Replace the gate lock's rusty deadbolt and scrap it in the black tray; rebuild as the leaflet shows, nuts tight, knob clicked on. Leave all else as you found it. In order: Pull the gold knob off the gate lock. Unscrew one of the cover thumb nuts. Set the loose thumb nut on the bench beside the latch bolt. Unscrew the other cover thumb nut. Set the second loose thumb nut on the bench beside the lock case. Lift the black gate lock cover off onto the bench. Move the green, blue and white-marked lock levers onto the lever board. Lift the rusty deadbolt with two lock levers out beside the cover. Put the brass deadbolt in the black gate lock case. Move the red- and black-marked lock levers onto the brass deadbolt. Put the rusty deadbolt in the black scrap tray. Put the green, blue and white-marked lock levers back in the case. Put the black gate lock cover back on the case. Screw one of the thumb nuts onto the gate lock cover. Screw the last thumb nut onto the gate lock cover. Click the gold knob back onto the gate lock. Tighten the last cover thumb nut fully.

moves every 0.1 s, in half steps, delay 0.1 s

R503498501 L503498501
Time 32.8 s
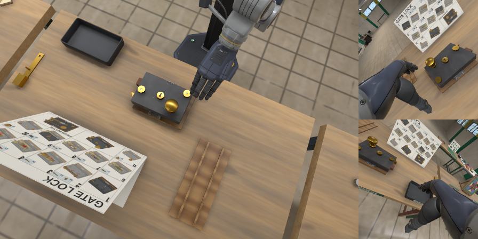C576 R470627396500600500443500418096t515488623i521606624m504606625r487607622l472604602e458616480 L529637315500600500557500582096t515512623i521394624m504394625r487393622l472396602e583638377

B503500501
B511501505
B521502510
B531503515
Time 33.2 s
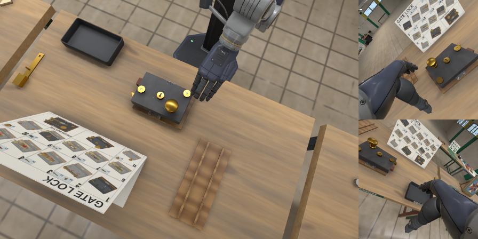C576 R469626392500600500444500417096t515488623i521606624m504606625r487607622l472604602e455616474 L529637311500600500556500583096t515512623i521394624m504394625r487393622l472396602e582638373

B540503519
L499504496 B546504522
B550505523
B551505524
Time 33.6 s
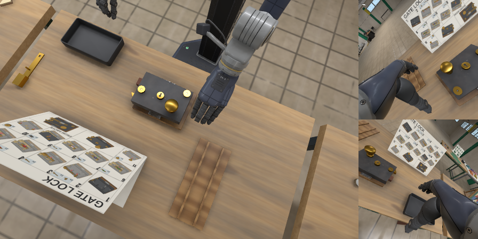C576 R463627367501600500450500413096t515488623i521606624m504606625r487607622l472604602e445616449 L529638290500600500550500587096t515512623i521394624m504394625r487393622l472396602e578638357

B550505524
R505498504 B547504523
B542504520
B534503516
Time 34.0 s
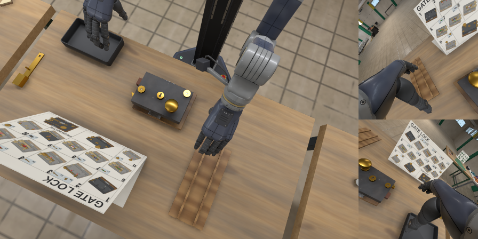C576 R460627341500600500456500410096t515488623i521606624m504606625r487607622l472604602e436616422 L530638269500600500544500590096t515512623i521394624m504394625r487393622l472396602e575638340

B525502512
B515501507
hold
hold
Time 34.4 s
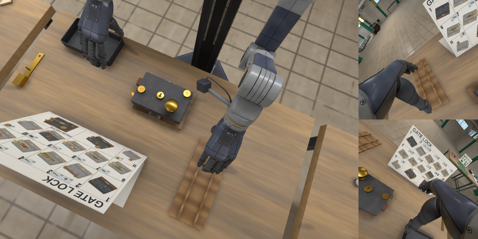C576 R459627332500600500458501409096t515488623i521606624m504606625r487607622l472604602e433616412 L531638262500600500542500591096t515512623i521394624m504394625r487393622l472396602e574638333

hold
hold
hold
hold
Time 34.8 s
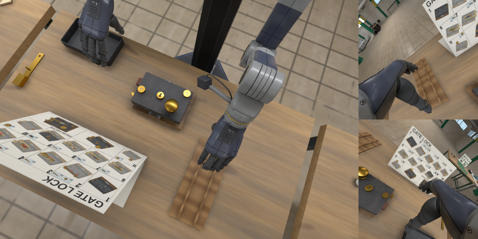C576 R459627333500600500458500409096t515488623i521606624m504606625r487607622l472604602e433616413 L531637262500600500542500591096t515512623i521394624m504394625r487393622l472396602e574638333

hold
hold
hold
R502498504
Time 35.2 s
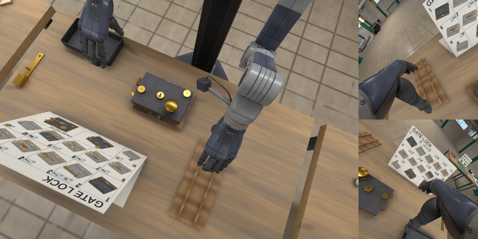C576 R459627332500600500458500409096t515488623i521606624m504606625r487607622l472604602e433616413 L531637262500600500542500591096t515512623i521394624m504394625r487393622l472396602e574638333

hold
R502500499r500497501
Ri501500500m501500500r500476499l501488505
Ri502500500m502500500r501442481l505457504
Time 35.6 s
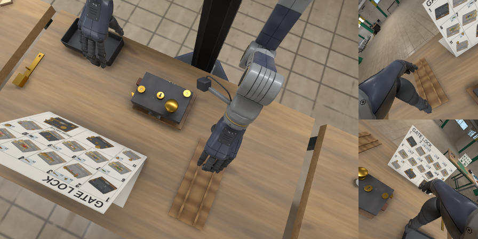C576 R459627332500600500458500409096t515488623i521606624m504606625r487600623l472602604e433616413 L531637262500600500542500591096t515512623i521394624m504394625r487393622l472396602e574638333

Rr502440455l507437481
Ri502500500r502462451l505450456
Rr501489467l503477458
Rr501499488l501498477
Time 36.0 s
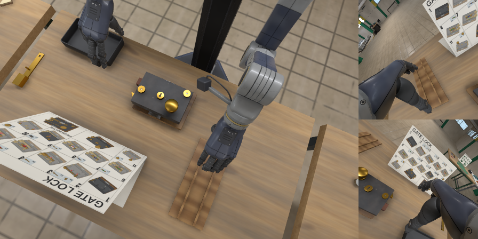C576 R459627332500600500458500409096t515488623i524605624m506606625r489540573l478537569e433616413 L531637262500600500542500591096t515512623i521394624m504394625r487393622l472396602e574638333

Rl500501491
Rr501500498l500501496
Rr500500498l500501497 Lr500504501
Rr500500496 Li501500500m501500500r500524499l501512505
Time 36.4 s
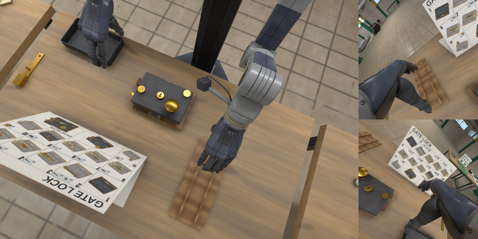C576 R459627332500600500458500409096t515488623i524605624m506606625r490540569l478539560e433616413 L531637262500600500542500591096t515512623i521394624m504394625r487394622l472396602e574638333

Li502500500m502500500r501558481l505543504
Rr500500498 Lr502560455l507563481
Li502500500r502538451l505550456
Lr501511467l503523458
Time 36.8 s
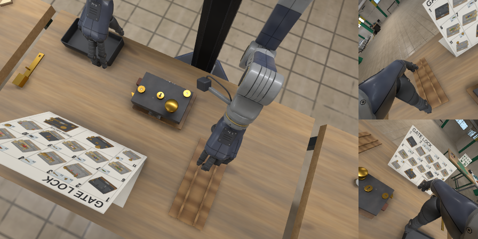C576 R459627332500600500458500409096t515488623i524605624m506606625r490540566l479539560e433616413 L531637262500600500542500591096t515512623i523395624m506394625r489459582l478460586e574638333

Ll501502477
Ll500499491
L501498502r501500498l500499496
L496494502r501500498l500499497
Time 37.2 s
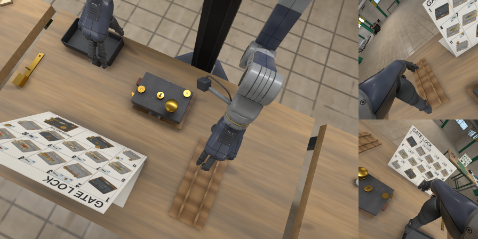C576 R459627332500600500458500409096t515488623i524605624m506606625r490540566l479539560e433616413 L531637262500600500542500591096t515512623i524395624m506394625r490461570l478461561e574638333

L485482505498502505500r501500498e499494489
L468470513497502508500r500499497e500490482
L455458517496502511500e502486475
L445448524497504512500e500480467
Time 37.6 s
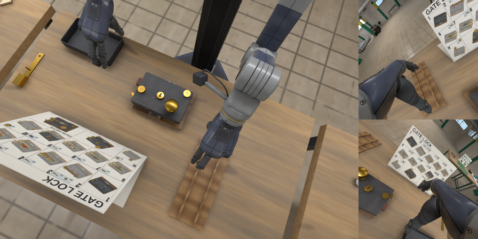C576 R459627332500600500458500409096t515488623i524605624m506606625r490540566l479539560e433616413 L524631264495600498543504590096t515512623i524395624m506394625r490460566l478461560e574636330

L438442533497504512500e502474462
L434442544497506512500e505470458
L436446552498506510500e508466455
L440456561500506509500e508462452
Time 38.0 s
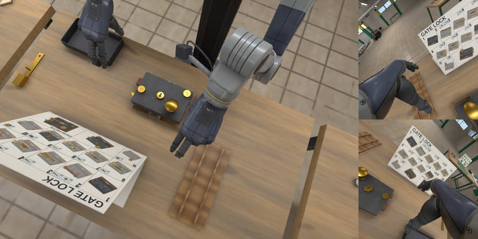C576 R459627332500600500458500409096t515488623i524605624m506606625r490540566l479539560e433616413 L510619273487599496546509588096t515512623i524395624m506394625r490459566l478461560e575630321

L449468566e510458451
L461480567503504501500e510454451
L472494564505502496500e514452454
L485508558506500493500e515452457
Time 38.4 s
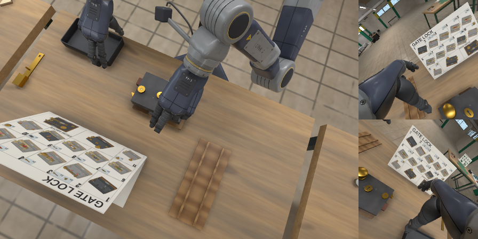C576 R459627332500600500458500409096t515488623i524605624m506606625r490540566l479539560e433616413 L500615287486599498548508587096t515512623i524395624m506394625r490459566l478461560e577620311

L495518551503496492500e516454464
L507524543504494489500e516456468
L513526533503494488500e513458472
L516526526501494488500e511464477
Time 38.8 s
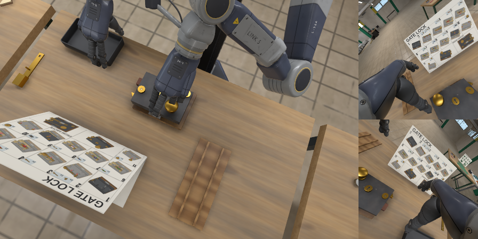C576 R459627332500600500458500409096t515488623i524605624m506606625r490540566l479539560e433616413 L501620296494600499545503589096t515512623i524395624m506394625r490459566l478461560e581610303

L517522518502494490500e510472484
L515516513501494493500e508482489
L510508507e506488493
L506502504
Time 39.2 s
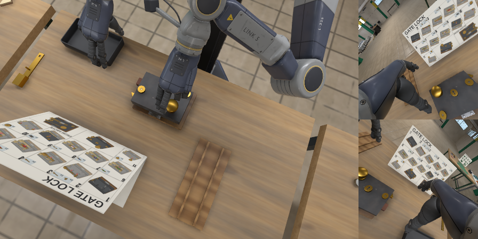C576 R459627332500600500458500409096t515488623i524605624m506606625r490540566l479539560e433616413 L503624299500600500541501591096t515512623i524395624m506394625r490459566l478461560e582606301

hold
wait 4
L505498502
hold
hold
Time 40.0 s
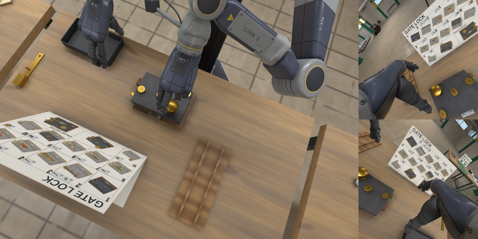C576 R459627332500600500458500409096t515488623i524605624m506606625r490540566l479539560e433616413 L504624299500600500542500591096t515512623i524395624m506394625r490459566l478461560e583606301

hold
R496498502500490500500t500507501i500490501m500492500 L501500502502500499500t500493501i500510501m500508500
R492498502500480500500t500512501i500485501m500488500 Lt500488501i500515501m500512500
R486498502500468500500t500512501i500487500m500488500 Lt500488501i500514500m500512500
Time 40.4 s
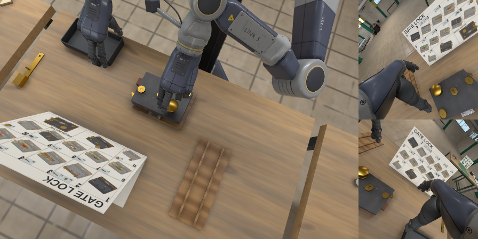C576 R458627332500600500465500406088t515494624i524596626m506599625r490540566l479539560e433616415 L504624299500600501542499591088t515506624i524404626m506401625r490459566l478461560e583606301

R481500502500458500500t500513500i500489500m500488500 Lt500489500i500504500m500511500
R476500500498450501500t500512500i500488500m500488500 Lt500495500i500502500m500505500
R474502501498442501500t500513500i500487500m500488500 Lt500498500i500502500m500501500
R476506500500438500500t500512500i500488500m500488500 Lt500491500i499507500m500503500r500500499l501500499
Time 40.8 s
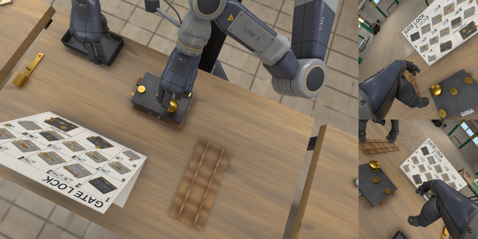C576 R453627332500600500502500400058t515510624i524580625m506584625r490540566l479539560e434615422 L504624299500600501542499591071t515496624i524411625m506410625r490459566l478461560e583606301

R478510501500436500500t500511500i500495500m500488500 Lt500499500i500501500m500501500r500501500l501500500
R483514501500436500500t500508500i500495500m500495500e492488497
R489516501498438501500t500502500m500495500e490488489 Lt500503500
R494518501498446501500t500502500e492492482
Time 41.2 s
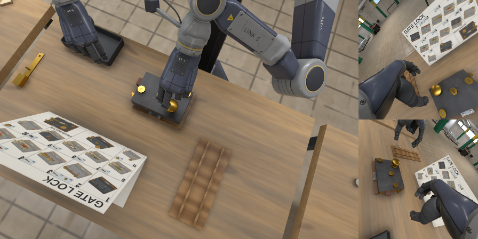C576 R449630332500600500547500412038t515520624i524573625m506574625r490540566l479539560e432613422 L504624299500600501542499591068t515495624i524412625m506411625r490460566l479461559e583606301

R498518501500454500500t501509498i499495499m500494498r500501499l500500499e493494479 L504498503r500499500
R501514502500464500500t500502500i499500500m501499500r500501500l501500500
R501510502500474500500i500501500
R503506501500486500500m500502501l500500501
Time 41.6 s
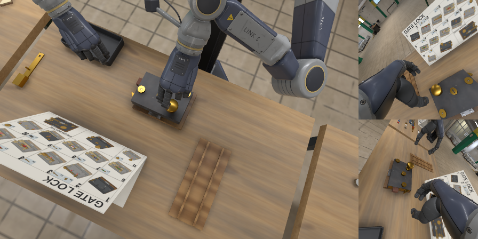C576 R448634332500600500570500429033t515523624i523571625m507571625r490541566l479539559e431612419 L504624299500600501542499591069t515495624i524412625m506411625r490460566l479461560e583606301

hold
hold
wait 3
R504498503
hold
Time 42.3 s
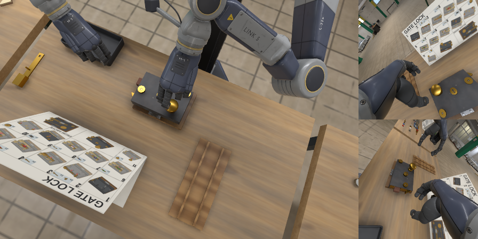C576 R448634332500600500571500430035t515522624i524572625m506572625r490541566l478539560e431612419 L504624299500600501542499591069t515495624i524412625m506411625r490460566l479461560e583606301

hold
hold
R503502501 L503504501
R503512501e498512496 L503514501e500514500
R503528501e496528497 L503530501e499530498
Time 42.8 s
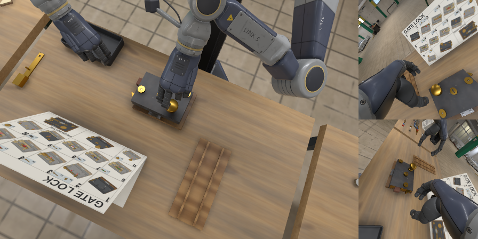C576 R448635332500600500571500430035t515522624i524572625m506572625r490541566l478539560e431613419 L504626299500600501542499591069t515495624i524412625m506411625r490460566l479461560e583607301

R503542501e499542498 L503544501e500542500
R503552501e504548498 L503552501e502548504
R503548501e502544499 L503546501e501546502
R504540503e499542498 L504540503e500542500
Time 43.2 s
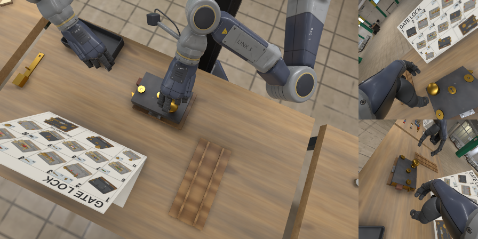C576 R448646332500600500571500430035t515522624i524572625m506572625r490541566l478539560e432623419 L504636299500600501541499591069t515495624i524412625m506411625r490460566l479461560e583617301

R504540503e499542498 L504540503e500542500
R503540501e499542498 L503540501e500542500
R503540501e501542497 L503542501e498542501
R503536501e498538496 L503536501e497538499
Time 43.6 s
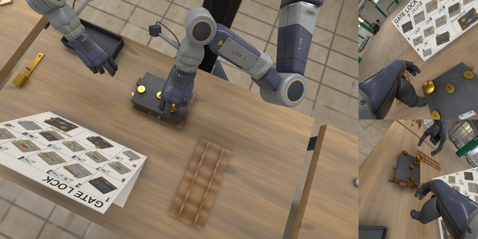C576 R448655332500600500571500430035t515522624i524572625m506572625r490541566l478539560e432633419 L504646299500600501542499591069t515495624i524412625m506411625r490460566l479461560e583626301

R503524501e494530496 L503524501e494530496
hold
hold
hold
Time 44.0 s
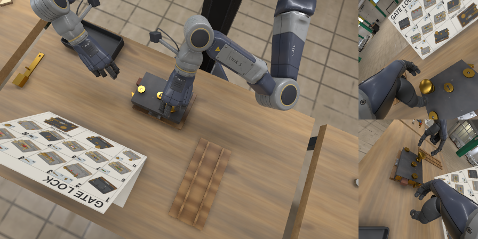C576 R448658332500600500571500430035t515522624i524572625m506572625r490541566l478539560e431636419 L504648299500600501542499591069t515495624i524412625m506411625r490460566l479461560e582630300

hold
hold
L503512501
L503524501498500501500
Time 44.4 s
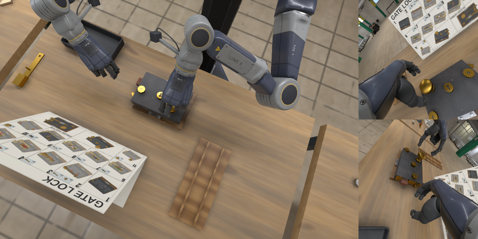C576 R448658332500600500571500430035t515522624i524572625m506572625r490541566l478539560e431636419 L504650299500600501542499591069t515495624i524412625m506411625r490460566l479461560e583631301

L503526501
L504524503
L503524501
L503524501
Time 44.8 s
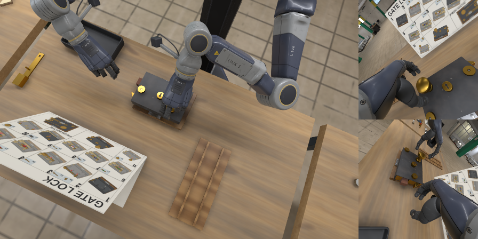C576 R448658332500600500571500430035t515522624i524572625m506572625r490541566l478539560e431636419 L504655299500600500542500591069t515495624i524412625m506411625r490460566l479461560e585634302

L503520501
L503518501
L503510501
hold
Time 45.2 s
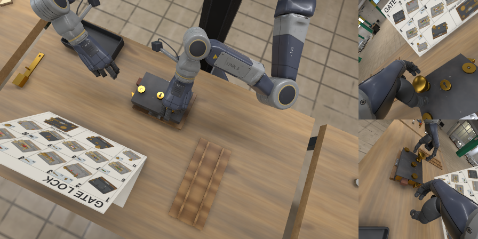C576 R448658332500600500571500430035t515522624i524572625m506572625r490541566l478539560e431636419 L504659299500600500542500591069t515495624i524412625m506411625r490460566l479461560e586636303

hold
Lt500496500i500504500m500504500
Lt500495500i500505500m500505500
Lt500495500i500505500
Lt500495500i500505500m500505500
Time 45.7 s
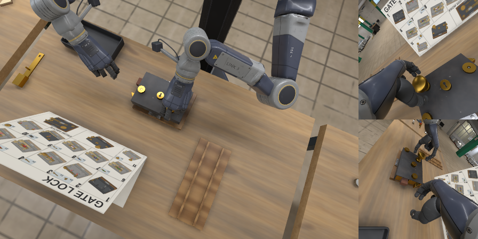C576 R448658332500600500571500430035t515522624i524572625m506572625r490541566l478539560e431636419 L504659299500600500542500591060t515491624i524416625m506415625r490460566l479461560e586636303

Lt500496500i500505500m500505500
Lt500496500i500505500m500505500
Lt500496500i500505500m501505500
Lt500496500i500505500m501505500
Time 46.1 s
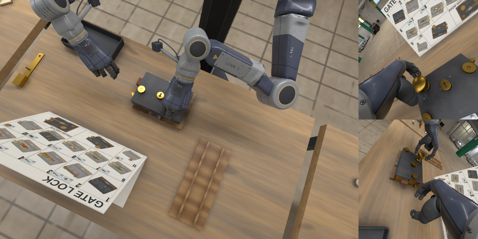C576 R448658332500600500571500430035t515522624i524572625m506572625r490541566l478539560e431636419 L504659299500600500542500591049t515486624i524422625m506421625r490460566l479461560e586636303

Lt500496500i500505500m500505500
Lt500496500i499500500m500501500
Lt500496500i500499500
Lt500499500i500502500m500501500
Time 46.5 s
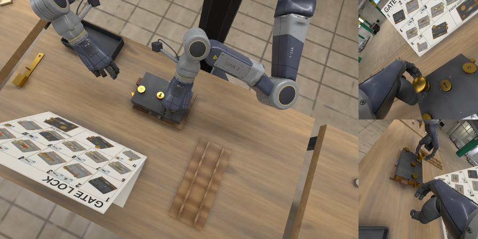C576 R448658332500600500571500430035t515522624i524572625m506572625r490541566l478539560e431636419 L504659299500600500542500591044t515482625i523423626m506423626r490460566l479461560e586636303

Lt501481496i499513498m500512497r500500498l500500499
Lt503462487i498523495m499522493r500500497l500500497
Lt506450477i497529491m499528489
Lr500500497l501500497
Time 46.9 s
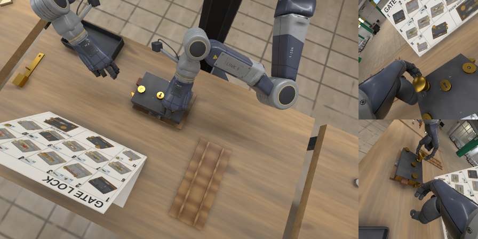C576 R448658332500600500571500430035t515522624i524572625m506572625r490541566l478539560e431636419 L504659299500600500542500591039t515479624i524426626m506425625r490460564l479461557e586636303

Lt506450476i497529490m499528488r500500497l501500498
Lm499529488l500500498
Lr500500497l500500498
hold
L501496502r500500497l500499498
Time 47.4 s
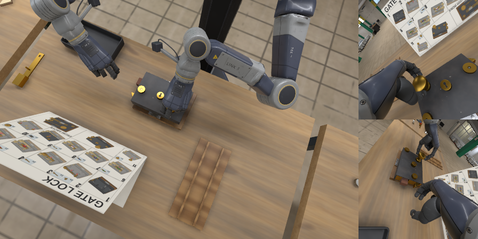C576 R448658332500600500571500430035t515522624i524572625m506572625r490541566l478539560e431636419 L504659299500600500541500591038t516479624i526427625m508425625r491460560l479460554e586636303

L501490502
L501486502
L502482504t505450475r499499498l500499498
L504486503
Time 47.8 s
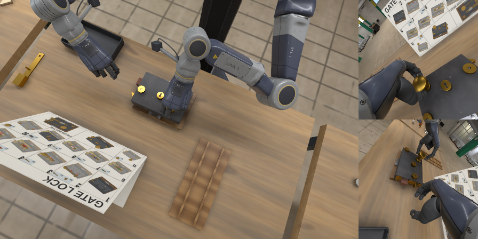C576 R448658332500600500571500430035t515522624i524572625m506572625r490541566l478539560e431636419 L504657299500600500542500591038t515479624i527427625m509425625r491460558l479459553e585635303

L503486501e497488495
Lt507450475r500498499
hold
hold
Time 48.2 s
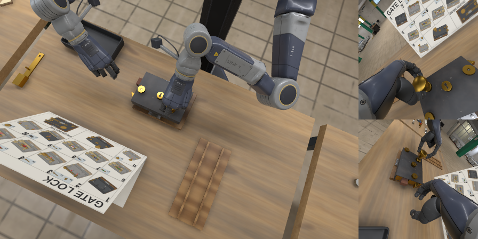C576 R448658332500600500571500430035t515522624i524572625m506572625r490541566l478539560e431636419 L504655299500600500542500591038t515479624i527427625m509425625r490458556l478459551e585634302

Lt508449475
L503496501t508452477i494526491m496527489
L503486501t507458483i494522494m497523492l500499500
R504498500 L503474501t506464487i495520495m498520493
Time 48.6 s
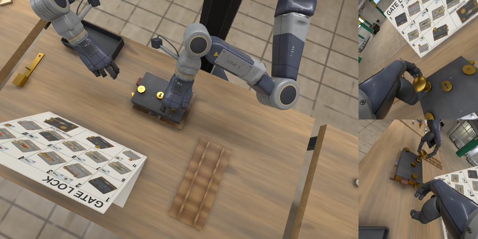C576 R448658332500600500571500430035t515522624i524572625m506572625r490541566l478539560e431636419 L504654299500600500541500591038t517480625i524427625m505426625r490457556l478458551e585633302

R514498496500508500500 L503468501t504467489i497518495m500517494
R524498491498520501500 L503468501t501470491i498518496m500516495
R536500483498532501500 L503468501t500472491i499517496m500515495
R547500478500540500500 L505470502t499473492i499516496m500514495
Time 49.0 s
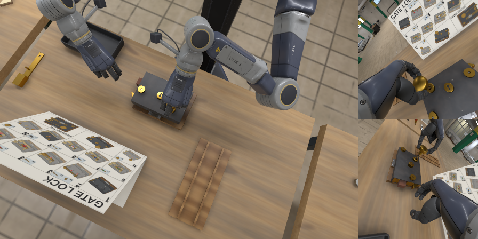C576 R452658330500600500561500421035t515522624i524572625m506572625r490541566l478539560e432638419 L504648299500600500542500591039t519480625i524426626m506426625r490457556l478458551e582630301

R558500473500548500500 L514476498t499474493m500513496
R565500470501554502500 L523482493t499474493i498514497
R569500468501556502500 L541492490t499474493m500512496e536498497
R564500468500554500500 L555496485t500475493e553504500
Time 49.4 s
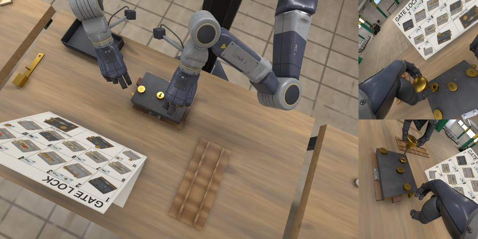C576 R465659323499600501526501403035t515522624i524572625m506572625r490541566l478539560e434641413 L509644298500600500542500591040t517481624i524427625m506426625r490457556l478458551e586629300

R554500473500548500500 L569498479e567512506
R544498480498540501500 L581498475t500475494e578518512
R533498485498528501500 L592498475i499513497e589518520
R523500492500518500500 L597498472e594520531
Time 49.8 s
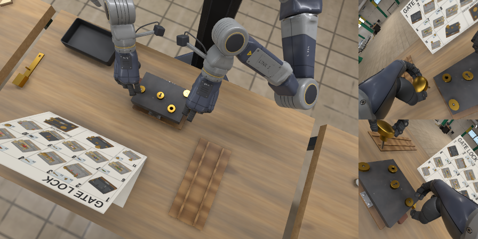C576 R475659318499600500497500400035t515522624i524572625m506572625r490541566l478539560e435642402 L526644292500600500542500591040t516481624i524427625m506426625r490457556l478458551e603633303

R512500497500510500500 L599498471e594520540
L601498471e591518548
L599498471e584518553
L599498471e576518559
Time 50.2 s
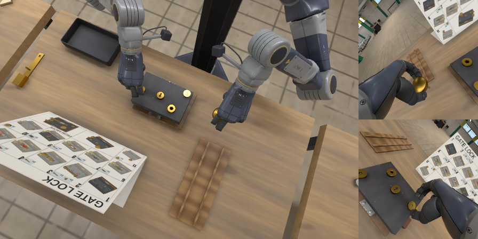C576 R476659317500600500492500400035t515522624i524572625m506572625r490541566l478539560e436642400 L548644285500600500542500591040t516481624i524427625m506426625r490457556l478458551e624637313

L598498470e567516564
L598498470e559514565
L599498471499498498500e551512562
L599498471e543510559
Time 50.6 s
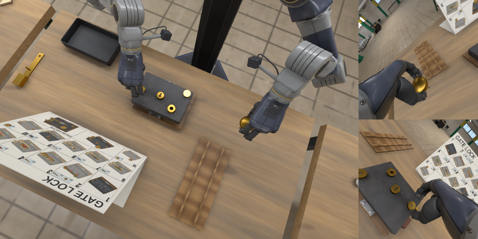C576 R476659317499600500492500400035t515522624i524572625m506572625r490541566l478539560e436642400 L569644278500600500541500591040t516481624i524427625m506426625r490457556l478458551e637641328

L599498471e536506554
L599498471e529504548
L597498470e524502542
L593502472e519500535
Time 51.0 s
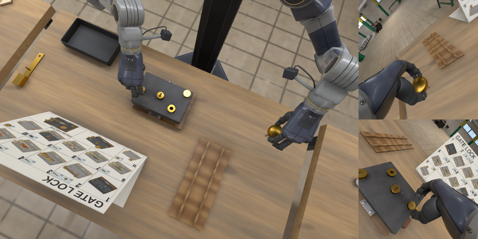C576 R476659317499600500492500400035t515522624i524572625m506572625r490541566l478539560e436642400 L591644271500600500541500591040t516481624i524427625m506426625r490457556l478458551e644642339

L580514478e513506532
L565526483e505512531
L543538489
L525546493
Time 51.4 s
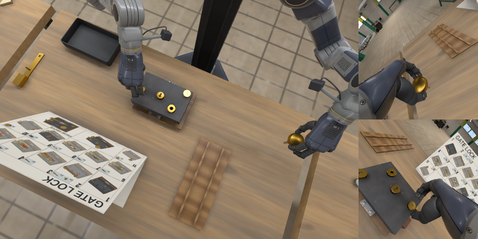C576 R476659317499600500492500400035t515522624i524572625m506572625r490541566l478539560e436642400 L605650267500600500541500591040t515481624i524427625m506426625r490457556l478458551e645645346

L513540499
L504528503
L501514502
hold
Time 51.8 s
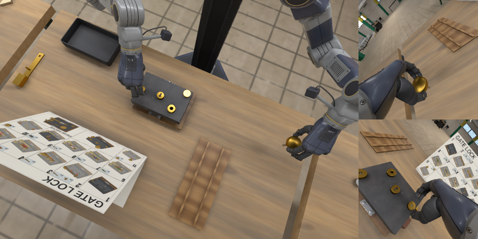C576 R476659317499600500492500400035t515522624i524572625m506572625r490541566l478539560e436642400 L607657266500600500541500591040t515481624i524427625m506426625r490457556l478458551e643649349

hold
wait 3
R497498504 L497496504
L495496504t500475494i498512498m501511497
hold
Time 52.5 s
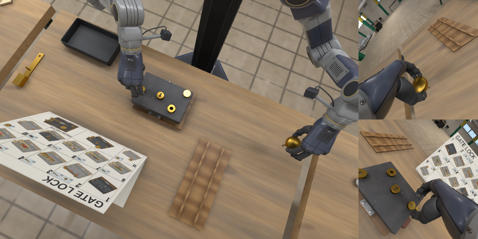C576 R476659317499600500492500400035t515522624i524572625m506572625r490541566l478539560e436642400 L607657266500600500541500591040t515481624i524427625m506426625r490457556l478458551e643649349

R500500504
hold
R499502503
R499512503
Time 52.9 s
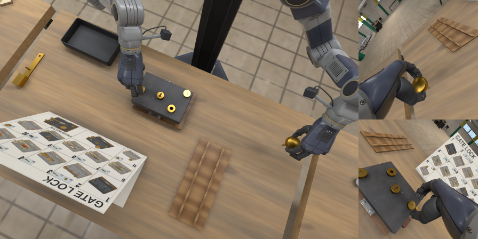C576 R476659317499600500492500400035t515522624i524572625m506572625r490541566l478539560e436642400 L607657266500600500541500591040t514481624i524427626m507426626r490457556l478458551e642649349

R499524503499500498500
R499526503 Lt503475494i498512497m499512496
R499522503
R501518502
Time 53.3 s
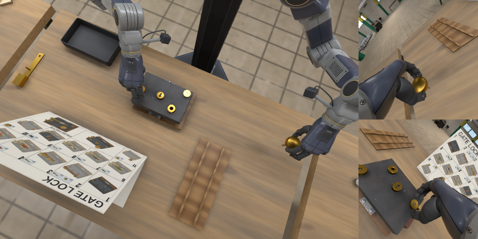C576 R476664317500600500492500400035t515522624i524572625m506572625r490541566l478539560e438645403 L607657266500600500541500591040t514481624i524427626m506426626r490457556l478458551e642649349

R501516502e501502506
R499510503
hold
hold
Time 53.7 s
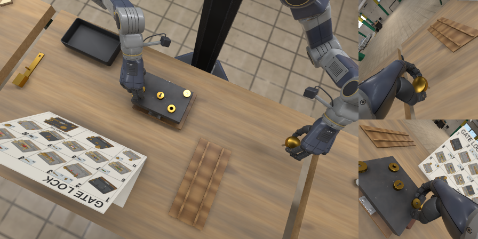C576 R476667317500600500492500400035t515522624i524572625m506572625r490541566l478539560e438646404 L607657266500600500541500591040t514481624i524427626m506426626r490457556l478458551e642649349

hold
R500498513t500504500i500499500m500499500
R507498523t501511498i500496499m500495498r500500498l501500498
R529500524t500505499i500498500m500498499r500499500l500500499 Lt504475494
R549500515t500498500m500497500
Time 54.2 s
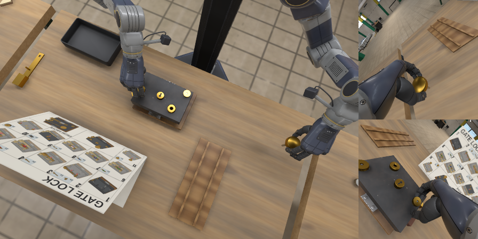C576 R477666320500600500492500400030t516528624i524572625m506574626r490541565l479539559e439647406 L607657266500600500541500591040t514481624i524427626m506426626r490457556l478458551e642649349

R535500479i500498500r500500501l500500501
R496500444m501491499
R469500462m501497499
R457500498m501500500e488490521 L498498501
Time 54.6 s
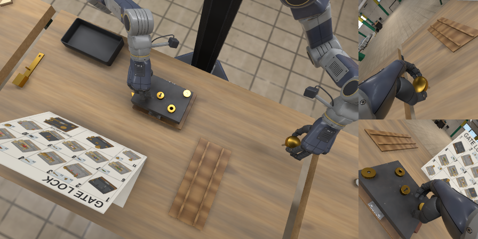C576 R480667313500600500492500400030t515524624i524570625m506569625r490540566l479539560e439646399 L607657267500600499541500591040t516482624i524427626m506426625r490457556l478458551e642649349

R452498507m500501500
R447498505t493500500
R455500532t492505500
R478502561t493508499
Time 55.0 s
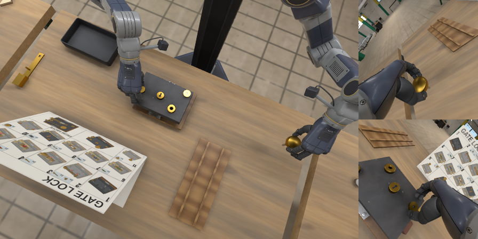C576 R471666315500600500492500400035t517520625i524570625m507570625r490540566l479539560e438646407 L607657267500600499541500591040t516482624i524427626m506426625r490457556l478458551e642649349

R518500544t498503499
R550498508t500501500 Lt501475494
R572498497t502499500e505502454
R576500502i501493499e506502455
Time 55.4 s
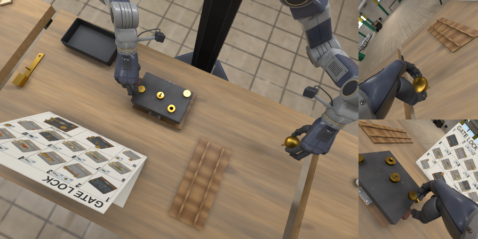C576 R475667321500600499491499400034t514524624i523577626m506570625r490540566l479539560e439648407 L606657266501600500541500591040t516482624i524427626m506426625r490457556l478458551e642649349

R544500477i500492499e501494449
R501500446i500498500m500491498e495484447
R469500462t500507499i500498500m500498499r500500499
R456500496t500500501i500501500r499500500
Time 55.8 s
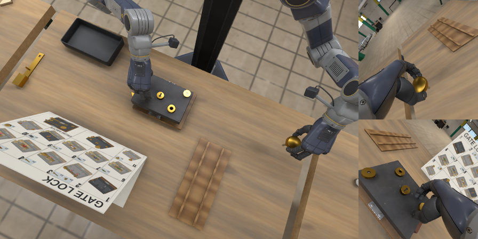C576 R481667313500600500492500400030t515524624i524569625m506569625r490540566l479539560e439646399 L607657267500600499541500591040t515482624i524427626m506426625r490457556l478458551e643649349

R452498505t499499500m500501500
R446498503t493499500
R455500532m500500501
R480502562t492508499
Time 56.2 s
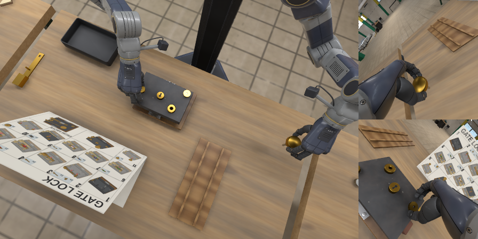C576 R471666315500600500492500400035t517520625i524570625m506570625r490540566l479539560e438646406 L607657267500600500541500591040t515482624i524427626m506426625r490457556l478458551e643649349

R518500544t498503499r501500500e507510530
R550498508t501501500e502500475
R572498497
R576500502i501492500
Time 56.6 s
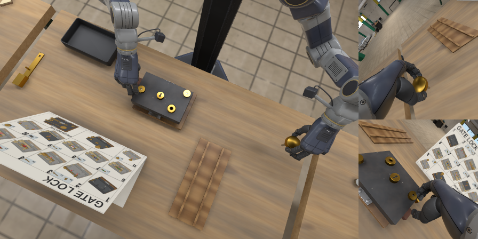C576 R475667321500600499491499400035t514524624i523577626m506571626r490540566l479539560e439648406 L606657266501600500541500591040t515482624i524427626m506426625r490457556l478458551e642649349

R544500477i500492499
R501502446i500498500m501491498
R469500462i500501500m500497499
R456500496m500500499
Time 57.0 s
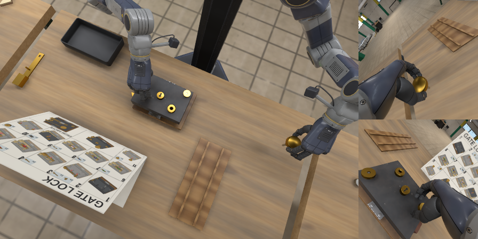C576 R481667313500600500492500400030t515524624i524568625m507569625r491540566l479539560e440647399 L607657267500600499541500591040t515482624i524427625m506426625r490457556l478458551e643649349

R450498506t499500500m500501500e489492529
R449498504t493501500e488490526
R457500531
R480502562t494508498
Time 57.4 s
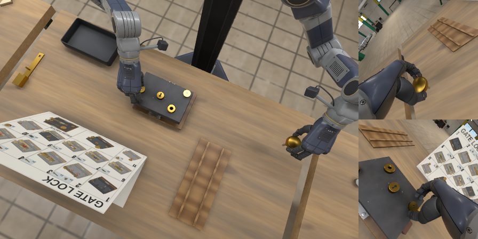C576 R471667315500600500492500400035t516520625i524570625m507570625r491540566l479539560e438646406 L607657267500600499541500591040t515482624i524427625m506426625r490457556l478458551e642649349

R518500544t499502499
R545498506t501500500
R545498492
Ri501493499
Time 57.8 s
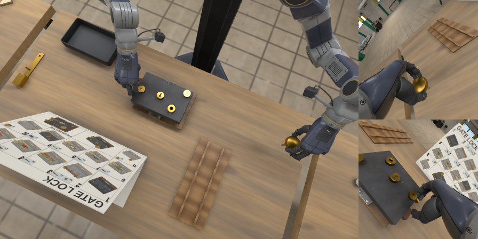C576 R474667320500600499492499400034t514524624i523577626m507570625r491540566l479539560e440649407 L606657266501600500541500591040t515482624i524427626m506426625r490457556l478458551e642649349

R511500504i501491499
Ri500492499
R505500506i500492499
R525500511i499491498m500496499
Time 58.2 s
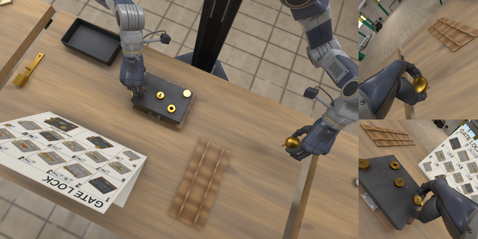C576 R476667320500600499492499400035t515523625i525574626m506573626r491540566l479539560e440649407 L607657266500600500541500591040t515482624i524427626m506426625r490457556l478458551e643649349

R551500514e505502478
R543500489i499491498m500492499e500494458
R507500448i499500500m500488498e496484444
R475500452i500504501m500495499e492484468
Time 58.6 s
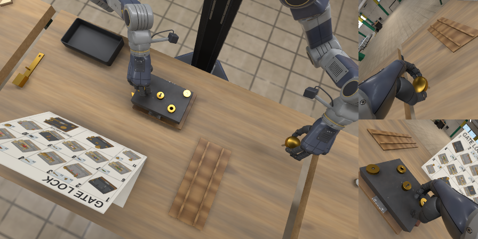C576 R482667318500600500492500400028t515523625i524564624m506570625r491540566l479539560e440648399 L607657267500600500541500591040t515482624i524427626m506426625r490457556l478458551e643649349

R460500490i500505501m500501500
R452500507
R447498500m500503500
R455500521t492505499i500501500
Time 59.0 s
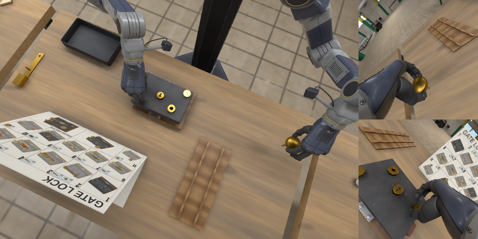C576 R475667314501600501493501400036t521518625i524569625m506569625r491540566l479539560e439646402 L607657267500600500541500591040t515482624i524427626m506426625r490457556l478458551e643649349

R472500557t493509498m500501500
R508500551t498504499
R543498515t501500500
R565498498e503500459
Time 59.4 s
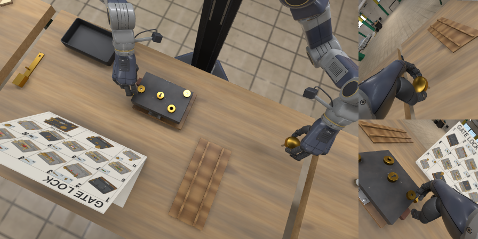C576 R471667321500600499491499400031t514525624i523572625m506570625r491540566l479539560e441649410 L606657266500600500541500591040t515482624i524427625m506426625r490457556l478458551e642649349

R580500505e505502458
R553500486i501491499e503496454
R512500450i500497500m501490498e498486444
R474498453m500496499
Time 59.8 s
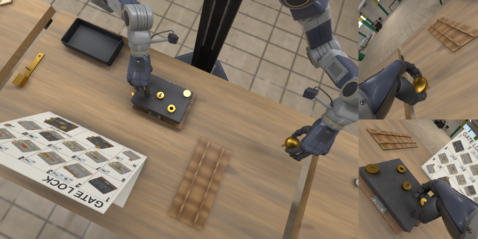C576 R482667318500600500492500400032t515524624i524569625m506571625r491540566l479539560e441648399 L607657266500600500541500591040t515482624i524427626m506426625r490457556l478458551e643649349

R459500488i500501500m500499500
R452500505i500501500 Lt500475493m500511497
R447500500t495501500
R455500521
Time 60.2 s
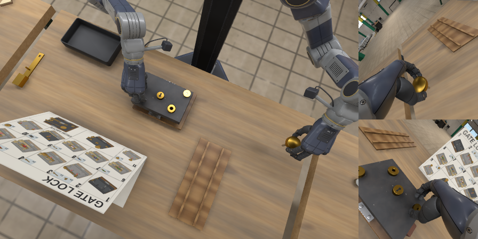C576 R475667314501600501493501400037t522517625i524570625m506569625r491540566l479539560e439647402 L607657267500600500541500591040t515481624i524427626m506426626r490457556l478458551e643649349

R472500557t492510499e503510567
R507500554t498504499
R543498515t500501500 Lt503475494
R565498498t502499500
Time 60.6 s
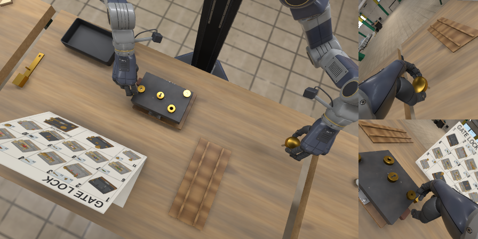C576 R471667322500600499491499400031t513525624i523572626m506569625r491540566l479539560e440649410 L606657266500600500541500591040t514481624i524427626m506426626r490457556l478458551e642649349

R580500505
R553500486i500491499
R512500450i500496500m501491498
R476500454i500499500m500496499e489480467
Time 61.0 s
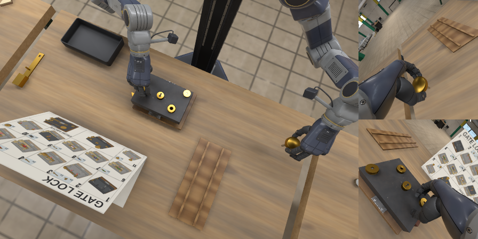C576 R482667318500600500492500400031t515524624i524569625m506571625r491540566l479539560e442649399 L607657266500600500541500591040t514481624i524427626m506426626r490457556l478458551e643649349

R460500490i500501500m500499500
R452500505m500501500
R449498499t495501500
R455498521
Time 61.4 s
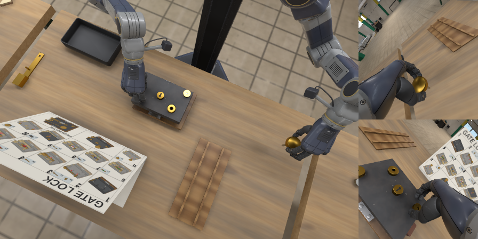C576 R475667314500600501493501400037t521517625i524569625m506570625r491540566l479539560e440647402 L607657267500600500541500591040t514481624i524427626m506426626r490457556l478458551e643649349

R472500557t493509499
R508502551t498504499
R543498515t500501500e503504488 Lt504475494
R565498498t502499500e501500460
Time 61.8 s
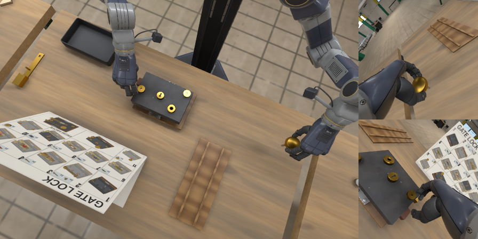C576 R471667321500600499491499400031t513525624i523572626m506570625r491540566l479539560e441650409 L606657266500600500541500591040t514481624i524427626m506426626r490457556l478458551e642649349

R580500505e510506460
R561500513i501491499m500497500e511506475
Ri500497500m500491499
Rm500494499
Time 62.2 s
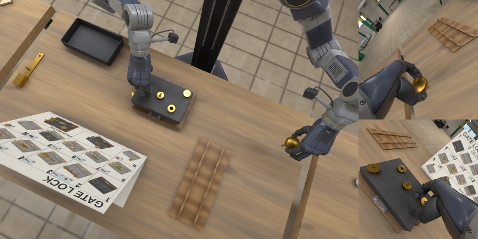C576 R484667321500600500492500400032t515524624i524569625m506572626r491540566l479539560e443651404 L607657266500600500541500591040t516481624i524427626m506426626r490457556l478458551e642649349

Ri500501500m500499500
Ri500501500
Rm500501500
hold
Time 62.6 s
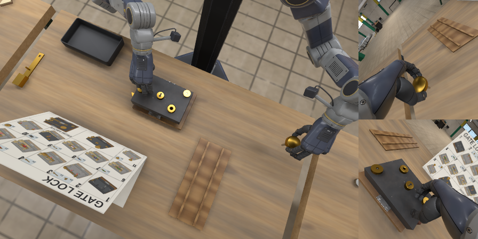C576 R483667322500600500492500400031t515524624i524569625m506569625r491540566l479539560e443651404 L607657266500600500541500591040t516481624i524427626m506426626r490457556l478458551e642649349

R501500502m500501500
hold
hold
R489500463
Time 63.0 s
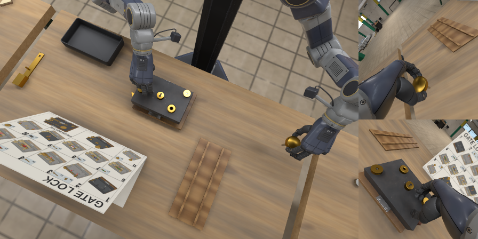C576 R484667322500600500492500400031t515523624i524570625m506570625r491540566l479539560e443651404 L607657266500600500541500591040t516481624i524427626m506426626r490457556l478458551e642649349

R478500433
R467500458
R458498500
R451498508i500501500
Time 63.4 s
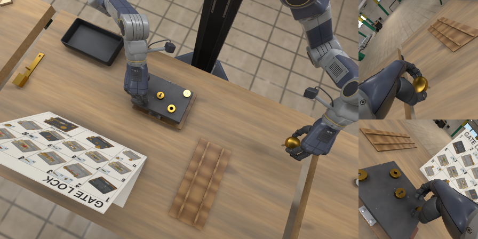C576 R478667313501600501493501400032t522523624i524569625m506570625r491540566l479539560e441648400 L607658266500600500541500591040t516481624i524427626m506426626r490457556l478458551e642649349

R447500505t493501500e488492526
R455500532
R480502562t494510499
R520500544t499503500
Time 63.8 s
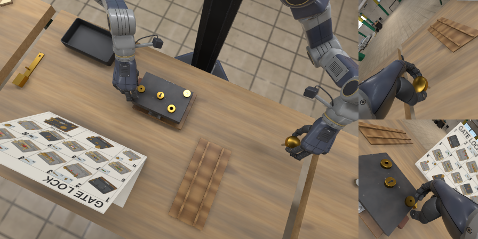C576 R470667320500600500492500400032t514523624i524570625m506570625r491540566l479539560e441650410 L606657266500600500541500591040t516481624i524427626m506426626r490457556l478458551e642649349

R550498508 Lt501475494m500512496
R570498498t502499500
R567500502i500492499e506502460
R535500475i500495500m500494499e498490453
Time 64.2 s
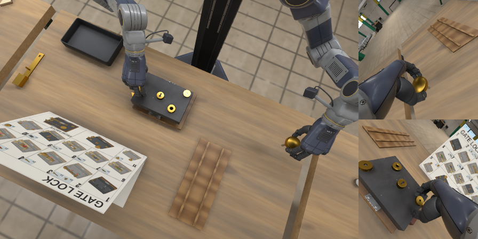C576 R481667320500600500492500400033t515524624i524571625m506575626r491540566l479539560e443651404 L607658266500600500541500591040t515481624i524427626m506426626r490457556l478458551e642649349

R494500445i500499500m500494499e492480449
R469500462
R457500498m500499500
R452498507m500501500
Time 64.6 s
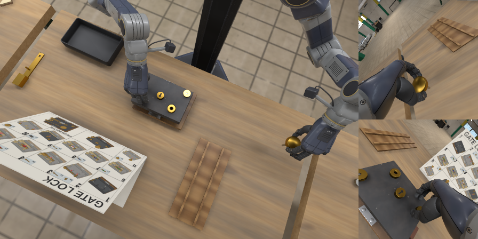C576 R478667313501600501493501400033t520522625i524570625m506569625r491540566l479539560e441648400 L607657266500600500541500591040t515481624i524427625m506426626r490457556l478458551e642649349

R449500504
R457500531t493508499
R482500561t497508499
R520498544t500502500e508510527
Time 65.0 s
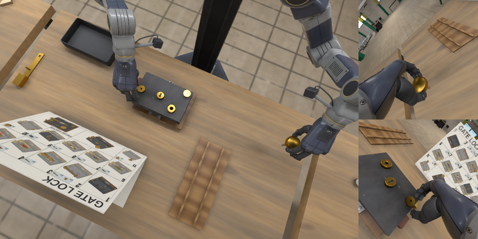C576 R470667320500600500492500400031t514524624i524570625m506570625r491540566l479539560e442650410 L607657266500600500541500591040t515481624i524427625m506426626r490457556l478458551e642649349

R552498507t501500500e502502477
R570500498e505502458
R565500503t501499500i500492499
R537500476i500495499m501493499
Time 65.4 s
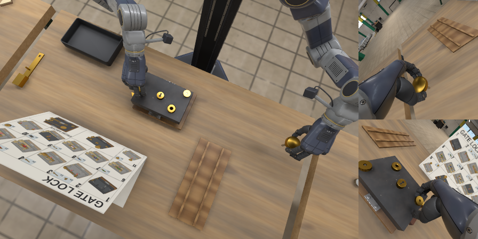C576 R481667320500600500492500400033t515524624i524570625m506575626r491540566l479539560e443651404 L607658266500600500541500591040t515481624i524427625m506426626r490457556l478458551e642649349

R494500445i500499500m500494499
R469500462m500498500
R456500496i500501500m500501500
R452498505m500501500
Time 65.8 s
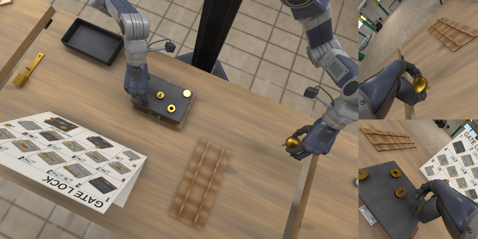C576 R478667313501600501493501400033t520521625i524569625m506569625r491540566l479539560e442649400 L607657266500600500541500591040t515481624i524427625m506426626r490457556l478458551e642649349

R451498499t494503499e487492519
R468500506t493508499
R495500522t497509499
R521498526t500502500
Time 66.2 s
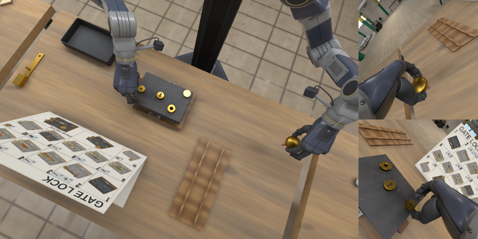C576 R471667315500600500492500400031t513524624i524570625m506570625r491540566l479539560e441649405 L607657266500600500541500591040t515481624i524427625m506426626r490457556l478458551e642649349

R534496517
R526498508t502499500
Rt501499500
hold
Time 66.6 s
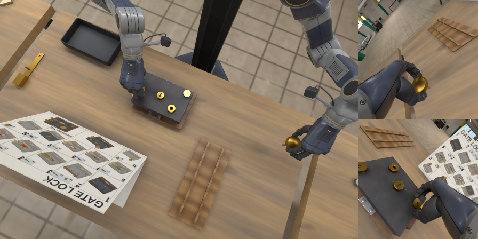C576 R476666317500600500492500400030t515524624i524570625m506570625r491540566l479539560e442650404 L607657266500600500541500591040t515481624i524427625m506426626r490457556l478458551e643649349

hold
hold
hold
R500498504
R500498504
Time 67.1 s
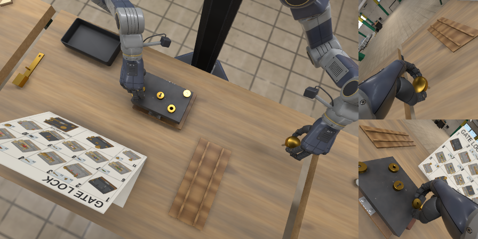C576 R476666317500600500492500400031t515524624i524570625m506570625r491540566l479539560e442650404 L607657266500600500541500591040t515481624i524427625m506426626r490457556l478458551e643649349

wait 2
Rt500504500i500496500m500495500
hold
Rt500504500i500496500m500495500
Rt500504500i500496500m500495500
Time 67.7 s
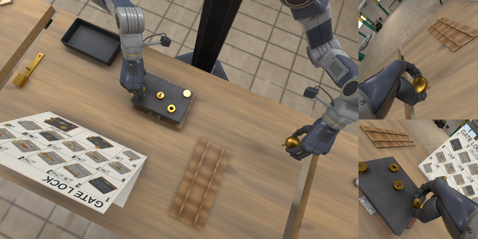C576 R476666317500600500492500400024t515527624i524566625m506566625r491540566l479539560e442650404 L607657266500600500541500591040t515481624i524427625m506426626r490457556l478458551e643649349

Rt500504500i500496500m500495500
Rt500499500i500496500m500500499
Rt500503499i499499500m500498499
Rt501508498i499498499m500496498r500500498l500500498
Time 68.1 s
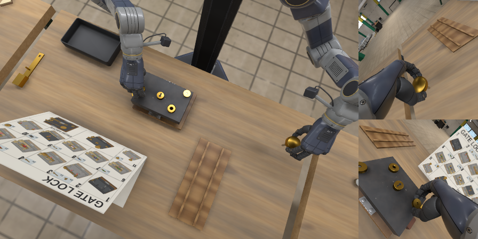C576 R476666317500600500492500400022t515527625i524564626m506564625r491540566l479539560e442650404 L607657266500600500541500591040t515481624i524427625m506426626r490457556l478458551e643649349

Rt501511497r500500497
Rt501508498l501500497
Rt501508498i500496499r500500497
Rm500495499r499500497l501501498
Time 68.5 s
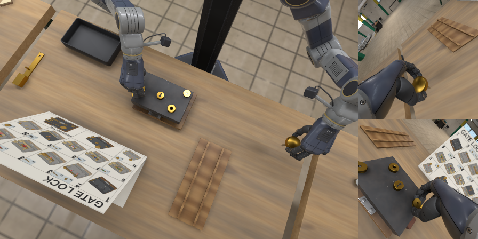C576 R476666317500600500492500400020t515529624i524564625m507564625r491540563l479539557e442650404 L607657266500600500541500591040t515481624i524427625m506426626r490457556l478458551e643649349

Rl500500498
Ri499496499r500500497l500500498
Rt501508498l500500498
R502494504t501509498m499495498r500501497l500501498
R502486504l500501498 Lt503475494
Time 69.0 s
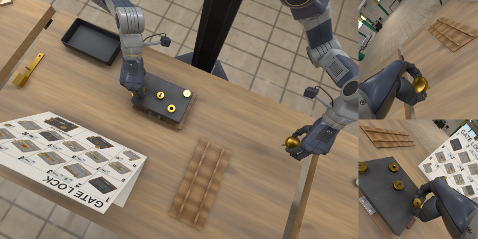C576 R476666317500600500492500400020t515529624i524564625m507564626r490540559l479540554e442650404 L607657266500600500541500591040t515481624i524427625m506426626r490457556l478458551e643649349

R501478502i499495499r500501498l500501498
R499474503r500501498l500501498
R493476499
R481484493r499501499
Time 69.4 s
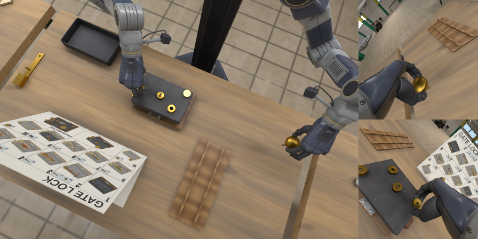C576 R476662317500600500493500400019t515529624i524564625m506563625r490541557l478541551e440648401 L607657266500600500541500591040t516481624i524427625m506426625r490457556l478458551e643649349

R467492487
R458496480e487484501
R446498474e485482500
R437500470e487484500
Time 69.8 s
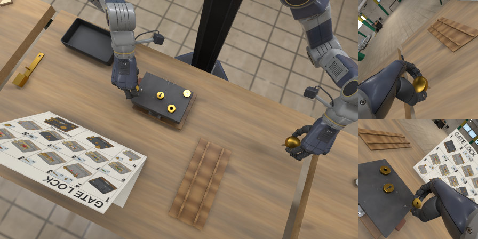C576 R469660313500600500493500400019t515529624i524564625m506563625r490542556l478542551e438645401 L607657266500600500541500591040t516481624i524427625m506426625r490457556l478458551e642649349

R439508469t500508498r500501500
R449520475t500510497
R464538484t500511497m500495498
R479554492
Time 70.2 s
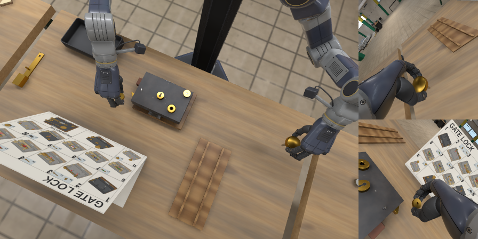C576 R456664307500600500493500400019t515529624i524564625m506563625r490543556l478542551e437644402 L607657266500600500541500591040t516481624i524427625m506426625r490457556l478458551e643649349

R490560498i499494498
R498558501
R501546502e513516514
R502534504
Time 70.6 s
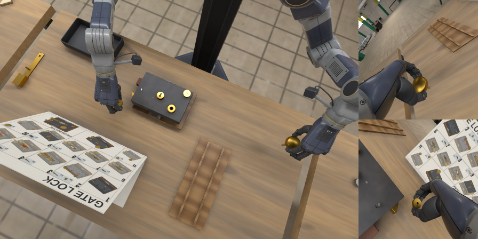C576 R455677306500600500492500400019t515529624i523564625m506563625r490543556l478542551e441650405 L607657266500600500541500591040t516481624i524427625m506426625r490457556l478458551e642649349

R499524503
R499518503
R499512503
hold
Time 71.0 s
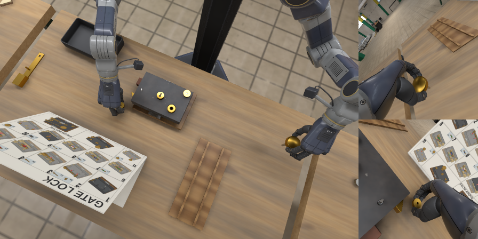C576 R455682306500600500492500400019t515529624i523564625m506563625r490543556l478542551e443651406 L607657266500600500541500591040t516481624i524427625m506426625r490457556l478458551e642649349

hold
hold
Rt500508498i500496499m500496498 Lt501475494
Rt500503500i500499500m500499500
Rt500499500i500501500m500501500
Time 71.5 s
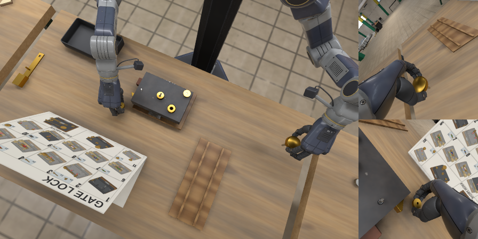C576 R455682306500600500492500400019t515529624i524564625m506563625r490543556l478542551e443651406 L607657266500600500541500591040t516481624i524427625m506426625r490457556l478458551e642649349

Rt500498500i500502500m500502500
Rt500496500i500503500m500503500
Rt500495500i500505500m500504500
Rt500490500i500510500m500510500r500499502l501498502
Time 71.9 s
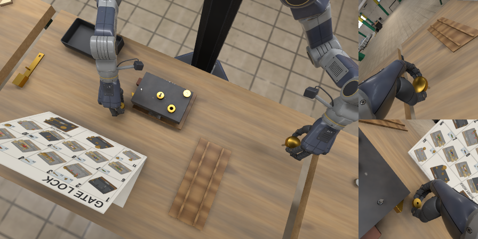C576 R455682306500600500492500400023t515528624i524566625m506566625r490543556l478542551e443651406 L607657266500600500541500591040t515481624i524427625m506426625r490457556l478458551e642649349

Rt500489500i500511500m500511500r500498506l501497503
Rt500489501i500509500m500510500r500499504l500499504
Rt500492501i500506500m500507500r500499503l500499503
Rm501504500r500500502
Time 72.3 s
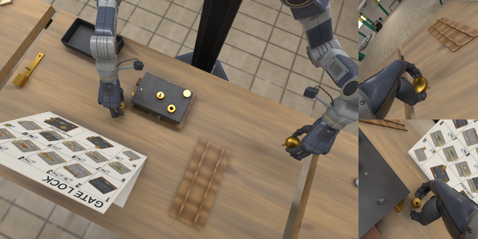C576 R454682306500600500492500400043t515518624i524576625m506577625r490541561l478539555e443651406 L607657266500600500541500591040t515481624i524427625m506426625r490457556l478458551e642649349

Rt501502500i500501500m501500500r500499505l501500504
Rt501508499i500496500m500496500r500500503l501500503
Rt501513498i500494500m499493499r500500499l501501500
Rt501514498i500494500l501500497
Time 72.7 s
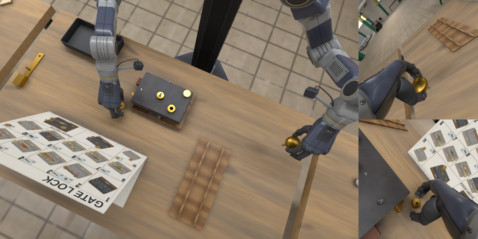C576 R454682306500600500492500400042t515520624i524576625m506577625r490540565l479539558e443651406 L607657266500600500541500591040t515481624i524427625m506426625r490457556l478458551e642649349

R501500502m500495500r500500497
R502488504t500505500i499495500m500496500r500500497l501500498
R502470504t500503500i499495500m500496500l500501498
R502450504t499490502i500500501m500501501r500500505l500500504
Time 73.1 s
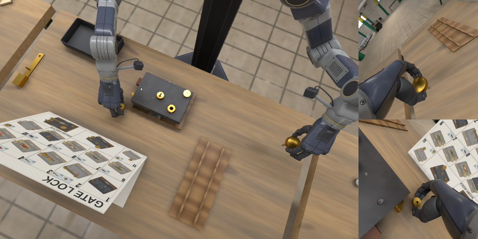C576 R455680306500600500492500400024t516532623i523571625m506570624r490540561l479539555e442650406 L607657266500600500541500591040t515481624i524427625m506426625r490457556l478458551e642649349

R504438503i501502500
R517428503e475466474
R518448505l500500502
R508480503
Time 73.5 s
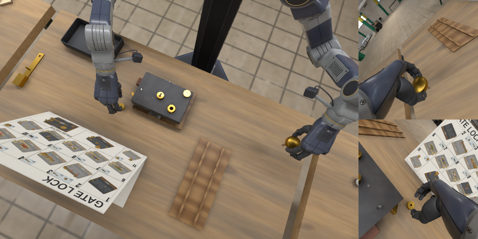C576 R457667306500600500493500400035t515522624i524572625m506572625r490540566l479539559e438645402 L607657266500600500541500591040t515481624i524427625m506426625r490457556l478458551e642649349

hold
hold
R501496502
R506482504
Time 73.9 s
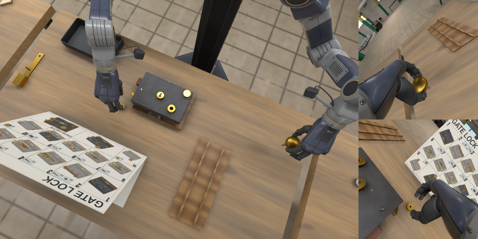C576 R457666306500600500492500400035t515522624i524572625m506572625r490540566l479539560e438645401 L607657266500600500541500591040t515481624i524427625m506426625r490457556l478458551e642649349

R514466507
R539458508
R569458510
R590470513
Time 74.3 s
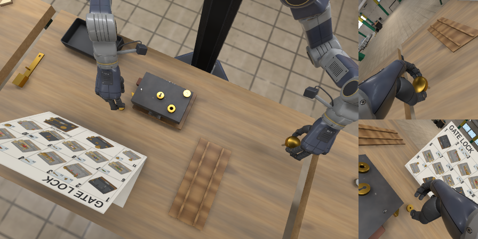C576 R464659307500600500492500400035t515522624i524572625m506572625r490540566l479539560e437642396 L607657266500600500541500591040t515481624i524427625m506426625r490457556l478458551e642649349

R602484516e510494451
R607496516e518496448
R604498515e526498442
R604500515e532498436
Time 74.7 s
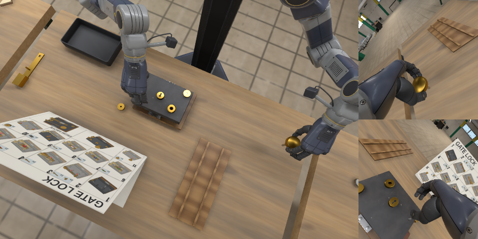C576 R486656310500600500492500400035t515522624i524572625m506572625r490540566l479539560e441641385 L607657266500600500541500591040t515481624i524427625m506426625r490457556l478458551e642649349

R602500516e537496432
R595500515e540496435
R584500514e544496442
R568500513e538496454
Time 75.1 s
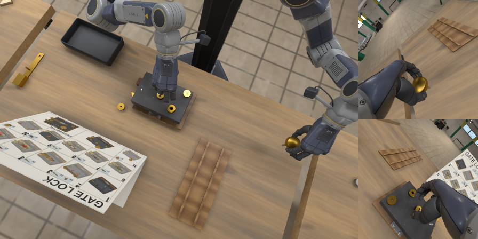C576 R508656312500600500492500400035t515522624i524572625m506572625r490540566l479539560e449641371 L607657266500600500541500591040t515481624i524427625m506426625r490457556l478458551e642649349

R553502510e532496465
R534510506
R518518505
hold
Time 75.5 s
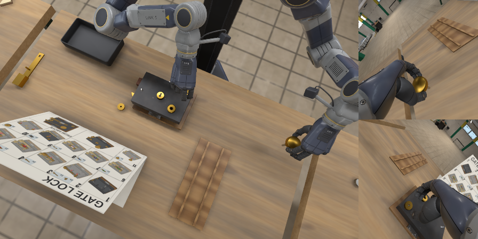C576 R518657314500600500492500400035t515522624i524572625m506572625r490540566l479539560e454641366 L607657266500600500541500591040t515481624i524427625m506426625r490457556l478458551e642649349

R500504504
R499500503
hold
R499500503
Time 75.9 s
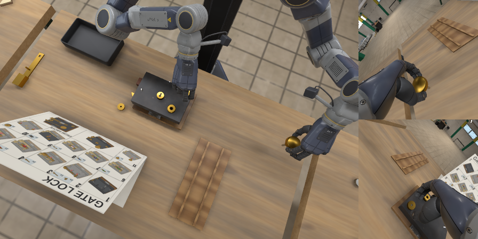C576 R519659314500600500492500400035t515522624i524572625m506572625r490540566l479539560e454641366 L607657266500600500541500591040t515481624i524427625m506426625r490457556l478458551e642649349

R498512501
R498524501
R498526501
R499522503
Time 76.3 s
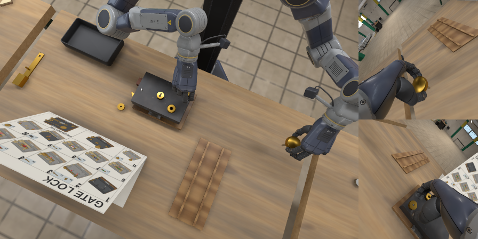C576 R519663313500600500492500400035t515522624i524572625m506572625r490540566l479539560e454644369 L607657266500600500541500591040t515481624i524427625m506426625r490457556l478458551e642649349

R499518503
R499516503
hold
R499502503
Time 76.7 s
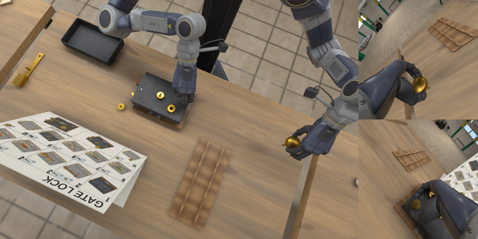C576 R518666313500600500492500400035t515522624i524572625m506572625r490540566l479539560e454645371 L607657266500600500541500591040t515481624i524427625m506426625r490457556l478458551e642649349

hold
hold
R500500513t500502500i500498500m500498500
R505500524t501505499i500499500m500498499r500500499l500500499
R527498525t500502500i500498500m500498500r500499500l501500500e514500487
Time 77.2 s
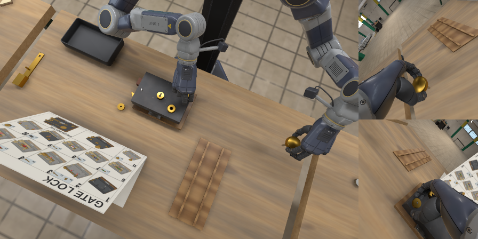C576 R519667315500600500492500400033t515523624i524571625m506572626r490540566l479539560e454646371 L607657266500600500541500591040t515481624i524427625m506426625r490457556l478458551e642649349

R546498514t500503499i499499500m500497499r500500499e530494469
R532500479t500506499i499497500m501491498r500500498l500500498e521490470
R497500446500500500500t501510498i499496499m500489497r500500497l500500497e502486481
R467498462t501509498i500496499r500500497e483492506
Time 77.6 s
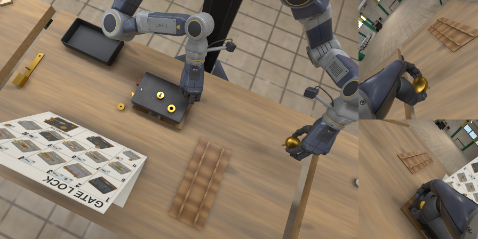C576 R524667311500600500492500400023t515530623i523568625m506568624r490540564l479539558e458644366 L607657266500600500541500591040t515481624i524427625m506426625r490457556l478458551e642649350

R455498499t500494501i501502500m500502501r500500502l500500502e472502526
R450498506t497491502i501503501r500500502l500500502
R446500503t492488502
R452500534t485491502r500500501l500500501
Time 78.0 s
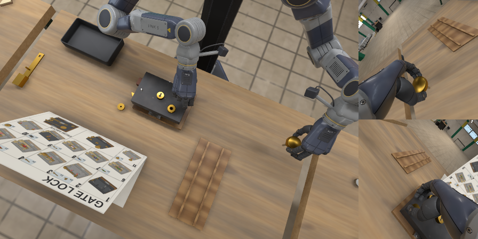C576 R517666310501600500493500400036t529518625i524570625m506569625r490540565l479539559e453645371 L608657267500600500541500591040t515481624i524427625m506426625r490457556l478458551e643649349

R469500561t484501500
R513500542t493504499
R549500506t499504499e528494460
R572500499t502504500i500499500e540490444
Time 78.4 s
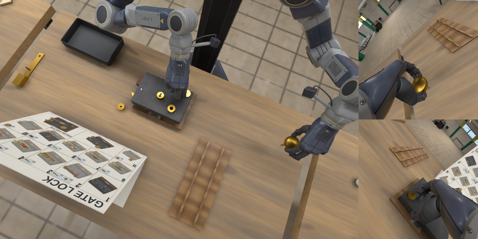C576 R515666317500600499491499400036t513521624i523575626m506570625r490540566l478539560e453646374 L606657266501600500541500591040t515481624i524427625m506426625r490457556l478458551e642649349

R575500505
R541498479i500494499
R495498447i500499500m501493499
R465498463
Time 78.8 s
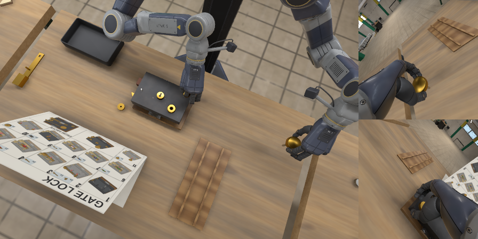C576 R524666311500600500492500400031t515523625i524569625m506570625r490540566l478539560e458645366 L608657267500600500541500591040t515481624i524427625m506426625r490457556l478458551e643649350

R454500497m500499500
R452500505m500501500e468500530
R450500501
R459500530t493507499
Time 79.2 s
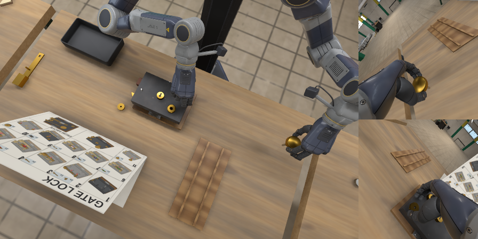C576 R515666310500600500492500400038t518517625i524570626m507570626r490540566l478539560e452645372 L607657267500600499541500591040t515481624i524427625m506426625r490457556l478458551e643649349

R482500561t494510498
R520498544t498503499
R550498508t500500499
R569500501t502498501e540492448
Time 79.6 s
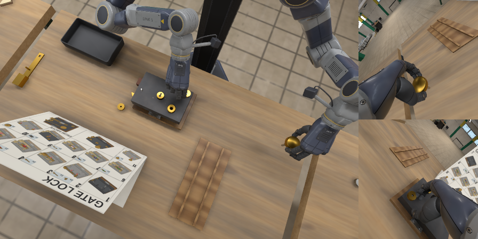C576 R516666317500600499491499400033t514525624i523576626m507570626r490540566l478539560e453647374 L606657266501600500541500591040t515481624i524427625m506426625r490457556l478458551e642649349

R571500505i501493499e540490453
R538500478i500494499m500495499e523488465
R497498446i500499500m500492498e501484479
R467498462m500497499
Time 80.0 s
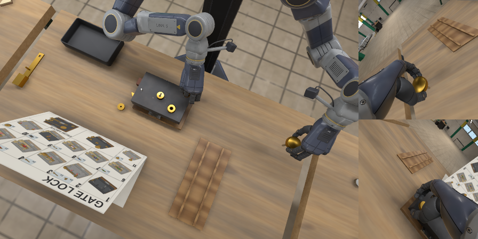C576 R524667311500600500492500400031t515523625i524569625m506570625r490540566l478539560e458645366 L607657267500600500541500591040t515481624i524427625m506426625r490457556l478458551e643649350

R456498496m500499500
R452500505t498501499i500501500m500501500
R448500502
R459500530t493507499
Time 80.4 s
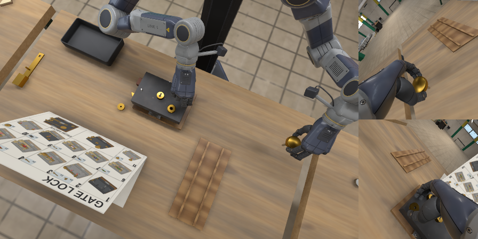C576 R515666310500600500492500400038t518517625i524570626m507570625r490540566l478539560e453646372 L607657267500600499541500591040t515481624i524427625m506426625r490457556l478458551e643649349

R482500561t494509498e482514542
R518500544t499503500e504506505
R545498506t500500501e526498466
R543500493t501499500e525496464
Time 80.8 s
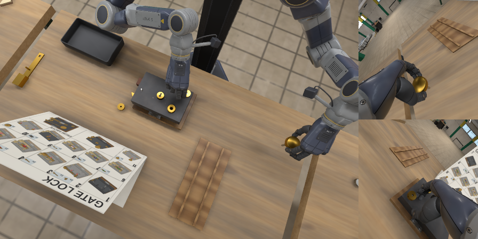C576 R515666317500600499491499400033t514525624i523575626m507570625r490540566l478539560e453647374 L606657266501600500541500591040t515481624i524427625m506426625r490457556l478458551e642649349

Rt501499500i501494499
R507498506i500493499
R503498507i500494499
R505498506i500493499
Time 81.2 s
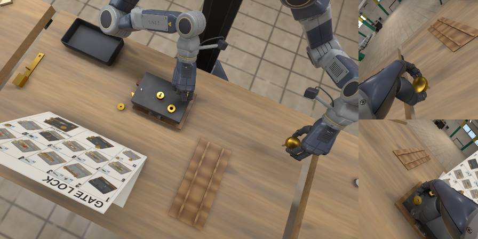C576 R518667316500600500492500400034t515524624i524573626m506572625r490540566l478539560e454647372 L607657266500600500541500591040t515481624i524427625m506426625r490457556l478458551e642649349

R527500512m500497500
R550500512i499492499m500496500
R535500481i499494499
R501500446i500501500m500490498
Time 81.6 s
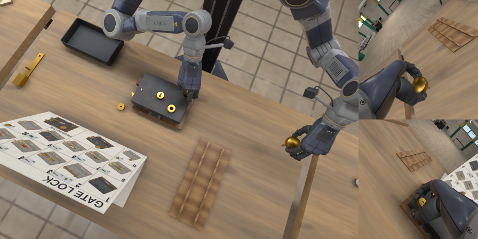C576 R524667315500600500492500400030t515524624i524566625m506571626r490540566l478539560e459646368 L607657266500600500541500591040t515481624i524427625m506426625r490457556l478458551e642649350

R472498458i500504500
R458498495m500501500e471498522
R452498507
R447498500t494501500
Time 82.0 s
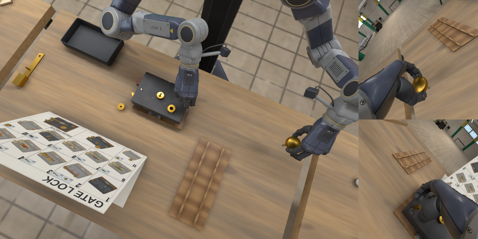C576 R518666310501600500493500400036t522518625i524569625m506569625r490540566l478539560e455646370 L607657266500600500541500591040t515481624i524427625m506426625r490457556l478458551e642649349

R455500527t493506499
R477500559t494509499
R517500545t498503500
R549498510t500501500e525494464
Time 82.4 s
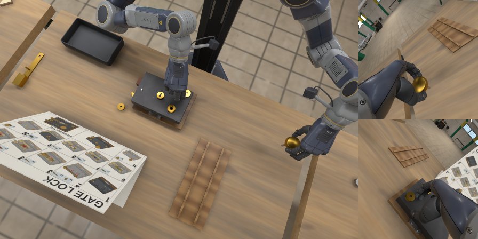C576 R513667317500600499492499400030t514525624i523570625m506570625r490540566l478539560e452649377 L606657266500600500541500591040t515481624i524427625m506426625r490457556l478458551e642649349

R568500499t501499500e536490446
R573500506i501494500e543494451
R542500481i500494500e528492465
R501500446i500499500m501492498e503484479
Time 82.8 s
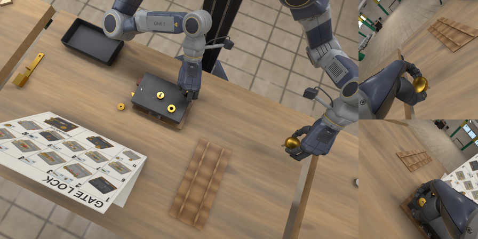C576 R525667315500600500492500400032t515524624i524570625m506571626r490540566l478539560e459647367 L607658266500600500541500591040t515481624i524427625m506426625r490457556l478458551e642649349

R470498459
R456498496m500499500
R452500507m500501500
R447500500
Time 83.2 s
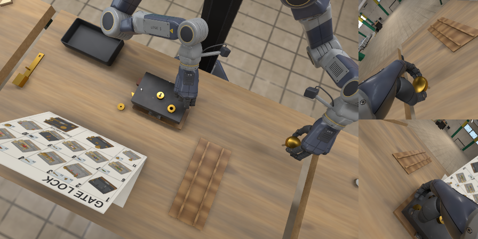C576 R518666310501600500493500400036t522518625i524570625m507569625r490540566l478539560e455646371 L607657266500600500541500591040t515481624i524427625m506426625r490457556l478458551e643649349

R457500527t493506499
R477500559t494509499e480514542
R515498546t499503499
R549498510
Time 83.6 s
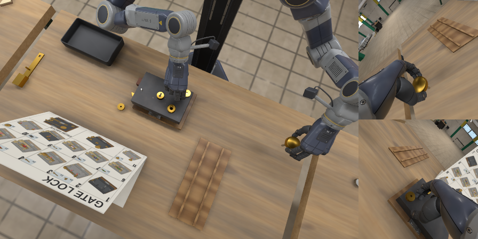C576 R513667318500600499492499400030t514525624i523570625m507570625r490540566l478539560e452648377 L606657266500600500541500591040t515481624i524427625m506426625r490457556l478458551e642649349

R568500499t501499500
R573500506
R543500480i500494499
R501500446i500499500m500492499e502480477
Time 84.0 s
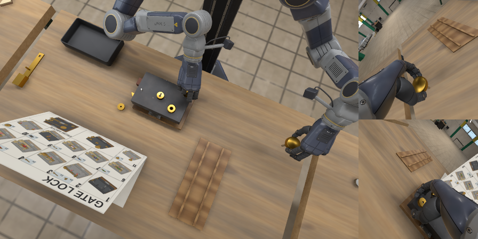C576 R525667315500600500492500400032t514524624i524570625m507572625r490540566l478539560e460647368 L607658266500600500541500591040t515481624i524427625m506426625r490457556l478458551e642649349

R468498460m500497500
R456498496m500499500
R452498505m500501500
R449498499
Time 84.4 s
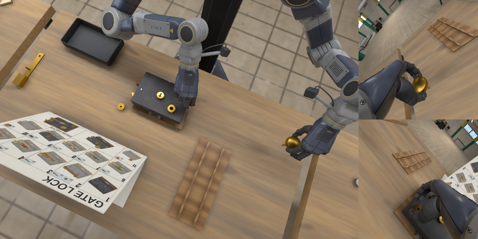C576 R518666310501600500493500400037t521518625i524570625m507569625r490540566l478539560e455646371 L607657266500600500541500591040t515481624i524427625m506426625r490457556l478458551e642649349

R457500527t493507499
R478500561t495509499e481516544
R515500546t499503500e502508508
R548498508t501500500e527498463
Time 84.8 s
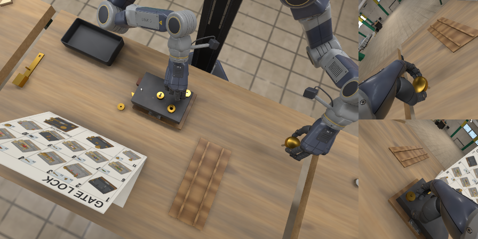C576 R513667318500600499492499400031t513525624i523571625m507570625r490540566l478539560e452649378 L606657266500600500541500591040t515481624i524427625m506426625r490457556l478458551e642649349

R568498499e542494447
R575500509i501494499e544496453
R553500515i500493499e529498471
Ri500498500m500491498
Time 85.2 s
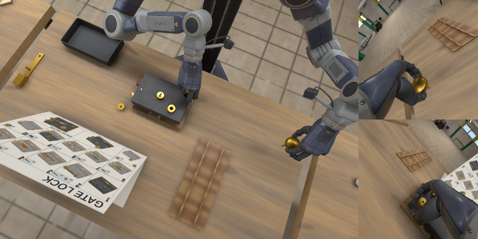C576 R525667317500600500492500400032t515524624i524569625m507572626r490540566l478539560e460648368 L607658266500600500541500591040t515481624i524427625m506426625r490457556l478458551e642649349

Ri500501500m500496499
Ri500501500m500499500
Ri500501500m500501500
R501500502
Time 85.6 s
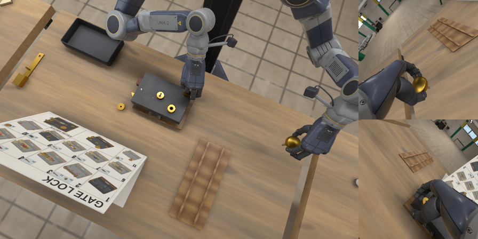C576 R526667318500600500492500400030t515524624i524570625m507569625r490540566l478539560e460648368 L607657266500600500541500591040t515481624i524427625m506426625r490457556l478458551e642649349

R501500502
hold
hold
R490500465
R478500433
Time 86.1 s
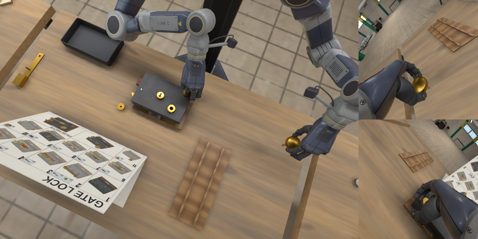C576 R526667317500600500492500400031t515524624i524570625m506570625r490540566l478539560e460647368 L607657266500600500541500591040t515481624i524427625m506426625r490457556l478458551e642649349

R465498459
R458498500
R451498508e469502532
R446498503e468498530
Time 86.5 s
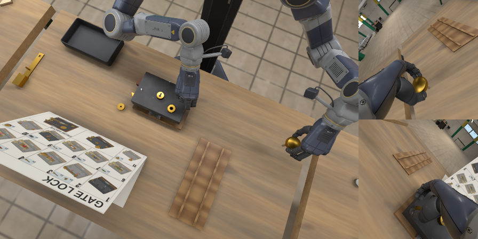C576 R519667310501600500493500400033t523522624i524570625m506570625r490540566l478539560e456647371 L607658266500600500541500591040t515481624i524427625m506426625r490457556l478458551e642649349

R454500530t490504500e472508539
R477500559t492509499
R518500544t498503500
R550498508t500501500
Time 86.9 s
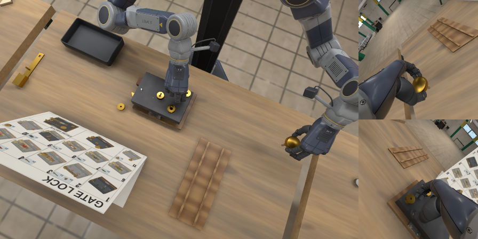C576 R512667317501600500492500400031t514524624i524570625m506570625r490540566l478539560e453649377 L606657266500600500541500591040t515481624i524427625m506426625r490457556l478458551e642649349

R569498501
R566500504t501499500i500493499
R533500476m500494499e520486467
R492500444i500499500m500495499e499480478
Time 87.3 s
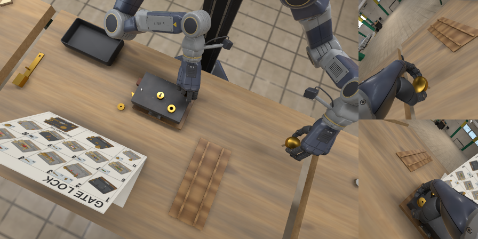C576 R525667316500600500492500400032t514524624i524570625m506572625r490540566l478539560e460648368 L607658266500600500541500591040t515481624i524427625m506426625r490457556l478458551e642649349

R465498463m500499500e482490504
R455498499e474504525
R452500507t499501500e470506531
R450500501t495504499
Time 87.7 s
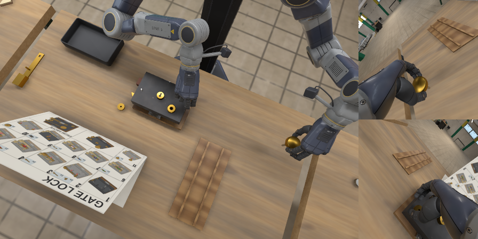C576 R519667310500600500492500400037t519518625i524569625m506570625r490540566l478539560e455647371 L607657266500600500541500591040t515481624i524427625m506426625r490457556l478458551e642649349

R463498528t495509499
R485500562t498507499
R518500544t500502500
R550498508t501499500
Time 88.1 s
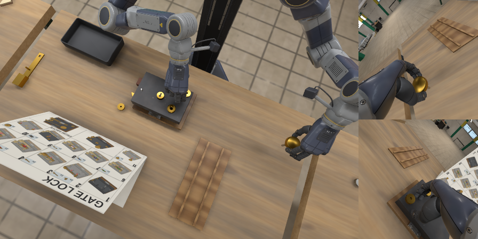C576 R513667317500600500492500400030t514525624i524570625m506570625r490540566l478539560e453650378 L607657266500600500541500591040t515481624i524427625m506426625r490457556l478458551e642649349

R568498499
R566500504e538490454
R536500477i500496499e519484465
R494500445i500499500m500494499e501482478
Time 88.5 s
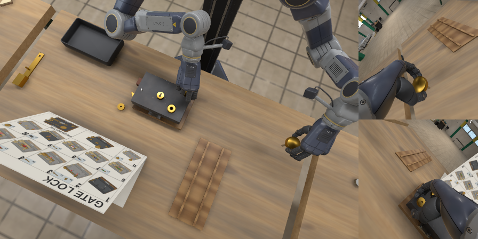C576 R525667316500600500492500400032t515524624i524570625m506572626r490540566l478539560e460648368 L607658266500600500541500591040t515481624i524427625m506426625r490457556l478458551e642649349

R467500462m500498500e485492505
R456498496i500501500m500499500e475504527
R452498505m500501500e473506532
R450498497e473502528
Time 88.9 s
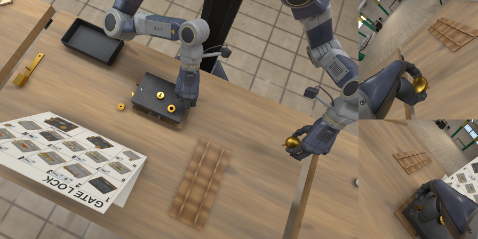C576 R519667310500600500493500400036t519518625i524569625m506569625r490540566l478539560e456648372 L607657266500600500541500591040t515481624i524427625m506426625r490457556l478458551e642649349

R469498505t495509499e483504521
R498500523t499509499e496506511
R523498525t500502500
R534496517
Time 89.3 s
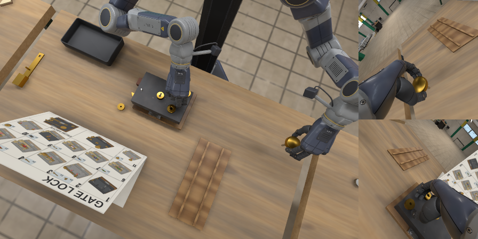C576 R514667312500600500492500400030t514525624i524570625m506570625r490540566l478539560e455648374 L607658266500600500541500591040t515481624i524427625m506426625r490457556l478458551e642649349

R524498509t501498500
hold
hold
Lt503475494
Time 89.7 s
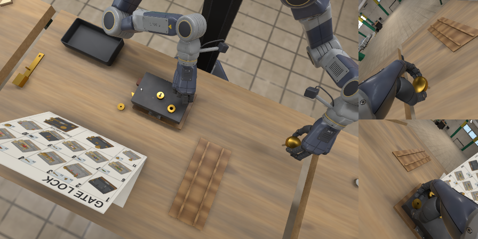C576 R519666313500600500492500400031t515524624i524570625m506570625r490540566l478539560e456648372 L607657266500600500541500591040t515481624i524427625m506426625r490457556l478458551e642649349

hold
hold
hold
R499498503
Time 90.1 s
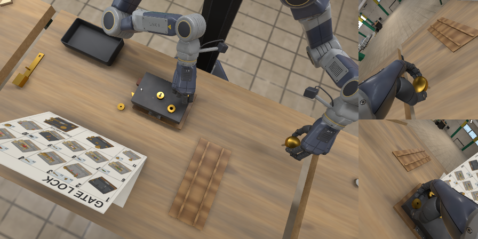C576 R518666313500600500492500400031t515523624i524570625m506570625r490540566l478539560e456648372 L607657266500600500541500591040t516481624i524427625m506426625r490457556l478458551e642649349

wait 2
Rt500504500i500496500m500495500
R500498504
Rt500504500i500496500m500495500
R499498503t500504500i500496500m500495500
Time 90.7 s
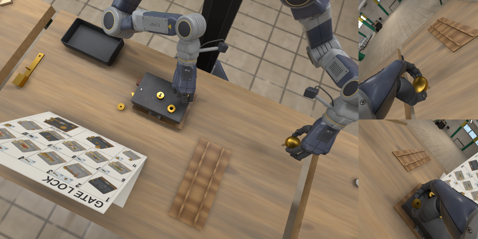C576 R518666313500600500492500400024t515527624i524566625m506565625r490540566l478539560e457648372 L607657266500600500541500591040t516481624i524427625m506426625r490457556l478458551e642649349

Ri500496500m500495500
Rt500499500i500496500m500500499
Rt500502499i499500500m500498499
Rt501507498i499499499m500497498r500500498l501500499
Rt501511498i499497499m500495499r500500497l501500497 Lt501475494
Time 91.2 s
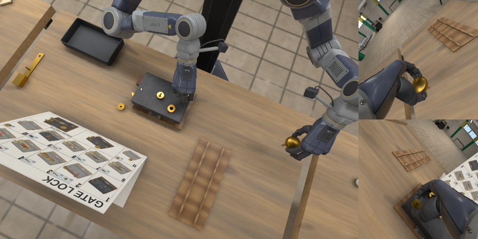C576 R518666313500600500492500400022t515527624i524564625m506564625r490540566l478539560e457648372 L607657266500600500541500591040t516481624i524427625m506426625r490457556l478458551e642649349

Rt501508498i500497499m500496499
Rr500500497l501500497
Rr500500497l501500497
hold
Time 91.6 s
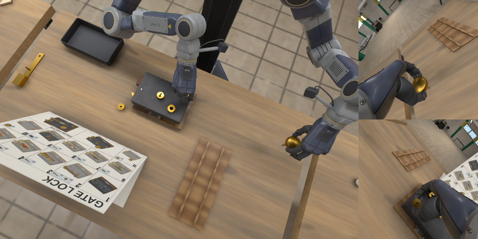C576 R518666313500600500492500400020t515529624i524564625m507563625r490540562l479539556e456648372 L607657266500600500541500591040t515481624i524427625m506426625r490457556l478458551e642649349

Rt500508498r500500497l500500498
Rl500500498
R499494503i499496499m499495498r500501497
R499484503t501509498l500501498
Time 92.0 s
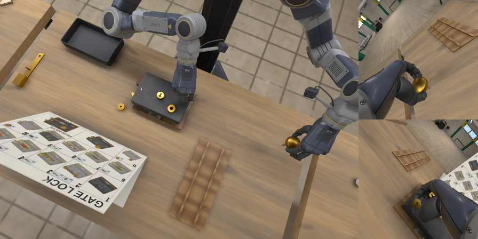C576 R518666313500600500492500400020t515529624i524564625m506563625r491540559l479539553e457648372 L607657266500600500541500591040t515481624i524427625m506426625r490457556l478458551e642649349

R502476504
R502472504r499501499
R511476506t500509498l500501499
R528486507
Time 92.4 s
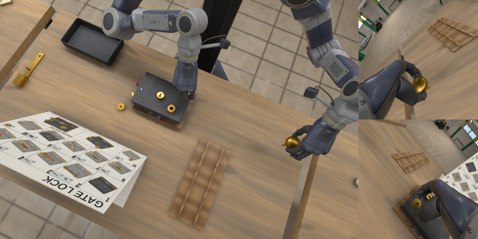C576 R520661314500600500492500400020t515529624i523564625m506563625r490541557l479540552e458646368 L607657266500600500541500591040t515481624i524427625m506426625r490457556l478458551e642649349

R544494510r500501499l500501499
R561498513e540490462
R571502515e548490460
R571510515r500502499e553494467
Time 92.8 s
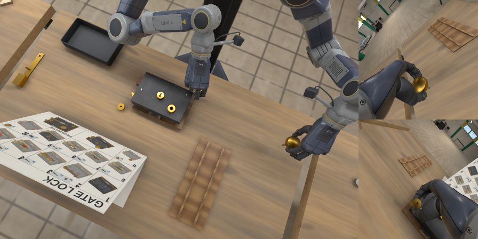C576 R532661316500600500492500400019t515529624i523564625m506563625r490542556l478541551e466644360 L607657266500600500541500591040t515481624i524427625m506426625r490457556l478458551e642649349

R560526514
R540546510
R520558506
R506562504
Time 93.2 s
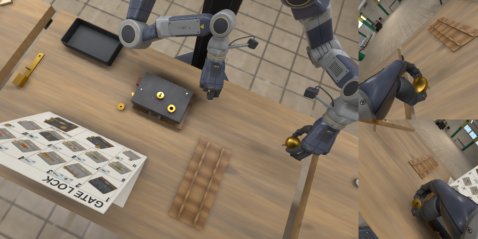C576 R542670317500600500492500400019t515529624i523564625m506563625r490543556l478541551e473647360 L607657266500600500541500591040t515481624i524427625m506426625r490457556l478458551e642649349

R500558504e489520525
R499544503
R499530503t500510498i500495499
R499522503m500495498
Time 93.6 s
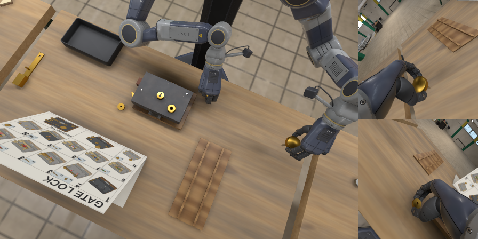C576 R542680317500600500492500400019t515529624i523564625m506563625r490543556l478541551e471651364 L607657266500600500541500591040t515481624i524427625m506426625r490457556l478458551e642649349

R499514503
hold
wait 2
Rt500505499i499497499m500497499
Rt500501500i500501500m500499500
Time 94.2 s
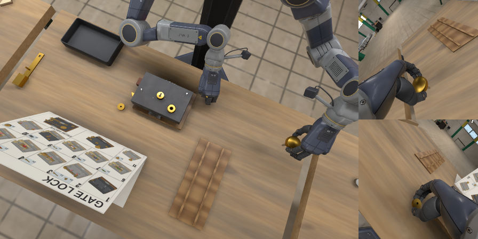C576 R542682317500600500492500400019t514529624i524564625m506563625r490543556l478541551e471652365 L607657266500600500541500591040t515481624i524427625m506426625r490457556l478458551e642649349

Rt500498500i500502500m500502500
Rt500497500i500503500m500503500
Rt500496500i500504500m500504500
Rt500491500i500508500m500509500r500499502l500499501
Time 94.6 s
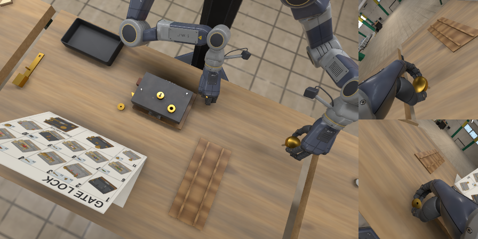C576 R542682317500600500492500400023t514528624i524566625m506565625r490543556l478541551e471652365 L607657266500600500541500591040t515481624i524427625m506426625r490457556l478458551e642649349

Rt501489500i500510500m500510500r500496504l500498505
Rt501489500i500509500m500510500r500499505
Rt501491500i500506500m501507500r500499503
Ri500504500r500501504l501500502
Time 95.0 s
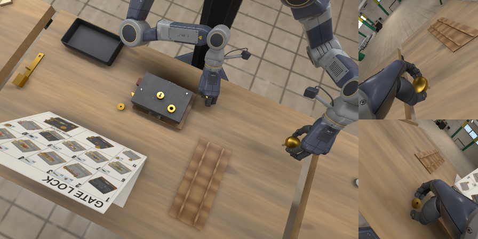C576 R542682317500600500492500400042t515518624i524575625m506575625r490541560l478539555e471652365 L607657266500600500541500591040t515481624i524427625m506426625r490457556l478458551e642649349

Rt500499500i500501500m501501500r500499506l501500504
Rt500506500i500499500m500499500r500499504
Rt500512500i500496500m500496500r500499500l500500501
Rt501515499i499494500m499494500r500500497l501500497
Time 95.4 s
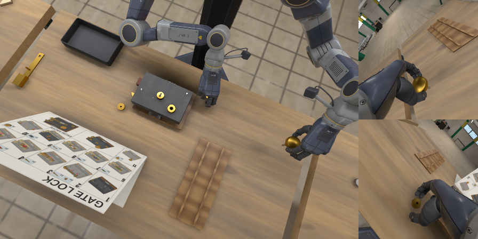C576 R542682317500600500492500400045t515517624i524576625m507577625r490540565l479539559e471652365 L607657266500600500541500591040t515481624i524427625m506426625r490457556l478458551e642649349

Rm500495499l501500497
R498494501t501509498i500495499m500495499r500500497
R499480503t500501500i500498500m500498500r500500497l500500498
R499462503500506500500t499490501i501503500m500503501r500501503l500500503
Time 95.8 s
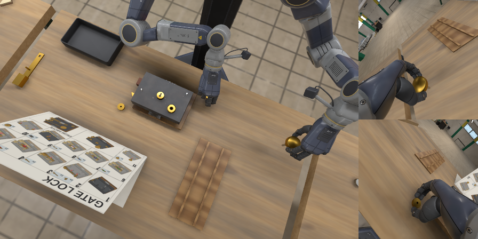C576 R542681317500600500492500400025t516530623i523570624m506570624r490540562l479539556e471651365 L607657266500600500541500591040t515481624i524427625m506426625r490457556l478458551e642649349

R497450504500516500500t499489502i500505501
R497464504500514500500l500500503
R499486503r499500502l500500502
hold
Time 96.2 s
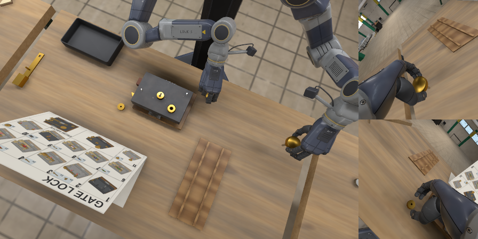C576 R542673318500600500484500401039t515520624i523574625m506574625r490541565l479539559e474649361 L607657266500600500541500591040t515481624i524427625m506426625r490457556l478458551e642649349

Rr500499501
R497494504500502500500
R497484504500504500500
R490462502500518500500
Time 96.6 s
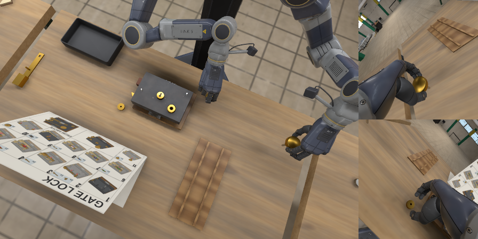C576 R542672318500600500483500402040t515519625i523574625m506574625r490540566l479539560e475649361 L607657266500600500541500591040t515481624i524427625m506426625r490457556l478458551e642649349

R478438499500536500500
R471440498500540500500e500430443
R464458499500534500500e463388431
R456470496500532500500e454382444
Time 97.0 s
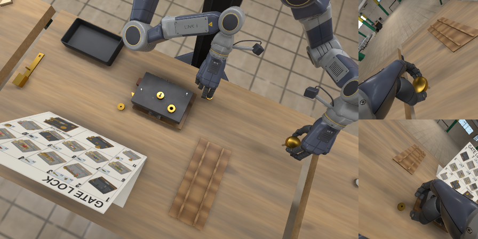C576 R536660317500600500458500409040t515519625i523574625m506574625r490540566l479539560e474635350 L607657266500600500541500591040t515481624i524427625m506426625r490457556l478458551e642649349

R454474497500532500500e463396462
R436480495501538502500e458414482
R412486490501544502500e443424500
R400492489500546500500e435430513
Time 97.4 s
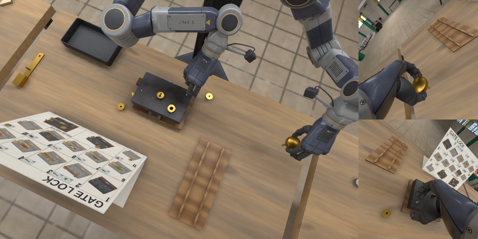C576 R522656315500600500434500425040t515519625i523574625m506574625r490540566l479539560e464616346 L607657266500600500541500591040t515481624i524427625m506426625r490457556l478458551e642649349

R400496489500544500500e436434519
R409498489500540500500e448438520
R421498491500536500500e463448520
R435500493501530502500e470452516
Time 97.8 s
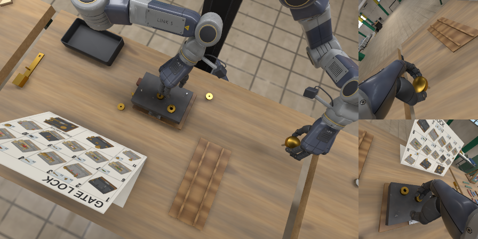C576 R502656312500600499414500449040t515519625i523574625m506574625r490540566l479539560e452603350 L607657266500600500541500591040t515481624i524427625m506426625r490457556l478458551e642649349

R448504498500526500500e479460512
R466510498500520500500e490480507
R480514500500516500500e500494500
R493514503e505502497
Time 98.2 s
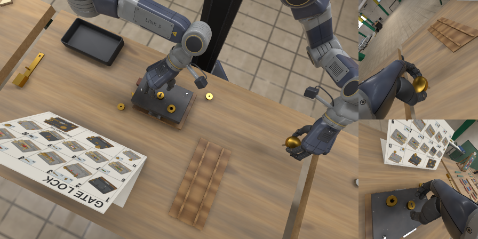C576 R494658311500600500407500464040t515519625i523574625m506574625r490540566l479539560e449597352 L607657266500600500541500591040t515481624i524427625m506426625r490457556l478458551e642649350

R499506503500502500500e503500496 Lt500476494i499512497
R499500503
hold
hold
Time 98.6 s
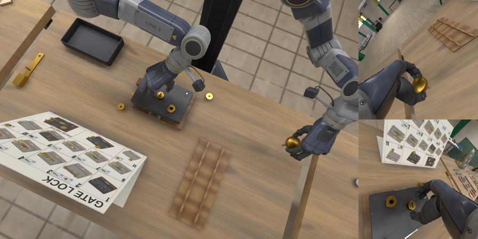C576 R494659311500600500406500465040t515519625i523574625m506574625r490540566l479539560e449597352 L607657266500600500541500591040t514481624i525428625m507426625r490457556l478458551e642649350

hold
R500510500e505492496 Lt503476495
R500524500500502500500e508484494 Le501500497
R499526503e508492494
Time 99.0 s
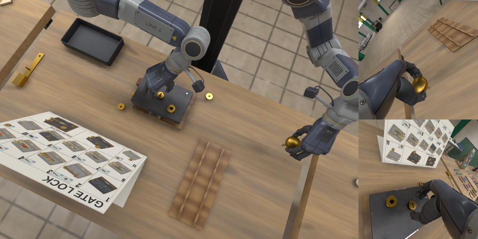C576 R494662311500600500406500465040t515519625i523574625m506574625r490540566l479539560e450595351 L607657266500600500541500591040t514482624i525428625m507426625r490457556l478458551e642649350

R499522503e503508496
R498518501e504506498
R497516504e502510499
R499506503e499508498
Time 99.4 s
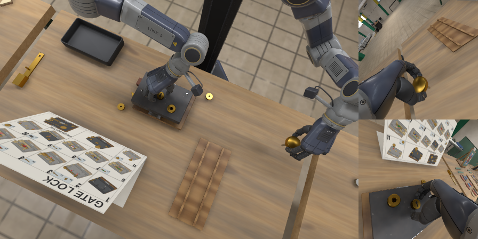C576 R494666311500600500406500466040t515519625i523574625m506574625r490540566l479539560e451597351 L607657266500600500541500591040t515482624i525428625m507426625r490457556l478458551e642649349

Re499504498
hold
Lt503475494m499512496
Rt500505500i500496500m500496500
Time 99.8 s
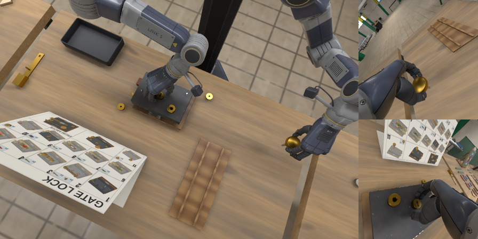C576 R494667311500600500406500466040t515519625i523574625m506574625r490540566l479539560e451597351 L607657266500600500541500591040t515482624i525428625m506426625r490457556l478458551e642649350

Rt500506500i500495500
Ri500495500m500496500
Rt500505500i500495500m500496500
Rt500504500i500495500m500496500
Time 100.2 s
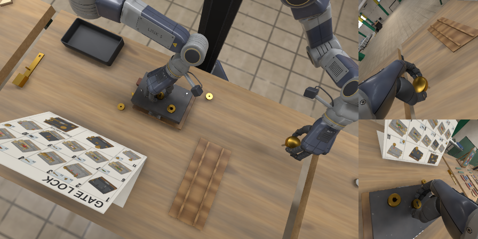C576 R494667311500600500406500465028t515525625i523569625m506569625r490540566l479539560e451597351 L607657266500600500541500591040t515482625i524428625m506426625r490457556l478458551e642649350

Rt500504500i500495500m500496500
Rt500505500i500495500m500496500
Rt499500500i500495500m500495500
Rt500507498i500497499m500497499l500500499
Rt502521493i499491497m499492496r500500497l500500498
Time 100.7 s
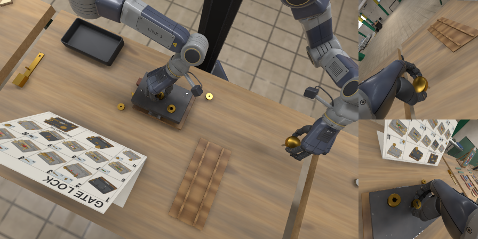C576 R494666311500600500406500466022t515527625i524563626m506565626r490540566l479539560e451597351 L607657266500600500541500591040t515482625i524428625m506426625r490457556l478458551e642649350

Rt504533486i498486494m499487493l501500497
Rt504535485i498484494m499485493r500500497
Ri497483494m500484493r500500497l501501497
Rr500500497
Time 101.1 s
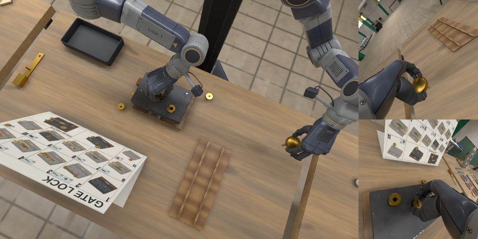C576 R494667311500600500406500465018t515530624i524562625m506565625r490540562l479539556e451597351 L607657266500600500541500591040t515482625i524428625m506426625r490457556l478458551e642649350

Rr500500497l500500498
Ri497484494r500500497l500500498
hold
Rr500501497l500501498
hold
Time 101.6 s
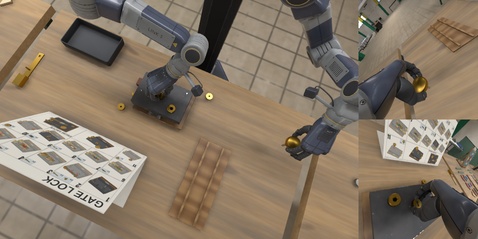C576 R494667311500600500406500465019t515530624i524562625m507565625r491540558l479540553e451597351 L607657266500600500541500591040t515482625i524428625m506426625r490457556l478458551e642649350

R497498504
Rr499501499l500501499
hold
R497498504
Rr500502499l500500499
hold
R497492504
R497482504e500474500
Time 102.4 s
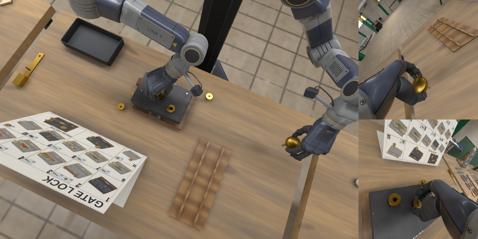C576 R494667311500600500406500465019t515530624i524562625m507565625r490543556l478541551e451597351 L607657266500600500541500591040t515482625i524428625m506426625r490457556l478458551e642649350

R497472504500500500500e504462500
R499464503e503462501 Le503502496
R497460504e502464504
R495458503e500462504
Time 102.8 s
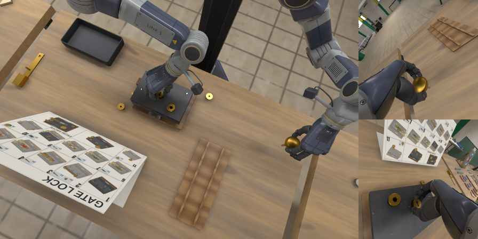C576 R494661311500600500406500465019t515530624i524562625m507565625r490543556l478541551e451589352 L607657266500600500541500591040t515482625i524428625m506426625r490457556l478458551e643649349

R487472506e495466509
R473482508e486466518
R453490513e471474531
R437494516e458484542
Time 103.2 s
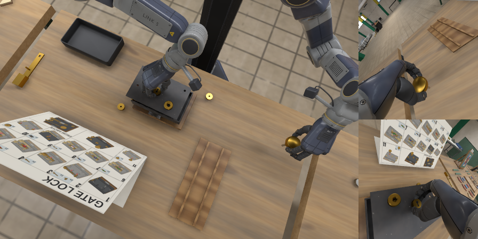C576 R489657312500600500406500465019t515530624i524562625m507565625r490543556l478541551e448583356 L607658266500600500541500591040t515482625i524428625m506426625r490457556l478458551e642649350

R421494519e448486555
R409494523e445488566
R399494525e440492579
R395494525e441498587
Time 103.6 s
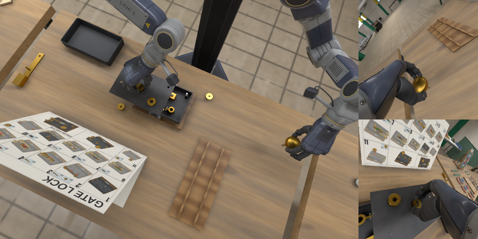C576 R471657316500600500406500465019t515530624i524562625m507565625r490543556l478541551e435580370 L607657266500600500541500591040t515482625i524428625m506426625r490457556l478458551e642649350

R393496526e449498590
R393494526
R393494526e462516593
R395494525
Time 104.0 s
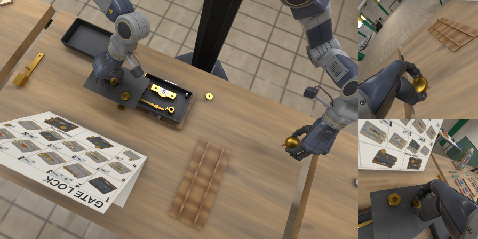C576 R448657321500600500406500465019t515530624i524562625m507565625r490543556l478541551e425582390 L607657266500600500541500591040t515482625i524428625m506426625r490457556l478458551e642649350

R395494525
R396494524
R409502523
R423510518
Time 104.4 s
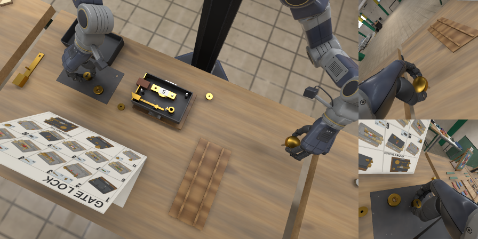C576 R425657326500600500406501465019t515530624i524562625m507565625r490543556l478541551e421584407 L607657266500600500541500591040t515482625i524428625m506426625r490457556l478458551e642649350

R442528514t505534485
R465550510498502501500
R483562506e497538493
R495562504e498536490
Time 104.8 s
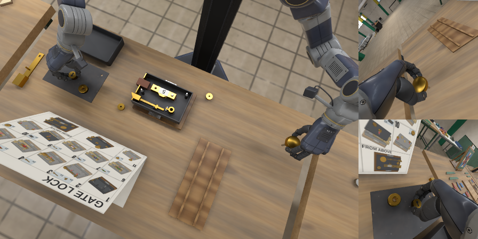C576 R414667328500600500406500466019t516530624i524563625m507565625r490543556l478541551e420591410 L607657266500600500541500591040t515482625i524428625m506426625r490457556l478458551e642649349

R503552501e499536487
R505538502e499530489
R504526503e498520492
R501518502e499510489
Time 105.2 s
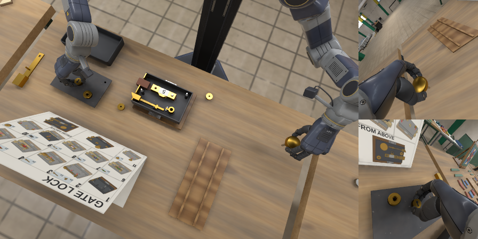C576 R413678328500600500406500466019t516530624i524563625m507565625r490543556l478541551e420598409 L607657266500600500541500591040t515482625i524428625m506426625r490457556l478458551e643649349

R501508502
hold
hold
hold
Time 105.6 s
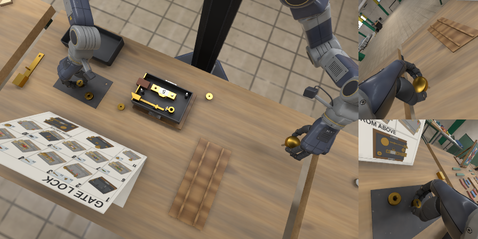C576 R413680328500600500406500466018t516530624i524563625m507565625r490543556l478541551e420598408 L607657266500600500541500591040t515482625i524428625m506426625r490457556l478458551e642649350

R501500502t503526490i498487495m499488495
Rt501509498i499495499m500496499
Rt500499500i500501500m500501500
Rt500498500i500502500m500502500
Rt500497500i500503500m500503500
Rt500497500i500504500m500504500
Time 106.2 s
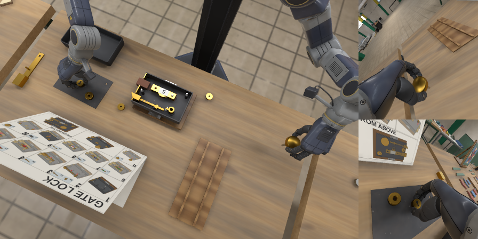C576 R413681328500600500406500466024t516527624i524565625m506567625r490543556l478541551e420598408 L607657266500600500541500591040t515482625i524428625m506426625r490457556l478458551e642649349

Rt500491500i500509500m500509500r500498504l500500503
Rt499492500m500506500r500499504l500499503 Li497512498m501511497
Rt499495500m500503500r500498507l501498506
Rr500500504l501499504
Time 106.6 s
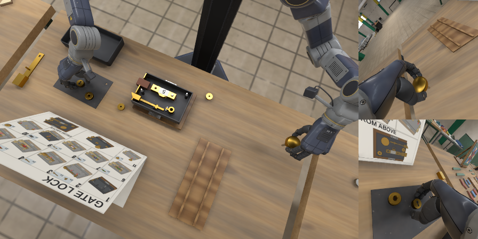C576 R413681328500600500406500466040t515519624i524574625m506574625r490541560l478540554e420598408 L607657266500600500541500591040t515482625i523427626m507426625r490457556l478458551e642649349

Rr500500503l500500503
Rr500500502l500500502
Rr500500502
hold
Rr500500502l501500501
Rr500499501
Rr500499501
R503498501
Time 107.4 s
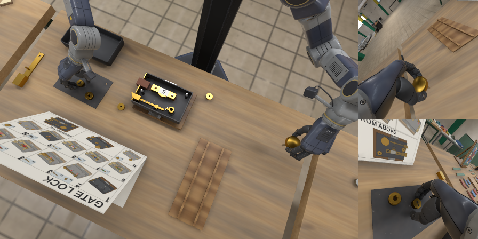C576 R413681328500600500406500466040t515519624i524574625m506574625r490540566l479540559e420598408 L607657266500600500541500591040t515482625i523427626m507426625r490457556l478458551e642649349

hold
Rl500499501
hold
hold
R501490502
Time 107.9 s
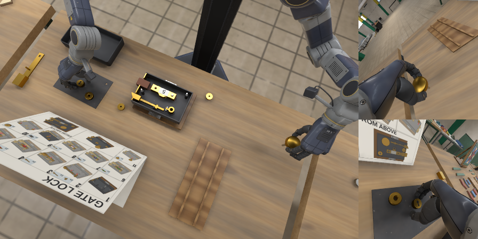C576 R414681328500600500406500466040t515519624i524574625m506574625r490540566l479539560e420598408 L607657266500600500541500591040t515482625i523427626m507426625r490457556l478458551e642649349

R501478502
R499472503
R499470503
R501474502
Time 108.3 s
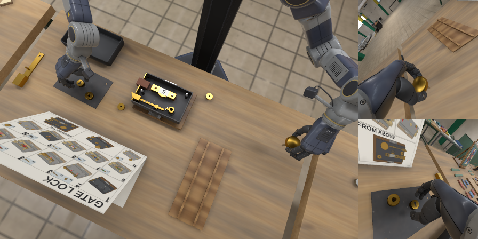C576 R414675328500600500406500466040t515519624i524574625m506574625r490540566l479539560e420596409 L607657266500600500541500591040t515482625i523427626m507426625r490457556l478458551e642649349

R501482502
R501490502
hold
hold
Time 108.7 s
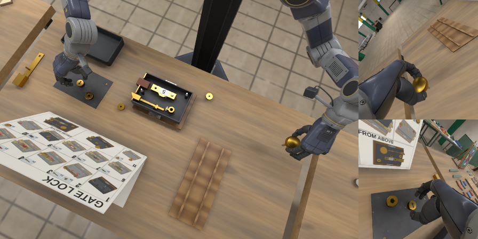C576 R414673328500600500406500466040t515519624i524574625m506574625r490540566l479539560e420594410 L607657266500600500541500591040t515482625i523427626m507426625r490457556l478458551e642649349

hold
Rt500497501i499505501m500496498
Rt500487502i497515502m499483488
Rt500477500i495525500m499471468
Rt500474498i494525497m500476458
Rt500481497i494516496m501488464
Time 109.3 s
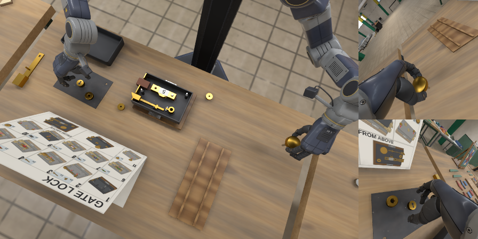C576 R414673328500600500406500466059t515498625i519598626m505546594r490540566l479539560e420594409 L607657266500600500541500591040t515482625i523427626m507426625r490457556l478458551e642649349

hold
Rm500500493
hold
R501498502t500502501i499495502m500500499
R501486502500496500500t500510501i500483502e501488502
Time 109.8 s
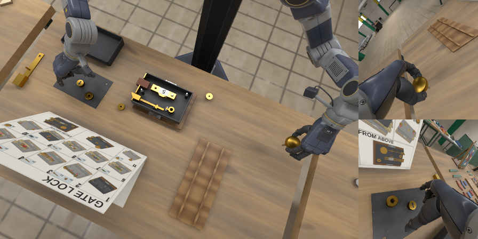C576 R414673328500600500406500466071t515488623i515605624m506544575r490540566l479539560e420594409 L607657266500600500541500591040t515482625i523427626m507426625r490457556l478458551e642649349

R504472503500492500500t500511501i500483501e502476504
R512458501500488500500t500513501e502470510
R524450500500484500500i500491499e503466512
R545456497500480500500t500504499i500488500
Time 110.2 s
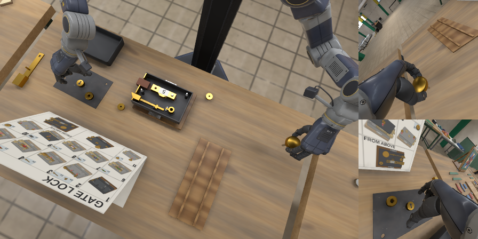C576 R415666328500600500409500460048t515502627i515587625m506544575r490540566l479539560e421588412 L607657266500600500541500591040t515482625i523427626m507426625r490457556l478458551e642649349

R563466493500478500500t500502498i500493500
R581482489500478500500t500507499i500495500e501492479
R595494487498478501500t500510499i500498500e504496461
R603498485498476501500t500511500e503498454
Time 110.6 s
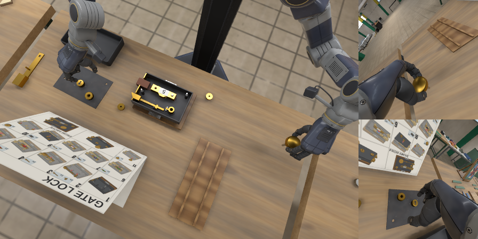C576 R431660326500600500416499445038t515508624i515578625m506544575r490540566l479539560e421585408 L607657266500600500541500591040t515482625i523427626m507426625r490457556l478458551e642649349

R604500487500476500500t500505500i500493500m500500499l500500499e504504447
R604500487500476500500t499500500i500499500m500499500e506508442
R602500488500476500500t500504500i500496500m500499500e512508435
R602498488500478500500t500502500i500503500m500500501e515510429
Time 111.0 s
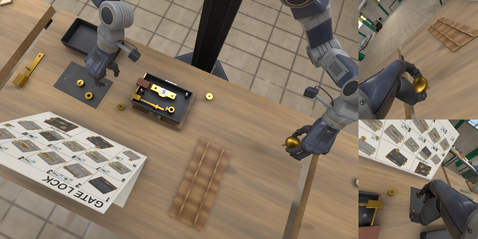C576 R453660322499600499428499431029t515515624i515574625m506543574r490540566l479539559e423586395 L607657266500600500541500591040t515482625i523427626m507426625r490457556l478458551e642649349

R604498487500478500500e520510424
R604500487500476500500m500501500e527510421
R602500488500476500500l500500501e531510424
R592500490498478501500e535510428
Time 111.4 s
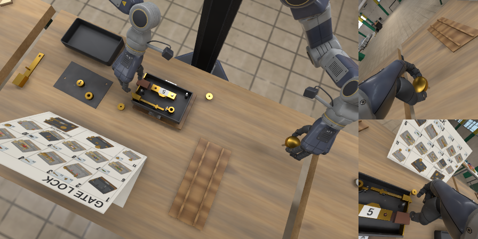C576 R476660319499600499441498419028t515517624i515576625m506544575r490540566l479539559e429588378 L607657266500600500541500591040t515482625i523427626m507426625r490457556l478458551e642649349

R582500491498480501500e535510437
R565508494500482500500e530512451
R549520497499484498500e522516466
R528526498499488498500
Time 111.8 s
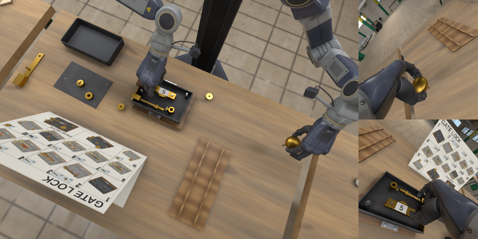C576 R493662316498600498454498411028t515517624i515576625m506544574r490540566l478539560e435591367 L607657266500600500541500591040t515482625i523427626m507426625r490457556l478458551e642649350

R512528501499492498500 Lt501475494i499512497m499511497
R502518504500494500500
R499506503
hold
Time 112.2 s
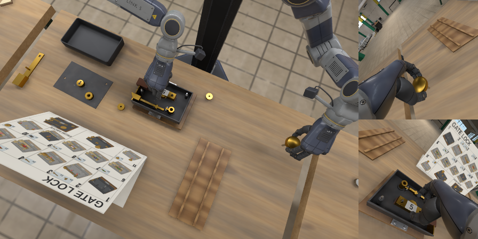C576 R496667316499600498459498409028t515517624i515576625m506544574r490540566l478539560e436594366 L607657266500600500541500591040t515481624i524427626m506426626r490457556l478458551e642648350

hold
R499508503
R499518503499502498500
R499518503
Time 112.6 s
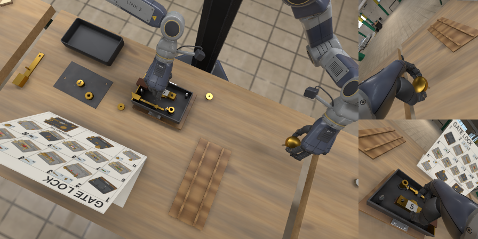C576 R496669316499600498459498409028t515517624i515576625m506544574r490540566l478539560e436595366 L607657266500600500541500591040t515481624i524427626m506426626r490457556l478458551e642648350

R499516503
R499514503
R500514504
R500514504
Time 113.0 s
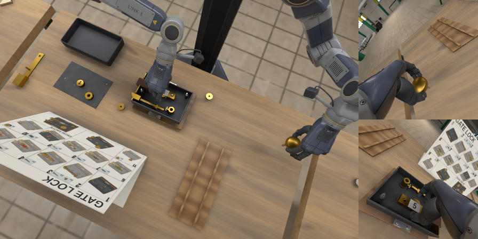C576 R495672316499600498458498409028t515517624i515576625m506544574r490540566l478539560e436598366 L607657266500600500541500591040t515481624i524427626m506426626r490457556l478458551e642648350

R499512503
hold
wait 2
Rt500505500i500496500
hold
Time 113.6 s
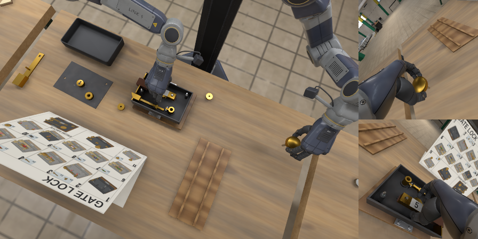C576 R495674316499600498458498409027t515518624i515576625m506544574r490540566l478539560e436599366 L607657266500600500541500591040t515481624i524427626m506426626r490457556l478458551e642648350

Ri500496500
Rt500504500i500496500
Rt500499500i500496500
Ri500496500 Lt503475494
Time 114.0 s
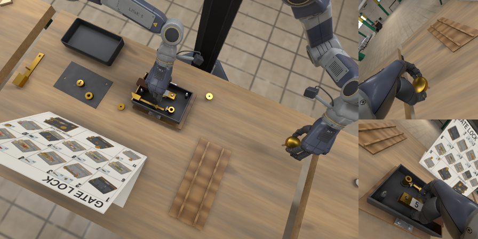C576 R496674316499600498458498409020t515523624i516571625m506544574r490540566l478539560e436599365 L607657266500600500541500591040t515481624i524427626m506426626r490457556l478458551e642648350

Ri500496500
Rt500503500i500499500
Rt500508499i500495499m500500498r500500499l501501498
Rt501512498i501491498m500500497r500500497
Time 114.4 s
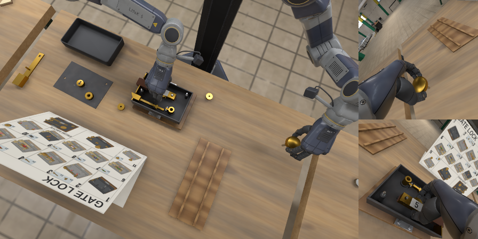C576 R495674316499600498458498409019t515523624i516569625m506544574r490540566l479539560e436599366 L607657266500600500541500591040t515481624i524427626m506426626r490457556l478458551e642648350

Ri501490497m500500497l501500497
Rt501512497i501488497m500500497r500500497l501500497
Rm500500497r500500497
Rm500500497r500500497l500500498
Rm500500497r500500497l500500498
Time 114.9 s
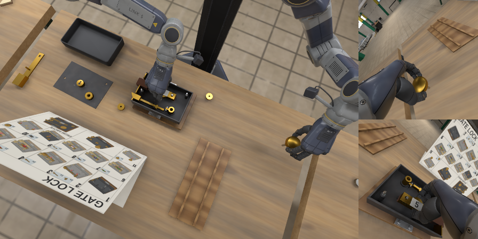C576 R496674316499600498458498409017t515524624i515568625m506544569r490540561l479539555e436599365 L607657266500600500541500591040t515481624i524427626m506426626r490457556l478458551e642648350

hold
R499496503m500500497r500501497l500501498
R499494503
R499492503m500500497l500501498
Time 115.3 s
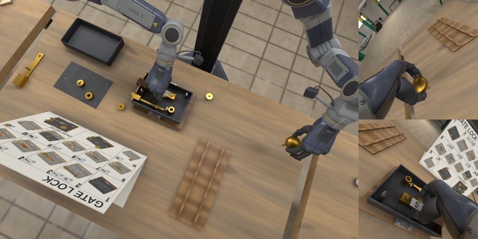C576 R496674316499600498458498409017t515524624i515568625m506544566r491541558l479540553e436599366 L607657266500600500541500591040t515481624i524427626m506426626r490457556l478458551e642648350

R499492503m500501497r499501498e505488496
Re505488496
hold
Rr500502499l500501499
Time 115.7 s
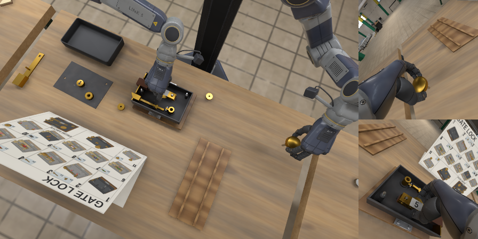C576 R496673316499600498458498409018t515524624i515568625m506545563r490542556l478541552e436597365 L607657266500600500541500591040t515481624i524427626m506426626r490457556l478458551e642649350

hold
R499494503
R499488503
R499484503
R499482503
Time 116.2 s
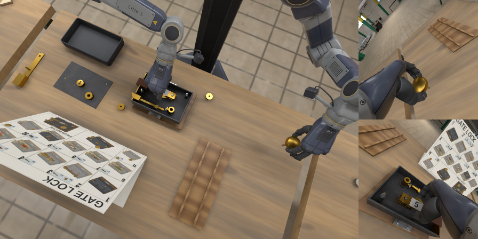C576 R496671316499600498458498409018t515524624i515568625m506545563r490543556l478542551e436596365 L607657266500600500541500591040t515481624i524427626m506426626r490457556l478458551e642649350

R499482503
R499482503
R499484503
R499484503
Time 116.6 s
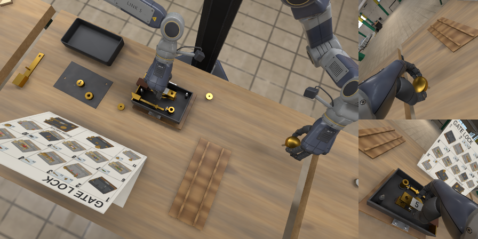C576 R496668316499600498458498409018t515524624i515568625m506545563r490543556l478542551e436595366 L607657266500600500541500591040t515481624i524427626m506426626r490457556l478458551e642649350

R499486503
R499492503
Rt500511498
hold
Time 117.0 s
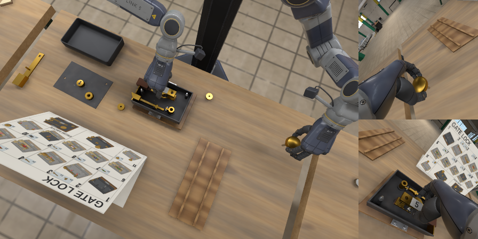C576 R496666316499600498458498409018t515524624i515568625m506545563r490543556l478542551e436594366 L607657266500600500541500591040t515481624i524427626m506426626r490457556l478458551e642649350

hold
hold
R504488498
R509478491
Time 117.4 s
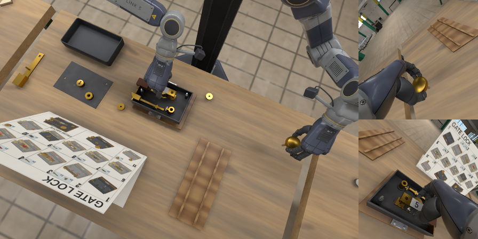C576 R496666315499600498458498409018t514523624i515568625m506545563r490543556l478542551e436594366 L607657266500600500541500591040t515481624i524427626m506426626r490457556l478458551e642649350

R519480478
R530490464e530500466
R541496450e542500454
R549498440e553508449
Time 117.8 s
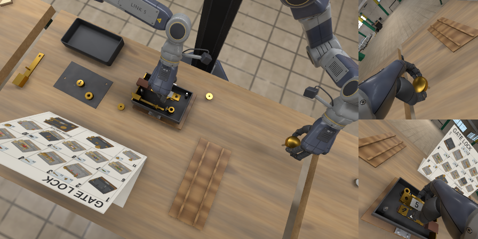C576 R502663307499600498458498409018t514523624i515568625m506545563r490543556l478542551e442593359 L607657266500600500541500591040t515481624i524427626m506426626r490457556l478458551e642649350

R557498429e561510445 Le498498501
R562498425e568510446
R564494419e573510448
R565498421e577516453
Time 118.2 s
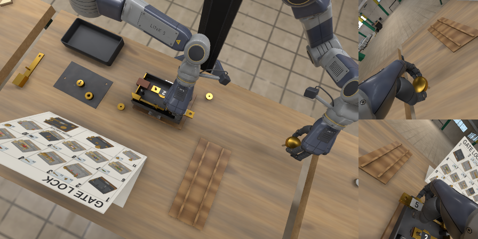C576 R515663290499600499458498409018t514523624i515568625m506545563r490543556l478542551e456596347 L607657266500600500541500591040t515481624i524427626m506426626r490457556l478458551e642648350

R565498421e583512459
R564496419e585512465
R564494419e591510469
R561496423497502499500e596514475
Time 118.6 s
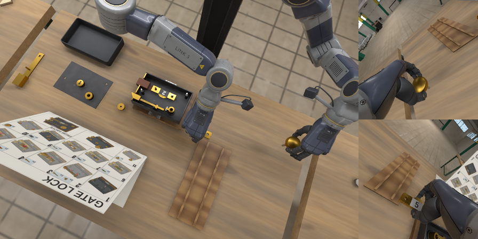C576 R530664272499600499458499409018t514523624i515568625m506545563r490543556l478542551e475598339 L607657266500600500541500591040t515481624i524427626m506426626r490457556l478458551e642649350

R556498430e592512484
R546502439
R534516455
R523528469
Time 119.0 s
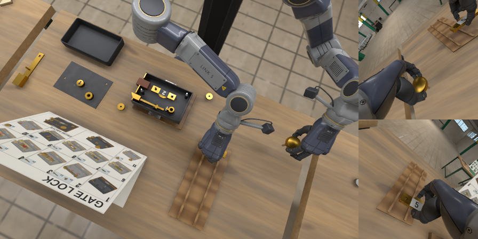C576 R541665258499600499457499410018t514523624i515568625m506545563r490543556l478542551e494602337 L607657266500600500541500591040t515481624i524427626m506426626r490457556l478458551e642648350

R512532483
R502526495
R498514501
hold
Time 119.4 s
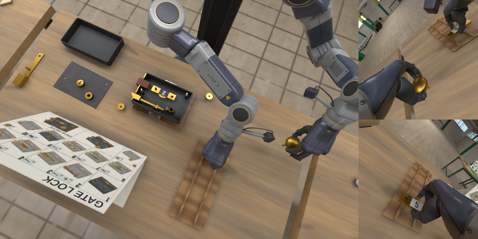C576 R542672256500600498457498410018t514523624i515568625m506545563r490543556l478542551e499606337 L607657266500600500541500591040t515481624i524427626m506426626r490457556l478458551e642648350

hold
hold
hold
hold
R498494505
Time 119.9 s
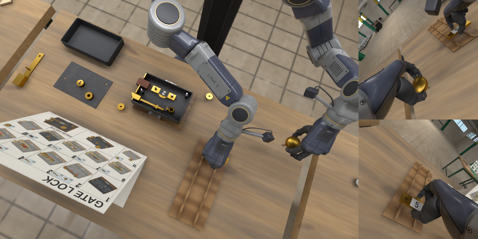C576 R542672256500600498457498410018t514523624i515568625m506545563r490543556l478542551e499606337 L607657266500600500541500591040t515481624i524427626m506426626r490457556l478458551e642648350

hold
R497496504
hold
hold
R499510503
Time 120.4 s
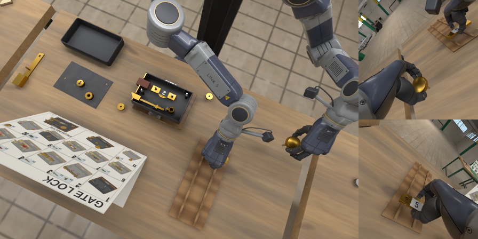C576 R542671256500600498457498410018t514523624i515568625m506545563r490543556l478542551e499605337 L607657266500600500541500591040t515481624i524427626m506426626r490457556l478458551e642648350

R498524501
R498526501
R498520501
R499516503
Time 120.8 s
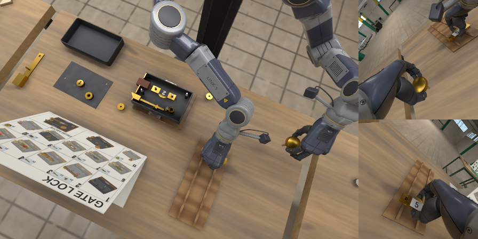C576 R542677255500600498457498410018t514523624i515568625m506545563r490543556l478542551e501609338 L607657266500600500541500591040t515481624i524427626m506426626r490457556l478458551e642648350

R500510504
hold
hold
R497498504
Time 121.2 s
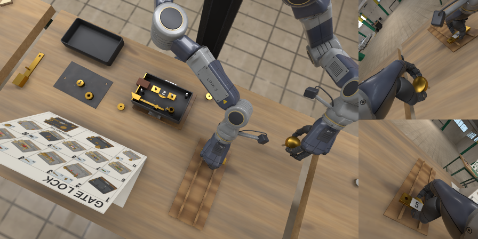C576 R542679255500600498457498410018t514523624i515568625m506545563r490543556l478542551e501610338 L607657266500600500541500591040t515481624i524427626m506426626r490457556l478458551e642648350

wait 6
R497500504t500506499i501495499
Rt500499500i500499500
Rt500498500i500502500
Rt500497500i500503500
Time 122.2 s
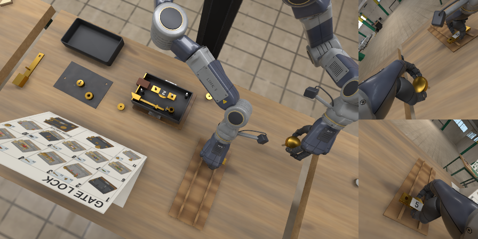C576 R542679255500600498457498410020t514522624i515569625m506545563r490543556l478542551e501610338 L607657266500600500541500591040t515481624i524427626m506426626r490457556l478458551e642648350

Rt500497500i500504500
Rt500496500i500505500m500499503r500499502l500499501
Ri500504500m500499507r500497503l501497503
Ri500503500m500498507r500498506l501498505
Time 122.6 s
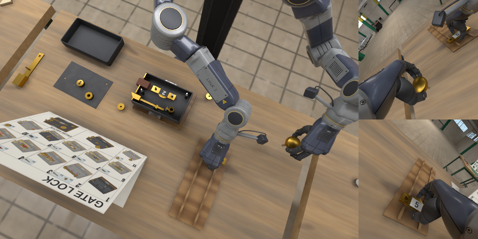C576 R542679255500600498457498410026t514518624i515574625m506544566r490542557l478540552e501610338 L607657266500600500541500591040t515481624i524427626m506426626r490457556l478458551e642648350

Rt501500500m500499507r500499504
Rt501500500m500500505l500500502
Rr500500502l500500502
hold
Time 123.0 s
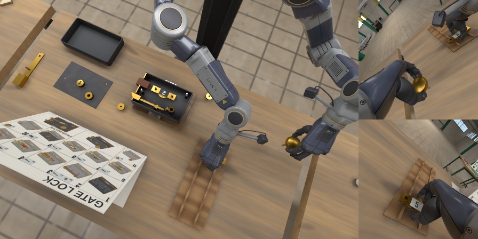C576 R542679255500600498457498410027t515517624i515576625m506543573r490541562l478539557e501610338 L607657266500600500541500591040t515481624i524427626m506426626r490457556l478458551e642648350

Rm500500501r500500502
Rr500500502l500500502
Rr500500502
R499490503r500500502
R499480503l501500501
R499470503
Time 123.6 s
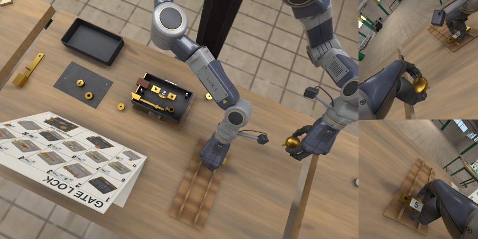C576 R542677255500600498457498410027t515517624i515576625m506543574r490541565l478539559e501609338 L607657266500600500541500591040t515481624i524427626m506426626r490457556l478458551e642648350

R500466504e496478497
R500468504
R500474504
R497480504
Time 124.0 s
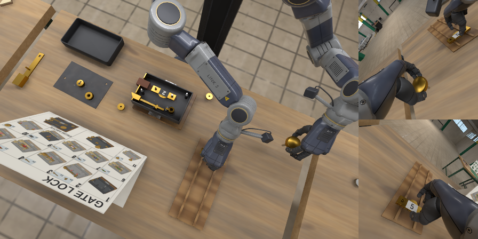C576 R542671255500600498457498410027t515517624i515576625m506543574r490541566l479539559e499605337 L607657266500600500541500591040t515481624i524427626m506426626r490457556l478458551e642648350

hold
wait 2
Rt500499500i500502501m500500501
Rt500493501i502509502m499501512
Rt500483501i504517501m498513533
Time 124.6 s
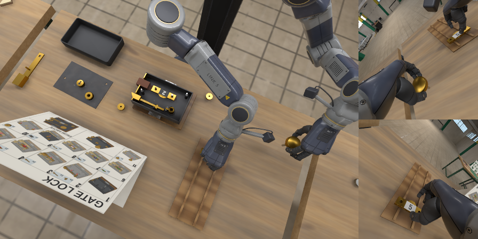C576 R542670255500600498457498410028t515517624i515577626m506543575r490541566l479539559e499605337 L607657266500600500541500591040t515481624i524427626m506426626r490457556l478458551e642648350

Rt500475499i507524499m499544547
Rt500477498i506519498m501558538
Ri505512497m502548517
Rm502526502
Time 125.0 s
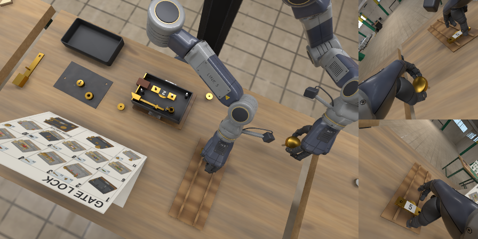C576 R542670255500600498457498410091t515491624i522603625m505591626r490541566l479539559e499605337 L607657266500600500541500591040t515481624i524427626m506426626r490457556l478458551e642648350

hold
hold
R498484505500494500500t500511502i500496500m500493500
R495470509500486500500t500517502i500491500m500488500
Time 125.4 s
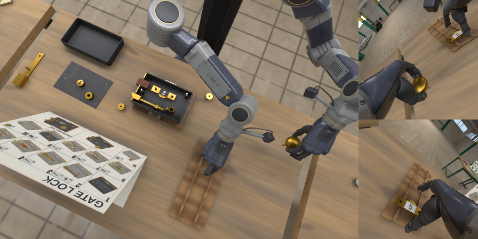C576 R542670255500600498458498409096t515488623i523601626m507606626r490541566l479539559e498604337 L607657266500600500541500591040t515481624i524427626m506426626r490457556l478458551e642648350

R485462516500478500500t500515501m500489500
R473464528500470500500t500510499m500489499
R459476544500466500500t500509500i501494499m500488500e403480510
R447490558500466500500t500506500i500491500m500488500e389484523
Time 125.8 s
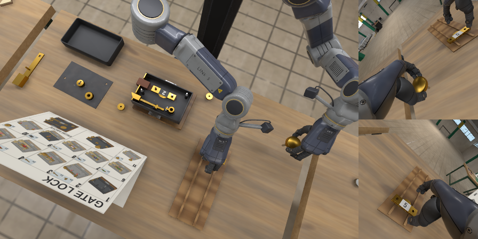C576 R538663259500600497476497403070t515506624i523592626m507591625r490541566l479539559e481600338 L607657266500600500541500591040t515481624i524427626m506426626r490457556l478458551e642648350

R437498569502462499500t500506500i500490500m500495500e382494535
R432498576502458499500i500497500m500496500e382494546
R428500578502456499500t500498500i500501500m500499500e387492557
R429500579502456499500t500503500i500499500m500496500e394494567
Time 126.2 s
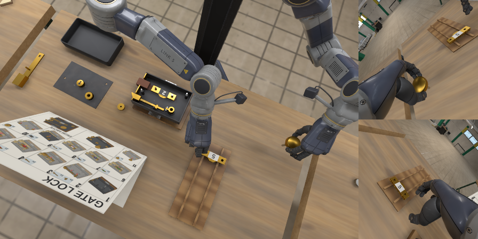C576 R524662274500600498505498400055t515513624i524583626m507582625r490541566l479539559e455598348 L607657266500600500541500591040t515481624i524427626m506426626r490457556l478458551e642649350

R429500579502456499500t500501500i500497500m500499500e401498577
R428500578503456501500t500504500i500499500m500499500e412496581
R428500578503456501500t500499500i500498500e420496588
R426500578502456499500t500499500e429498593
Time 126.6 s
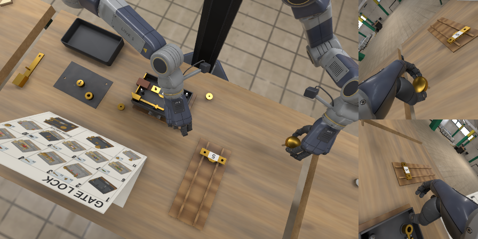C576 R509662291500600498537499407052t515514625i524582626m507580625r490541566l479539559e435597366 L607657266500600500541500591040t515481624i524427626m506426626r490457556l478458551e642648350

R426500578502454499500t500499500e440502594
R425500577503454501500
R427500576502456499500
R431500574502458499500
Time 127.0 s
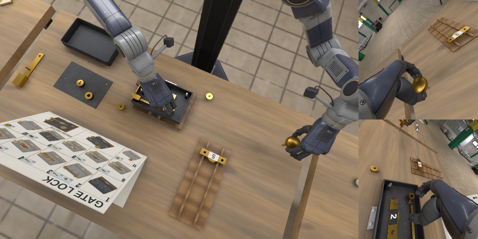C576 R493662308500600499566499425052t515513625i524580626m507580625r490541566l479539559e424600388 L607657266500600500541500591040t515481624i524427626m506426626r490457556l478458551e642649350

R437498569502460499500e481528577
R445498561502464499500
R453502551502470499500
R463506539500474500500
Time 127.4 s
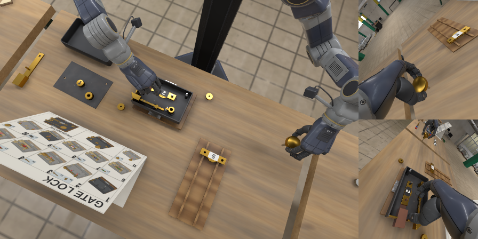C576 R480662322501600499584499446052t515513625i524580626m507580625r490541566l479539559e421605403 L607657266500600500541500591040t515481624i524427626m506426626r490457556l478458551e642649350

R477512526501480502500
R489518514503486501500
R494514507502492499500
hold
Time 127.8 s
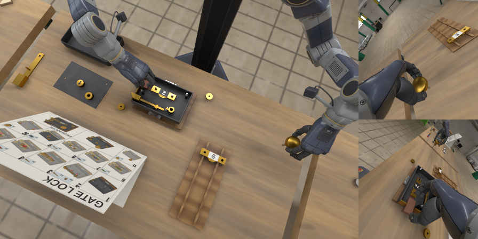C576 R476665326500600500591500458052t515513625i524580626m507580625r490541566l479539559e421609406 L607657266500600500541500591040t515481624i524427626m506426626r490457556l478458551e642649350

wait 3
R501498502
hold
R502500499
hold
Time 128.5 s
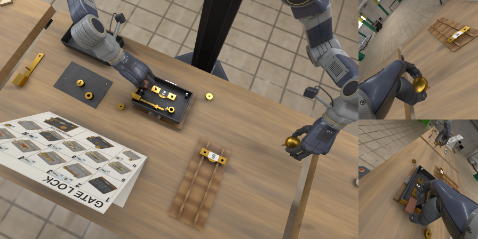C576 R476665326501600500591499458052t515513625i524580626m507580625r490541566l479539559e421609405 L607657266500600500541500591040t515481624i524427626m506426626r490457556l478458551e642649350

hold
R500498504
R500500504
R499510503e500494496
R499520503e501502497
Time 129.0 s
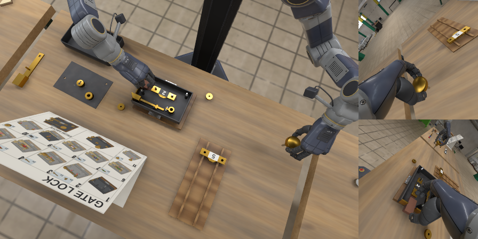C576 R476666326501600500591499458052t515513625i524580626m507580625r490541566l479539559e421608405 L607657266500600500541500591040t515481624i524427626m506426626r490457556l478458551e642648350

R499520503
R500518504
R499518503
R501518502 Lt501475493
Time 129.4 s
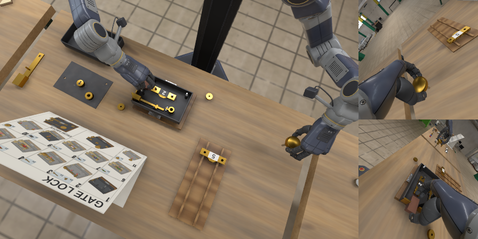C576 R476670327501600500591499458052t515513625i524580626m507580625r490541566l479539559e422611405 L607657266500600500541500591040t515481624i524427626m506426626r490457556l478458551e642648350

R501516502
R501514502
hold
R499502503
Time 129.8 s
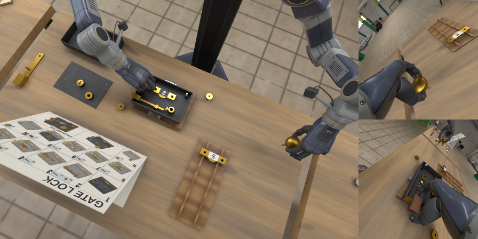C576 R476674326501600500591499458052t515513625i524580626m507580625r490541566l479539559e422613405 L607657266500600500541500591040t515481624i524427626m506426626r490457556l478458551e642648350

R499500503m500501500
R501500502501500502500
hold
Rm500502501
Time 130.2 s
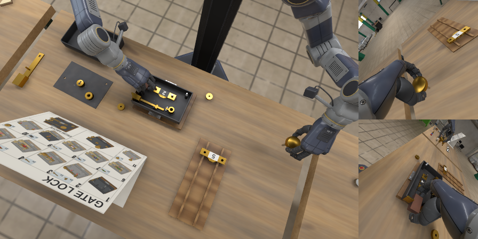C576 R476674326500600500591500458052t515513625i524580626m507580625r490541566l479539559e422612405 L607657266500600500541500591040t515481624i524427626m506426626r490457556l478458551e642648350

Rt500504500i500495500m500497501
Rt500505500m500496501
R499500503t500505500i500495500m500495500
Rt500504500i500500499m500500499
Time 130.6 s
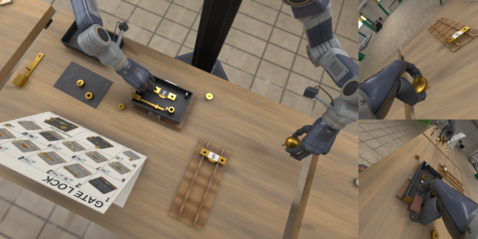C576 R476674326500600500591500458046t515517625i524577626m507577626r490541566l479539559e422612405 L607657266500600500541500591040t515481624i524427626m506426626r490457556l478458551e642648350

Rt500505499i500495499m500496499
Rt501519496i499489498m499490497r500500498l500500498
Rt502531491i498482496m499482495r500500497
Rt503534490i498480496m499481494l501500497 Lt503475494i498513497
Rt503534489i498480495m500481494r500500497
Rr500500497l501501497
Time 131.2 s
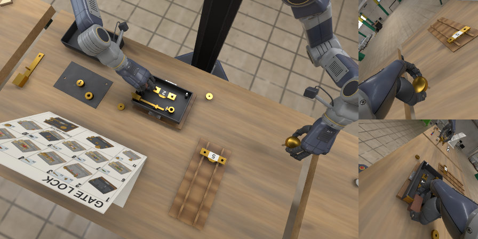C576 R476674326500600500591500458042t515519624i523576625m506576625r490541563l479539557e422612405 L607657266500600500541500591040t515481624i524427626m506426626r490457556l478458551e642648350

hold
Rr500500497l500500498
Rm499481494l500500498
R499496503
R499488503r500501498l500501498
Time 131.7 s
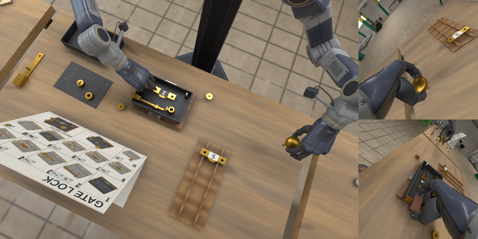C576 R476674326500600500591500458042t515519624i523576625m507576625r490540559l479540553e422612405 L607657266500600500541500591040t515481624i524427626m506426626r490457556l478458551e642648350

R499478503
R499472503
R499468503r499501499l500501499
R499468503e496482502
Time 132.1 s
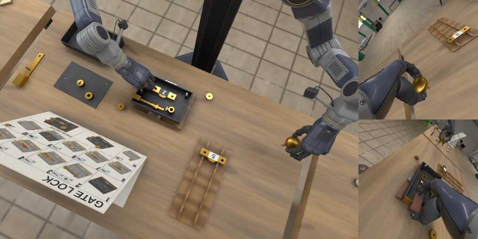C576 R476670326499600501591501458042t515520624i523577625m507577626r490541557l479541552e422610405 L607657266500600500541500591040t515481624i524427626m506426626r490457556l478458551e642648350

R499468503e496482502
R499472503m499480493r500501499e498488501
R499474503e498490501
R499480503
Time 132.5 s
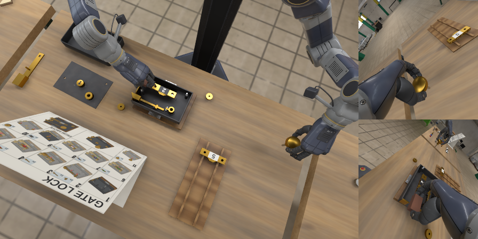C576 R476665326499600501591501458042t515520624i523577625m506577626r490542556l478541551e421607405 L607657266500600500541500591040t515481624i524427626m506426626r490457556l478458551e642648350

hold
hold
R501494502
R501492502498500496500
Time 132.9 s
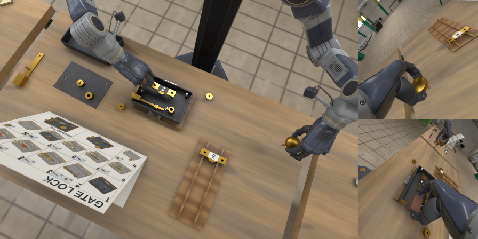C576 R476664326499600501591501458042t515520624i523577625m506577626r490543556l478541551e421606405 L607657266500600500541500591040t515481624i524427626m506426626r490457556l478458551e642648350

R497480504
R491468504
R477466507497502499500
R458472509
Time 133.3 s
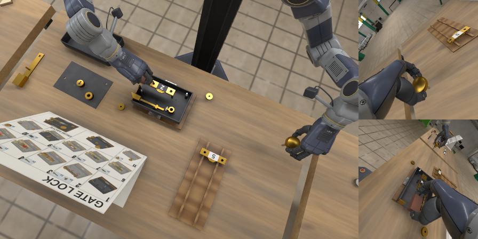C576 R473659327500600500591500458042t515520624i523577625m506577626r490543556l478541551e421605407 L607657266500600500541500591040t515481624i524427626m506426626r490457556l478458551e642648350

R437482512499502498500e498496529
R421492515498502496500e500502533
R406498517e501506535
R400498518499502498500e501504526
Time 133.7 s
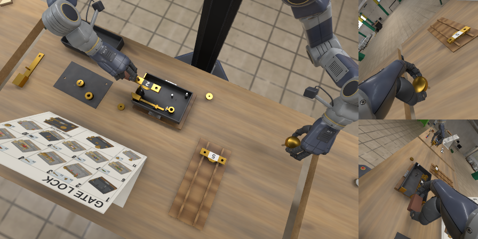C576 R457657329501600499590499457042t515520624i523577625m506577626r490543556l478541551e421605414 L607657266500600500541500591040t515481624i524427626m506426626r490457556l478458551e642648350

R398496517499502498500e501502522
R400498518497502499500e501506513
R411510517497502499500e502508508
R427522514
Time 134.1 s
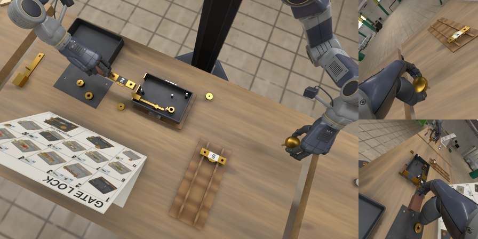C576 R435658333502600497589497455042t515520624i523577625m506577626r490543556l478541551e421606418 L607657266500600500541500591040t515481624i524427626m506426626r490457556l478458551e642648350

R450536510499502498500
R471544505 Lt501475494
R486540504500502500500
R497528504
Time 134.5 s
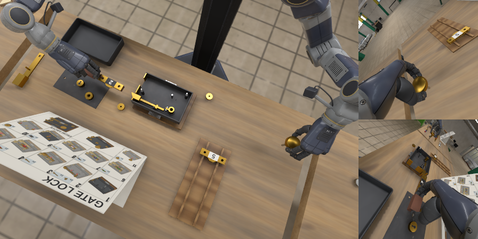C576 R427668334502600498589497454042t515520624i523577625m506577626r490543556l478541551e422612417 L607657266500600500541500591040t515481624i524427626m506426626r490457556l478458551e642649350

R502512504
Re499496498
R501494502497500499500
hold
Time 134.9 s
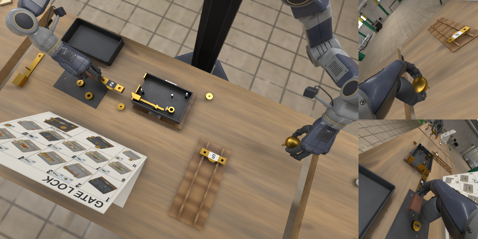C576 R427670334502600497589497454042t515520624i523577625m506577626r490543556l478541551e422612417 L607657266500600500541500591040t514481624i524427626m506426626r490457556l478458551e642648350

hold
R503496501
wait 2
R505496502
hold
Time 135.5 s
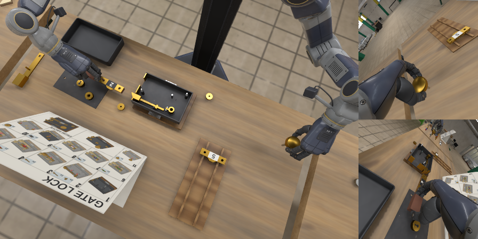C576 R427670334502600497589497454042t515520624i523577625m506577626r490543556l478541551e422612417 L607657266500600500541500591040t514481624i524427626m506426626r490457556l478458551e642648350

hold
R501494502
hold
R501502502
R500514504
R500524504500500500500
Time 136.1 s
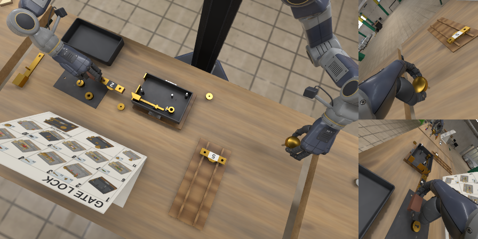C576 R427672334502600497589497454042t515520624i523577625m506577626r490543556l478541551e422613417 L607657266500600500541500591040t514481624i524427626m506426626r490457556l478458551e642648350

R500526504
R501522502
R501514502
R502508504e500502496
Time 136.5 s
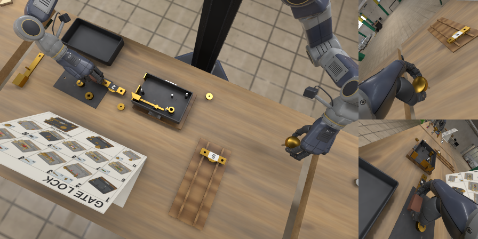C576 R427677334501600498589498454042t515520624i523577625m506577626r490543556l478541551e423616417 L607657266500600500541500591040t514481624i524427626m506426626r490457556l478458551e642648350

R502506504e498496496
R501504502e500500496 Lt503475494
hold
hold
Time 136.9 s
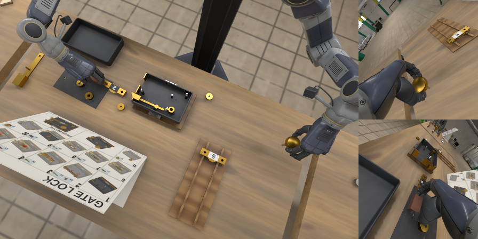C576 R427679334501600497589498454042t515520624i523577625m506577626r490543556l478541551e423616416 L607657266500600500541500591040t515481624i524427626m506426626r490457556l478458551e642648350

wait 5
R500496504
hold
hold
hold
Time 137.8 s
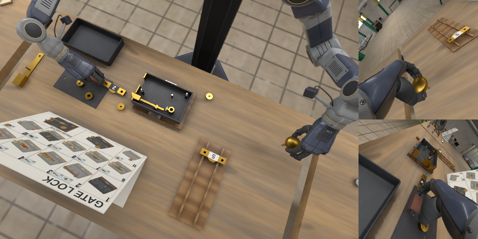C576 R427679335501600497589498454042t515520624i523577625m506577626r490543556l478541551e423616417 L607657266500600500541500591040t515481624i524427626m506426626r490457556l478458551e642648350

R503498501500500500500t501517496i499490498m500490497
Rt501500500i500499500m500499500
Rt500499500i500502500m500502500
Rt500498500i500503500m500503500
Rt500498500i500504500m500504500
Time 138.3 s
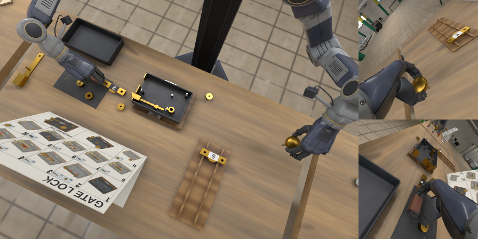C576 R427679334501600498589498454046t515517624i523578625m506578626r490543556l478541551e423616416 L607657266500600500541500591040t515481624i524427626m506426626r490457556l478458551e642648350

Rt500494500i500505500m500504500r500499502l500499501
Rt500495500i500502500m500503500r500497503l501497503
Rt500498500i501500500r500498506l500498505
Rr500499504l500499503
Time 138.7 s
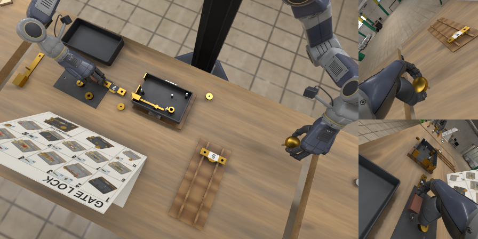C576 R427679334501600497589498454054t515512624i523581625m506581625r490540559l479539553e423616417 L607657266500600500541500591040t515481624i524427626m506426626r490457556l478458551e642648350

Rr500500503l500500502
Rm500502500r500500502l501500502
Rr500500502
Rr500500502
R501492502r500500502l500500502
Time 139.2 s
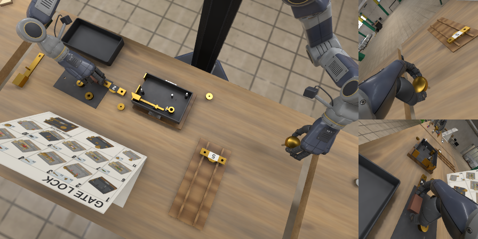C576 R427679334501600497589498454053t515513624i524581625m506580625r490540564l479539557e423616417 L607657266500600500541500591040t515481624i524427626m506426626r490457556l478458551e642648350

R501478502m500503500r500500502
R501466502500502500500m500501500r500500502
R501464502500506500500m500499500l500500501
R496466502500512500500m500498500
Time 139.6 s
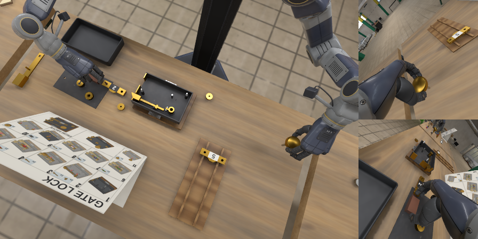C576 R427673334501600498588498452054t515513624i524581625m506582625r490540566l479539559e422614418 L607657266500600500541500591040t515481624i524427626m506426626r490457556l478458551e642648350

R487468501500520500500
R474474501500526500500e498480519
R456486501500532500500
R437494498500538500500
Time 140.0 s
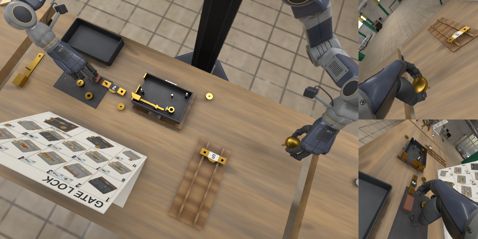C576 R421668334501600498577498436053t515513624i524581625m506581625r490540566l478539559e422611422 L607657266500600500541500591040t515481624i524427626m506426626r490457556l478458551e642648350

R423498496500544500500
R411498498500552500500e500496504
R400500498500556500500e498490501
R395500498501558502500
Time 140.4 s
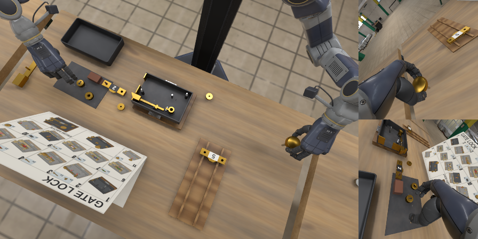C576 R401668333501600498548498412053t515513624i524581625m506581625r490540566l478539559e422610423 L607657266500600500541500591040t515481624i524427626m506426626r490457556l478458551e642648350

R395498496503560501500
R394496494501560502500
R394498494501560502500e496488473
R401498495500556500500e495484465
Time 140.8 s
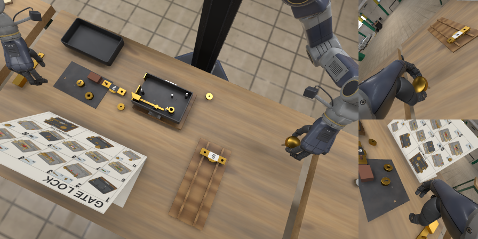C576 R378668332500600499504499400053t515513624i524581625m506581625r490540566l478539559e421608418 L607657266500600500541500591040t515481624i524427626m506426626r490457556l478458551e642648350

R410498496500550500500e497488460
R425500495501544502500e500492462
R441500497501536502500
R457504498499530503500
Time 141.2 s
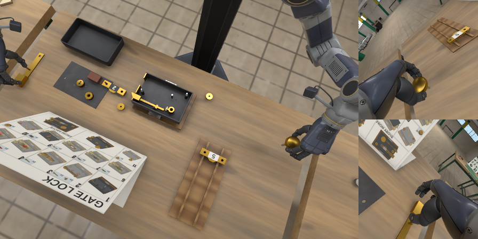C576 R361668331501600500471500404053t515513624i524581625m506581625r490540566l478539559e421606410 L607657266500600500541500591040t515481624i524427626m506426626r490457556l478458551e642648350

R476514500499524503500
R489516501501516502500
hold
hold
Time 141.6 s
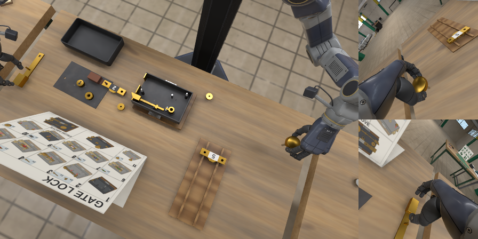C576 R357671331500600500459500409053t515513624i524581625m506581625r490540566l478539559e421607409 L607657267500600500541500591040t515481624i524427626m506426626r490457556l478458551e642648350

hold
R495508503 Le505504491
R487518501
R491522500
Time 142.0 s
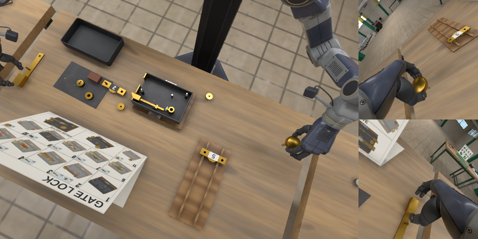C576 R356673331500600500459500409053t515513624i524581625m506581625r490540566l478539559e421610407 L607657267500600500541500591040t515481624i524427626m506426626r490457556l478458551e642649349

R496520500
R499520503501502502500
R501516502
R503516501500500500500
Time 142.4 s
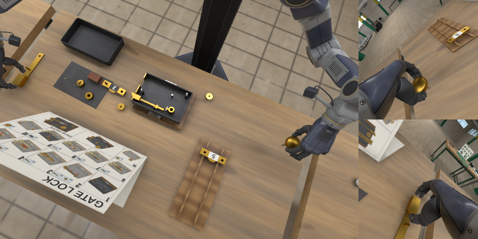C576 R355678331499600500459500409053t515513624i524581625m506581625r490540566l478539559e422612405 L607657266500600500541500591040t515481624i524427626m506426626r490457556l478458551e642649349

R503516501
hold
hold
hold
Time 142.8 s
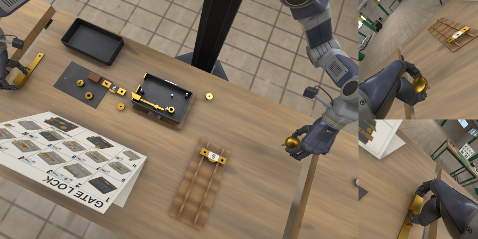C576 R355680331500600500459500409053t515513624i524581625m506581625r490540566l478539559e422613403 L607657266500600500541500591040t515481624i524427626m506426626r490457556l478458551e642649349

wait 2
Rt500505500i499495500m500495500
hold
Rt500505500i500495500m500495500
Rt500504500i500501500m501500500 Lt501476494m501512496
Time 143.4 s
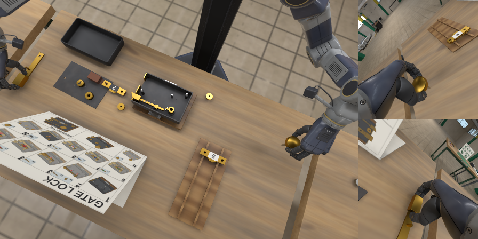C576 R355680331500600500459500409046t515516624i524577625m506577625r490540566l478539559e422613403 L607657266500600500541500591040t515481624i524427626m506426626r490457556l478458551e642649349

Rt500506499i500497500m500497499
Rt501520496i499490498m500490497r500500497l501501498
Rt503531491i498483497m499483495
Rt503533490i498482496m499482495r500500497l501501497
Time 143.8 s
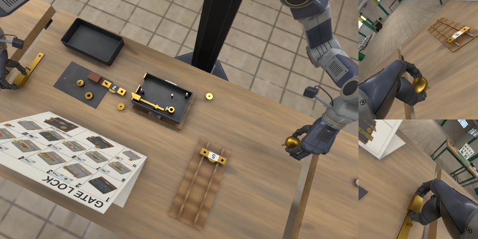C576 R355680331500600500459500409043t515519624i524576625m507576625r490540564l479540558e422613404 L607657266500600500541500591040t515481624i524427626m507426626r490457556l478458551e642649349

Rt503534489i498481496m499482494r500500497
R501498502r500500497l500500498
Rr500500497l500500498
Rr500500497l500500498
hold
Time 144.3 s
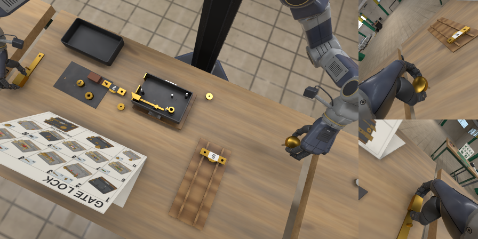C576 R355680331500600500459500409042t515519624i523576625m506576625r490540560l479540554e422613403 L607657266500600500541500591040t515481624i524427626m507426626r490457556l478458551e642649349

R501492502t503534489r500501497l500501498 Lt503475494m499512496
R501482502
R501472502
R504464503500502500500m500482495r500501499l500501498
R505460502500506500500
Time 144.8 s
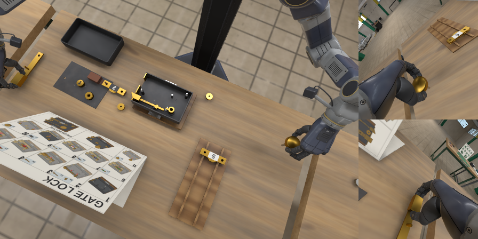C576 R354677331500600500459500409042t515519624i523576625m506576625r490541557l479541552e422611405 L606657266500600500541500591040t515481624i524427626m506426625r490457556l478458551e642649349

R505460502500510500500
R509452500501514502500r499501499e496460524
R520442500501522502500e492444530
R538440500503528501500e495430537
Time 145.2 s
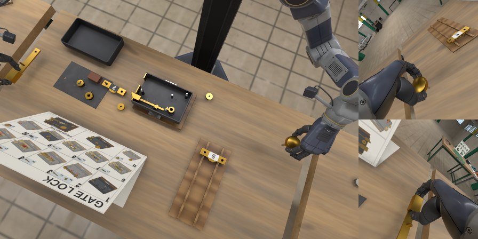C576 R356668331499600500450500413042t515519624i523576625m507576625r490542556l478542551e420603411 L606657266500600500541500591040t515481624i524427626m506426625r490457556l478458551e642649349

R561448498503532501500e500422533
R582462497501536502500e507408523
R598482496501536502500e511414510
R609496498503536501500e510446502
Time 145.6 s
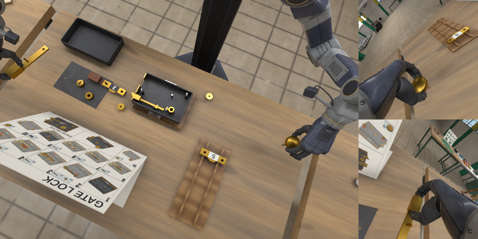C576 R370659330497600502431499428042t515519624i523576625m507576625r490542556l478542551e422584417 L607657267500600500541500591040t515481624i524427626m506426625r490457556l478458551e642649349

R611496497502536499500e503482496
R610496495502536499500e498506490
R608496496502536499500e496514473
R610496495502536499500e498510457
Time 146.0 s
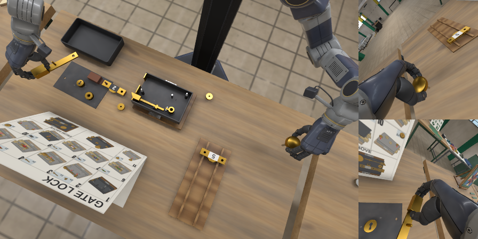C576 R393659329497600504414499448042t515519624i523576625m507576625r490542556l478542551e422583416 L607657266500600500541500591040t515481624i524427626m506426625r490457556l478458551e642649349

R610496495504534500500e498512444
R612496494504534500500e500512429
R612498494504536498500e506506418
R610498495504536498500e511506411
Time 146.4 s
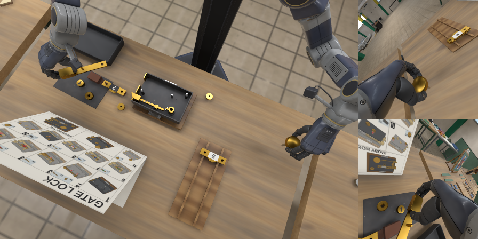C576 R417658328497600506404499472042t515519624i523576625m507576625r490542556l478542551e422584402 L607657266500600500541500591040t515481624i524427626m506426625r490457556l478458551e642649349

R610498495504536498500e518514406
R611498497504536498500e524518405
R611498497505536497500e534506403
R611498497505534497500e551482397
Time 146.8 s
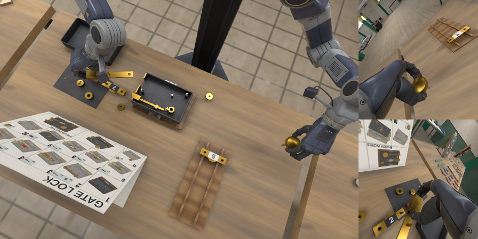C576 R440659327498600508400499498042t515519624i523576625m507576625r490542556l478542551e427586382 L607657266500600500541500591040t515481624i524427626m506426625r490457556l478458551e642649349

R611498497505534497500e564464400
R606498499505534496500e568462413
R597496499503532496500e569468426
R581496500503528496500e564476439
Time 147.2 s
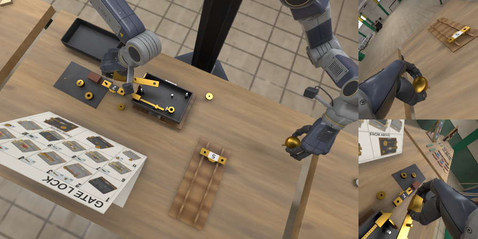C576 R463659326501599511403499523042t515519624i523576625m507576625r490542556l478542551e441578363 L607657266500600500541500591040t515481624i524427626m506426625r490457556l478458551e642649349

R566498500503522496500e554480455
R547506500503518496500e538492469 Lt501475494
R527514501501514497500e521510479
R512514503501510497500e507514488
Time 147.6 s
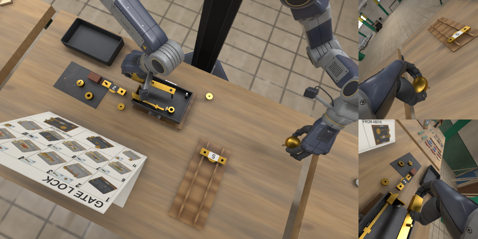C576 R476660325504599512408499538042t515519624i523576625m507576625r490542556l478542551e450576356 L607657266500600500541500591040t515481624i524427626m506426625r490457556l478458551e642649349

R502506504
R499500503
hold
hold
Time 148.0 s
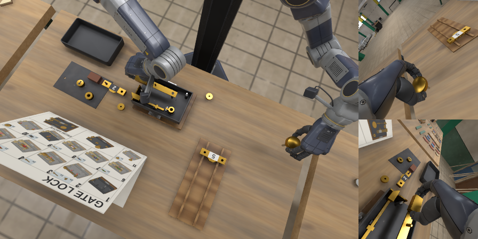C576 R477662325505599512409499541042t515519624i523576625m507576625r490542556l478542551e450577355 L607657266500600500541500591040t515481624i524427626m506426625r490457556l478458551e642649350

R499502503499500498500
R495510504498500496500
R494512505
R496510506500500496500
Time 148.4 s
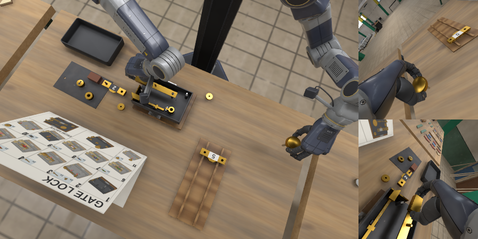C576 R476664325506599512409501541042t515519624i523576625m507576625r490542556l478542551e449579355 L607657266500600500541500591040t515481624i524427626m506426625r490457556l478458551e642649350

R498506505
R499502503
R499502503
hold
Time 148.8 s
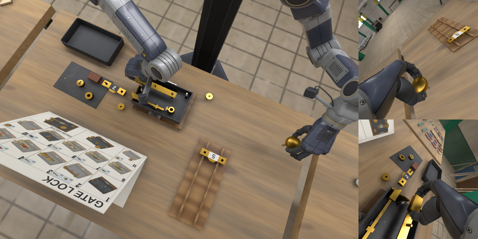C576 R476665326507599512409502541042t515519624i523576625m507576625r490542556l478542551e448580356 L607657266500600500541500591040t515481624i524427626m506426625r490457556l478458551e642649350

R498500501
R497498499500498500500
R498498501
R499500503
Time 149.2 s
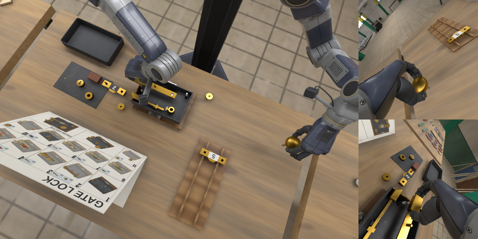C576 R476666325507599512409501540042t515519624i523576625m507576625r490542556l478542551e449580355 L607657266500600500541500591040t515481624i524427626m506426625r490457556l478458551e642649350

hold
R499500503
R499500503498500501500
R500502504496500502500
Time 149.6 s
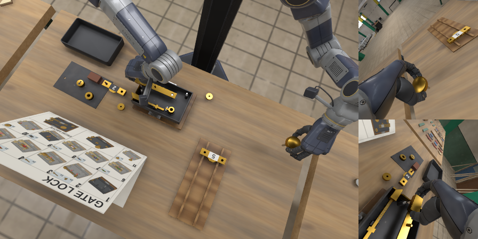C576 R476667325507599512409501540042t515519624i523576625m507576625r490542556l478542551e449581355 L607657266500600500541500591040t515481624i524427626m506426625r490457556l478458551e642649350

R501502506492500502500
R501504506488500503500
R502504508486500504500
R502502508486500504500
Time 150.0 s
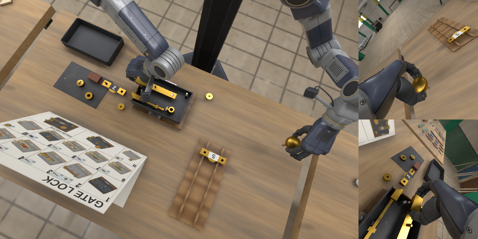C576 R476668326504600505408502540042t515519624i523576625m507576625r490542556l478542551e448580356 L607657266500600500541500591040t515481624i524427626m506426625r490457556l478458551e642649350

R501500506491500504500
hold
hold
hold
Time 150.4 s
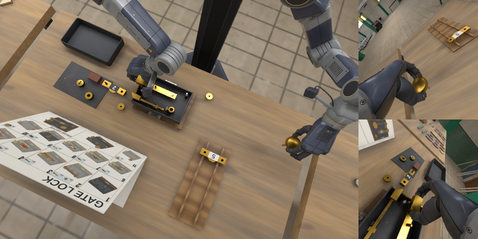C576 R476669326502600501408501540042t515519624i523576625m507576625r490542556l478542551e449580355 L607657266500600500541500591040t515481624i524427626m506426625r490457556l478458551e642649350

R499496503
hold
R496496502
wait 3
R499504503e504498498
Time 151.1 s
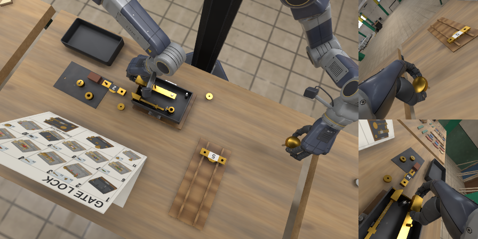C576 R476668326502600501408501540042t515519624i523576625m507576625r490542556l478542551e448580356 L607657266500600500541500591040t515481624i524427626m506426625r490457556l478458551e642649350

R499512503e505504496
R499514503e504512494
R499514503e504512494
R499512503e501508497
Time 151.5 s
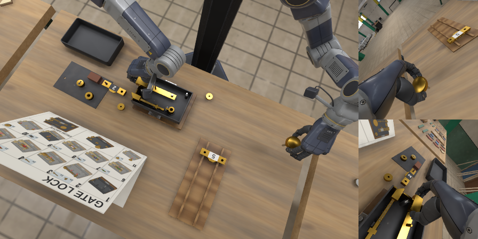C576 R476672326502600501408501540042t515519624i523576625m507576625r490542556l478542551e449582355 L607657266500600500541500591040t515481624i524427626m506426625r490457556l478458551e642649349

R499510503e501508497
R499506503
hold
hold
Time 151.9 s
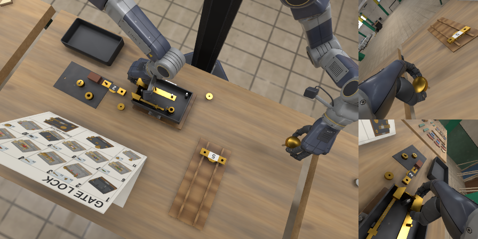C576 R476674326502600501408501540042t515519624i524576625m506576625r490543556l478542551e449583354 L607657266500600500541500591040t515481624i524427626m506426625r490457556l478458551e642649349

R499500503t501527493i500487498m499486496r500501500
Rt500509499i500495500m500495499r500501500
Rt500499500i500501500m500501500r500499500
Rt500498500i499502500m500502500r500499500
Rt500497500i499503500m500503500
Rt500497500i500504500m500504500
Rt500495500i500505500m500504500r500500503l500498504
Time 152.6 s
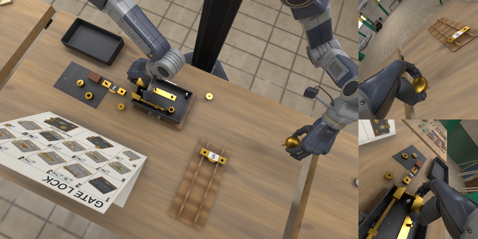C576 R476674326502600501408501540048t515515624i523579625m507579625r490542556l478542551e449583354 L607657266500600500541500591040t515481624i524427626m506426625r490457556l478458551e642649349

Rt500497500i501502500m500501500r500499504l500499503
Rt500499500i500499500r500499507l501498506
Rl501499504 Lt503475494
Rt500501500i500499500r500499504l500500503
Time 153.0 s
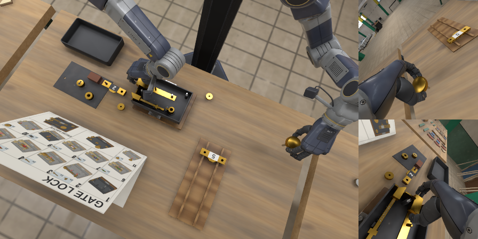C576 R476674326502600501408502540054t515512624i524581625m507581625r490541562l478540556e449583354 L607657266500600500541500591040t515481624i524427626m506426625r490457556l478458551e642649349

Rr500500502l500500502
Rr500500502l500500502
R500496504
R500486504
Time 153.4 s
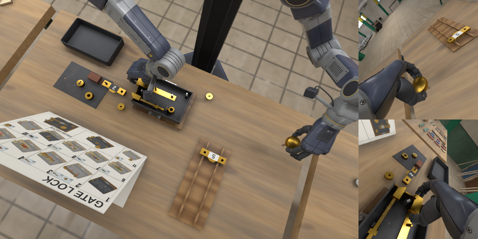C576 R476674326502600501408502540053t515513624i524580625m507580625r490540565l478539559e449583354 L607657266500600500541500591040t516481624i524427626m506426625r490457556l478458551e642649349

R499474503
R498466501
R499464503
R499470503
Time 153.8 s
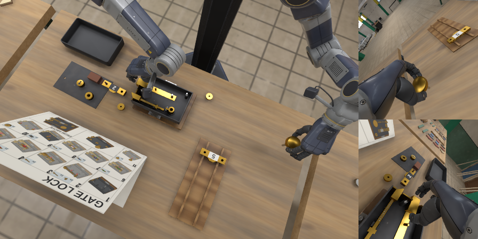C576 R476668326502600501408502540053t515513624i524580625m507580625r490540566l478539559e448579356 L607657266500600500541500591040t516481624i524427626m506426625r490457556l478458551e642649349

R499478503
R499486503
Re504492500
hold
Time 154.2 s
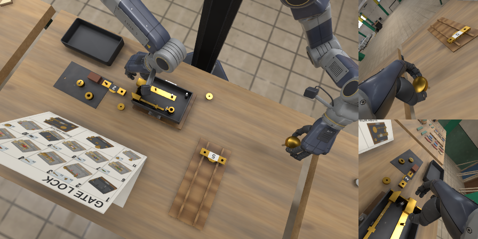C576 R476664326502600501408502540053t515513624i524580625m507580625r490540566l478539559e448577357 L607657266500600500541500591040t516481624i524427626m506426625r490457556l478458551e642649349

hold
hold
Rt500498501i499504501m499496498 Lt501475494
Rt500490501i497512501m498479488
Rt500482500i494520500m499466469
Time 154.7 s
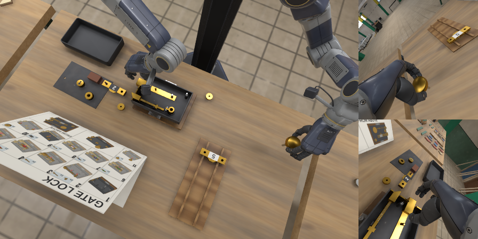C576 R476664326502600501408502540054t515511625i523583626m506578624r490540566l478539559e448577357 L607657266500600500541500591040t515481624i524427626m506426625r490457556l478458551e642649349

Rt500479498i494520497m500470460
Rt500484498i494512497m501484467
hold
Rm501498493
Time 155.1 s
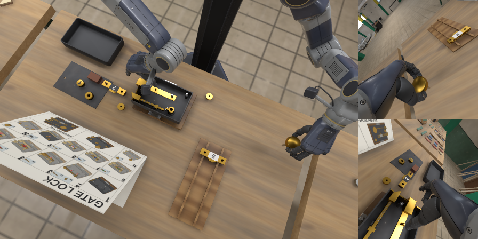C576 R476664326502600501408501540069t515489623i516603625m506543582r490540566l478539559e448577357 L607657266500600500541500591040t515481624i524427626m506426625r490457556l478458551e642649349

Ri500502499m501500495
R497500504t500508502i500496502m500501495
R490500502500492500500t500516502i500488502m500501497
R483500501500482500500i500488501
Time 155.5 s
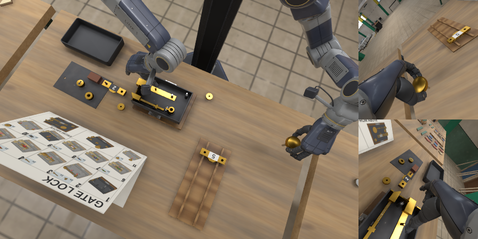C576 R476664326502600501408502539066t515491624i515601625m506543575r490540566l478539559e448576357 L607657266500600500541500591040t515481624i524427626m506426625r490457556l478458551e642649349

R474498501498472501500i500489500
R467498500499464503500i500491499
R458498500501456502500i500490499e478476532
R453500500500448500500t500501498i500489500e467490542
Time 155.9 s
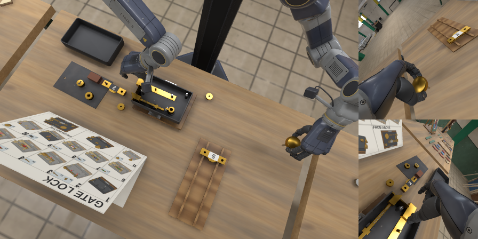C576 R470664325501600501401501517045t515505626i515586625m506543574r490540566l478539559e444573363 L607657266500600500541500591040t515481624i524427626m506426625r490457556l478458551e642649349

R449498499498444501500t500507499i500494500e452498558
R448500498498444501500t500510499i500495500e447508567
R448500498498444501500t500510500i500496500e441524578
R449500499498442501500t500499500i500498500e436540594
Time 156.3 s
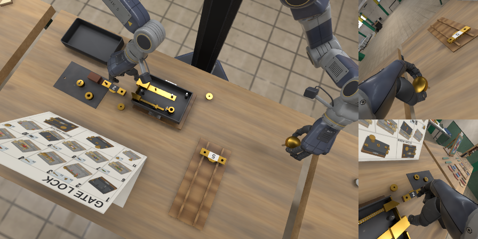C576 R459664324500600501403500475033t515512624i515577625m506543574r490540566l478539559e433575377 L607657266500600500541500591040t515481624i524427626m506426625r490457556l478458551e642649349

R453504500496442502500t500507500i501490499m500500498r500500499l501500499e438552604
R458510500496442502500t500502500i500499500m500500499r500500501l501500500e455544598
R467516500496444502500t500505500m500500501
R476522500498448501500t500507499i500496499m500500501r500500501
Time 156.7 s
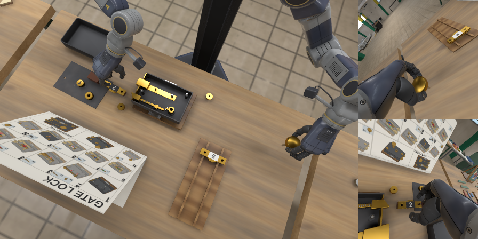C576 R449666324499600500423499436026t515517624i515572625m506543573r490540566l479539559e423583398 L607657266500600500541500591040t515481624i524427626m506426625r490457556l478458551e642649349

R485526500498454501500t500502500i500501500
R489524501497462499500
R495520503497472499500e498502523
R499516503497480499500
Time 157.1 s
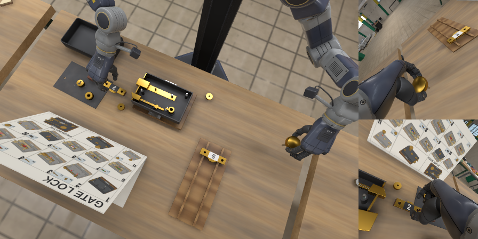C576 R446671323499600498447498415024t515519624i515573625m506543574r490540566l479539559e422584406 L607657266500600500541500591040t515481624i524427626m506426625r490457556l478458551e642649349

R501508502500488500500
hold
R501500502
hold
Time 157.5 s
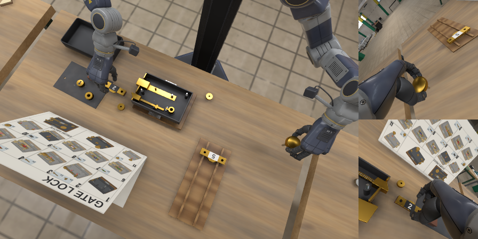C576 R446673323499600498454498411024t515519624i515574625m506543574r490540566l479539559e422584407 L607657266500600500541500591040t515481624i524427626m506426625r490457556l478458551e642649349

hold
hold
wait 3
R501512502
R501524502500498500500
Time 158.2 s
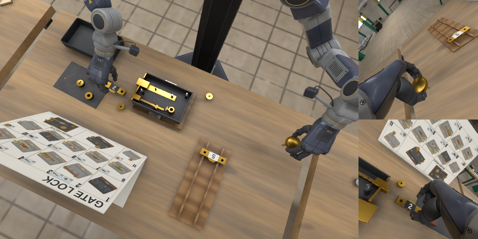C576 R446674324499600498454498411024t515519624i515574625m506543574r490540566l479539559e421585407 L607657266500600500541500591040t515481624i524427626m506426625r490457556l478458551e642649349

R500526500
R500520500
R501518502
R502518504
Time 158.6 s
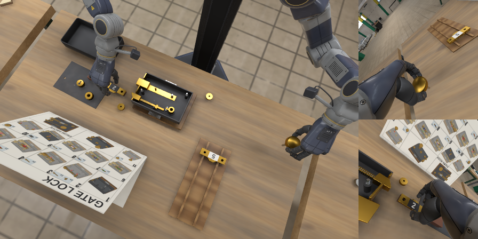C576 R446679323499600498454498411024t515519624i515574625m506543574r490540566l479539559e421590406 L607657266500600500541500591040t515481624i524427626m506426625r490457556l478458551e642649349

R499516503
R499514503e500512496
Re499504498
hold
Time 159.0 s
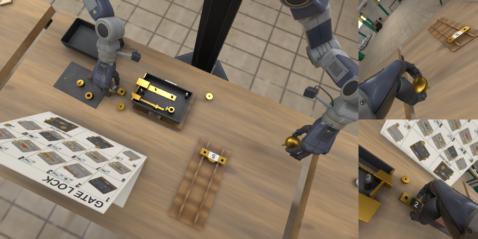C576 R446681323499600498455498411024t515519624i515574625m506543574r490540566l479539559e421592406 L607657267500600500541500591040t515481624i524427626m506426625r490457556l478458551e642649349

hold
hold
R499502503498500501500t500504500i499497500
R499498503i499496500
Rt500505500i500496500
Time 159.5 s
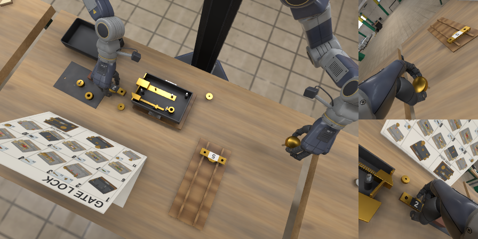C576 R446681323499600498455498411023t515520624i515573625m506543574r490540566l479539559e421592406 L607657266500600500541500591040t515481624i524427626m506426625r490457556l478458551e642649349

Rt500505500i500496500
Rt500504500i500496500
Rt500504500i500496500
Rt500499500i500495500
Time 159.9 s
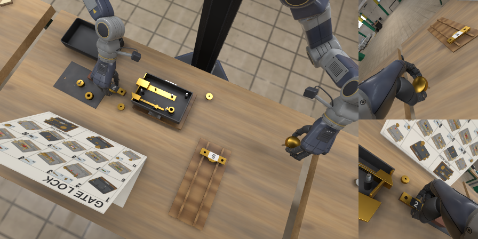C576 R446681323499600498455497411016t515525625i515568625m506543574r490540566l479539559e421592406 L607657266500600500541500591040t515481624i524427626m506426625r490457556l478458551e642649349

Rt500503499i500497499
Rt501508498i501493498m500500498r500500498l500500499
Rt501513497i502490497m500500497r500500497l500500497
Rm500500497
Rm500500497r500500497
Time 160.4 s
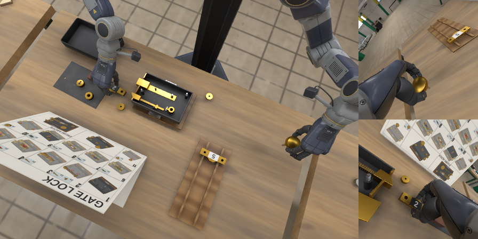C576 R446681323499600498455497411014t515526624i516567625m506543571r490540563l479539557e421592406 L607657266500600500541500591040t515481624i524427626m506426625r490457556l478458551e642649349

Rm500500497r500500497l501501498
Rm500500497l501501498
Rm500500497r500500497l501501498
Rm500500497l500500498
Rm500500497r500501497l500500498
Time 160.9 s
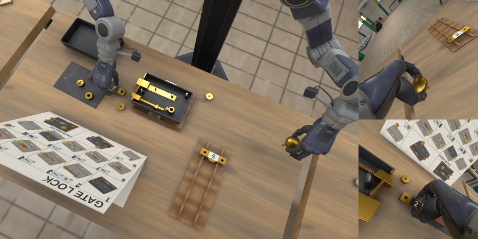C576 R446681323499600498455497411014t515526624i516567625m507543567r490540560l479540554e421592406 L607657266500600500541500591040t515481624i524427626m506426625r490457556l478458551e642649349

R501496502
R501494502m500501497r500501498l500501498
R501488502
R501482502r500501498
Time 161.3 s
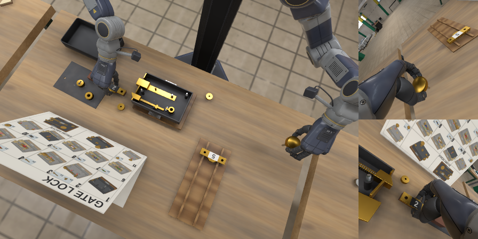C576 R446681323499600498455497411015t515526624i516567625m507544564r490541558l479541552e421591406 L607657266500600500541500591040t515481624i524427626m506426625r490457556l478458551e642649349

R501482502e503480496
R501482502
R501482502
R501480502
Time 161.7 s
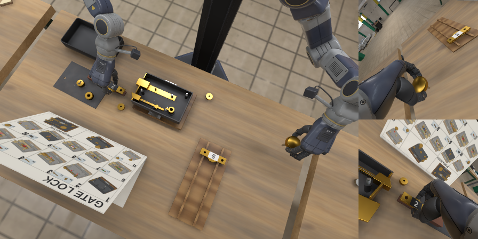C576 R446677323499600498455497411015t515526624i516567625m507544563r490542556l479541551e421587406 L607657266500600500541500591040t515481624i524427626m506426625r490457556l478458551e643649349

R499482503
R501484502
R501490502
hold
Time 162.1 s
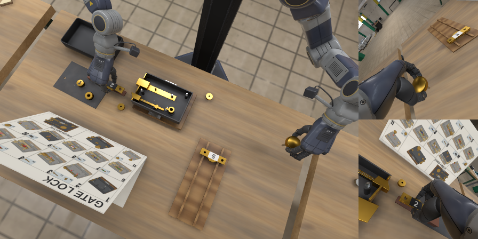C576 R446674323499600498455497411015t515526624i516567625m507544563r490542556l479541551e421585407 L607657266500600500541500591040t515481624i524427626m506426625r490457556l478458551e643649349

hold
R501482502
R505466502e503482505
R516452501501500502500t502511498m500501500r499501499e499494512
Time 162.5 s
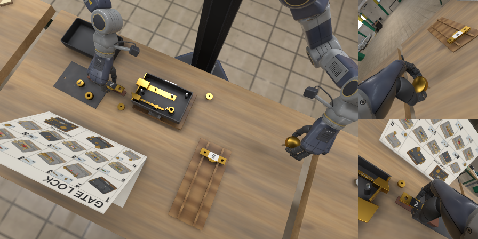C576 R446671323499600498455497411015t515526624i516567625m507544563r490542556l479541551e422583408 L607657266500600500541500591040t515481624i524427626m506426625r490457556l478458551e642649349

R526446499501498502500e499506507
R548452495501498502500e500502485
R569462492502498504500e501514455
R590478489e503532430
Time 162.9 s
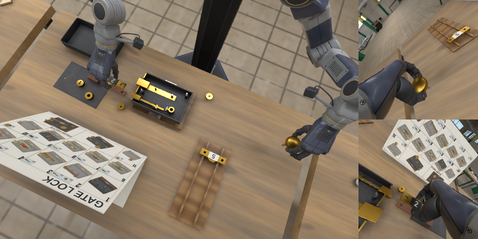C576 R454661322497600498456497410015t516526624i516567625m507545563r490543556l478541551e422584404 L607657267500600499541500591040t515481624i524427626m506426625r490457556l478458551e642649349

R602492488501498502500e513530406
R607498488502498504500e525520389
R607498488e540514382
R599498489501498502500e546514395
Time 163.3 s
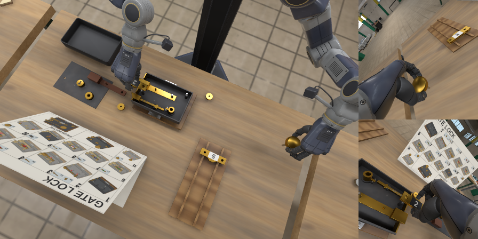C576 R476660319495600499457497410015t516526624i516567625m507545563r490543556l478541551e427590382 L607657266500600500541500591040t515481624i524427626m506426625r490457556l478458551e642649349

R586500491501498502500e548512409
R567510493e544516429
R549520497501498502500e538516445
R527528501
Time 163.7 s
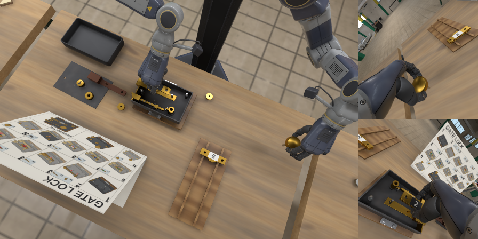C576 R493661317494600500458497409015t516526624i516567625m507545563r490543556l478541551e436593365 L607658266500600500541500591040t515481624i524427626m506426625r490457556l478458551e642649349

R510526502
R502516504
hold
hold
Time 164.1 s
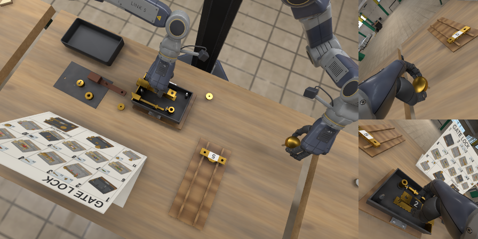C576 R496666316493600500458497409015t516526624i516567625m507545563r490543556l478541551e438595363 L607657266500600500541500591040t515481624i524427626m506426625r490457556l478458551e642649350

R501498502
R499500503
R499504503499498498500
R497508504
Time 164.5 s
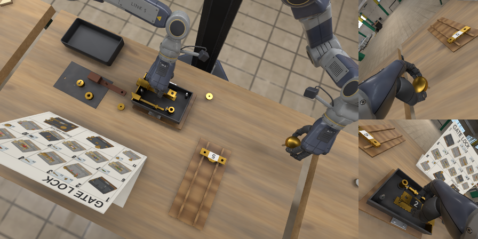C576 R496666316493600500459497409015t516526624i516567625m507545563r490543556l478541551e438596364 L607657266500600500541500591040t515481624i524427626m506426625r490457556l478458551e642649350

R497510504501498497500
R499510503500496496500
R499508503
R497506504
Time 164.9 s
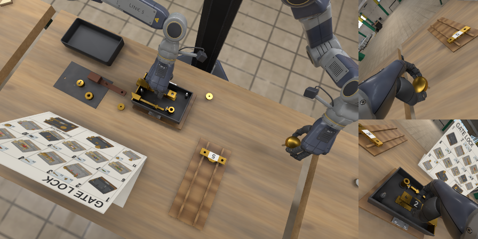C576 R496669316495600500461498408015t516526624i516567625m507545563r490543556l478541551e436598365 L607657266500600500541500591040t515481624i524427626m506426625r490457556l478458551e642649350

R499504503
R500504504
R500502504
R499500503
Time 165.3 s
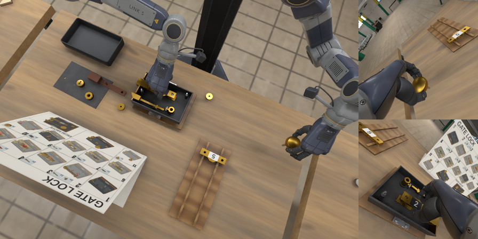C576 R496670317496600500461498408015t516526624i516567625m507545563r490543556l478541551e436598365 L607657266500600500541500591040t515481624i524427626m506426625r490457556l478458551e642649350

R498500501
R498502501
hold
R502500504
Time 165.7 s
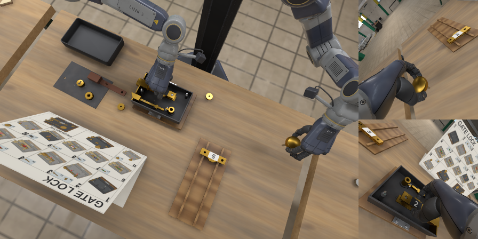C576 R496671316496600500461498408015t516526624i516567625m507545563r490543556l478541551e436599365 L607657266500600500541500591040t515481624i524427626m506426625r490457556l478458551e642649350

hold
R500500504
hold
hold
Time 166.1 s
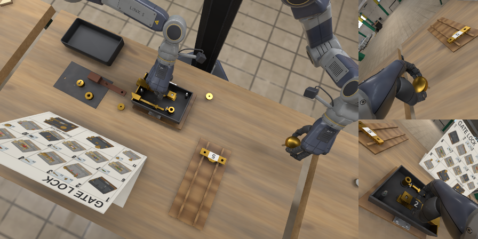C576 R496671316496600500461498408015t516526624i516567625m507545563r490543556l478541551e437599365 L607657266500600500541500591040t515481624i524427626m506426625r490457556l478458551e642649350

R498498501
hold
R499498503
hold
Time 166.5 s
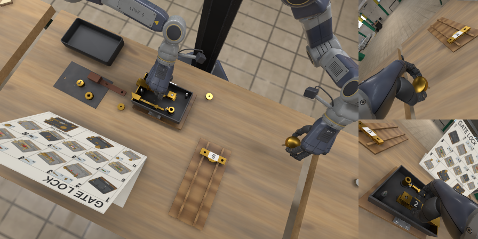C576 R496671316496600500461498408015t516526624i516567625m507545563r490543556l478541551e436599365 L607657266500600500541500591040t515481624i524427626m506426625r490457556l478458551e642649350

hold
hold
R499502503
R499506503
R499508503e503498496
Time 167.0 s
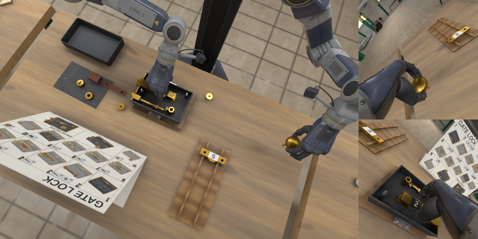C576 R496672316496600500461498408015t516526624i516567625m507545563r490543556l478541551e437600365 L607657266500600500541500591040t515481624i524427626m506426625r490457556l478458551e642649350

R499508503t500511497
R499508503
R499508503
R499508503
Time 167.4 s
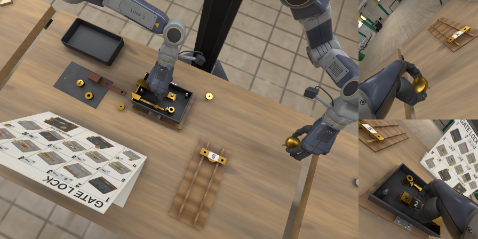C576 R496674316496600500461498408015t516526624i516567625m507545563r490543556l478541551e437600364 L607657266500600500541500591040t515481624i524427626m506426625r490457556l478458551e642649349

R499508503
hold
R499500503
hold
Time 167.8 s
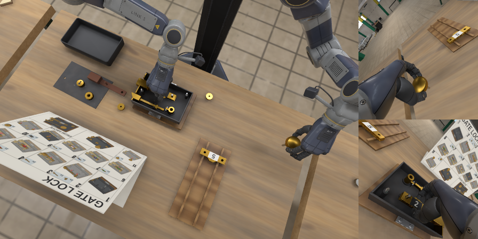C576 R496675316496600500461498408015t515526624i516567625m507545563r490543556l478541551e437601364 L607657266500600500541500591040t515481624i524427626m506426625r490457556l478458551e642649349

hold
hold
hold
R497500504
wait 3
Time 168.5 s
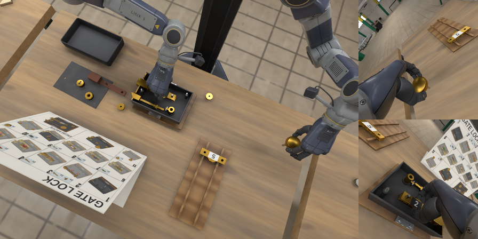C576 R496675316496600500461498408015t516526624i516567625m507545563r490543556l478541551e437601365 L607657266500600500541500591040t515481624i524427626m506426625r490457556l478458551e642649349

Rt500505499i500495499 Lt500476494i499512497m500511497
Rt500499500i500499500
Rt500498500i500501500
Rt500497500i501502500
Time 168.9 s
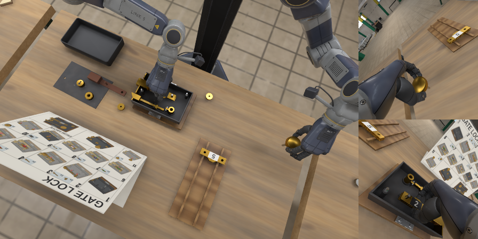C576 R496675316496600500461498408017t516525624i515569625m507545563r490543556l478541551e437601365 L607657266500600500541500591040t514481624i524427625m506426626r490457556l478458551e642649349

Rt500496500i500504500
Rt500496500i500504500 Lt503476494m499512496
Rt500496500
Rt500495500i500501500
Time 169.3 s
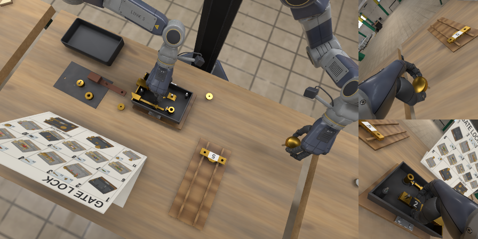C576 R495675316496600500461498408021t516523624i515573625m507545563r490543556l478541551e437601365 L607657266500600500541500591040t514481624i524427625m506426626r490457556l478458551e642649349

hold
Rt500495501
Rt500495501
Rt500494501
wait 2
R501488506
R501474506t499494500
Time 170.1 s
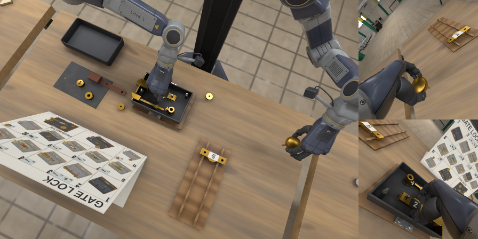C576 R495675316496600500461498408023t516521624i515573625m507545563r490543556l478541551e437601365 L607657266500600500541500591040t514481624i524427625m506426625r490457556l478458551e642649349

R502466504
R501464502t500498500m500500501r500500501l500500501e500476500 Le500498496
R499468503t500502500i500501500m500499505r500499504l500500503
R499476503t500503500m500498507r501497505l500499503 Lt503475494i498512497
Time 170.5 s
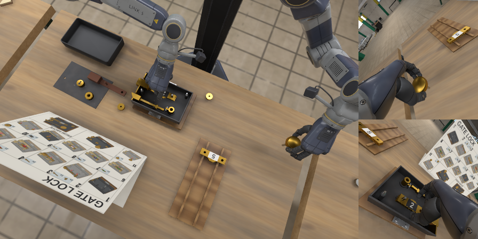C576 R496668317496600500461498408028t515516624i515573625m507545563r490543556l478541551e436596365 L607657266500600500541500591040t514481624i524427625m506426625r490457556l478458551e642649349

R499488503m500498508r500498506l501498505
Rm500500506r500500504l500499503
R499498503m500500504r500500504l500500503
Rr500500502l500500502
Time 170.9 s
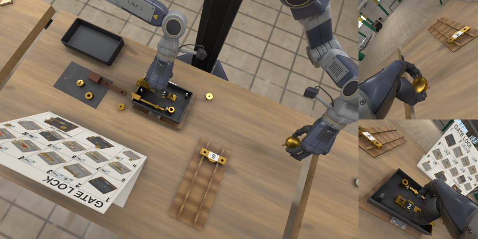C576 R496666317496600500461498408025t515519624i515574625m507544573r490541563l478540556e436595366 L607657266500600500541500591040t515481624i524427625m505426625r490457556l478458551e642649349

Ri500501500
Rt500497501i500505501m499500505r500500501
Rt499488502i502515502m499504522
Rt500477500i505525500m498525542l501499501
Rt500474498i507521499m500548544r500500501
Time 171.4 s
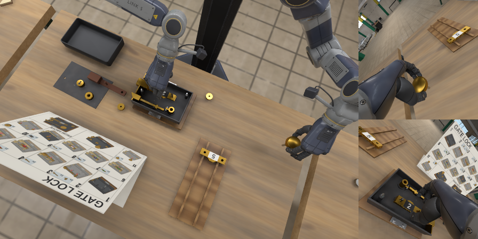C576 R496666317496600500461498408038t515511626i516585627m506544588r490540565l478540558e436595366 L607657266500600500541500591040t515481624i524427625m505426625r490457556l478458551e642649349

Rt500481497i506517497m500557528
Ri504508498m502537509l500500501
Rm501520500
hold
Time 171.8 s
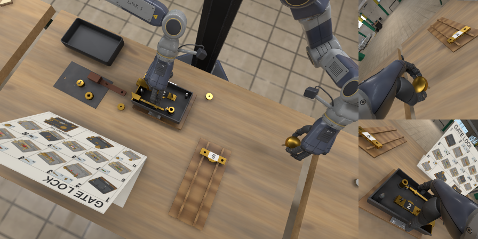C576 R496666317496600500461498408096t515489623i523605624m506601626r490540566l479539559e436595366 L607657266500600500541500591040t515481624i524427625m505426625r490457556l478458551e642649349

R499498503t500506501i500498501m500497500
R497488504t500515501i500490501m500487500
R493474503t500515501i500489501
R479470507500502500500t500512500i500488500m500488500
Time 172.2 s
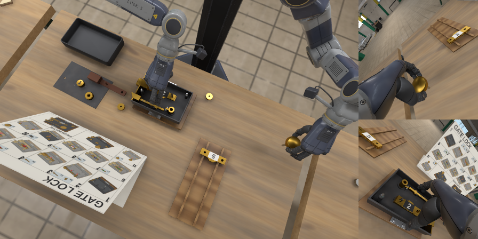C576 R495664317496600500461498408084t515499625i524598626m506596625r490540566l479539560e435594366 L607657266500600500541500591040t515481624i524427625m505426625r490457556l478458551e642649349

R464474512t500511500i500490500m500488500
R446482516499502498500t500513500i500489500m500488500e465478558
R430492520499502498500t500512500i500489500m500488500e459480577
R414498524t500504500i500489500m500495500e456486595
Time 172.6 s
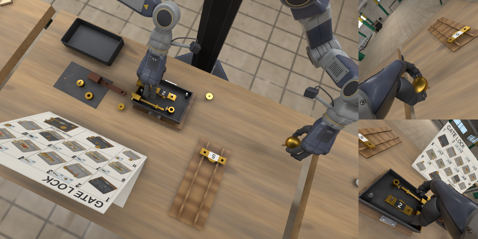C576 R486659319496600500459498409055t515513625i524585626m506582625r490540566l479539560e428590379 L607657266500600500541500591040t515481624i524427625m505426625r490457556l478458551e642649349

R406500526499502498500t500502500i500495500m500495500e461486606
R402500526499504498500t500498500m501500500e471484608
R400500527t500504500i500499500m500497500r500500499l500500499e479484611
R400500527499502498500t500501500i500498500r499500500l501500500e489484609
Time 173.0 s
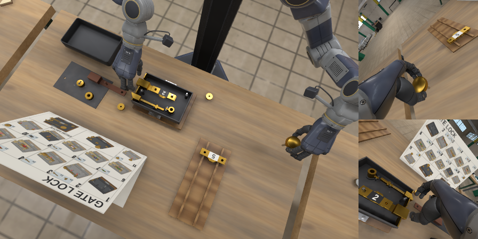C576 R466660324497600500458499409046t515516625i524578626m506577625r490540566l479539560e422587403 L607657266500600500541500591040t515481624i524427625m505426625r490457556l478458551e642649349

R400498527501502497500t500503500r499500500
R400498527499504498500t500501500i500498500r500500501
R404500527e510486575
R416510524500502500500e509490553
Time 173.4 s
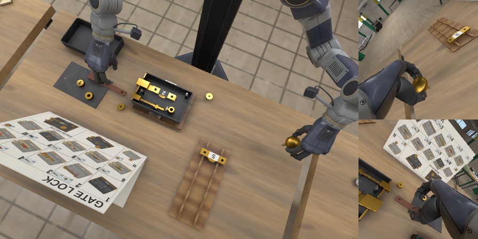C576 R444660330499600500456499410041t515519625i524575626m506575625r490540566l479539560e422583423 L607657266500600500541500591040t515481624i524427625m505426625r490457556l478458551e642649349

R428522520502502499500e505502535
R449536515499502498500e500520520
R469544510499502498500
R485542507500502500500 Lt501476494m501512497
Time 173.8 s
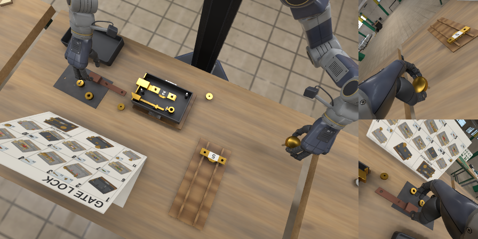C576 R430666333500600500455500411041t515519625i524575626m506575625r490540566l479539560e423586428 L607657266500600500541500591040t515481624i524427625m505426625r490457556l478458551e642649349

R493532503
R499518503
hold
hold
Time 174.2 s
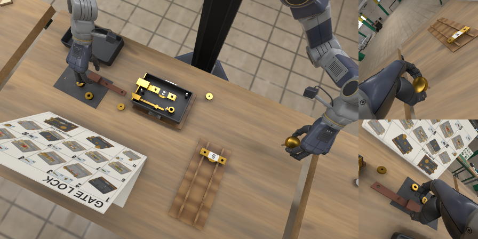C576 R429672333500600500454500411041t515519625i524575626m506575625r490540566l479539560e422591428 L607657266500600500541500591040t514481624i524427625m507426626r490457556l478458551e642649349

hold
hold
hold
R503498501
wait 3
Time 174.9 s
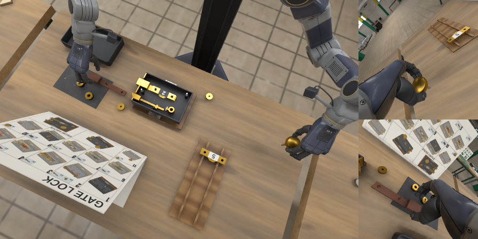C576 R429672333500600500454500411041t515519625i524575626m506575625r490540566l479539560e422591428 L607657266500600500541500591040t514481624i524427625m507426626r490457556l478458551e642649349

R501512502
R500524500499502498500 Lt503476494
R501528502
R501526502
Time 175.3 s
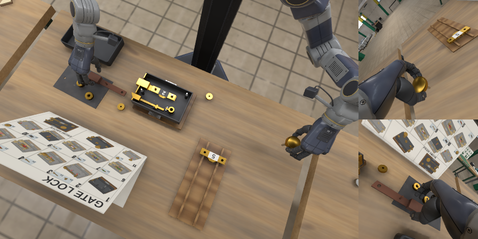C576 R429676333500600500453500412041t515519625i524575626m506575625r490540566l479539560e422595428 L607657266500600500541500591040t515481624i524427625m507426626r490457556l478458551e642649349

R501522502
R501518502e497514495
R501510502e499504494
hold
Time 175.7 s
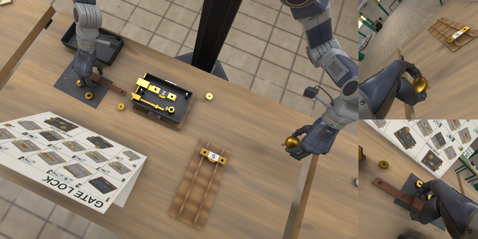C576 R429680333500600500453500412041t515519625i524575626m506575625r490540566l479539560e422598427 L607657266500600500541500591040t515481624i524427625m507426626r490457556l478458551e642649349

hold
hold
Rt500504500i500495500m500496500
Rt500505500i500494500m500495500
Rt500505500i500494500
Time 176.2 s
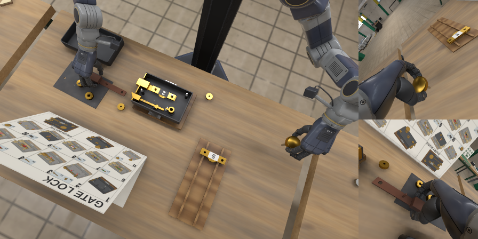C576 R429680333500600500453500412035t515522625i524571626m506572625r490540566l479539560e422598427 L607657266500600500541500591040t515481624i524427625m507426626r490457556l478458551e642649349

Rt500505500i500494500m500495500
Rt500505500i500494500m500495500
Rt500505500i500499500m500495500
Rt500506499i500496499m500498499r500500499
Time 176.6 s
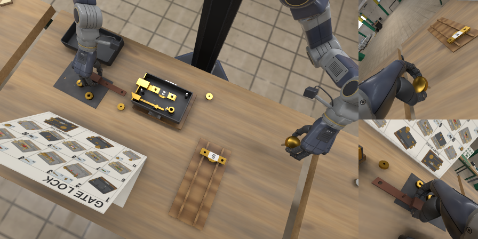C576 R429680333500600500453500412027t515525625i524567626m506567626r490540566l479539560e422598427 L607657266500600500541500591040t515481624i524427625m507426626r490457556l478458551e642649349

Rt501516495i499491497m500494497r500500497l500500498
Rt503526491i498485495m500489495l500500497
Rt503528490i498484495m500487495r500500497
Rt503528490i498483495m500487495r500500497l501500497
Rr500500497
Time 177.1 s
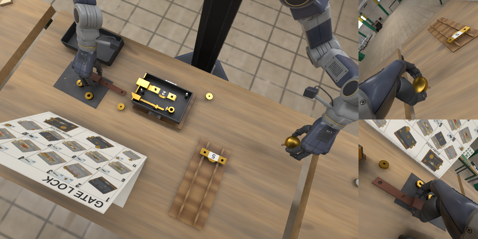C576 R429680333500600500453500412024t515527624i524566626m506567625r490540563l479539557e422598427 L607657266500600500541500591040t515481624i524427625m507426626r490457556l478458551e642649349

Rm499487495r500500497l501501498
Ri497484495r500500497l500500498
hold
Rr500501497l500500498
R499488503
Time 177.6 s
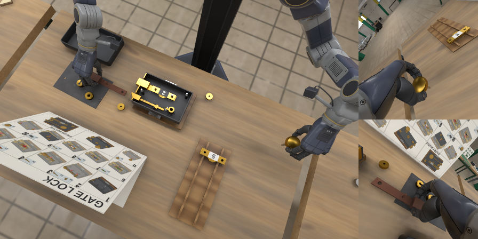C576 R429680333500600500453500412024t515527624i524566626m506567625r490540559l479539554e422598427 L607657266500600500541500591040t515481624i524427625m507426626r490457556l478458551e642649349

R499474503
R501466502r499501499l500501499
R501464502
R501468502
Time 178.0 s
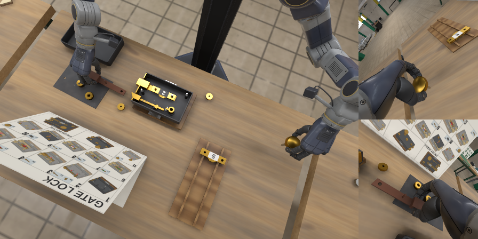C576 R429675333500600500453500412024t515527624i524566626m506567625r490541557l479540552e422593428 L607657266500600500541500591040t515481624i524427625m507426626r490457556l478458551e642649349

R503474501r500501499l500501499
R501484502
hold
R501496502
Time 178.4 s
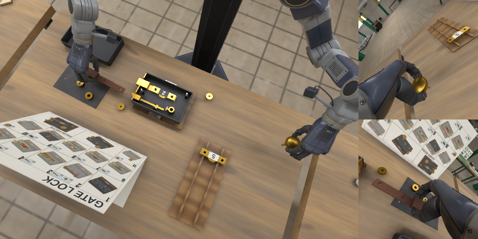C576 R429671333500600500453500412024t515527624i524566626m506567625r490542556l478541551e422591428 L607657266500600500541500591040t515481624i524427625m507426626r490457556l478458551e642649349

hold
hold
Re500526509
Re501562522
Re507586525
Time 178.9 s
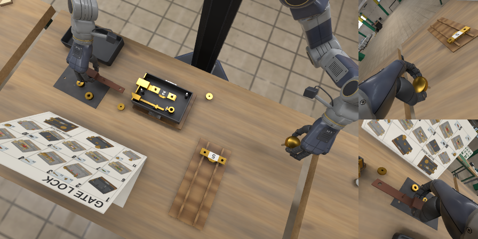C576 R429671333500600500453500412024t515527624i524566626m506567625r490542556l478541551e422597430 L607657266500600500541500591040t515481624i524427625m507426626r490457556l478458551e643649349

Re513592523
Re518592516
Re522590510
Re527588505
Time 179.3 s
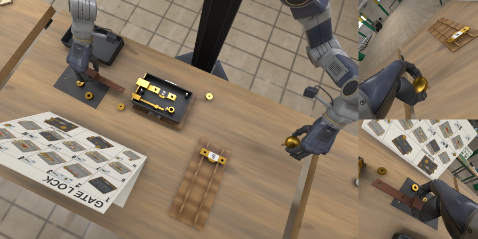C576 R429671333500600500453500412024t515527624i524566626m506567625r490542556l478541551e426617435 L607657266500600500541500591040t515481624i524427625m507426626r490457556l478458551e642649349

Re532588498
R501496502e537586494
Re541582488
Re543578482
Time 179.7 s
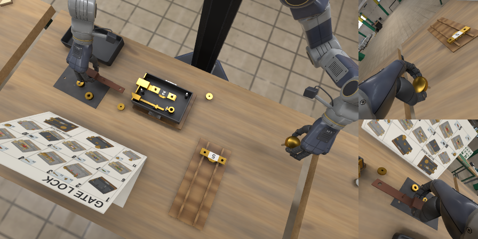C576 R429671333500600500453500412024t515527624i524566626m506567625r490542556l478541551e434636434 L607657266500600500541500591040t515481624i524427625m507426626r490457556l478458551e642649349

Re546574476
Re549568473
Re550562470
Re550558466
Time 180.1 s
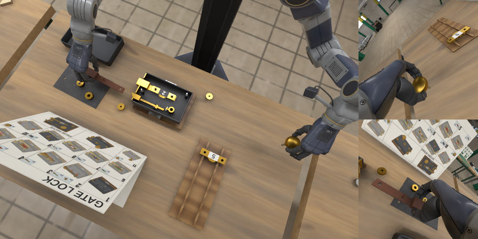C576 R429671333500600500453500412024t515527624i524566626m506566625r490542556l478541551e445651428 L607657266500600500541500591040t515481624i524427625m507426626r490457556l478458551e642649349

Re549552464
Re548544462
Re548538462
Re546532461
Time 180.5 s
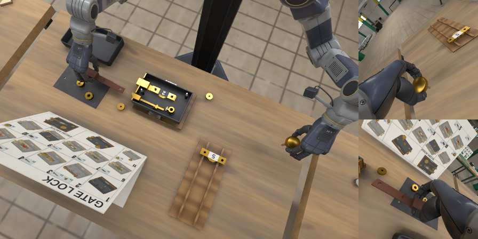C576 R429671333500600500453500412024t515527624i524566626m506566625r490542556l478541551e457662420 L607657266500600500541500591040t515481624i524427625m507426626r490457556l478458551e642649349

Rt504528490r500501500l500501500e542528463
Re539522464
R499490503e524514471
R498478505
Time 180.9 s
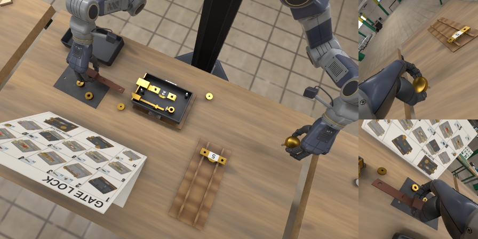C576 R429671333501600500453500412024t515527624i524566626m506566625r490543556l478542551e465666413 L607657266500600500541500591040t515481624i524427625m507426626r490457556l478458551e642649349

R495468513
R490466527499498498500 Lm499513496
R484474545
R478486561
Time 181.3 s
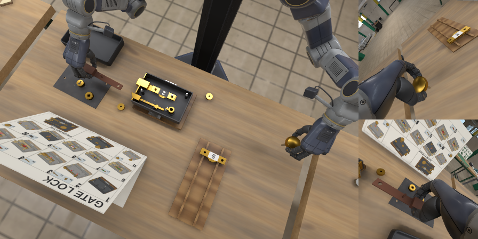C576 R428665337501600500454500411024t516527624i524566626m506566625r490543556l478542551e462665413 L607657266500600500541500591040t515481624i524427625m506426626r490457556l478458551e642649349

R472494573498500496500
R466496584498498496500
R463496592498498496500
R462498595
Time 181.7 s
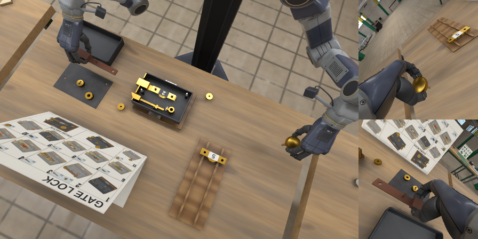C576 R421664354502600499455500411024t516527624i524566626m506566625r490543556l478542551e467667419 L607657266500600500541500591040t515481624i524427625m506426626r490457556l478458551e642649349

R464498589501498497500
R468498579501498497500
R474498567
R480500556499500498500
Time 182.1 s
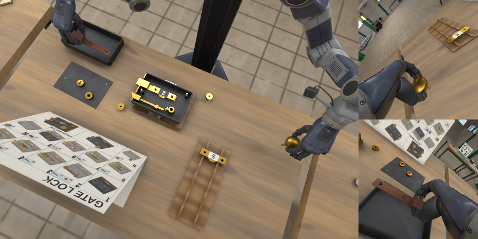C576 R414664372504600498456500410024t515527624i524566626m506566625r490543556l478542551e468667423 L607657266500600500541500591040t515481624i524427625m506426626r490457556l478458551e642649349

R484504541
R489512525501498497500e503500512
R497514512e506502508 Lt501475495
Rm500488496e506502504
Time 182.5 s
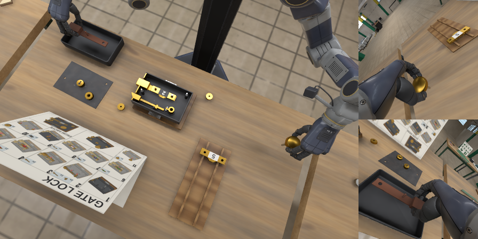C576 R411667379506600498457501410024t516527624i524566626m506566625r490543556l478542551e469667425 L607657266500600500541500591040t515481624i524427625m506426626r490457556l478458551e642649349

R501500502
hold
hold
R501510502
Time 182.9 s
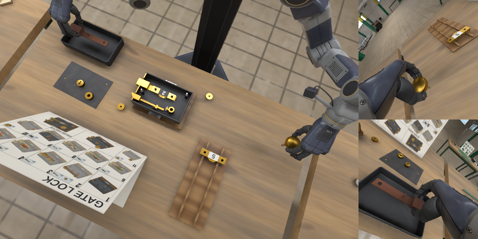C576 R411667379506600499457501410024t516527624i524566626m507566625r490543556l478542551e469667425 L607657266500600500541500591040t515482625i524427625m506426626r490457556l478458551e642649349

R502522504
R504532503
R504534503
R502532504
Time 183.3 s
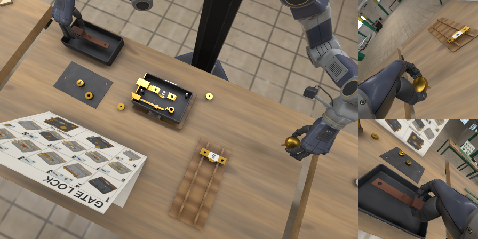C576 R411673379506600499457501410024t516527624i524566626m507566625r490543556l478542551e474669423 L607657266500600500541500591040t515482625i524427625m506426626r490457556l478458551e642649349

R502526504501498502500
R501520502
R501514502
R501506502
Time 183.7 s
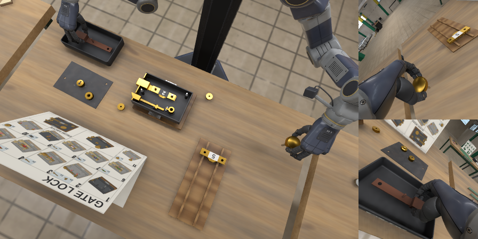C576 R411679380505600499457501410024t516527624i524566626m507566625r490543556l478542551e478670422 L607657266500600500541500591040t515482625i524427625m506426626r490457556l478458551e642649349

hold
hold
R501500502t503522493i498488496m499491497
Rt501508498i499496499m500497499
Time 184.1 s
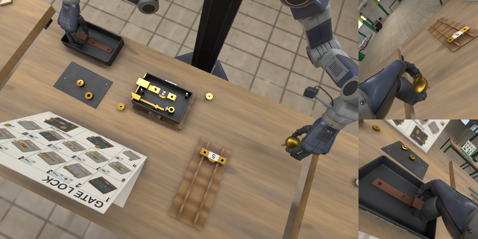C576 R411680380505600499457501410024t516527624i524566626m507566625r490543556l478542551e478670422 L607657266500600500541500591040t515482625i524427625m506426626r490457556l478458551e642649349

Rt500499500i500501500m500501500
Rt500498500i500502500m500502500 Lt500475494
Rt500497500i500503500m500503500
Rt500496500i500504500m500504500
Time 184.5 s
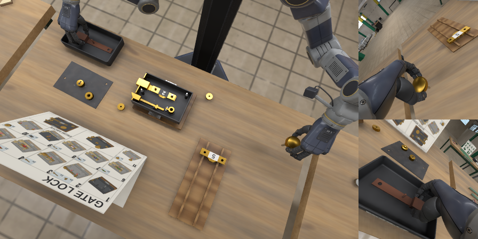C576 R411680380505600499457501410030t515524625i524569626m507569625r490543556l478542551e478670422 L607657266500600500541500591040t514482625i524427625m506426626r490457556l478458551e642649349

Rt500492500i500508500m500509500r500499502l501498502
Rt500494500m500506500r500498506l501497504
Rr500499504l500499504
Rr500499503l500499503
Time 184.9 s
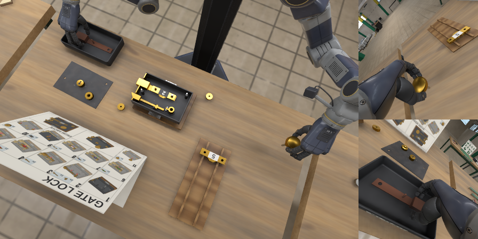C576 R411680380505600499457501410044t515518625i524576626m507576625r490541561l478540555e478670422 L607657266500600500541500591040t514482625i524428625m506426626r490457556l478458551e642649349

Rr500500502
Rl500500502
Rr500500502l501500502
Rr500500502
Rr500500502l501500502
R501498502r500500502 Lt503475494i499511498
R501490502
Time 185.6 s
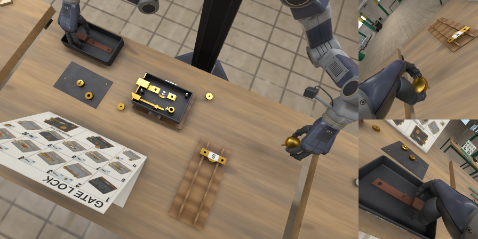C576 R411680380505600499457501410044t515517625i524577626m507576625r490541564l479540558e478670422 L607657266500600500541500591040t514482625i524428625m506426626r490457556l478458551e642649349

R499478503r500499501l500499501
R499472503r500499501
R501470502
R501470502
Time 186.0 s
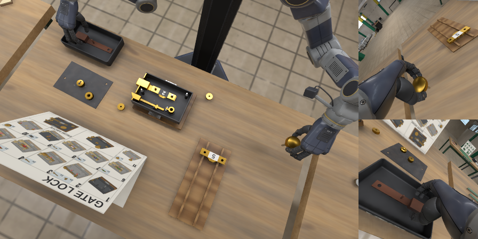C576 R411675380505600499457501410044t515517625i524577626m507576625r490540566l479539560e474669423 L607657266500600500541500591040t515481625i524427625m506426626r490457556l478458551e642649349

R501470502
R501474502
R501482502
R499490503
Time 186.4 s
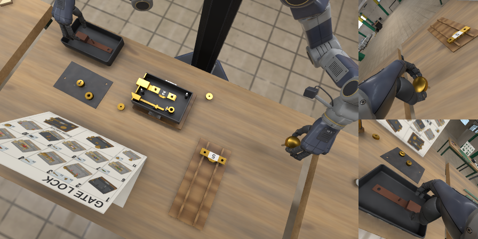C576 R411669380505600499457501410044t515517625i524577626m507576625r490540566l479539560e471668424 L607657266500600500541500591040t515481625i524427625m506426626r490457556l478458551e642649349

hold
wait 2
Ri500501500
Rt500493501i498508501m499491497
Rt500483501i495519501m498475479
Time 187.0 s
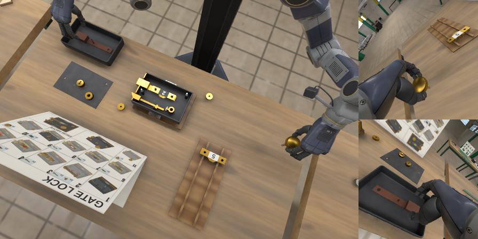C576 R411669380505600499457501410046t515516625i524579626m506574625r490540566l479539560e470667424 L607657266500600500541500591040t515481625i524427625m506426626r490457556l478458551e642649349

Rt500475499i495525498m499469459
Rt500478498i494520497m501478460
Rt500486497i495511497m501493472
Rm501499490
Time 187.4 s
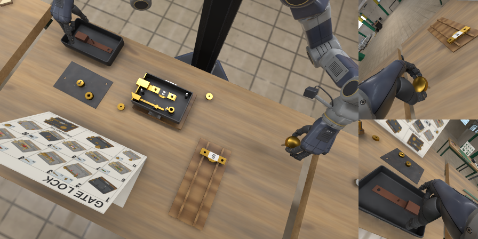C576 R411669380505600499457501410070t515489623i517605624m506543580r490540566l479539560e470667424 L607657266500600500541500591040t515481625i524427625m506426626r490457556l478458551e642649349

Rm500500495
Rm500500497
R502494499t500512502i500492502
R506484495t500517502i500488502
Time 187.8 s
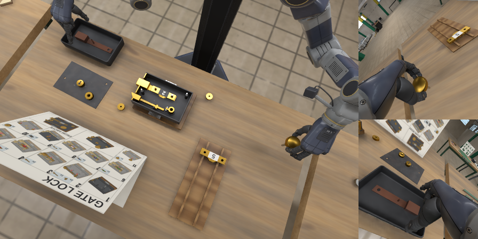C576 R411668379505600499457501410069t515490623i515604624m506544575r490540566l479539560e470667424 L607657266500600500541500591040t515481625i524427625m506426626r490457556l478458551e642649349

R518480487t500516501i500488501e495498504
R530488475498500501500t500511500i500488500
R540496464t500511500i500489500
R553498453t500507500i500488500
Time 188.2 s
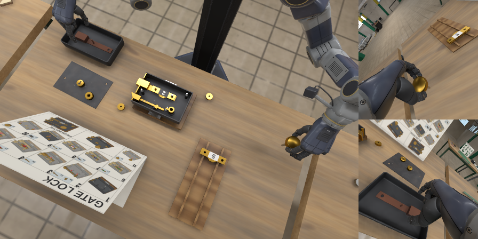C576 R417666374505600498457501410042t515509625i515587626m506544574r490540566l479539560e471668423 L607657266500600500541500591040t515481625i524427625m506426626r490457556l478458551e642649349

R562500444t500506500i500489500
R572500436i500495500
R576500431501500502500t500502500i500496500
R575498430t500502500
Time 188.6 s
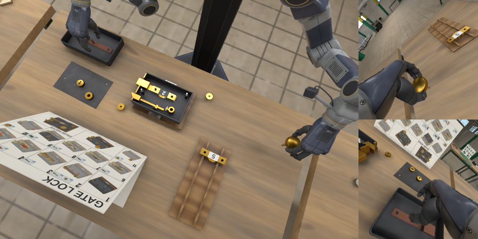C576 R432666360504600499457501410031t515514625i515578626m506544574r490540566l479539560e478670418 L607657266500600500541500591040t515481625i524427625m506426626r490457556l478458551e642649349

R575498430498500501500t500503500
R577500429t500507499i500492499m500500499r500500499e506502489
R578500431t500502500i500499500m501500500r500501500e493500490
R576500431498500501500i500501500m500500501e481496482
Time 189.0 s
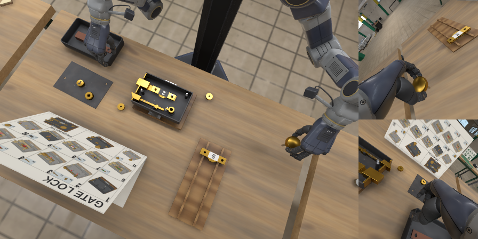C576 R449666344503600499457500410024t515519624i515572625m506543574r490540566l479539560e479671415 L607657266500600500541500591040t515481625i524427625m506426626r490457556l478458551e642649349

R575500430m500500501r500500501
R575500430
R576498431498500501500
R576498431
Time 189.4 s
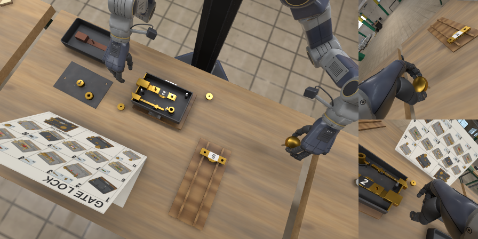C576 R466666328502600498457500410027t515518625i515576625m506543575r490540566l479539560e471669408 L607657266500600500541500591040t515481625i524427625m506426626r490457556l478458551e642649349

R575500430
R575500430498500501500
R576498431e477468418
R576498431e487466416
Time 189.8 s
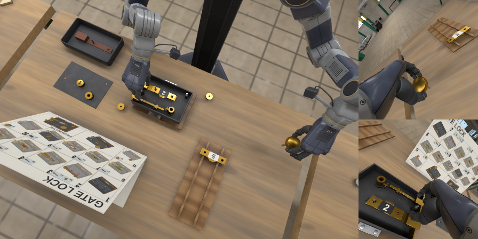C576 R482666312501600498457499410027t515518625i515576625m506543575r490540566l479539560e464663391 L607657266500600500541500591040t515481625i524427625m506426626r490457556l478458551e642649349

R576500431e503466417
R576498431498500501500
R576498431
R574498430
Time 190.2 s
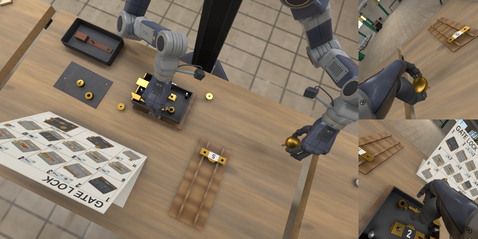C576 R499666296501600498457499410027t515518625i515576625m506543575r490540566l479539560e467655372 L607657266500600500541500591040t515481625i524427625m506426626r490457556l478458551e642649349

R574498430
R576498431
R576498431498500501500e547454436
R574498430e552450441
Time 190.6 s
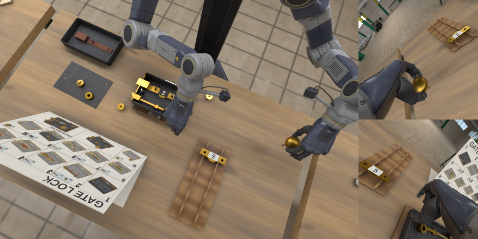C576 R516666280500600498457498410027t515518625i515576625m506543575r490540566l479539560e477646357 L607657266500600500541500591040t515481625i524427625m506426626r490457556l478458551e642649349

R574498430e561450447
R573500433498498501500e568448453
R568500437
R562498443
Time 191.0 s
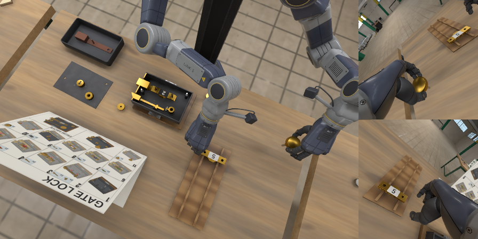C576 R533666264499600498458498409027t515518625i515576625m506543575r490540566l479539560e492634346 L607657266500600500541500591040t515481625i524427625m506426626r490457556l478458551e642649349

R549504453
R536518463498500501500
R520526477
R507528492
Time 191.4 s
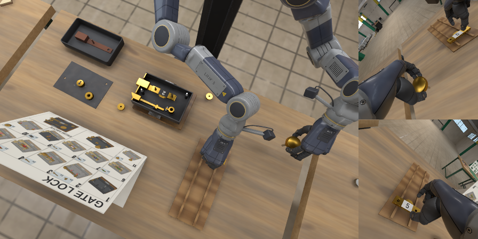C576 R542669255499600498458498409027t515518625i515576625m506543575r490540566l479539560e505627343 L607657266500600500541500591040t515481625i524427625m506426626r490457556l478458551e642649349

R499522498
hold
Lt501475493i498512497m501513495
hold
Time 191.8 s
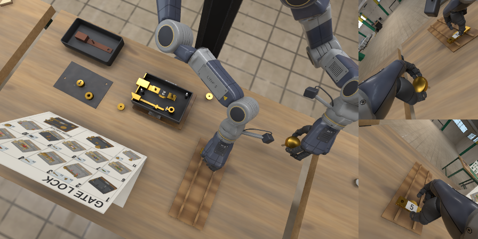C576 R542672255499600498458498410027t515518625i515576625m506543575r490540566l479539560e505627343 L607657266500600500541500591040t515481625i524427625m506426626r490457556l478458551e642649349

hold
hold
hold
R495498504
hold
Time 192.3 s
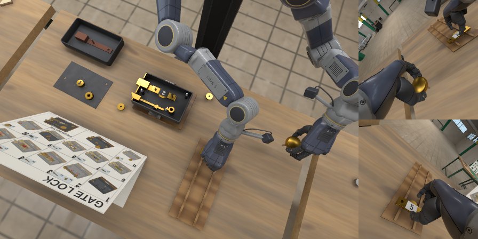C576 R542672255499600498458497409027t515518625i515576625m506543575r490540566l479539560e505628343 L607657266500600500541500591040t515482624i524428625m507427625r490457556l478458551e642649349

hold
hold
R500510504
R500520504
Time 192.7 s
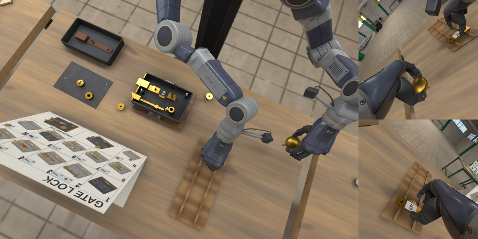C576 R542672255499600498458497409027t515518625i515576625m506543575r490540566l479539560e505628344 L607657266500600500541500591040t515482624i524428625m507427625r490457556l478458551e642649349

R500520504
R500516504
R499514503
R497514504 Lt503475494i498511498m500512496
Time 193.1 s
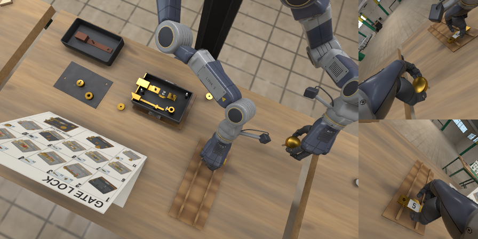C576 R542677255499600498458497409027t515518625i515576625m506543575r490540566l479539560e506629344 L607657266500600500541500591040t515482624i524428625m507427625r490457556l478458551e642649349

R497514504
R499512503
R499506503
hold
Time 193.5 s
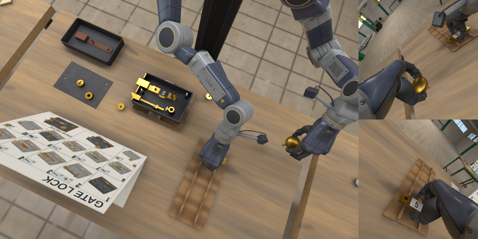C576 R542679255499600498458497409027t514518625i515576625m506543575r490540566l479539560e506630345 L607657266500600500541500591040t515482624i523427626m507426625r490457556l478458551e642649349

hold
R497500504t501505500i500496500
R497498504t501506500i500495500
Ri500495500
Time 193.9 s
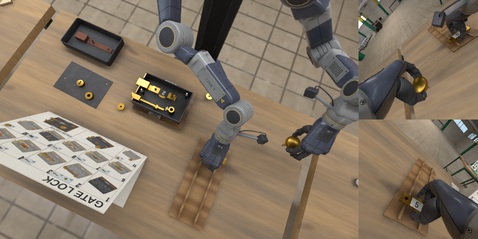C576 R542679255499600498458498409023t515520625i515573625m506543575r490540566l479539560e506630345 L607657266500600500541500591040t515482624i523427626m507426625r490457556l478458551e642649349

Rt500505500i500495500
R499498503t500500499i500495500
Ri500495500
Rt500503499i500498499
Rt501509499i501495498m500500498r500500498l500501499
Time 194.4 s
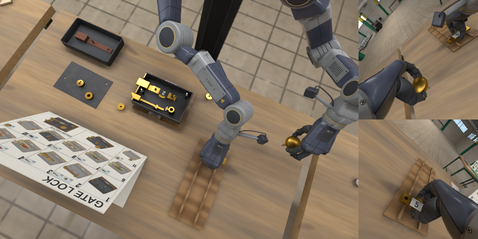C576 R542679255499600498458498410020t515521624i515568626m506543575r490540566l479539560e506630345 L607657266500600500541500591040t515482624i523427626m507426625r490457556l478458551e642649349

Rt501514498i501491497m500500497r500500497l501500497
Rt501514498i501490498m500500497
Rt501512498i501489498m500500497r500500497l501501497
Rm500500497r500500497l501501497
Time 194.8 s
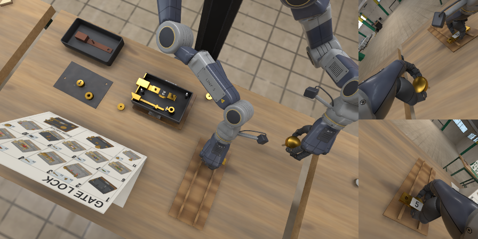C576 R542679255499600498458497409017t515524624i515568625m506544572r490540564l479539557e506630345 L607657266500600500541500591040t515482624i523427626m507426625r490457556l478458551e642649349

Rm500500497r500500497
Rm500500497r500500497l500500498
hold
Rm500500497r500501497l500500498
hold
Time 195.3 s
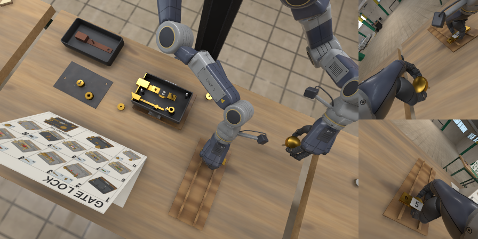C576 R542679255499600498458497409017t515524624i515568625m507544567r491540559l479540554e506630345 L607657266500600500541500591040t515482624i523427626m507426625r490457556l478458551e642649349

R497496504m500500497l500501498
R497492504r499501498
R499488503
R500484504m500501498r499501499l500501499
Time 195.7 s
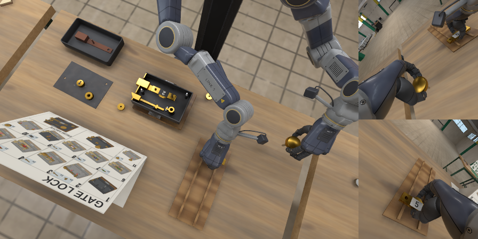C576 R542679255499600498457498410017t515524624i515568625m507544564r490541557l479541551e506630345 L607657266500600500541500591040t515482624i523427626m507426625r490457556l478458551e642649349

R500482504
R499484503
R499486503r500501499
hold
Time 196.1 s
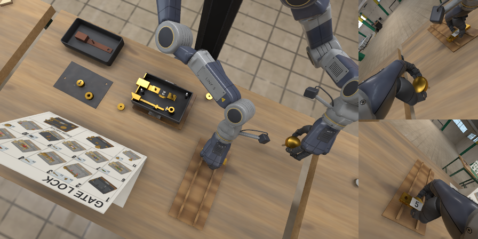C576 R542676255499600498457497410018t515524624i515568625m507545562r490542556l478542551e505629344 L607657266500600500541500591040t515482624i523427626m507426625r490457556l478458551e642649349

hold
hold
R498482505
R497464508
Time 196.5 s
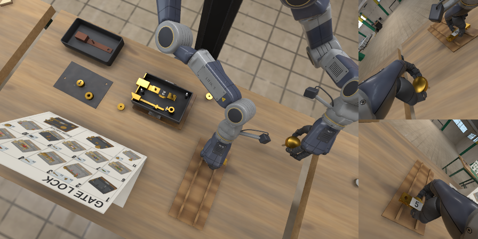C576 R542676255499600498458498410018t515524624i515568625m507545562r490543556l478542551e505629344 L607657266500600500541500591040t515482624i523427626m507426625r490457556l478458551e642649349

R490450516
R481446526
R465454543e447516505
R453466560499500498500
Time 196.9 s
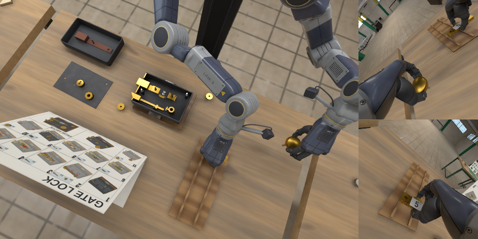C576 R539665259499600497458497409018t515524624i515568625m507545562r490543556l478542551e498631344 L607657266500600500541500591040t515482624i523427626m507426625r490457556l478458551e642649349

R442484575
R436494585
R434498590
R432498591e436550552
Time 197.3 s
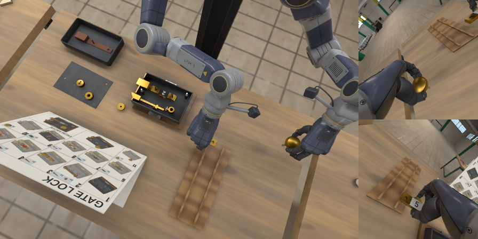C576 R526662275500600496458497410018t515524624i515568625m507545562r490543556l478542551e482643353 L607657266500600500541500591040t515482624i523427626m507426625r490457556l478458551e642649349

R434500590e440546557
R431500589e448544564
R431500589e455544569
R433500589500498500500e461542573
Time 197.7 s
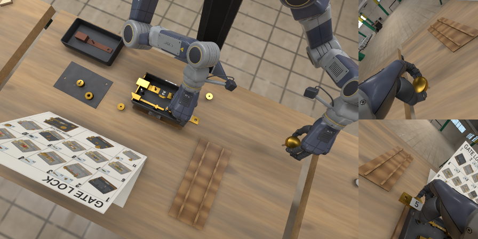C576 R512662294500600496458496410018t515524624i515568625m507545562r490543556l478542551e471653367 L607657266500600500541500591040t515482624i523427626m507426625r490457556l478458551e642649349

R439500582
R446500574
R455500561
R465502547
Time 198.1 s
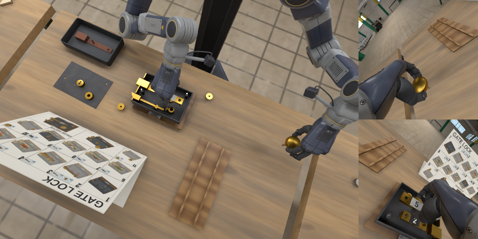C576 R500663311500600495458496409018t515524624i515568625m507545562r490543556l478542551e466661383 L607657266500600500541500591040t515482624i523427626m507426625r490457556l478458551e642649349

R478512532502500499500
R487518519
R493512508
Lt501475494i499511498m499512497
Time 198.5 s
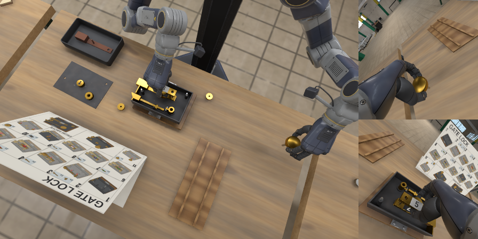C576 R495665316501600496458497409018t515524624i515568625m507545562r490543556l478542551e468664390 L607657266500600500541500591040t515482624i523427626m507426625r490457556l478458551e642649349

hold
hold
hold
R500504504
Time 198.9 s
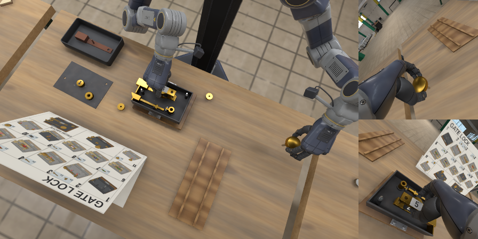C576 R495666316501600496458497409018t515524624i515568625m507545562r490543556l478542551e468664390 L607657266500600500541500591040t515481624i524427626m506426626r490457556l478458551e642649349

R499508503t500511498r500501500
R499510503
R499510503
R499508503
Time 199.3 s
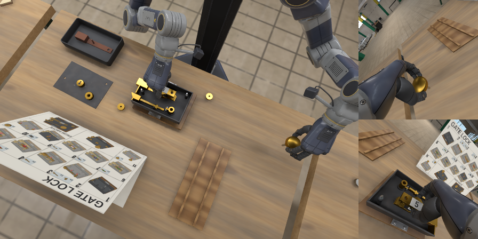C576 R495668316501600496458497409018t515524624i515568625m507545562r490543556l478542551e469665392 L607657266500600500541500591040t515481624i524427626m506426626r490457556l478458551e642649349

R499506503
R500504504
R500504504
hold
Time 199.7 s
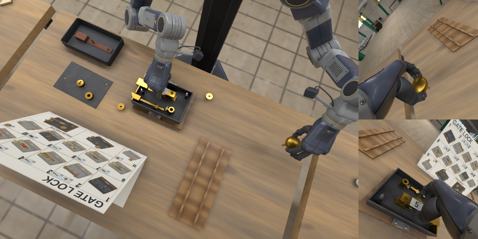C576 R495670316501600496458497409018t515524625i515568625m507545562r490543556l478542551e469666394 L607657266500600500541500591040t515481624i524427626m506426626r490457556l478458551e642649349

R497500504
R498500501
R498500501
R499500503
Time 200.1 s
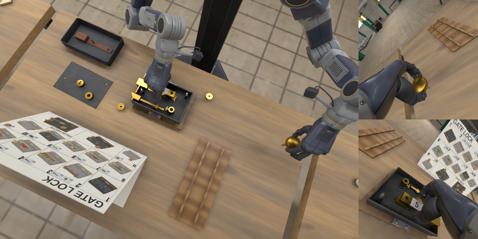C576 R495670316501600496458497409018t515524625i515568625m507545562r490543556l478542551e470666394 L607657266500600500541500591040t515481624i524427626m506426626r490457556l478458551e642649349

R500500504
hold
R500500504
R499500503
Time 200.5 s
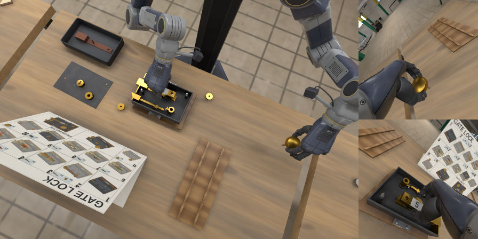C576 R495671316501600496458497409018t515524625i515568625m507545562r490543556l478542551e470667395 L607657266500600500541500591040t515481624i524427626m506426626r490457556l478458551e642649349

hold
hold
hold
hold
R500498504
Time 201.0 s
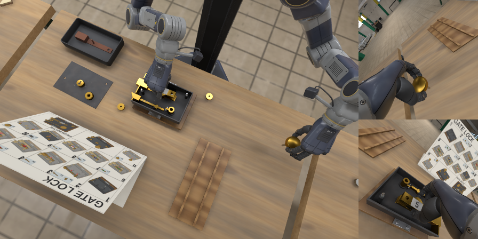C576 R495671316501600496458497409018t515524625i515568625m507545562r490543556l478542551e470667395 L607657266500600500541500591040t515481624i524427626m506426626r490457556l478458551e642649349

Re492496497
hold
R497498504
R496498502
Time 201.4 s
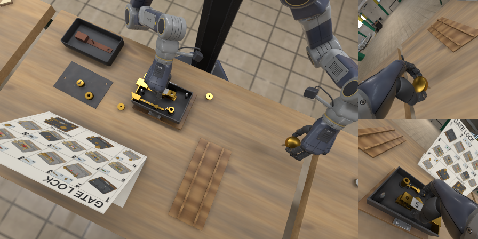C576 R495671316501600496458497409018t515524625i515568625m507545562r490543556l478542551e469666395 L607657266500600500541500591040t515481624i524427626m506426626r490457556l478458551e642649349

hold
R498496501
hold
R498498501
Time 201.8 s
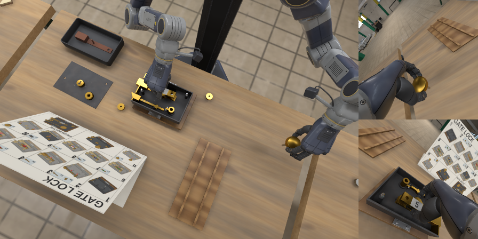C576 R495671316501600496458497409018t515524625i515568625m507545562r490543556l478542551e469666394 L607657266500600500541500591040t515481624i524427626m506426626r490457556l478458551e642649349

R501498502
hold
hold
R500498504
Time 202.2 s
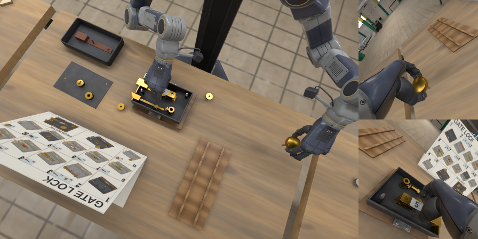C576 R495671316501600496458497409018t515524625i515568625m507545562r490543556l478542551e469666394 L607657266500600500541500591040t515481624i524427626m506426626r490457556l478458551e642649349

hold
R500498504
hold
R498498505
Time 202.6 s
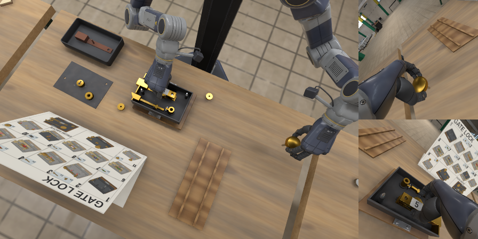C576 R496671316501600496458497409018t515524625i515568625m507545562r490543556l478542551e469666394 L607657266500600500541500591040t515481624i524427626m506426626r490457556l478458551e642649349

hold
R499496503
hold
R498498501
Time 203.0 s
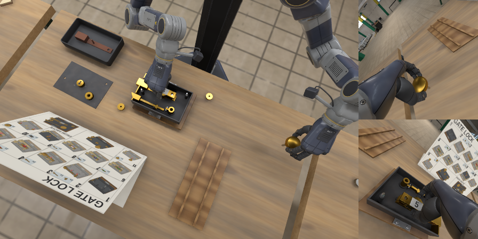C576 R495671316501600496458497409018t515524625i515568625m507545562r490543556l478542551e469666394 L607657266500600500541500591040t515481624i524427626m506426626r490457556l478458551e642649349

hold
hold
R500498504
R500500504
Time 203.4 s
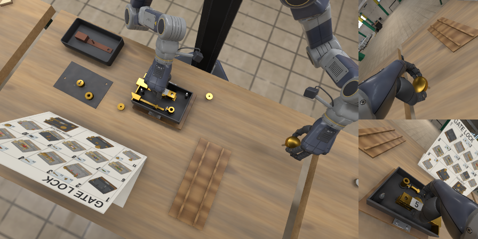C576 R495671316501600496458497409018t515524625i515568625m507545562r490543556l478542551e469666394 L607657266500600500541500591040t515481624i524427626m506426626r490457556l478458551e642649349

hold
R497500504
R499502503
hold
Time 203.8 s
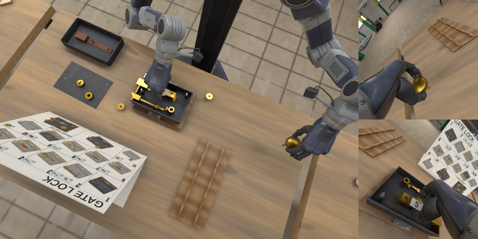C576 R495672316501600496458497409018t515524625i515568625m507545562r490543556l478542551e470666395 L607657266500600500541500591040t515481624i524427626m506426626r490457556l478458551e642649349

R499500503
R499500503
R499504503
R499506503
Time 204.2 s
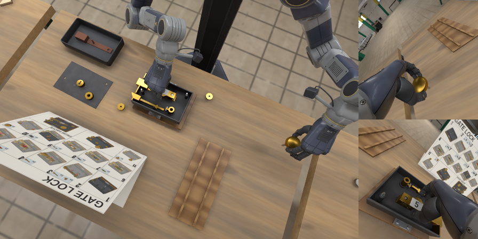C576 R495672316501600496458497409018t515524625i515568625m507545562r490543556l478542551e470667396 L607657266500600500541500591040t515481624i524427626m506426626r490457556l478458551e642649349

R499506503
R499504503
hold
hold
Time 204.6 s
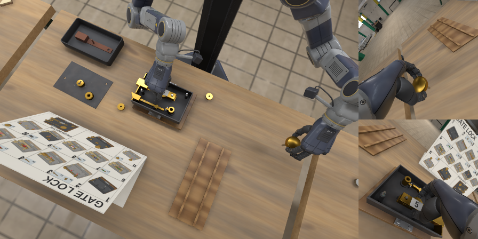C576 R495674316501600496458497409018t515524625i515568625m507545562r490543556l478542551e471667397 L607657266500600500541500591040t515481624i524427626m506426626r490457556l478458551e642649349

hold
R499500503t501506499i501494499
Rt500501500i500499500
Rt500498500i500502500
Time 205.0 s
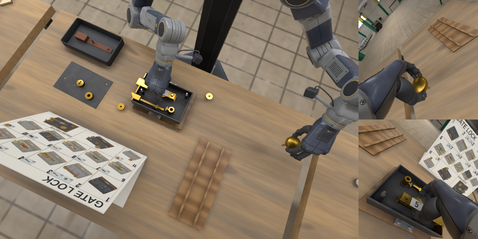C576 R495674316501600496458497409019t515523625i515569626m507545562r490543556l478542551e471667397 L607657266500600500541500591040t515481624i524427626m506426626r490457556l478458551e642649349

Rt500497500i500503500
Rt500496500i500504500
Rt500495500i500506500m500499503r500499502l500499501
Rt500497500m500499507r500496504l500498505
Rm500499509r500499505l500499504
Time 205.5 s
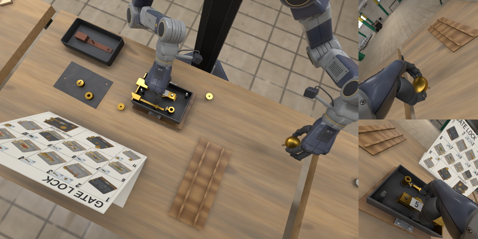C576 R495674316501600496458497409026t515518625i515575626m507544564r490542557l478541551e471667397 L607657266500600500541500591040t515481624i524427626m506426626r490457556l478458551e642649349

Rr500499503l501498504
Rm500500505r500501504l501499504
Rt501498500l501499504
Rr500501503l500501503
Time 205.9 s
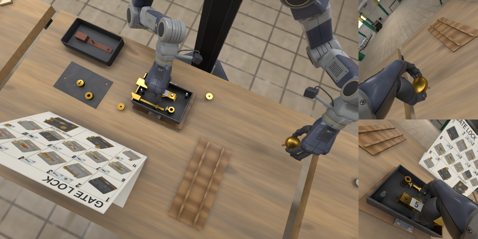C576 R495674316501600496458497409026t515519625i515576626m507543573r490541562l479539557e471667397 L607657266500600500541500591040t515481624i524427626m506426626r490457556l478458551e642649349

Rr500500502l500500502
hold
Rr500499501
R500492504r500499501
R500480504
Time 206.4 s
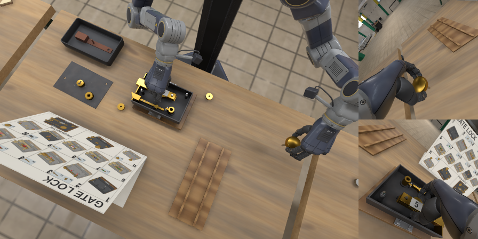C576 R495673316501600496458497409027t515518625i515576626m507543574r490541565l478539560e470667397 L607657266500600500541500591040t515481624i524427626m506426626r490457556l478458551e642649349

R499470503
R499464503
R499466503t500501500
R499472503m500500501
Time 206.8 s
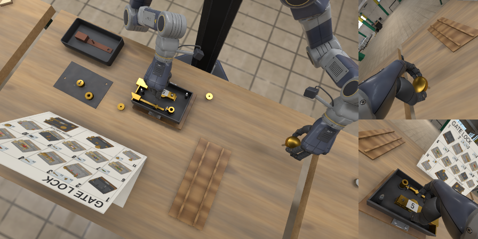C576 R495666316501600496458497409028t515517625i515576626m507543574r490540566l478539560e468665391 L607657266500600500541500591040t515481624i524427626m506426626r490457556l478458551e642649349

R499480503
hold
hold
hold
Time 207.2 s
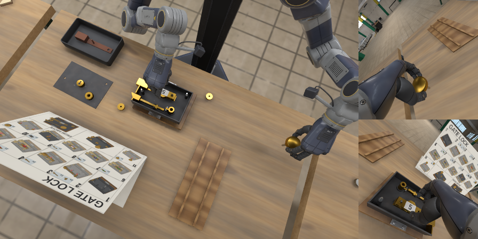C576 R496664316501600496458497409027t516518625i515576626m507543575r490540566l478539560e467663388 L607657266500600500541500591040t515481624i524427626m506426626r490457556l478458551e642649349

Lt503475494i498512497m500513495
hold
R499502503
hold
hold
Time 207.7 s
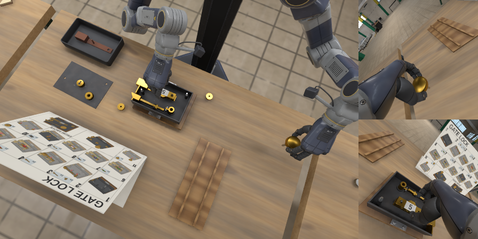C576 R495664316501600496458497409027t516518625i515576626m507543575r490540566l478539560e467664389 L607657266500600500541500591040t516482624i523427625m506427625r490457556l478458551e642649349

hold
Rt499499500i500501500
Rt499493501i501509501m499501511
Rt499482501i504519501m498514534
Rt500475499i505524499m499544547 Lt501475494m500512497
Rt501477497i506520497m501558537
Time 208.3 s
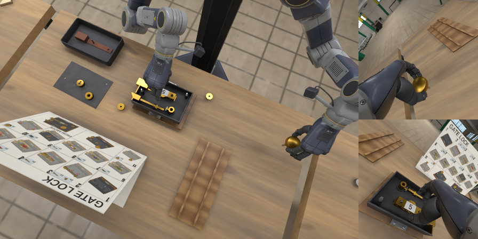C576 R496664316501600496458497409059t515501626i518595627m505557609r490540566l478539560e467664389 L607657266500600500541500591040t516482624i523427625m506427625r490457556l478458551e642649349

Ri505511497m502548516
Ri504505499m501526502
hold
hold
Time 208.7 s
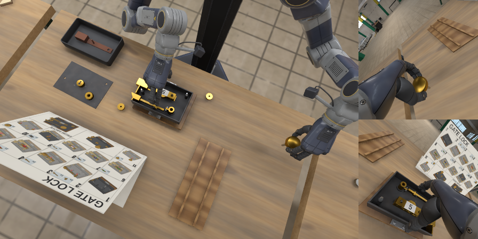C576 R496664316501600496458497409096t515488623i524607624m506606625r490540566l478539560e467664389 L607657266500600500541500591040t516482624i524427625m506426626r490457556l478458551e642649349

R493488503500504500500t500512502i500488502m500492500
R484478503500508500500t500518501i500485501m500488500
R469482505500510500500t499516501i500487500m500488500
R454492510500512500500t499511500i500490500m500488500e487498510
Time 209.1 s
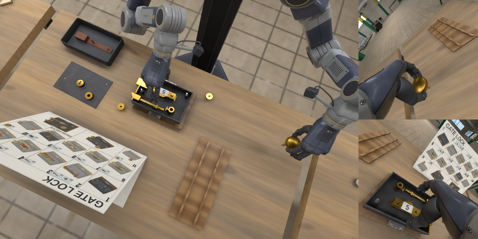C576 R492661316500600496454497411075t515503624i524592625m506595625r490540566l478539560e466662387 L607657266500600500541500591040t516482624i524427625m506426626r490457556l478458551e642649349

R436498514502516499500t500514500i500488500m500488500e486500522 Lt500475494m500512496
R421500515502520499500t500514500i500487500m500488500e489502527
R410500515500522500500i500489500m500488500e490504531
R402500517501524502500t500502500i500495500m500490500e488504530
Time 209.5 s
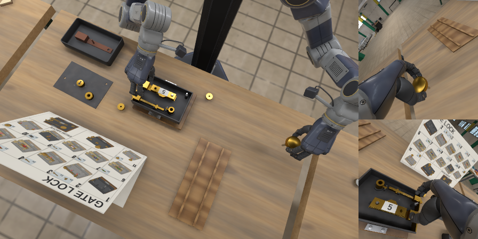C576 R476661319501600497442498419046t515518624i524578625m506581625r490540566l478539560e463663393 L607657266500600500541500591040t515481624i523427625m506426626r490457556l478458551e642649349

R398498517501526502500t500502500i500496500m500495500
R396498518500526500500t500499500i500498500m500499500
R396498518500526500500t500506499i500496499m500498499r500500499l500501499
R396500518501526502500t500501500i500499500m500499500r500500501l501500500
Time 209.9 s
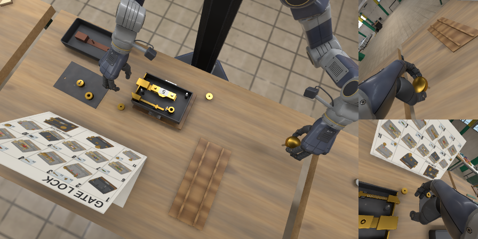C576 R453661322500600498427499432040t515519624i524574625m506575625r490540566l478539560e461663398 L607657266500600500541500591040t515481624i523427625m506426626r490457556l478458551e642649349

R396500518501526502500t500505499i500498499m500496499r500500499l501500499e476488511
R398498517500526500500t500498500i500501500m500500501r500500501l500500501e471486509
R398498519500524500500i500501500e477486507
R402502517502524499500e478486504
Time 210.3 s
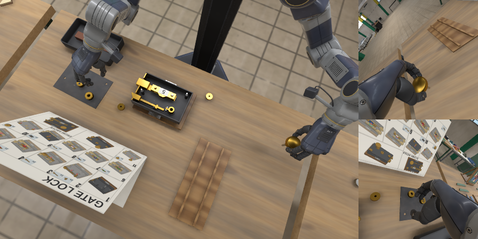C576 R431661326500600499415499447038t515521624i524573625m506574626r490540566l479539560e456661400 L607657266500600500541500591040t515481624i523427625m506426626r490457556l478458551e642649349

R415512516501524502500
R431524512501524502500
R451536509500522500500
R470544507500518500500
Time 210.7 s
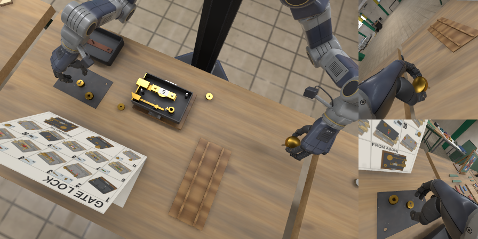C576 R415666328500600500407500462039t515520624i524574625m506574626r490540566l478539560e454660401 L607657266500600500541500591040t515481624i523427625m506426626r490457556l478458551e642649349

R486540504501514502500
R496530502501510502500
R501516502
hold
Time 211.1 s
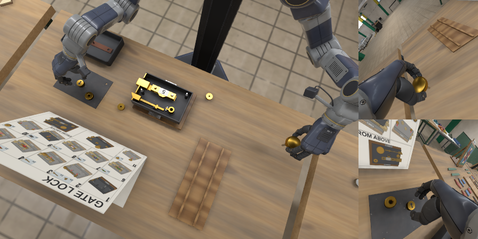C576 R413673329500600500405500470039t515520624i524574625m506574626r490540566l478539560e457662402 L607657266500600500541500591040t515481624i523427625m506426626r490457556l478458551e642649349

R499500503
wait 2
R501510502
R500522500
R500526500 Lt503475494
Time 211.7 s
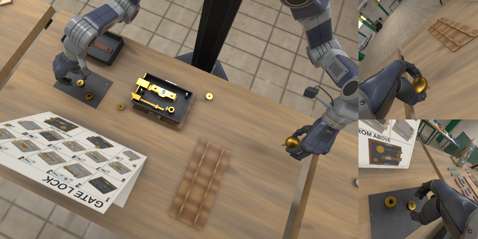C576 R413675328500600500405500469039t515520624i524574625m506574626r490540566l478539560e458663402 L607657266500600500541500591040t515481624i523427625m506426626r490457556l478458551e642649349

R499522503
R499520503
R501516502
R501508502
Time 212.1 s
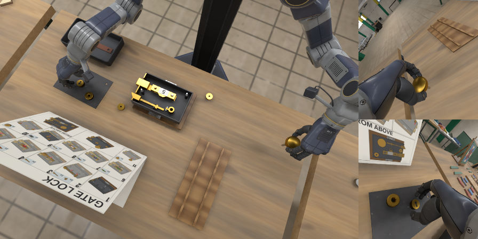C576 R413680328500600500405500470039t515520624i524574625m506574626r490540566l478539560e461664404 L607657266500600500541500591040t515482624i523427625m506426626r490457556l478458551e642649349

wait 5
R501498502
hold
hold
hold
Rt500504500i500496500m500494499
hold
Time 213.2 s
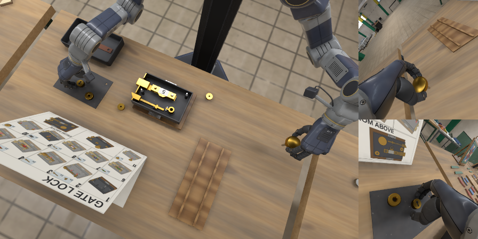C576 R413681328500600500405500469038t515520624i524573625m506573626r490540566l478539560e461664404 L607657266500600500541500591040t515482624i523427625m506426626r490457556l478458551e642649349

Rt500504500i500496500
Rt500503500i500496500m500495500
Rt500503500i500496500 Lt501475494i499511498
Rt500503500i500496500m500496500
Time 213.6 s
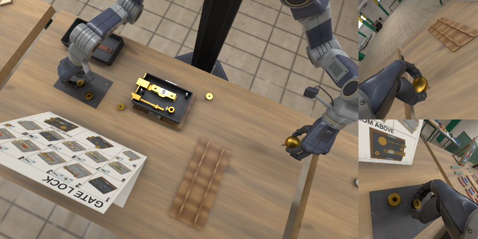C576 R413681328500600500405500470027t515525624i524567625m506566625r490540566l478539560e461664404 L607657266500600500541500591040t515482624i524427625m506426626r490457556l478458551e642649349

Rt500503500i500496500m501500500
Rt500503500i500496500m500501500
Rt500503500i500496500
Rt500504499i499498499m500497499l501500499
Rt501515496i498493498m500491497r500500497l501500497
Rt503526491i498488496m500486495
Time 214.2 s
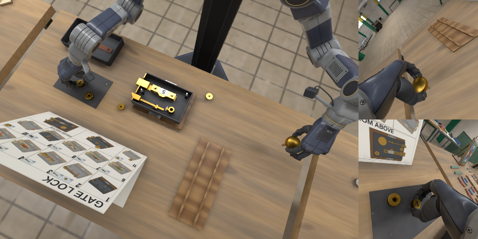C576 R413681328500600500405500469022t515528624i524564625m506566625r490540566l479539560e461664404 L607657266500600500541500591040t515481624i524427626m506426626r490457556l478458551e642649349

Ri498487496r500500497l501500497
Rt502523492r500500497l501500497
Rr500500497
Rr500500497l500500498
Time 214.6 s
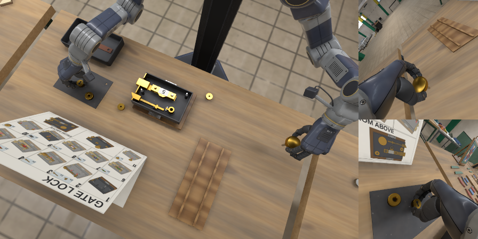C576 R413681328500600500405500469019t515529624i524563625m507565625r490540562l479539556e461664404 L607657266500600500541500591040t515481624i524427626m506426626r490457556l478458551e642649349

Rr500500497l500500498
R501494502
R501484502r500501497l500501498e486492498
R501472502t503524491i498487496m499487495
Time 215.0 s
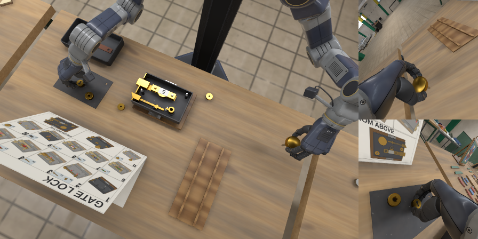C576 R413680328500600501405500469019t515529624i523563625m507565625r491540559l479539553e460664404 L607657266500600500541500591040t515481624i524427626m506426626r490457556l478458551e642649349

R499462503t503528489i498486495m499486494
R501458502497500499500t504531487i498484494m499485493r499501499l500501499
R501456502t504533486m499484493
R505450502r499501499l500501499
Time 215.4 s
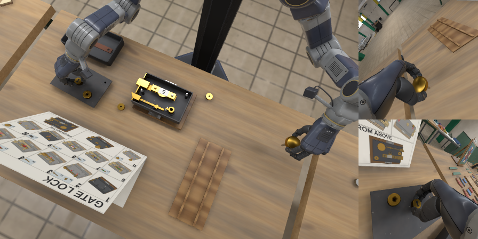C576 R413674328500600500405500470019t516530624i524562625m507564625r490541557l479541552e457661402 L607657266500600500541500591040t515481624i524427626m506426626r490457556l478458551e642649349

R512442501i497484494r500501499
R527436496497498499500
R545434492
R566444489496498497500e486484471
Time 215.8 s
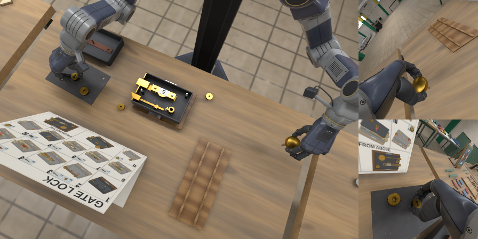C576 R417662327500600499405500469018t516530624i524562625m506564625r490542556l478542551e453658397 L607657266500600500541500591040t515481624i524427626m506426626r490457556l478458551e642649349

R586460486496498497500e499492470
R586478486497498499500e509498472
R567490488e510500478
R549494491497500499500e520506477
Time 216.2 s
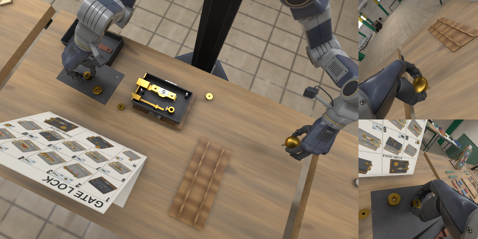C576 R435655324501600496405500467018t516530624i524562625m506564625r490542556l478542551e454657391 L607657266500600500541500591040t515481624i524427626m506426626r490457556l478458551e642649349

R544494490e555522466
R549494491e597536453
R562496491499498498500e617534452
R575498491e613524463
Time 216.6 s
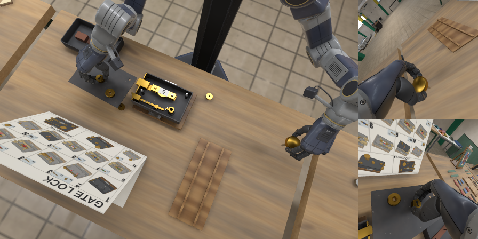C576 R445655321502600495405500467018t516530624i524562625m506564625r490542556l478542551e472663383 L607657266500600500541500591040t515481624i524427626m506426626r490457556l478458551e642649349

R584498487497498499500e604514472
R593496486e598506479
R598496483e594500483
R602496481497498499500e587496488
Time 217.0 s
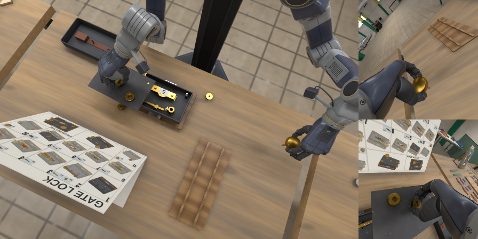C576 R464655318502600494406500466018t516530624i524562625m506564625r490542556l478542551e494665378 L607657266500600500541500591040t515481624i524427626m506426626r490457556l478458551e642649349

R600494482496498497500e578494492
R592494484e565492494
R580496487497498499500e555490499
R564496490e546494503
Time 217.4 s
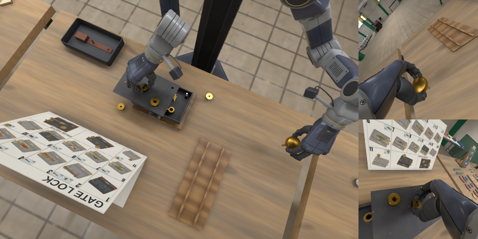C576 R485655313503600492406500466018t516530624i524562625m506564625r490542556l478542551e509663378 L607657266500600500541500591040t515481624i524427626m506426626r490457556l478458551e642649349

R546500494498498496500e535494504
R527510496e522500510
R513512500e512504512
R504506503e505504506
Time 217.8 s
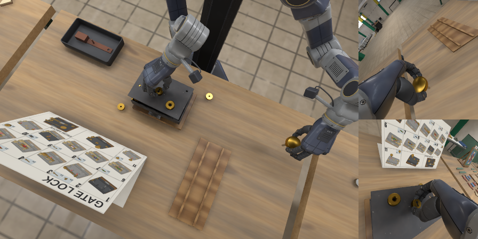C576 R494658311504600491406501465018t516530624i524562625m506564625r490542556l478542551e514663380 L607657266500600500541500591040t515481624i524427626m506426626r490457556l478458551e642649349

Rt502532486r500501500
hold
hold
R499500503501498502500
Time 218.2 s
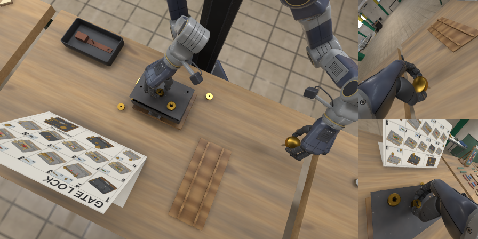C576 R494659311504600491406501465018t515530624i524562625m506564625r490543556l478542551e514663380 L607657266500600500541500591040t515481624i524427626m506426626r490457556l478458551e642649349

R499508503503496501500e505502506
R499510503503496501500e511502508
R500508500503496501500e510500507
R499504503e504500505
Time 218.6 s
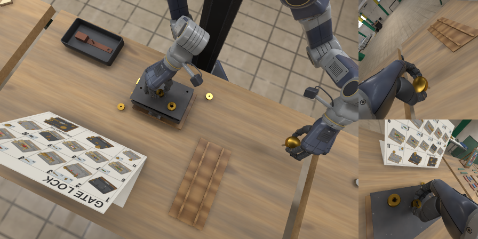C576 R494661311503600493407500462018t515530624i524562625m506564625r490543556l478542551e515664382 L607657266500600500541500591040t515481624i524427626m506426626r490457556l478458551e642649349

R499502503e502502504
R499500503
R499500503500500500500
R499502503
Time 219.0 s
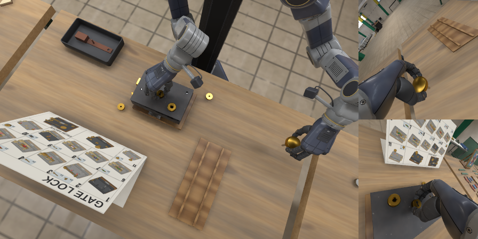C576 R494663311503600494408500462018t515530624i524562625m506564625r490543556l478542551e515664383 L607657266500600500541500591040t515481624i524427626m506426626r490457556l478458551e642649349

R499502503
R499504503
R500506504
R500508504
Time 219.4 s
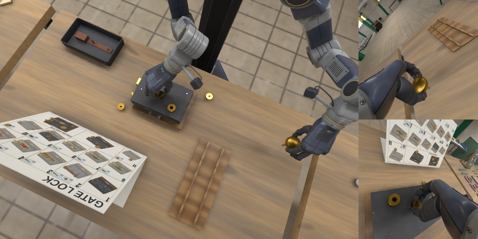C576 R494664311503600494408500462018t515530624i524562625m506564625r490543556l478542551e515665384 L607657266500600500541500591040t515481624i524427626m506426626r490457556l478458551e642649349

R499506503
R499500503
Rt504532486
hold
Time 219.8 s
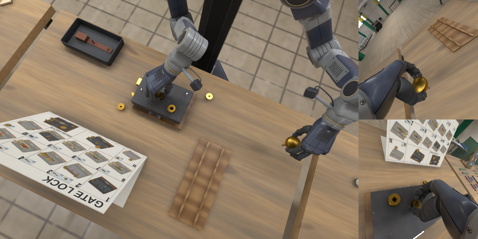C576 R494666311503600494408500462018t515530624i524562625m506564625r490543556l478542551e514665385 L607657266500600500541500591040t515481624i524427626m506426626r490457556l478458551e642649349

hold
R500500504t502517495i498492498m500491497
Rt499500500i500499500m500499500
Rt500499500i500501500m500501500
R499500503t500497500i500502500m500503500
Rt500497500i500503500m500504500
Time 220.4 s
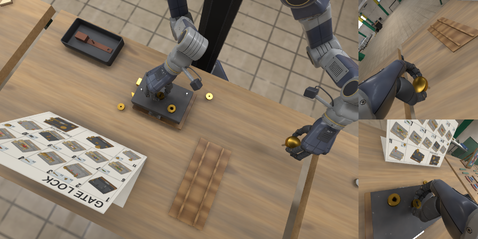C576 R494666311503600494408500462023t515527624i524564626m506567626r490543556l478542551e514665385 L607657266500600500541500591040t515481624i524427626m506426626r490457556l478458551e642649349

Rt500492500i500508500m500508500r500499502l500499501
Rt500492500i500509500r500498504l501497503
Rt500494500r500499503l500498505
Rt500498500i499503500r500499506l500499503
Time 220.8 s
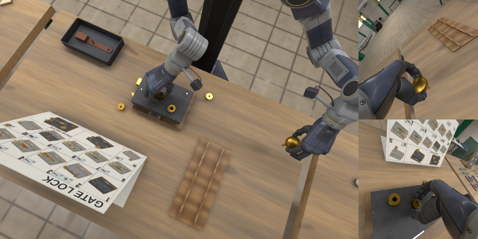C576 R494666311503600494408500462039t515520624i524573626m506574626r490541559l479539554e514665385 L607657266500600500541500591040t515481624i524427626m506426626r490457556l478458551e642649349

Rl500500502
Rr500499505l501500502
Rr500500502
Rr500500502
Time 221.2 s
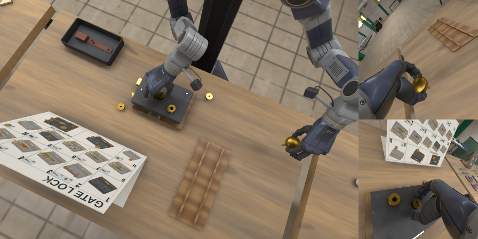C576 R494666311503600494408500462040t515519624i523574626m506575626r490540565l479539557e514665385 L607657266500600500541500591040t515481624i524427626m506426626r490457556l478458551e642649349

Rl500500502
hold
R499492503l500500502
R499478503
R499470503500498500500
R500470504501494502500
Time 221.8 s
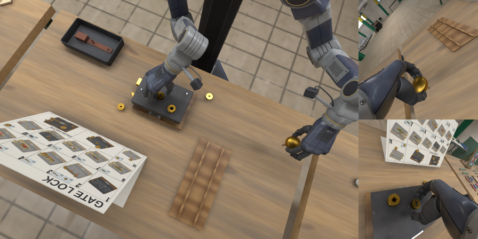C576 R494663311503600494408500462040t515519624i523574626m506575626r490540566l479539559e515664383 L607657266500600500541500591040t515481624i524427626m506426626r490457556l478458551e642649349

R506474504501488502500
R518482505500484500500
R532492507500480500500
R548498508501476502500
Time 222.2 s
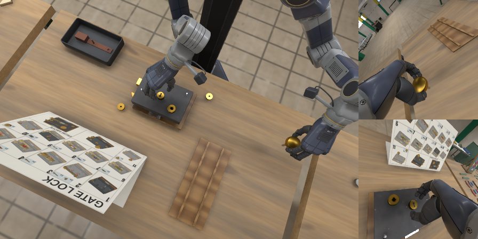C576 R497659311503600495412500453040t515519624i523574626m506575626r490540566l479539559e516664382 L607657266500600500541500591040t515481624i524427626m506426626r490457556l478458551e642649349

R562498511501470502500
R575498514502464499500
R586498513503458501500
R593500514501454502500
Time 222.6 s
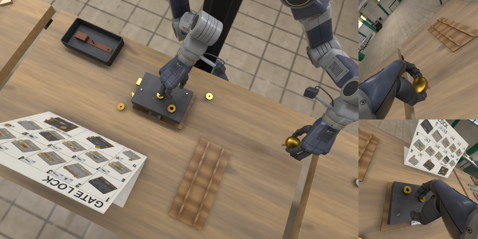C576 R512659313503600497426500433040t515519624i523574626m506575626r490540566l479539559e517664385 L607657266500600500541500591040t515481624i524427626m506426626r490457556l478458551e642649349

R595502515501452502500
R594504516501452502500
R584514514501452502500
R569528512501452502500
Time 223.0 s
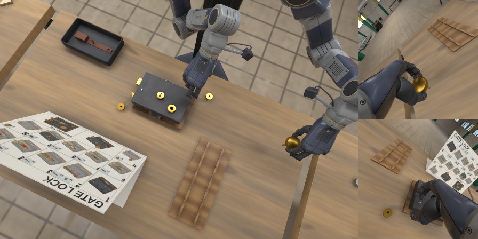C576 R532660316501600498455499411040t515519624i523574626m506575626r490540566l479539559e518665389 L607657266500600500541500591040t515481624i524427626m506426626r490457556l478458551e642649349

R548540508503456501500
R528548507500462500500
R513544505500470500500
R504534505500480500500
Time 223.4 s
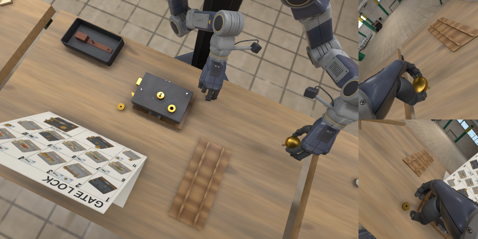C576 R542669317500600500485500401040t515519624i523574626m506575626r490540566l479539559e513669394 L607657266500600500541500591040t515481624i524427626m506426626r490457556l478458551e642649349

R501522502499488498500
R499510503
hold
hold
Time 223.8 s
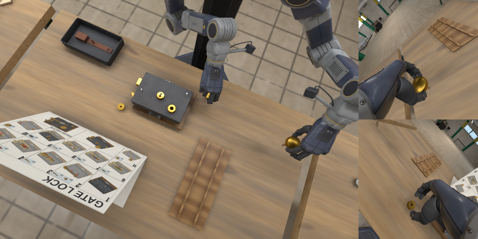C576 R543673317501600500493500400040t515519624i523574626m506575626r490540566l479539559e511670396 L607657266500600500541500591040t515481624i524427626m506426626r490457556l478458551e642649349

hold
hold
R498498501
hold
R496498502
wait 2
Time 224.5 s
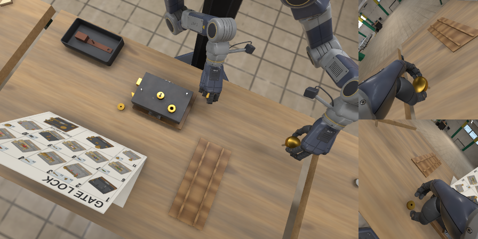C576 R542673317501600500492500400040t515519624i523574626m506575626r490540566l479539559e511670396 L607657266500600500541500591040t515481624i524427626m506426626r490457556l478458551e642649349

hold
R501514502501500502500
R500528500
R500530500
R500526500
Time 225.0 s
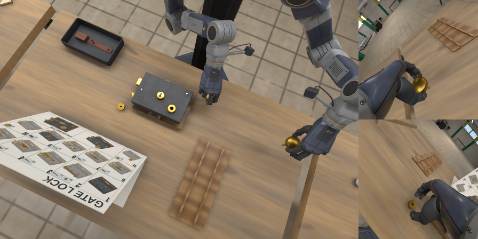C576 R542677317500600500492500400040t515519624i523574626m506575626r490540566l479539559e509670398 L607657266500600500541500591040t515481624i524427626m506426626r490457556l478458551e642649349

R499522503
R499516503
R499510503
hold
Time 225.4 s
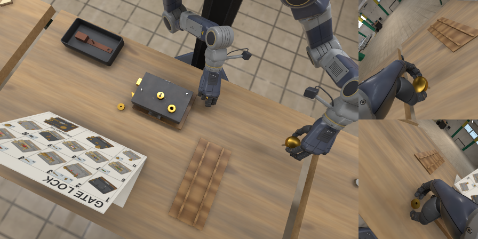C576 R542681317500600500492500400040t515519624i523574626m506574626r490540566l479539559e508671399 L607657266500600500541500591040t515481624i524427626m506426626r490457556l478458551e642649349

hold
Rt500505500i500495500m500495500
hold
Ri500494500m500495500
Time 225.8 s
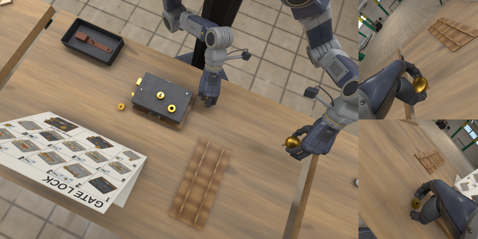C576 R542681317500600500492500400033t515523624i524571626m506571625r490540566l479539559e508671399 L607657266500600500541500591040t515481624i524427626m506426626r490457556l478458551e642649349

Rt500504500i500494500m500495500
Rt500504500i500494500m500495500
Rt500504500i500493500m500495500
Rt500504500i500493500m500495500
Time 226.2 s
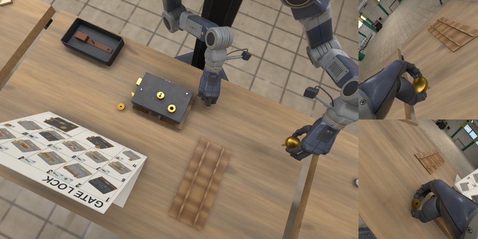C576 R542681316500600500492500400023t515527624i524565626m506565626r490540566l479539559e508671399 L607657266500600500541500591040t515481624i524427626m506426626r490457556l478458551e642649349

Rt500504500i500493499m500495500
Rt500499500i500497499m500497500
Rt500505499i499496499m500498499
Rt501510497i499495498m500497498r500500497l500500498
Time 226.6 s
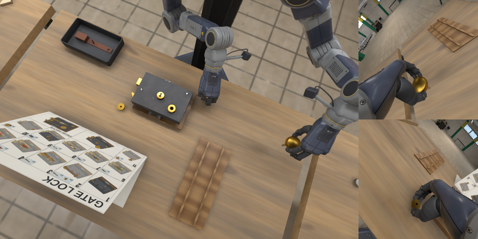C576 R542681317500600500492500400021t515527625i524563626m506562626r490540566l479539559e508671399 L607657266500600500541500591040t515481624i524427626m506426626r490457556l478458551e642649349

Rt501514497i499493498m500496498l501500497
Rt501512497r500500497
Rt501512497i499492498m500495498r500500497l501501497
Rr500500497
Rr500500497l500500498
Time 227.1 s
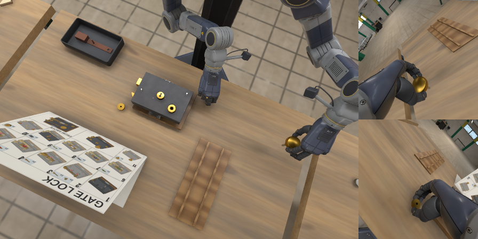C576 R542681317500600500492500400019t515529624i524563626m506562625r490540562l479540556e508671399 L607657266500600500541500591040t515481624i524427626m506426626r490457556l478458551e642649349

Rr500500497l500500498
R500494504
R500482504r500501497l500501498
R501464502
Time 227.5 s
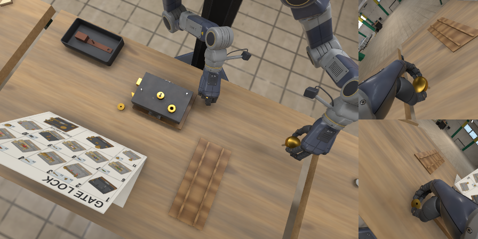C576 R542681317500600500492500400019t515529624i525562626m506562625r491540559l479540553e508671399 L607657266500600500541500591040t515481624i524427626m506426626r490457556l478458551e642649349

R498450501e528492480
R498438501t502512497r499501499l500501499
R499428503
R490426502
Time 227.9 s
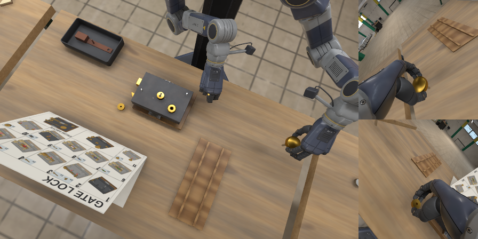C576 R542669317500600500492500400019t515528624i525562626m506562625r490542557l478541552e515668393 L607657266500600500541500591040t515481624i524427626m506426626r490457556l478458551e642649349

R478434499r500501499
R462448498
R443464496
R433478494
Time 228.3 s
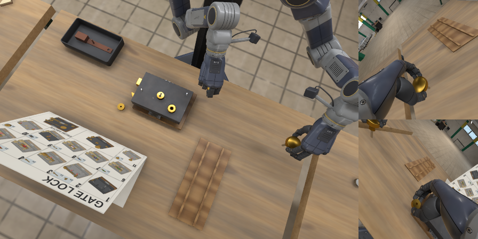C576 R536657316500600500492500400019t515528624i525562626m506562625r490542556l478541551e517665386 L607657266500600500541500591040t515481624i524427626m506426626r490457556l478458551e642649349

R430490493
R438498494
R449504495
R464508499
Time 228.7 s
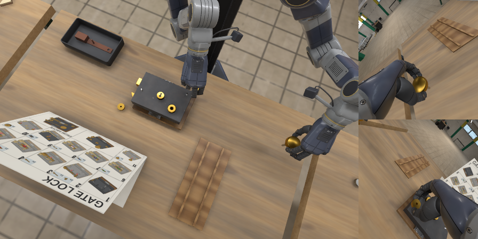C576 R522655314500600500492500400019t515528624i525562626m506562625r490543556l478541551e514665385 L607657266500600500541500591040t515481624i524427626m506426626r490457556l478458551e642649349

R478514501
R490514502
R496508502
hold
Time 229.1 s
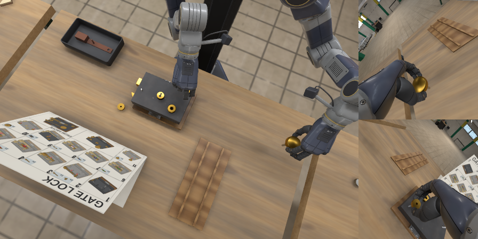C576 R518658314500600500492500400019t515528624i525562626m506562625r490543556l478541551e512667387 L607657266500600500541500591040t515481624i524427626m506426626r490457556l478458551e642649349

hold
hold
R499510503
R499522503499500498500
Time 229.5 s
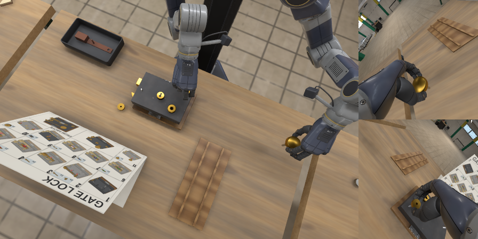C576 R518659313500600500492500400019t515528624i525562626m506562625r490543556l478541551e512667387 L607657266500600500541500591040t515481624i524427626m506426626r490457556l478458551e642649349

R499526503498500496500
R499520503
R499512503
R499508503
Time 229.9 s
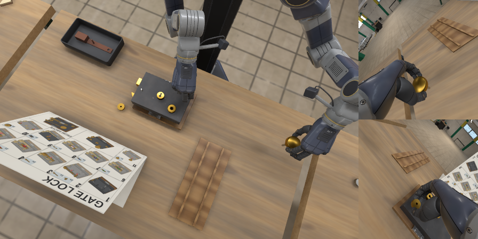C576 R518663313501600500492500400019t515528624i525562626m506562625r490543556l478541551e509669391 L607657266500600500541500591040t515481624i524427626m506426626r490457556l478458551e642649349

R499506503
R499506503
R499506503
R499506503
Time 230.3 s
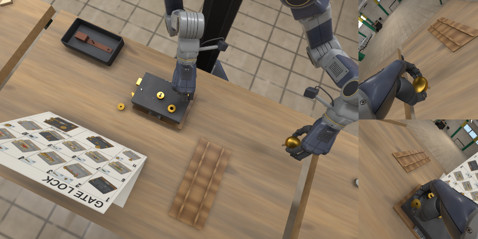C576 R518665313501600500492500400019t515528624i525562626m506562625r490543556l478541551e509669393 L607657266500600500541500591040t515481624i524427626m506426626r490457556l478458551e642649349

Lt502475494i498512497
hold
hold
hold
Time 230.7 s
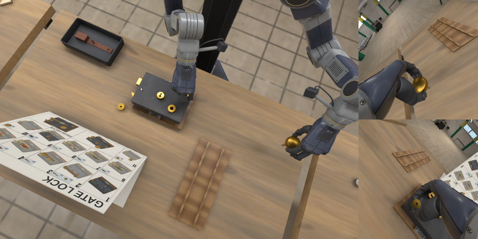C576 R518666313501600500492500400019t515529624i525562626m506562625r490543556l478541551e508669393 L607657266500600500541500591040t515482624i524427625m506426626r490457556l478458551e642649349

hold
R502498504
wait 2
R501500517501500502500t501506499i499496499m500497499
R498500529t501500500i500501500m500499500
R477502535501500502500t500497500i500500499m500500499
R456502529t500493501i499498499m500498499
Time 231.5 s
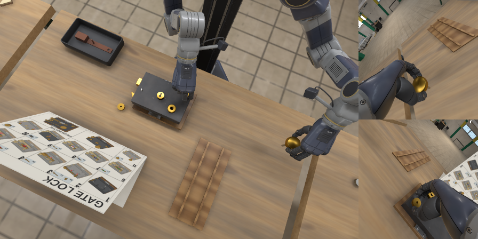C576 R518665315501600499492499400023t516531624i526570627m506569627r490543556l478541551e507670396 L607658266500600500541500591040t515482624i524427625m506426626r490457556l478458551e642649349

R464502488t499494500i498494498m500499498
R492504449t500494500i496494498m500505500r500499502l500499502
R522502457t500498500i498499499r500497503l500499504
R540500490r500498506l500499503
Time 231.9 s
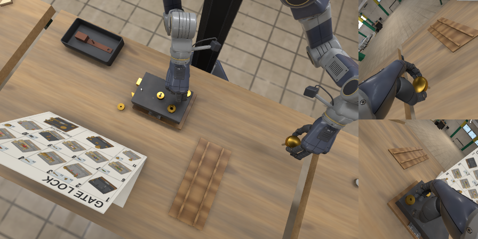C576 R514666311500600500492500400030t515523624i524569626m506569625r490542557l478541552e509669391 L607657267500600499541500591040t515482624i524427625m506426626r490457556l478458551e642649349

R546498499r500499504l501499505
R549498497498500501500t507504500r500500503e521494497
R541500527t508509500r500500502l501499504
R523500560r500500502l500500502
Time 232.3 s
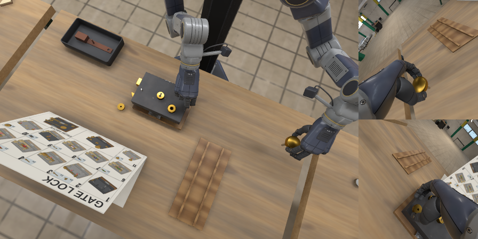C576 R523666310499600500492500400034t515521625i524570626m506570626r490540562l479539558e511668392 L607657267500600499541500591040t515482624i524427625m506426626r490457556l478458551e642649349

R484500547t500502500r500500502
R449498515t499499500r500500502l500500501
R429500509r500500502
R428502511t499499500m498491498
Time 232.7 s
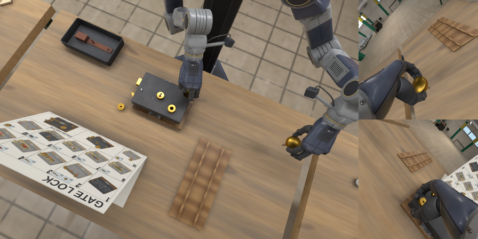C576 R520666317500600499493499400035t516525625i524571626m508578627r490540565l478539559e507670396 L607657266500600500541500591040t515482624i524427625m506426626r490457556l478458551e642649349

R456502481i498494499m499490497
R493500446i498490498m500497499
R524498458m500501500
R540500490i500499500
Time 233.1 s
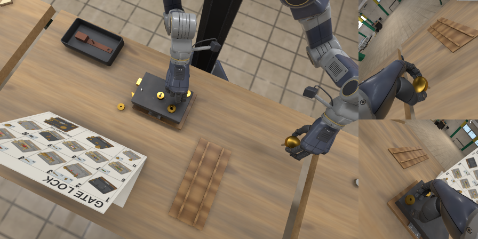C576 R514666311500600500492500400030t515524625i524569625m506568625r490540566l479539560e509669391 L606657267500600499541500591040t515482624i524427625m506426626r490457556l478458551e642649349

R547500498i500501501
R549498497t507504500
R541498527t509508499i500501500
R523500560t505507499
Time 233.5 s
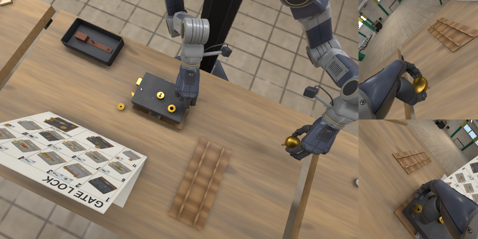C576 R523666310499600500492500400033t514521625i524570626m506570625r490540566l479539560e511668392 L607657267500600500541500591040t515482624i524427625m506426626r490457556l478458551e642649349

R484500547t501501500
R448498516t499499500
R429500509t498499500
R428502511m498491498
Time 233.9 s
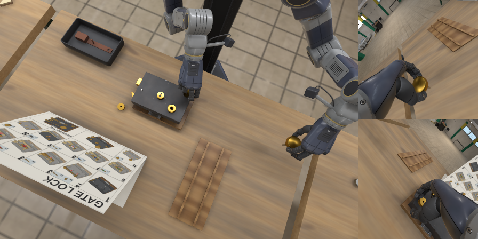C576 R520666317500600499493499400036t516524624i524571626m508579627r490540566l479539560e507670396 L608657266500600500541500591040t515482624i524427625m506426626r490457556l478458551e642649349

R456502481i498494499m499490498
R493500446i498489499m500497500
R523498459i500496499m500500501e528486465
R540500490i500499500m500501500
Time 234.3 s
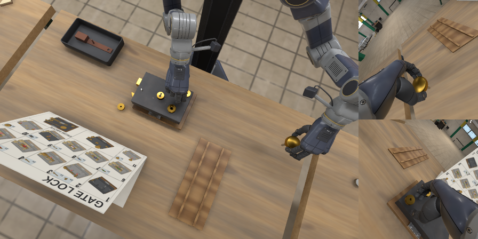C576 R514666311500600500492500400030t515524624i523569625m506569625r490540566l479539560e509669391 L606657267501600499541500591040t515482624i524427625m506426626r490457556l478458551e642649349

R547500498i500501500m500501500
R548498495t507503501
R541498527t509508500
R523500560t505507500
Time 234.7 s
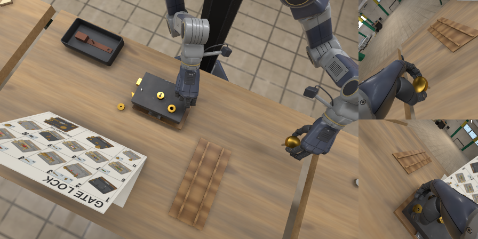C576 R523666310499600500492500400033t514521625i523569625m506570625r490540566l479539560e511669392 L607657267500600500541500591040t515482624i524427625m506426626r490457556l478458551e642649349

R484500547t500502500
R449498515t498500500
R428500507t498499500
R426502512m498492498
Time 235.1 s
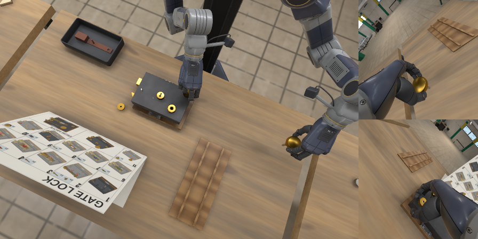C576 R520666317500600499493499400035t516525625i524570625m508578627r490540566l479539560e507670396 L608657266500600500541500591040t515482624i524427625m506426626r490457556l478458551e643649349

R454502482m498490498
R493500446i498490499m499497499
R524498458m500501500
R542500491i500499500
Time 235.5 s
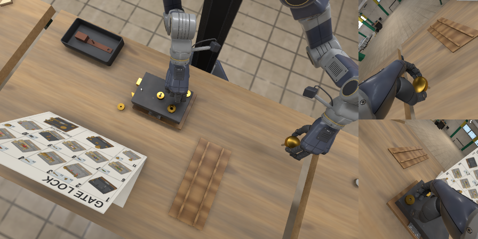C576 R514666311500600500492500400030t515524625i523569625m506568625r490540566l479539560e509669391 L606657267501600499541500591040t515482624i524427625m506426626r490457556l478458551e642649349

R548500500i500501500
R546498490t507503500
R530498488t508508499
Rt505508499
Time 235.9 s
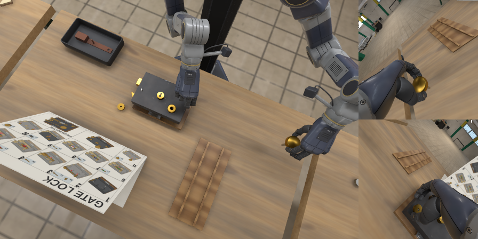C576 R523666309499600500492500400034t514521625i523569625m506570625r490540566l479539560e511668390 L607657267500600499541500591040t515482624i524427625m506426626r490457556l478458551e642649349

Rt501502500
Rt499500500
Rt498499500
hold
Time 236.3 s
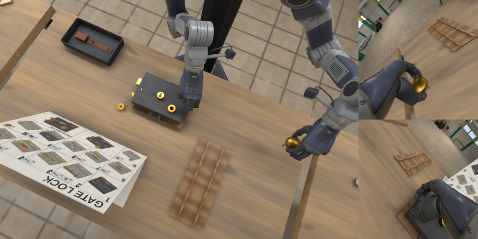C576 R523666308499600500492500400030t516525624i523570625m506570625r490540566l479539560e511668390 L607657266500600500541500591040t515482624i524427625m506426626r490457556l478458551e642649349

R506500522
R514500558
R500498562
R467498529
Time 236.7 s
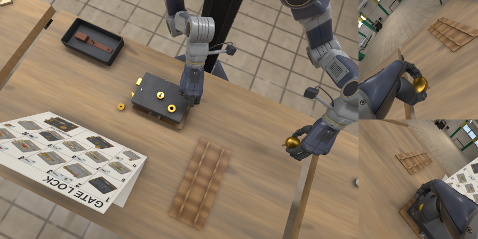C576 R525667316499600500492499400031t515524624i523570625m506570625r490540566l479539560e509670396 L607658266500600500541500591040t515482624i524427625m506426626r490457556l478458551e642649349

R442500507
R424502511m498493498
R442502498m498489498
R473502460i498490499m499493499e520488467
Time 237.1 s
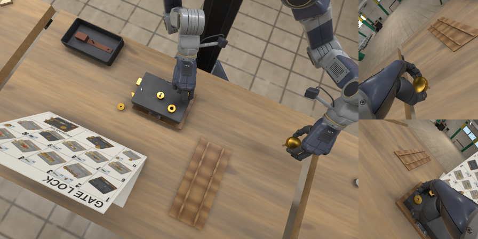C576 R514666317500600499492499400036t515524624i525578626m506571625r490540566l479539560e506671397 L607658266500600500541500591040t515482624i524427625m506426626r490457556l478458551e642649349

R509498447i499492499m500499500
R536498477i500499500m500501500
R547500496m500502500
R549500492
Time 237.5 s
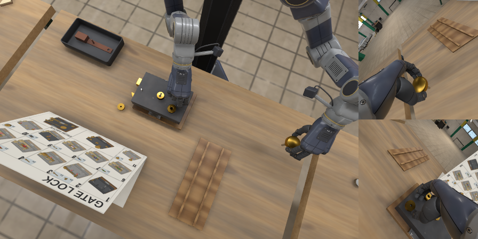C576 R517667310499600500492500400033t509521624i523568625m506569625r490540566l479539560e510669392 L607657266500600500541500591040t515482624i524427625m506426626r490457556l478458551e642649349

R545498507t508506500
R534498548t507509500
R506500559t502504500
R464500528t499500500
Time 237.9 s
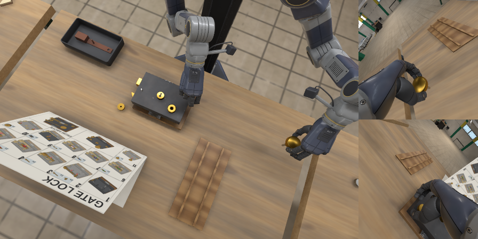C576 R525667316499600500492500400030t517524624i524569625m506570625r490540566l479539560e509670396 L607658266500600500541500591040t515482624i524427625m506426626r490457556l478458551e642649349

R439500506
R424502513
R443502500m498490498
R473502460i498490499m500494499
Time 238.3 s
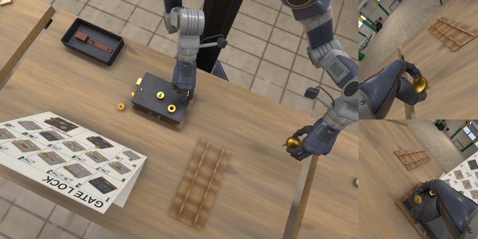C576 R515667317500600499492499400036t515524624i525578626m506571625r490540566l479539560e506671397 L607658266500600500541500591040t515482624i524427625m506426626r490457556l478458551e642649349

R509500447i499492499m500499500
R535498475i499498500
R545498497i500501500m500502500
R550498494
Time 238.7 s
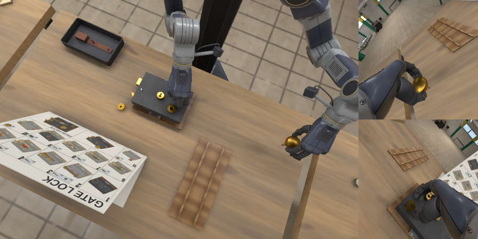C576 R517667310499600500492500400033t509520624i523568625m506569625r490540566l479539560e510669391 L607657266500600500541500591040t515482624i524427625m506426626r490457556l478458551e642649349

R546500509t508506500m500501500
R535500547t507509499
R505500557t502504499
R464498528t499500500
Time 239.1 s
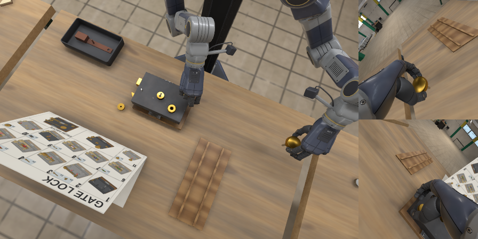C576 R526667316499600500492500400031t517524624i524570625m506570625r490540566l479539560e509670396 L607658266500600500541500591040t515482624i524427625m506426626r490457556l478458551e642649349

R438498509
R423502514m499495499
R443502500m498489498e500500500
R474502459i497490499
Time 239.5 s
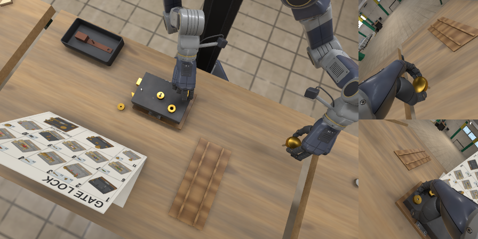C576 R514667317500600499492499400036t515524624i526578626m506572625r490540566l479539560e506671397 L607658266500600500541500591040t515482624i524427625m506426626r490457556l478458551e642649349

R510500447i498492499m500499500
R535500475
R545500497i501500500m501502500
R548500493i501502500m500501500
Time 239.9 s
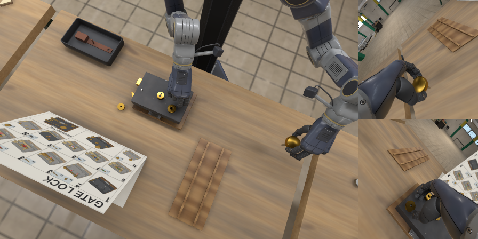C576 R517667310499600500492500400032t508521624i523568625m506569625r490540566l479539560e510669392 L607657266500600500541500591040t515482624i524427625m506426626r490457556l478458551e642649349

R546500509t509506500 Lt501475494i499511498
R542500547t513511500
R507500558t505506499
R465498529t500501500
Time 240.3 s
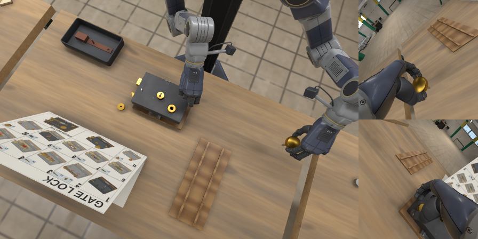C576 R526667316499600500492499400030t517525624i524570625m506570625r490540566l479539560e509670396 L607658266500600500541500591040t515481624i524427626m506426626r490457556l478458551e642649349

R437500507t498499500
R419502511
R423502505m495493499
R456504485m497488498
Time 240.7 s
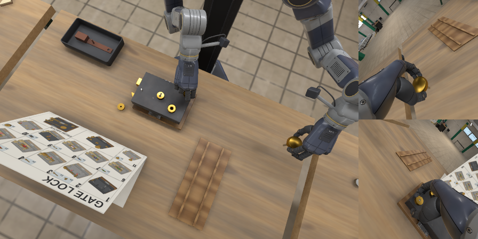C576 R517667317500600499495499400038t516525624i528578626m507576626r490540566l479539560e506671398 L608658266500600500541500591040t515481624i524427626m506426626r490457556l478458551e643649349

R501502478t499499500i496489499m500496499
R535500486i498495500
R541500494m501502500
R522500499i500499500
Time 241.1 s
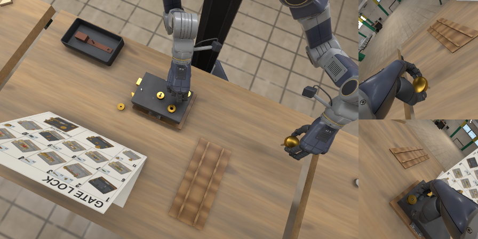C576 R517667314500600500492500400030t514523624i523568625m506568625r490540566l479539560e508670394 L606657266500600500541500591040t515481624i524427626m506426626r490457556l478458551e642649349

R504500503i501501500
Ri501502500
Ri501503500
R500500509
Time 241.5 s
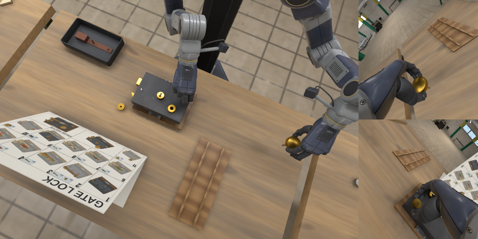C576 R519667314499600500492500400030t515524624i524568625m506570625r490540566l479539560e509670394 L607657266500600500541500591040t515481624i524427626m506426626r490457556l478458551e642649349

R500500520
R486500526
R461502529
R456502505i499496500
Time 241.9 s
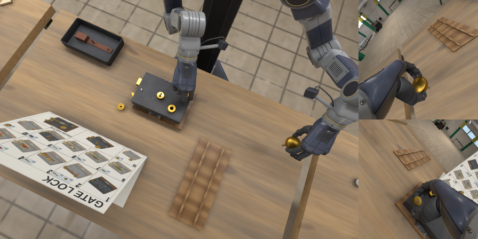C576 R517667317500600499492499400036t515524624i525577626m507573626r490540566l479539560e506671398 L607658266500600500541500591040t515481624i524427626m506426626r490457556l478458551e642649349

R476500458i497490499m500497500e522488466
R504500447i497490499
R528500476i498496499
R543502498i500499500m500501500
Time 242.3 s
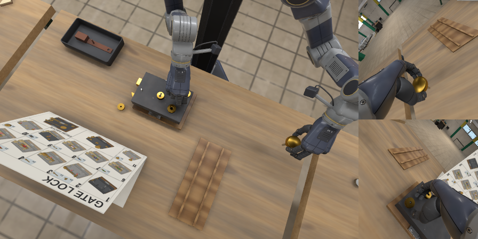C576 R515667310500600500492500400031t513523624i523569625m507569625r490540566l479539560e510669392 L607657266500600500541500591040t515481624i524427626m506426626r490457556l478458551e642649349

R549500492t504501500i501501500
R551500509t508502501i501502501
R550500550t516505502i501503501
R518500558t515508501
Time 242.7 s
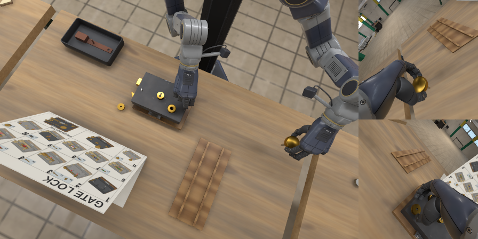C576 R523667312500600500492500400034t510521624i524569625m506570625r490540566l479539560e510669394 L606657266501600500541500591040t515481624i524427626m506426626r490457556l478458551e642649349

R469500528t504502500i499500500
R437500507t499500500
R422502512t497499500i500499500
R431504508m497490499
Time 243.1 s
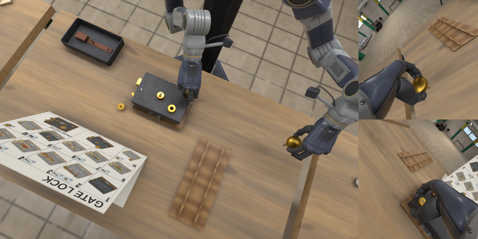C576 R519666317500600499494499400036t516525625i524573626m509579627r490540566l479539560e507671398 L608658266500600500541500591040t515481624i524427626m506426626r490457556l478458551e643649349

R461504487m498489498
R502502477i497489498m499497499
R534502484i498495499m499500500
R539502493m500502500
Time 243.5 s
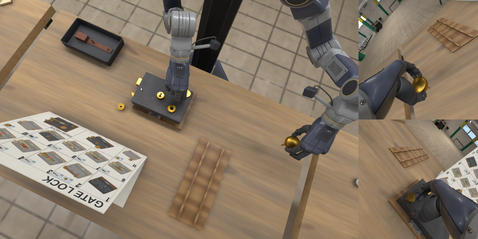C576 R514667315500600500492500400030t514524625i524568625m506568625r490540566l479539560e508670395 L606657267501600499541500591040t515481624i524427626m506426626r490457556l478458551e642649349

R522500499i500499500
Ri501501500 Lt503475494
Ri501502500
Ri501503501
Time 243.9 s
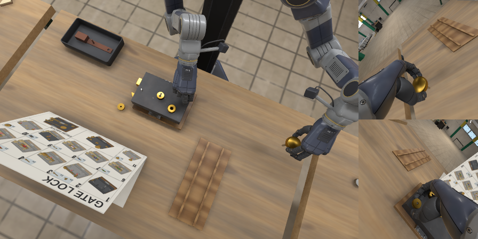C576 R519667314499600500492500400030t515524625i523567625m506570625r490540566l479539560e509670395 L607657266500600500541500591040t515481624i524427626m506426626r490457556l478458551e642649349

R499500503
Rt500505500i500498501m500497501
Rt500506499i500496500m500496500
Rt500506500i500495500m500495500
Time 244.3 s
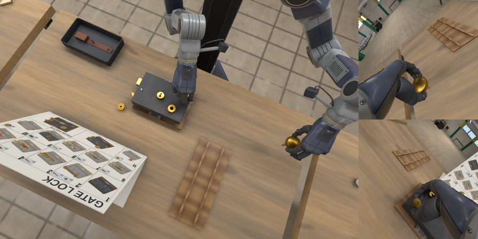C576 R518667314499600499492499400025t515527625i524567626m506568626r490540566l479539560e509670395 L607657266500600500541500591040t516481624i524427626m506426626r490457556l478458551e642649349

Rt500505500i500494500m500495500
Rt500499500i500499500m500495500
Rt501507498i499496499m500497499
Rt502522492i498489496m500491495r500501498l500500498
Rt504535484i497482493m499485492r500500497l501500497
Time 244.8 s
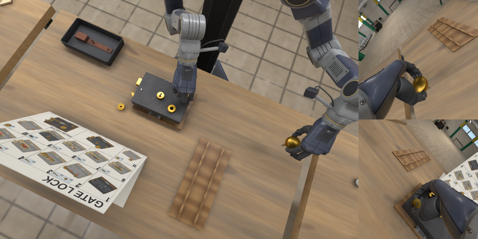C576 R519667314499600499492499400019t515530624i524564626m506564625r490540565l479539559e509670394 L607657266500600500541500591040t516481624i524427626m506426626r490457556l478458551e642649349

Rt505537483i497481493m499483492
Ri497480492m499483492r500500497l501501497
Rm500483492r500500497
Rl500500498
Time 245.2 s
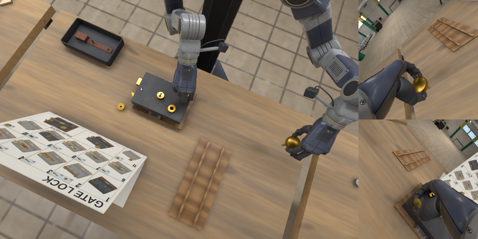C576 R519667314500600499492499400017t514532624i523564625m505563625r490540561l479540556e509670395 L607657266500600500541500591040t516481624i524427626m506426626r490457556l478458551e642649349

Rr500500497l500500498
R499500503500502500500
R499500503500510500500r500501497l500501498 Lt501475494
R499500503500518500500
R499500503500526500500
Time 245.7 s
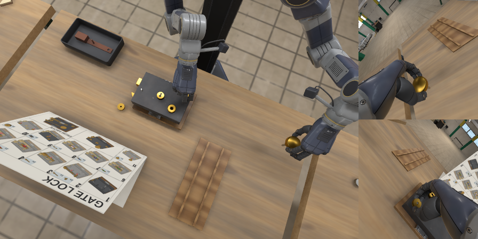C576 R519667314500600500487500401017t513532624i523564625m505564625r490541558l479540553e509669394 L607657266500600500541500591040t516481624i524427626m506426626r490457556l478458551e642649349

R499500503500530500500r499501499l500501498
R499500503500532500500
R497500504500532500500t510535483i498481493
R497500504500532500500t512535483m500482491r500501499
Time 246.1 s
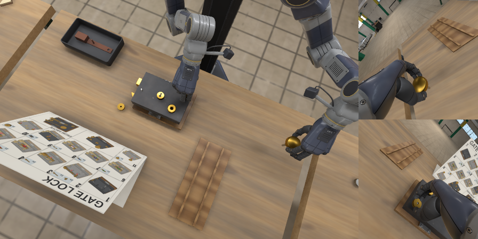C576 R519667314500600500466500406016t509532623i523563625m506565625r490542557l478542551e511669393 L607657266500600500541500591040t516481624i524427626m506426626r490457556l478458551e642649349

R497500504500530500500e521494493
R499500503500524500500
R499500503500516500500t515535483i495484494m497480491r500501499
R499500503500510500500
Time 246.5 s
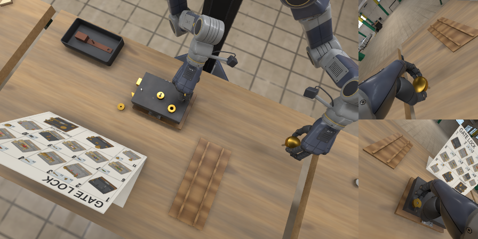C576 R519667314500600500448499414015t507533623i526561624m508565625r490542556l478542551e514668392 L607657266500600500541500591040t516481624i524427626m506426626r490457556l478458551e642649349

Rt518535483
hold
R495500504t519536482
Rt514528488i497487495m501484493
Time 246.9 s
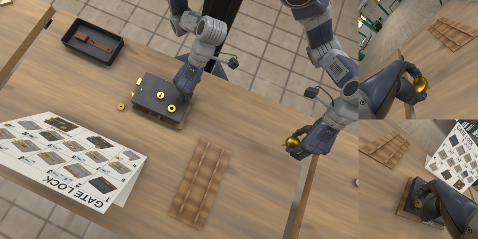C576 R519667314500600499447499415016t511532623i524561625m505566625r490543556l478542551e515668392 L607657266500600500541500591040t516481624i524427626m506426626r490457556l478458551e642649349

Rt497509497i499496499m501494498
Rt490498500i500501500m500501500
Rt490497500i500503500m499502500
Rt492496499i500504500m499503500
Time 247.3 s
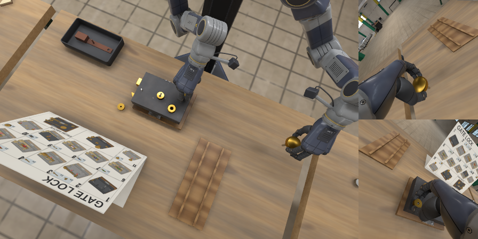C576 R519667313500600499446499416019t514531624i524562625m505567625r490543556l478542551e515668392 L607657266500600500541500591040t516481624i524427626m506426626r490457556l478458551e642649349

Rt496496499i500504500m499504500
Rt502490500i500510500m500510500r500498504l500499504
Rt505492501i499511500m501511500l500499503
Rt506495501i499510500m502510500r500498507l501498506
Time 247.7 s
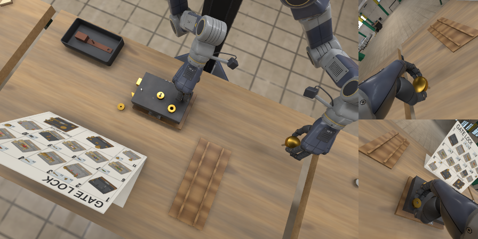C576 R519667314500600500446500416033t509524623i524570625m505574625r490542558l478541553e515668392 L607657266500600500541500591040t516481624i524427626m506426626r490457556l478458551e642649349

Ri499507500m502506500l500500503
Rr500500504l500500503
Ri500502501m501501501r500500502l500500502
Ri500500501m501500501r500500502
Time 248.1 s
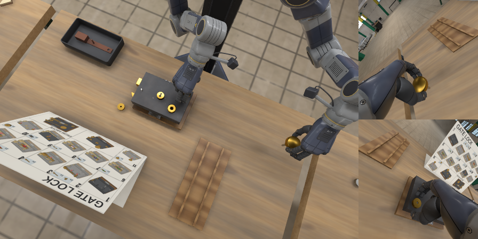C576 R519667314500600500446499416043t514521624i523578625m507581625r490540564l478540558e515668392 L607657266500600500541500591040t516481624i524427626m506426626r490457556l478458551e642649349

Ri500499501m500499501r500500502
Rt501500500i500498500m500498500l501500501
R499500503t501499500m500497500l501499502
R499488503i501497500m499495500
R499474503i501499500m499500500
R499468503500498500500t501507499i500496499m499498499r500500499l500500499
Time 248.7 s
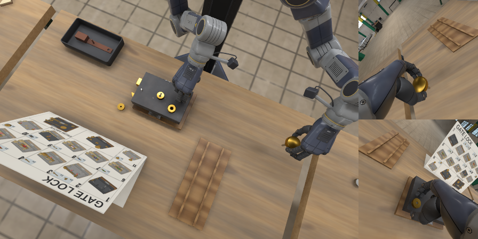C576 R519665314500600500446499416041t515520624i524575626m507577625r490541566l479539560e516667390 L607657266500600500541500591040t516481624i524427626m506426626r490457556l478458551e642649349

R496470502500496500500t500500501i500499500m500498500r500499500l500501500
R485478500500494500500t500505499i499496499m500496499r500500499l500500499
R471488500500494500500t500496500i500501500m500498500r500500501l500500501
R454494497500492500500t500497500i500501500
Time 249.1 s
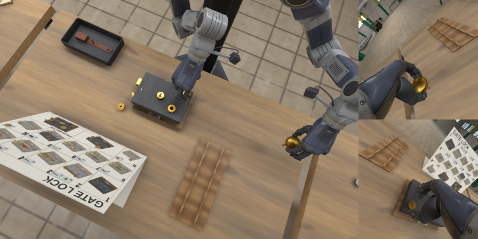C576 R517660313499600500449500414035t515523624i523572625m506574625r490540565l479539559e516666387 L607657266500600500541500591040t516481624i524427626m506426626r490457556l478458551e642649349

R438498496500490500500
R422500494500486500500
R412500490500484500500
R403498490500484500500
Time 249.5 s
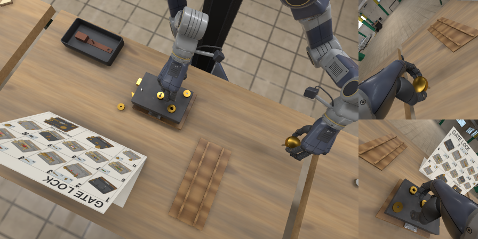C576 R502660312499600500457500410039t515520624i524574625m506574625r490540566l479539560e512666386 L607657266500600500541500591040t516481624i524427626m506426626r490457556l478458551e642649349

R398498490500484500500l500500499
R396498491498482501500
R396500489498482501500
R398502490500482500500
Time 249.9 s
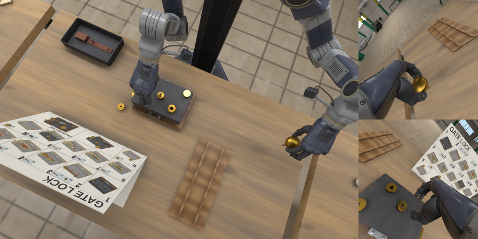C576 R480660309499600500469500405039t515519624i524574625m506574625r490540566l478539559e506665380 L607657266500600500541500591040t516481624i524427626m506426626r490457556l478458551e642649349

R403504490500482500500e472482460
R415518493498482501500e475488474
R431532495498484501500
R453544498498486501500
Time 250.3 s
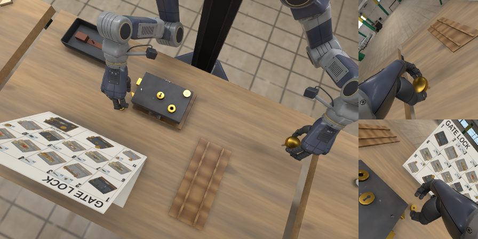C576 R460663307500600500482500402039t515519624i524574625m506574625r490540566l478539559e500663374 L607657266500600500541500591040t516481624i524427626m506426626r490457556l478458551e642649349

R471548500498486501500
R486544502500490500500
R495532503500494500500
R497518504
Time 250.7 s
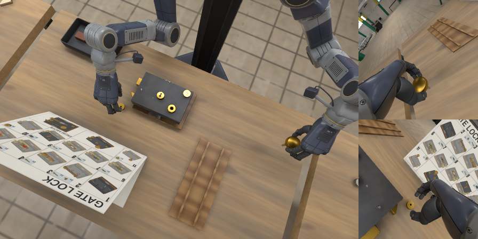C576 R455672306500600500491500400039t515519624i524574625m506574625r490540566l478539559e498665377 L607657266500600500541500591040t516481624i524427626m506426626r490457556l478458551e642649349

R499506503 Lt500475494i498512497
hold
hold
R499512498
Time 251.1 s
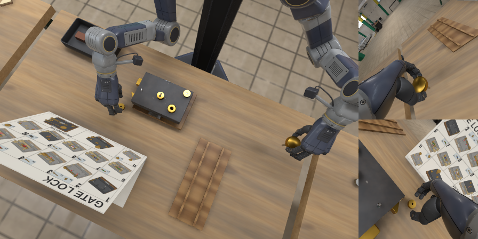C576 R455674306499600500492500400039t515519624i524574625m506574625r490540566l478539559e498665378 L607657266500600500541500591040t514481624i524428625m506426626r490457556l478458551e642649349

R498524496
R499528498
R498524501
R498520501
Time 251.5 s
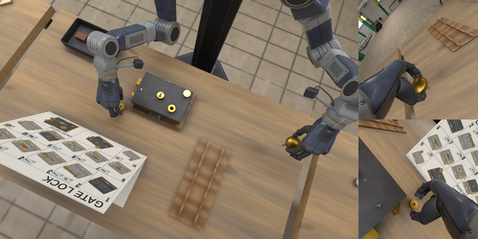C576 R455679305500600500492500400039t515519624i524574625m506574625r490540566l478539559e498666381 L607657266500600500541500591040t514482624i524428625m506426626r490457556l478458551e642649349

R498516501
R499510503 Lt503475494
hold
hold
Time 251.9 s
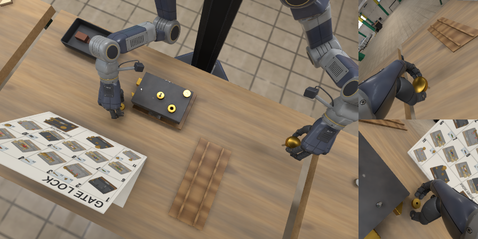C576 R455682305499600500492500400039t515519624i524574625m506574625r490540566l478539559e498667382 L607657266500600500541500591040t514482624i524428625m506426626r490457556l478458551e642649349

Rt500505500i500496500m500496500
hold
Ri500496500m500496500
Rt500504500i500496500m500496500
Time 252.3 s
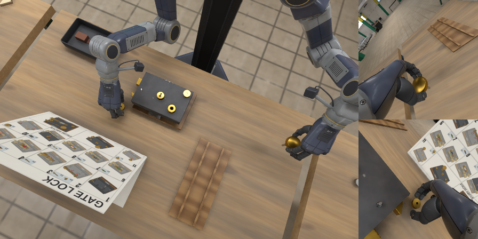C576 R455682305500600500492500400033t515522624i524571625m506571625r490540566l478539559e498667382 L607657266500600500541500591040t515482624i524427625m506426626r490457556l478458551e642649349

Rt500504500i500496500m500496500
Rt500505500i500496500m500496500
Rt500505500i500496500m500496500
Rt500505500i500496500m500496500
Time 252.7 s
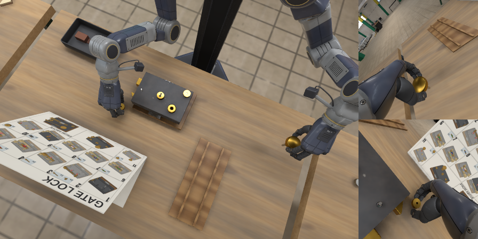C576 R455681305499600500492500400026t515525625i524566625m506566625r490540566l478539559e498667382 L607657266500600500541500591040t515482624i524427625m506426626r490457556l478458551e642649349

Rt500506500i500495500m500496501
Rt500506499i500495500m500496500
Rt500502499i500501500m500495500
Rt500506498i500498499m500499499r500500499
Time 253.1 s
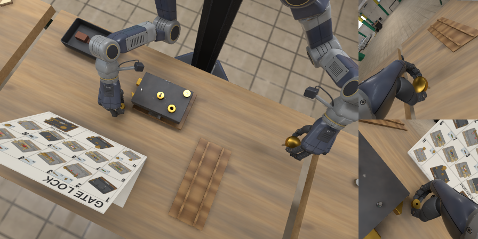C576 R455681305499600500492500400021t515527625i524563626m506562626r490540566l478539559e498667382 L607657266500600500541500591040t515482624i524427625m506426626r490457556l478458551e642649349

Rt501511497i499496498m500497498r500500498l501500499
Rt501515496i499494498m500496497r500500497l501500497
Rt501514497m500495498r500500497
Rr500500497l501500497
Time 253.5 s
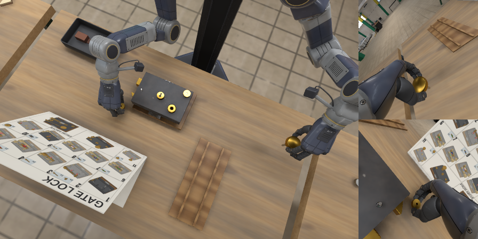C576 R455682305500600500492500400019t515528624i524563625m506562625r490540564l479539557e498667382 L607657266500600500541500591040t515482624i524427625m506426626r490457556l478458551e642649349

Rr500500497
Rr500500497l500501498
Rr500500497l500500498
R499494503
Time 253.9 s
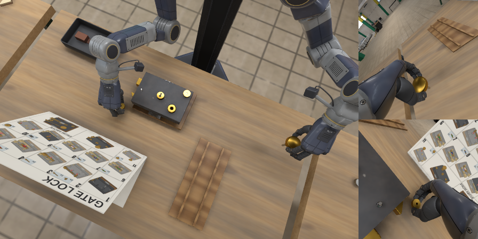C576 R455682305499600500492500400019t515528624i524563625m506562625r490540561l479540555e498667382 L607657266500600500541500591040t515482624i524427625m506426626r490457556l478458551e642649349

R499482503r500501497l500501498
R499464503
R499450503
R501438502t501512497r499501499l500501499
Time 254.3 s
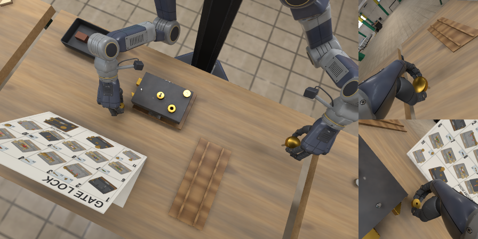C576 R455676305500600500492500400019t515529624i524563625m506562625r490541558l479541552e497665378 L607657266500600500541500591040t515482624i524427625m506426626r490457556l478458551e642649349

R502428504
R508426507499498498500e499474456
R518434514r500501499l500501499
R532448522500500500500
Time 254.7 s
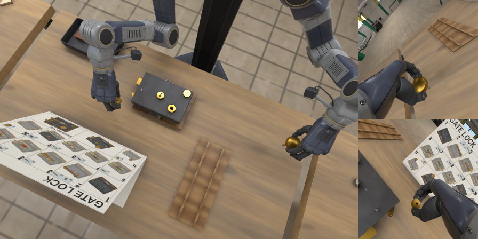C576 R456662305500600499492499400019t515529624i524563625m506562625r490542557l478541552e497660370 L607657266500600500541500591040t515482624i524427625m506426626r490457556l478458551e642649349

R547464531
R557480537
R560492538
R554500535
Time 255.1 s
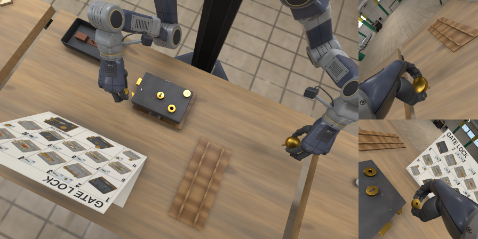C576 R467655312499600499492499400019t515529624i524563625m506562625r490542556l478542551e501663374 L607657266500600500541500591040t515482624i524427625m506426626r490457556l478458551e642649349

R544502528
R530508521
R518516514
R506514508
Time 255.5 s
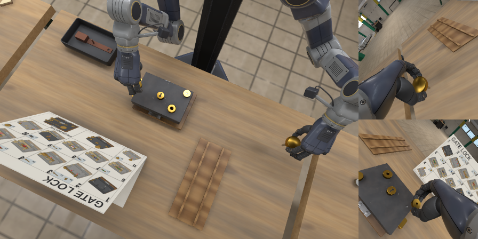C576 R476656317499600500492500400019t515529624i524563625m506562625r490542556l478542551e503666381 L607657266500600500541500591040t515482624i524427625m506426626r490457556l478458551e642649349

R502506504
hold
R499500503
hold
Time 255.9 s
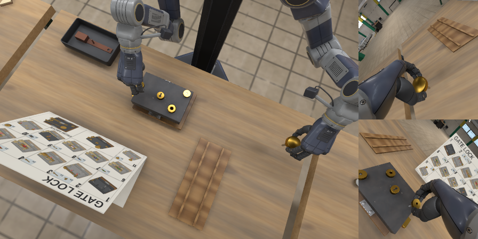C576 R476658317500600500492500400019t515529624i524563625m506562625r490542556l478542551e503666382 L607657266500600500541500591040t515482624i524427625m506426626r490457556l478458551e642649349

hold
hold
R497500504
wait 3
R500512500 Lt503475494
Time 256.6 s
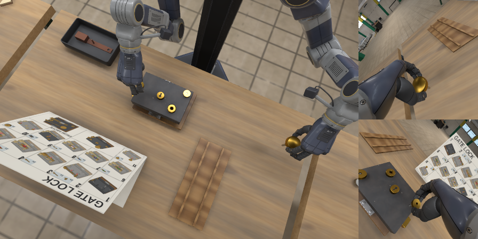C576 R476658317500600500492500400019t515529624i524563625m506562625r490542556l478542551e503666382 L607657266500600500541500591040t515482624i524427625m506426626r490457556l478458551e642649349

R500524500499500503500
R499524503
R499520503
R499514503
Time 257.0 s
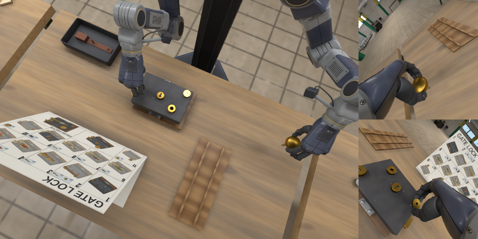C576 R476663317499600500492500400019t515529624i524563625m506562625r490542556l478542551e503668387 L607657266500600500541500591040t516482624i524427625m506426625r490457556l478458551e642649349

R499508503
R499506503
R499506503
R499506503
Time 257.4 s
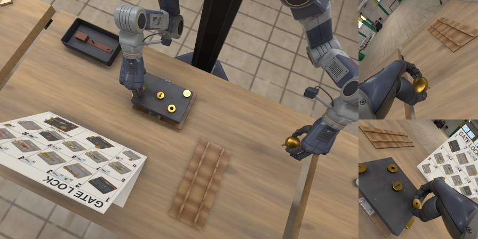C576 R476665317499600500492499400019t515529624i524563625m506562625r490542556l478542551e502669389 L607657266500600500541500591040t516482624i524427625m506426625r490457556l478458551e642649349

R499506503
hold
hold
R500500515t501509498i499495499m500495498r500501500
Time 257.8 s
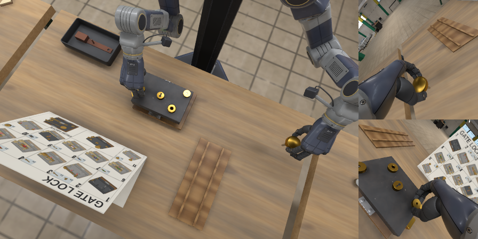C576 R476666317499600499492499400019t515529624i524563625m506562625r490542556l478542551e502669390 L607657266500600500541500591040t516482624i524427625m506426625r490457556l478458551e642649349

R497500526501500497500t500503500i500498500m500498500r500501500
R473502532t500498500i500499499m500499499r500499500
R454502528t500494501i499498499m500499499r500499500
R464502490t500493500i498495498m500500498
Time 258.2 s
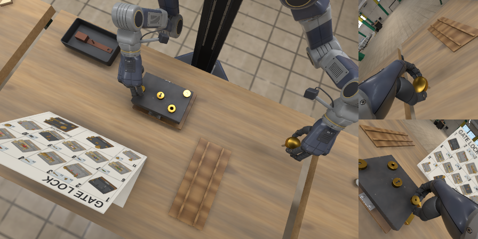C576 R472666320500600499492499400025t515529624i526574627m506564625r490542556l478542551e501670391 L607658266500600500541500591040t516482624i524427625m506426625r490457556l478458551e642649349

R494502450t500494500i498494498m500504500e510484451
R523500459i499501499m500505500r500500503l500498503e514490474
R541500490r500499504l500499503
R546498499r500499507l500499504
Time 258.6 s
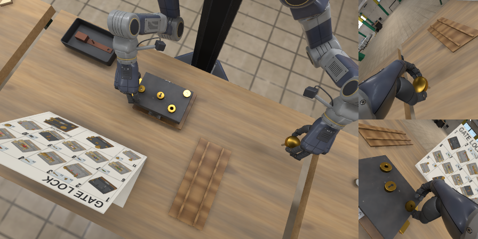C576 R474666314499600500491500400033t509521624i523569625m506569625r490541559l478541553e503668386 L607657266500600500541500591040t516482624i524427625m506427625r490457556l478458551e642649349

R549498497t507503500l500499502
R543498526t509508500i500501501r500499504l501498504
R525500559t506509499r500500502
R486500546t501502500r500500502l501499504
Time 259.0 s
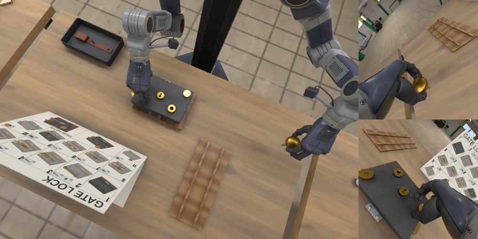C576 R483666319499600500492500400031t516524624i523570626m506570625r490540564l478539557e503670394 L607658266500600500541500591040t516482624i524427625m506427625r490457556l478458551e642649349

R449500515t499500500l500500502 Lt501475494
R427500510r500500501
R429502513m498492498
R458502482i499494499m499493498
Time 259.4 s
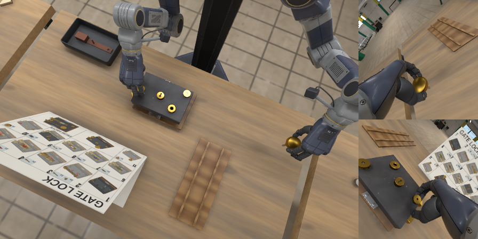C576 R472666321500600500492500400034t516524624i525577627m506571625r490540566l478539559e501670391 L607658266500600500541500591040t515482624i524427625m506426625r490457556l478458551e642649349

R493500446i499491498m500499500
R524498458i500497499
R541498489i501500500
R547498498i500501500e516502515
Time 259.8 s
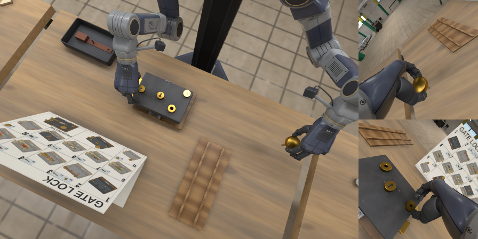C576 R474666314499600500492500400033t509521624i524569625m506569625r490540566l478539559e502668386 L607657266500600500541500591040t515482624i524427625m506426625r490457556l478458551e642649349

R548498495t507503500e516502510
R541498527t509508500
R523500560t506509499
R486500546t500502500
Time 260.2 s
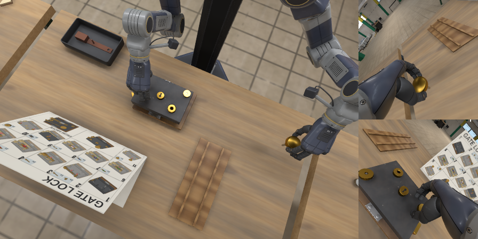C576 R483666319499600500492500400030t517524624i524570625m506569625r490540566l478539559e503670394 L607658266500600500541500591040t515482624i524427625m506426625r490457556l478458551e642649349

R449500515
R429502509t498499500
R429502513t499499500m498492498
R456502481i499495500m499493498
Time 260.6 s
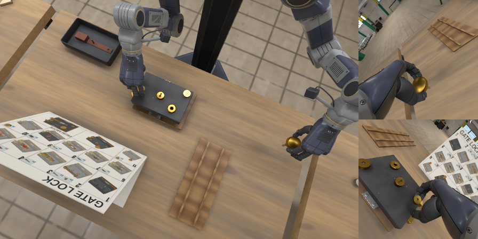C576 R472666321500600500492500400035t516524624i525577626m507571625r490540566l478539559e502670391 L607658266500600500541500591040t515482624i524427625m506426625r490457556l478458551e642649349

R493500446i498491500m500498500
R523498459i500497500m500501500
R542498491i500499500
R547498498i500501500m500501500
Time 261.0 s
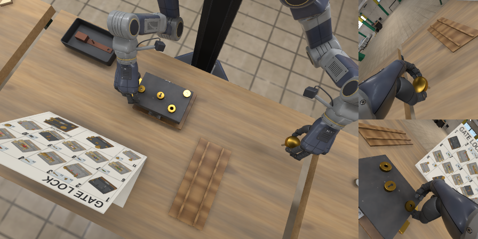C576 R474666314499600500492500400033t509521624i524569625m506570625r490540566l478539559e503668387 L607657266500600500541500591040t515482624i524427625m506426625r490457556l478458551e642649349

R548498495t507503500
R540500525t509508500
R523500560t506509499
R484500547t500502500
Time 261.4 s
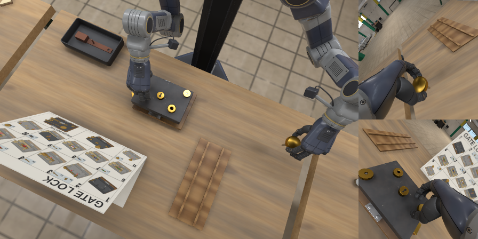C576 R482666319499600500492500400031t517524624i523570626m506570625r490540566l478539559e503670394 L607658266500600500541500591040t515482624i524427625m506426625r490457556l478458551e642649349

R449500515e500496487
R429500509
R431502512t499499500m498491498
R456502481m499492498
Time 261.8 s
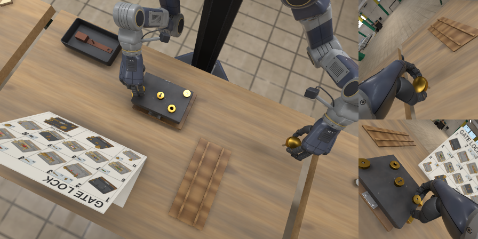C576 R472666321500600500492500400035t516524624i525577626m506571625r490540566l478539559e502670391 L607658266500600500541500591040t515482624i524427625m506426625r490457556l478458551e642649349

R493500446i499491499m500498500
R524498458i500497499m500501500
R542500491i500500499m500502501
R547500500i500501500
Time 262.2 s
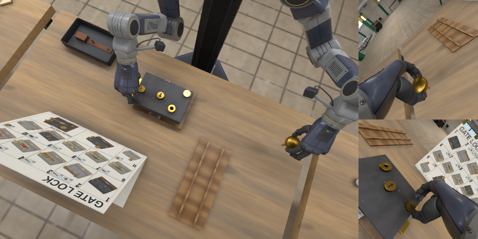C576 R474667314499600500492500400033t509521624i524568625m506569625r490540566l478539559e503668387 L607657266500600500541500591040t515482624i524427625m506426625r490457556l478458551e642649349

R546498490
R531498486t508507500
Rt506510499
Rt502504500
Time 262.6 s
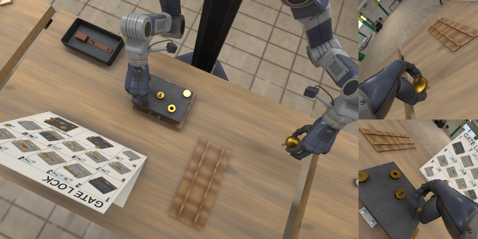C576 R481667312499600500492500400031t516524624i524570625m506570626r490540566l478539559e504668387 L607658266500600500541500591040t515482624i524427625m506426625r490457556l478458551e642649349

Rt499500500
hold
hold
R500500504
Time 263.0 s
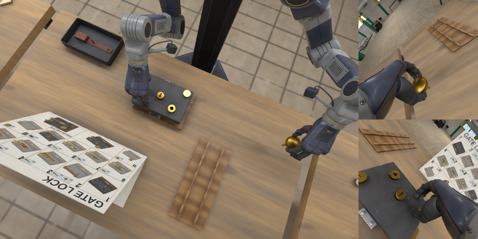C576 R480666312500600500492500400031t516524624i524570625m506570626r490540566l478539559e504668387 L607657266500600500541500591040t515482624i524427625m506426625r490457556l478458551e642649349

hold
hold
hold
R509498542
R514498573
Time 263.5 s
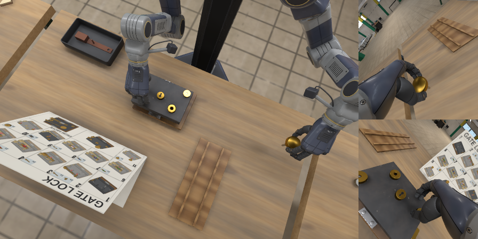C576 R481667313500600500492500400031t515524624i524570625m506570626r490540566l478539559e504669390 L607657266500600500541500591040t515482624i524427625m506426625r490457556l478458551e642649349

R486498551
R451500514
R428502507
R428502511m498490497
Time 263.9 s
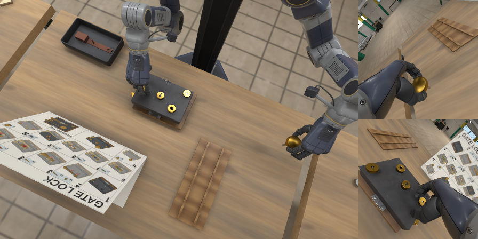C576 R477666320500600499493499400036t515524624i524572626m507578627r490540566l478539559e502670392 L608657266500600500541500591040t515482624i524427625m506426625r490457556l478458551e642649349

R454502482m499491497e504488461
R493500446i498490499m500498499
R524498458m500501501
R542498491i500499500
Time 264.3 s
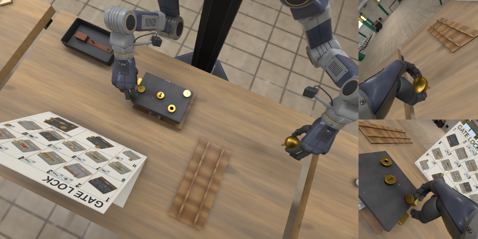C576 R471667314500600500492500400030t515524624i523569625m506568624r490540566l478539559e503668385 L606657267501600499541500591040t515482624i524427625m506426625r490457556l478458551e642649349

R546498499i500501500
R548498495i500502500
R540500525t507507500 Lt500475494i498511498
R523500560t505508499
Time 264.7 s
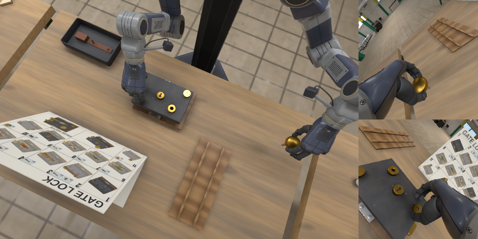C576 R480667314500600500492500400034t514521625i523569625m506570625r490540566l478539559e504669391 L607657267500600500541500591040t515482624i524427625m506426625r490457556l478458551e642649349

R484500547t501502500
R449500515
R429500509t499499500
R431502512m498490497
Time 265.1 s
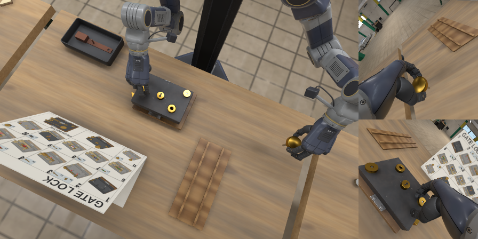C576 R477666320500600499493499400035t516524624i524572626m507578627r490540566l478539559e502670392 L608657266500600500541500591040t514481624i523427626m506426626r490457556l478458551e643649349

R456502481m499492497
R493500446i499490499m500498499
R524498458i500497500m500501501e514490474
R542500491e516500506 Lt503475494
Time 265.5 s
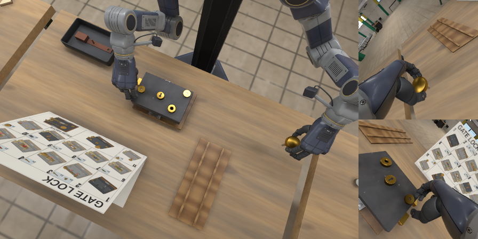C576 R471667314500600500492500400029t516524624i524569625m506568624r490540566l478539559e503668385 L606657267500600499541500591040t514481624i523427626m506426626r490457556l478458551e642649349

R546500499i500501500
R547500496i500502500
R540500525t507507500
R525500559t505508500
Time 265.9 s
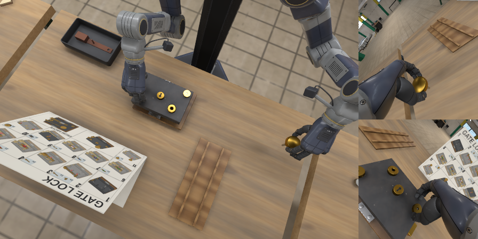C576 R480667314500600500492500400034t514520624i524570625m506569625r490540566l478539559e504669391 L607657267500600500541500591040t515481624i523427626m506426625r490457556l478458551e642649349

R486500546t501502500
R449500515
R427502510t499499500
R429504513t499499500m498491498
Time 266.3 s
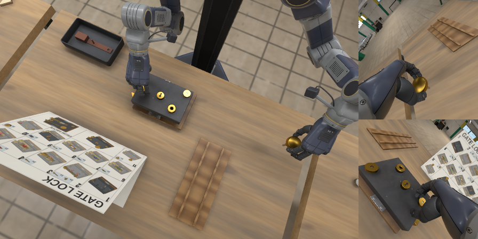C576 R477666320500600499493499400035t516525624i524572626m507577627r490540566l478539559e503670392 L608657266500600500541500591040t515481624i523427626m506426625r490457556l478458551e643649349

R457502483i499494499m499492498
R493500446i498490499m500497499
R524498458i500497500m500501500
R541500489
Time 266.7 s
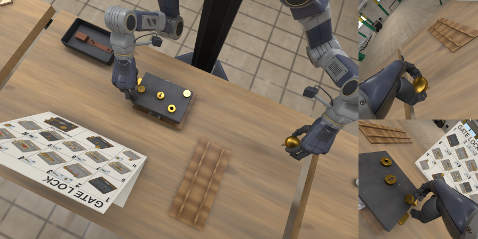C576 R471667314500600500492500400029t515524624i523568625m506568625r490540566l478539559e503668386 L606657267500600499541500591040t515481624i523427626m506426625r490457556l478458551e642649349

R547500498
R547500498t507502500i500502500
R541500527t510507500
R525502559t508509499
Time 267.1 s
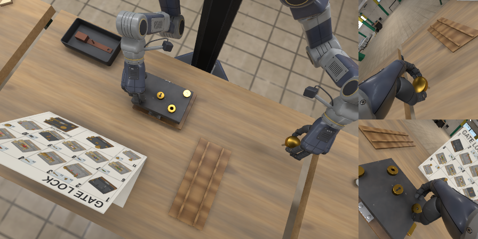C576 R480667314500600500492500400034t513520625i524569625m506570625r490540566l478539559e504669391 L607657267500600499541500591040t515481624i523427626m506426625r490457556l478458551e642649349

R486500546t502503500
R449500515t499500500
R427502510t497499500e500492471
R429504518t498499500m499491498
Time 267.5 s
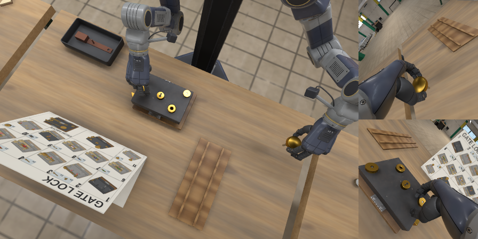C576 R477667320500600499493499400035t517525624i524572626m507577627r490540566l478539559e503670392 L608657266500600500541500591040t515481624i523427626m506426626r490457556l478458551e643649349

R456502501i498493499m500492498
R490502478i498489499m500498500
R524502476500500500500i499494499m500501500
R541500488i500498500m500502501
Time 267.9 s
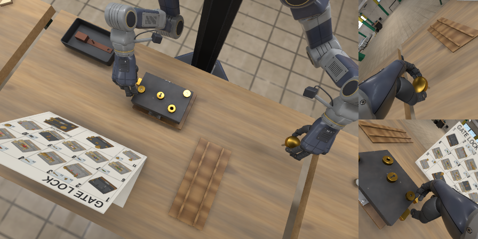C576 R470667319500600500492500400029t515524624i523568625m506568625r490540566l478539559e503669389 L606657267500600499541500591040t515481624i523427626m506426626r490457556l478458551e642649349

R530500499
Ri500500501
Rt509501501i500501501
Rt510501500m500501500
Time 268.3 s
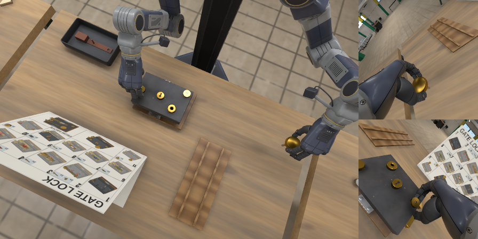C576 R475667318499600499492499400031t508523624i523567625m506570625r490540566l478539559e503669390 L607657266500600500541500591040t515481624i523427626m506426626r490457556l478458551e642649349

R504502503t509501500i501502500
R500502513
R494502525t500500501
R472502531t497500500i500501500
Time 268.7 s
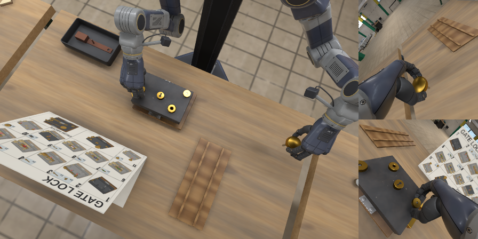C576 R476667319500600499492499400032t519524624i524571626m506571625r490540566l478539559e503670392 L607657266500600500541500591040t515481624i523427626m506426626r490457556l478458551e642649349

R453502522
R463502482t497500500i498492499m500498500
R491502447i498489498
R521502459i499495499
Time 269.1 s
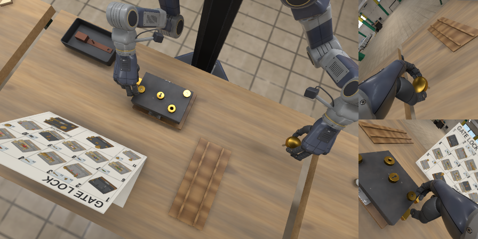C576 R470667318500600499492499400031t515524624i524569625m506570625r490540566l478539559e502668386 L607657267500600499541500591040t515481624i523427626m506426626r490457556l478458551e642649349

R540500490
R547500498i500501501
R551500496t509501501i500503501
R548500528t516502501m500502501
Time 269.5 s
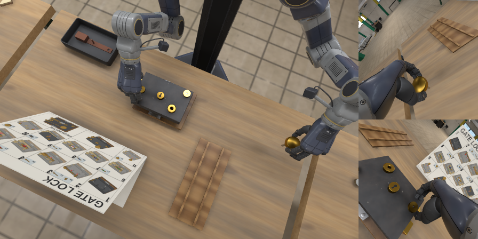C576 R476667314499600500492500400033t502520624i523567625m506569625r490540566l478539559e504669388 L606657266500600500541500591040t515481624i523427626m506426625r490457556l478458551e642649349

R537502560t519508500i501503500
R491502546t511505499
R449502515t506502499e500496487
R427504510t498499500m499496499
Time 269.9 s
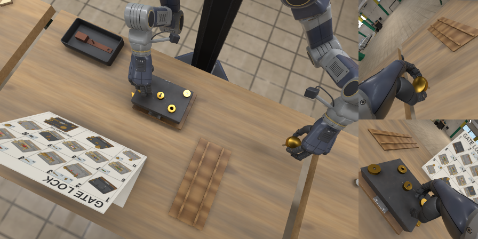C576 R481666320500600499493499400032t521526624i524570625m508575627r490540566l478539559e503670393 L608657266500600500541500591040t515481624i523427626m506426626r490457556l478458551e643649349

R427504518t495498501m498492498
R453504502t494498501i498495500m499492498
R490502478i497490499m499496499
R523500478i498495500m500499500
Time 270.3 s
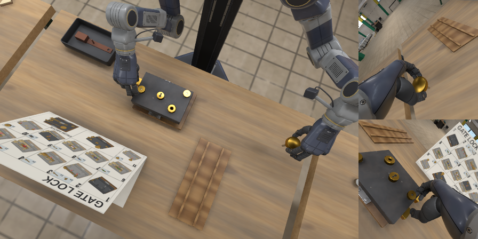C576 R470667320500600499492499400030t516524625i524570625m506569625r490540566l478539559e503669389 L606657266500600500541500591040t515481624i523427626m506426626r490457556l478458551e642649349

R540500490m500502501
R529500500
Ri501501500
R508502503t508501500i501501500
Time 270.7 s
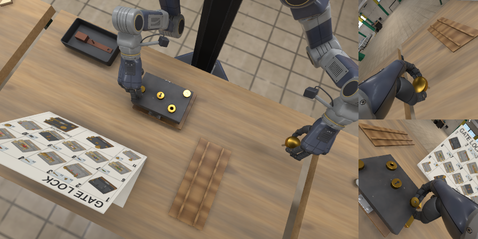C576 R475667318499600499492499400030t508523624i522567625m506569625r490540566l478539559e503669390 L607657266500600500541500591040t515481624i523427626m506426626r490457556l478458551e642649349

Rt510501500i501502500
Rt509507500i501501500m500496500
Rt508507500m500495500
hold
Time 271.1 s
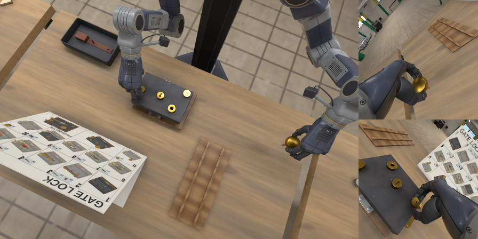C576 R475667318499600499492499400030t508523624i524569625m506568625r490540566l478539559e503669390 L607657266500600500541500591040t515481624i523427626m506426626r490457556l478458551e642649349

Rt508508500i500501500m500495500
Rm500495500
Rm500495500
Rt508509500m501500500
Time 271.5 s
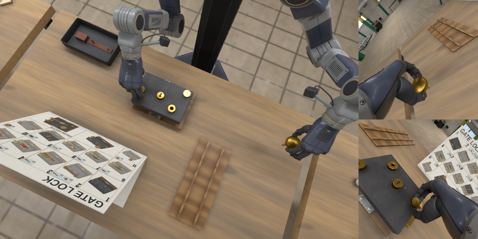C576 R475667318499600500492500400027t507524625i524570625m506562625r490540566l478539559e504669390 L607657266500600500541500591040t515481624i523427626m506426626r490457556l478458551e642649349

hold
Rt508510500i500501500
Rt508511499
Rt508512499
Rt508512499i500501500
hold
Rt509513499
hold
Rt509513499
Rt509514499
hold
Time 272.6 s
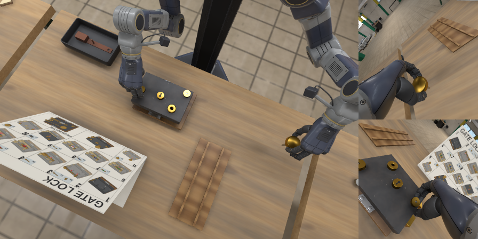C576 R475667318499600500492500400024t506528626i524571625m507563625r490540566l478539559e504669390 L607657267500600500541500591040t515481624i523427626m506426626r490457556l478458551e642649349

Rt509515498
Rt510524493i499495499m499493497r500500499l501500499
Rt512537485i498487497m499487494r500500497l501500497
Rt514546477i498482495m499482491
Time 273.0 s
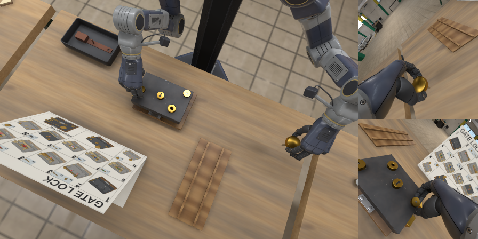C576 R475667318499600500492500400016t505534625i524569625m506562625r490540565l479539559e503669390 L607657266500600500541500591040t515481624i523427626m506426626r490457556l478458551e642649349

Rt515539480m499485493r500500497
Rt512523487r500500497l501501498
Rm499486494l501501498
Ri498489497m499484493r500500497l500501498
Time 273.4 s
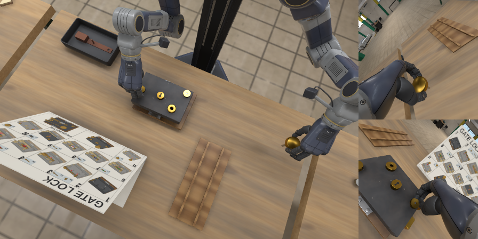C576 R475667317500600499491499400000t506557616i523562623m506560624r490540561l479540555e504669390 L607657266500600500541500591040t515481624i523427626m506426626r490457556l478458551e642649349

Ri498489496m499483492r500500497l500500498
Rt513518490l500500498
R506500508502508499500m500481491r500501497l500501498
R506500508502518499500
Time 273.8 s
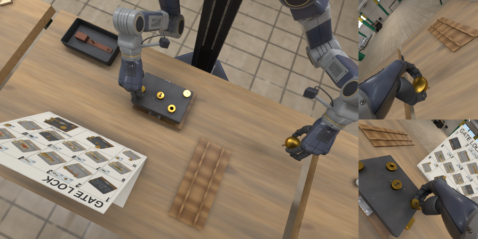C576 R475667317500600499491499400000t505558616i522562624m505561625r490540558l479540553e504669390 L607657266500600500541500591040t515481624i523427626m506426626r490457556l478458551e642649349

R506500508500524500500t514519489i499488496l500501499
R504500509500528500500r499501499l500501499
R505500511502532499500
R505500511502532499500m502480491r499501499
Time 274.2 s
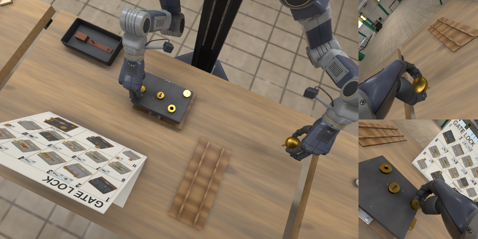C576 R475667316499600499471499404000t505558616i523560623m503562625r490542556l478542551e505670392 L607657266500600500541500591040t515481624i523427626m506426626r490457556l478458551e642649349

R505500511500530500500r500501499
R505500511500530500500m501479490
R507500510501524497500
R507500510501516497500m499478490r500501500
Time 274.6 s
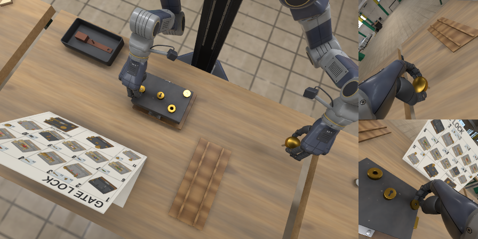C576 R475667316499600499451498413000t506560616i523559623m505563625r490542556l478542551e506670393 L607657266500600500541500591040t515481624i523427626m506426626r490457556l478458551e642649349

hold
hold
R504502509502500499500
hold
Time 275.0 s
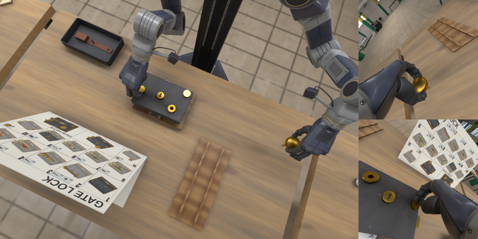C576 R475667317499600499446499416000t507560616i523559623m506563626r490543556l478542551e506670393 L607657266500600500541500591040t515481624i523427626m506426626r490457556l478458551e642649350

Rt512517490
Rt511505497i499496498m500485493r500499502l500499501
Rt507481506i500506501m500499498r500499504l500499503
Rt504464508i500513502m500509500r500497507l501497506
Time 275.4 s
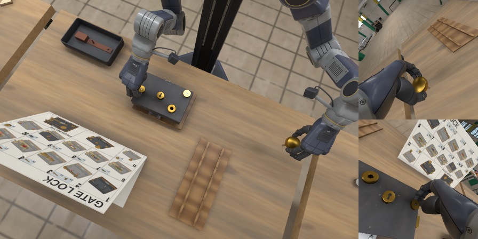C576 R475667317499600499446499416000t507559616i523561623m507564625r490542558l478541552e506670393 L607657266500600500541500591040t515481624i523427626m506426625r490457556l478458551e642649349

Rt504459508i501513502m499509500r500498508l501498507
R511500508t505453509r500499505
Rt510454507r500500502
Rt516463503m500501500r500500501l500500501
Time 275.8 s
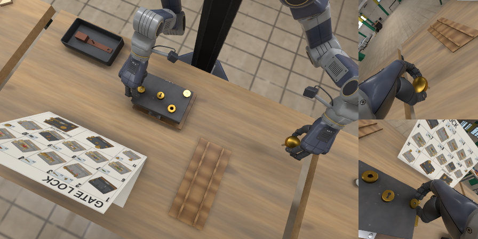C576 R476667318499600500446499416041t512516624i524573625m506572625r490540565l479539559e506670393 L607657267500600499541500591040t515481624i523427626m506426626r490457556l478458551e642649349

R498502501t506497501r500500501
Rt500512501
Rt496516501i499500500
Rt497504500i499497500m500499500
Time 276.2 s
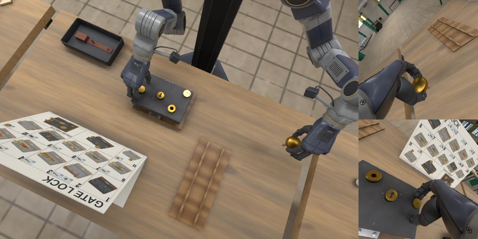C576 R476667317500600500446500416044t517514625i524573625m506573625r490540566l479539559e506670393 L607657266500600500541500591040t515481624i523427626m506426626r490457556l478458551e642649349

Rt500517497i499490498m500491497r500500498l500501498
Rt502531491i499484496m500484494r500500497l501500497
Rt502535490i499485496m499485495r500500497l501501497
Rt499492502i501509502m500509503r500500502l500500502
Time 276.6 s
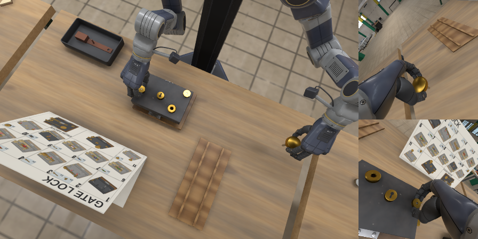C576 R476667317500600500446500416019t517530622i523564623m506563622r490540563l479539557e506670393 L607657266500600500541500591040t515481624i523427626m506426625r490457556l478458551e642649349

Rt498489503i501512503m500512504r500500502l500500502
Rt498488502i501513502m501513503
Rt498490501m500504500r500500501l500500501
R499500503i500504500 L497498504
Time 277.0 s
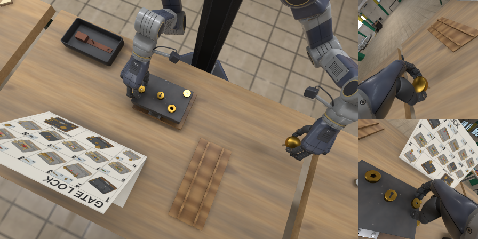C576 R476667317500600499446499416041t515519625i524576626m506575626r490540565l479539559e506670393 L607657266500600500541500591040t515481624i523427626m506426626r490457556l478458551e642649349

R499488503i499501500m500498500 L485496507
R499474503500498500500i499498499 L470494512
R499468503500492500500t501503500i500496499 L453492517
R497470504500484500500t501504500e511488471 L439490522
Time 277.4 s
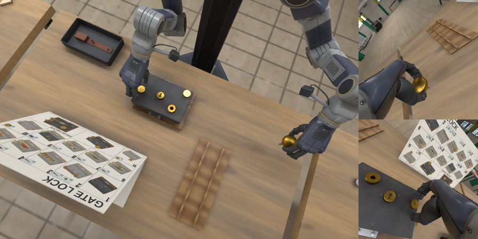C576 R476663317500600500448500414043t514516625i523575625m506573626r490540566l479539560e507668389 L601657268500600500541500591040t515481624i523427626m506426626r490457556l478458551e641650348

R494472505500476500500t501504499i500498500 L426490526
R490474507500468500500t500503500 L414490529e486500471
R478480515500458500500 L404488531e484496461
R465484521499450498500 L401486533e479494450
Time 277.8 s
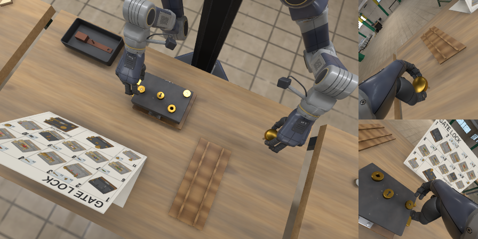C576 R473657319499600500471500404038t515520625i524573625m506573626r490540566l479539560e506666383 L583655274500600500541500591040t515481624i523427626m506426625r490457556l478458551e638650342

R453490526499442498500 L399488534e471494443
R447496529500440500500 L404490531e467492438
R456496523498456501500e442494481 L430490524e473490451
R471496514498472501500e424508513 L455492517
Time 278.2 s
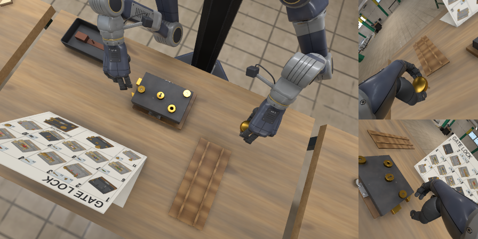C576 R463656323500600499510499400037t515521625i523573625m506573626r490540566l479539560e497664376 L564653280501600500541500591040t515481624i523427626m506426625r490457556l478458551e631648330

R480498514500480500500e411514537 L469494514
R484502514502482499500e419510540 L471494514
R482504513502482499500e437502531 L470494512
R481500511499482498500e447498524 L469496510
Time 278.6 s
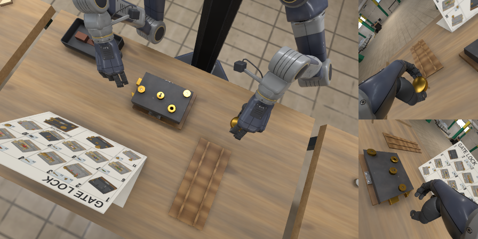C576 R460656326500600500525500403037t515521625i523573625m506573626r490540566l479539560e480666383 L557652282500600499541500591040t515481624i523427626m506426625r490457556l478458551e628647325

R477498513499476498500e439494526 L460496514
R466498518500464500500e421488535 L443492520
R458500524500456500500e413480541 L428490525
R456504525499456498500e422476541 L414490529
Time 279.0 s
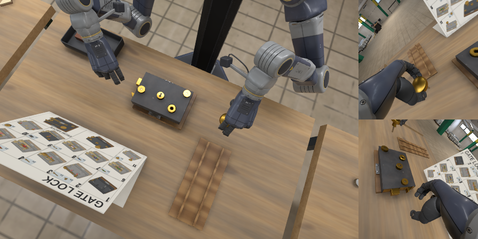C576 R453656329500600500548500413037t515521625i523573625m506573626r490540566l479539560e464663390 L545651286500600500541500591040t515481624i523427626m506426625r490457556l478458551e620645317

R464508521499458498500e436476534 L404488531
R478510515500466500500e455480526 L401488533500502500500
R491514509500474500500e470486521 L402488532
R499510503500486500500e484492512 L411488531
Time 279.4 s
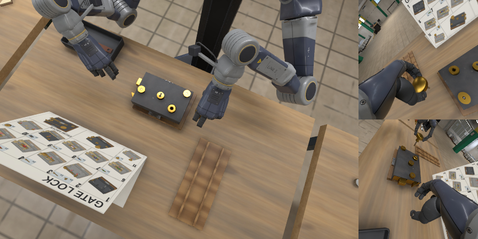C576 R447659332500600500570500428037t515521625i523573625m506573626r490540566l479539560e454659397 L524649292501600500542500591040t515481624i523427626m506426625r490457556l478458551e600639306

R501502502 L419488529
L432490525
R503498501498500501500 L445494519
L460494514
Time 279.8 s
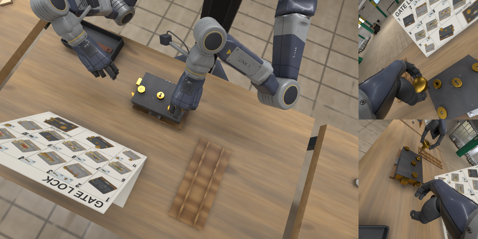C576 R447659332500600500571500430037t515521625i523573625m506573626r490540566l479539560e453658397 L508648298501600500542500591040t515481624i523427626m506426625r490457556l478458551e584635303

R503498501500500500500 L474494510
L487496506
L497498504
L501498502501500502500
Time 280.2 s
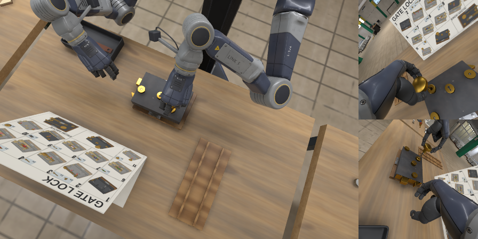C576 R447659332500600500571500430037t515521625i523573625m506573626r490540566l479539560e453658397 L504647299501600500542500591040t515481624i523427626m506426625r490457556l478458551e580634303

hold
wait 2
L505498502
R504500500 L506500499
R506498499
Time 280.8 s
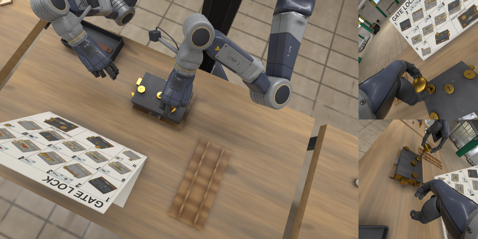C576 R447659332500600500571500430037t515521625i523573625m506573626r490540566l479539560e453658397 L504647299500600500541500591040t515481624i523427626m506426625r490457556l478458551e580635303

R504498500
hold
hold
L502504504
L502512504e506502499
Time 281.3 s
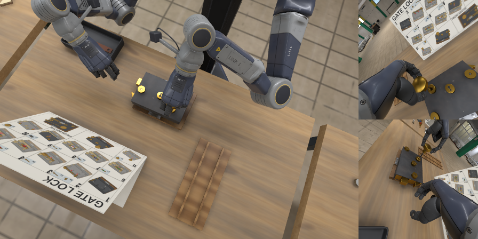C576 R448659332500600500571500430037t515521625i523573625m506573626r490540566l479539560e453658397 L504648299500600500541500591040t515481624i523427626m506426625r490457556l478458551e581635303

L502514504
L503510501
L503510501
L504514503
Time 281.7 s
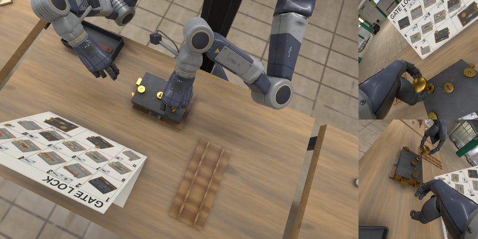C576 R448659332500600500571500430037t515521625i523573625m506573626r490540566l479539560e453658397 L504651299500600500542500591040t515481624i523427626m506426625r490457556l478458551e582636304

L502514504
L501514502
L503516501
L503516501
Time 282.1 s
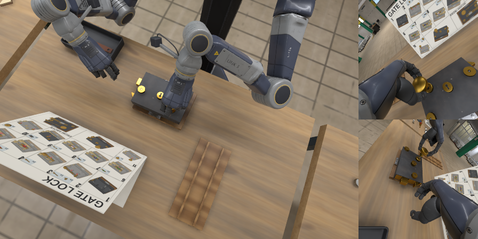C576 R448659332500600500571500430037t515521625i523573625m506573626r490540566l479539560e453658397 L504654299500600500542500591040t515481624i523427626m506426625r490457556l478458551e583638305

L503514501
L503512501
hold
L503502501
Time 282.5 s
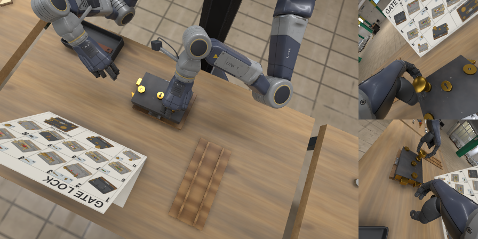C576 R448659332500600500571500430037t515521625i523573625m506573626r490540566l479539560e453658397 L504658299500600500542500591040t515481624i523427626m506426626r490457556l478458551e584640306

hold
hold
L501500502t502470491i499514497m499515495
L501506502t504455482i498522493m499522491r500500501l501501501
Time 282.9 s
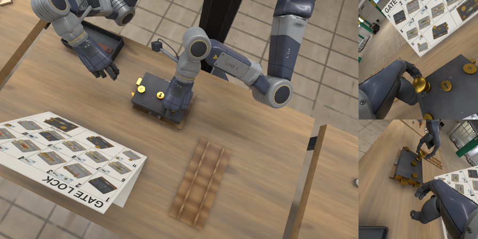C576 R448659332500600500571500430037t515521625i523573625m506573626r490540566l479539560e453658397 L504658299500600500542500591040t515481624i523427626m506426626r490457556l478458551e584640306

L503510501t505451478i498525492m499525490
L503510501t506450477i497526492m500526489
L503514501i497525492r500499499l500500499
L503518501
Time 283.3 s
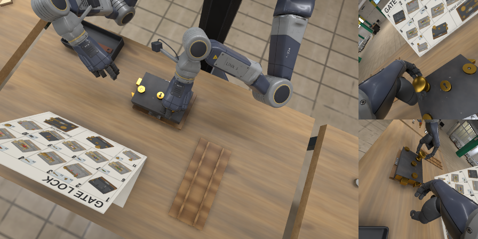C576 R448659332500600500571500430037t515521625i523573625m506573626r490540566l479539560e453658397 L504659299500600500541501591038t515480624i525428625m506426625r490457557l479459552e585641306

L503522501
L503526501
L503522501
L503518501
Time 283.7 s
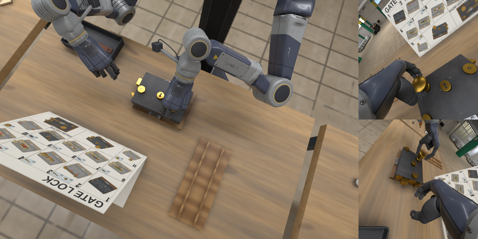C576 R448659332500600500571500430037t515521625i523573625m506573626r490540566l479539560e453658397 L504659299499600499541501591038t516480624i525428625m507426625r490457556l478459551e585641307

L503512501
L503506501e503496496
L503504501
hold
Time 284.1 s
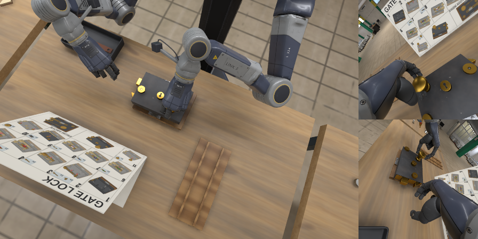C576 R448659332500600500571500430037t515521625i523573625m506573626r490540566l479539560e453658397 L504659299500600500541500591038t516480624i525428625m507427625r490457556l478459551e585640306

hold
L503502501
L503498501
L503494501
L503492501
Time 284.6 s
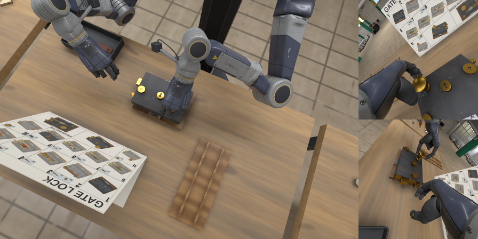C576 R448659332500600500571500430037t515521625i523573625m506573626r490540566l479539560e453658397 L504659299500600500541500591038t516480624i526428625m507427625r490457556l478459551e584640306

hold
L503492501
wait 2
L503496501t502473493i497513497m499514496
L503500501t500499500i500500501m500501500
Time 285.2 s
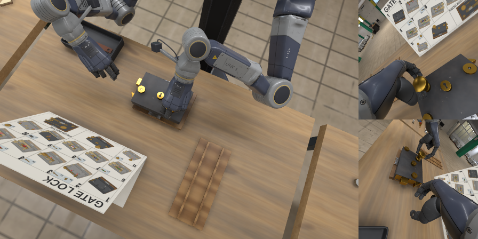C576 R448659332500600500571500430037t515521625i523573625m506573626r490540566l479539560e453658397 L504659299500600500541500591039t516481624i525428625m507426625r490457556l478459551e584640306

Lt500501500i500498500m500499500
Lt500502500i501498500m500497500
Lt500503499i500497499m500497499
Lt500507499i500493499m500493499r500501502l500501501
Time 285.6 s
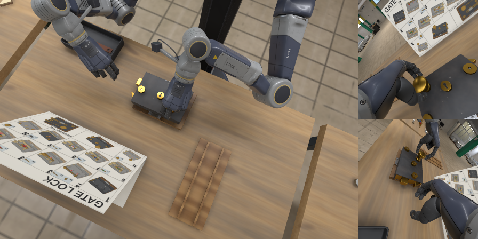C576 R448659332500600500571500430037t515521625i523573625m506573626r490540566l479539560e453658397 L504659299500600500541500591045t516484624i526425626m507423625r490457556l478459551e585640306

Lt500513500i499487500m500487500r500504504l501502505
Lt499509500i498490500m500491500r500501505l500501504
Lt499504500m499496500r500501503l500501503
Lr500499504l500501504
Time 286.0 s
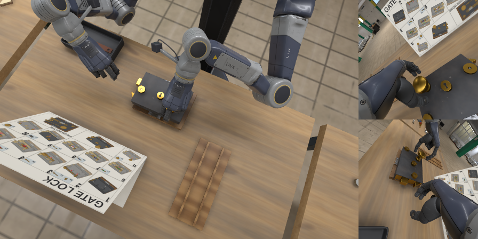C576 R448659332500600500571500430037t515521625i523573625m506573626r490540566l479539560e453658397 L504659299500600500541500591067t515495624i524413625m507413625r490459560l478460555e585640306

Lt500499500l501501504
Lr500499503l501500504
R503496501t500496499i500504500m500504499 L503498501t500503500i500497500m500497500r500500502
R500486504t500488499i500512500m500512499e486490504 L503486501t500509500i500491500m500491500
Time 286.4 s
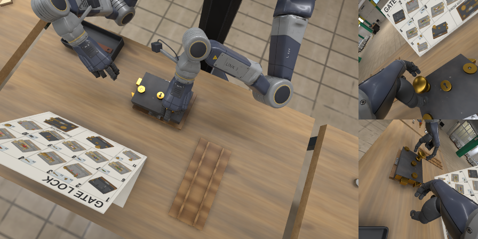C576 R448659332500600500571500430039t515520625i523574625m506574625r490540566l479539560e453658397 L504659299500600500542500591067t515494624i524413625m506413625r490458564l479461559e585640306

R495474509t500488500m500512500e474482510 L501470502
R493462512i500508500e465476510 L502460504r500501501
R492456515e460470510 L504456503
R492454515e461468511 L504448500
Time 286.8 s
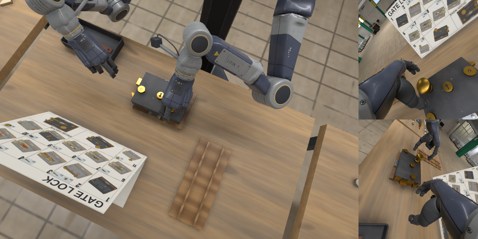C576 R446652334500600500571500430062t515508625i524585625m506586625r490540566l479539560e446653399 L504651299500600500541500591083t515503624i524404625m506404625r490459565l479461560e582636304

R493458514e464468512 L511442499
R496468511e472474511 L527446496e505466482
R497476508e479480507 L542454491e535456475
Re488488503 L564468486e569450472
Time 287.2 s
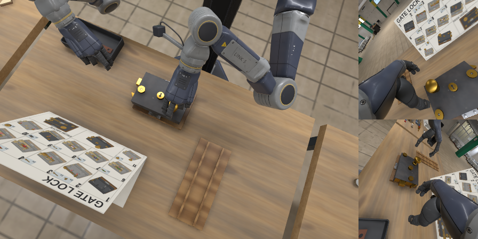C576 R444645336500600500571500430062t515508625i524585625m506586625r490540566l479539560e440648402 L509640298500600500542500591084t515503624i524404625m506404625r490459566l479461560e584628300

L580484483e596452479
R504498500 L582494482e606454490
L578498483e603462503
L567500487e587472510
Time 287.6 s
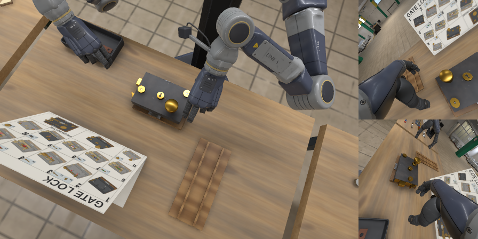C576 R444644336500600500571500430062t515508625i524585625m506586625r490540566l479539560e440647402 L526638294500600500541500591084t515503624i524404625m506404625r490459566l479461560e606619297

L551504492e564490514
L531512495e542506514
L516518497
L507512501
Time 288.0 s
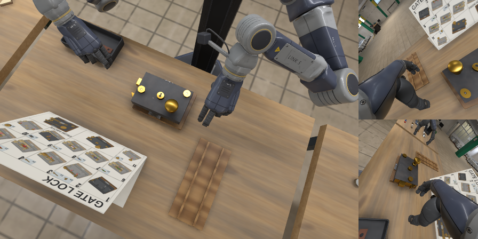C576 R444644336500600500571500430062t515508625i524585625m506586625r490540566l479539560e440647402 L533640292500600500542500591084t515503624i524404625m506404625r490459566l479461560e616618300

hold
hold
hold
hold
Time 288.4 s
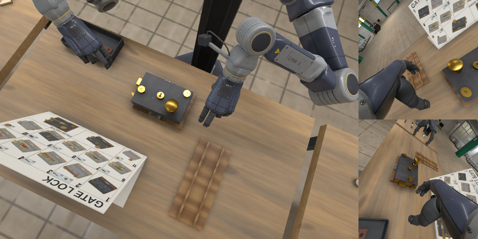C576 R444644336500600500571500430062t515508625i524585625m506586625r490540566l479539560e440647402 L534641292500600500542500591084t515503624i524404625m506404625r490459566l479461560e616619300

hold
hold
hold
hold
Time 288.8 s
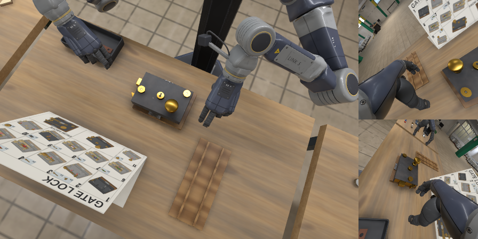C576 R444644336500600500571500430062t515508625i524585625m506586625r490540566l479539560e440647402 L533641292500600500542500591084t515503624i524404625m506404625r490459566l479461560e616619300

done
